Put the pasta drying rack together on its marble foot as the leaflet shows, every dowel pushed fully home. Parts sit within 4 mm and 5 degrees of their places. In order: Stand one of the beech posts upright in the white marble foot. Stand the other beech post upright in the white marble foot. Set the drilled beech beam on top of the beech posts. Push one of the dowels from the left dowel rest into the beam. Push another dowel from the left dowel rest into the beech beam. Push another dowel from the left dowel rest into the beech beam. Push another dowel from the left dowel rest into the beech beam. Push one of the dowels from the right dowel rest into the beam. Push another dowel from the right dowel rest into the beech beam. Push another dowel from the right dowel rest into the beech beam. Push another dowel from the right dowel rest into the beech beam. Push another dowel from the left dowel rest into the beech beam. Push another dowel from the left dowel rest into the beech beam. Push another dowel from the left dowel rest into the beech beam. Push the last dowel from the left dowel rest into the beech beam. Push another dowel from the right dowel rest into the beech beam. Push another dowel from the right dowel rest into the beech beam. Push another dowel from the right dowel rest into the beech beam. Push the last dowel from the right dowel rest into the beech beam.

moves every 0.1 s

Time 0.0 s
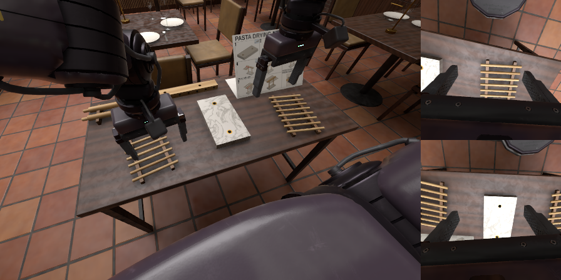C554 R543568340500600500410500456110e591494281 L470584304500600500410500456110e434483237 E474553

R500499498 L500499499
R499496498 L500497499
R499490499e498490502 L499490498e500491501
R499481499e499482502 L499481498e500482501
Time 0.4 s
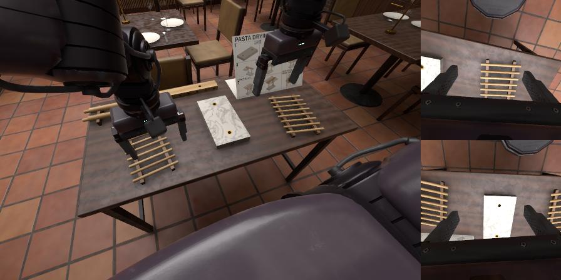C554 R543567340500600500410500456110e591495281 L470584304500600500410500456110e434484237 E474553

R500476498e498478501 L500476498e501479501
R500476498e498478500 L500476498e501480500
R500477498e498479501 L500478499e501480501
R500481499e499480502 L499481499e500481503
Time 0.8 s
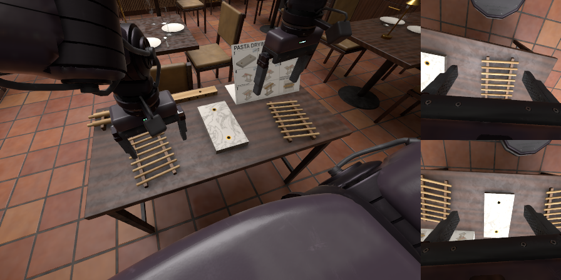C554 R543566340500600500410500456110e590495281 L470583304500600500410500456110e434484237 E474553

R499488499e501484504 L499488499e500484505
hold
hold
hold
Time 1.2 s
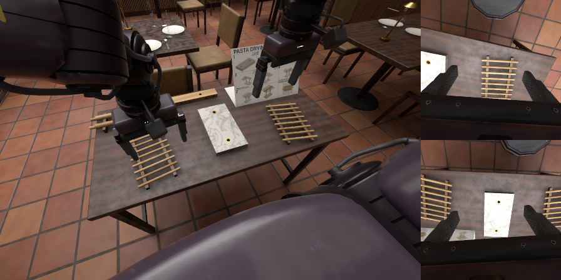C554 R543568340500600500410500456110e591494281 L470585304500600500410500456110e434483237 E474553

R500497498
hold
L498499498500496499500
L494499500500487497500
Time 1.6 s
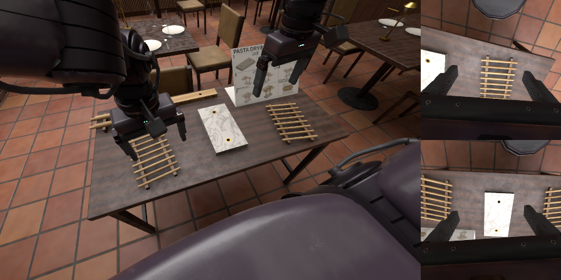C554 R543568340500600500410500456110e591494281 L469584304500600500411500453110e433483237 E474553

L488500501499477494500
L481501502498466490500e456517506
L476502502496458488500e447523504
L474502502494456487500e451524498
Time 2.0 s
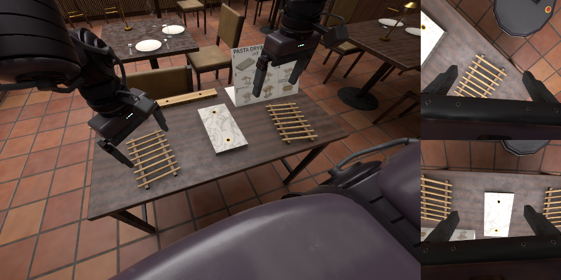C554 R543568340500600500410500456110e591494281 L461585306517599500452508412110e416490238 E474553

L474502502493456487500e456524492
L474502503492456486500e458526488
L473503503491457486500
L470504502490457486500
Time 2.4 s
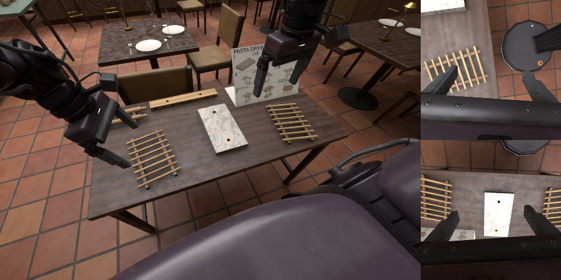C554 R543567340500600500410500456110e591494281 L449586308536593505519498402110e397501233 E474553

L468505502489457487500
L467506502487458487500
L466506501486458487500e473533481
L464507500486458487500
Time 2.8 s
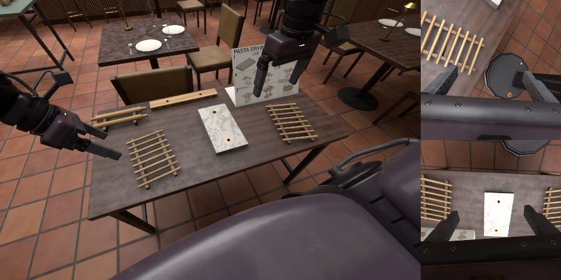C554 R543568340500600500410500456110e592494281 L434590309549586515572471437110e383515224 E474553

L463509499485458486500
L462511498484459486500
L461512497483460486500
L460513496482460486500
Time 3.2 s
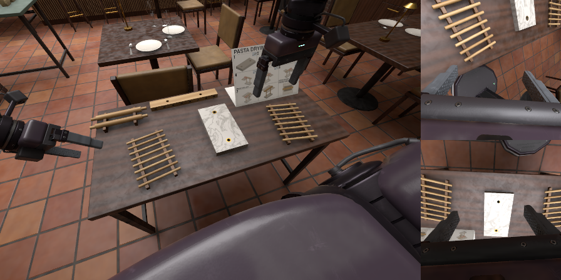C554 R543568340500600500410500456110e592494281 L419594309553581526584447491110e376528213 E474553

L459515495482459486500
L458516493481460487500e496515484
L458517490480461487500e498511488
L458518489480460487500e498512488
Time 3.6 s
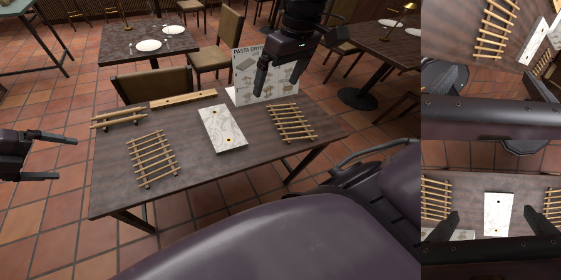C554 R543567340500600500410500456110e592494281 L397602305551579536550440562110e374536205 E474553

L457520487480460487500e498512488
L457520484480461487500e499511491
L458521482480461487500e499510492
L458522480480460487500e500507494
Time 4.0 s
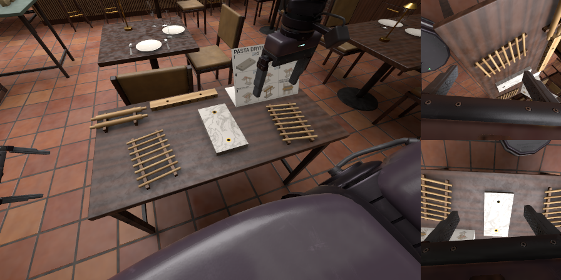C554 R543568340500600500410500456110e592494281 L378612298544581540490460591110e374541200 E474553

L459522478479460488500
L460521475479461488500
L464520476481464489500
L473516480485471492500
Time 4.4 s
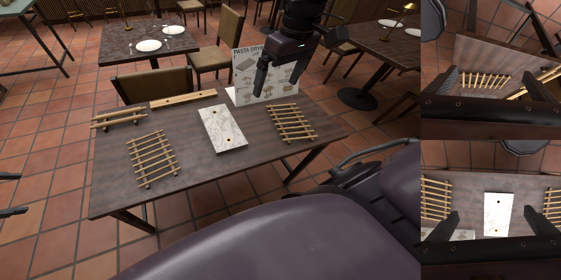C554 R543568340500600500410500456110e592494281 L361622288536585538436494576110e374544198 E474553

L483510486490481495500
L493503493496491498500
hold
hold
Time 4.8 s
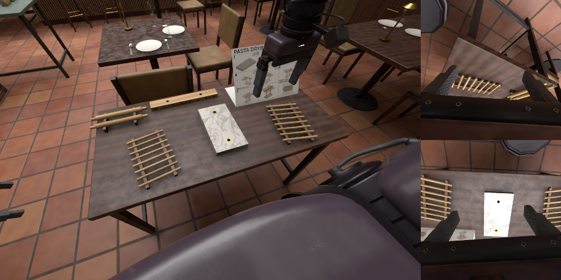C554 R543568340500600500410500456110e592494281 L357624286534586537426500567110e374545197 E474553

hold
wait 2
L502499499
hold
L502498499
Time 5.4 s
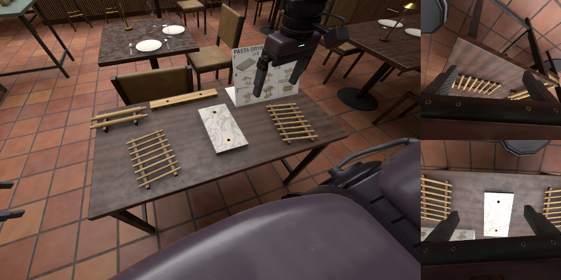C554 R543568340500600500410500456110e592494281 L358624286534587537426500568110e374545197 E474553

hold
hold
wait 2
R503499500500500501500
R505499501500500502500
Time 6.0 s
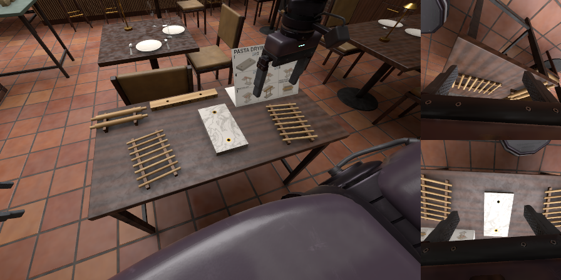C554 R543567340500600500410500456110e592494281 L358623286534586537426500568110e374545197 E474553

R508498502501501504500
R511498503501501505500
R512498503500500506500
R514498504500501507500e512508494
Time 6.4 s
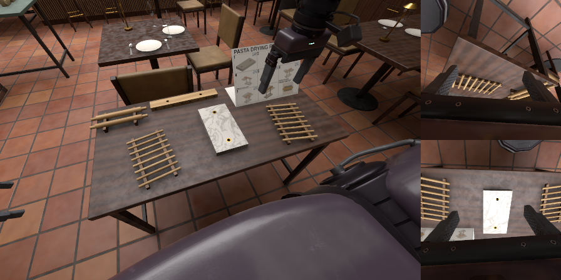C554 R547567342492600501410493456110e597498279 L358623286534586537426500568110e374545197 E474553

R515498504501501509500e514511492
R515499504501500510500e517515493
R515502504501499511500e518518494
R515504504501498512500
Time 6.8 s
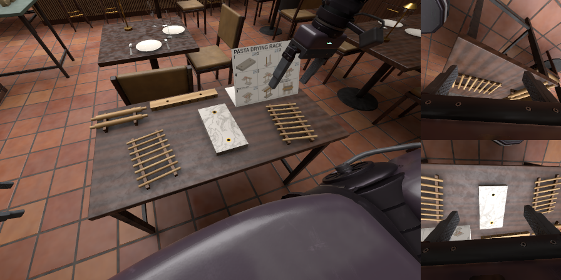C554 R553567344477597502412480456110e605504275 L358623286534586537426500568110e374545197 E474553

R514505504501498513500
R512507505502497513500
R509510505502496514500e518529500
R505512504502494515500e517532503
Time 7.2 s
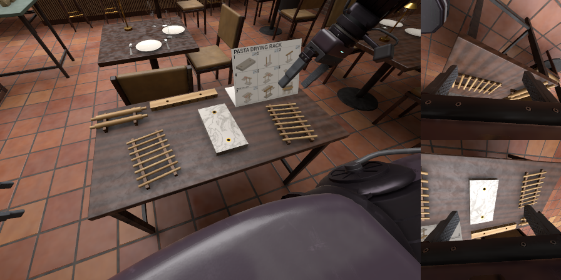C554 R558570346457590502421463451110e613516273 L358623286534586537426500568110e374545197 E474553

R501514505502493515500e514533506
R496516505503492515500e511534509
R491516505504490515500e509535511
R486516505504489514500e506534515
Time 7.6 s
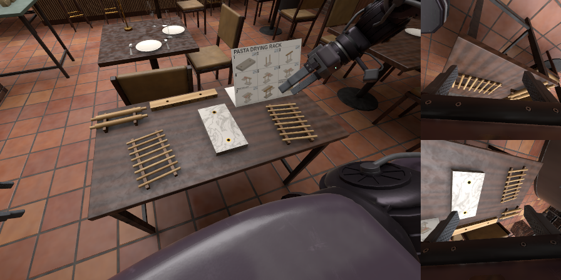C554 R556577349437577499439449440110e619531276 L358623286534587537426500568110e374545197 E474553

R480516505505488513500e501531519
R475515506506487513500e498531522
R472513505506486512500e495528525
R469511504507485510500e492524528
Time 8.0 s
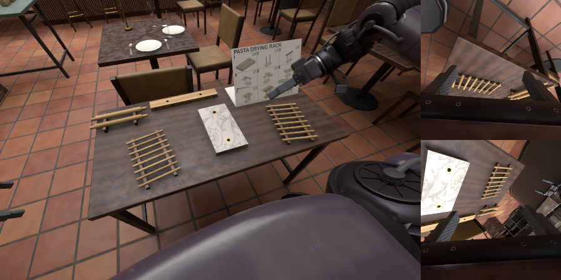C554 R547583352425565492460444427110e619545285 L358623286534587537426500568110e374545197 E474553

R467509503508485509500e489518527
R466506503508484508500
R467505502509484506500
R467504502510485505500e483504528 Le500500501
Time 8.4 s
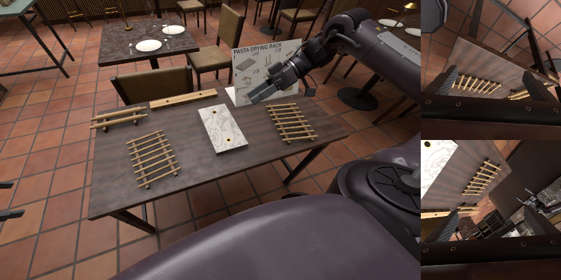C554 R531587354420556478490452413110e613551297 L358623286534587537426500568110e374545197 E474553

R469502502510485504500e482497526
R471499502511484503500e480492528
R475499502511486501500e480491524
R479498502511487500500e481489521
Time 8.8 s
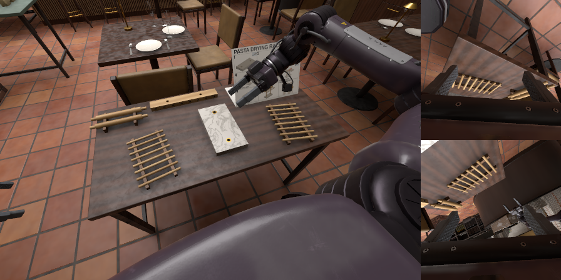C554 R518588355424557469513466407110e605549307 L358623286534587537426500568110e374545197 E474553

R483497502511488499500e483486518
R487496503511489499500e483482514
R490496504511490498500e483481512
R492495506511491497500e484482511
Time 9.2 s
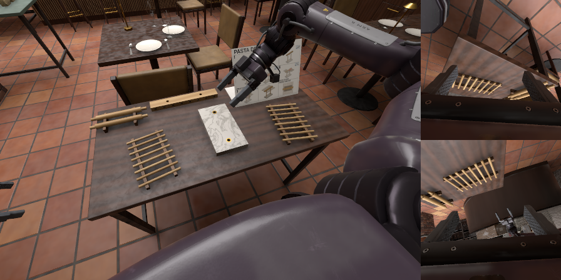C554 R511587357431564466529482406110e598541314 L358623286534587537426500568110e374545197 E474553

R495494506510492497500e485483509
R498494506509493497500e487482506
R500494506508494497500e489482504
R501494505507495498500e490485503
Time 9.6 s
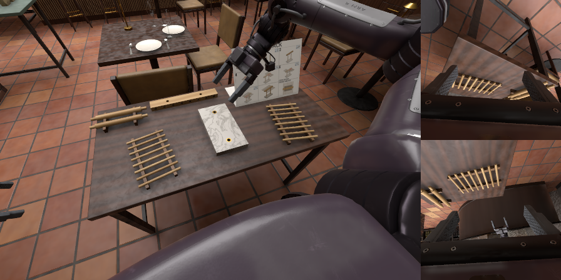C554 R510584360438572469539494408110e594533316 L358623286534587537426500568110e374545197 E474553

R501495504506496498500e490487503
R502496504505497498500e492489502
R502496503504498498500
R502497501502499499500
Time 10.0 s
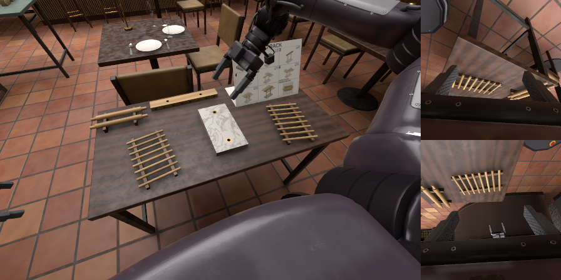C554 R510583362442576471544499410110e591529316 L358623285534587537426500568110e374545197 E474553

R501498500
hold
hold
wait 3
R502499498
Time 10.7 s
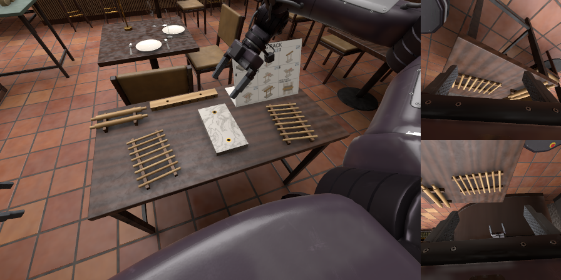C554 R510582363442576471544500410110e591529316 L358623285534587537426500568110e374545197 E474553

hold
R501499498
hold
hold
E506502
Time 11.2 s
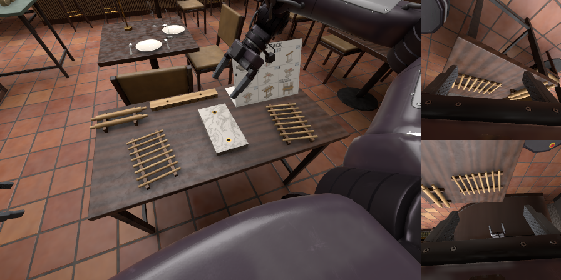C554 R510582362442576471544500410110e591529316 L358623286534587537426500568110e374545197 E474553

E526508
E556516
E581524
E590526
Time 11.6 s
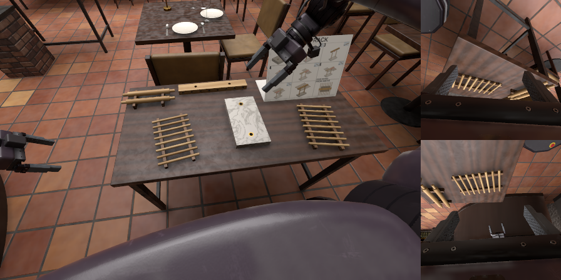C558 R542581357437576486521500402110e610527292 L376622320542587528445500584110e370544229 E488557

E576522
hold
hold
hold
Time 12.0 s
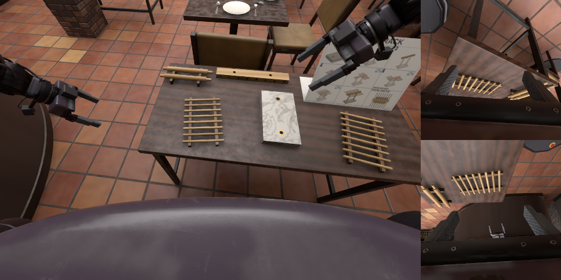C562 R568580346436576500500500400110e620526269 L397621344547587518464500593110e372543257 E500561

hold
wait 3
B501500499
B506500493
B514501483
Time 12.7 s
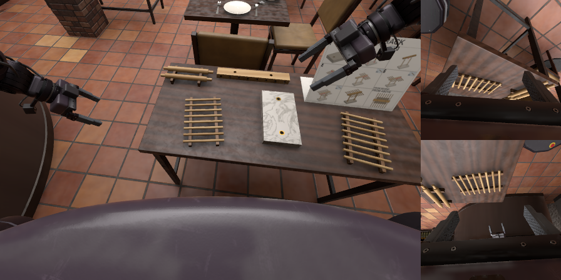C562 R568579346436576500500500400110e620526269 L397621345547586518464500593110e372543259 E500561

B522501472
B530501462
B537501455
B542501449
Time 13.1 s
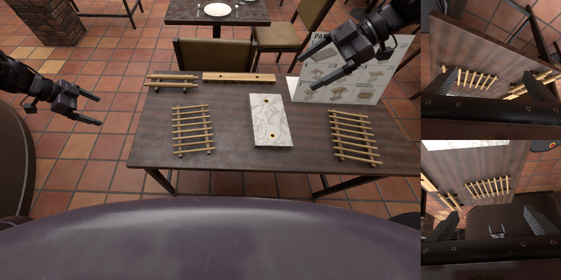C562 R568580347436576500500499400110e620526270 L397621345547586518464500593110e373543259 E500561

B545500444
B546500442
B546501442
B544501444
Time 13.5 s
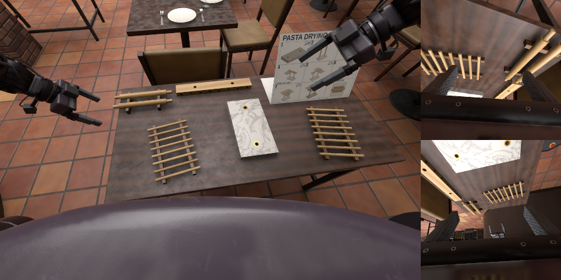C562 R568580346436576500500499400110e620526268 L397621345547587518464500593110e372543258 E500561

B541500448
B537500454
B531501462
B523501471
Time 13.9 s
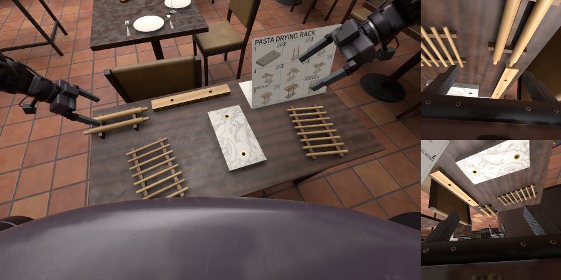C562 R568580345435576500500499400110e621526267 L397621344547587518464500593110e373543260 E500561

B515501481
B507501491
hold
hold
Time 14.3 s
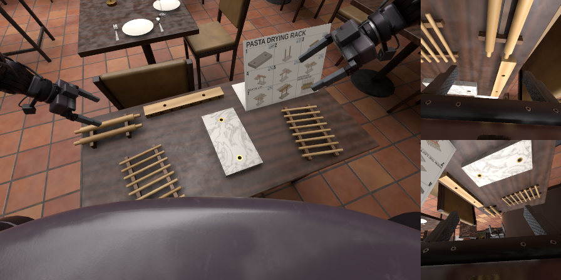C562 R568579345435576500500500400110e620526267 L397621344547587518464500593110e372543257 E500561

hold
hold
L501512500500501500460
L501524499500501500460
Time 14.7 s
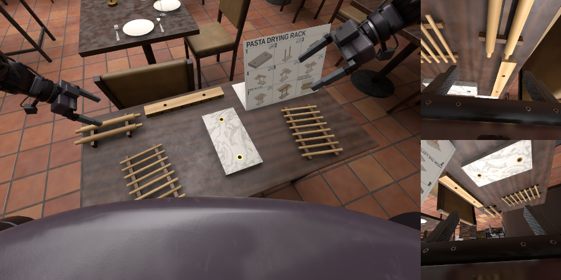C562 R568580346435576500500500400110e620526269 L397623345547587518465500594110e372543258 E500561

R500499498 L501535498500501500460
L501541498500501500500
L501538499500501500460
L500528499500500500472
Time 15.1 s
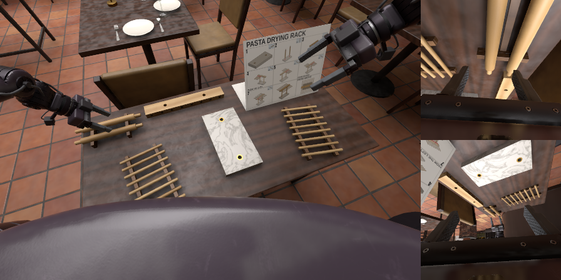C562 R568579346436576500500500400110e620526268 L398640345547587516466501594066e374547263 E500561

L500514499
hold
L500499498501500501500
hold
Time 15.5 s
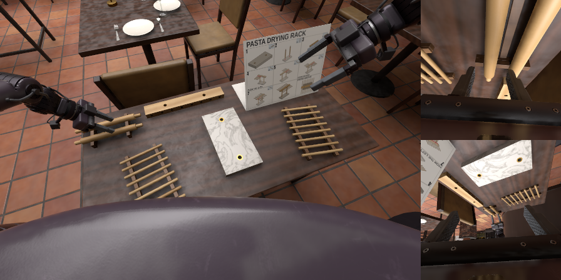C562 R568579346436576500500500400110e620526268 L398644344547587517466500594052e374548264 E500561

L501499499
hold
hold
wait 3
L500499499
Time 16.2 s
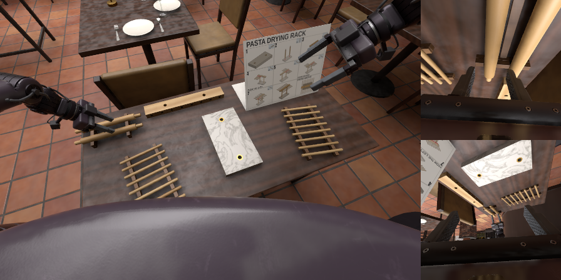C562 R568580346436576500500500400110e620526268 L398644344547587517466500594052e374548264 E500561

L499499499
hold
hold
hold
L501507499
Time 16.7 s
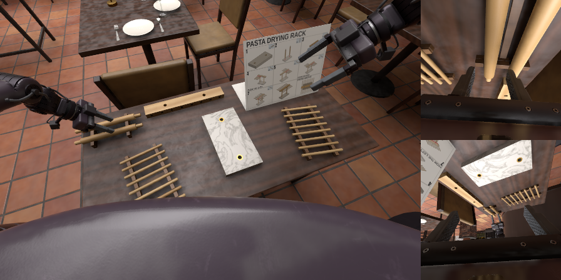C562 R568580346435576500500500400110e620526268 L397644344547587517466500594052e374548264 E500561

L501516499
L501522499
L500524499
L500522499
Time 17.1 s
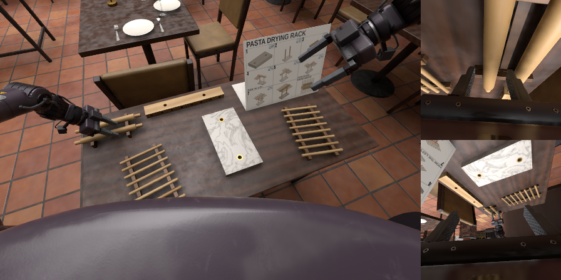C562 R568580346436576500500500400110e620526268 L398653344547587516466500594052e375551267 E500561

L501518499500500500460
L501510499500500500460
L500502499501500500460
hold
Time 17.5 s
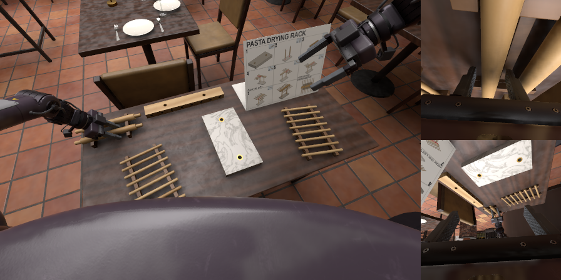C562 R568580346436576500500500400110e620526268 L398658344547587517467500594041e376553269 E500561

L500499498500500500460
hold
L500497499
L501486499
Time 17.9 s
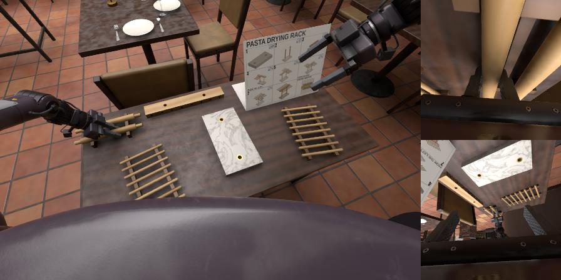C562 R568579346435576500500500400110e620526268 L398658344547587517467500594027e376553268 E500561

L502472500501501500500
L508460501504505501500
L518454501507510502500
L531459504513517502500
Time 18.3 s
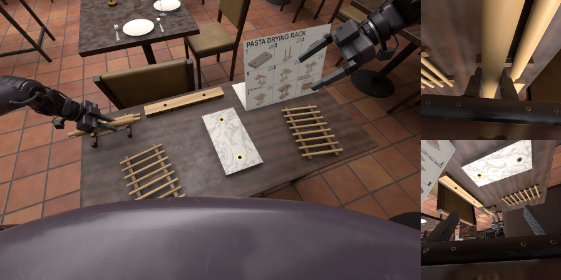C562 R568579346436576500500500400110e620526268 L402642345547586518474494596027e374548262 E500561

L542468506519523503500
L548475507521526503500
L550477507522528504500
L550480507524528504500e503494505
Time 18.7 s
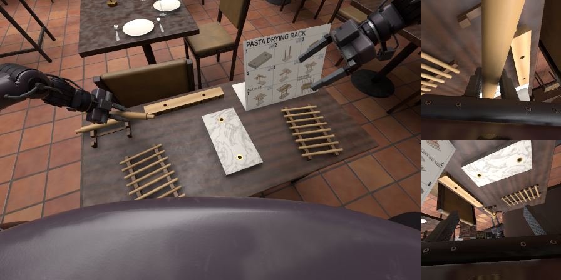C562 R568580346435576500500500400110e620526268 L422631348551582525513464592027e373547260 E500561

L551481507524527504500
L552483506525527505500
L552486506526527507500
L552488507526526507500
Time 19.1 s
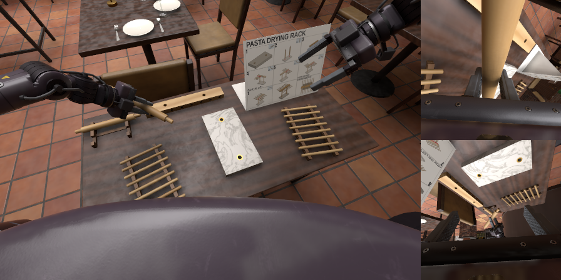C562 R568580346435576500500500400110e620526268 L445624352557576532551437558027e374545264 E500561

L553491507527526507500
L553493506528526508500e512496525
L553493506528525509500e515495528
L553493507528524510500e519495531
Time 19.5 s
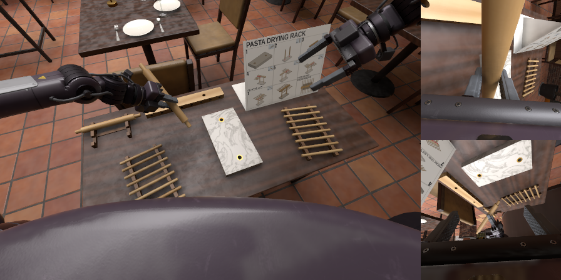C562 R568580346435576500500500400110e620526268 L468620355562568539573431504027e379544274 E500561

L553495507529523510500e522497532
L552495507530522511500
L552495506530522512500
L552494506530521512500
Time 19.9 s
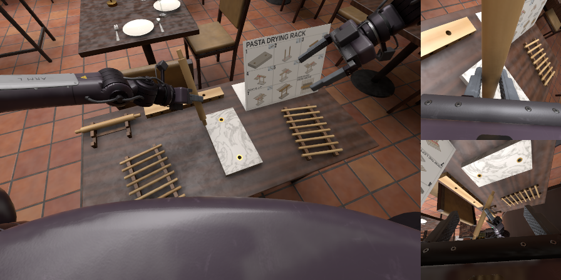C562 R568580346435576500500500400110e620526268 L492618358566560545574455450027e390543288 E500561

L552496507530520511500e537500532
L547502506528519511500
L540508505524516510500
L523516503515509505500
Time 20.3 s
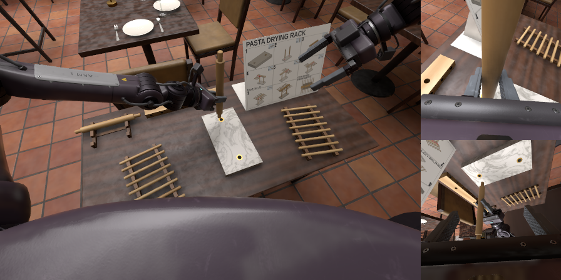C562 R568580346435576500500500400110e619526268 L514619361570552549560495420027e405543300 E500561

L507521501506503501500
L499514500502501500500e502514503
hold
hold
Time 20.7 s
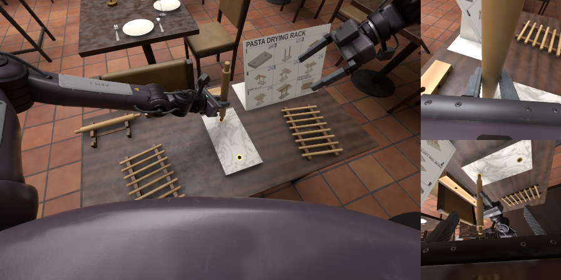C562 R568580346435576500500500400110e620526268 L516625361571550549557500418027e407549301 E500561

hold
hold
hold
L498499499
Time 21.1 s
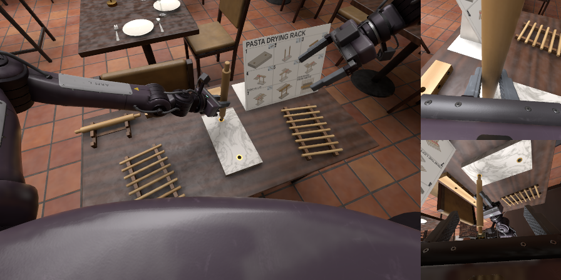C562 R568580346435576500500500400110e619526268 L516625361571550549557500418027e407548301 E500561

L497499500
hold
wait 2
L499500498
L499502497
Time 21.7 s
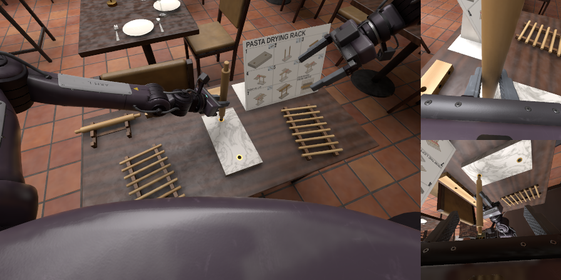C562 R568580346435576500500500400110e620526268 L515625361571550549557500418027e407549301 E500561

L499504497
L499505498
L499505499
L499504499
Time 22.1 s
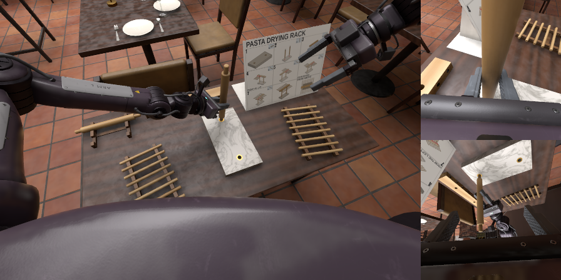C562 R568580346435576500500500400110e620526268 L515628361571550549557500418027e408550302 E500561

L499504499
L499504499
L499505499
L499505499
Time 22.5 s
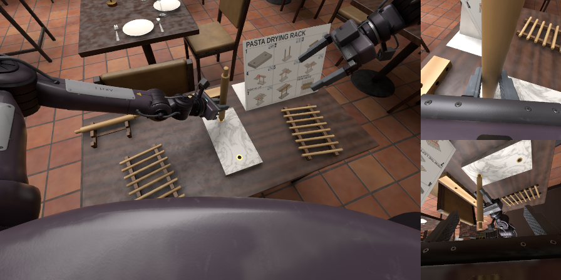C562 R568580346435576500500500400110e620526268 L515630361571550549557500418027e408552302 E500561

L499504498
L499504498
L499505499
L499505499
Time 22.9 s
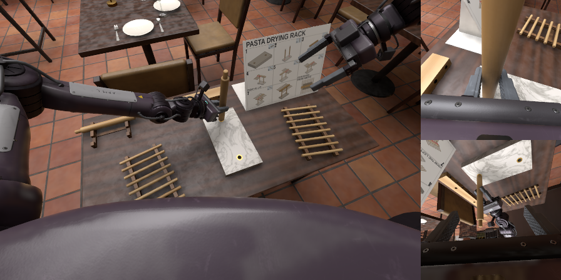C562 R568580346435576500500500400110e620526268 L515632361571550549557500418027e409553302 E500561

L499504499
L499504499
hold
hold
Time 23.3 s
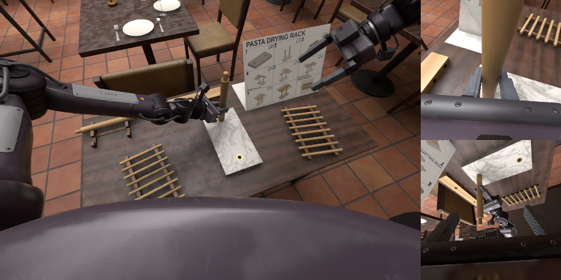C562 R568580346435576500500500400110e620526268 L515634361571550549557500418027e409554302 E500561

hold
L499499499
hold
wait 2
L499499499500500500525
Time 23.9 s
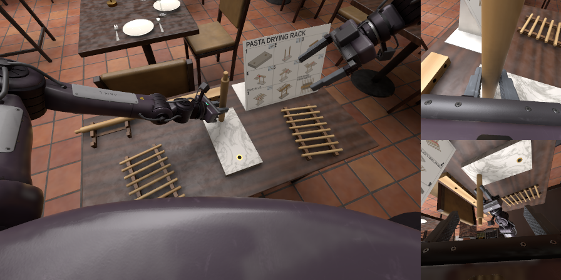C562 R568580346435576500500500400110e620526268 L515634361571550549557500418027e409554302 E500561

hold
hold
hold
hold
hold
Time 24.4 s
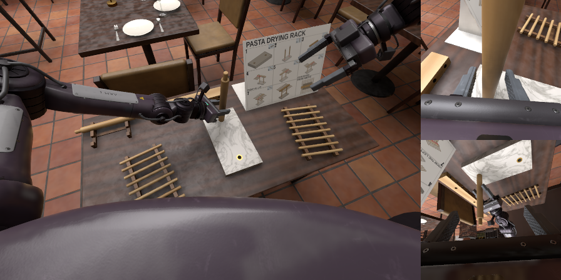C562 R568580346435576500500500400110e620526268 L515634361571550549557500418052e409554302 E500561

hold
L491499493e490506494
L481498486e478506487
L469495481497498499500
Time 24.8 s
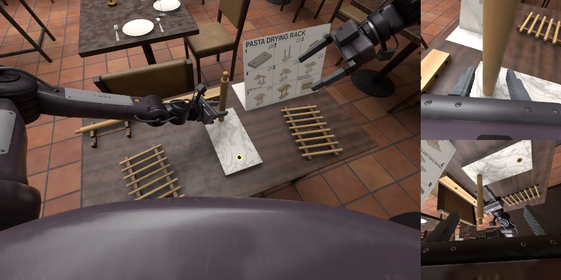C562 R568580346435576500500500400110e619527268 L513634359571550549557500418052e404555299 E500561

L459493480494496497500
L454495486486490494500
L452498495476484490500
L451500501472481488500
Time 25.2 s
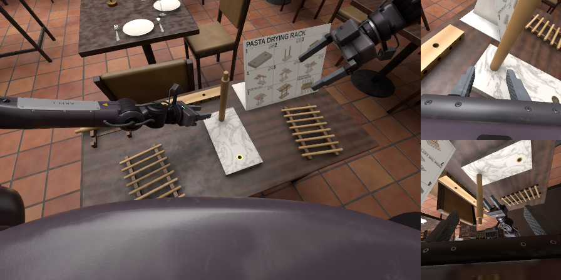C562 R568579346435576500500500400110e620526268 L492632353568555548568477430052e389553287 E500561

L451501502471480488500e480493477
L451501502470480488500
L451500502471479489500
L451500501472478489500
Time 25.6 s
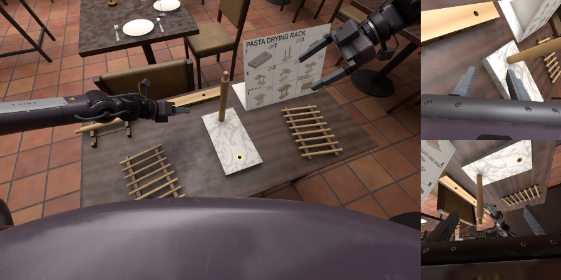C562 R568580346435576500500500400110e620526268 L473632354565562543576444466052e380550276 E500561

L451500502472477490500
L452501502472476491500
L452500502473476491500
L452500502473475491500e496496493
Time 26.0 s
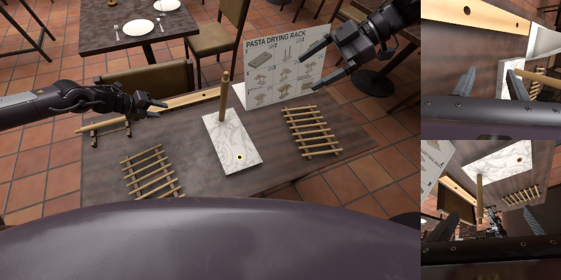C562 R568580346435576500500500400110e620526268 L449633355560571537566430528052e376550268 E500561

L452501502473474492500e499495497
L452500502474474493500
L451500502475474494500
L452500502475473494500
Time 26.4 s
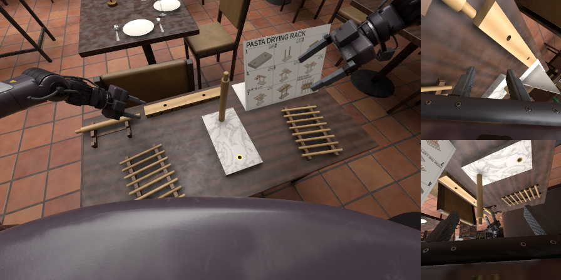C562 R568580346435576500500500400110e620526268 L427633357555578530537445575052e375549266 E500561

L452500501475472495500
L452500501476472496500
L452501502477471496500
L455506501477472497500
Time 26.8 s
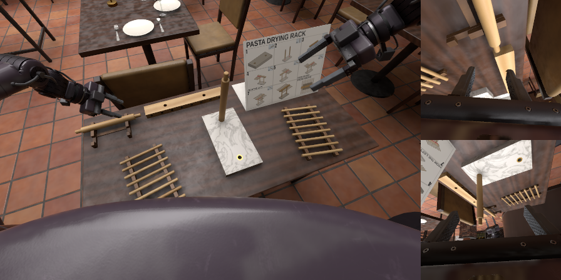C562 R568580346435576500500500400110e620526268 L405634358550584523494477597052e376549269 E500561

L458513501479474497500e515500527
L471520501486482498500e515505524
L487523500494492500500
L497517498498498500500
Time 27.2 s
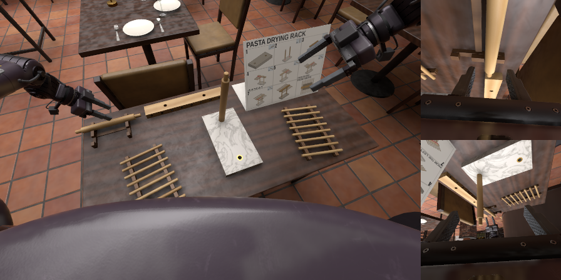C562 R568580346436576500500500400110e620527268 L392642358547587517466500594052e381551277 E500561

L500505498
L500500499
hold
hold
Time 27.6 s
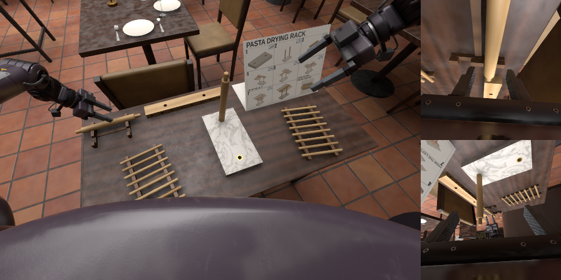C562 R568580346435576500500500400110e620527268 L392644358547586517466500594052e382552278 E500561

hold
hold
L502499498
L502498498
hold
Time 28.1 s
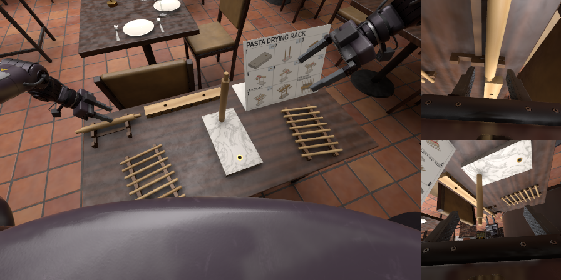C562 R568580346435576500500500400110e620527268 L392644358547587517466500594052e382552278 E500561

L501499499
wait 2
L501507499
L501515499
L501523500
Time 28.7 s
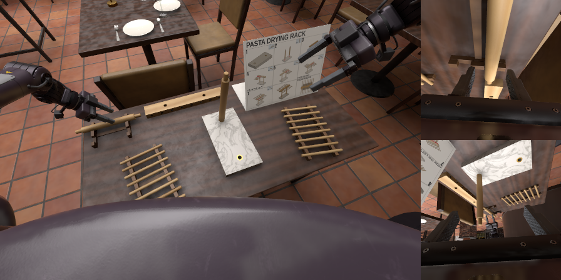C562 R568580346435576500500500400110e620527268 L393647358547586517466500594052e382554279 E500561

L501527500
L501524499
L500517499500500501460
L501509499500500501460
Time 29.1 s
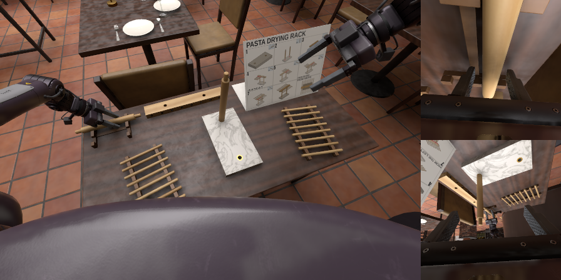C562 R568580346436576500500500400110e620527268 L393658358547587516466501594052e386559282 E500561

L501502499500500500460
hold
hold
L500499499501500500460
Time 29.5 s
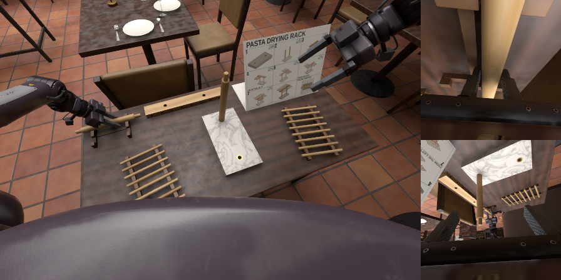C562 R568580346435576500500500400110e620527268 L393659359547587516466501594028e386560282 E500561

hold
L500499498500500500500
L501497498
L501486499
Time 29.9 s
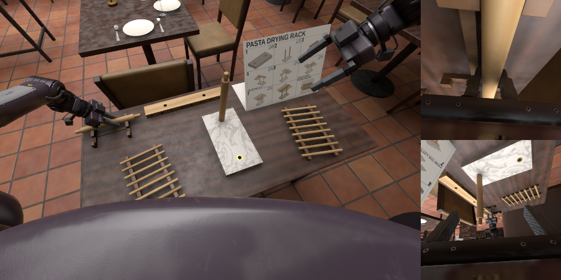C562 R568580346435576500500500400110e620527268 L393658358547587516466500594027e386560282 E500561

L502473499501501500500
L507462497503503501500
L515456494505507501500
L528461490510513501500
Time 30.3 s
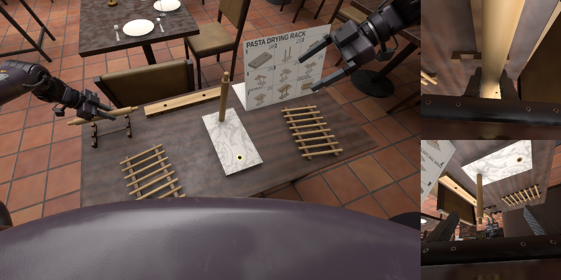C562 R568580346435576500500500400110e620527268 L398641357547586519474493596027e380552275 E500561

L539472487514518502500
L544478485517521503500
L546481485518522502500e491495478
L547483485518522502500e494496483
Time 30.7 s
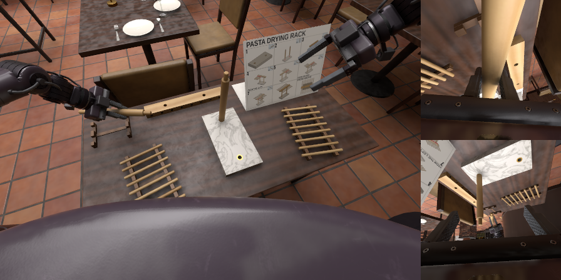C562 R568580346435576500500500400110e620526268 L417632351551582525506468594027e374548263 E500561

L548483485518522503500e495498487
L548484484518522504500
L547486484519522504500
L548488484519521504500
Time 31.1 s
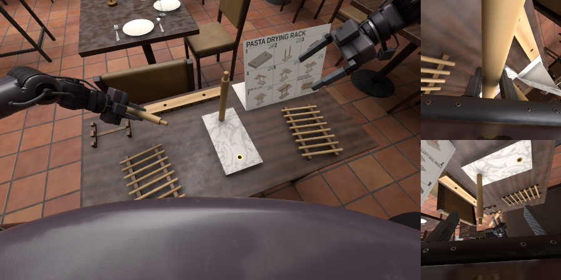C562 R568579346435576500500500400110e620526268 L438626344555578530539445574027e372548257 E500561

L548489484519521504500
L548490484520521505500
L548491484521521506500
L548493483521520506500e504498511
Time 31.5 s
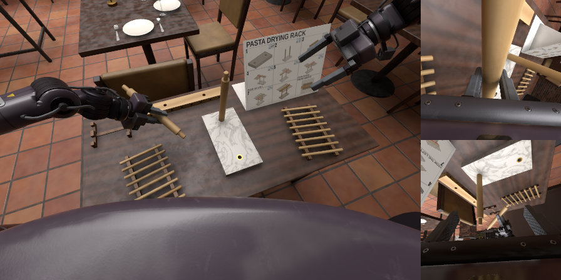C562 R568579346435576500500500400110e620526269 L460622338559573535563431537027e372549258 E500561

L548494483521520506500e505499517
L549494484522519506500e508500521
L548495484522519507500
L548495484522518508500
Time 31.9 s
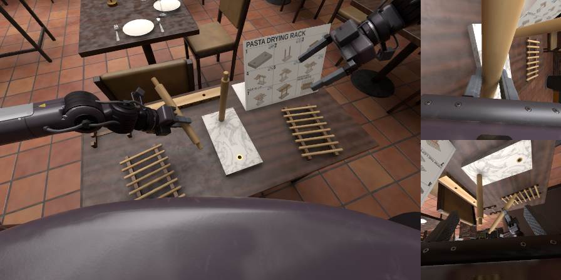C562 R568580346435576500500500400110e620526269 L482620331563567540575434493027e375548266 E500561

L548495483522518508500
L548495483522518508500
L548495483523517508500e525504537
L548496483524517508500e530503539
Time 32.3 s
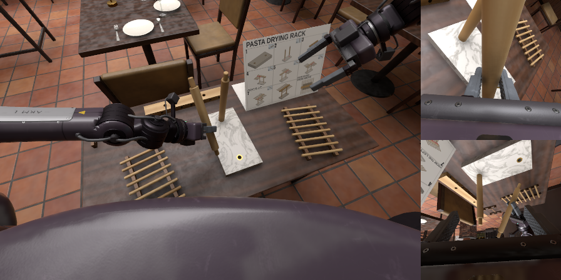C562 R568580346435576500500500400110e620526268 L504618324566560545575454452027e384550281 E500561

L548496483524516509500
L548496483523516509500
L547497484523516509500
L542503485521514508500
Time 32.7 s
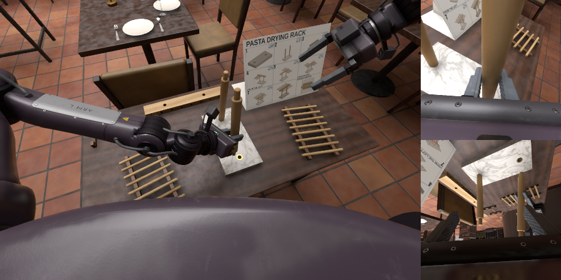C562 R568579346435576500500500400110e619526268 L525617317569553548563486424027e401553298 E500561

L534510486517512507500e540508522
L519516492511507504500
L506520497
L499513499
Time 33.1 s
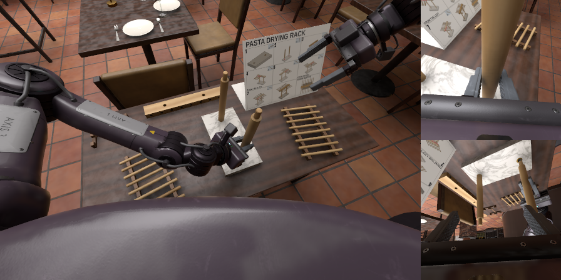C562 R568580346435576500500500400110e619526268 L533625314571551549557500418027e414558304 E500561

hold
hold
hold
hold
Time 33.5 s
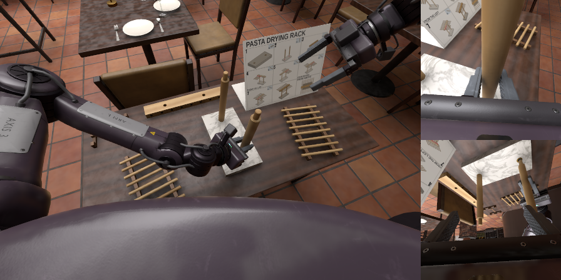C562 R568580346435576500500500400110e619526268 L533625314571550549557500418027e414559304 E500561

hold
L498500499
L497500499
hold
L499499499
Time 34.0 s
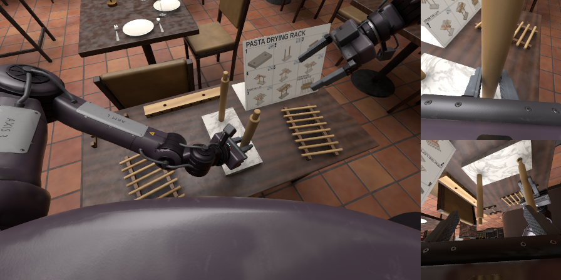C562 R568580346435576500500500400110e619526268 L532625314571550549557500418027e414558304 E500561

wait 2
L499500499
L499502500
L499504500
L499505499
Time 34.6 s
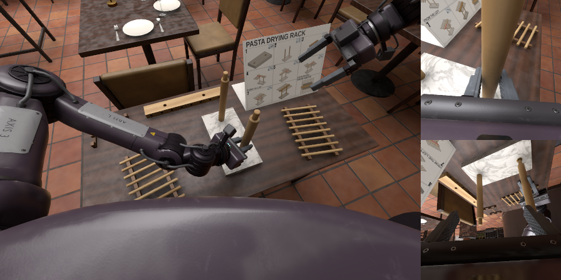C562 R568580346435576500500500400110e619526268 L532627314571550549557500418027e414559304 E500561

L499505499
L499504499
L499504499
L499505499
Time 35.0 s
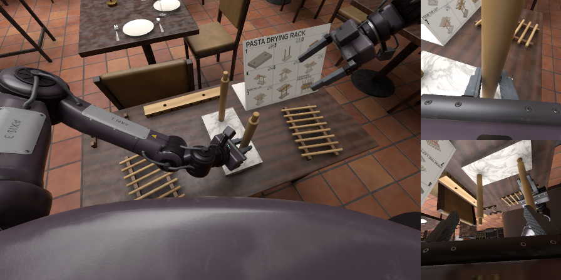C562 R568580346435576500500500400110e619526268 L532629315571550549557500418027e415560304 E500561

L499505498
L499505498
L499505499
L499505499
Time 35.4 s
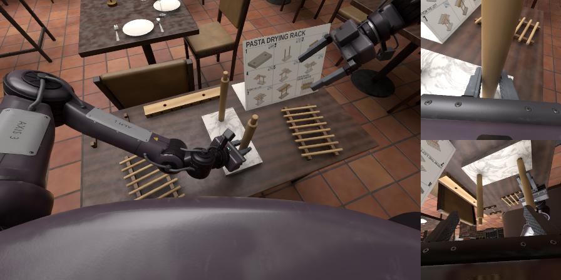C562 R568580346435576500500500400110e619526268 L532632314571550549557500418027e415562304 E500561

L499505499
L499504499
L498504499
L498505499e498506498
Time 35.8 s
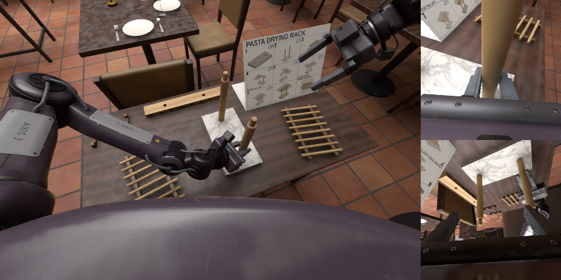C562 R568580346435576500500500400110e619526268 L532634314571550549557500418027e416563304 E500561

Le499506498
hold
L499502499
hold
L499499499500500500500
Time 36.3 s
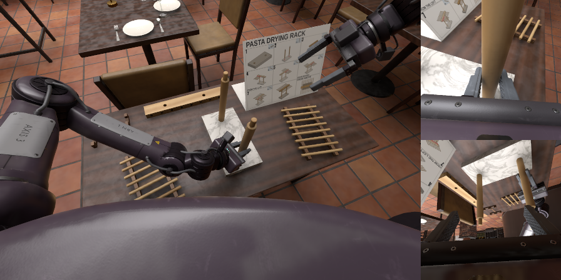C562 R568580346435576500500500400110e619526269 L532634314571550549557500418027e416565304 E500561

hold
hold
hold
L499499499500500500525
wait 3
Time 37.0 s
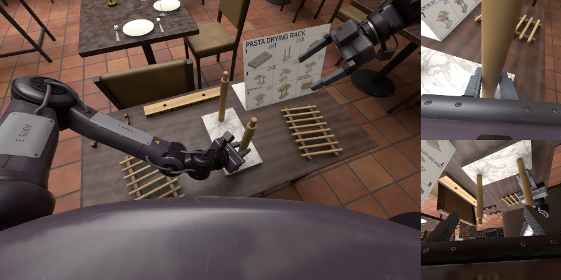C562 R568580346435576500500500400110e619526268 L532634314571550549557500418027e415565304 E500561

hold
L499500499
hold
L492499494e491504495
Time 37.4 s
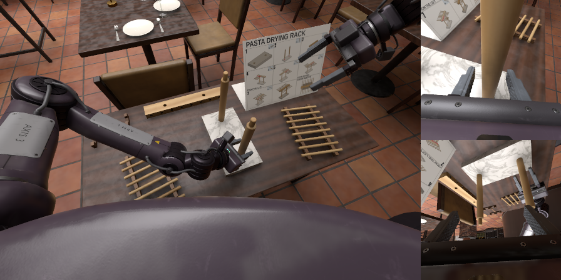C562 R568580346435576500500500400110e619526268 L532634314571550549557500418052e416565304 E500561

L482497487500500500504e476511486
L469496486500501502500e463506479
L459495490499502505509e454497472
L458496504497503509500
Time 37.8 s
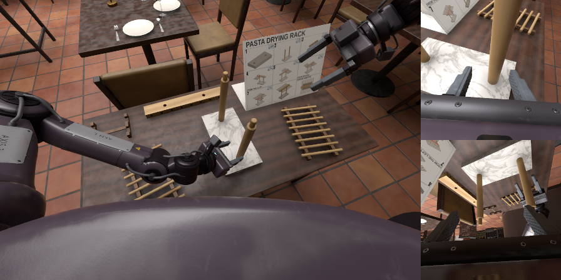C562 R568580346435576500500500400110e619526268 L522633310570552548556501417062e400567295 E500561

L461501523496504513508
L464504537495505516500
L464505540494505518503
L463504540494505518500
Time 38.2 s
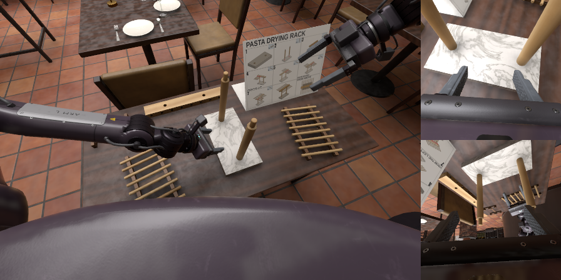C562 R568580346435576500500500400110e620526269 L506634321561568540550507414076e393553291 E500561

L462502539494505517500
L462501539494505517500e513475510
L463502538493505517500e518477513
L463503539493506516500e521481514
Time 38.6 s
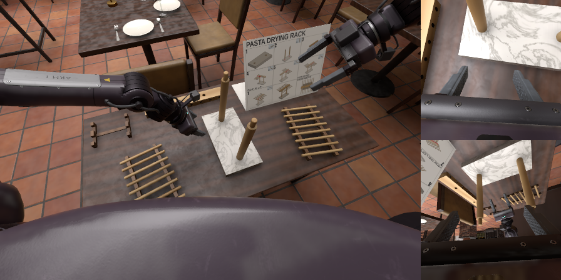C562 R568580346435576500500500400110e620526268 L489635339543585529541510409076e397542294 E500561

L463503539493506516500e523486515
L463502538493506516500e528490517
L463501537492507515500e535490519
L462501537492507515500
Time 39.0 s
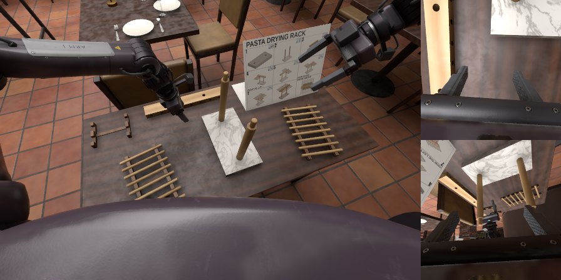C562 R568580346435576500500500400110e620526268 L471637358521597513528507404076e408536301 E500561

L462501537493506515500e545502520
L467500533493506513500e545511518
L474500526494505511500e542517515
L483500515497503507500e531516509
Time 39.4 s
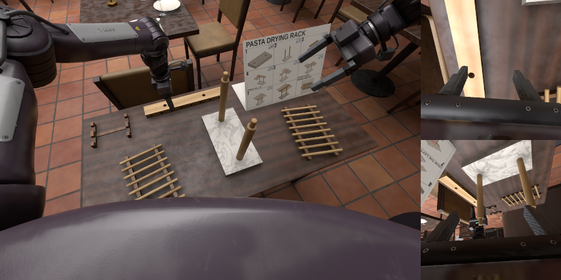C562 R568580346435576500500500400110e620526268 L456637373503600501518500402076e426539308 E500561

L492500504499501503500
hold
L499499499
hold
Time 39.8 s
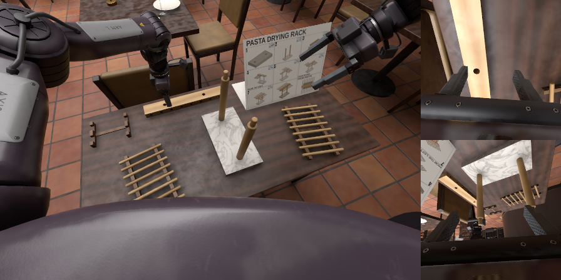C562 R568578345435576500500500400110e620526268 L455636375500600500517500401076e429539309 E500561

hold
hold
L499500498
L499500497
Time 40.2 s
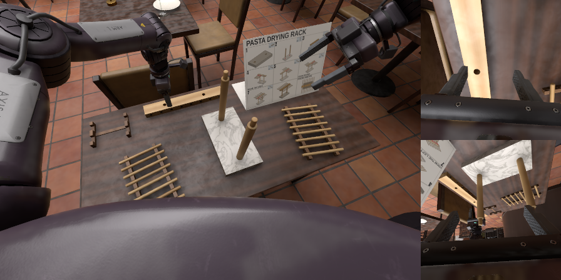C562 R568579346435576500500500400110e619526268 L455636375500600500517500401076e429539308 E500561

hold
hold
hold
B502496502
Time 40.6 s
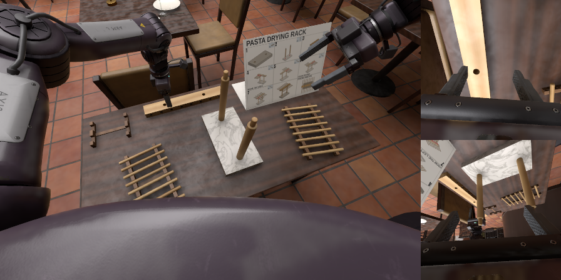C562 R568578346435576500500500400110e619526268 L455636375500600500517500401076e429539308 E500561

B507487508
B514474515
B520463521
B525455526
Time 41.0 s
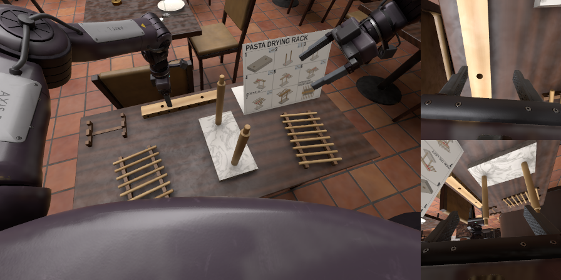C562 R568578346436577500500500400110e618526266 L455636375500600500517500401076e429540309 E500561

B527451528
B527450528
B526454527
B522461524
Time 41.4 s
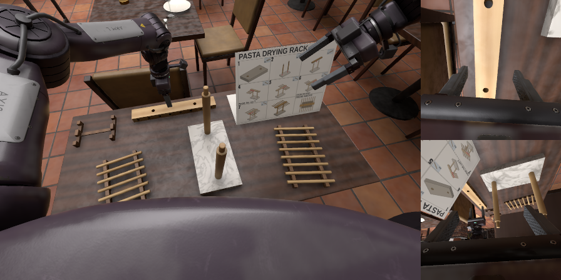C562 R568579346435576500500499400110e618526268 L455636375500600500517500401076e428539308 E500561

B516471518
B509482510
hold
hold
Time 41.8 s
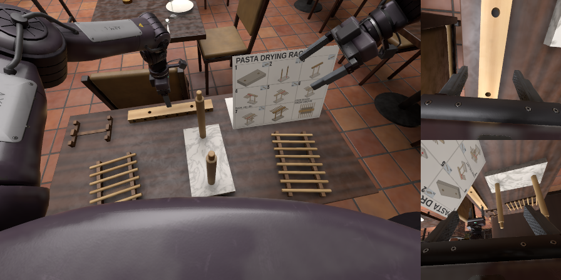C562 R567579345435576500500499400110e618526267 L454636374500600500517500401076e427539307 E500561

L498499497
hold
hold
hold
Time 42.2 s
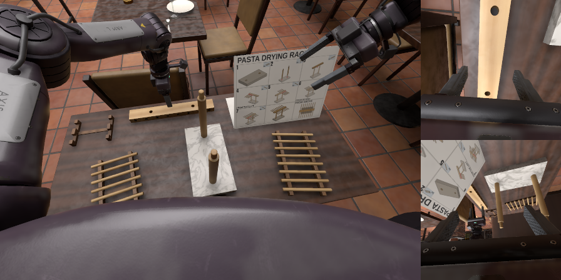C562 R568579346435576500500499400110e619526268 L455636375500600500517500401076e429539308 E500561

hold
hold
hold
hold
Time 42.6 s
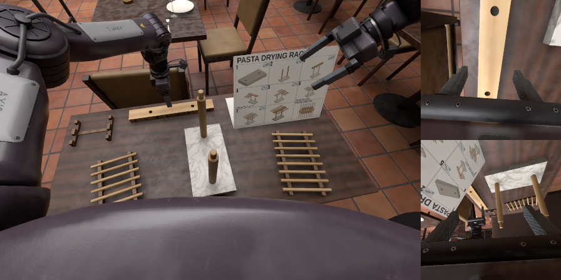C562 R568578345435576500500500400110e620526268 L455636375500600500517500401076e429539309 E500561

L498502499
L496506498500499500500
L496514498
L498521498e504522504
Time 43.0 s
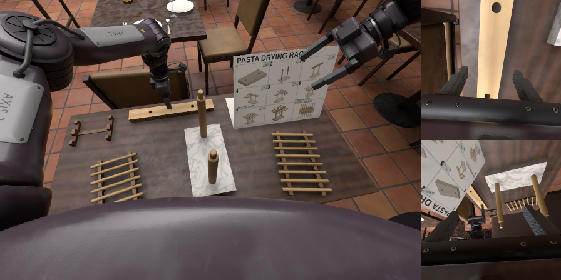C562 R568579346435576500500500400110e619526268 L454640375500600500518500402076e429541309 E500561

L499515498
hold
L500499499501500500500
hold
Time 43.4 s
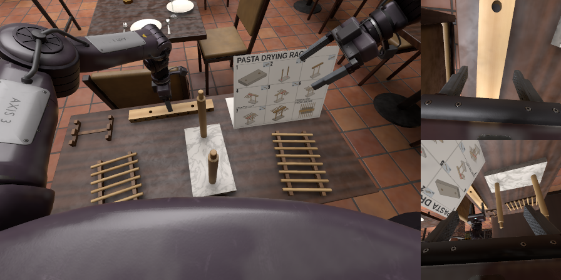C562 R568578345435576500500500400110e619526268 L454644375500600500518500402076e429545309 E500561

hold
hold
hold
L499508498
L499518498
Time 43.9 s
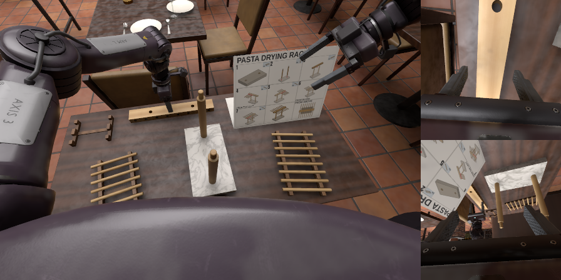C562 R568578346435576500500500400110e619526268 L454647375500600500518500402076e429546309 E500561

L499525498
L499527499
L499525498500501500500
L499520498500501500460
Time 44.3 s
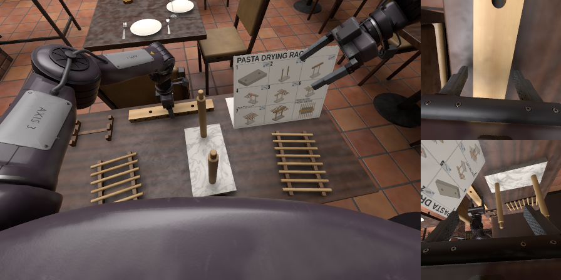C562 R568579346435576500500500400110e619526268 L454658375500600500517500402076e433554309 E500561

L499511498501500500460
L499503498501500500460
hold
hold
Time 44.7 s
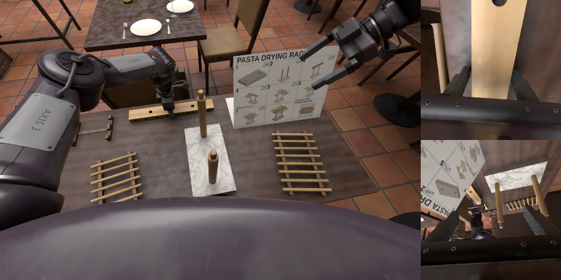C562 R568578345435576500500500400110e619526268 L454660375500600500517500401062e434556310 E500561

L500499498500500500460
L500499498500500500460
L500499498500500500490
L499497498500500500490
L499486498500500499490
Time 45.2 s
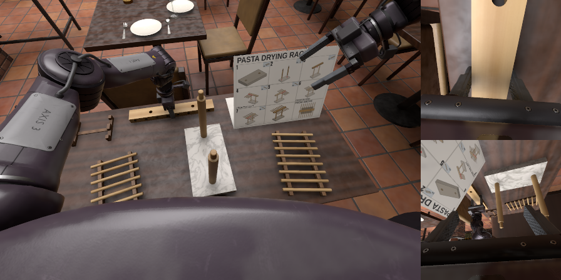C562 R568579345435576500500499400110e619526268 L454659374500600500517500401056e434556309 E500561

L499471497
L500457493502500500500
L501450486503500501500
L502448481504500501500
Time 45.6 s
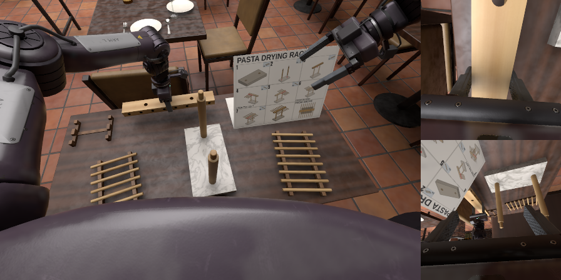C562 R568578345435576500500500400110e620526267 L455644372499600503517503402056e424544307 E500561

L503450478504500501500
L503451477505500500500
L503451477505500500500
L503451477505500501500
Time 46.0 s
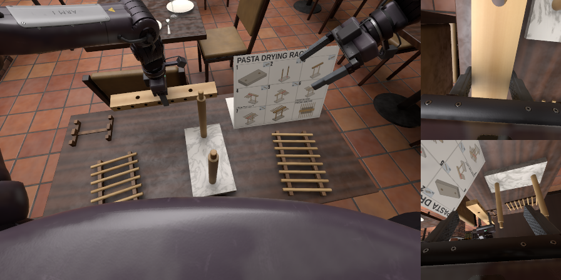C562 R568578345435576500500499400110e620526268 L456619361498599512517512402056e411530300 E500561

L504451477505500501500e488475485
L504451477505500501500e491469482
L504451477505500501500e496463480
L504451476505500501500e498464478
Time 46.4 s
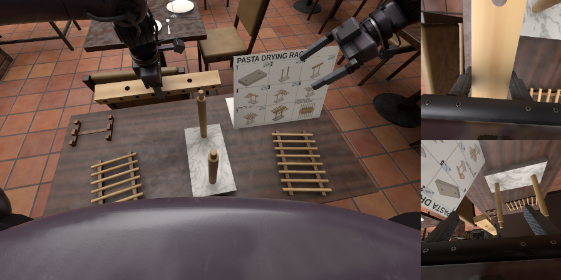C562 R568579346435576500500500400110e620526268 L458599351496598520517521404056e406517292 E500561

L504452476504499500500e501464475
L507453477504496499500e506465476
L512458479503490499500e511470481
L521473484500482496500e520478493
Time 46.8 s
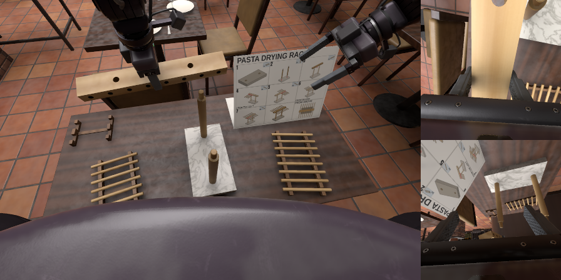C562 R568578346435576500500500400110e620526269 L463580342495597525528525408056e406502281 E500561

L528489490497475493500e526486504
L530498494495471493500e528493512
L530500495495471493500e529494511
L529500494495471493500e526497511
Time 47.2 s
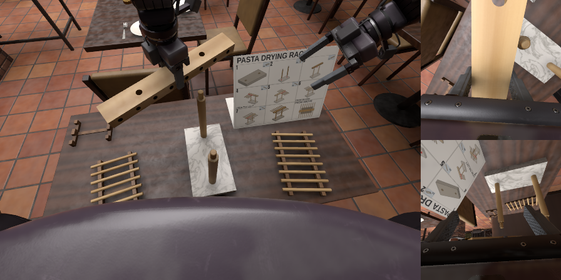C562 R568579346435576500500499400110e619526268 L476579339496599516568514428056e418497283 E500561

L528499493495471494500e524502513
L528500493495471495500e527500510
L529500493496471496500e527501509
L529500494496471496500e527501509
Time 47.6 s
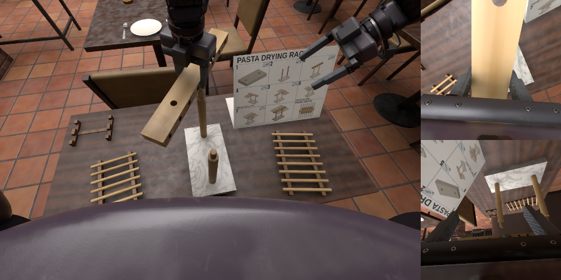C562 R568578346435576500500500400110e619526268 L488580337497600508592505461056e429497288 E500561

L528500494495472497500e527501507
L523499495496476497500e522504507
L517499495497482498500e515506508
L508499497498491499500e509504505
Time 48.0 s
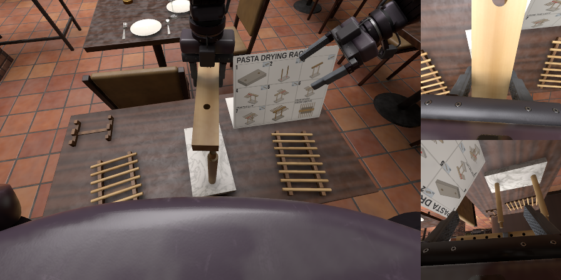C562 R567579346435576500500500400110e619526268 L499581335500600500600500499056e437498291 E500561

hold
hold
L499498498
B499499501
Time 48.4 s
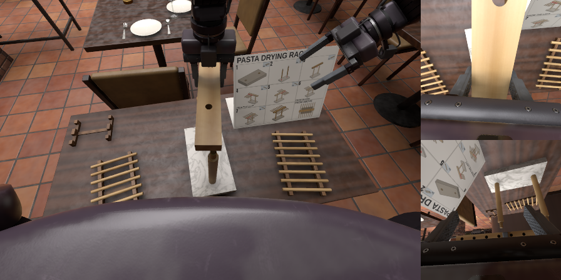C562 R568578346435576500500500400110e619526268 L499581335500600500600500499056e438499291 E500561

B493494509
B481485522
B470475535
B463469543
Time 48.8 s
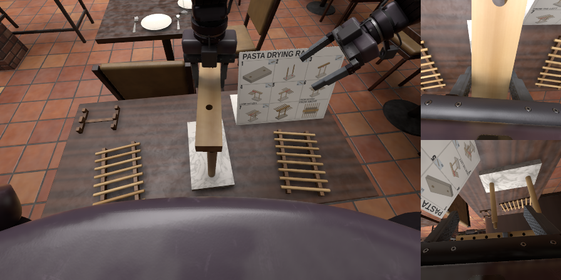C562 R568578345436576500500499400110e620526266 L500581334500600500600500499056e438498293 E500561

B462468545
B467472539
B478481527
B491492512
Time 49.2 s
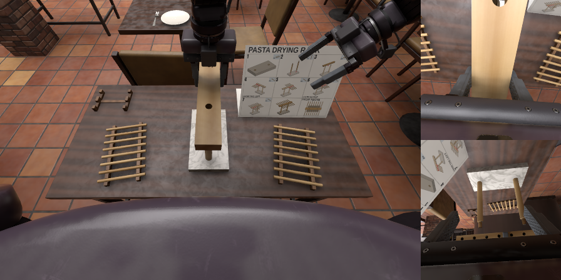C561 R567578347435576500500500400110e617526271 L499580337499600501600501499056e436499294 E500561

hold
L496499501500499499500
L498497497
hold
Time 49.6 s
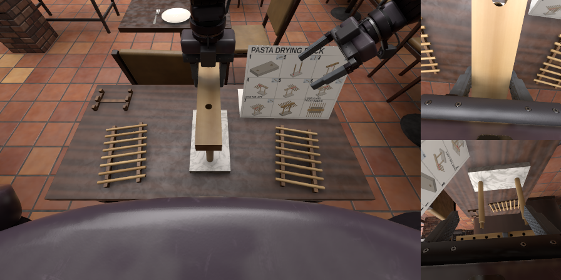C562 R568579345436576500500499400110e620526268 L499581335501600500600499500056e438499290 E500561

hold
hold
hold
hold
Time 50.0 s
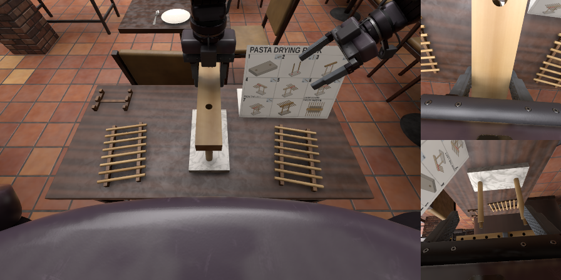C562 R568579346435576500500500400110e619526268 L499581336500600500600500500056e437499291 E500561

hold
L498503498
L498509498500500500500
L498511498
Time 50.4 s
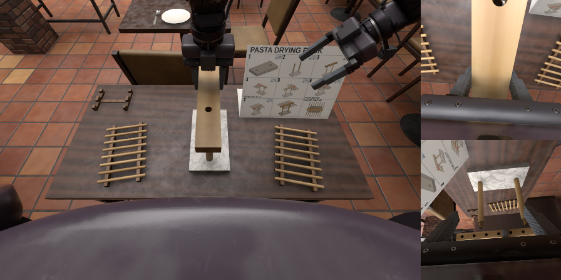C562 R568578346435576500500500400110e619526268 L499584336500600500600500500056e437500292 E500561

L498510499
L498506499
hold
hold
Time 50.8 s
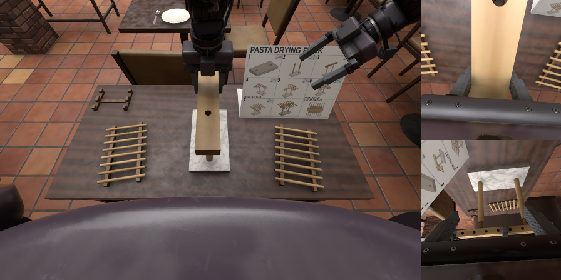C562 R568579346435576500500500400110e619526268 L499586335500600500600500500056e436501293 E500561

hold
hold
hold
L499500499499500500500
L499502499
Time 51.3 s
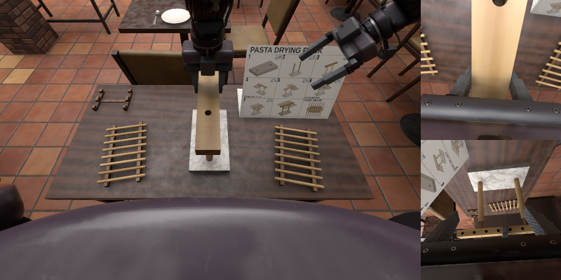C562 R568579346435576500500500400110e619526268 L499586335500600500600500500056e437501293 E500561

L499503499
L499503499
L499504498
L499504498
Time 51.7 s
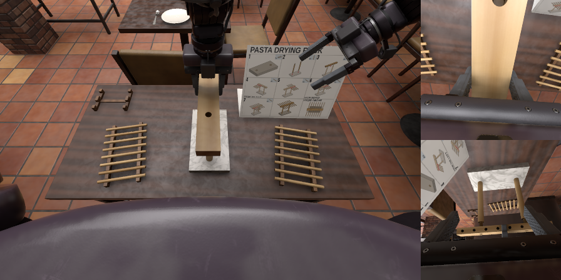C562 R568579346435576500500500400110e619526268 L499589335500600499600500500056e437503294 E500561

L499504498
L499503499
L499503499
L499504498
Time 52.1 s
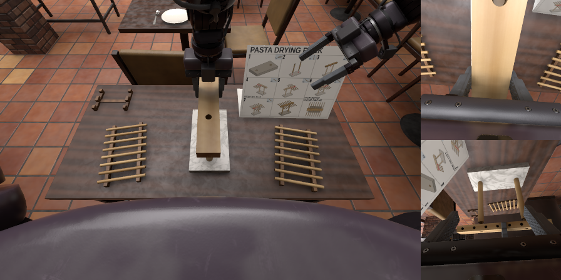C562 R568579346435576500500500400110e619526268 L499591336500600499600500500056e437504295 E500561

L498504498
L498504499
L499504499
L499503499
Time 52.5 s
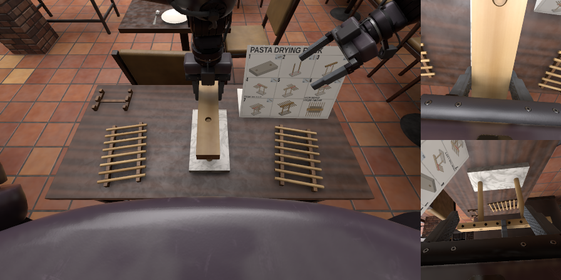C562 R568579346435576500500500400110e619526268 L499594335500600499600500500056e436505296 E500561

L499503498
L499502498
L499500498
hold
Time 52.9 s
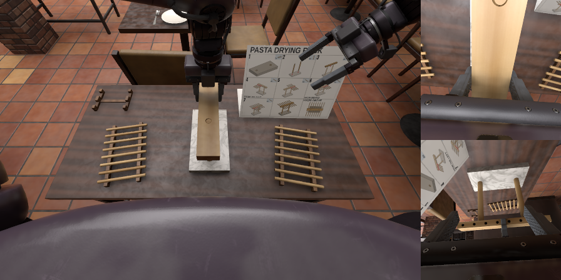C562 R568579346435576500500500400110e619526268 L499595336500600499600500500056e436505297 E500561

hold
L499498499
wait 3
L499500499500500500526
hold
L499500498
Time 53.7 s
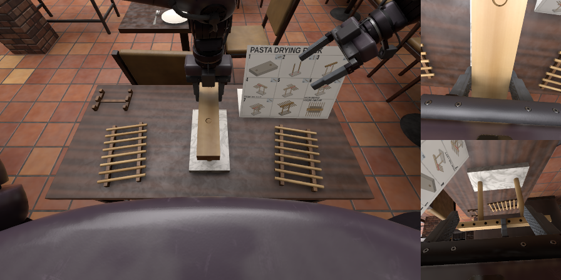C562 R568578346435576500500500400110e619526268 L499595336500600499600500500056e437505297 E500561

hold
L499500499500500499500
hold
hold
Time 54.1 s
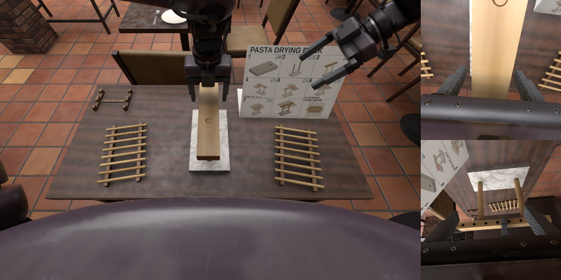C562 R568579346435576500500500400110e619526268 L499595336501600499600499500082e436506297 E500561

hold
R487499495502496499496 L499487498
R474498492503492497488 L496475498499498500495
R462497488504489495500 L482471498498492498500
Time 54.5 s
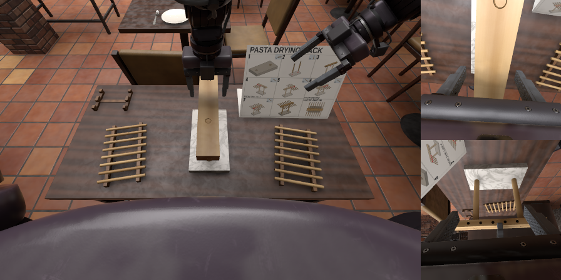C562 R562578344437578498506502400110e618525269 L498590335501600499600499501082e435503295 E500561

R454497486505486495481 L467475498496486496488e472492488
R450497486505485495500 L457485498494481494500e463498488
R450497486506485494483 L452495498494478494493
R452498487507483494500e478483519 L451500498494478494500
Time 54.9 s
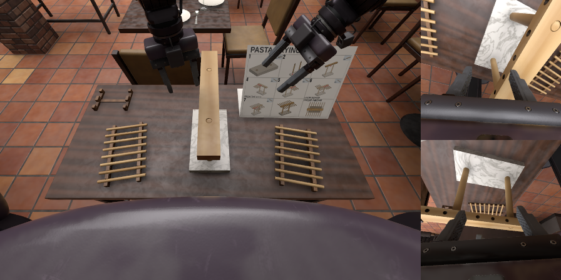C562 R539577338447584490532509406085e614521275 L479583335511599492594492533063e418503289 E500561

R454499488507480493497 L452501498493478494493
R459499490508478492500 L453501498493477494500
R464500493509476492500 L452501498493477494494e465509479
R470501496509475491500 L452500498493478494500e469507476
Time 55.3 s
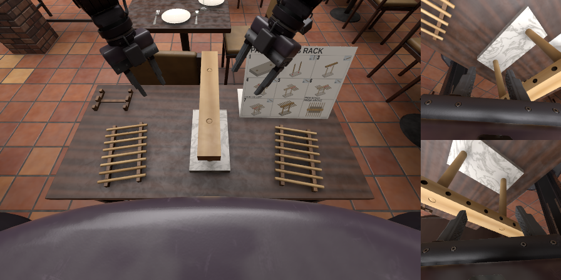C562 R522578335462591485564514424082e600512284 L458584335525596488576488564050e400509281 E500561

R474501497509476491500 L452500499494478494492e471513479
R476501498510476492500 L453507501494478494500e473518482
R478502500510475492500 L456514504495478495491
R479502501509476491500 L462523506496480496500
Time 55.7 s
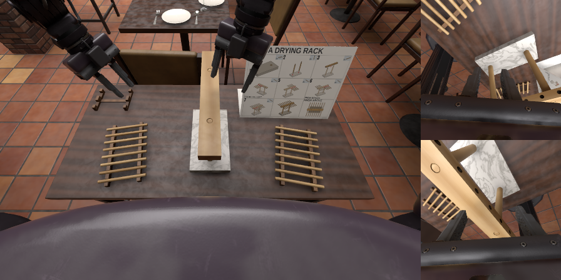C562 R511579335481597488589512456082e582503289 L438588337537592491549489587033e387516272 E500561

R479502500509476491500 L468532508497483497495
R479502500509476491500 L471537510497484497500
R480503501509477492500 L473537510498485497500
R484509500507482494500 L473537510498485498500e492526501
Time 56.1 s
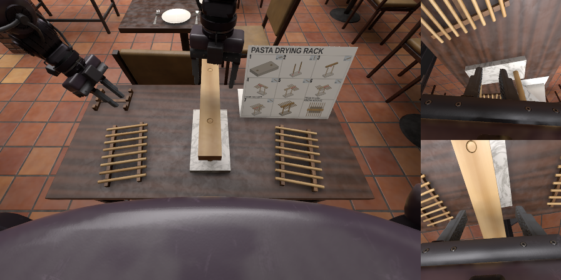C562 R502580336497600497600503491082e565497289 L425605341544590496526491596028e381527269 E500561

R490514500505488496500 L473538510498485497500e494527503
R497510500502494498500 L473538510497485497500e496525504
L473537511497485497500e497523505
L474537510498486496500e501520507
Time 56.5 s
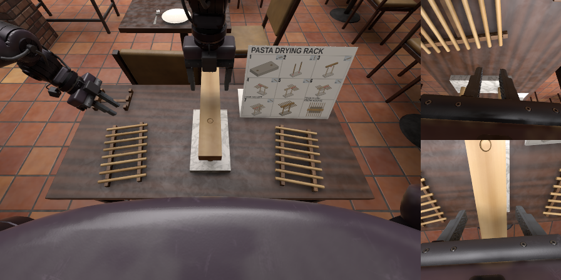C562 R500584336500600500600500500082e560497290 L412623346549587502503496600028e379538270 E500561

L474538509498486496500e502517508
L477540508498487497500e505517511
L482541507498490497500e508520514
L490536504499494498500e507518513
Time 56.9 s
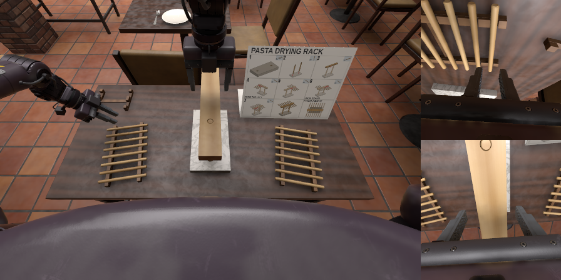C562 R500584336500600500600500499082e560497290 L402641350553585508485500599028e380546274 E500561

L497528501
L500514500
hold
hold
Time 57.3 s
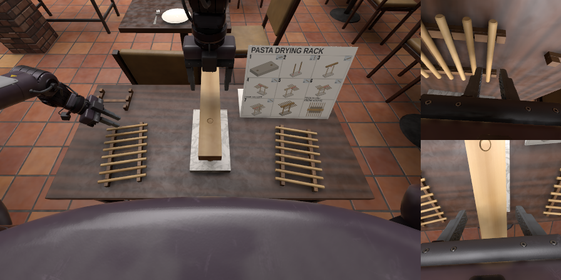C562 R500584336500600500600500499082e560497290 L402647350553585508485500599028e381550276 E500561

hold
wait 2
L502498499
R502500499 L503497499
hold
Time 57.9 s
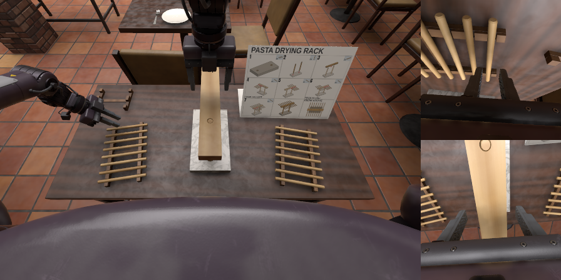C562 R500584336500600500600500499082e560497290 L402646350553585508485500599028e381549276 E500561

hold
L501499499
hold
R501502498 L502502499
R501512498 L503512497
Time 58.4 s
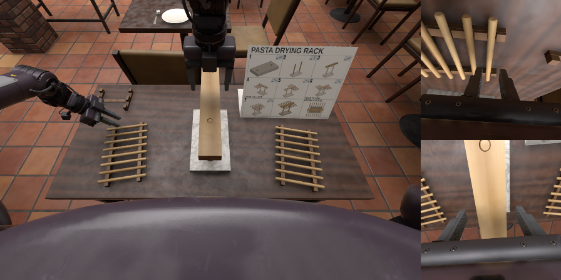C562 R500584336500600500600500499082e560497290 L402647351553585508485500599028e381550276 E500561

R501521499 L503520497
R501525500e497509508 L502524498
R501521499501499500500e497508507 L502521499
R501511498e498506505 L501511498
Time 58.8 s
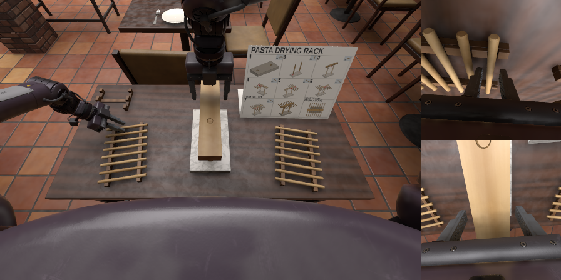C562 R500594336500600500600500500082e560501293 L403657350553585508485500599028e383555278 E500561

R501502498e498503502 L501501498
Re497501501
R502499499500500500460 L501498498500500500472
R501500499500500500460
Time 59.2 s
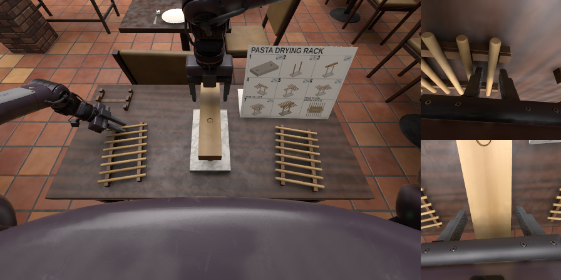C562 R500595336500600500600500500082e560501293 L403657350553585508485500599028e383555279 E500561

R501500499500500500460
hold
hold
R501499498500500500460
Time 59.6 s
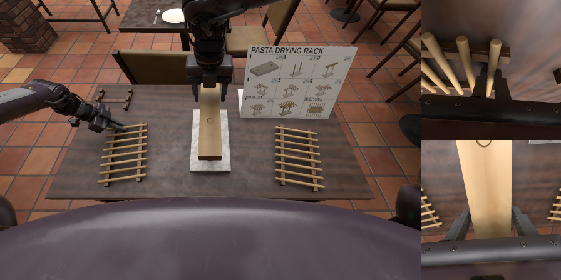C562 R500595336500600500600500500061e560501293 L403657350553585508485500599011e383555278 E500561

R501499499500500500460
R501499499500500501490
R501499499500500501490 L501495499
R501499498500500500490 L502483500
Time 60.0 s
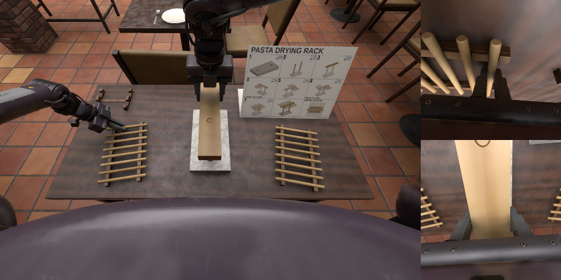C562 R500595336500600500600500500056e561501293 L403657350553585508485500599010e383555278 E500561

L504469502
L509458506500501500500
L516453511500502500500
L523455517499503500500
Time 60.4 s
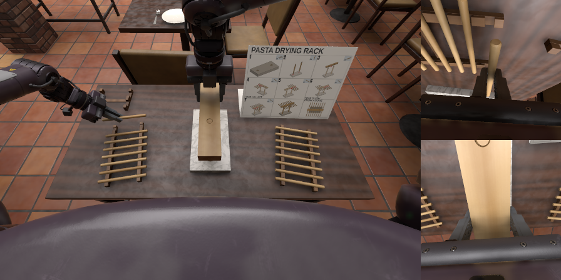C562 R500595336500600500600500500056e560501293 L407640353553585508486499599010e382547277 E500561

L527458521499504500500
L529459522500504500500
R501499499 L528459522500504500500e520481523
L528459521500503500500
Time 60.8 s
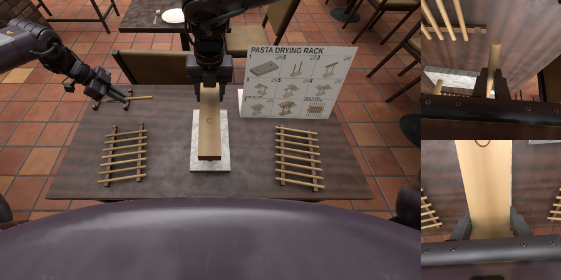C562 R500595336500600500600500500056e560501293 L418622363553585504492500600010e388540284 E500561

L529459522500503500500
L528460521500504500500
L529460521500504500500
L531461521500503500500
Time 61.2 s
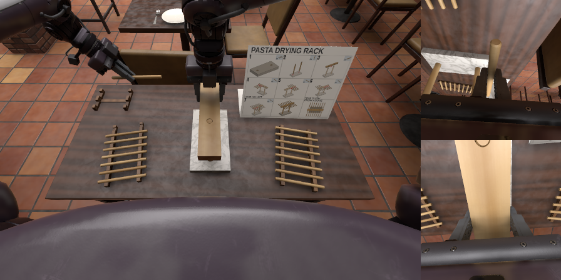C562 R500595336500600500600500500056e560501293 L430604373553585501497500600010e401532294 E500561

L535465518500503500500
L543475512
L549486506501501500500
L550495501501501500500
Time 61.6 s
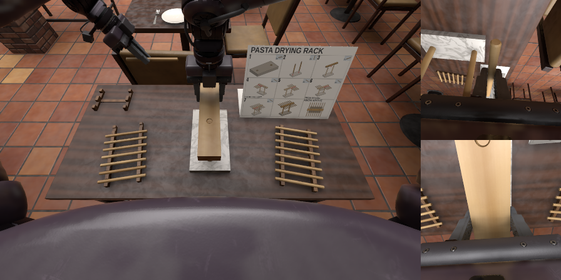C562 R500595336500600500600500500056e560501293 L448593380553585500500500600010e413527300 E500561

L546499498
L535500498
L523499498
L511499498
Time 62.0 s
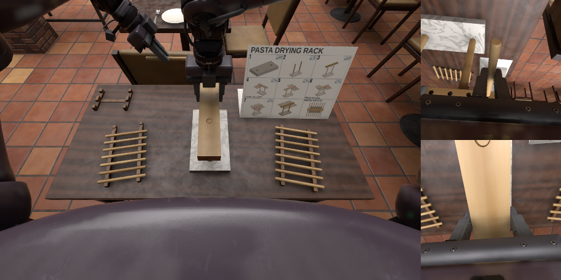C562 R499595336500600500600500500056e559501293 L464593380553585500501500600010e416529302 E500561

L503500498
hold
hold
hold
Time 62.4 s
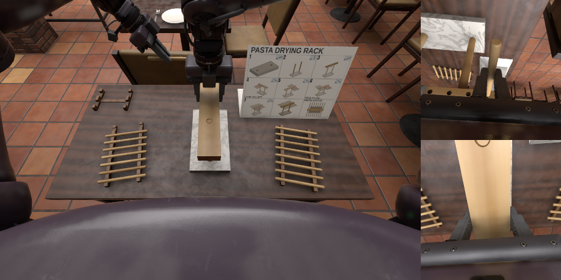C562 R500595336500600500600500500056e560501293 L465593380553585500501500600010e416529302 E500561

hold
L501499496
hold
hold
L501500498
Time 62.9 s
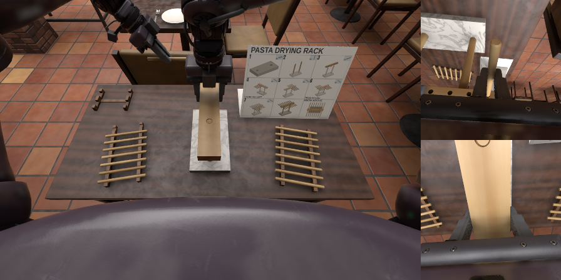C562 R500595336500600500600500500056e560501293 L464593379553585500501500600010e416529302 E500561

hold
L501500498500500500509
L503499498
L504499497
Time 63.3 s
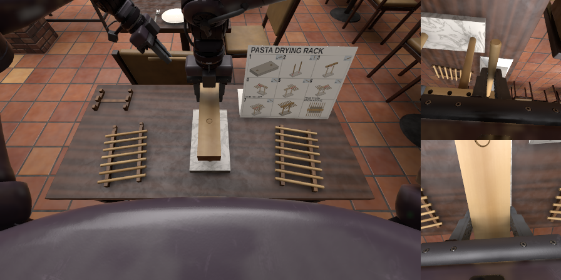C562 R500595336500600500600500500056e560501293 L465593380553585500501500600011e416529302 E500561

L506500497
L507500498
L510500498
L512500497500499499500
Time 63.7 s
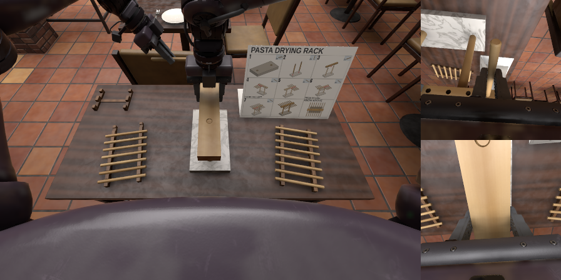C562 R500595336500600500600500500056e560501293 L468594379553585500501500600011e417529302 E500561

L513500497
L512500498500500498500
L513500498
L512500498
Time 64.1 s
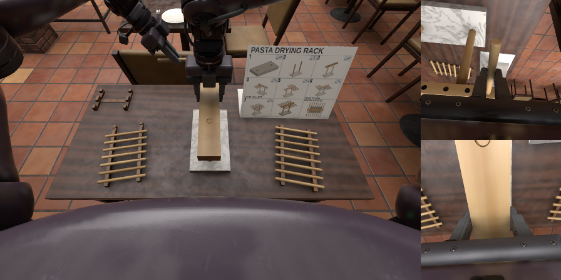C562 R500595336500600500600500500056e560501293 L473594379555583500500500600011e417531303 E500561

L508499498500500500509
hold
hold
hold
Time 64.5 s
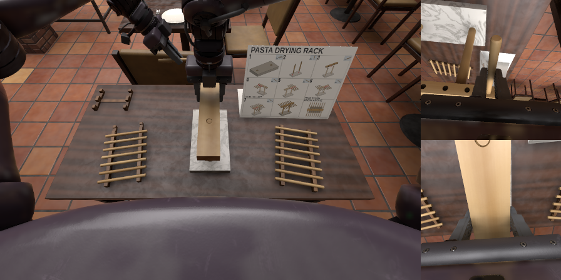C562 R500595336500600500600500499056e560501293 L474594379555583500500500600011e418531303 E500561

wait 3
L500499498
hold
L500500498500500500515
hold
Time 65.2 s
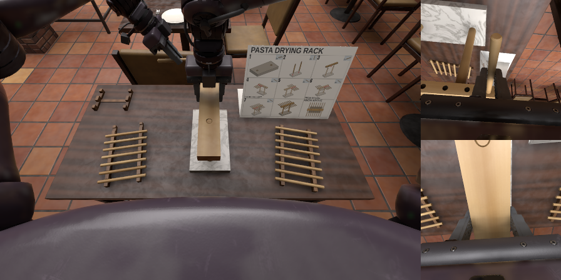C562 R500595336500600500600500500056e560501293 L474594379555583500500500600011e418531303 E500561

hold
L501499498
hold
hold
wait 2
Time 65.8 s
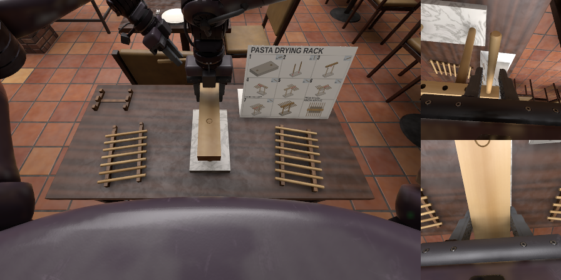C562 R499595336500600500600500500056e560501293 L474594379555583500500500600026e418531303 E500561

L493490498
L482482498e499488496
L469482498
L458487497
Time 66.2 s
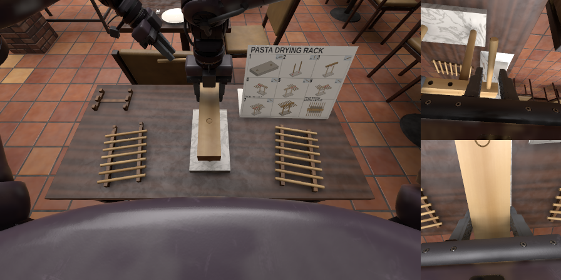C562 R499595336500600500600500500056e559501293 L466588379555583500500500600026e416526301 E500561

L453495496
L452503494500499500500
L456513487500498500500
L461521480500498501500
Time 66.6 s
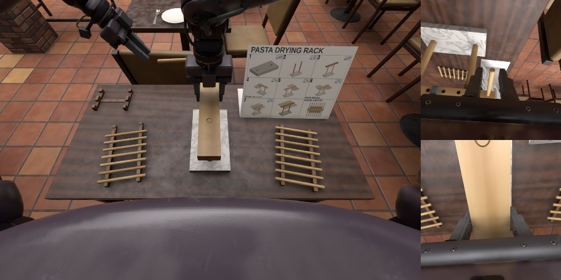C562 R500595336500600500600500500056e560501293 L445589377556583501499500600026e408526297 E500561

L467528475500498501500
L472531473500497501500
L474533473500497501500
L475532473500497501500
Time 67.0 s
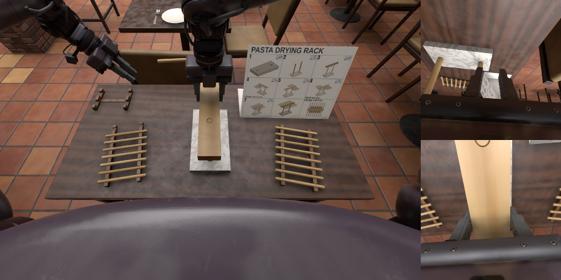C562 R500595336500600500600500500056e560501293 L431603366554584503495500600026e392533287 E500561

L474533473500497500500
L474532473500497500500
L473532472500497501500e484511479
L473532473500497501500
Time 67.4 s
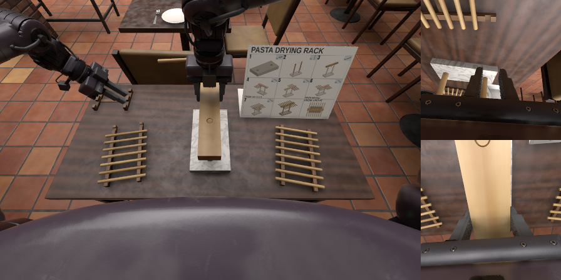C562 R500595336500600500600500500056e560501293 L419618355554584506490500599026e382539276 E500561

L474532473500497501500
L474533473500497501500
L477535477
L482538481500498500500
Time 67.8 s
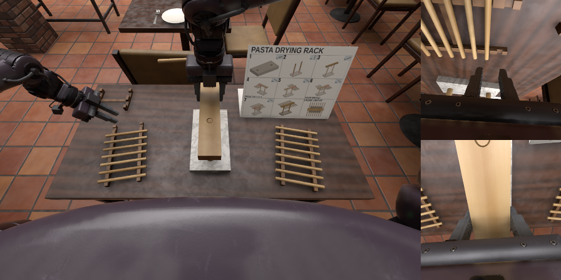C562 R500595336500600500600500500056e560501293 L407634344553585508486500599026e376545267 E500561

L489535488
L496528495
L500515498
hold
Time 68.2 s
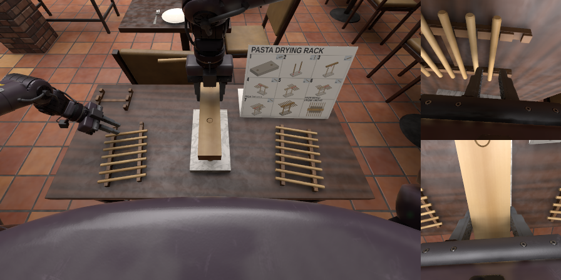C562 R500595336500600500600500500056e560501293 L404646341553584508485500599026e376549267 E500561

hold
hold
hold
L501498500
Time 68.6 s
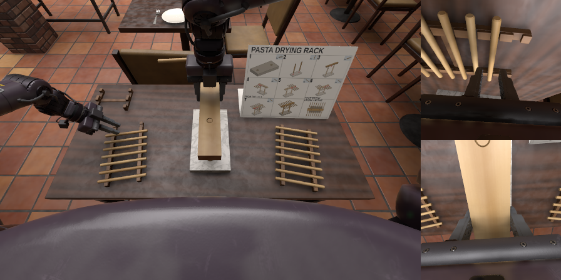C562 R500595336500600500600500500056e560501293 L404646341553585508485500599026e376549267 E500561

hold
hold
hold
L501509499
L501520499
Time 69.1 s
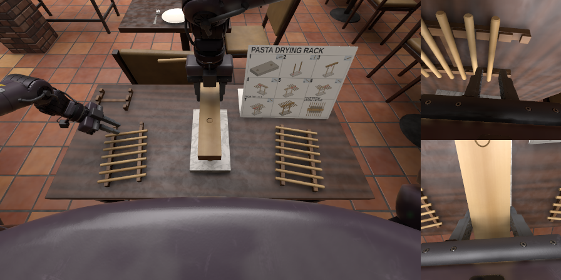C562 R500595336500600500600500500056e560501293 L404648342553584508485500599026e376550268 E500561

L501524499
L500521499e506508511
L501512499e505504508
L501503498e502501505
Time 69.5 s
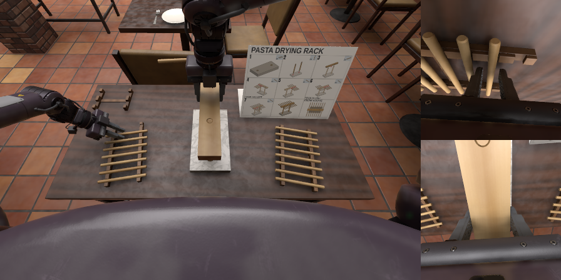C562 R500595336500600500600500500056e560501293 L404657341553584508485500599026e378553271 E500561

hold
L501498499500500501474
hold
L501499499500500500500
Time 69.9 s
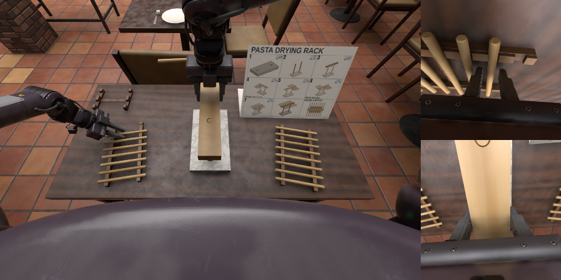C562 R500595336500600500600500500056e560501293 L404657341552585508485500599021e378552271 E500561

hold
hold
hold
L501497499
L501486499
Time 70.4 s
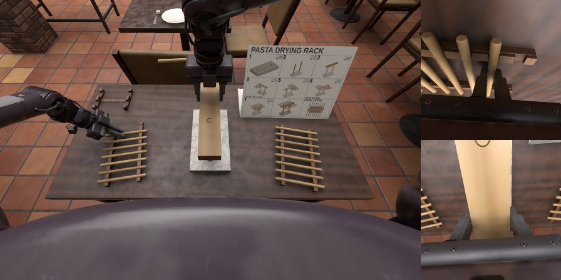C562 R500595336500600500600500500056e560501293 L404657341553585508485500599010e378552271 E500561

L502473500
L508460505500501500500
L514454509500502500500
L521454514500503500500
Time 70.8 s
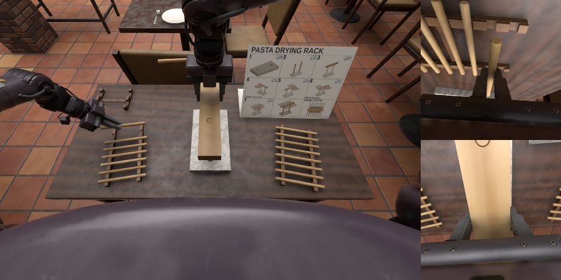C562 R500595336500600500600500500056e560501293 L407641344552585508486500599010e377547268 E500561

L526456517500503500500
L528458519500504500500
L527459519500504500500e515483522
L528458520500504500500e518481524
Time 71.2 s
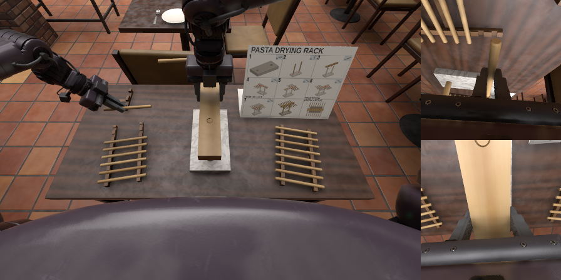C562 R500595336500600500600500500056e560501293 L418623352553585505491500600010e381541274 E500561

L528458519500504500500e518483523
L527459518500503500500e521483523
L528459519500503500500e524481524
L530461518500504500500
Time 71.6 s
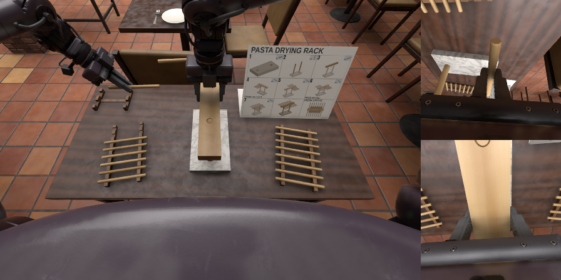C562 R500595336500600500600500500056e560501293 L429607360553585502496500600010e389532283 E500561

L534464516500503500500
L541474511500502500500
L547484506
L549494502500501500500
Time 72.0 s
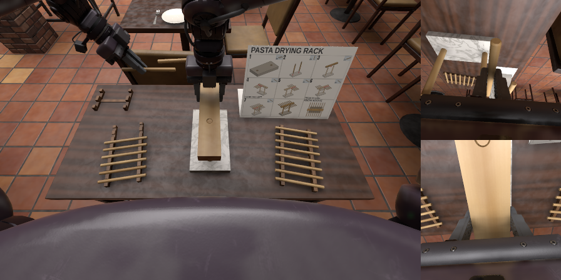C562 R500595336500600500600500500056e560501293 L448593367553585500500500600010e398528291 E500561

L547498499
L537500498
L525499499
L512499499
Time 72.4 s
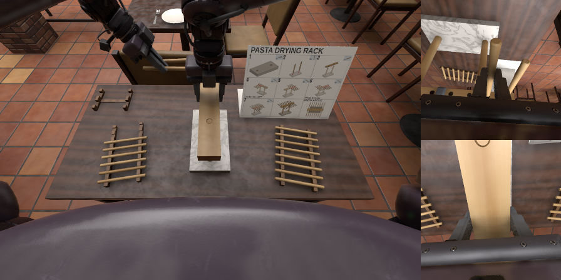C562 R500595336500600500600500500056e560501293 L464593367553585499501500600010e402529294 E500561

hold
hold
hold
hold
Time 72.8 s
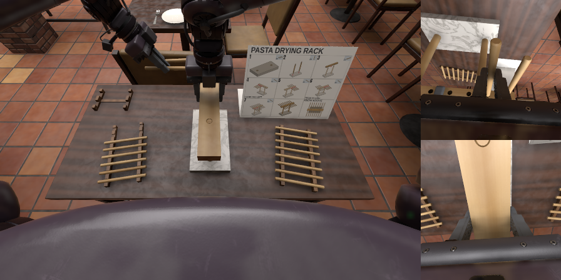C562 R500595336500600500600500500056e560501293 L464593367553585499501500600010e402529294 E500561

hold
L501500498
hold
hold
L501499498
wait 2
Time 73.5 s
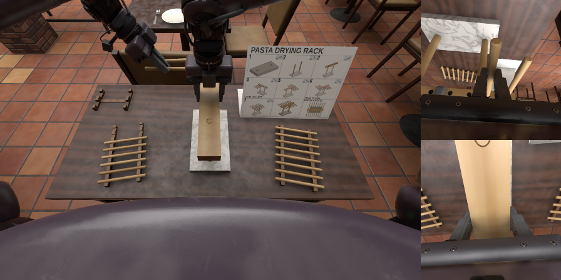C562 R500595336500600500600500500056e560501293 L464593367553585499501500600010e402529294 E500561

L503499498500500500509
L506499499
L508499499
L508499498
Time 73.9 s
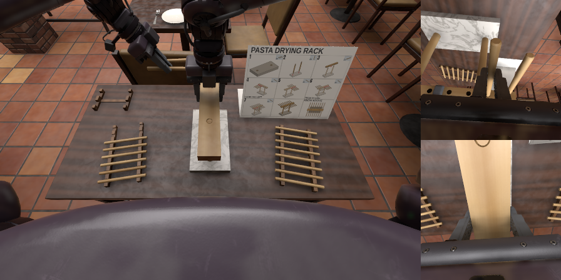C562 R500595336500600500600500500056e560501293 L466593367553585499501500600010e403530295 E500561

L510500498501500499500e503500502
L512500498501499497500
L513500498500499497500
L513501498500500498500
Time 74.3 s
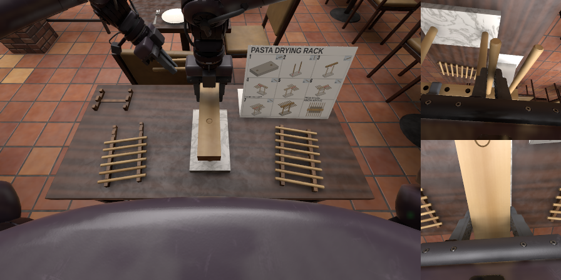C562 R500595336500600500600500500056e560501293 L472594367556583500500500600011e402530295 E500561

L511500499500500499500
L508500499
L506499498500500500509
hold
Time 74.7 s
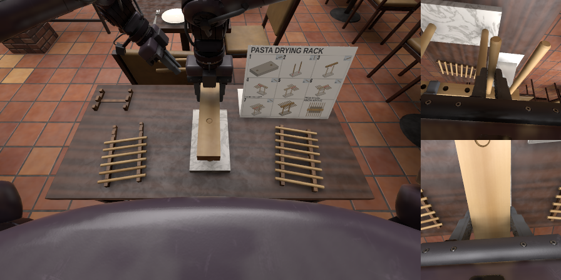C562 R500595336500600500600500499056e560501293 L474594367556583500500500600011e403531296 E500561

hold
hold
hold
hold
hold
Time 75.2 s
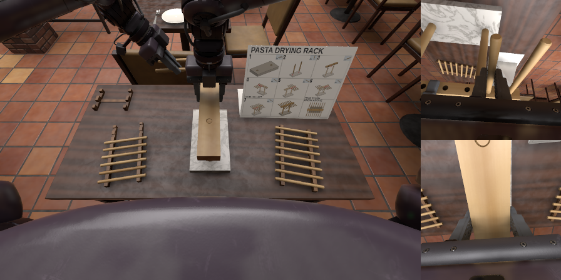C562 R500595336500600500600500499056e560501293 L474594367556583500500500600011e403531296 E500561

L501499499
L500499500
hold
L501499499500500500515
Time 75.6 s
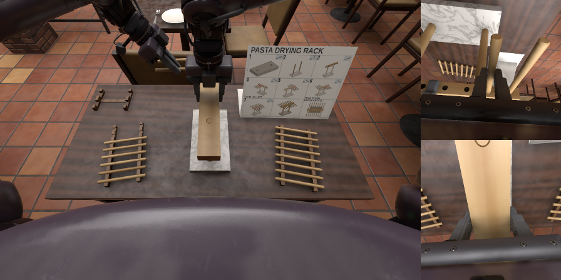C562 R500595336500600500600500500056e560501293 L474594367556583500500500600011e404531296 E500561

hold
hold
hold
hold
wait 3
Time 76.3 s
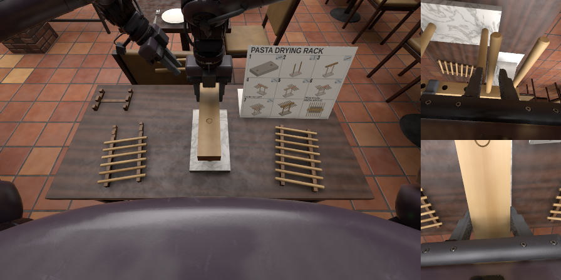C562 R500595336500600500600500500056e560501293 L474594367556583500500500600026e404531296 E500561

L493490498
L483482498
L470482498
L459487498
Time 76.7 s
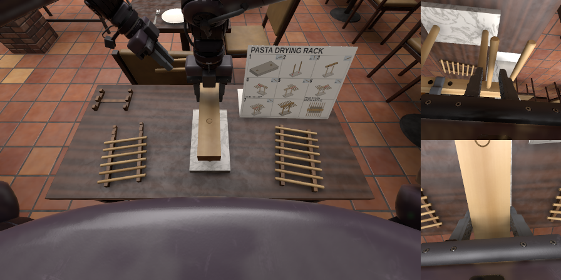C562 R499595336500600500600500500056e559501293 L466588367556583500500500600026e401528294 E500561

L454495497
L453503495
L457512489500499501500e485501487
L462520484500498501500
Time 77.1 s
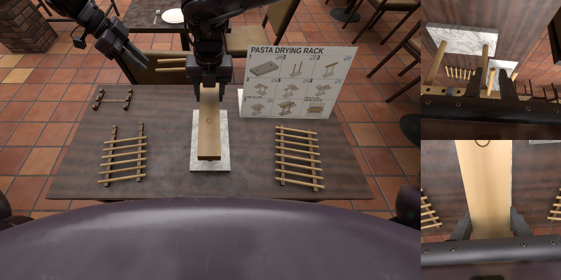C562 R500595336500600500600500500056e560501293 L448588366556583500500500600026e395527288 E500561

L468527479500497501500
L472532476500497501500
L474533475500497501500
L474533475500497501500
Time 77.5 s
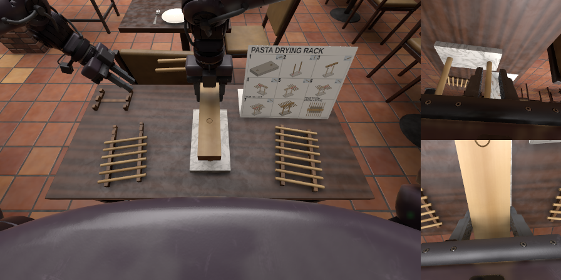C562 R500595336500600500600500500056e560501293 L433601357555583503495500600026e384534277 E500561

L474533475500497501500
L474532476500497501500
L474532475500497501500
L475533475500497501500
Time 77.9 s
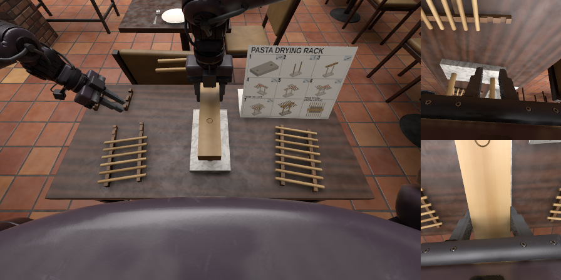C562 R500595336500600500600500500056e560501293 L420618345554584505490500600026e376541267 E500561

L474533476500497501500e493510483
L475533476500497501500e494507484
L478536479500497501500
L482538483
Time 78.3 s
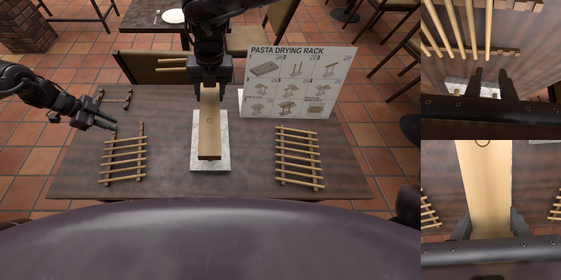C562 R500595336500600500600500500056e560501293 L410632336553585507486500599026e373546259 E500561

L489534490500499500500
L497526495
L500514498
hold
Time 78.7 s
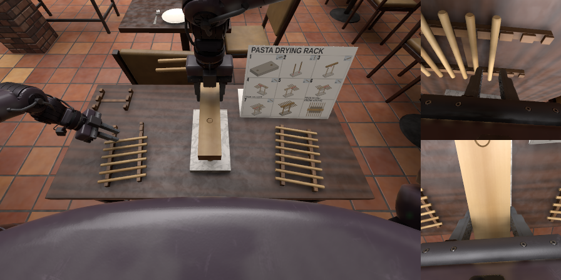C562 R500595336500600500600500500056e560501293 L405646333553584508485500599026e373549259 E500561

L501499499
hold
hold
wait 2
L501498500
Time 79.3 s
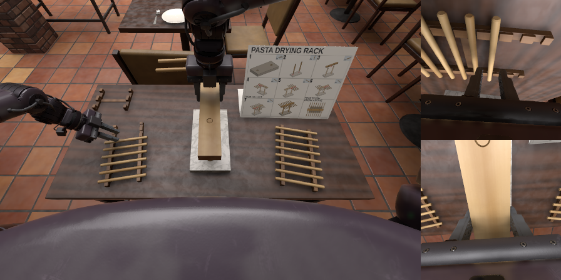C562 R500595336500600500600500500056e560501293 L405646333553585508485500599026e373549260 E500561

hold
hold
hold
L501509499
L501520499
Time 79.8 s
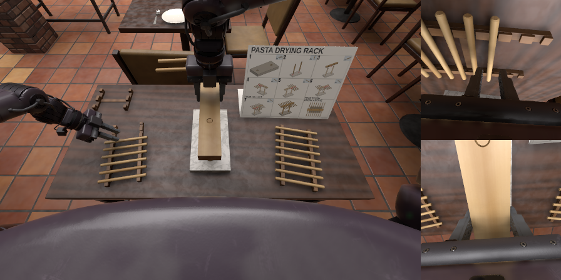C562 R500595336500600500600500500056e560501294 L405648333553585508485500599026e373549261 E500561

L501524498
L501522499
L500513499
hold
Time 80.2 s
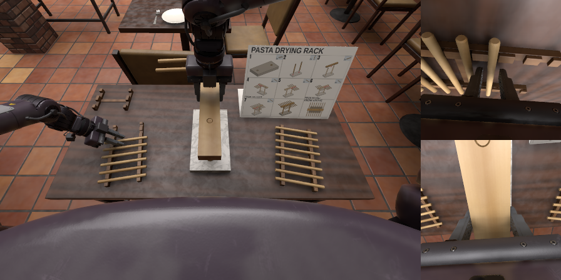C562 R500595336500600500600500500056e560501293 L406657333553584508485500599026e375552264 E500561

L501498499500499501500
L501498499500499501474
hold
hold
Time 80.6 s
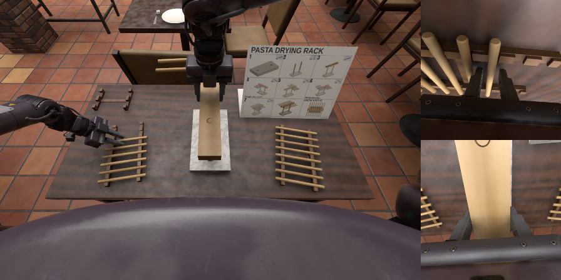C562 R500595336500600500600500500056e560501293 L405657333552585508484500599026e375552264 E500561

hold
hold
hold
L501497499
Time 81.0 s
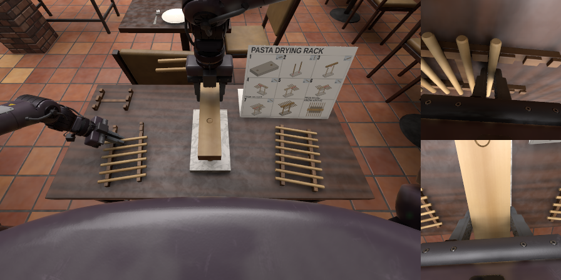C562 R500595336500600500600500500056e560501293 L405657333552585508484500599011e375552264 E500561

L501486499
L503473500
L508462503500501500500
L513455507500502500500
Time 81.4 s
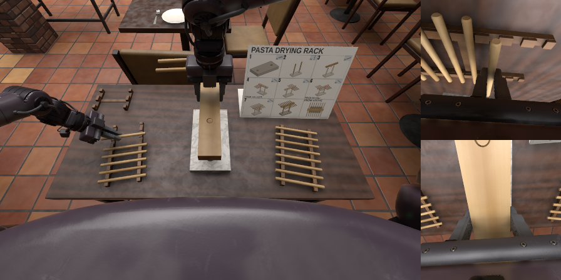C562 R500595336500600500600500500056e560501293 L407647334552585509484500599010e373549260 E500561

L520454511500503500500
L525456515500504500500
L527457517499504500500
L527458516499504500500
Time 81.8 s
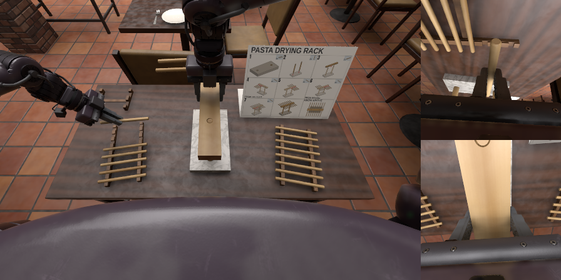C562 R500595336500600500600500500056e560501293 L416627340552585506489500599010e375545263 E500561

L527458516500504500500
L527458516500504499500
L527458516500504499500e514482523
L527459516500504500500e517480524
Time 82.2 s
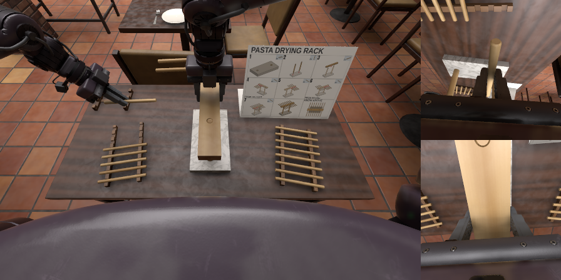C562 R500595336500600500600500500056e560501293 L428609348553585502495500600010e379538271 E500561

L530460515500504500500e518483524
L534464514500503500500e519484523
L541475510500502500500
L547485505
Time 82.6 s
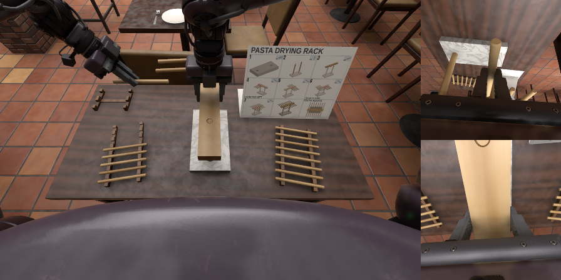C562 R500595336500600500600500500056e560501293 L443594354553585500500500600010e387532280 E500561

L548494501
L545499499
L536500498
L524499498
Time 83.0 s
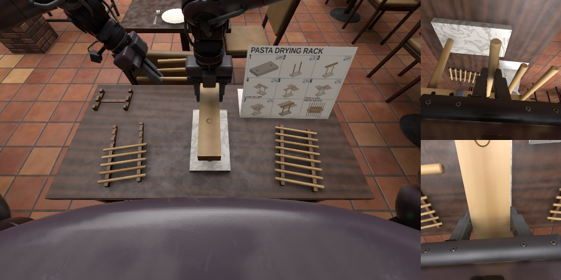C562 R500595336500600500600500500056e560501293 L461593355553585500500500600010e391532286 E500561

L512499499
hold
hold
hold
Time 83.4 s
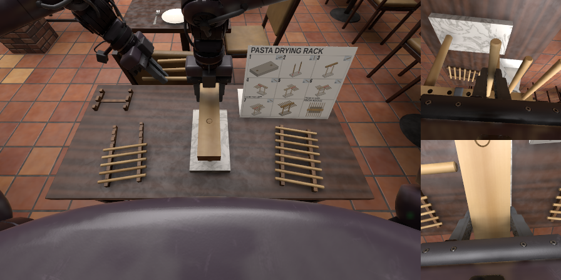C562 R500595336500600500600500500056e560501293 L464593355553585500500500600010e392533287 E500561

hold
hold
L501500498
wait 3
L503499499500500500509
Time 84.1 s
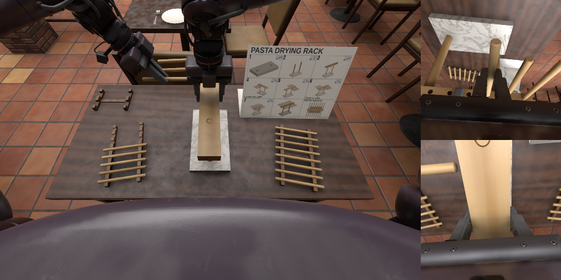C562 R500595336500600500600500500056e560501293 L464593355553585500500500600010e392533287 E500561

L506499498
L507499498
L508499499
L511500499
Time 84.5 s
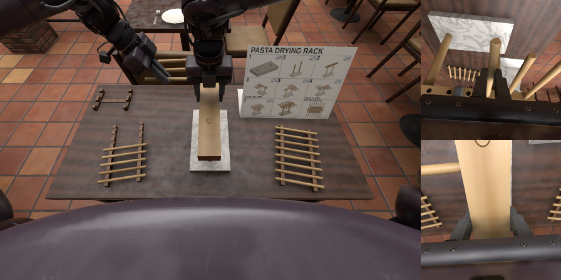C562 R500595336500600500600500500056e560501293 L466593355553585500500500600011e393533288 E500561

L513500499501501499500e506499505
L513500499501501498500e504500504
L512500498500500498500e505502505
L510500498e505502505
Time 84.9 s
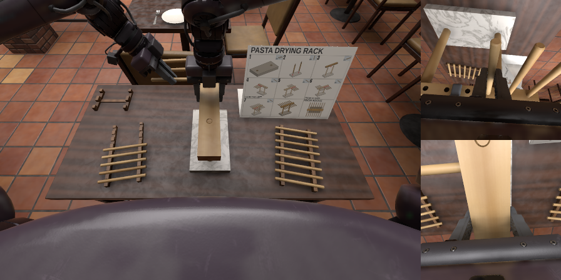C562 R500595336500600500600500500056e560501293 L472594355555584500501500600011e394533289 E500561

L507499499500500499500e504501504
L505499499500500499509
hold
hold
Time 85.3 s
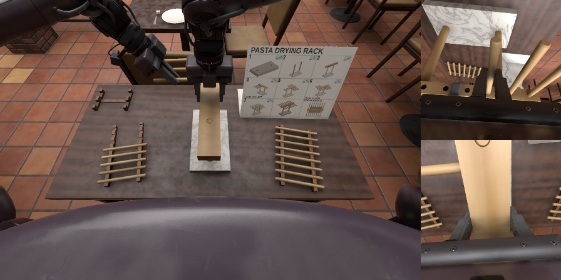C562 R500595336500600500600500499056e560501293 L473594355556583499501500600011e394533290 E500561

hold
hold
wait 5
L501499499500500500515
hold
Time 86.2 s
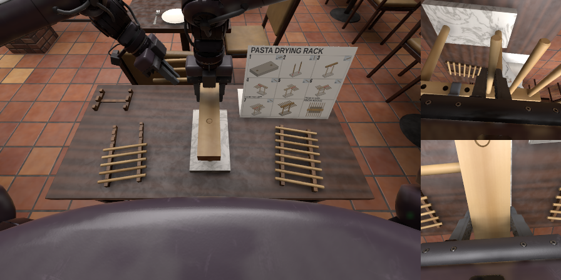C562 R500595336500600500600500500056e560501293 L474594355556583499501500600011e394533290 E500561

hold
hold
hold
hold
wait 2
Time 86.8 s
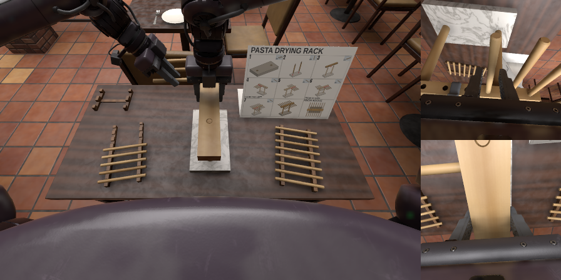C562 R500595336500600500600500500056e560501293 L474594355556583499501500600026e395533290 E500561

L492489499
L481480498
L467481498
L455489498
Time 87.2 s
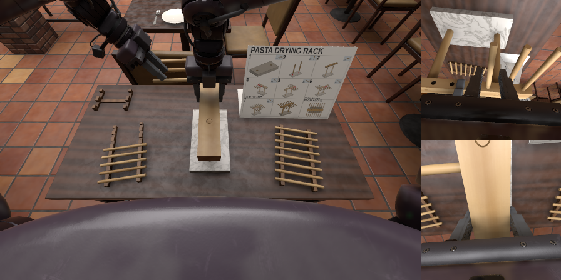C562 R499595336500600500600500500056e559501293 L462587355556583500501500600026e391531286 E500561

L450498496
L451507493500499501500
L456518487500498501500e484506481
L463528481500497501500e482511478
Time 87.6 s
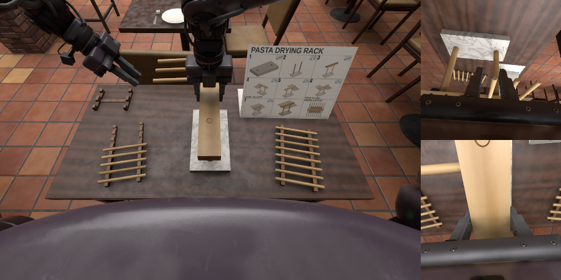C562 R500595336500600500600500500056e560501293 L443591352556583501499500600026e384532277 E500561

L468533477500497501500e482516477
L471536476500497501500e483517476
L472537476500496501500e486516476
L472537476500496501500
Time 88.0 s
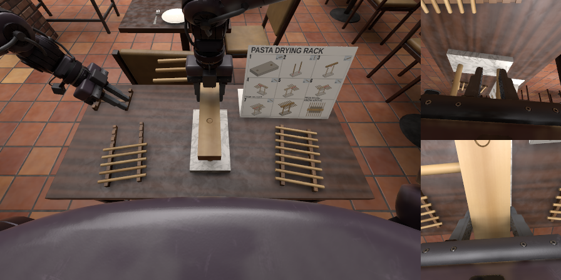C562 R500595336500600500600500500056e560501293 L429607342555584503494500600026e376539265 E500561

L472537476500497501500
L472536476500497501500
L472536476500496501500
L473537476500496501500
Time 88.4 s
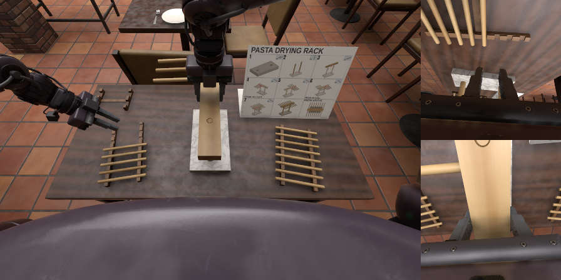C562 R500595336500600500600500500056e560501293 L415626331553584507488500599026e372546254 E500561

L475540479500497501500
L479541483500497501500
L488537489
L495530494
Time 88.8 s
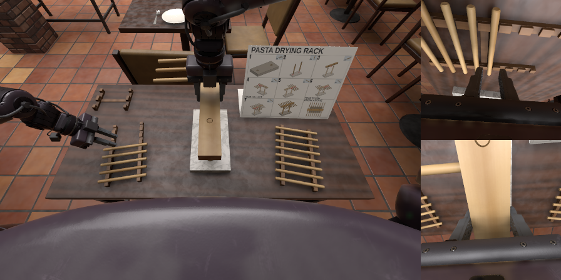C562 R500595336500600500600500500056e560501294 L407644325553585508485500599026e371550250 E500561

L499516497
hold
hold
hold
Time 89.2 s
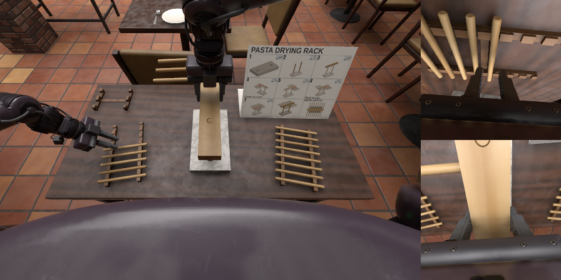C562 R500595336500600500600500500056e560501294 L407646324552585508484500599026e371550251 E500561

hold
L501499500
L501498500
hold
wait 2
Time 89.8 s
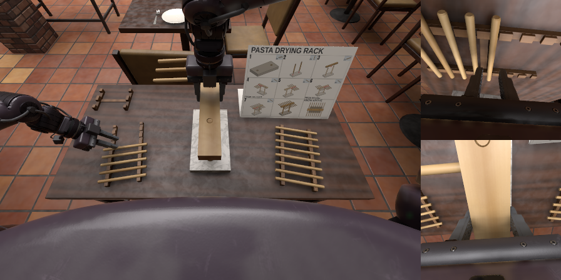C562 R500595336500600500600500500056e560501293 L407646325552585508484500599026e371550251 E500561

L501510499
L501520499
L501524499
L500521499
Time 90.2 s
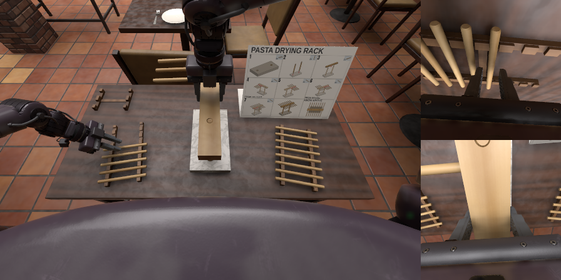C562 R500595336500600500600500500056e560501293 L407654325552585508485500599026e372552254 E500561

L500512499
L501503499
hold
L501499499500500500473
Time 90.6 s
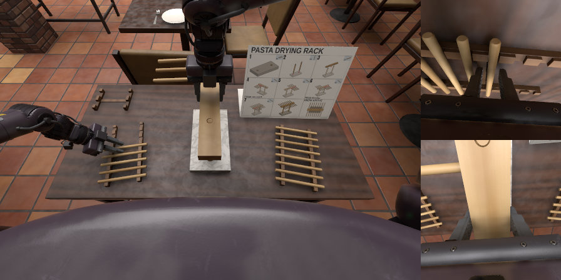C562 R500595336500600500600500500056e560501293 L407657325552585508484500599026e372552256 E500561

hold
hold
hold
hold
hold
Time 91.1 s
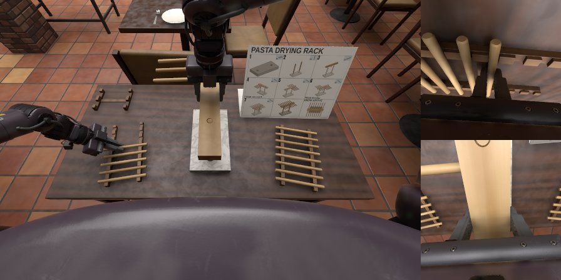C562 R500595336500600500600500500056e560501293 L407657325553585508484500599011e372552256 E500561

L501497499
L501486499
L502473501
L507462506500501500500
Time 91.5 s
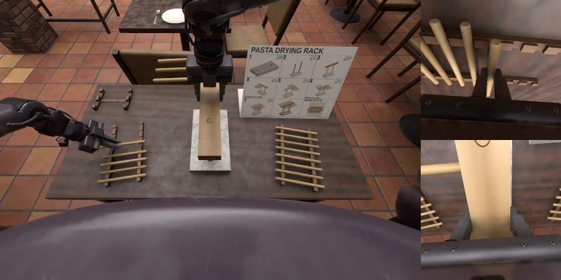C562 R500595336500600500600500500056e560501293 L407649325552585508484500599010e371551253 E500561

L512456512500502500500
L518456518500503500500
L523458522500503500500
L525459522500504500500
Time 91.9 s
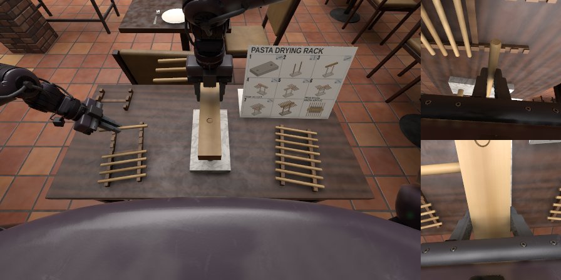C562 R500595336500600500600500500056e560501293 L415630334553585506488500599010e372548256 E500561

L525459521500504500500e507486524
L525459518500503500500
L526458516500504500500
L527457512500504500500
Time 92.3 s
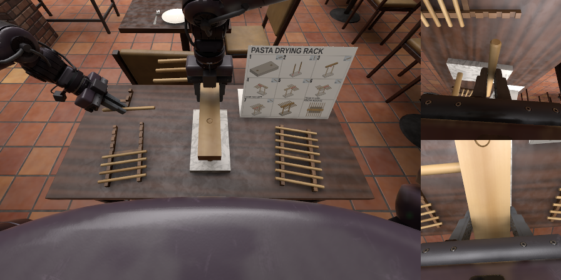C562 R500595336500600500600500500056e560501293 L425615341553585504494500600010e375543265 E500561

L528457509500504500500
L530458506500504500500
L534462503500503500500e512481516
L541473499500502500500e511481513
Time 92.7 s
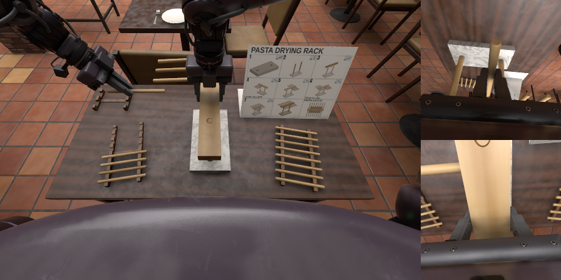C562 R500595336500600500600500500056e560501293 L440595345553585501499500600010e380536271 E500561

L547485495500502500500e510489513
L549494493e510497515
L546499494500500499500e510500515
L535500496
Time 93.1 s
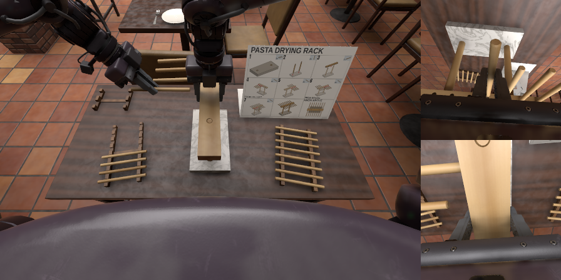C562 R500595336500600500600500500056e560501293 L458593343553585499501500600010e384533277 E500561

L523499497
L512499498
hold
hold
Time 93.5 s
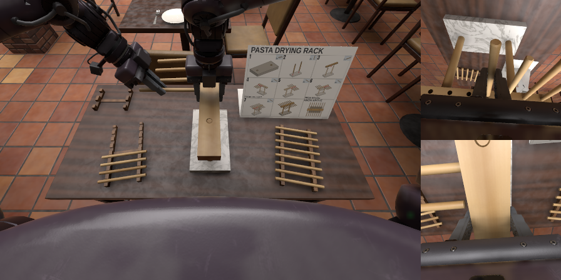C562 R500595336500600500600500500056e560501293 L465593342553585500501500600010e385533279 E500561

hold
L503499499500500500509
L505499499
L507499499
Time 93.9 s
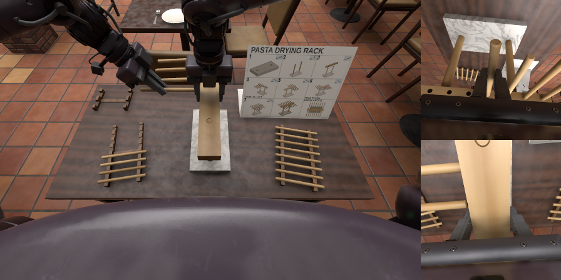C562 R500595336500600500600500500056e560501293 L466593342553585500500500600010e385533279 E500561

L508499499
L510500499500500499500
L512501498500500498500
L512502498501500498500
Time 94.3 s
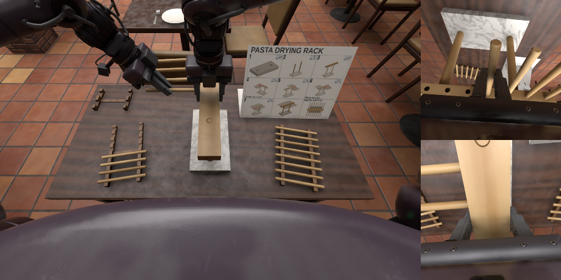C562 R500595336500600500600500500056e560501293 L470594342555584500501500600011e386533281 E500561

L512501498501500498500
L511500499500500498500
L507499499
L504499499500500500509
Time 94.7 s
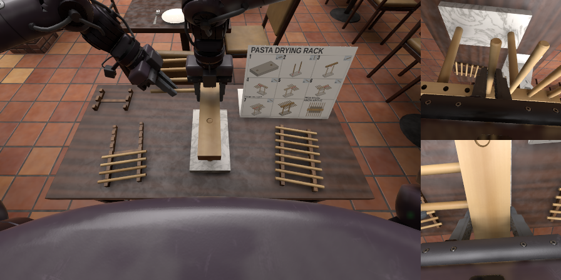C562 R500595336500600500600500500056e560501293 L473594342556583500501500600011e387534282 E500561

L503499499
hold
hold
hold
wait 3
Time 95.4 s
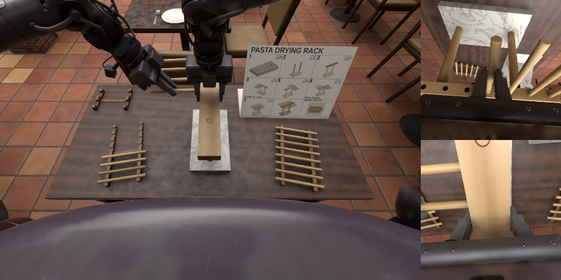C562 R500595336500600500600500500056e560501293 L473594342556583500501500600011e387534282 E500561

hold
L501499498
L501499498500500500515
hold
hold
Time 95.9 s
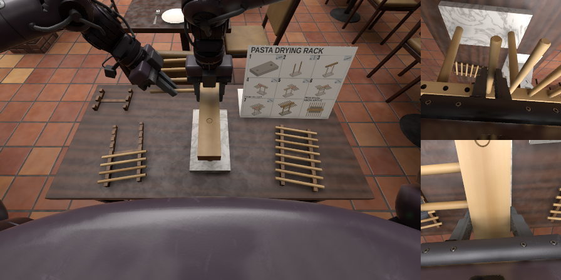C562 R500595336500600500600500500056e560501293 L473594342556583500501500600013e387534282 E500561

hold
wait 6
L501500499
hold
hold
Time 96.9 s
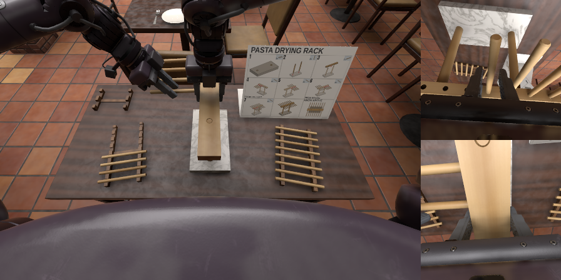C562 R500595336500600500600500500056e560501293 L473594342556583499501500600026e387534282 E500561

L501499498
hold
R501499499500500500526
hold
R501498499
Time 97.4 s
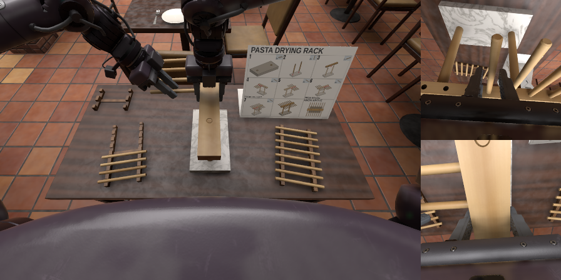C562 R500595336500600500600500500056e560501293 L473594342556583499501500600026e387534282 E500561

hold
hold
hold
hold
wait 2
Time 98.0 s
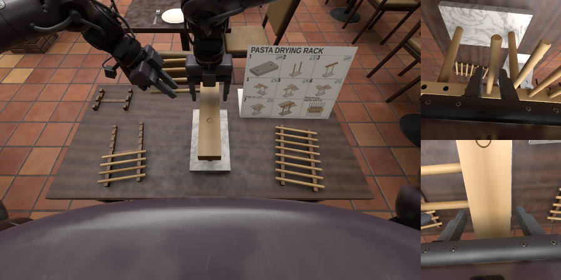C562 R500595336500600500600500500082e560501293 L473594342556583499501500600026e387534282 E500561

R502487498 L495491499
R504475498500502501494 L489482498501502501505
R516471498498508503500 L490477494503507502500
R532474497496514504488 L496476491504513504511
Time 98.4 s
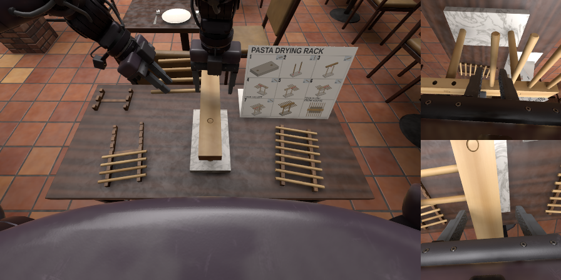C562 R505585336497600498600502492082e564498290 L470587341555584498508497600033e387532281 E500561

R543485498494519505500 L503479490505517506500e513478507
R549496498493522506481 L507483490506519506506
R550501498493523507500 L509486490506520506500
R548501498494523507493e544513487 L510489490506521507507e523472508
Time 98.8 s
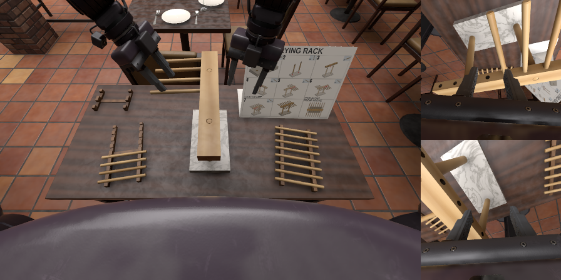C562 R525583335485599491590510459057e585501286 L472580337545589491538491592049e392523283 E500561

R548500497493523506500 L513491492507523507500e528467507
R548499497493523506494 L516493493508524507507e532468508
R548499498494523506500 L520498496508524508500e536472510
R548501499494523506491 L523501499508525508507
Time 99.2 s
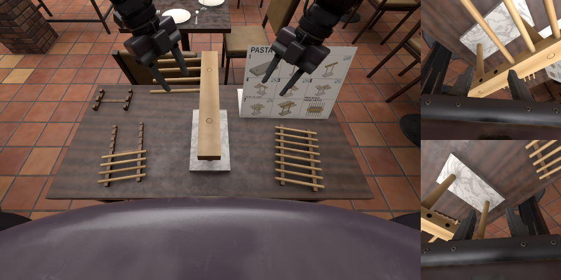C562 R546583335472595489569512428043e603508277 L479578335530595488570487570063e404509286 E500561

R547508501494522506500 L524502499508525508500
R544515502494521505492 L523502499508526508507
R538524504496520504500 L522502499508526508500
R533532505497518503495 L523502499508525508507
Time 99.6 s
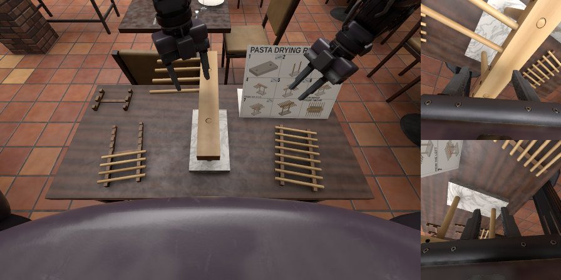C562 R563590336462592492544511411033e615518270 L488579335515598490591491540071e421501289 E500561

R530536506498516503500 L523501500509525508500
R528537506498516503500e513528496 L521503501508525507503
R528538506498516503500e512530496 L516509500506519505500
R528538507498515503500e509529498 L511514500504512503500
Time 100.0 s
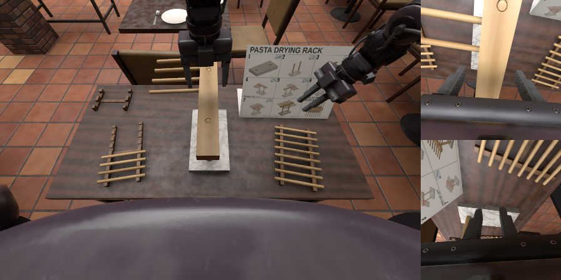C562 R576607339456590498520508402028e621530267 L498581336502600498600498505082e436497290 E500561

R527538507497515503500e507526499 L504510499502506502500
R527538507497515504500e504524501
R528537506497515504500e504522501 L498500499
R528538506497515504500e502517504
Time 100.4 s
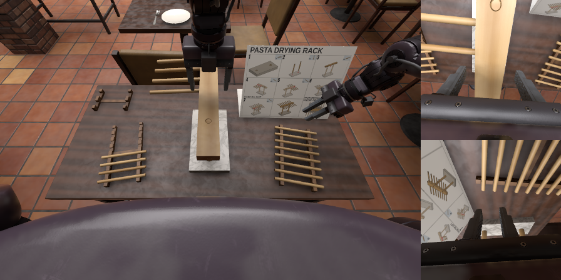C562 R591627343450586506494503400028e624542266 L499584336500600500600500500082e439498290 E500561

R524540505498513504500
R518541504499510503500
R510536503499506501500
R503528501500503500500
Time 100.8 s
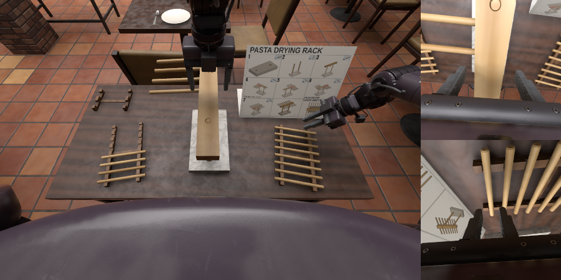C562 R598644345448585510481500402028e623548269 L499584336500600500600500500082e438498290 E500561

R500514499
R499503498
hold
hold
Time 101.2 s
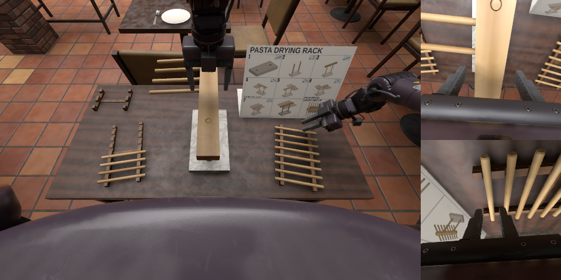C562 R599647345448585511481500402028e623550269 L499584336500600500600500500082e438498290 E500561

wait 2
R498498499 L498500499
R497498500 L497500499
hold
R498499499
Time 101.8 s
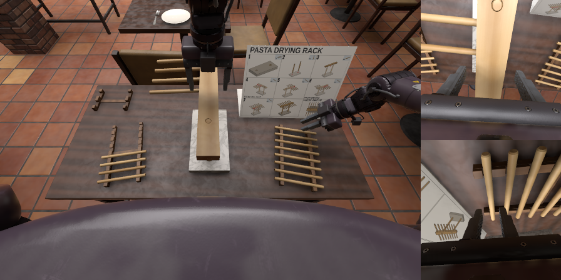C562 R598646345448585511481500402028e622550270 L499584336500600500600500500082e438498290 E500561

hold
hold
R499509498 L499510499
R499520498 L499521499
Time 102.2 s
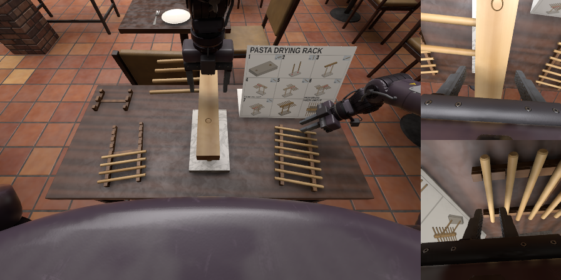C562 R598650345448585510481500402028e622551270 L499587336500600500600500500082e438499291 E500561

R500524499 L499525499
R500522500 L499523499e502509507
R499513499 L499514498
hold
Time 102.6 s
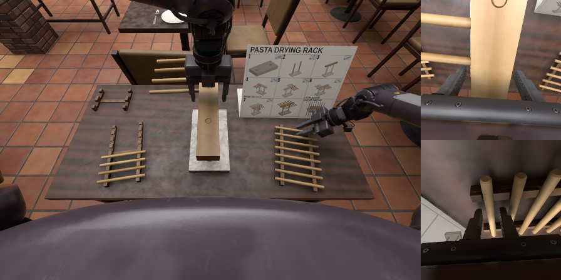C562 R598657345448585510481500402028e620554272 L499595336500600500600500500082e438502294 E500561

hold
R499498499500500500472 L498499499500500500460
L499500500500500500460
L499500499500500500460
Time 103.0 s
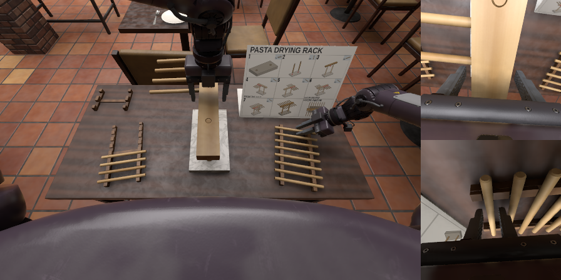C562 R598657345448585510481500402018e620554273 L499595336500600500600500500082e438502294 E500561

hold
hold
L499499499501500500460
L499499499501500500460
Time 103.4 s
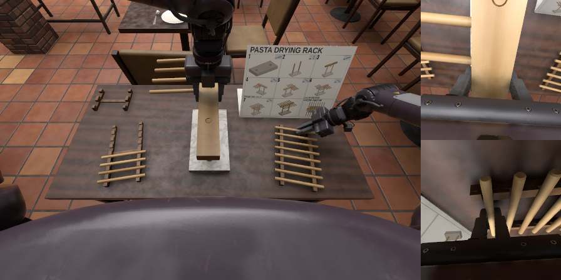C562 R598657345448585510481500402010e620554273 L499595336500600500600500500056e438502294 E500561

L499499499500500499490
R499497499 L499499499500500499490
R499487499 L499499499500500500490
R498474500
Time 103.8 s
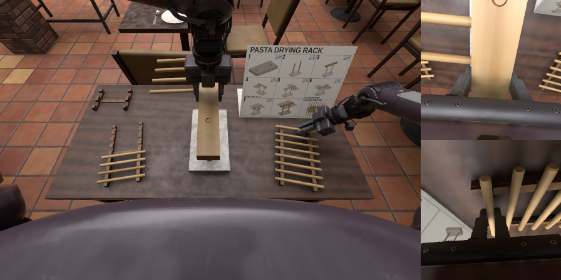C562 R598653345448585511481500402010e621554272 L499595336500600500600500500056e438502294 E500561

R493463504500499500500e501482500
R487457510500498500500e497482505
R480457516500497500500
R475461519499496500500
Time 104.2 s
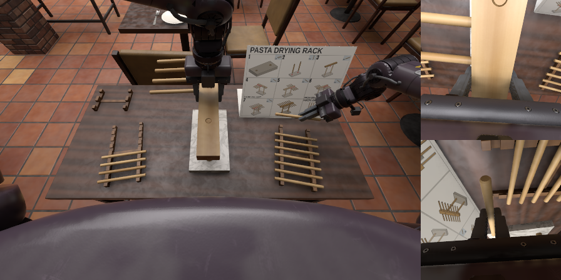C562 R593638350448585510483501401010e621547272 L499596336500600500600500500056e438502294 E500561

R473463521499496500500
R473464522500497500500
R473463522500497500500
R474463522500496500500
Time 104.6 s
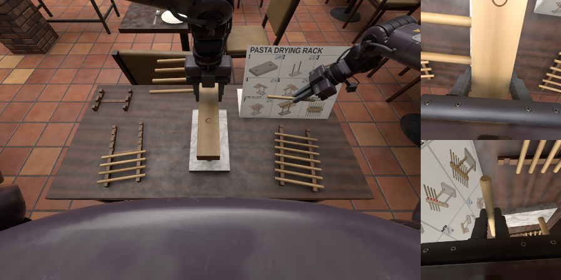C562 R580620361447585506489500401010e615541281 L499596336500600500600500500056e438502294 E500561

R473464522500496500500
R472464522500496500500
R473464521500496500500
R473464521501496500500e464480524
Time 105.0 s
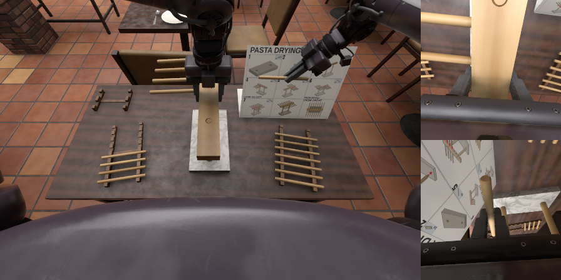C562 R569604371447585502495500400010e603534291 L499596336500600500600500500056e438502294 E500561

R469466520501497500500
R465469517500497499500
R459480511
R453489506500499500500
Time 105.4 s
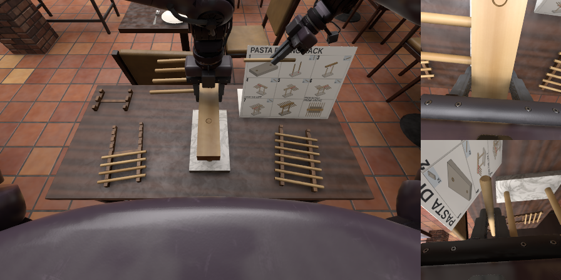C562 R555594378447585500499500400010e589527299 L499596336500600500600500500056e438502294 E500561

R453497501
R457500499
R466500498
R477499497
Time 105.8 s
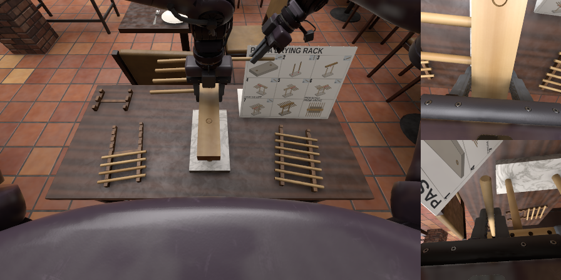C562 R536593379447585500500500400010e584528302 L499596336500600500600500500056e438502294 E500561

R488499497
hold
hold
hold
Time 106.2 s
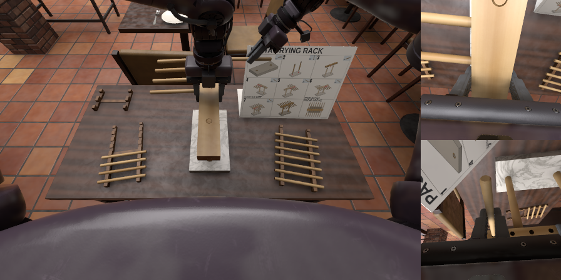C562 R534593379447585500500500400010e584529302 L499596336500600500600500500056e438502294 E500561

hold
hold
R500500497
hold
hold
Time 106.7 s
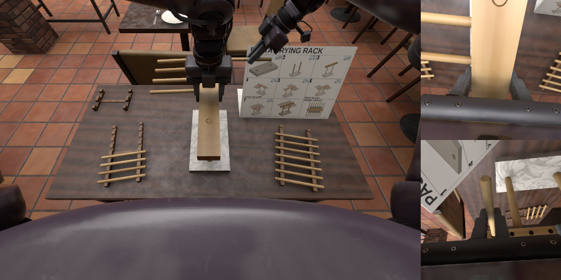C562 R534593379447585500500500400010e584529302 L499596336500600500600500500056e438502294 E500561

hold
R496499499500500500509
R494499499
R492500499
R491500498
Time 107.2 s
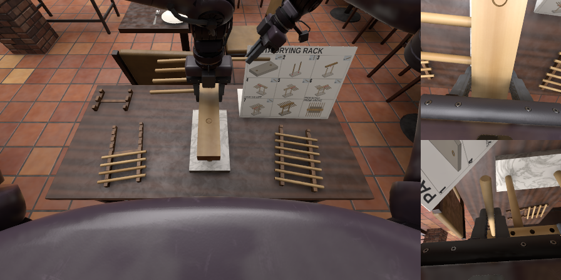C562 R532593379447585500500500400011e583529302 L499596336500600500600500500056e438502294 E500561

R490500498501500501500
R488500498501500502500
R487501498500500502500
R487501498500500502500
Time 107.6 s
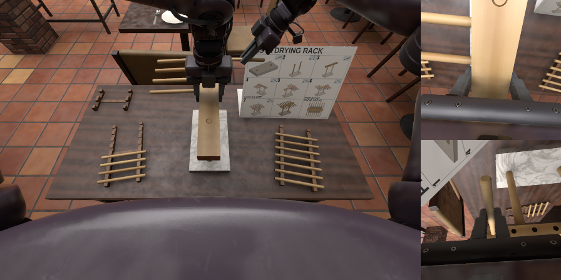C562 R528594379445584500500500400011e583530303 L499596336500600500600500500056e438502294 E500561

R488500498
R490499498
R493499498500500500509
hold
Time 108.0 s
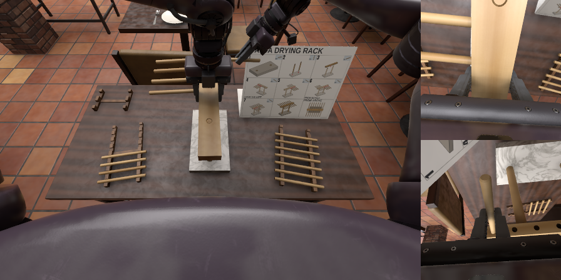C562 R524594380444583501499500400011e582531303 L499596336500600500600500502056e438502294 E500561

hold
hold
hold
hold
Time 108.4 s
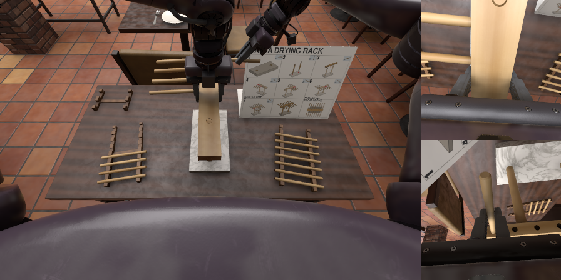C562 R524594379444583501499500400011e582531303 L499596336500600500600500501056e438502294 E500561

hold
R499499498
R500499498
hold
R500499499500500500515
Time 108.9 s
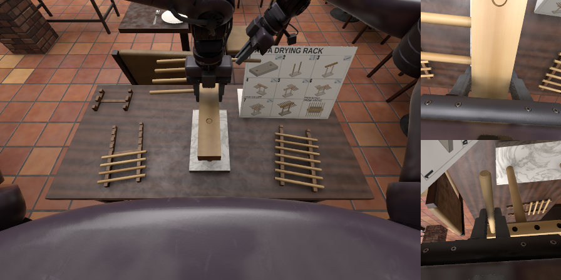C562 R524594379444583500499500400011e582531303 L499596336500600500600500500056e438502294 E500561

hold
R499499498
hold
hold
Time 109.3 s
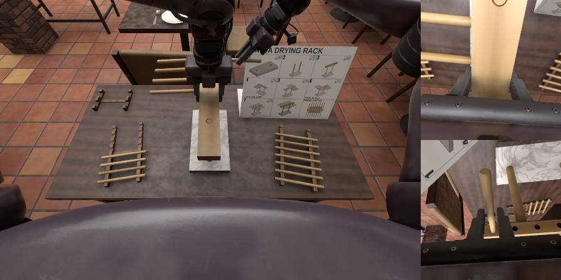C562 R524594380444583500499500400026e582531303 L499596336500600500600500500056e438502294 E500561

hold
hold
hold
R508490498
R519481498
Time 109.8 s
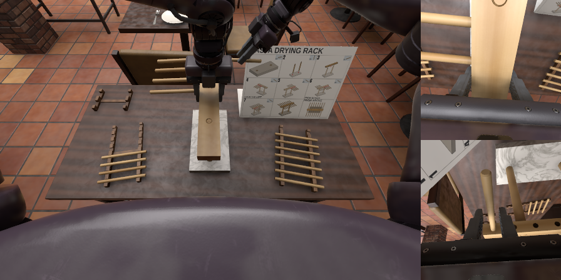C562 R527591380444583500499500400026e582530303 L499596336500600500600500500056e439502294 E500561

R533482498
R544488497
R549496495
R549504492
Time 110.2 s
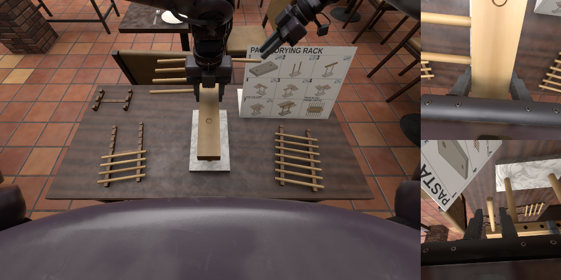C562 R547588379444583500499500400026e586526300 L499596336500600500600500500056e438502294 E500561

R545513486500502500500
R540521479500503499500
R534528473500503499500e537512478
R529531470500503499500
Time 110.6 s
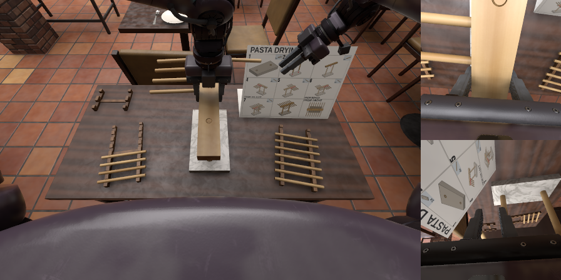C562 R564598370445583503495500400026e602529291 L499595336500600500600500500056e438502294 E500561

R527532469500503499500
R526532470500504499500
R526532470500504499500
R527532470500503499500
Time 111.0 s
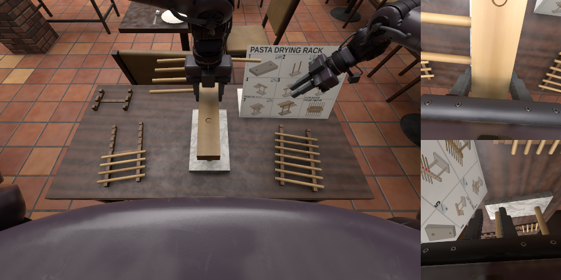C562 R575611358446584506490500401026e616537278 L499595336500600500600500500056e438502294 E500561

R528532471500503499500
R527531471499504500500
R527532470500504500500
R527533471500503499500
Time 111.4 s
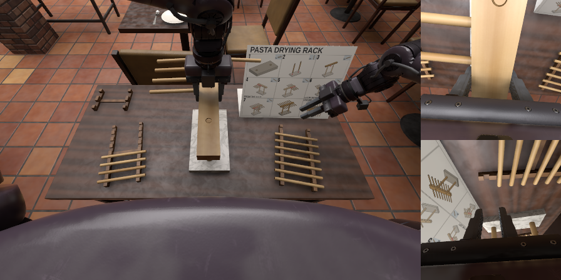C562 R589628344447584509484500401026e624544266 L499595336500600500600500500056e438502294 E500561

R524535474500503499500
R519538478500503499500e505508490
R512535486e501506500
R505528494500501500500e497506507
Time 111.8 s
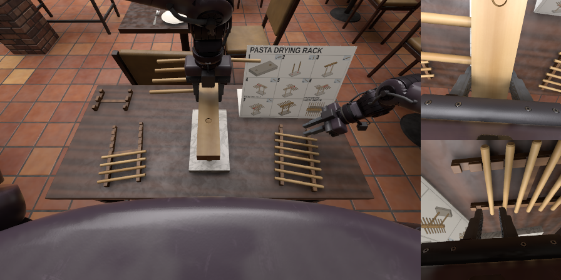C562 R596642337448585510481500402026e626548260 L499595336500600500600500500056e438502294 E500561

R501516497
hold
hold
R499498499
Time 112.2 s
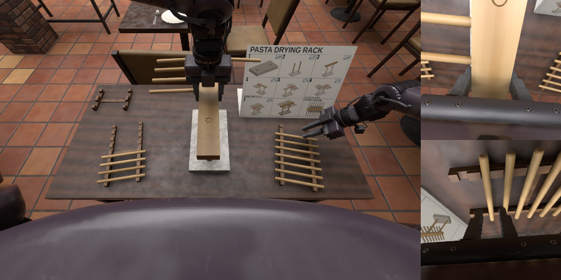C562 R597646336448585510480500402026e626549261 L499595336500600500600500500056e438502294 E500561

hold
hold
R499499500
R499498501
hold
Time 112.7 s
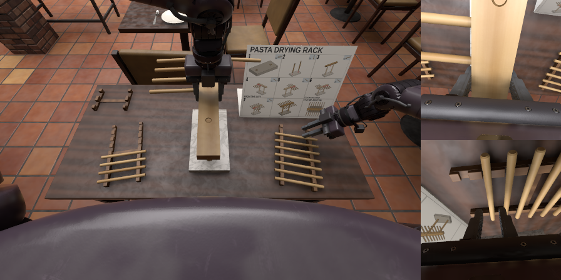C562 R597646337448585510480500402026e626549262 L499595336500600500600500500056e438502294 E500561

hold
hold
R499510498
R499520499
R499524499
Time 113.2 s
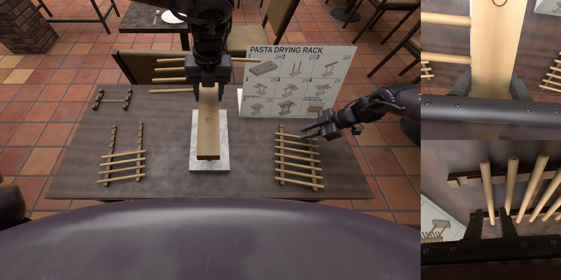C562 R597651337448585510480500402026e625550263 L499595336500600500600500500056e438502294 E500561

R499522499
R499513499
hold
hold
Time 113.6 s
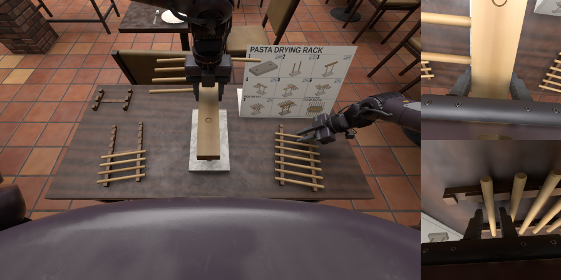C562 R596657337448585510480500402026e624552266 L499595336500600500600500500056e438502294 E500561

R499498499500500500474
hold
hold
hold
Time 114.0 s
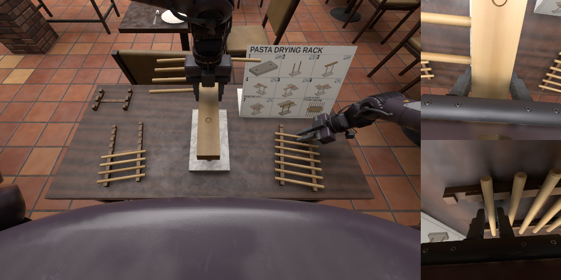C562 R596657337448585510480500402013e624552266 L499595336500600500600500500056e438502294 E500561

hold
hold
R499497499
R499487499
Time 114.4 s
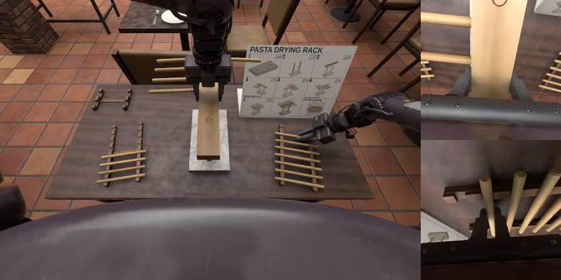C562 R596657337448585510480500402010e624552266 L499595336500600500600500500056e438502294 E500561

R498475500
R493464504500499500500
R488457508500498500500
R482458513500497499500
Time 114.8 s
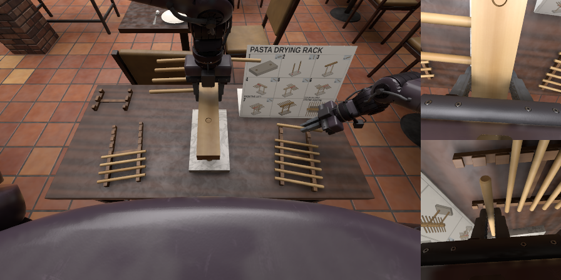C562 R593640340448585510482500402010e625548263 L499595336500600500600500500056e438502294 E500561

R476461518500496500500e493486517
R474462520500496500500
R474463520500496500500
R474463519500496500500
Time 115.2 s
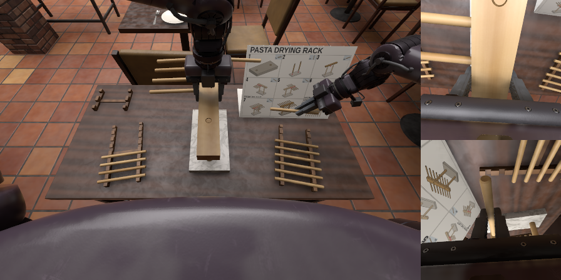C562 R582624349447585507488500401010e622543269 L499595336500600500600500500056e438502294 E500561

R474463520500496500500
R474463519500496500500
R473463519500496500500
R473463520500496500500
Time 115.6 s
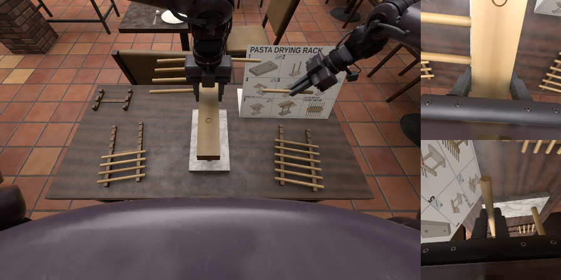C562 R571608358447585503494500400010e616536279 L499595336500600500600500500056e438502294 E500561

R473463520500496500500e473479526
R470466518500497500500
R465470515500497500500
R459480510
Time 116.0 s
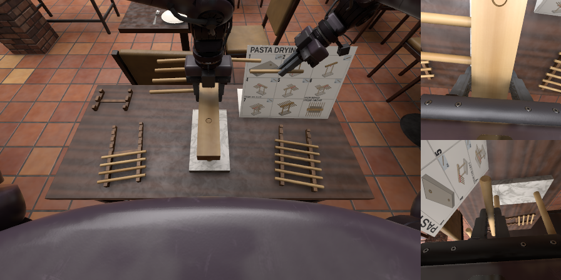C562 R557594366447585500499500400010e605528288 L499595336500600500600500500056e438502294 E500561

R454490505
R454497500
R458499499
R467500498
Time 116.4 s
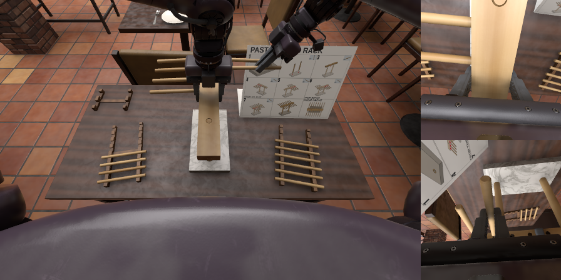C562 R538593367447585500499500400010e599529293 L499595336500600500600500500056e438502294 E500561

R478500498
R489500498
R496499499
hold
hold
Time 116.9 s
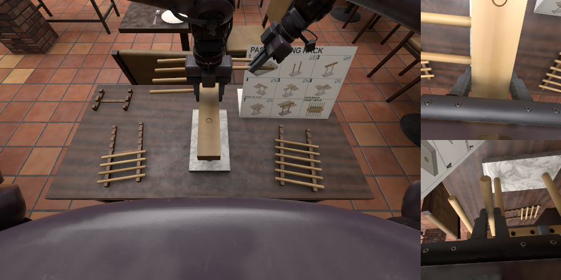C562 R534593367447585500499500400010e598530295 L499595336500600500600500500056e438502294 E500561

hold
hold
R499499498
hold
R499499498
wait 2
R497499498500499500509
R494499498
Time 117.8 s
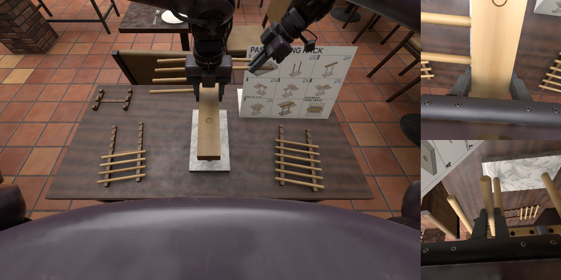C562 R533593367447585500500500400010e597530295 L499595336500600500600500500056e438502294 E500561

R492499499
R491500499
R490501498501500501500
R488501498501500502500
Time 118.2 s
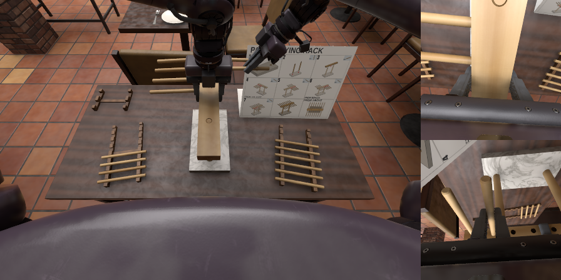C562 R530593367446584500500500400011e597530295 L499595336500600500600500500056e438502294 E500561

R487501499500500502509
R487501499500500502500e492500505
R489500498
R491498498
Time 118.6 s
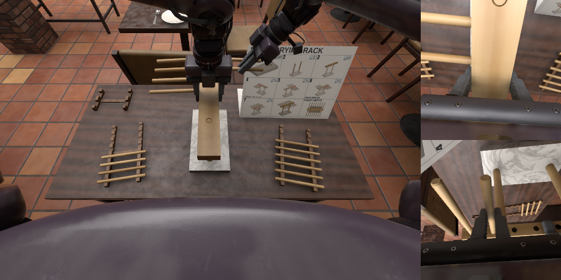C562 R525594367444583500500500400011e596531296 L499595336500600500600500500056e438502294 E500561

hold
hold
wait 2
R500499499
hold
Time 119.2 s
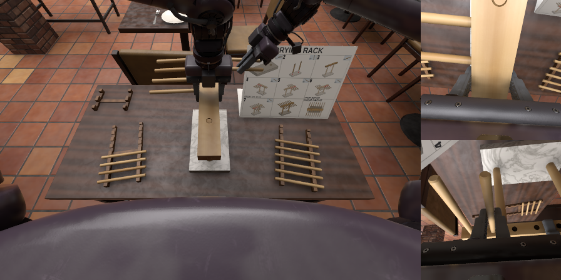C562 R524593367444583500500500400011e595531296 L499595336500600500600500500056e438502294 E500561

R499500499500500500515
hold
hold
hold
hold
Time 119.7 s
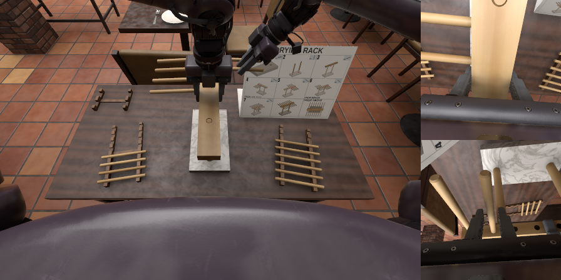C562 R524594367444583500500500400024e595531297 L499595336500600500600500500056e438502294 E500561

hold
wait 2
R508490498
R518481498
R531481499
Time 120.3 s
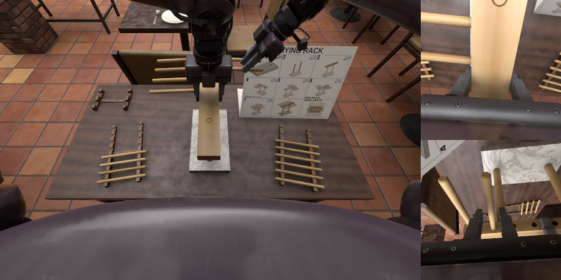C562 R529590367444583500500500400026e597529295 L499595336500600500600500500056e439502294 E500561

R542488498
R548495497
R548503494
R544512488500501499500
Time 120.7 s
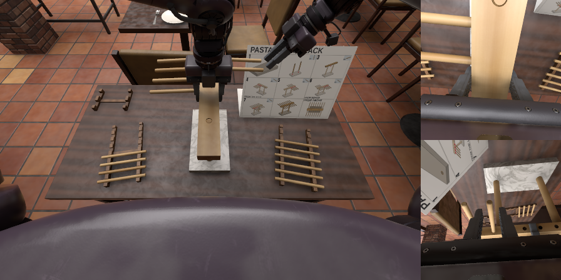C562 R549588366444583500500500400026e603527290 L499595336500600500600500500056e438502294 E500561

R539521481500503499500
R533528476500503499500e525511478
R529531473500503499500
R526532473499504499500
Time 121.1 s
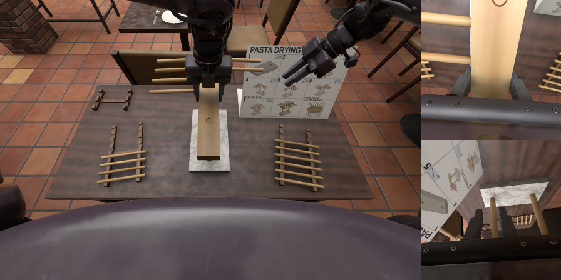C562 R565599357445583503495501400026e615532279 L499595336500600500600500500056e438502294 E500561

R526533473499504499500
R526532473500504499500
R527532472500504499500
R527532473500504499500
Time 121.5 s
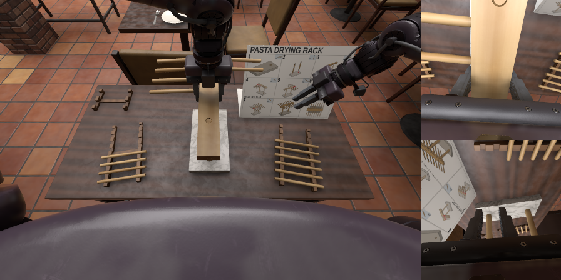C562 R577614345446584506489500401026e623540266 L499595336500600500600500500056e438502294 E500561

R526532473500503499500
R527532473500503499500
R526533474500504500500
R523536476500504500500
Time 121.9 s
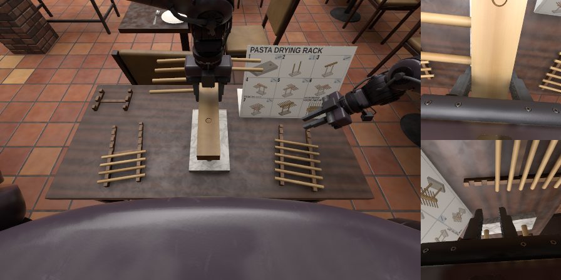C562 R589630334447584509483500401026e628546255 L499595336500600500600500500056e438502294 E500561

R518538481500503499500
R511535488
R504528494
R500515498
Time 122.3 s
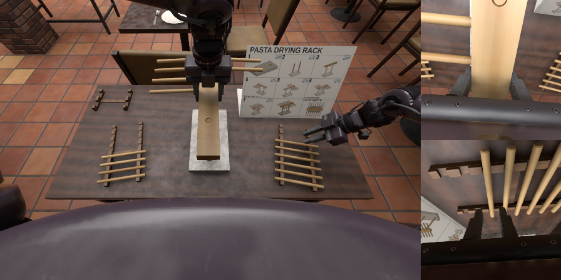C562 R595645328448585510481500402026e628549253 L499595336500600500600500500056e438502294 E500561

hold
hold
hold
hold
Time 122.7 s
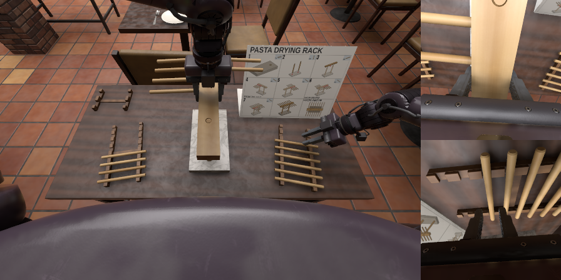C562 R595646328448585510481500402026e628550254 L499595336500600500600500500056e438502294 E500561

R500510499
R500520499
R499524499
R499522499
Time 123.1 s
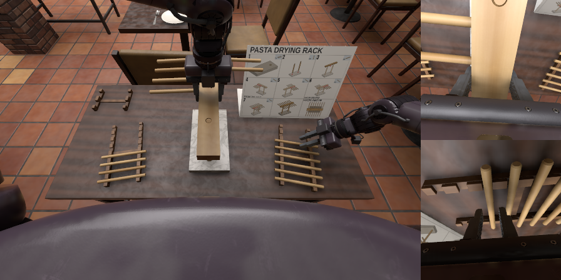C562 R595654328448585510481500402026e627551257 L499595336500600500600500500056e438502294 E500561

R499513498
hold
hold
R499498499501500500473
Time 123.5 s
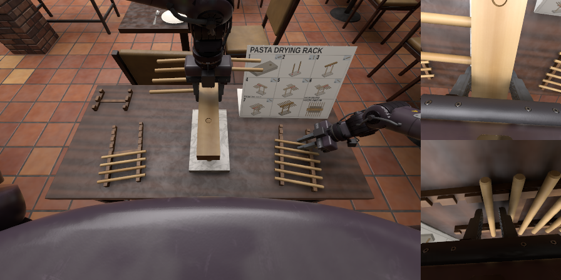C562 R595657328448585510481500402026e627552258 L499595336500600500600500500056e438502294 E500561

hold
hold
hold
hold
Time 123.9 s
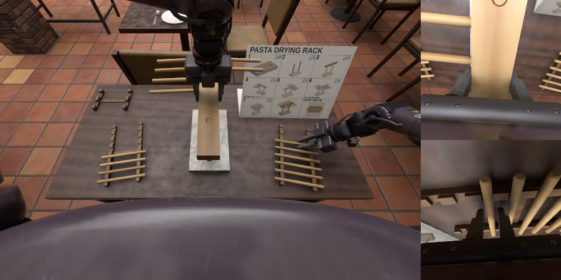C562 R595657328448585511481501402014e627552258 L499595336500600500600500500056e438502294 E500561

hold
R499497499
R499486500
R497472501
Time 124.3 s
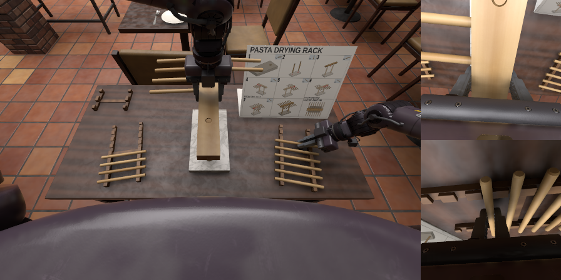C562 R595655328448585511481500402010e627552257 L499595336500600500600500500056e438502294 E500561

R492460505500499500500
R486454509499498500500
R479454514499497500500
R473457518500495500500
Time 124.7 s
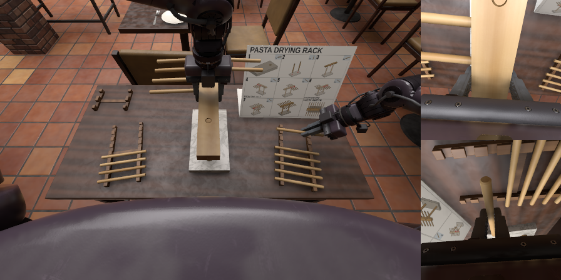C562 R589636333448585509483500401010e628548255 L499595336500600500600500500056e438502294 E500561

R472458519500495500500e492485522
R472458520500496500500e492484523
R472458520500496500500
R471459519500495500500
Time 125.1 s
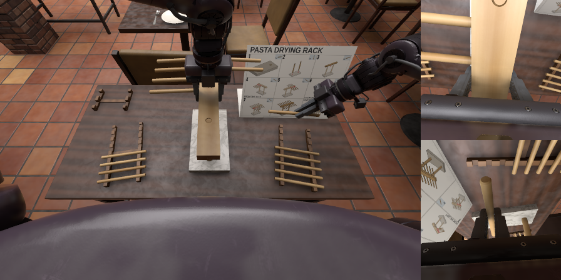C562 R577618342447585505490500401010e625542264 L499595336500600500600500500056e438502294 E500561

R472459519500495500500
R472460519500496500500
R469461518500496500500
R466464516500496500500
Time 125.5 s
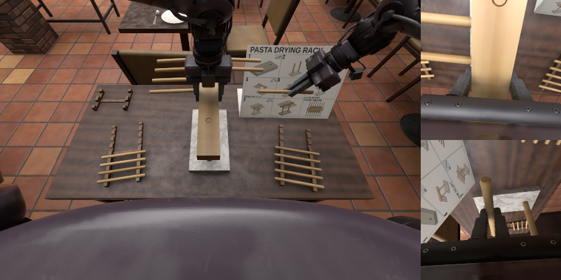C562 R565600351447585502497500400010e618535275 L499595336500600500600500500056e438502294 E500561

R459473512
R453484507500498500500e482491520
R451494502e484496518
R452498499e486500516
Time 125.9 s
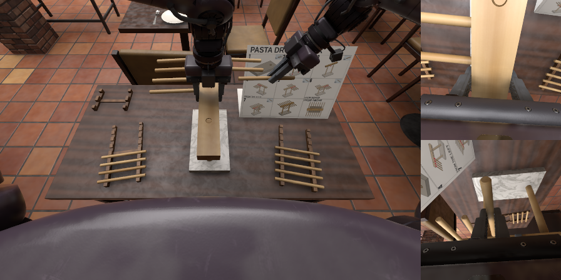C562 R545593355447585500500500400010e610531284 L499595336500600500600500500056e438502294 E500561

R463500499e488501513
R476499499
R488500498
hold
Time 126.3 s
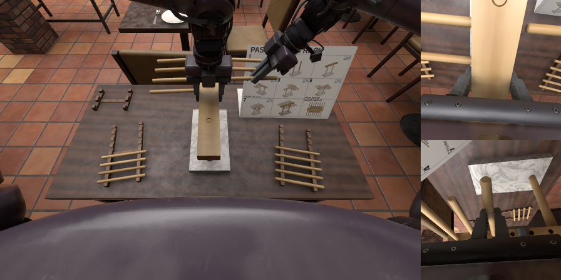C562 R534593355447585500500500400010e607531287 L499595336500600500600500500056e439502294 E500561

R499499499
hold
R498499499500500500509
R497499499
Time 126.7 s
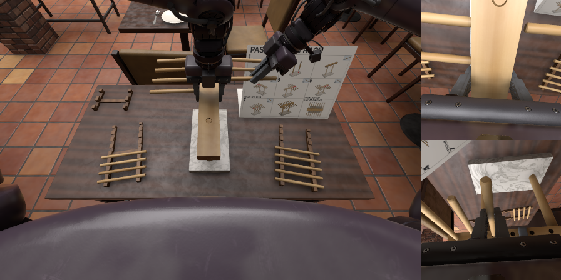C562 R534593355447585500500500400010e607532288 L499595336500600500600500500056e438502294 E500561

R495498499
R494498499
R492499499
R490501498500500501500
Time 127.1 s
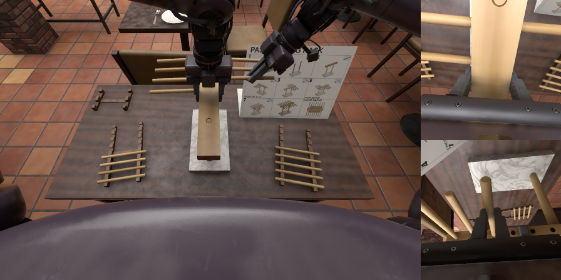C562 R531593355447585500500500400011e606532288 L499595336500600500600500500056e438502294 E500561

R488501498500501502500
R487501498500501503509
R487501498
R490500499501500501500
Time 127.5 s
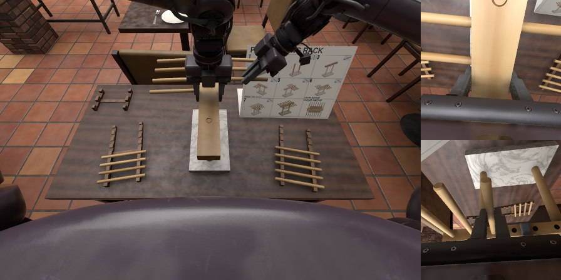C562 R526594355444583500499500400011e605533289 L499595336500600500600500500056e438502294 E500561

R493499499
hold
R497499499
hold
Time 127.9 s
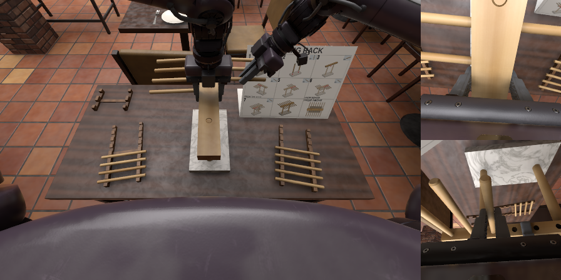C562 R525594355444583501499500400011e605534290 L499595336500600500600500500056e438502294 E500561

hold
hold
R499499499
hold
R499499499500500500515
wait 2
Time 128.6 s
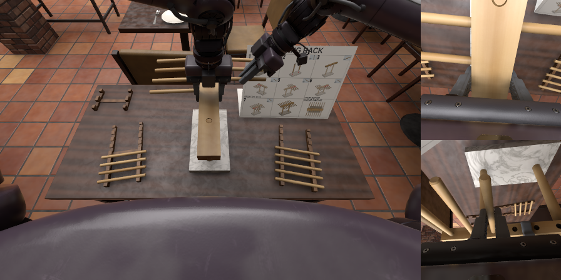C562 R525593355444583500500500400011e605534290 L499595336500600500600500500056e438502294 E500561

hold
hold
hold
hold
hold
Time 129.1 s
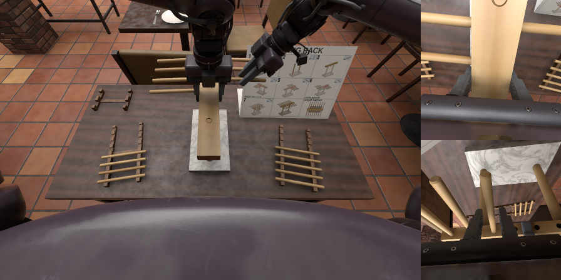C562 R525593355444583500500500400026e605534290 L499595336500600500600500500056e438502294 E500561

R507491498
R517482498
R530482499
R541487499
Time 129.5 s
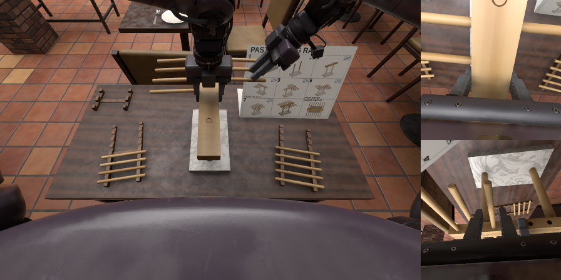C562 R535587355444583501499500400026e608532287 L499595336500600500600500500056e439502294 E500561

R546494497e511494486
R547502495e512496485
R543512490500502500500
R538521484500503499500
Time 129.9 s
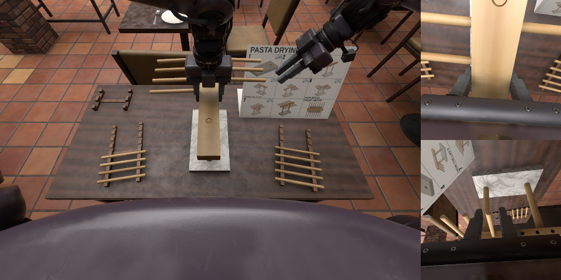C562 R555591352444583502497500400026e615532278 L499595336500600500600500500056e438502294 E500561

R533528478499503499500
R528531476500503499500
R526533475500503499500
R526533475500504499500
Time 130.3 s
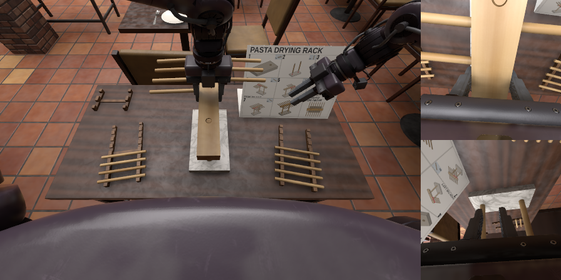C562 R569605342445583504493500400026e623539266 L499595336500600500600500500056e438502294 E500561

R526533476500504499500
R526533476500504499500
R526533476500503499500
R526532475500503499500
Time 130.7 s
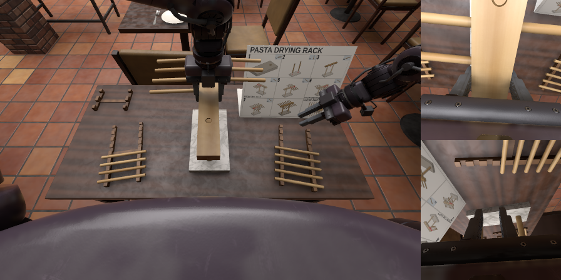C562 R579618333446584507488500401026e628546254 L499595336500600500600500500056e438502294 E500561

R526532475500504499500
R525534476500504499500
R522537479500503499500
R518538483500503499500
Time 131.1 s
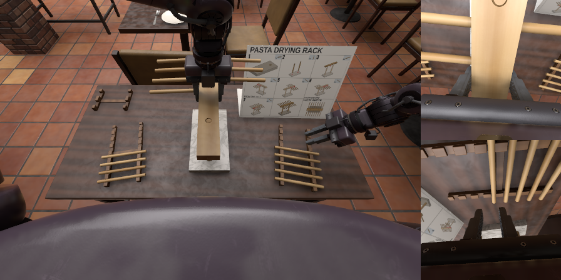C562 R591637322447584510482500402026e630550245 L499595336500600500600500500056e438502294 E500561

R510534490
R504527495
R500514498
R500503499
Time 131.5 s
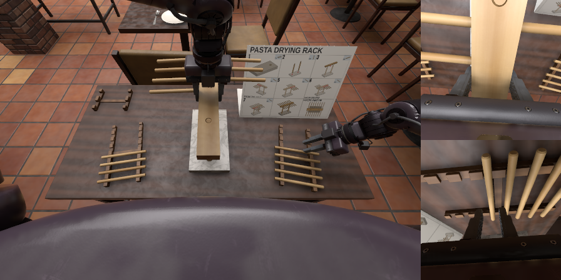C562 R593646320448585510481500402026e630551245 L499595336500600500600500500056e438502294 E500561

hold
hold
R498510499
R498520499
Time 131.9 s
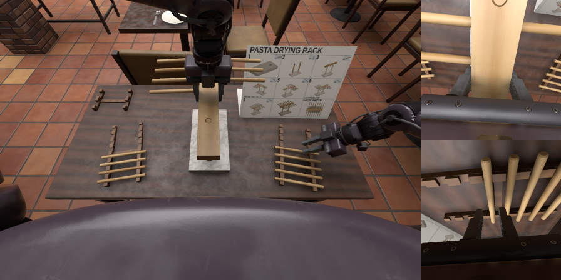C562 R593650320448585510481500402026e630551246 L499595336500600500600500500056e438502294 E500561

R498524499
R499522499
R499513498
hold
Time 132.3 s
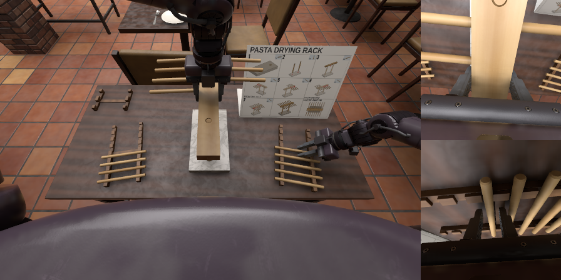C562 R593658320448585510481500402026e629552250 L499595336500600500600500500056e438502294 E500561

hold
R499498499500500500473
hold
R499499500
hold
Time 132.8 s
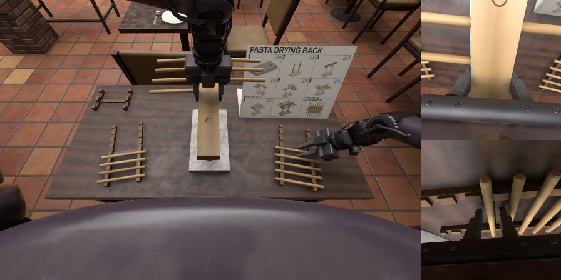C562 R593657320448585510481500402026e629552250 L499595336500600500600500500056e438502294 E500561

hold
hold
R499497499
R499486499
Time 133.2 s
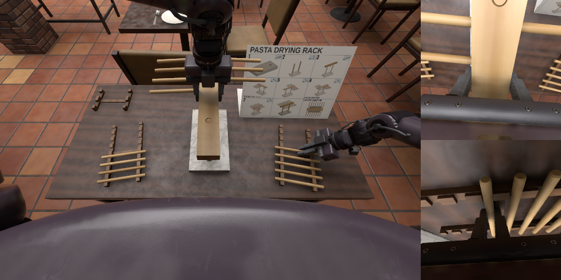C562 R593657320448585510481500402010e629552250 L499595336500600500600500500056e438502294 E500561

R498473501
R493462507500499500500
R487455513500498500500
R481456520500497500500
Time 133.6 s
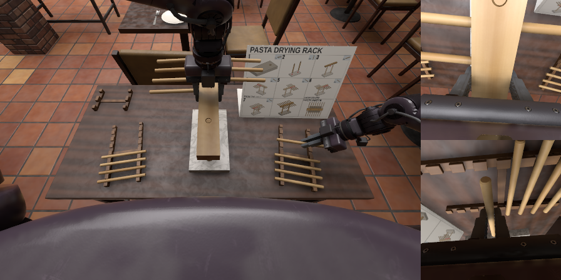C562 R590642323448585510482501402010e630550247 L499595336500600500600500500056e438502294 E500561

R477459525499496500500e494491525
R475460526499495500500e494488530
R475460524500496500500
R474459521500496500500
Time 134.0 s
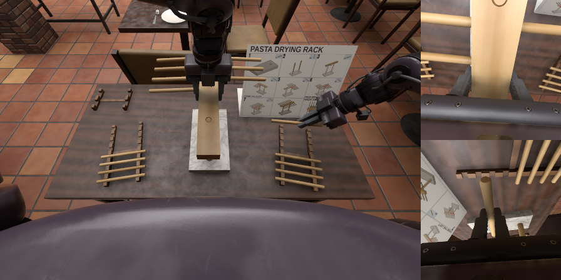C562 R582625333447585507488500401010e627545257 L499595336500600500600500500056e438502294 E500561

R473458518500496500500
R472458516500495500500
R471458513500495500500
R469458509500496500500
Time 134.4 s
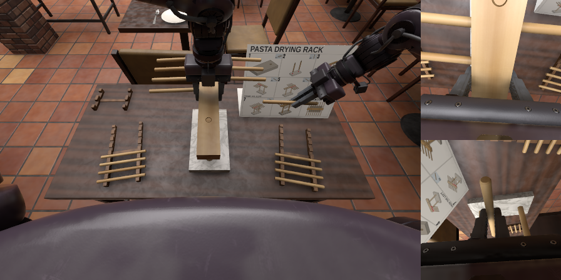C562 R568605342447585503495500400010e623539267 L499595336500600500600500500056e438502294 E500561

R466461506500496500500
R459472501500497500500
R452483497500498500500e489491517
R450493495e489495517
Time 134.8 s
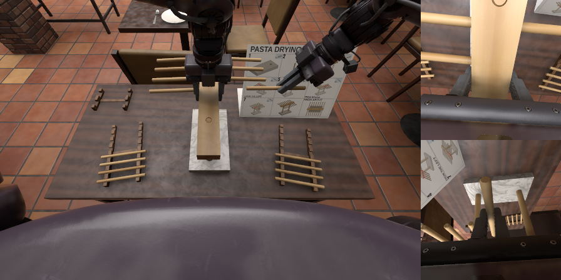C562 R554593344447585500499500400010e618534274 L499595336500600500600500500056e438501294 E500561

R453498494e489498516
R464500495
R476500497
R488499499
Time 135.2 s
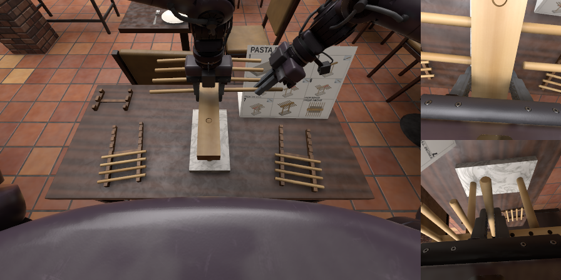C562 R535593342447585500500500400010e615534280 L499595336500600500600500500056e439502294 E500561

R496499499
hold
hold
R497499499501500500509
R494500499
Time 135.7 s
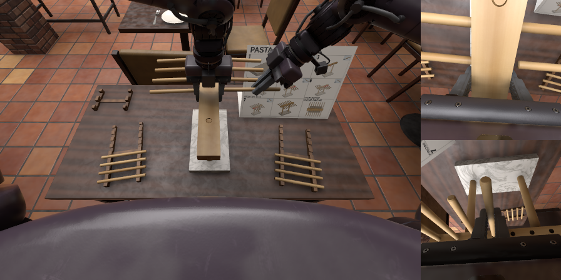C562 R533593342447585500500500400010e614535280 L499595336500600500600500500056e438502294 E500561

R493500498500500500500
R492499499
R490500499500500501500
R488501498500500502500
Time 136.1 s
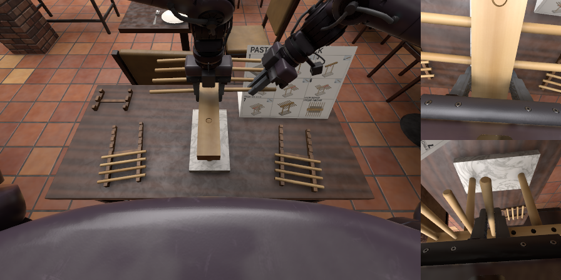C562 R530593342446584500500500400011e613535282 L499595336500600500600500500056e438502294 E500561

R487501498500500503500
R487501499
R490500499500500501509
R493499499
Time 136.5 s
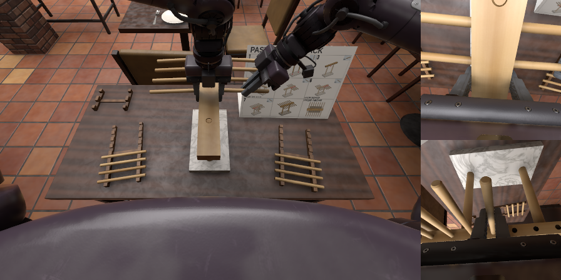C562 R525594342444583500500500400011e612536283 L499595336500600500600500500056e438502294 E500561

hold
R497499498
hold
hold
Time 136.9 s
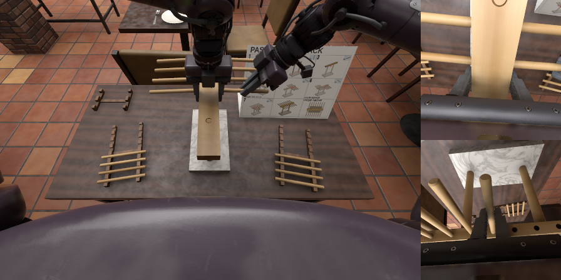C562 R525594342444583500499500400011e612536283 L499595336500600500600500500056e438502294 E500561

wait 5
R499499499500500500515
hold
hold
hold
hold
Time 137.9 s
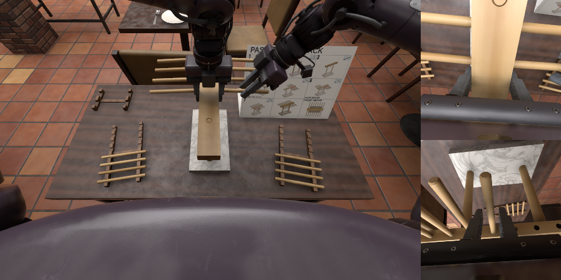C562 R525594342444583500500500400026e612536283 L499595336500600500600500500056e438502294 E500561

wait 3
L499499499500500500526
hold
L499498499
hold
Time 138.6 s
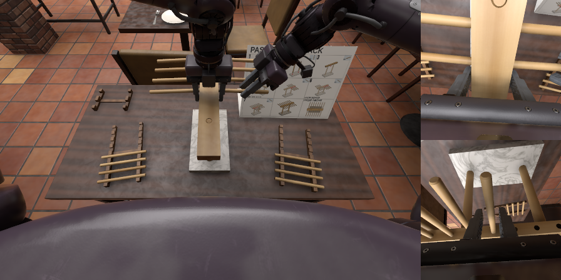C562 R525594342444583500499500400026e612536283 L499595336500600500600500500068e439502294 E500561

hold
hold
hold
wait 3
R505491499 L498486498
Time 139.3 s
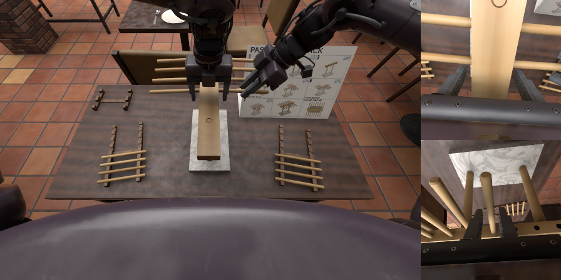C562 R525594342444583500499500400026e612536283 L499595336500600500600500500082e439502294 E500561

R511482501501498500505 L494474498500498499494
R510477506503493498500 L481471498498492497500
R506476512504487496510 L466475497495485495487
R498479517505483494500e471470519 L454486498493479494500
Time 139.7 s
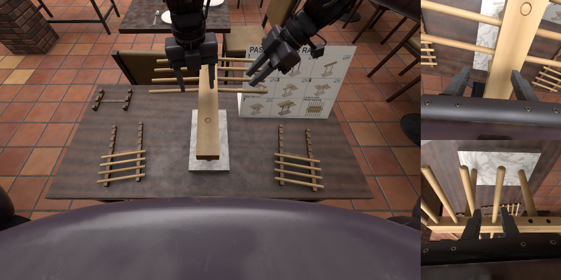C562 R529584347447585496514504401036e609531285 L488583336506600496599495516069e428499290 E500561

R493484519506481493512e463464519 L448496499493476493492
R491486518506480493500e459465517 L448501498493476493500
R491488514507479493506e456467514 L449501497493477494493
R489491510508478493500e454471512 L451500497493476494500
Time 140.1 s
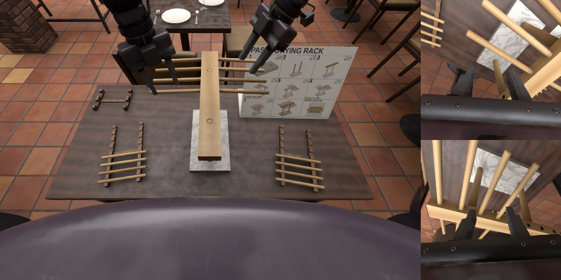C562 R526578354459591490545510411050e593515291 L466583335519598489585489552054e408504284 E500561

R486494507508477493507 L451499498493476493493
R481497504508476493500 L450500498493476493500
R478500502508475492507 L450504499493476494491e471516480
R477502500508474492500 L453513500494477494500
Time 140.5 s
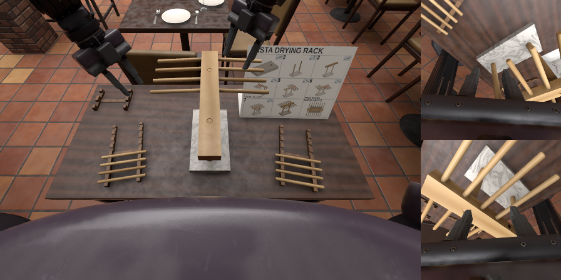C562 R517578356474596488576512436064e574507295 L444585335534594489558488580038e391512274 E500561

R477502499508474492507 L458522500495478495491
R478502499508474492500 L465533500496480496500
R478502500509474492508 L472540501497482497500
R478502500509474492500 L475543501497483497497
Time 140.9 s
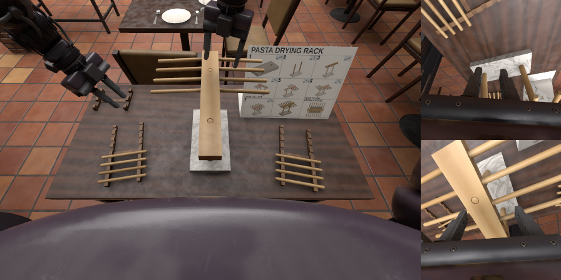C562 R508579357489599492595508468079e557502294 L431598336542591494534490594029e381525267 E500561

R479503500508475492503 L475543501498483497500e486532491
R483509500506481494500 L474542500498483497500e488534491
R489514500504487496500 L473542500497483496500e492531493
R496511499502493499500 L474542501497484496500e494524494
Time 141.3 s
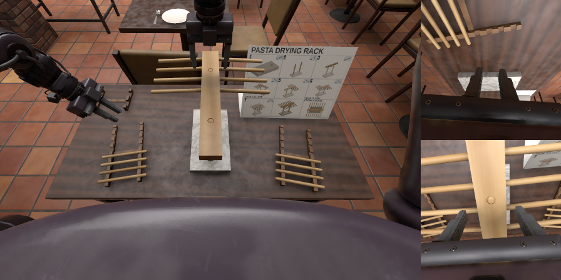C562 R500583358501600500600499500082e546502293 L417620337548588502505495600026e375539262 E500561

L475543501497484496500
L478544500497486496500
L482544500498489497500
L489539500499493498500
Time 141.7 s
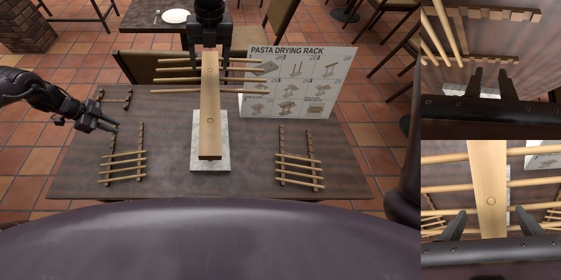C562 R500583358500600500600500501082e546502293 L408640337552585508486500599026e374546262 E500561

L496530499
L500515499500499500500
hold
L501499499
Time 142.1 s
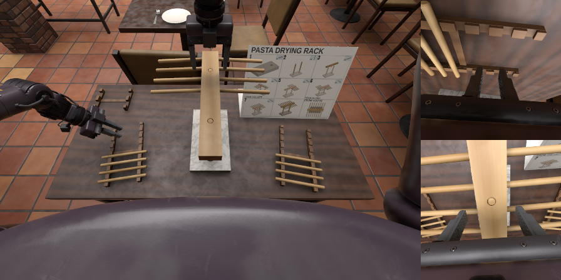C562 R500584357500600500600500501082e546502293 L407647337553585508484500599026e375549263 E500561

R501499498 L501499499
hold
hold
R502500499 L502498499
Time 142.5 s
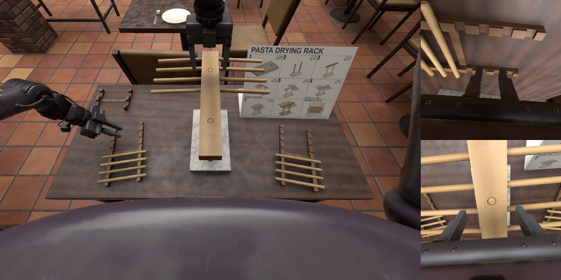C562 R500583357500600500600500501082e546502293 L407647337552585508484500599026e375549263 E500561

R503500499 L503498499
hold
hold
hold
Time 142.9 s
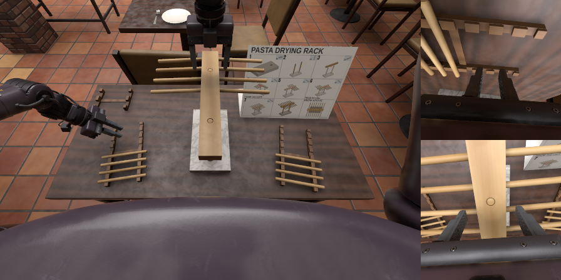C562 R500584358500600500600500501082e546502293 L408646337552585508484500599026e375549263 E500561

B497500500
B486501499
L501498498 B471501499
B460501498
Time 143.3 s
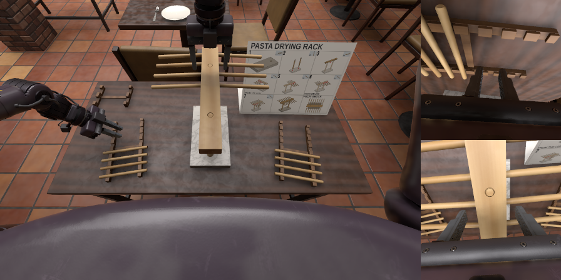C562 R500584356500600499600500501082e547501293 L408647336552585508484501599026e375548263 E500561

B458502498
B465502498
L501501503 B479501499
hold
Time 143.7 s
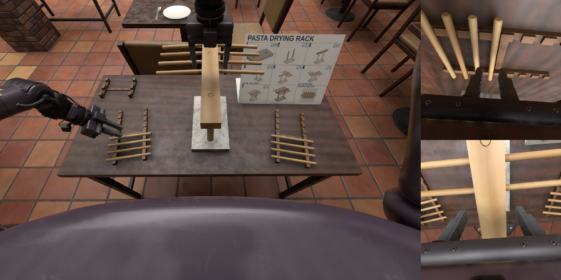C561 R500583359500600501600500501082e546502296 L408646339552585509484499599026e375549267 E500561

hold
hold
hold
hold
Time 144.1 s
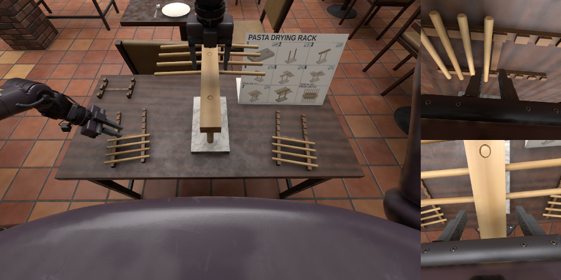C562 R500584357500600500600500501082e546502292 L408647337552585508484501599026e375548262 E500561

hold
hold
hold
hold
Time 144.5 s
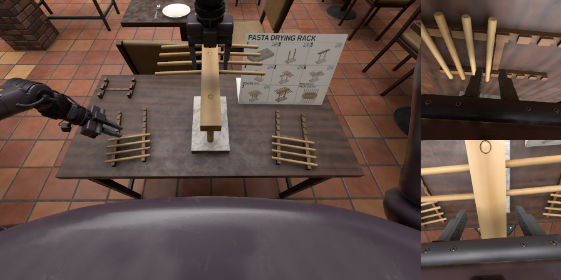C562 R500584358500600500600500501082e546502293 L408646338552585508484500599026e375549264 E500561

hold
R501510497 L502509496
R501521496 L503519495
R502526497 L502524497
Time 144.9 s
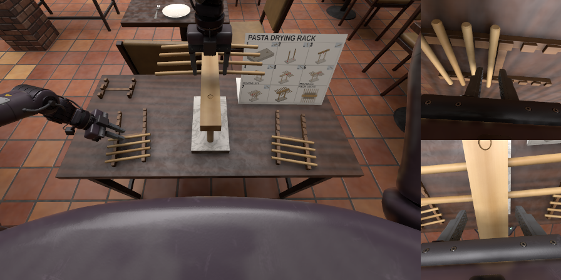C562 R500590357500600500600500501082e547504295 L408652337552585508484500599026e375550265 E500561

R502523499 L502522499
R502514499 L502513499
hold
L500498498
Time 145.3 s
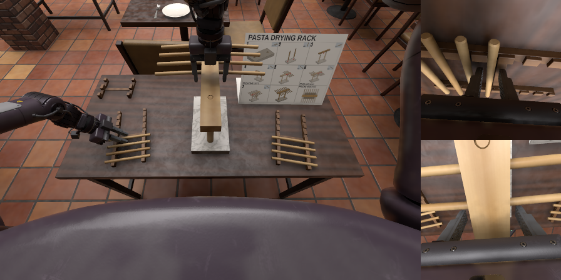C562 R500595357500600500600500501082e549506297 L408657336552585508484500599026e376552266 E500561

R501499498500500500460 L500498498500500500474
R501500499500500500460
R501500499500500500460
hold
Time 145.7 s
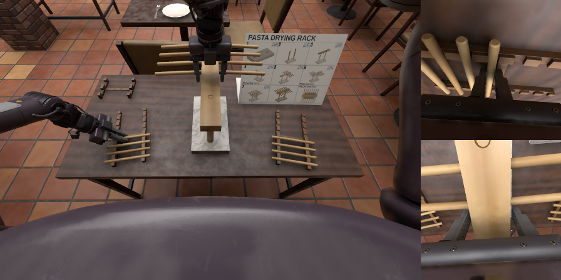C562 R500595357500600500600500501061e548507297 L408657336553585508484500599011e376552267 E500561

R501499498500500500460
R501499498500500500460
R501499498500500500490 L501497499
R501499499500500500490 L501486499
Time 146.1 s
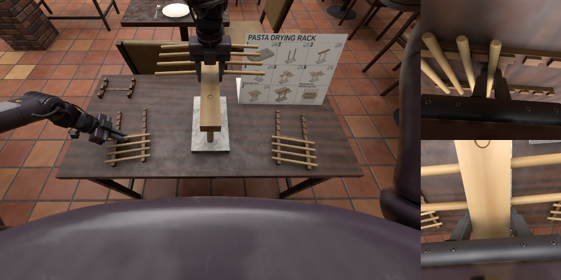C562 R500595357500600500600500501056e548507297 L408656336553585508484501599010e376552266 E500561

R501499499500500500490 L503474500
R502499498 L507462502
L512455503500502500500
L518454507500503500500
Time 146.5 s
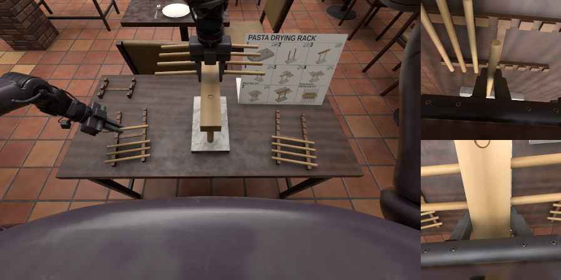C562 R500595357500600500600500501056e548507297 L412639338552585508485500599010e374548262 E500561

L523456509500504500500e503487508
L525456510500504500500e507486512
L525456510500504500500e506485513
L525457510500504500500
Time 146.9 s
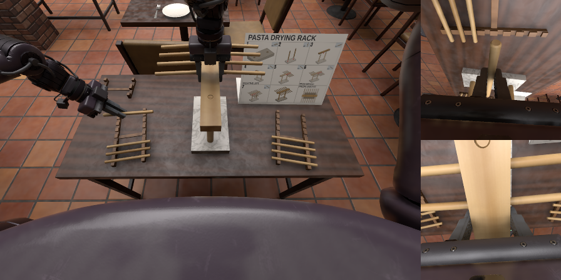C562 R500596357500600500600500501056e548507297 L422620343553585505491499600010e375542265 E500561

L526457510499504500500
L526457510500504500500
L526457510500503500500
L529460509500503500500
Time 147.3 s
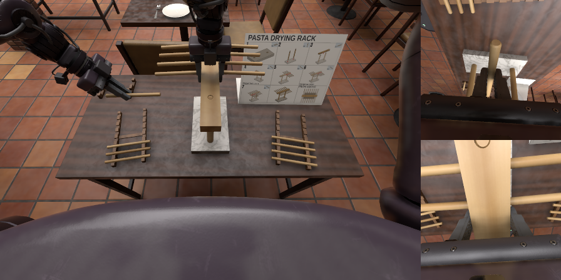C562 R500596357500600500600500501056e548507297 L433602348553585502496500600010e379536271 E500561

L533465509500503500500
L540476506e516487519
L546487503500501500500e515491518
L548494500e514498518
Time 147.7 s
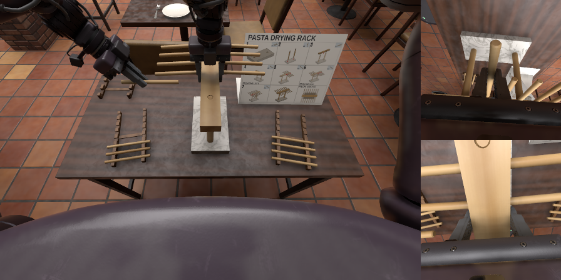C562 R500595357500600500600500501056e548507297 L451593351552585500499500600010e385531278 E500561

L544499499e514499517
L534500499
L522500499
L511499499
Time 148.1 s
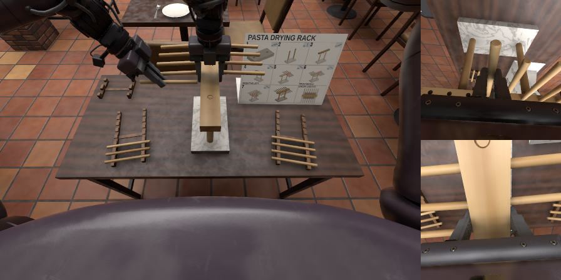C562 R500595357500600500600500501056e548507297 L463593351552585501499500600010e389530283 E500561

hold
L501499498
hold
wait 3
R502498498 L501500498
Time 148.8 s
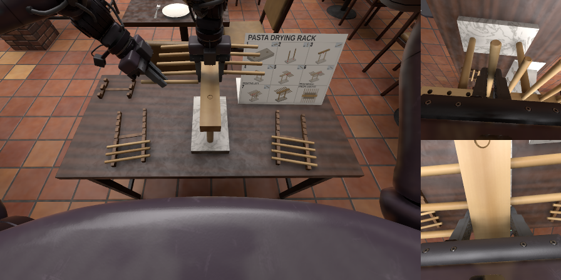C562 R500595357500600500600500501056e548507297 L464593350553585501499500600010e389530283 E500561

hold
hold
hold
L503499498500500500509
L506499497
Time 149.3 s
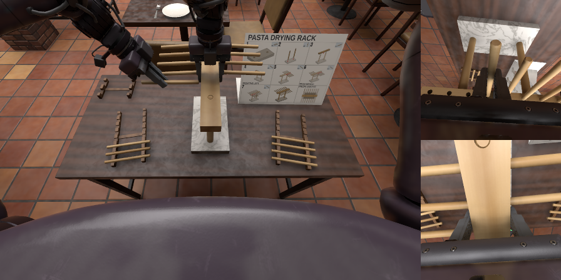C562 R500595357500600500600500501056e548506297 L465593350553585501499500600010e389531283 E500561

L508499497
R501498498 L508499498
L510500499500501499500
L512501499500501498500
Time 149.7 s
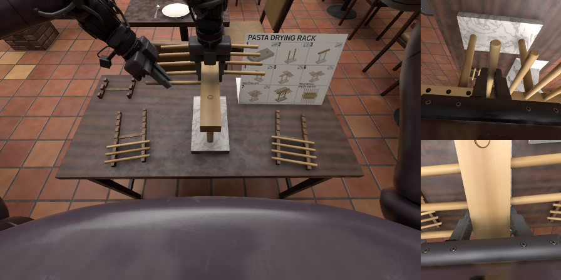C562 R500595357500600500600500501056e548506297 L468593350553585500500500600011e390531285 E500561

L513501499500500497500
L513500499
L510500499501500499500
L507499499
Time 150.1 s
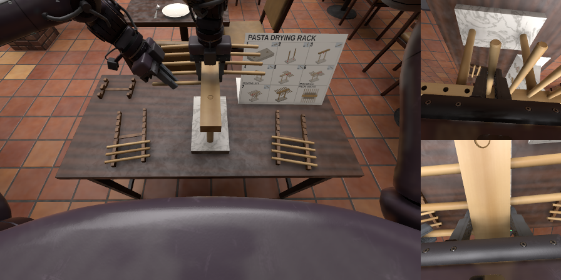C562 R500595357500600500600500501056e548506296 L473594350556583500500500600011e391532286 E500561

L505499498500500499509
hold
L502499498500500500500
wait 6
L501499499500500500515
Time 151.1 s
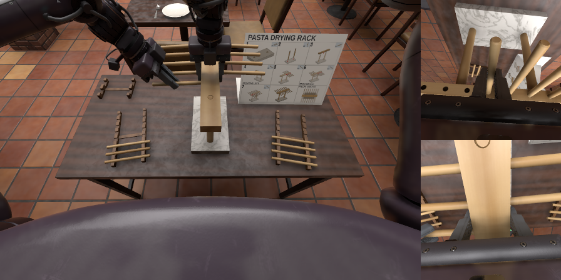C562 R500595357500600500600500501056e548506296 L474594350556583500499500600011e391532286 E500561

hold
hold
hold
hold
L501499498
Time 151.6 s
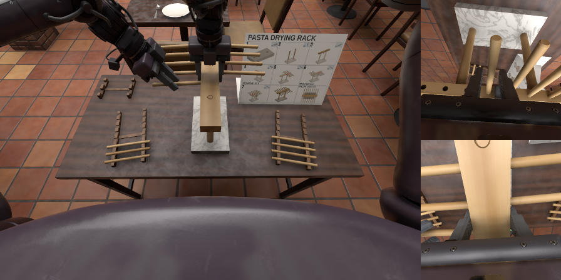C562 R500595357500600500600500501056e548506296 L474594350556583500499500600026e392532286 E500561

hold
hold
L493490499
L483481499
L469481498
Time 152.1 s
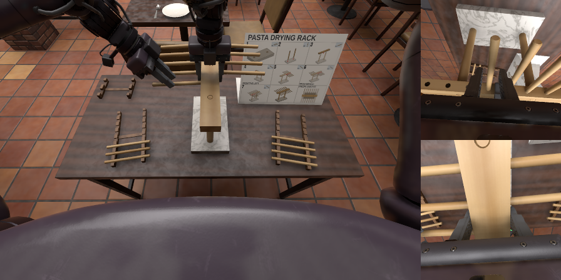C562 R500595357500600500600500501056e548506296 L470590350556583500499500600026e390531284 E500561

L457488497
L452496496e488498484
L453505495e489499485
L458516491500498501500
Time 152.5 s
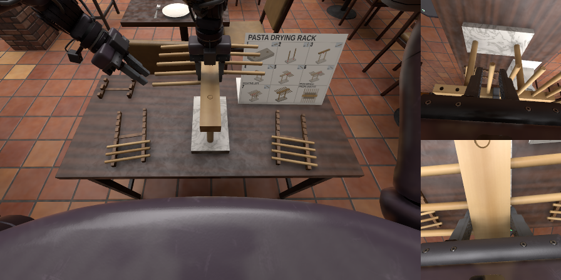C562 R500595357500600500600500501056e548506297 L449588349556583501499500600026e384530276 E500561

L463527486500497501500
L468534483500497501500
L472537482500497501500
L473537481500496502500
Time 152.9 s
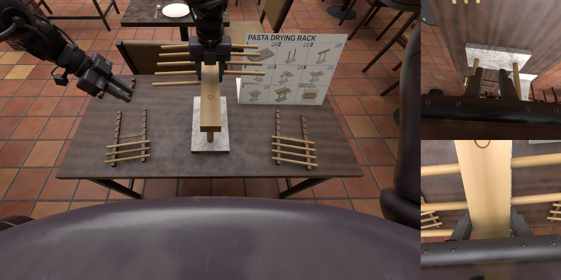C562 R500595357500600500600500501056e548506297 L434603343555583503495500600026e377538266 E500561

L473537481500496502500
L473537482500497501500
L473538482500497501500
L473538482500496501500
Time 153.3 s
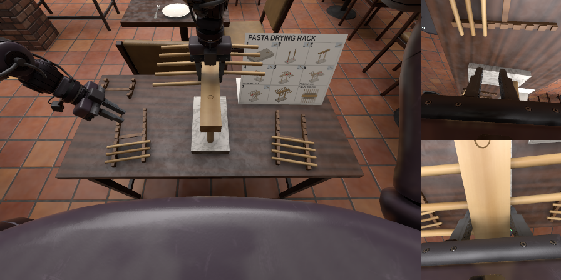C562 R500595357500600500600500501056e548507297 L422620335554584506489500599026e373544257 E500561

L473538482500496501500
L476540484500497501500
L482541487500497501500
L489536491
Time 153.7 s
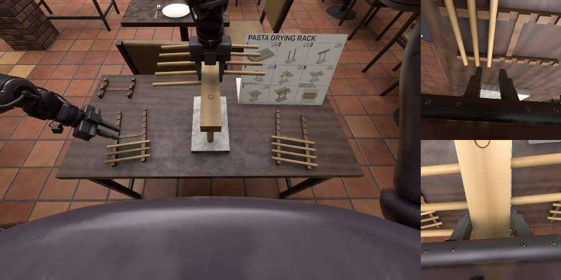C562 R500595357500600500600500501056e548507297 L411639329553585508484501599026e371549253 E500561

L496527496
L500515498
hold
hold
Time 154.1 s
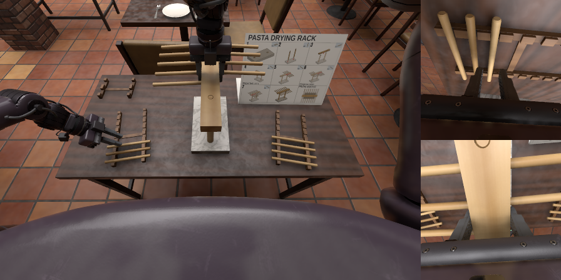C562 R500595357500600500600500501056e549507297 L410647328552585508484500599026e372550254 E500561

hold
hold
hold
L501498500
hold
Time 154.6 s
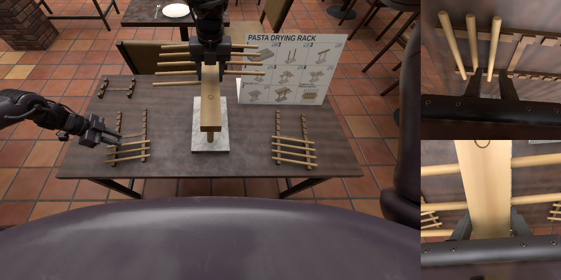C562 R500595357500600500600500501056e548507297 L410646328552585508484500599026e372550254 E500561

hold
hold
L501509498
L501520498
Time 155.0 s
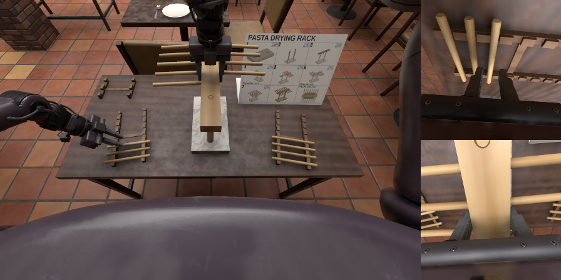C562 R500595357500600500600500501056e548507297 L410650328552585508484500599026e372550255 E500561

L501524499
L501522499
L500512499
hold
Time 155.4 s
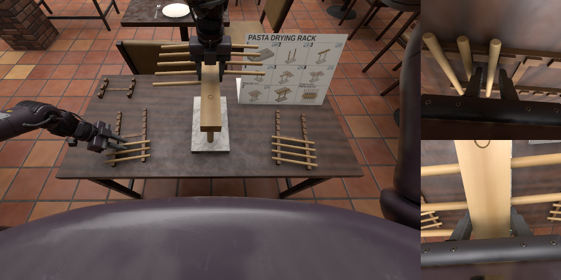C562 R500595357500600500600500501056e548506297 L410657328552585508484501599026e373553258 E500561

hold
L501499499501500500473
L501499499
hold
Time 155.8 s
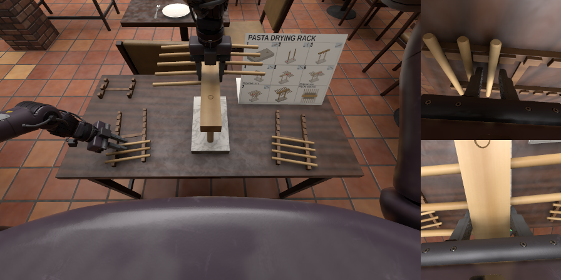C562 R500595357500600500600500501056e548507297 L410657328552585509484500599026e373553258 E500561

hold
hold
hold
hold
hold
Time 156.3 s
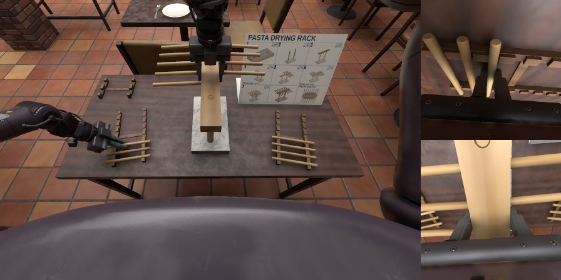C562 R500595357500600500600500501056e548507297 L410657328552585509484500599010e373553258 E500561

L501497499
L501487499
L502474500
L507462504500501500500
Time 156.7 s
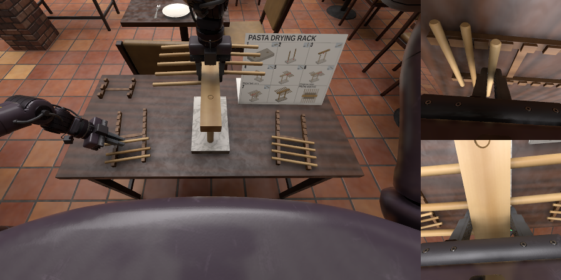C562 R500595357500600500600500501056e548507297 L410652328552585509483499599010e372551255 E500561

L512456508499502500500
L517455513499503500500e504489510
L521457517500503500500e504487515
L523458517500503500500
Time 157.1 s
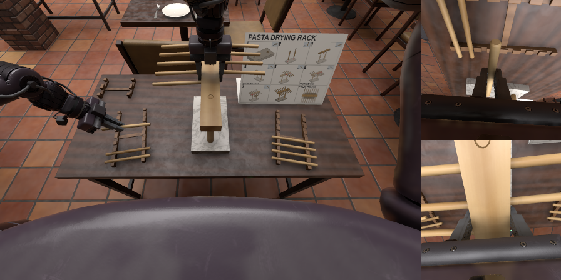C562 R500595357500600500600500501056e548506297 L418630335552585507487500599010e373546257 E500561

L524458514500504500500
L525457511500504500500
L525456509500504500500
L525456505500504500500
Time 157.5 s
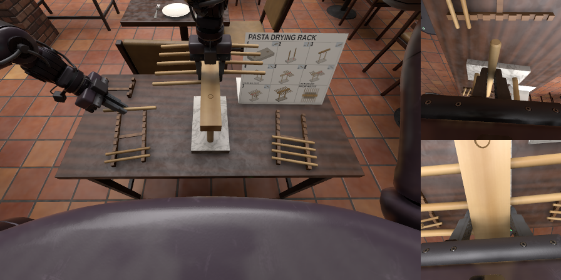C562 R500595357500600500600500501056e548506296 L427613340553585504493500600010e375541263 E500561

L526456502500504500500
L529458499500504500500
L533463496499503500500
L540475495500502500500e509488514
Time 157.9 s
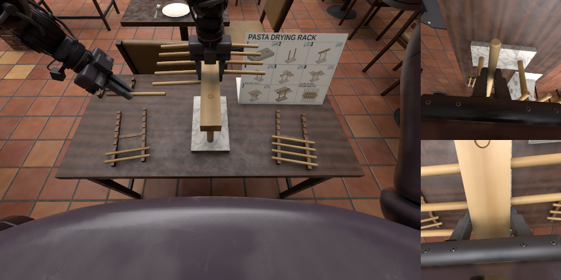C562 R500595357500600500600500501056e548506296 L441594340552585501498500600010e378536268 E500561

L547487494500502499500e509492515
L548496493e509497516
L544500494e510498516
L533500496
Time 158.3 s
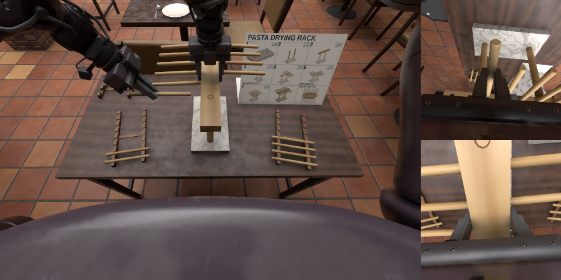C562 R500595357500600500600500501056e548506297 L461593338553585500500500600010e381534274 E500561

L522499498
L511498498
L503499498
hold
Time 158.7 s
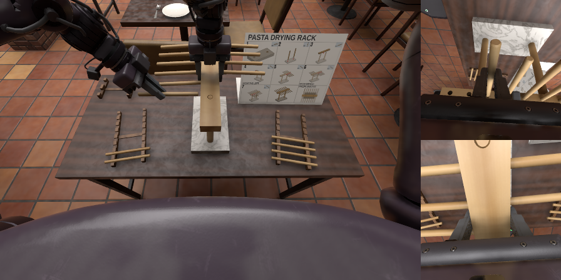C562 R500595357500600500600500501056e548506296 L465593337553585500500500600010e383534276 E500561

hold
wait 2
L503499499500500500509
L505499498
L507499498
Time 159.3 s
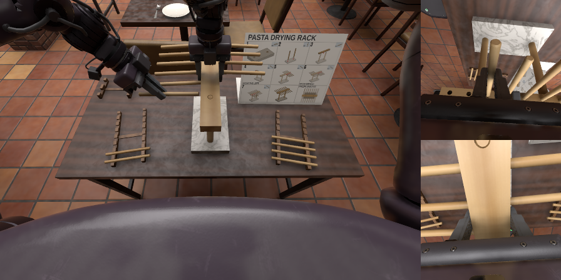C562 R500595357500600500600500501056e548506297 L466593337553585500500500600010e383534276 E500561

L508499499
L510500499
L512500499501499499500
L513500498501499498500
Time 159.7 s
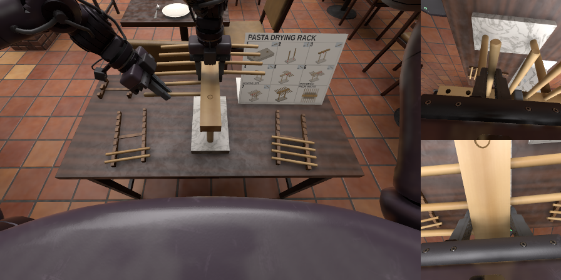C562 R500595357500600500600500501056e548506296 L470593337554584501499500600011e384534278 E500561

L513500498500500498500
L510500499
L507500499
L505499499500500500509
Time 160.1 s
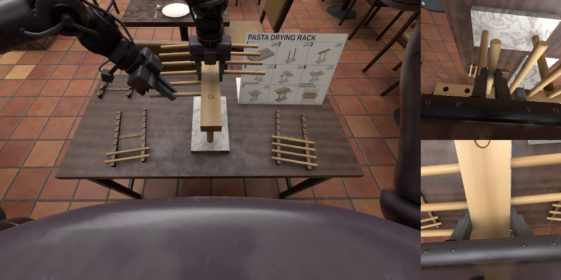C562 R500595357500600500600500501056e548506296 L473594338555583500499500600011e385534280 E500561

hold
hold
hold
hold
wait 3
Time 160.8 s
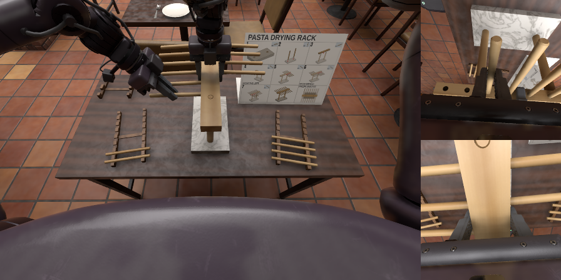C562 R500595357500600500600500501056e548506296 L474594338555583500499500600011e385534280 E500561

hold
hold
L501499498500500500515
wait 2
L501499499
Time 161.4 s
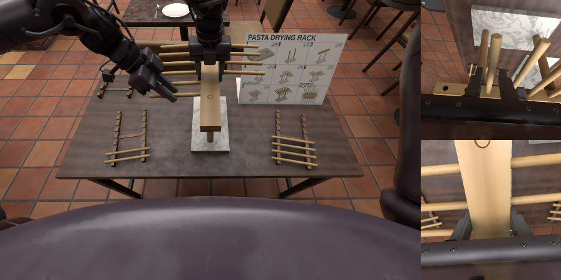C562 R500595357500600500600500501056e548506296 L474594337555583500499500600026e385534280 E500561

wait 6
L501500498
hold
hold
hold
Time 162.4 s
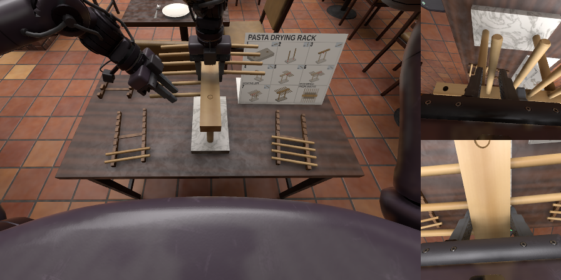C562 R500595357500600500600500501056e548506296 L474594337555583500499500600026e385534280 E500561

L493490498
L483481498
L470481499
L459488498
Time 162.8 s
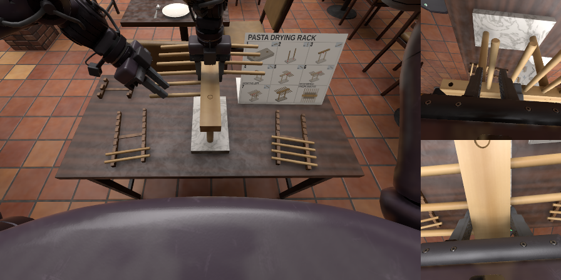C562 R500595357500600500600500501056e548506296 L466588337555583500499500600026e382533275 E500561

L453496497e488499480
L453504496500499500500
L457515493
L463526488500498501500
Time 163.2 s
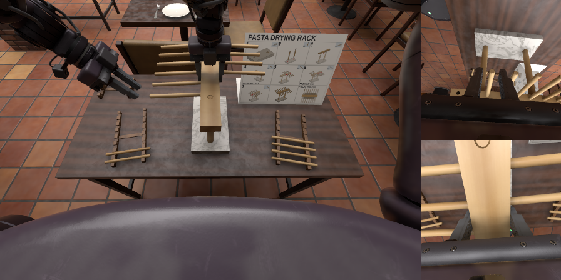C562 R500595357500600500600500501056e548506297 L445590336556583501498500600026e377536265 E500561

L469533486500497502500
L472537485500496501500
L474539484500496501500
L474538484500496501500
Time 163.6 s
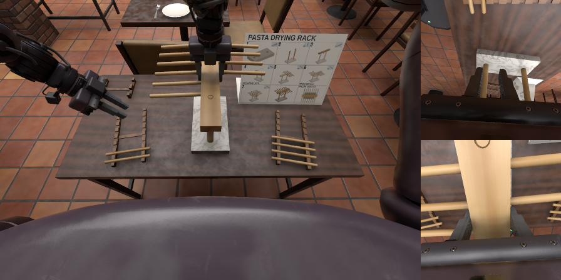C562 R500595357500600500600500501056e548506297 L433604331555584503493500600026e372543255 E500561

L474538485500497501500
L474538485501497501500
L473538485500496501500
L474538485500496501500
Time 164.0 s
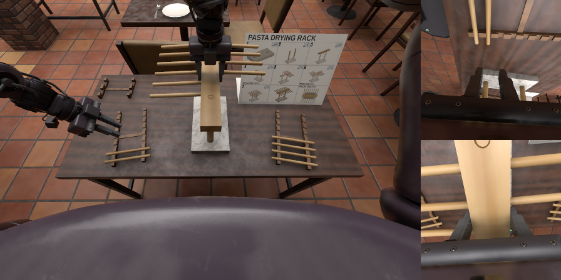C562 R500595357500600500600500501056e548506297 L419624324554584507487500599026e370548246 E500561

L478541487500497501500
L483541489500497501500
L490536493
L496527496
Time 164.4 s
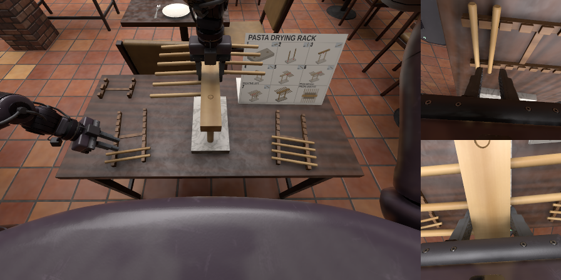C562 R500595357500600500600500501056e548507297 L412642320553585508484500599026e370550245 E500561

L499515498
hold
hold
hold
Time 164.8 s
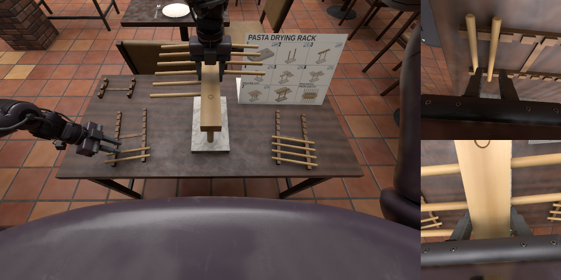C562 R500595357500600500600500501056e548506297 L411646319552585508484500599026e370551246 E500561

hold
hold
L501498500
hold
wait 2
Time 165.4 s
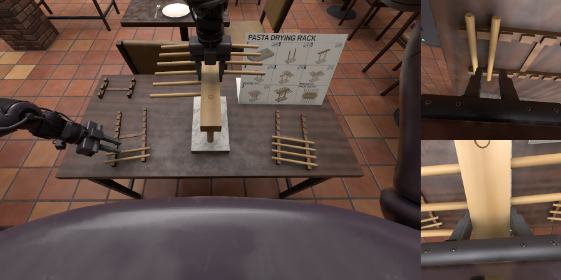C562 R500595357500600500600500501056e548506297 L411646320552585509484500599026e370551246 E500561

L501510499
L501520499
L501524499
L501521499
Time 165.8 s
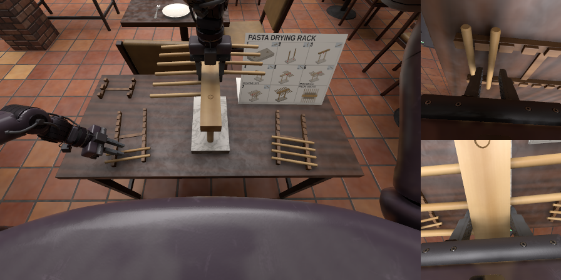C562 R500595357500600500600500501056e548506297 L411652320552585508484500599026e371552250 E500561

L501512498
hold
L501499499
L501499499501500500473
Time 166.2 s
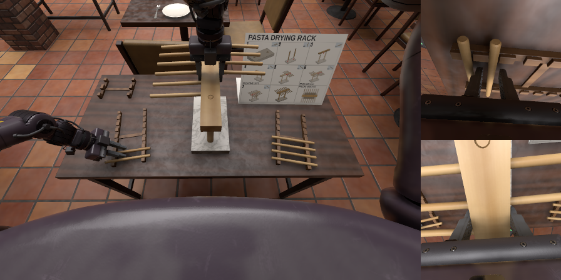C562 R500595357500600500600500501056e548506297 L411657319552585508484500599026e371552251 E500561

hold
hold
hold
hold
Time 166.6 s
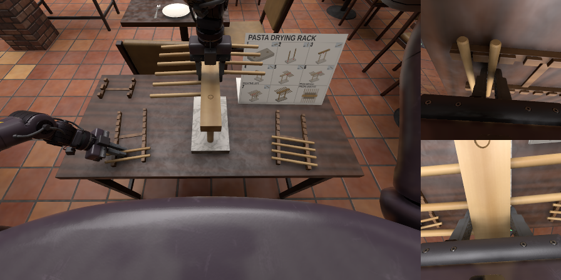C562 R500595357500600500600500501056e548506297 L411657319552585509484500599011e371552251 E500561

hold
L501496499
L501486499
L502474501
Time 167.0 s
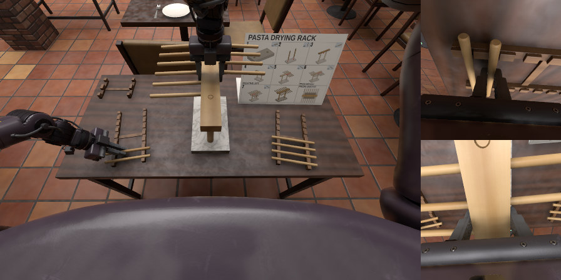C562 R500595357500600500600500501056e548506297 L411655319552585509484500599010e371552249 E500561

L506463506500501500500
L511456512499502500500
L516456518499503500500
L519459522500503500500e503490521
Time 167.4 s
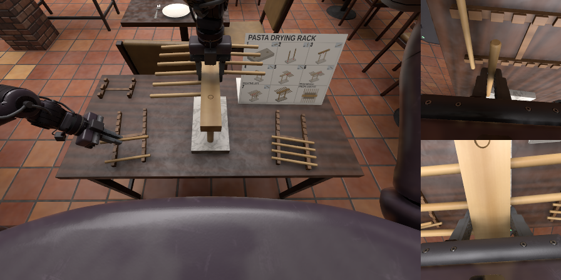C562 R500595357500600500600500501056e548507297 L415637325552585508486500599010e371550249 E500561

L521459522500503500500
L523458518500504500500
L524457512500504500500
L524455507500504500500
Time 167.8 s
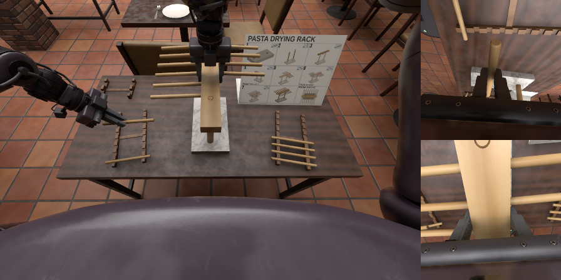C562 R500596357500600500600500501056e548507297 L424620333553585505491500600010e372547257 E500561

L525455501500504500500e505486512
L525455495500504500500
L528457490500504500500
L533464486499504500500
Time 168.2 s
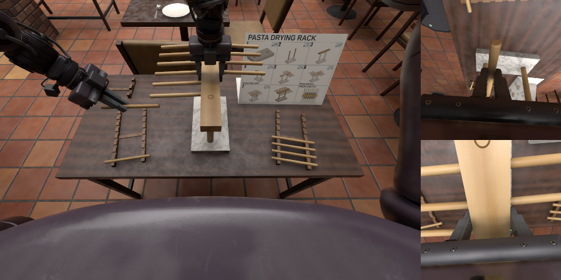C562 R500595357500600500600500501056e548506297 L436599332553585502497499600010e374540259 E500561

L540476485
L546487486500501499500
L547495488
L544499490
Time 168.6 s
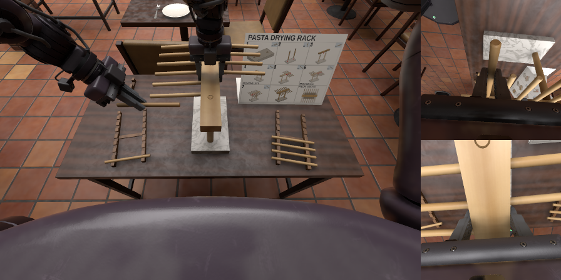C562 R500595357500600500600500501056e548506297 L454593327553585500499500600010e375538264 E500561

L534500493
L523499497e506494511
L511499499
L503499499
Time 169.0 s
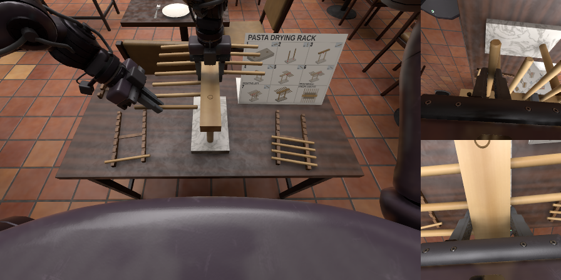C562 R500595357500600500600500501056e548506297 L465593325553585500499500600010e378537268 E500561

hold
hold
L503499499500500500509
L506499499
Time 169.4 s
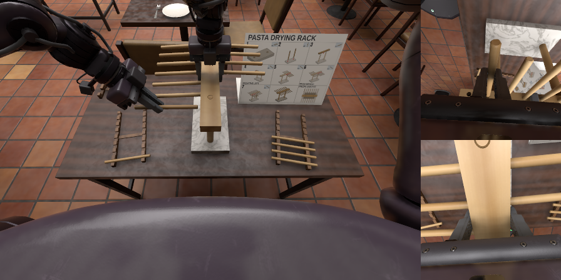C562 R500595357500600500600500501056e548506297 L465593325553585500499500600010e378537268 E500561

L507499498
L508500498
L510500499
L512500499500501499500
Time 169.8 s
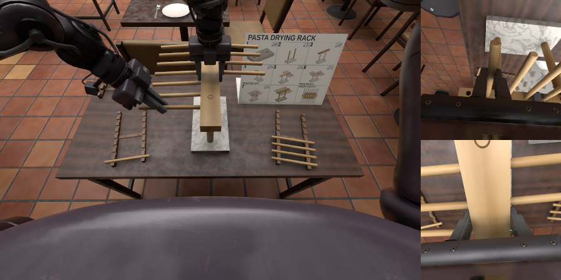C562 R500595357500600500600500501056e548506297 L468593325553585500499500600011e379536270 E500561

L513501499501501498500
L513501499501500498500
L511500498
L508499498
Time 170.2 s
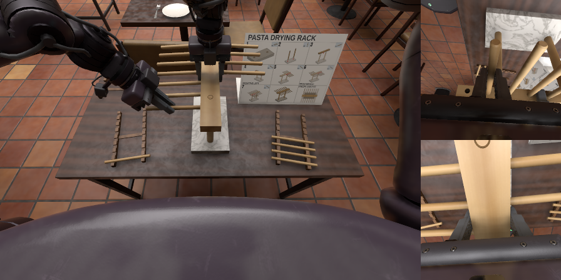C562 R500595357500600500600500501056e548506297 L473594325555583500500500600011e380537272 E500561

L506498499500500500509
hold
L502499499
hold
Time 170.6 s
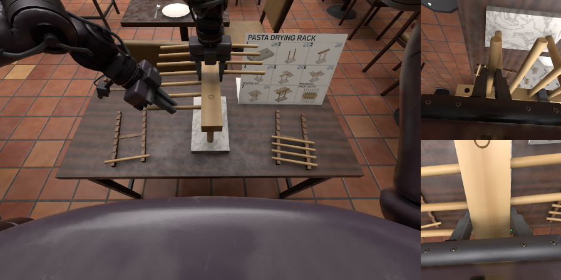C562 R500595357500600500600500502056e548506297 L474594325555584500500500600011e381536273 E500561

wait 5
L501499498
L501499498500500500515
hold
L501499499
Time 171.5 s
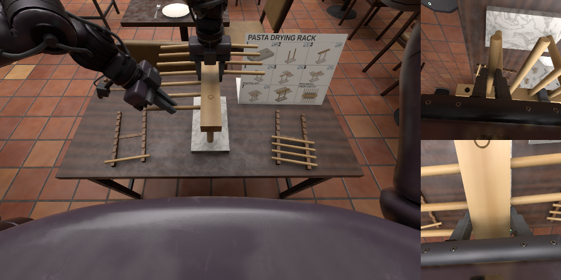C562 R500595357500600500600500501056e548506297 L474594325555583500500500600011e380537273 E500561

hold
hold
hold
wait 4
L501500498
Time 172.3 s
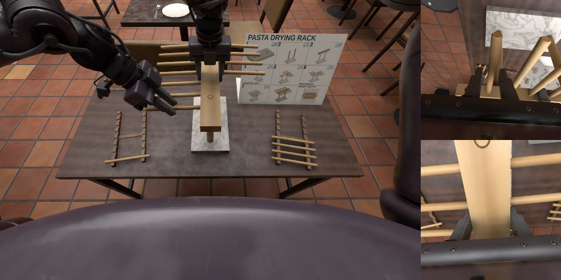C562 R500595357500600500600500501056e548506297 L474594325555583500500500600026e380537273 E500561

hold
hold
hold
L493490499
L483482499
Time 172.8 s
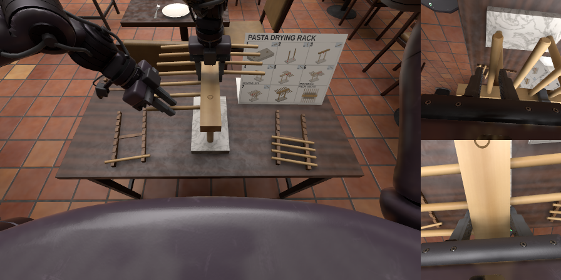C562 R500595357500600500600500501056e548506297 L473592325555583500500500600026e380536272 E500561

L470482498
L460488497
L454494498
L453503497
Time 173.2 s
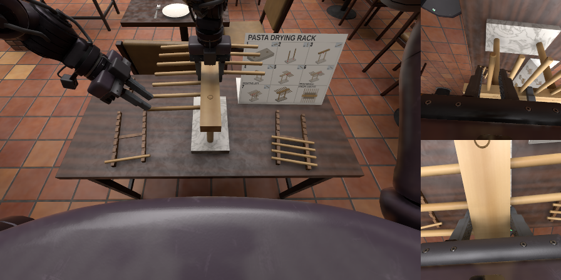C562 R500595357500600500600500501056e548507297 L456587325555583501499500600026e375538262 E500561

L457515494500499500500
L463525491500497501500
L468533489500496502500
L472538488500497501500
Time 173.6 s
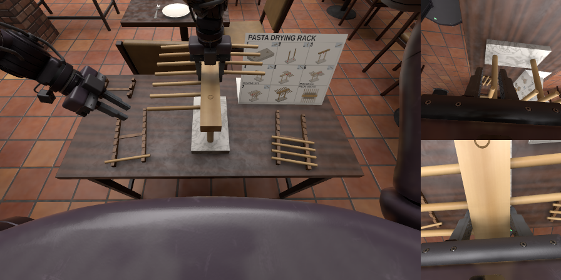C562 R500595357500600500600500501056e548506297 L440595322555583502496500600026e371544251 E500561

L474539487500497501500
L474539488500496501500
L475539488500496501500
L474539487500496501500
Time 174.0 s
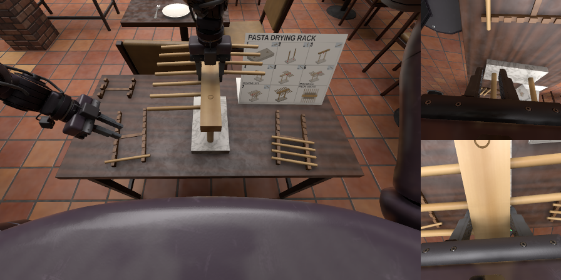C562 R500595357500600500600500501056e548507297 L428613317554584505491500600026e369549241 E500561

L474538487500496502500
L475539488500496502500
L478541490500496501500
L483542492
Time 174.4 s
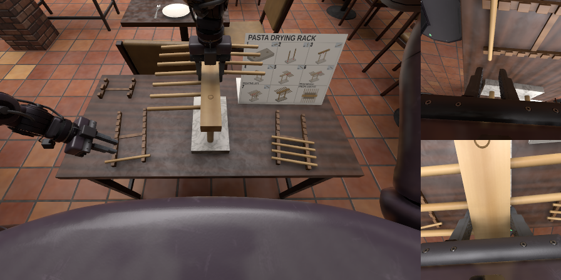C562 R500595357500600500600500501056e548507297 L415634312553585508485500599026e369550236 E500561

L490536495
L496527497501499501500
L500514498
L501503498
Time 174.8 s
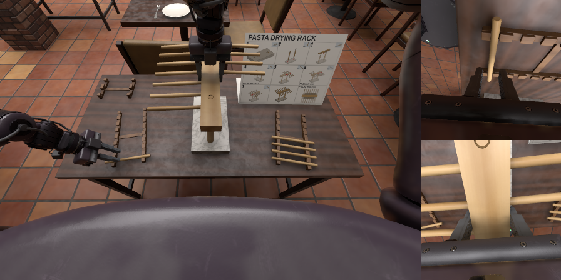C562 R500595357500600500600500501056e548507297 L412646311552585509484500599026e369551238 E500561

L501498499500500500500
hold
hold
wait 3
L502498500
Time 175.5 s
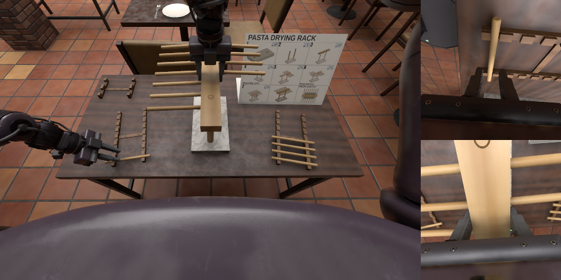C562 R500595357500600500600500501056e548507297 L412646311552585509484500599026e369551238 E500561

hold
L501499499
hold
hold
L501510499
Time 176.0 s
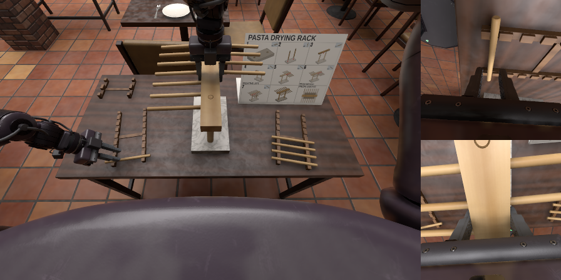C562 R500595357500600500600500501056e548507297 L412647311552585509484500599026e369551238 E500561

L501520499
L502524499
L502522499
L501513498
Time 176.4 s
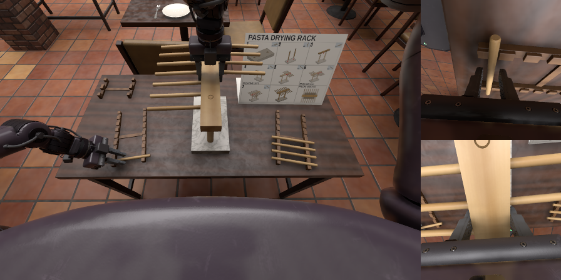C562 R500595357500600500600500501056e548507297 L413656311552585508484500599026e370552243 E500561

hold
L501499499
L501499499500500500474
hold
hold
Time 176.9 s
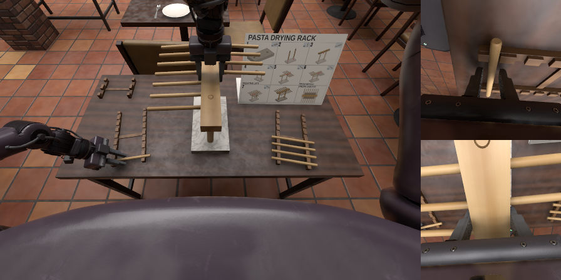C562 R500595357500600500600500501056e548507297 L413657311552585508484500599026e370552244 E500561

hold
hold
hold
L501497499
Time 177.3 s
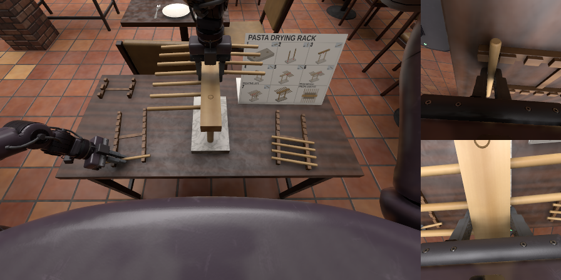C562 R500595357500600500600500501056e548507297 L413657311552585508484500599011e370552244 E500561

L501487499
L502475500
L505464499500501500500
L510456499500502500500
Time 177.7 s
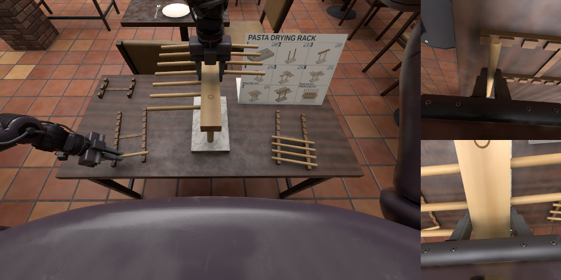C562 R500595357500600500600500501056e548507297 L413650311552585509484500599010e369551239 E500561

L516454500500503500500
L520455500500503500500
L522456501500504500500
L523456500500504500500
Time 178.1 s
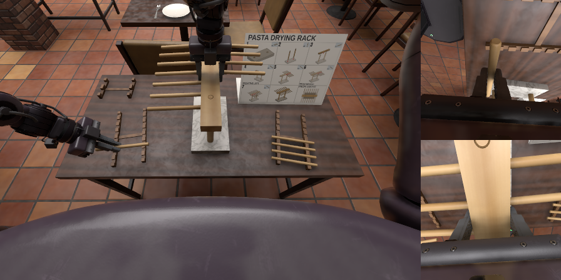C562 R500595357500600500600500501056e548507297 L421628312552585507488499599010e369550236 E500561

L523456500499504500500
L523456500499504499500
L523456500500504499500
L524457500500504500500
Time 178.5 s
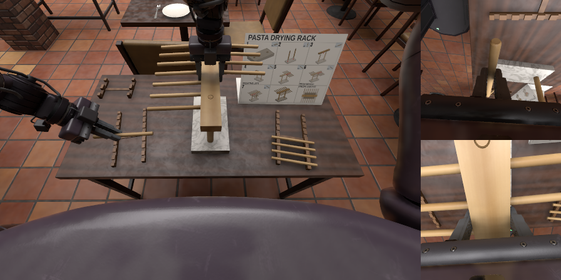C562 R500595357500600500600500501056e548507297 L431608312553585503494500600010e369549239 E500561

L527460500500504500500
L533465500500504500500
L540477500e504489525
L546488500
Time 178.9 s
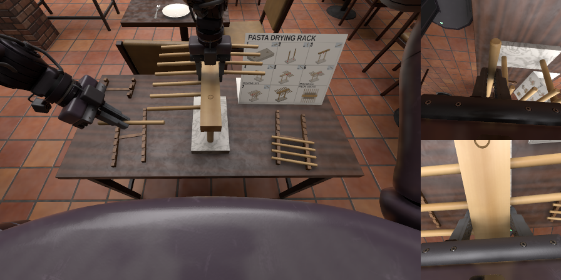C562 R500595357500600500600500501056e548507297 L443595313552585501499500600010e371545249 E500561

L546495499
L542500498
L532500499500500499500
L521499499
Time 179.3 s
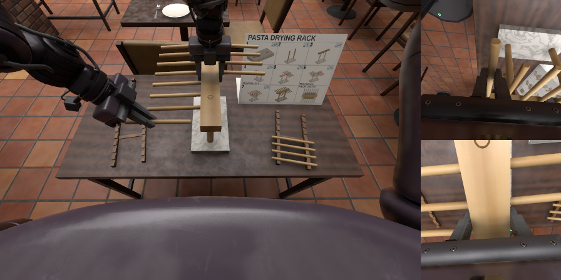C562 R500595357500600500600500501056e548507297 L463593312552585500499500600010e373542260 E500561

L511499499
hold
hold
hold
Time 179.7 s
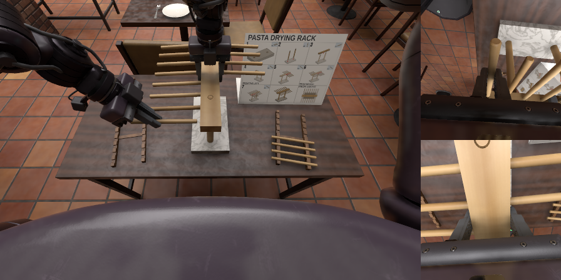C562 R500595357500600500600500501056e548507297 L465593313553585500499500600010e374542261 E500561

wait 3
L501500498
hold
hold
L501499499
hold
L502499499500500500509
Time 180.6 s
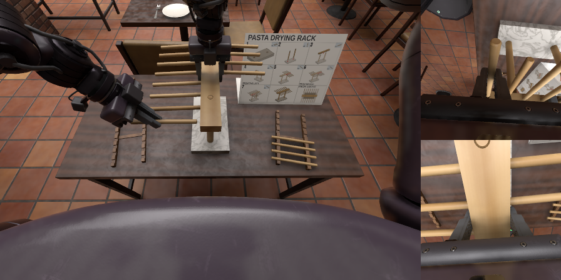C562 R500595357500600500600500501056e548507297 L465593312553585500499500600010e374542261 E500561

L505499499
L507499499
L508499499
L510500499
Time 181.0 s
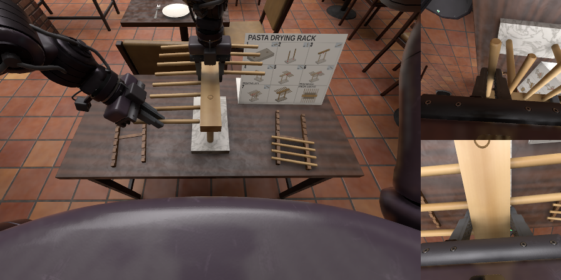C562 R500595357500600500600500501056e548507297 L467593313553585500499500600011e375542263 E500561

L512500499501500499500
L512500499501500498500
L513501498500500498500
L513501498500500498500
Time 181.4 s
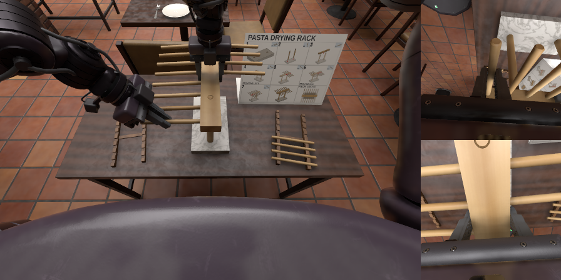C562 R500595357500600500600500501056e548507297 L472594313555584501499500600011e376542266 E500561

L511500499
L509498499500500499509
hold
hold
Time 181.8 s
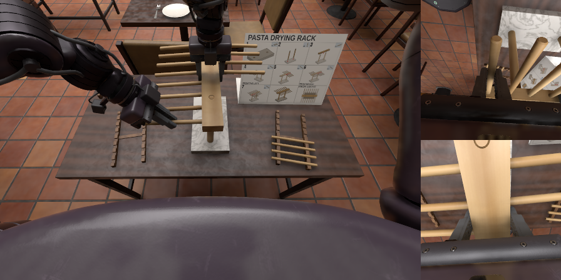C562 R500595357500600500600500503056e548506297 L475594313556583500499500600011e377542268 E500561

hold
hold
hold
hold
L500500499
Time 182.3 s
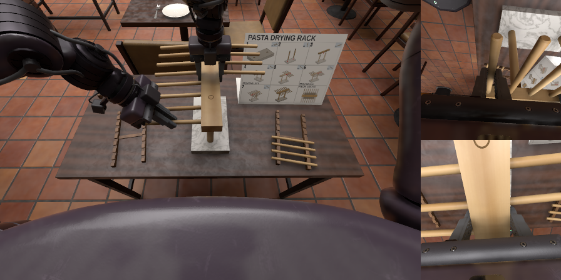C562 R500595357500600500600500502056e548506297 L475594313556583500499500600011e377542268 E500561

L499500499
hold
L500499499500500501515
hold
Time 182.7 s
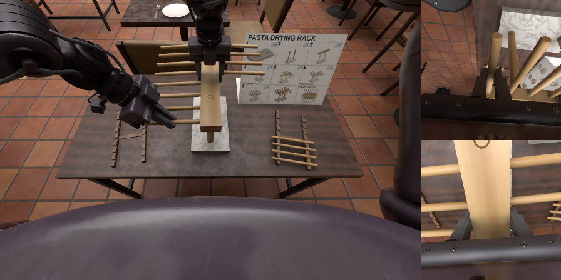C562 R500595357500600500600500501056e548507297 L475594313555583500499500600011e377542267 E500561

hold
hold
hold
hold
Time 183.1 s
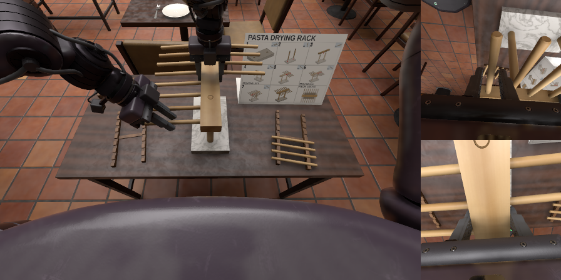C562 R500595357500600500600500501056e548507297 L475594313555583500499500600026e377542267 E500561

hold
hold
R501498498500500500526
hold
R501497499
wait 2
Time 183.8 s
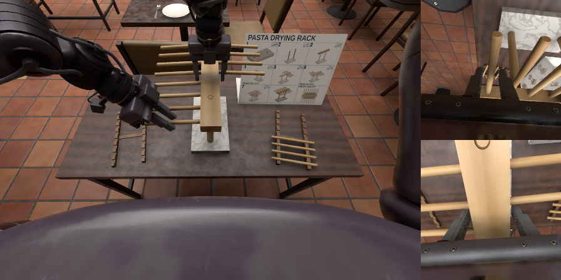C562 R500595357500600500600500501078e548506297 L475594313555583500499500600026e377542268 E500561

R502500498
hold
hold
hold
hold
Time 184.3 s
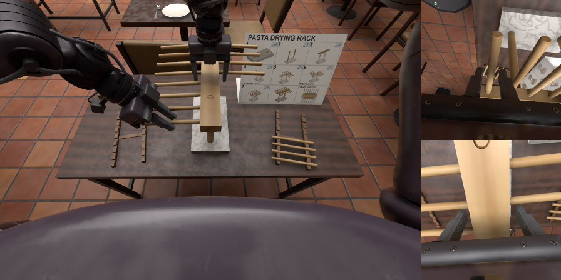C562 R500595357500600500600500501082e548506297 L475594313555583500499500600026e377542268 E500561

R501487498 L495491499
R504475498500502501494 L489483501501501500503e497493492
R517471498498508503500 L489480509502504501500
R532474497496514504488 L492481519502507502506
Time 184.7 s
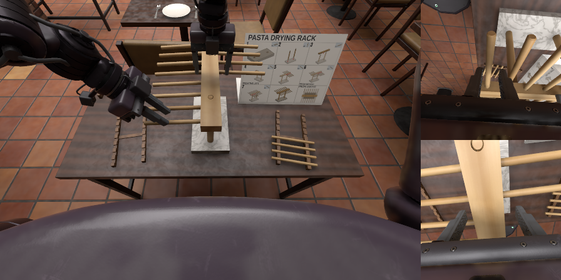C562 R503586357498600499600502495081e551503295 L471588315555583500502499600027e377539266 E500561

R543485499494519506500 L499485530502509503500
R548496499493522507493 L504490535503510504503
R550501498493523506500 L505492536503511504500e525477530
R549500497493523506493 L503491535504511504503e527470525
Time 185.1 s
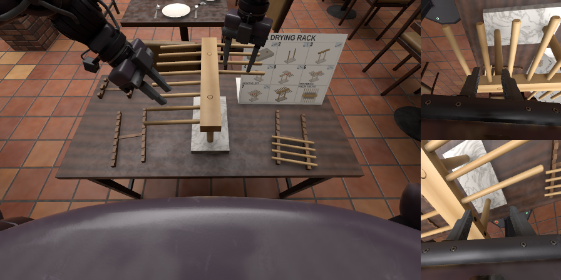C562 R523583356487599491593509463063e569503293 L471583329551586495518496598035e384532278 E500561

R547499497494522506500 L502489534504511504500e531468523
R548500497494522506494 L503490534504512504506e535469523
R549500498493523507500 L506491535505514504500e542469523
R549502498493523507491 L509493533506517505506e548471522
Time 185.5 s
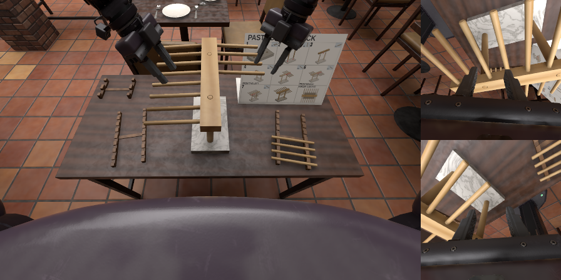C562 R544583356473596489573512433050e587507290 L472579346544589491537491592044e400518288 E500561

R547508496494523506500 L513495525507519507500e550476520
R543515492494522505492 L517497517507521507507e550481517
R536524487496520504500 L519499509507523507500
R530532484497518503495 L520500504508525508507
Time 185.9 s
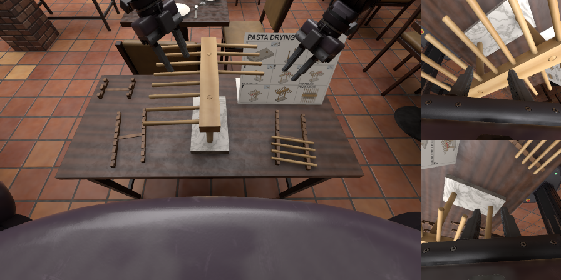C562 R563590353462592492545511411033e604516282 L479578355531594487566488574057e420508294 E500561

R526536482497516503500 L522501501508525508500
R523538482498515503500 L522501500508525508507
R523538482498516503500e527533479 L522502500508526507500
R523538482497516503500e524536479 L522502500508526507507
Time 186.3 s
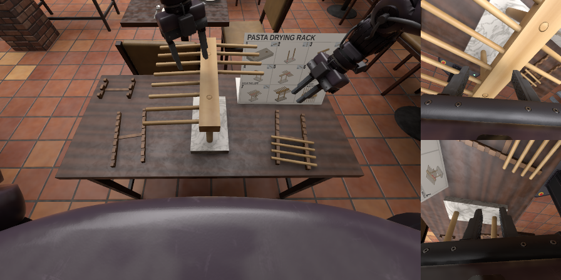C562 R574607346456590498521509403028e618529272 L489579356515598490591491541071e438503295 E500561

R523538481497515504500 L522503500508525508500
R523538481497515504500 L522504500508524508503
R523537482497515504500 L517509500506519505500
R522537483497514504500 L510514500504512503500
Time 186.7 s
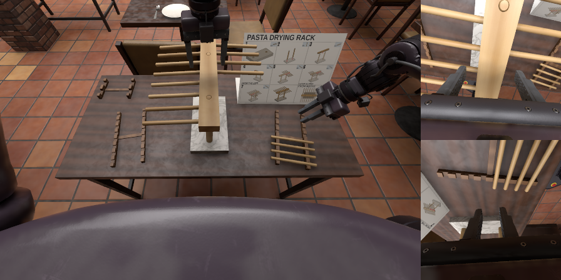C562 R585625338450587505497504400028e625542262 L498581357501600498600499506081e451501293 E500561

R519540485498512503500 L503511499502506502500
R515541488498510503500
R509536492499506502500
R503528496500503500500
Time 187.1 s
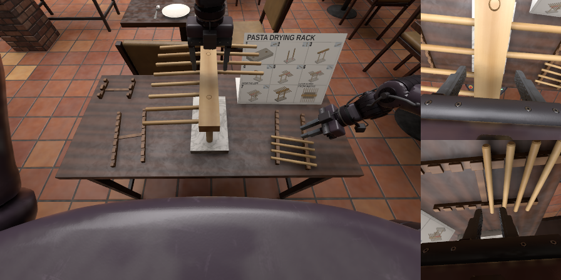C562 R592641333448585509483500401028e627548258 L500584357499600500600501500081e453502293 E500561

R500514498500501500500
R499503499
hold
hold
hold
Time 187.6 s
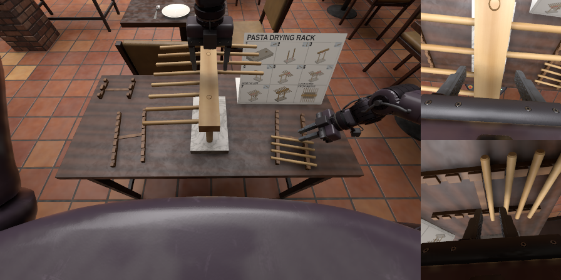C562 R592646333448585510481500402028e627549259 L500584357499600500600501501081e453502293 E500561

hold
R498499499 L498500499
R497498499 L496500499
hold
hold
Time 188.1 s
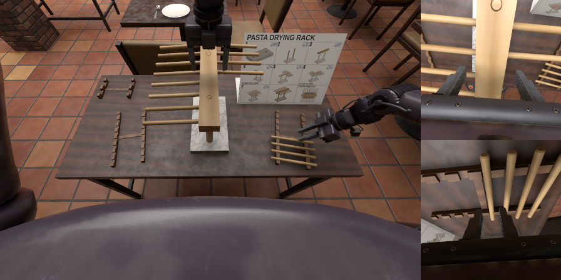C562 R592646333448585510481500402028e627548258 L499584357499600500600501501081e453502293 E500561

R499499499 L499499498
hold
R499502499 L499502499
R499512499 L498512499
R499521499e496509511 L498521499
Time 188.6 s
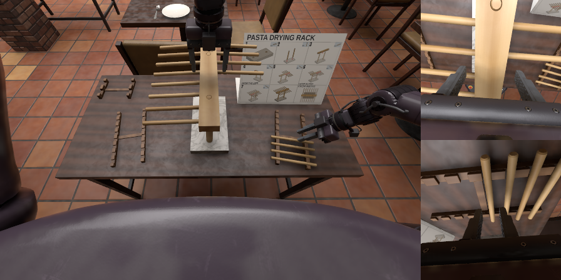C562 R592649333448585510481500402028e626549260 L499586357499600500600501501081e452503295 E500561

R498524500e496513512 L498525499
R499521500e496510512 L498522498501500499500
R499510499 L499511498
R499501498
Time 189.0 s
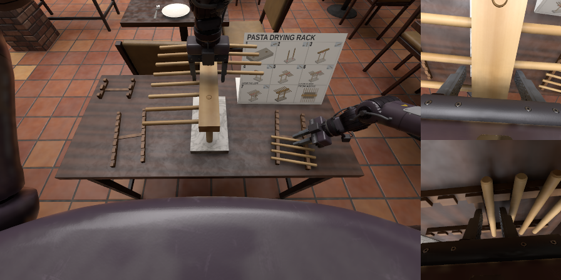C562 R591658333447585510482500402028e625553262 L499595356500600500600500501081e450506297 E500561

hold
R499499499500500500472 L499499498500500500460
R499499500 L499500499500500500460
L499500500500500500460
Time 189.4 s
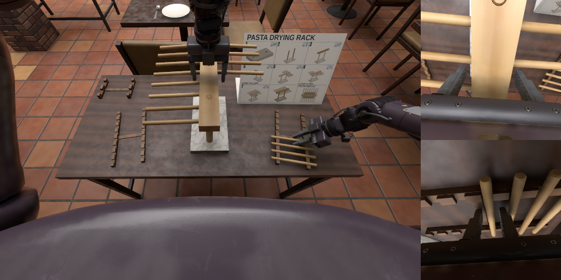C562 R591658333447585510481500402028e625553263 L499595357500600500600500501081e450506297 E500561

hold
hold
L498499498500500500460
L498499498500500500460
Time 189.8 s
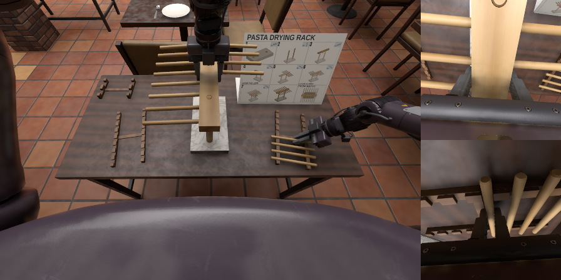C562 R591657333447585510481500402010e625553263 L499595357500600500600500501056e450506297 E500561

L499499498500500500490
R499495499 L499499498500500500490
R499484499 L499499498500500500490
R497471500
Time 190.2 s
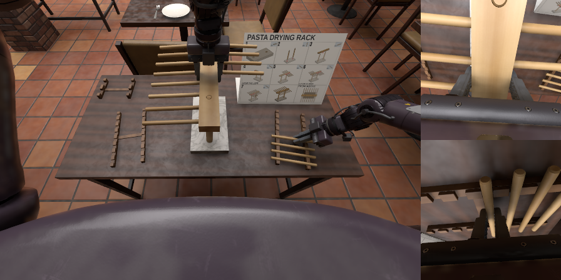C562 R591656333448585510481500402010e626552261 L499595356500600500600500501056e450506297 E500561

R492460502500499500500
R486455506500497500500
R481455510500496500500
R476456512500496500500
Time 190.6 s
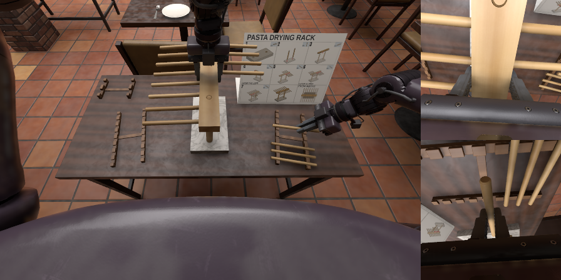C562 R586636336447585509485501401010e627548259 L499595356500600500600500501056e450506297 E500561

R474457512499496500500
R474457512499495500500e493484519
R474457513500495500500
R474457513500495500500
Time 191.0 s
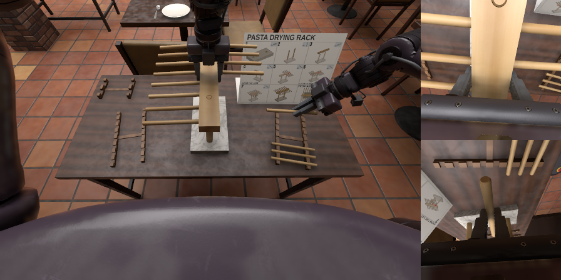C562 R575617342447585505491500400010e624542265 L499595356500600500600500501056e450506297 E500561

R474458513500496500500
R473458513500496500500
R470461512500496500500
R465466510500496500500
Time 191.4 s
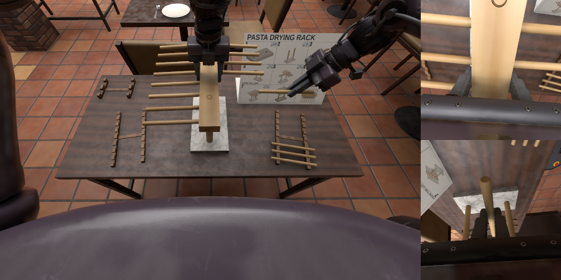C562 R565601348447585502497500400010e619535274 L499595356500600500600500501056e450506297 E500561

R458477506
R453488502500499500500e485493518
R453496499e485495517
R457499499
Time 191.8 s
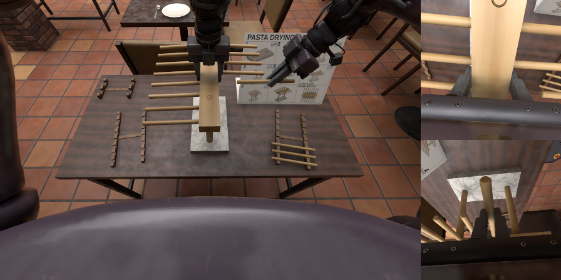C562 R544593350447585499500500400010e612532281 L499595356500600500600500501056e450506297 E500561

R468500498
R480500498
R490499499
R497499499
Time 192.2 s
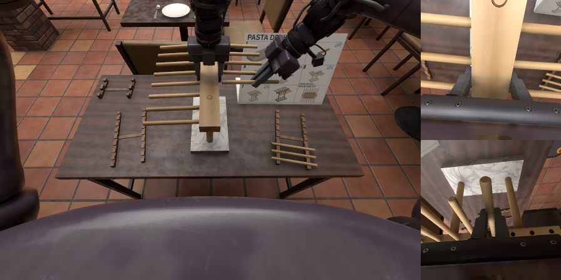C562 R534593350447585500500500400010e610532285 L499595356500600500600500500056e450506297 E500561

hold
hold
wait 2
R499500498
hold
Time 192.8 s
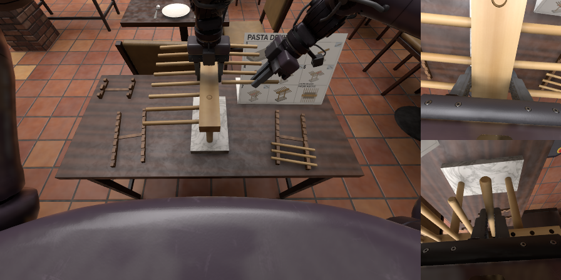C562 R534593350447585500500500400010e610532285 L499595356500600500600500501056e450506297 E500561

hold
R497499498500500500509
R494499498
R491499499
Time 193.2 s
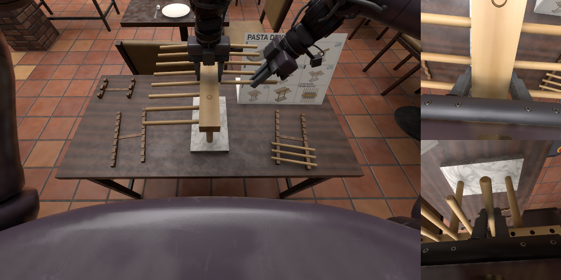C562 R533593350447585500500500400010e609532285 L499595356500600500600500501056e450506297 E500561

R490499499
R489500499501499501500
R488501498501499502500
R487501498500500503500
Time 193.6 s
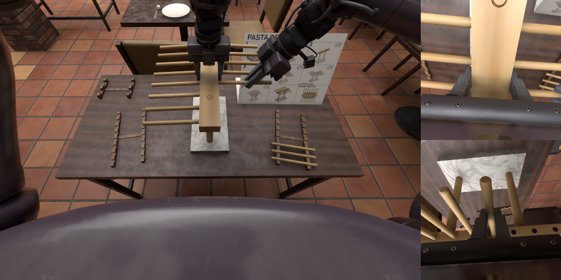C562 R528594350445584500501500400011e608533286 L499595356500600500600500500056e450506297 E500561

R487500498
R490500499500500501500
R493499499
R496499499500500500509
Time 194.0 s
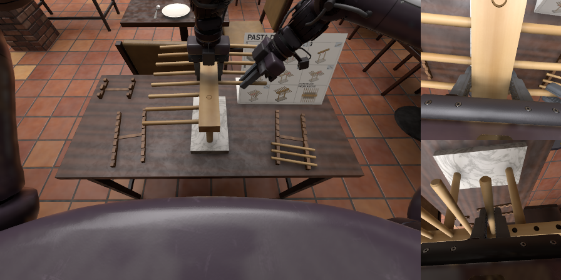C562 R525594350444583500501500400011e607534288 L499595356500600500600500500056e450506297 E500561

hold
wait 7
R499499498500500500515
hold
hold
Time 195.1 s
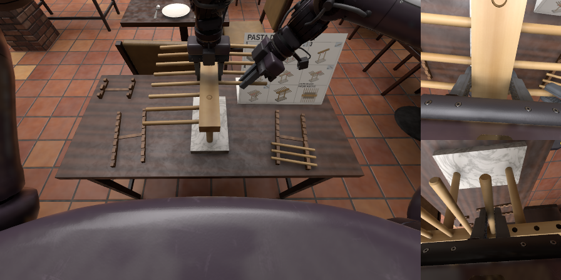C562 R525594350444583499501500400011e607534288 L499595356500600500600500500056e450506297 E500561

hold
hold
R499499499
hold
hold
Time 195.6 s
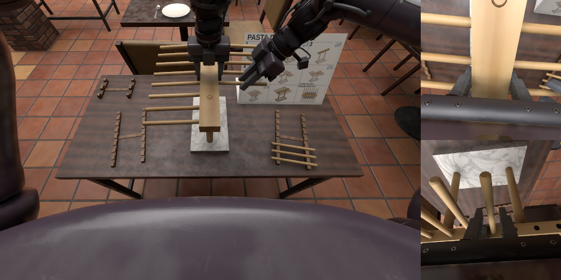C562 R525594350444583499501500400026e607534288 L499595356500600500600500500056e450506297 E500561

R507490499
R518481499
R532481499
R544488498e512494485
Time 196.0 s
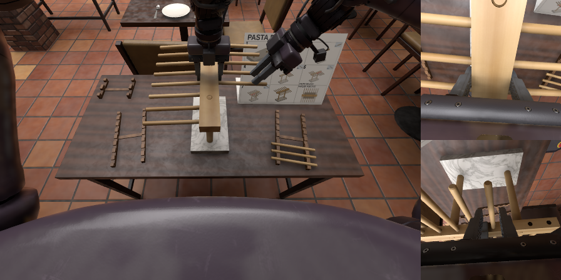C562 R536588350444583500501500400026e610532284 L499595356500600500600500500056e450506297 E500561

R549496497e513495483
R549505495
R544516490500502499500
R538526485500503499500
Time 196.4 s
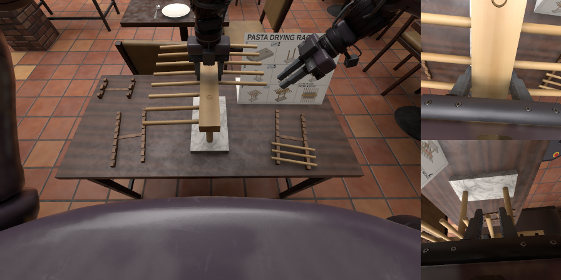C562 R554591348444583500499500400026e617533275 L499595356500600500600500501056e450506297 E500561

R533533481500504499500
R529536479500504499500
R527538479500504499500
R527538479500505499500
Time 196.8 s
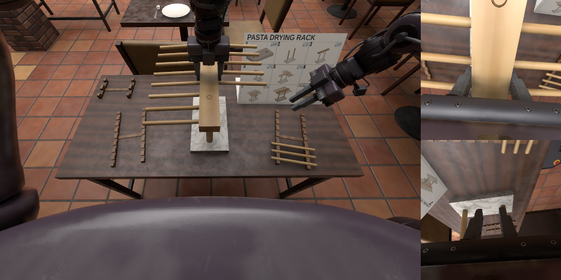C562 R568607340445583504493500400026e625541264 L499595356500600500600500501056e450506297 E500561

R527538479500505498500
R527537479500504498500
R527537479500504499500
R527538479500505499500
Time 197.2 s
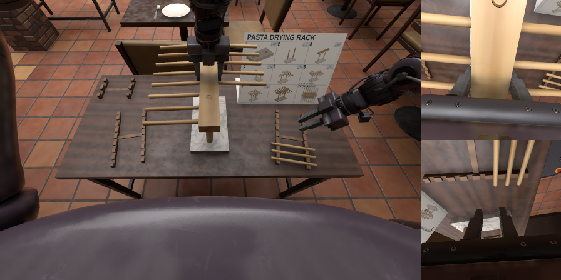C562 R581624331447584507487500401026e629547253 L499595356500600500600500501056e450506297 E500561

R524541481500504499500
R519541485500503500500
R511537491
R504529496500501499500e498500510
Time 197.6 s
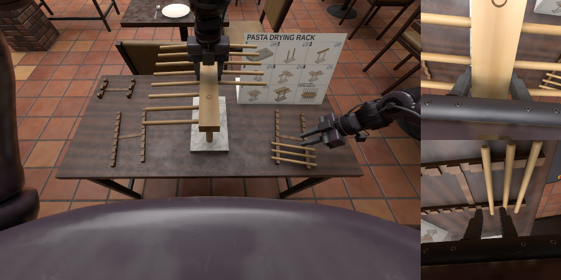C562 R590644325447584509482499402026e629550249 L499595357500600500600500501056e450506297 E500561

R500515498
hold
R499499498
hold
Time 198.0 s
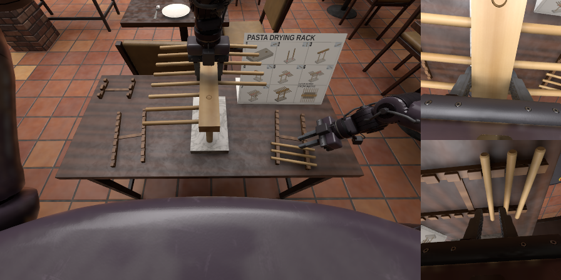C562 R590646325448585509482500402026e629550251 L499595356500600500600500501056e450506297 E500561

hold
R499510499
R499521499
R499524499
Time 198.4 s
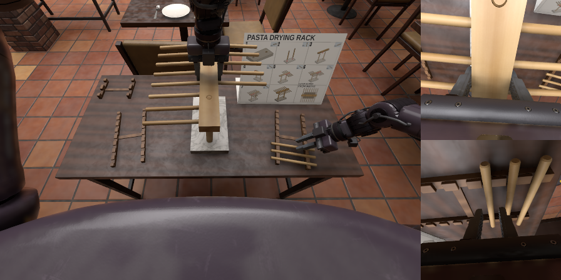C562 R590651325448585509482500402026e629551253 L499595357500600500600500500056e450506297 E500561

R500521500
R499513499501500500500
hold
hold
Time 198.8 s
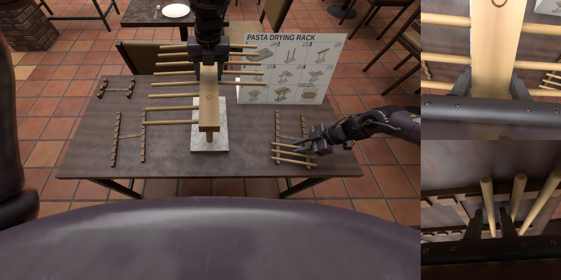C562 R590658325448585510482500402026e628552255 L499595356500600500600500501056e450506297 E500561

R499498499500500500474
hold
hold
hold
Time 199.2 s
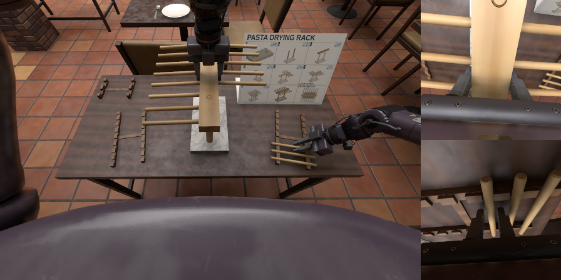C562 R590658325448585510482500402021e628552256 L499595357500600500600500501056e450506297 E500561

hold
hold
R499497499
R499486499
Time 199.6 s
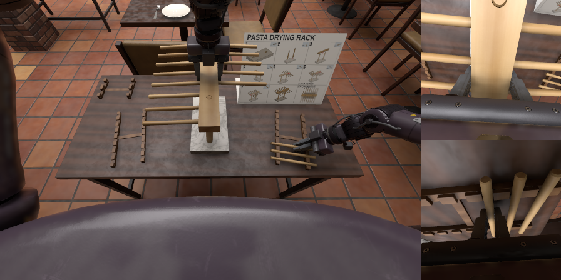C562 R590657325448585510482500402010e628552255 L499595356500600500600500501056e450506297 E500561

R498473501
R494462508500499500500
R489456515500498500500
R484457522500497500500
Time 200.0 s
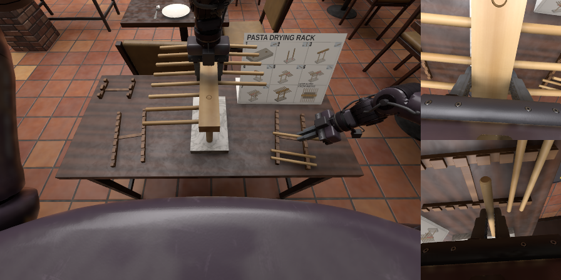C562 R587640330448585509483500401010e628549253 L499595357500600500600500501056e450506297 E500561

R480461527500496500500e492489526
R477461527500496500500e489485529
R476459524500496499500
R476458518500496499500
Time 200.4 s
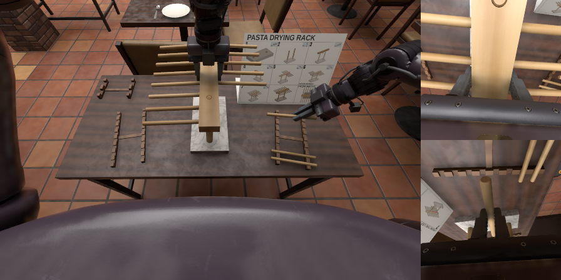C562 R578625340448585506489500401010e625544263 L499595356500600500600500501056e450506297 E500561

R475457514500495500500
R474456508500495501500
R473455503500495500500
R471457497500495500500
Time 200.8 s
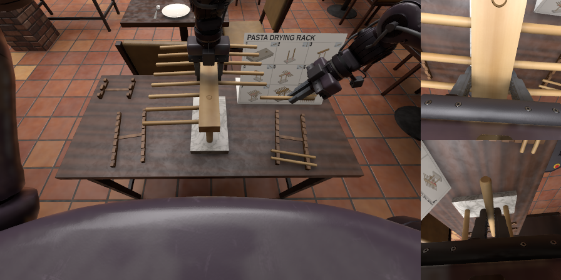C562 R566603345447585502497500400010e622538269 L499595356500600500600500501056e450506297 E500561

R467461492500496500500
R460473488500497500500e493489508
R453485487e493492509
R452494488e492498512
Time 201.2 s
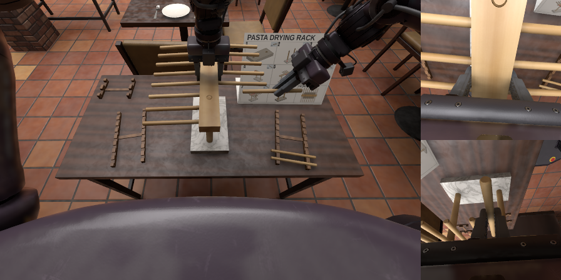C562 R550593341448585500501500400010e619533272 L499595356500600500600500501056e450506297 E500561

R455499489e492500513
R465500492
R476499496
R488499498
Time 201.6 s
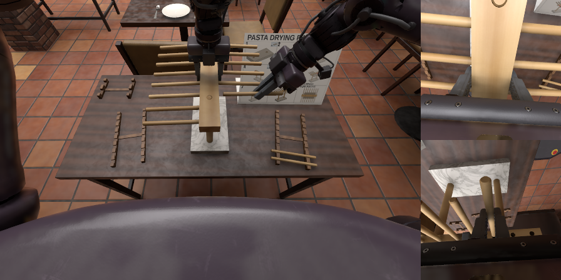C562 R534593338447585500500500400010e617533277 L499595356500600500600500501056e450506297 E500561

hold
hold
R499499499
R498499499500500500509
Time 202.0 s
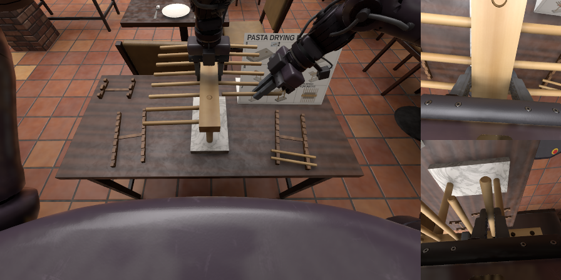C562 R534593338447585500500500400010e616533277 L499595356500600500600500501056e450506297 E500561

R497499499
R495499499
R493499499
R491500498
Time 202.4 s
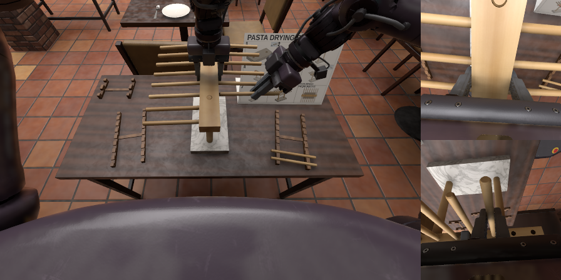C562 R532593338447585500500500400011e616533278 L499595356500600500600500501056e450506297 E500561

R489501498500499501500
R488501499500499503500
R487501499500500503500
R487501499500500502500
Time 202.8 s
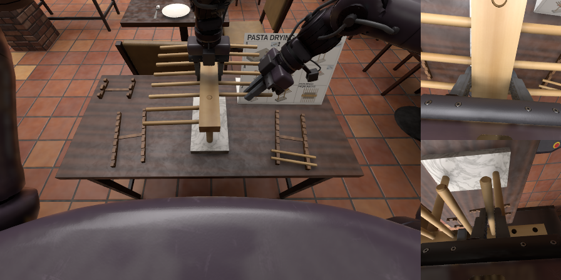C562 R527594338444583499501500400011e614534280 L499595356500600500600500501056e450506297 E500561

R490500499
R493499499
R495499498500500501509
R497499498
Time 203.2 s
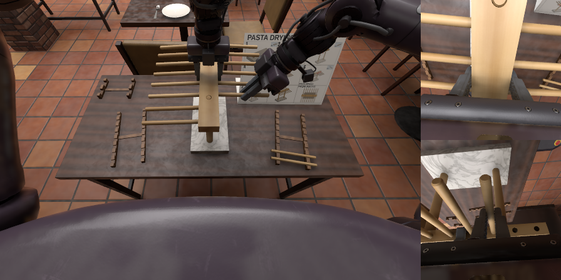C562 R525594338444583499501500400011e614535281 L499595356500600500600500500056e450506297 E500561

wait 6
R499499498
R499499498500500500515
hold
hold
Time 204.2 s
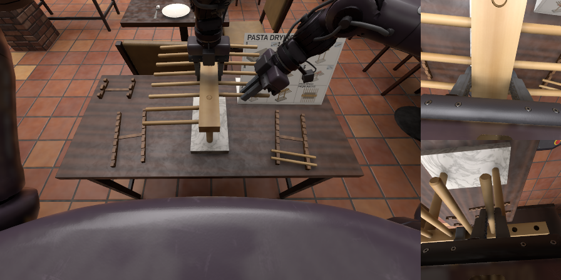C562 R525594338443582499501500400011e614535281 L499595356500600500600500500056e450506297 E500561

hold
hold
hold
hold
hold
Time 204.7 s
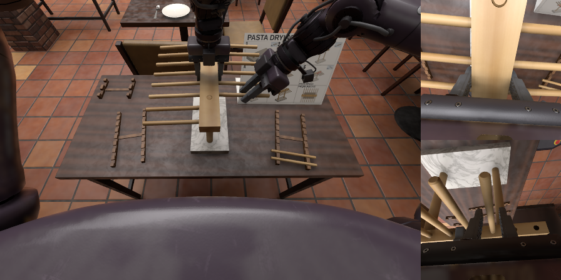C562 R525594338443582499501500400026e614535281 L499595356500600500600500501056e450506297 E500561

R508490499
R518482499
R531482499e509493485
R542487499
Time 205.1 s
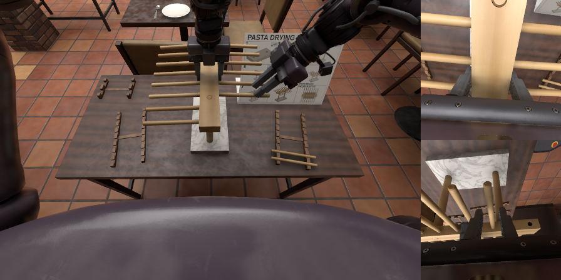C562 R533589338443582499501500400026e617533276 L499595356500600500600500501056e450506297 E500561

R547495498
R548504496500501499500
R544515492500502499500
R538525488500503499500
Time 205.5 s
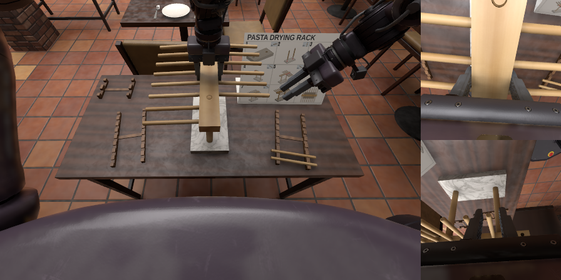C562 R554590336443582500500500400026e623536266 L499595356500600500600500501056e450506297 E500561

R532533484500504498500
R528537482500504498500
R526539481500504499500
R526538482500505499500
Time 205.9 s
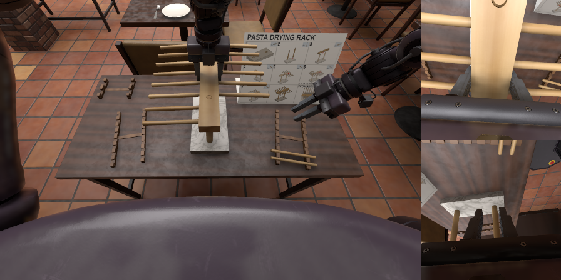C562 R569609328445583504492500400026e628543254 L499595356500600500600500501056e450506297 E500561

R526538482500505498500
R527538482500504498500
R527538483500504499500
R526539483500505499500
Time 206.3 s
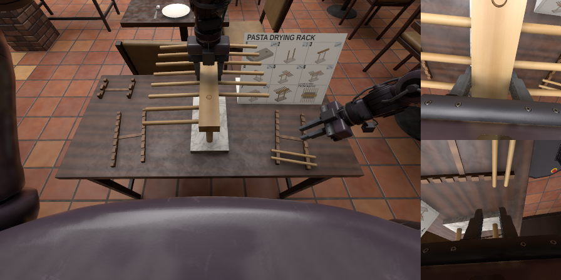C562 R581626321447584508486500401026e630549244 L499595357500600500600500501056e450506297 E500561

R522541484500504499500
R518541487500503499500
R511536492
R504528496
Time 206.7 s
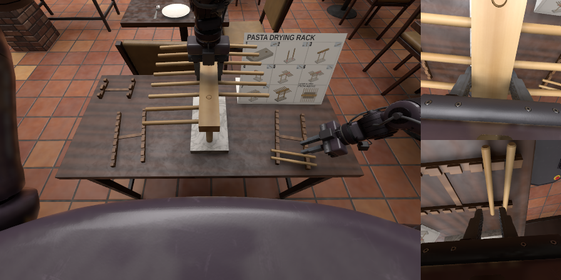C562 R588644317448585509482500402026e630551242 L499595357500600500600500501056e450506297 E500561

R500515498
R499504499
hold
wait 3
R499498500
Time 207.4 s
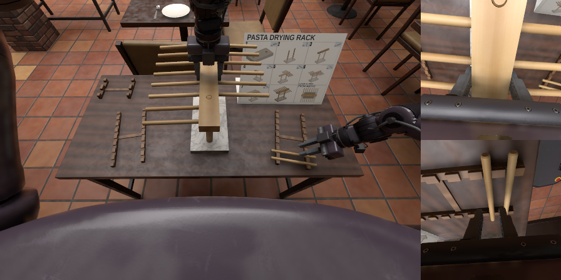C562 R588647316448585509482500402026e630551243 L499595357500600500600500501056e450506297 E500561

hold
hold
hold
R499510499
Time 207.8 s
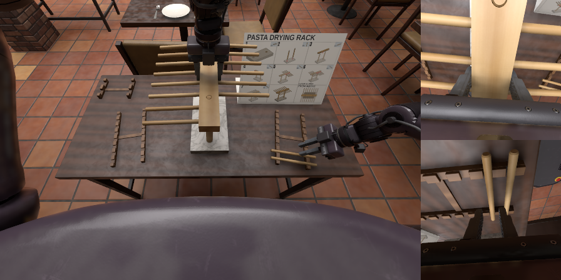C562 R588647317448585510482500402026e630551243 L499595357500600500600500501056e450506297 E500561

R499520499
R499524498
R499522499
R500513499
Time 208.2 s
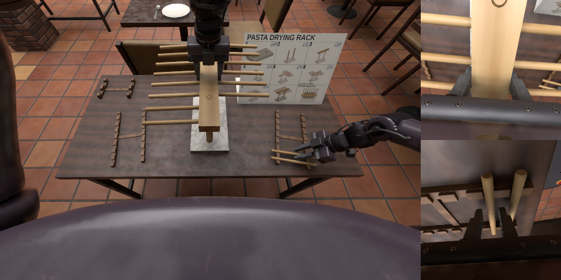C562 R588657317448585509482499402026e629552248 L499595357500600500600500501056e450506297 E500561

hold
R499499499
R499499499501501500474
hold
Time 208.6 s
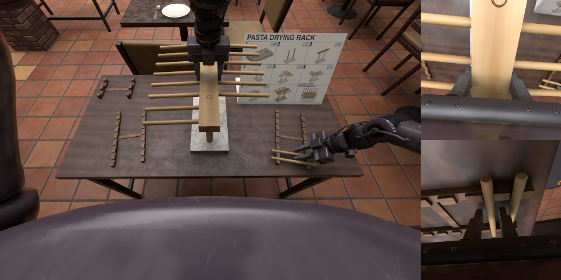C562 R588658317448585510481500402026e629552248 L499595356500600500600500501056e450506297 E500561

R499498499500500500500
R499498499
hold
hold
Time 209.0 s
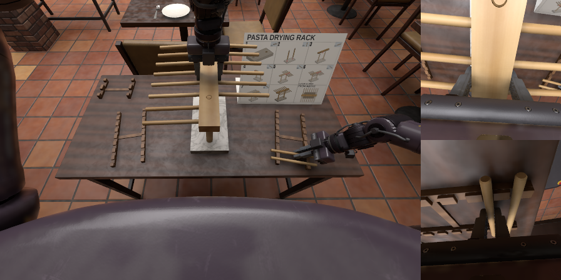C562 R588657317448585510481500402011e629552248 L499595357500600500600500501056e450506297 E500561

R499497499
R499486500
R498474501
R494463506500499500500
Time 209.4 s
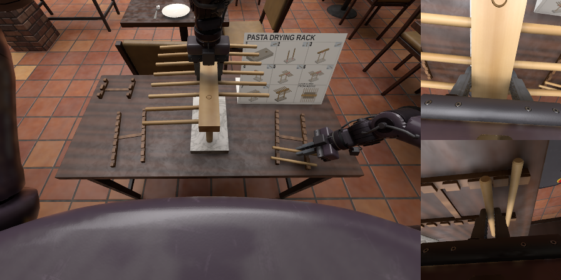C562 R588650317448585510481500402010e630551245 L499595357500600500600500501056e450506297 E500561

R489456513500498500500
R484457520499497500500
R481460524499496500500
R479460524500495500500e494489526
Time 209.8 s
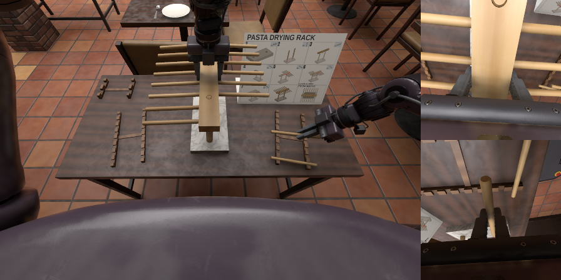C562 R581631327447585507486500401010e629549249 L499595357500600500600500501056e450506297 E500561

R477459521500495500500
R477457516500496499500
R476456511500496500500
R475454505500495500500
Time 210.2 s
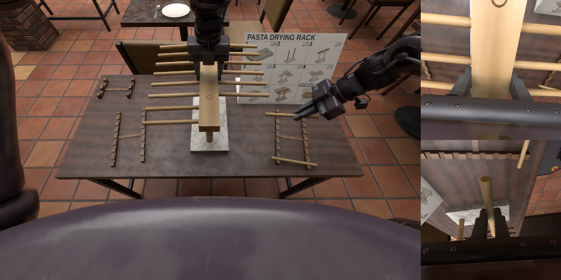C562 R571612334447585504493500400010e627544258 L499595356500600500600500501056e450506297 E500561

R474455498500495500500
R472458493500495500500
R468462489500496501500
R460474487500497501500
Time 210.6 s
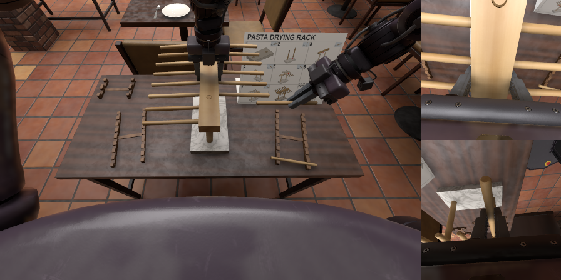C562 R558595331447585501499500400010e625540261 L499595356500600500600500501056e450506297 E500561

R454486486500498500500e494491512
R453495487
R455499489
R466500493
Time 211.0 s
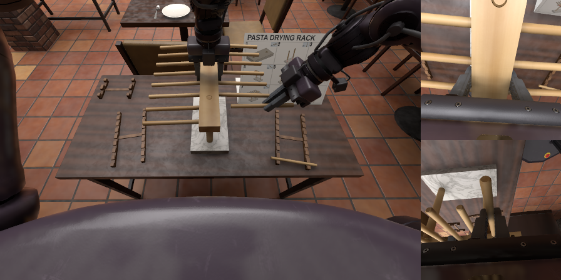C562 R538593326448585499501500400010e623537267 L499595356500600500600500501056e450506297 E500561

R477499496
R488499498
hold
hold
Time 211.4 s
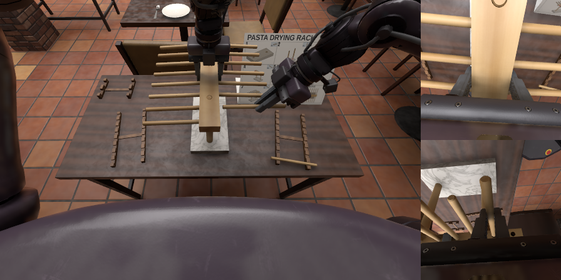C562 R534593326447585500501500400010e621537270 L499595356500600500600500501056e450506297 E500561

hold
hold
R496500499500500500509
R494500499
R492499498
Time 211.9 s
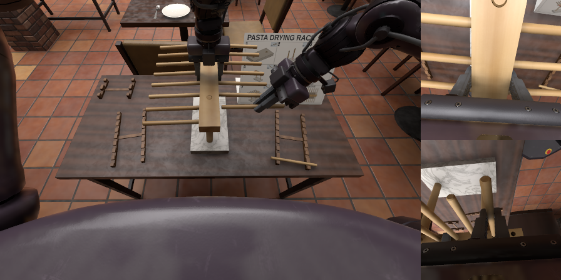C562 R533593326447585499501500400010e621537271 L499595356500600500600500501056e450506297 E500561

R491499498
R490500499500500501500
R488501499500500503500
R487501499500500503500
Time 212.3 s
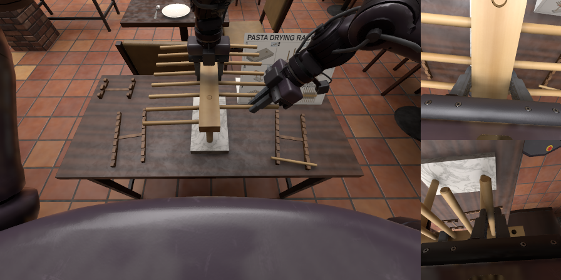C562 R529594326445584499501500400011e620537272 L499595356500600500600500501056e450506297 E500561

R487501498500500502500
R489500498
R491499499
R494499499501500501509
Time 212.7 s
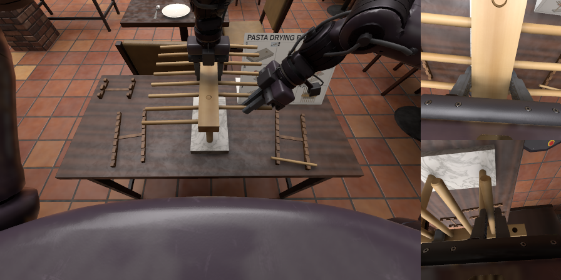C562 R525594325444583499501500400011e619538274 L499595356500600500600500500056e450506297 E500561

hold
hold
R499499498500500500500
hold
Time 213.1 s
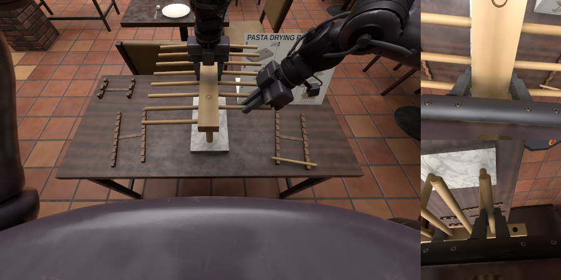C562 R524594326443582500501500400011e619538274 L499595356500600500600500500056e450506297 E500561

R498500499
R498500499
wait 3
R499499498
hold
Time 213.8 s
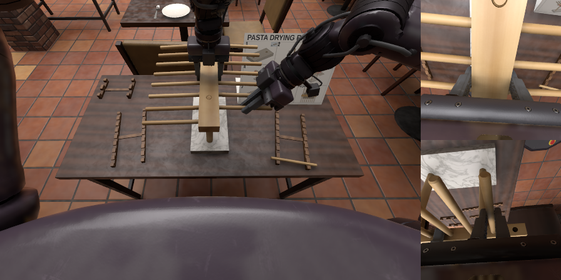C562 R524594325443582500501500400011e619538274 L499595356500600500600500500056e450506297 E500561

R499499499500500500515
hold
hold
hold
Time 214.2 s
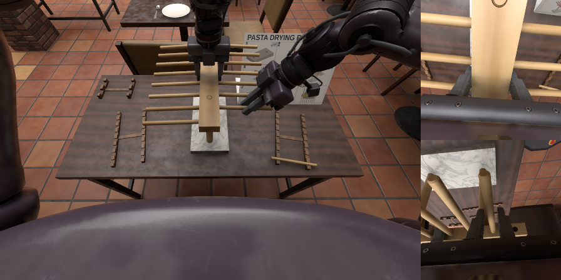C562 R524594326443582500501500400026e619538274 L499595356500600500600500500056e450506297 E500561

hold
hold
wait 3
R507490499
R517482499e505492489
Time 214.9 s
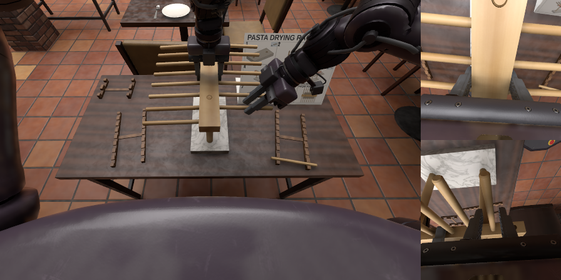C562 R526593325443582500501500400026e620538273 L499595356500600500600500501056e450506297 E500561

R531482498e509496482
R542487499e510501479
R547494499
R547502497
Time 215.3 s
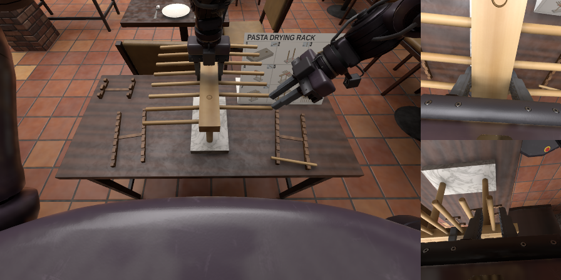C562 R546587325443582500500500400026e625538263 L499595356500600500600500501056e450506297 E500561

R544514494500502499500
R539525490500503498500
R533533487499503498500
R528537485499504499500
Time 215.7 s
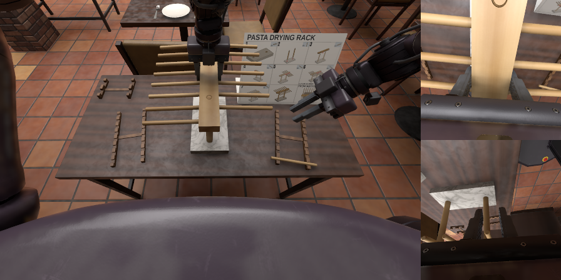C562 R562599321444583502496500400026e629544252 L499595356500600500600500501056e450506297 E500561

R526539485500505499500
R526540485501505498500
R526539485500504498500
R526538485500504499500
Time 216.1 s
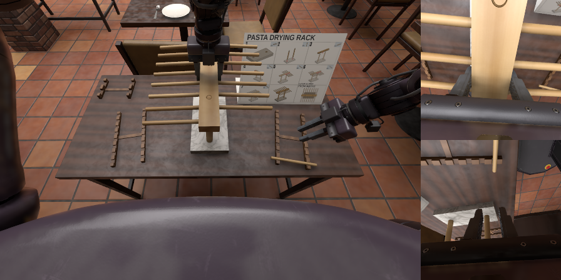C562 R574617315446584506489500401026e630549240 L499595357500600500600500501056e450506297 E500561

R526539485500505499500
R525539485500505499500
R522541487500504499500
R518542490500503499500
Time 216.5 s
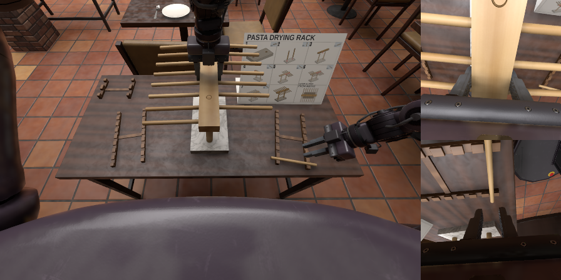C562 R585636309447584509483499402026e630551233 L499595357500600500600500501056e450506297 E500561

R510536494501502499500
R503527497501501499500
R500515498
hold
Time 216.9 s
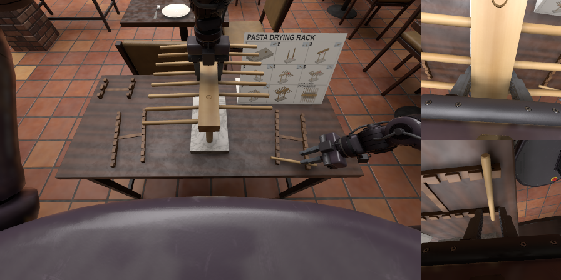C562 R587646308448585510481500402026e631551235 L499595357500600500600500501056e450506297 E500561

hold
hold
R499509499
R498520500
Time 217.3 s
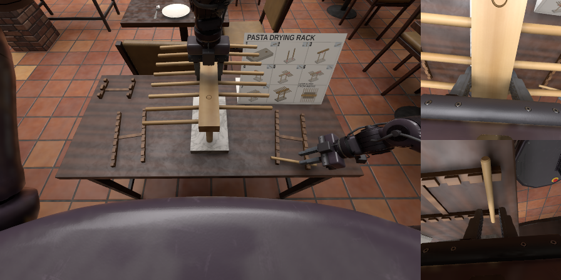C562 R587650308448585510481500402026e631551236 L499595357500600500600500501056e450506297 E500561

R498525500
R498522499
R499512498
hold
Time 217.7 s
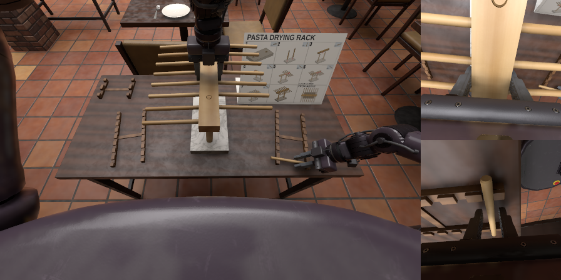C562 R587657308448585510481500402026e630552241 L499595357500600500600500501056e450506297 E500561

R499499499
R499499500500500500474
hold
R499499499
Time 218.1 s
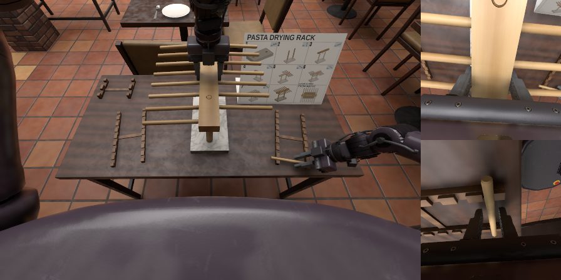C562 R587657308448585510481500402026e630552241 L499595357500600500600500501056e450506297 E500561

hold
hold
hold
R499497499
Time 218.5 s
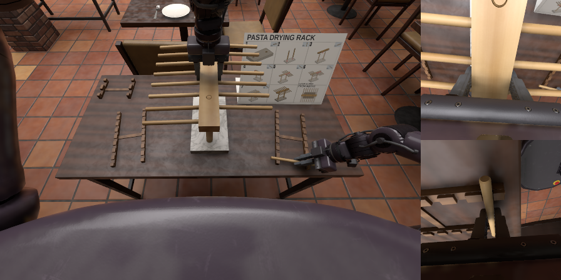C562 R587657308448585510481500402010e630552241 L499595357500600500600500501056e450506297 E500561

R499487499
R498475500
R495464500500499500500
R490457501500498500500
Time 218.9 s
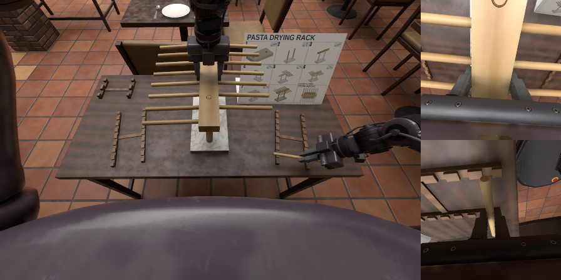C562 R585645309448585510482500402010e630551236 L499595357500600500600500501056e450506297 E500561

R484454502500497500500
R480455503500495500500
R478456503499495500500
R477456503499495500500
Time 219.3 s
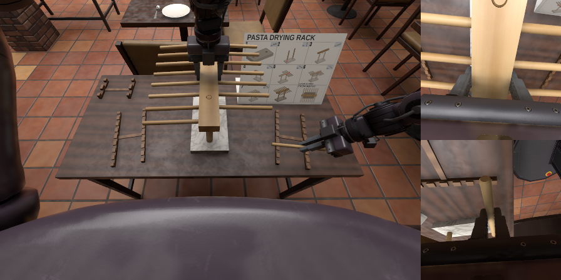C562 R578628310448585507487500401010e631550234 L499595357500600500600500501056e450507297 E500561

R477456503500495500500
R477456503500495500500
R477456503500495501500
R476457504500495501500
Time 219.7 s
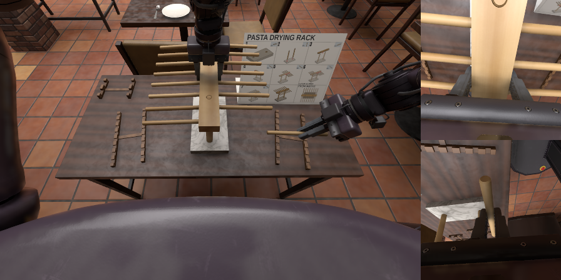C562 R567606312447585503496500400010e631549240 L499595357500600500600500501056e450506297 E500561

R473460503500496500500
R468465502500496500500e496487526 Le503502501
R460477501
R455488500500499500500
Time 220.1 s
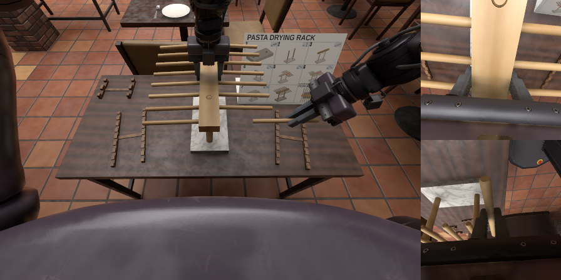C562 R552593313447585500500500400010e629544250 L499595357500600500600500501056e450506297 E500561

R454496498
R457499499
R467500498
R479499498
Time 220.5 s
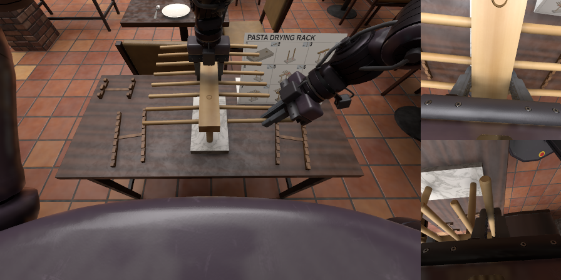C562 R536593313447585500501500400010e626541261 L499595356500600500600500501056e450506297 E500561

R490499499
R496499499
hold
hold
R497500499500500500509
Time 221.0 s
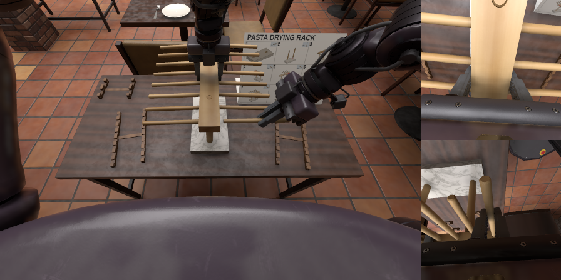C562 R534593313447585500500500400010e625541262 L499595356500600500600500501056e450506297 E500561

R494500499
R492500498
R491500498e497495506
R489500499500500501500
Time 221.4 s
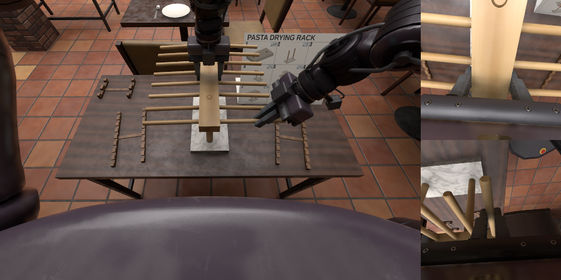C562 R531593313447585500500500400011e624540264 L499595356500600500600500501056e450506297 E500561

R488501499500500503500
R487502498500500503500
R487501498501500502500
R488499499
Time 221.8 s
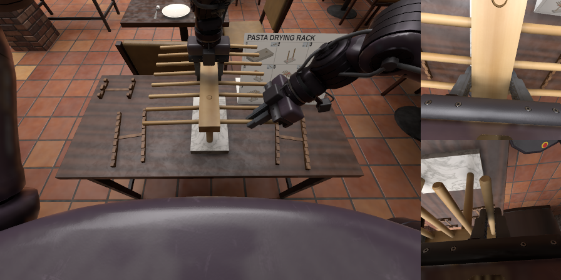C562 R527594313444583500501500400011e624540266 L499595356500600500600500501056e450507297 E500561

R490499499
R493499499500500501509
hold
hold
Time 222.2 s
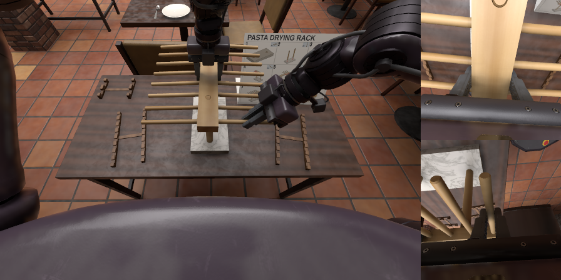C562 R524594313443582500501500400011e623540268 L499595356500600500600500499056e450506297 E500561

R498499499500500500500
hold
hold
hold
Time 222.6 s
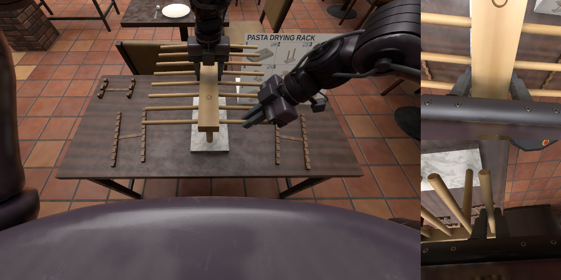C562 R523594313443582500501500400011e623540268 L499595356500600500600500500056e450506297 E500561

R500499498
hold
hold
R499499499500500500515
hold
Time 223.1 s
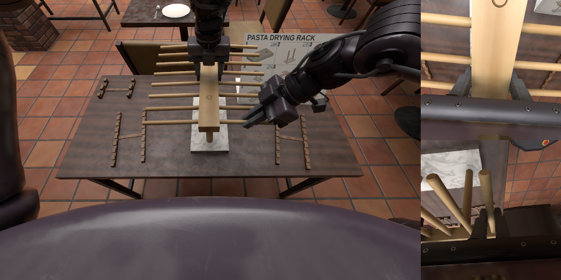C562 R524594313443582500501500400011e623540268 L499595356500600500600500500056e450506297 E500561

hold
hold
hold
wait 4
R500500498
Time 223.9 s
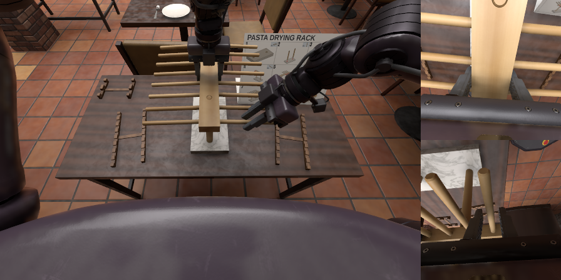C562 R524594313443582500501500400026e623540268 L499595356500600500600500501056e450507297 E500561

hold
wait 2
L499499499500500500526
hold
hold
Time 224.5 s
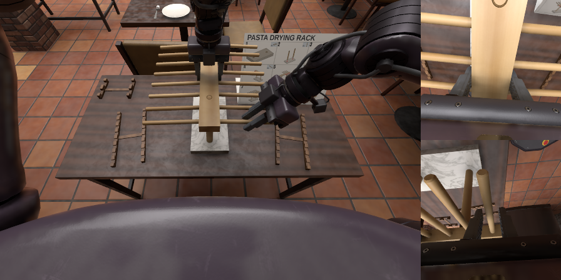C562 R524594313443582500501500400026e623540267 L499595357500600500600500501056e451507297 E500561

hold
hold
hold
hold
hold
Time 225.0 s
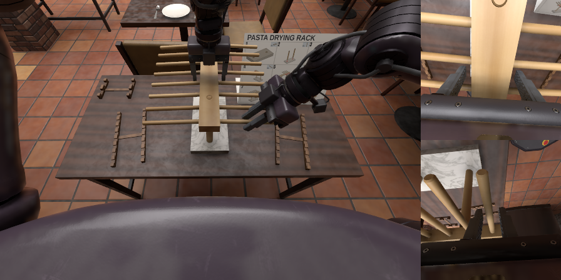C562 R524594313443582500501500400026e623540267 L499595357500600500600500501082e451507297 E500561

hold
hold
R507490499 L498486498
R517482499 L495474498499498499493
R530482498 L481470498498490497500
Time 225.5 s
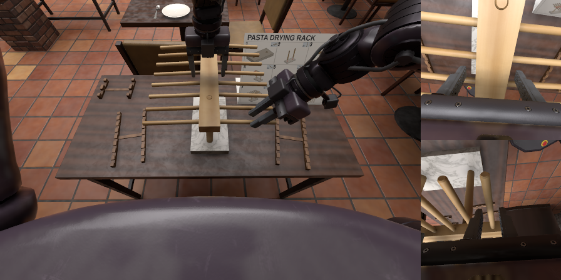C562 R530589313443582500501500400026e624540264 L497588356501600499600499504082e450504295 E500561

R541487498500500499511 L465475497495482495485
R547491500 L455486497493477493500
R548495501500500499539 L450497498492474492492
R544497500500500498500 L453501498493475493500
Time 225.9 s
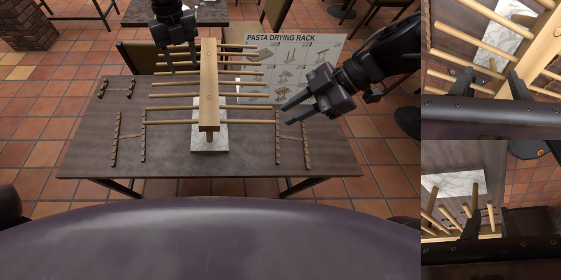C562 R551586313444583500500500400040e629543252 L478583356513599492591491540059e432503295 E500561

R540496499 L459501497494478494500e465507496
R534496498500500498534e501496491 L464500497494481494493e484502497
R524497498e500490494 L470499498495484495500e477507496
R519496500500500498500e499487496 L474499498497486496500
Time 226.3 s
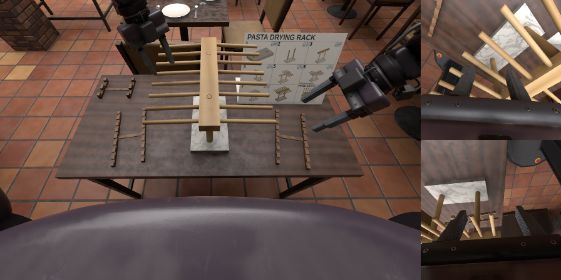C562 R564585313445584500500501400081e630543246 L463583356524596489576488564052e417506292 E500561

R514498500e498486497 L475500498497487496500
R510499499500500498500e498488498 L472500499495485496503
R506498499 L462498499493476493500
L454496499491469491518
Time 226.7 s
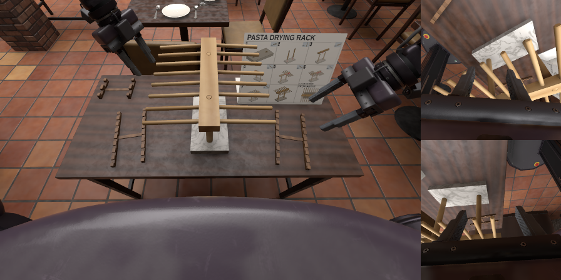C562 R568584313447585500500500400081e630539244 L449583356536593490551489586052e405510288 E500561

L452495499490465490500
L457494500491466490529
L466495500492472492500
L477496500494480494500
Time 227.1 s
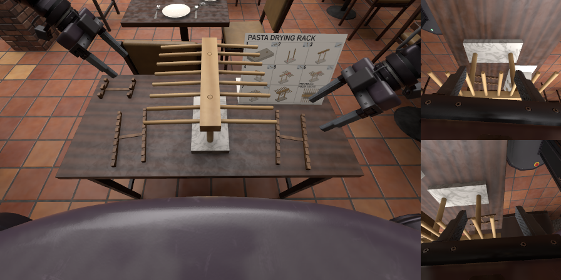C562 R568584313447585500500500400081e631539244 L433581356551586498509497600081e392519281 E500561

L490497500497490497500
hold
L501499499500500500500
hold
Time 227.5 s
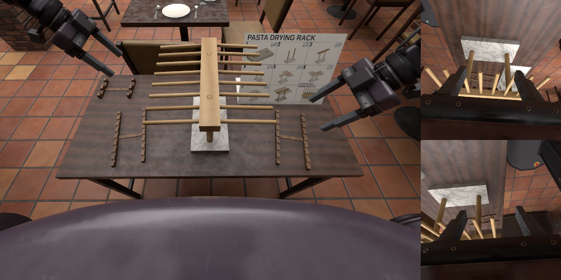C562 R568584313447585500500500400081e630539244 L430580357553585500500500600081e389520279 E500561

hold
hold
L501499498
hold
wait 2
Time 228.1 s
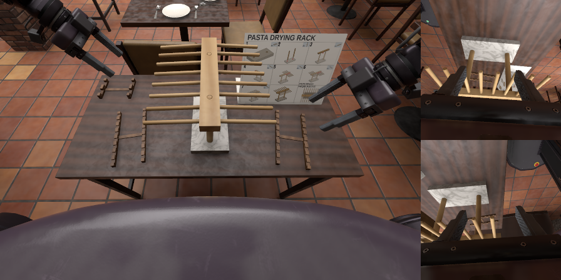C562 R568584313447585500500500400081e630539244 L431580356553585500500500600081e389520279 E500561

hold
hold
hold
hold
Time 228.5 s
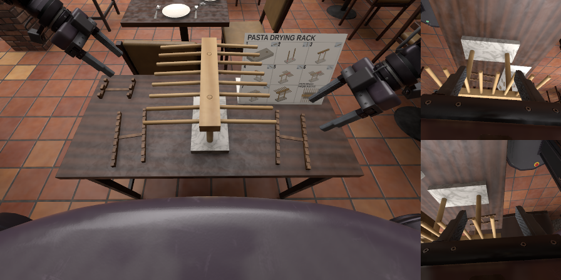C562 R568584313447585500500500400081e630539244 L431580356553585500500500600081e389520279 E500561

hold
hold
hold
hold
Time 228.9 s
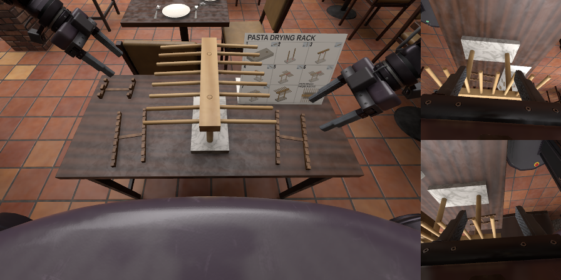C562 R568584313447585500500500400081e630539244 L431580356553585500500500600081e389520279 E500561

done
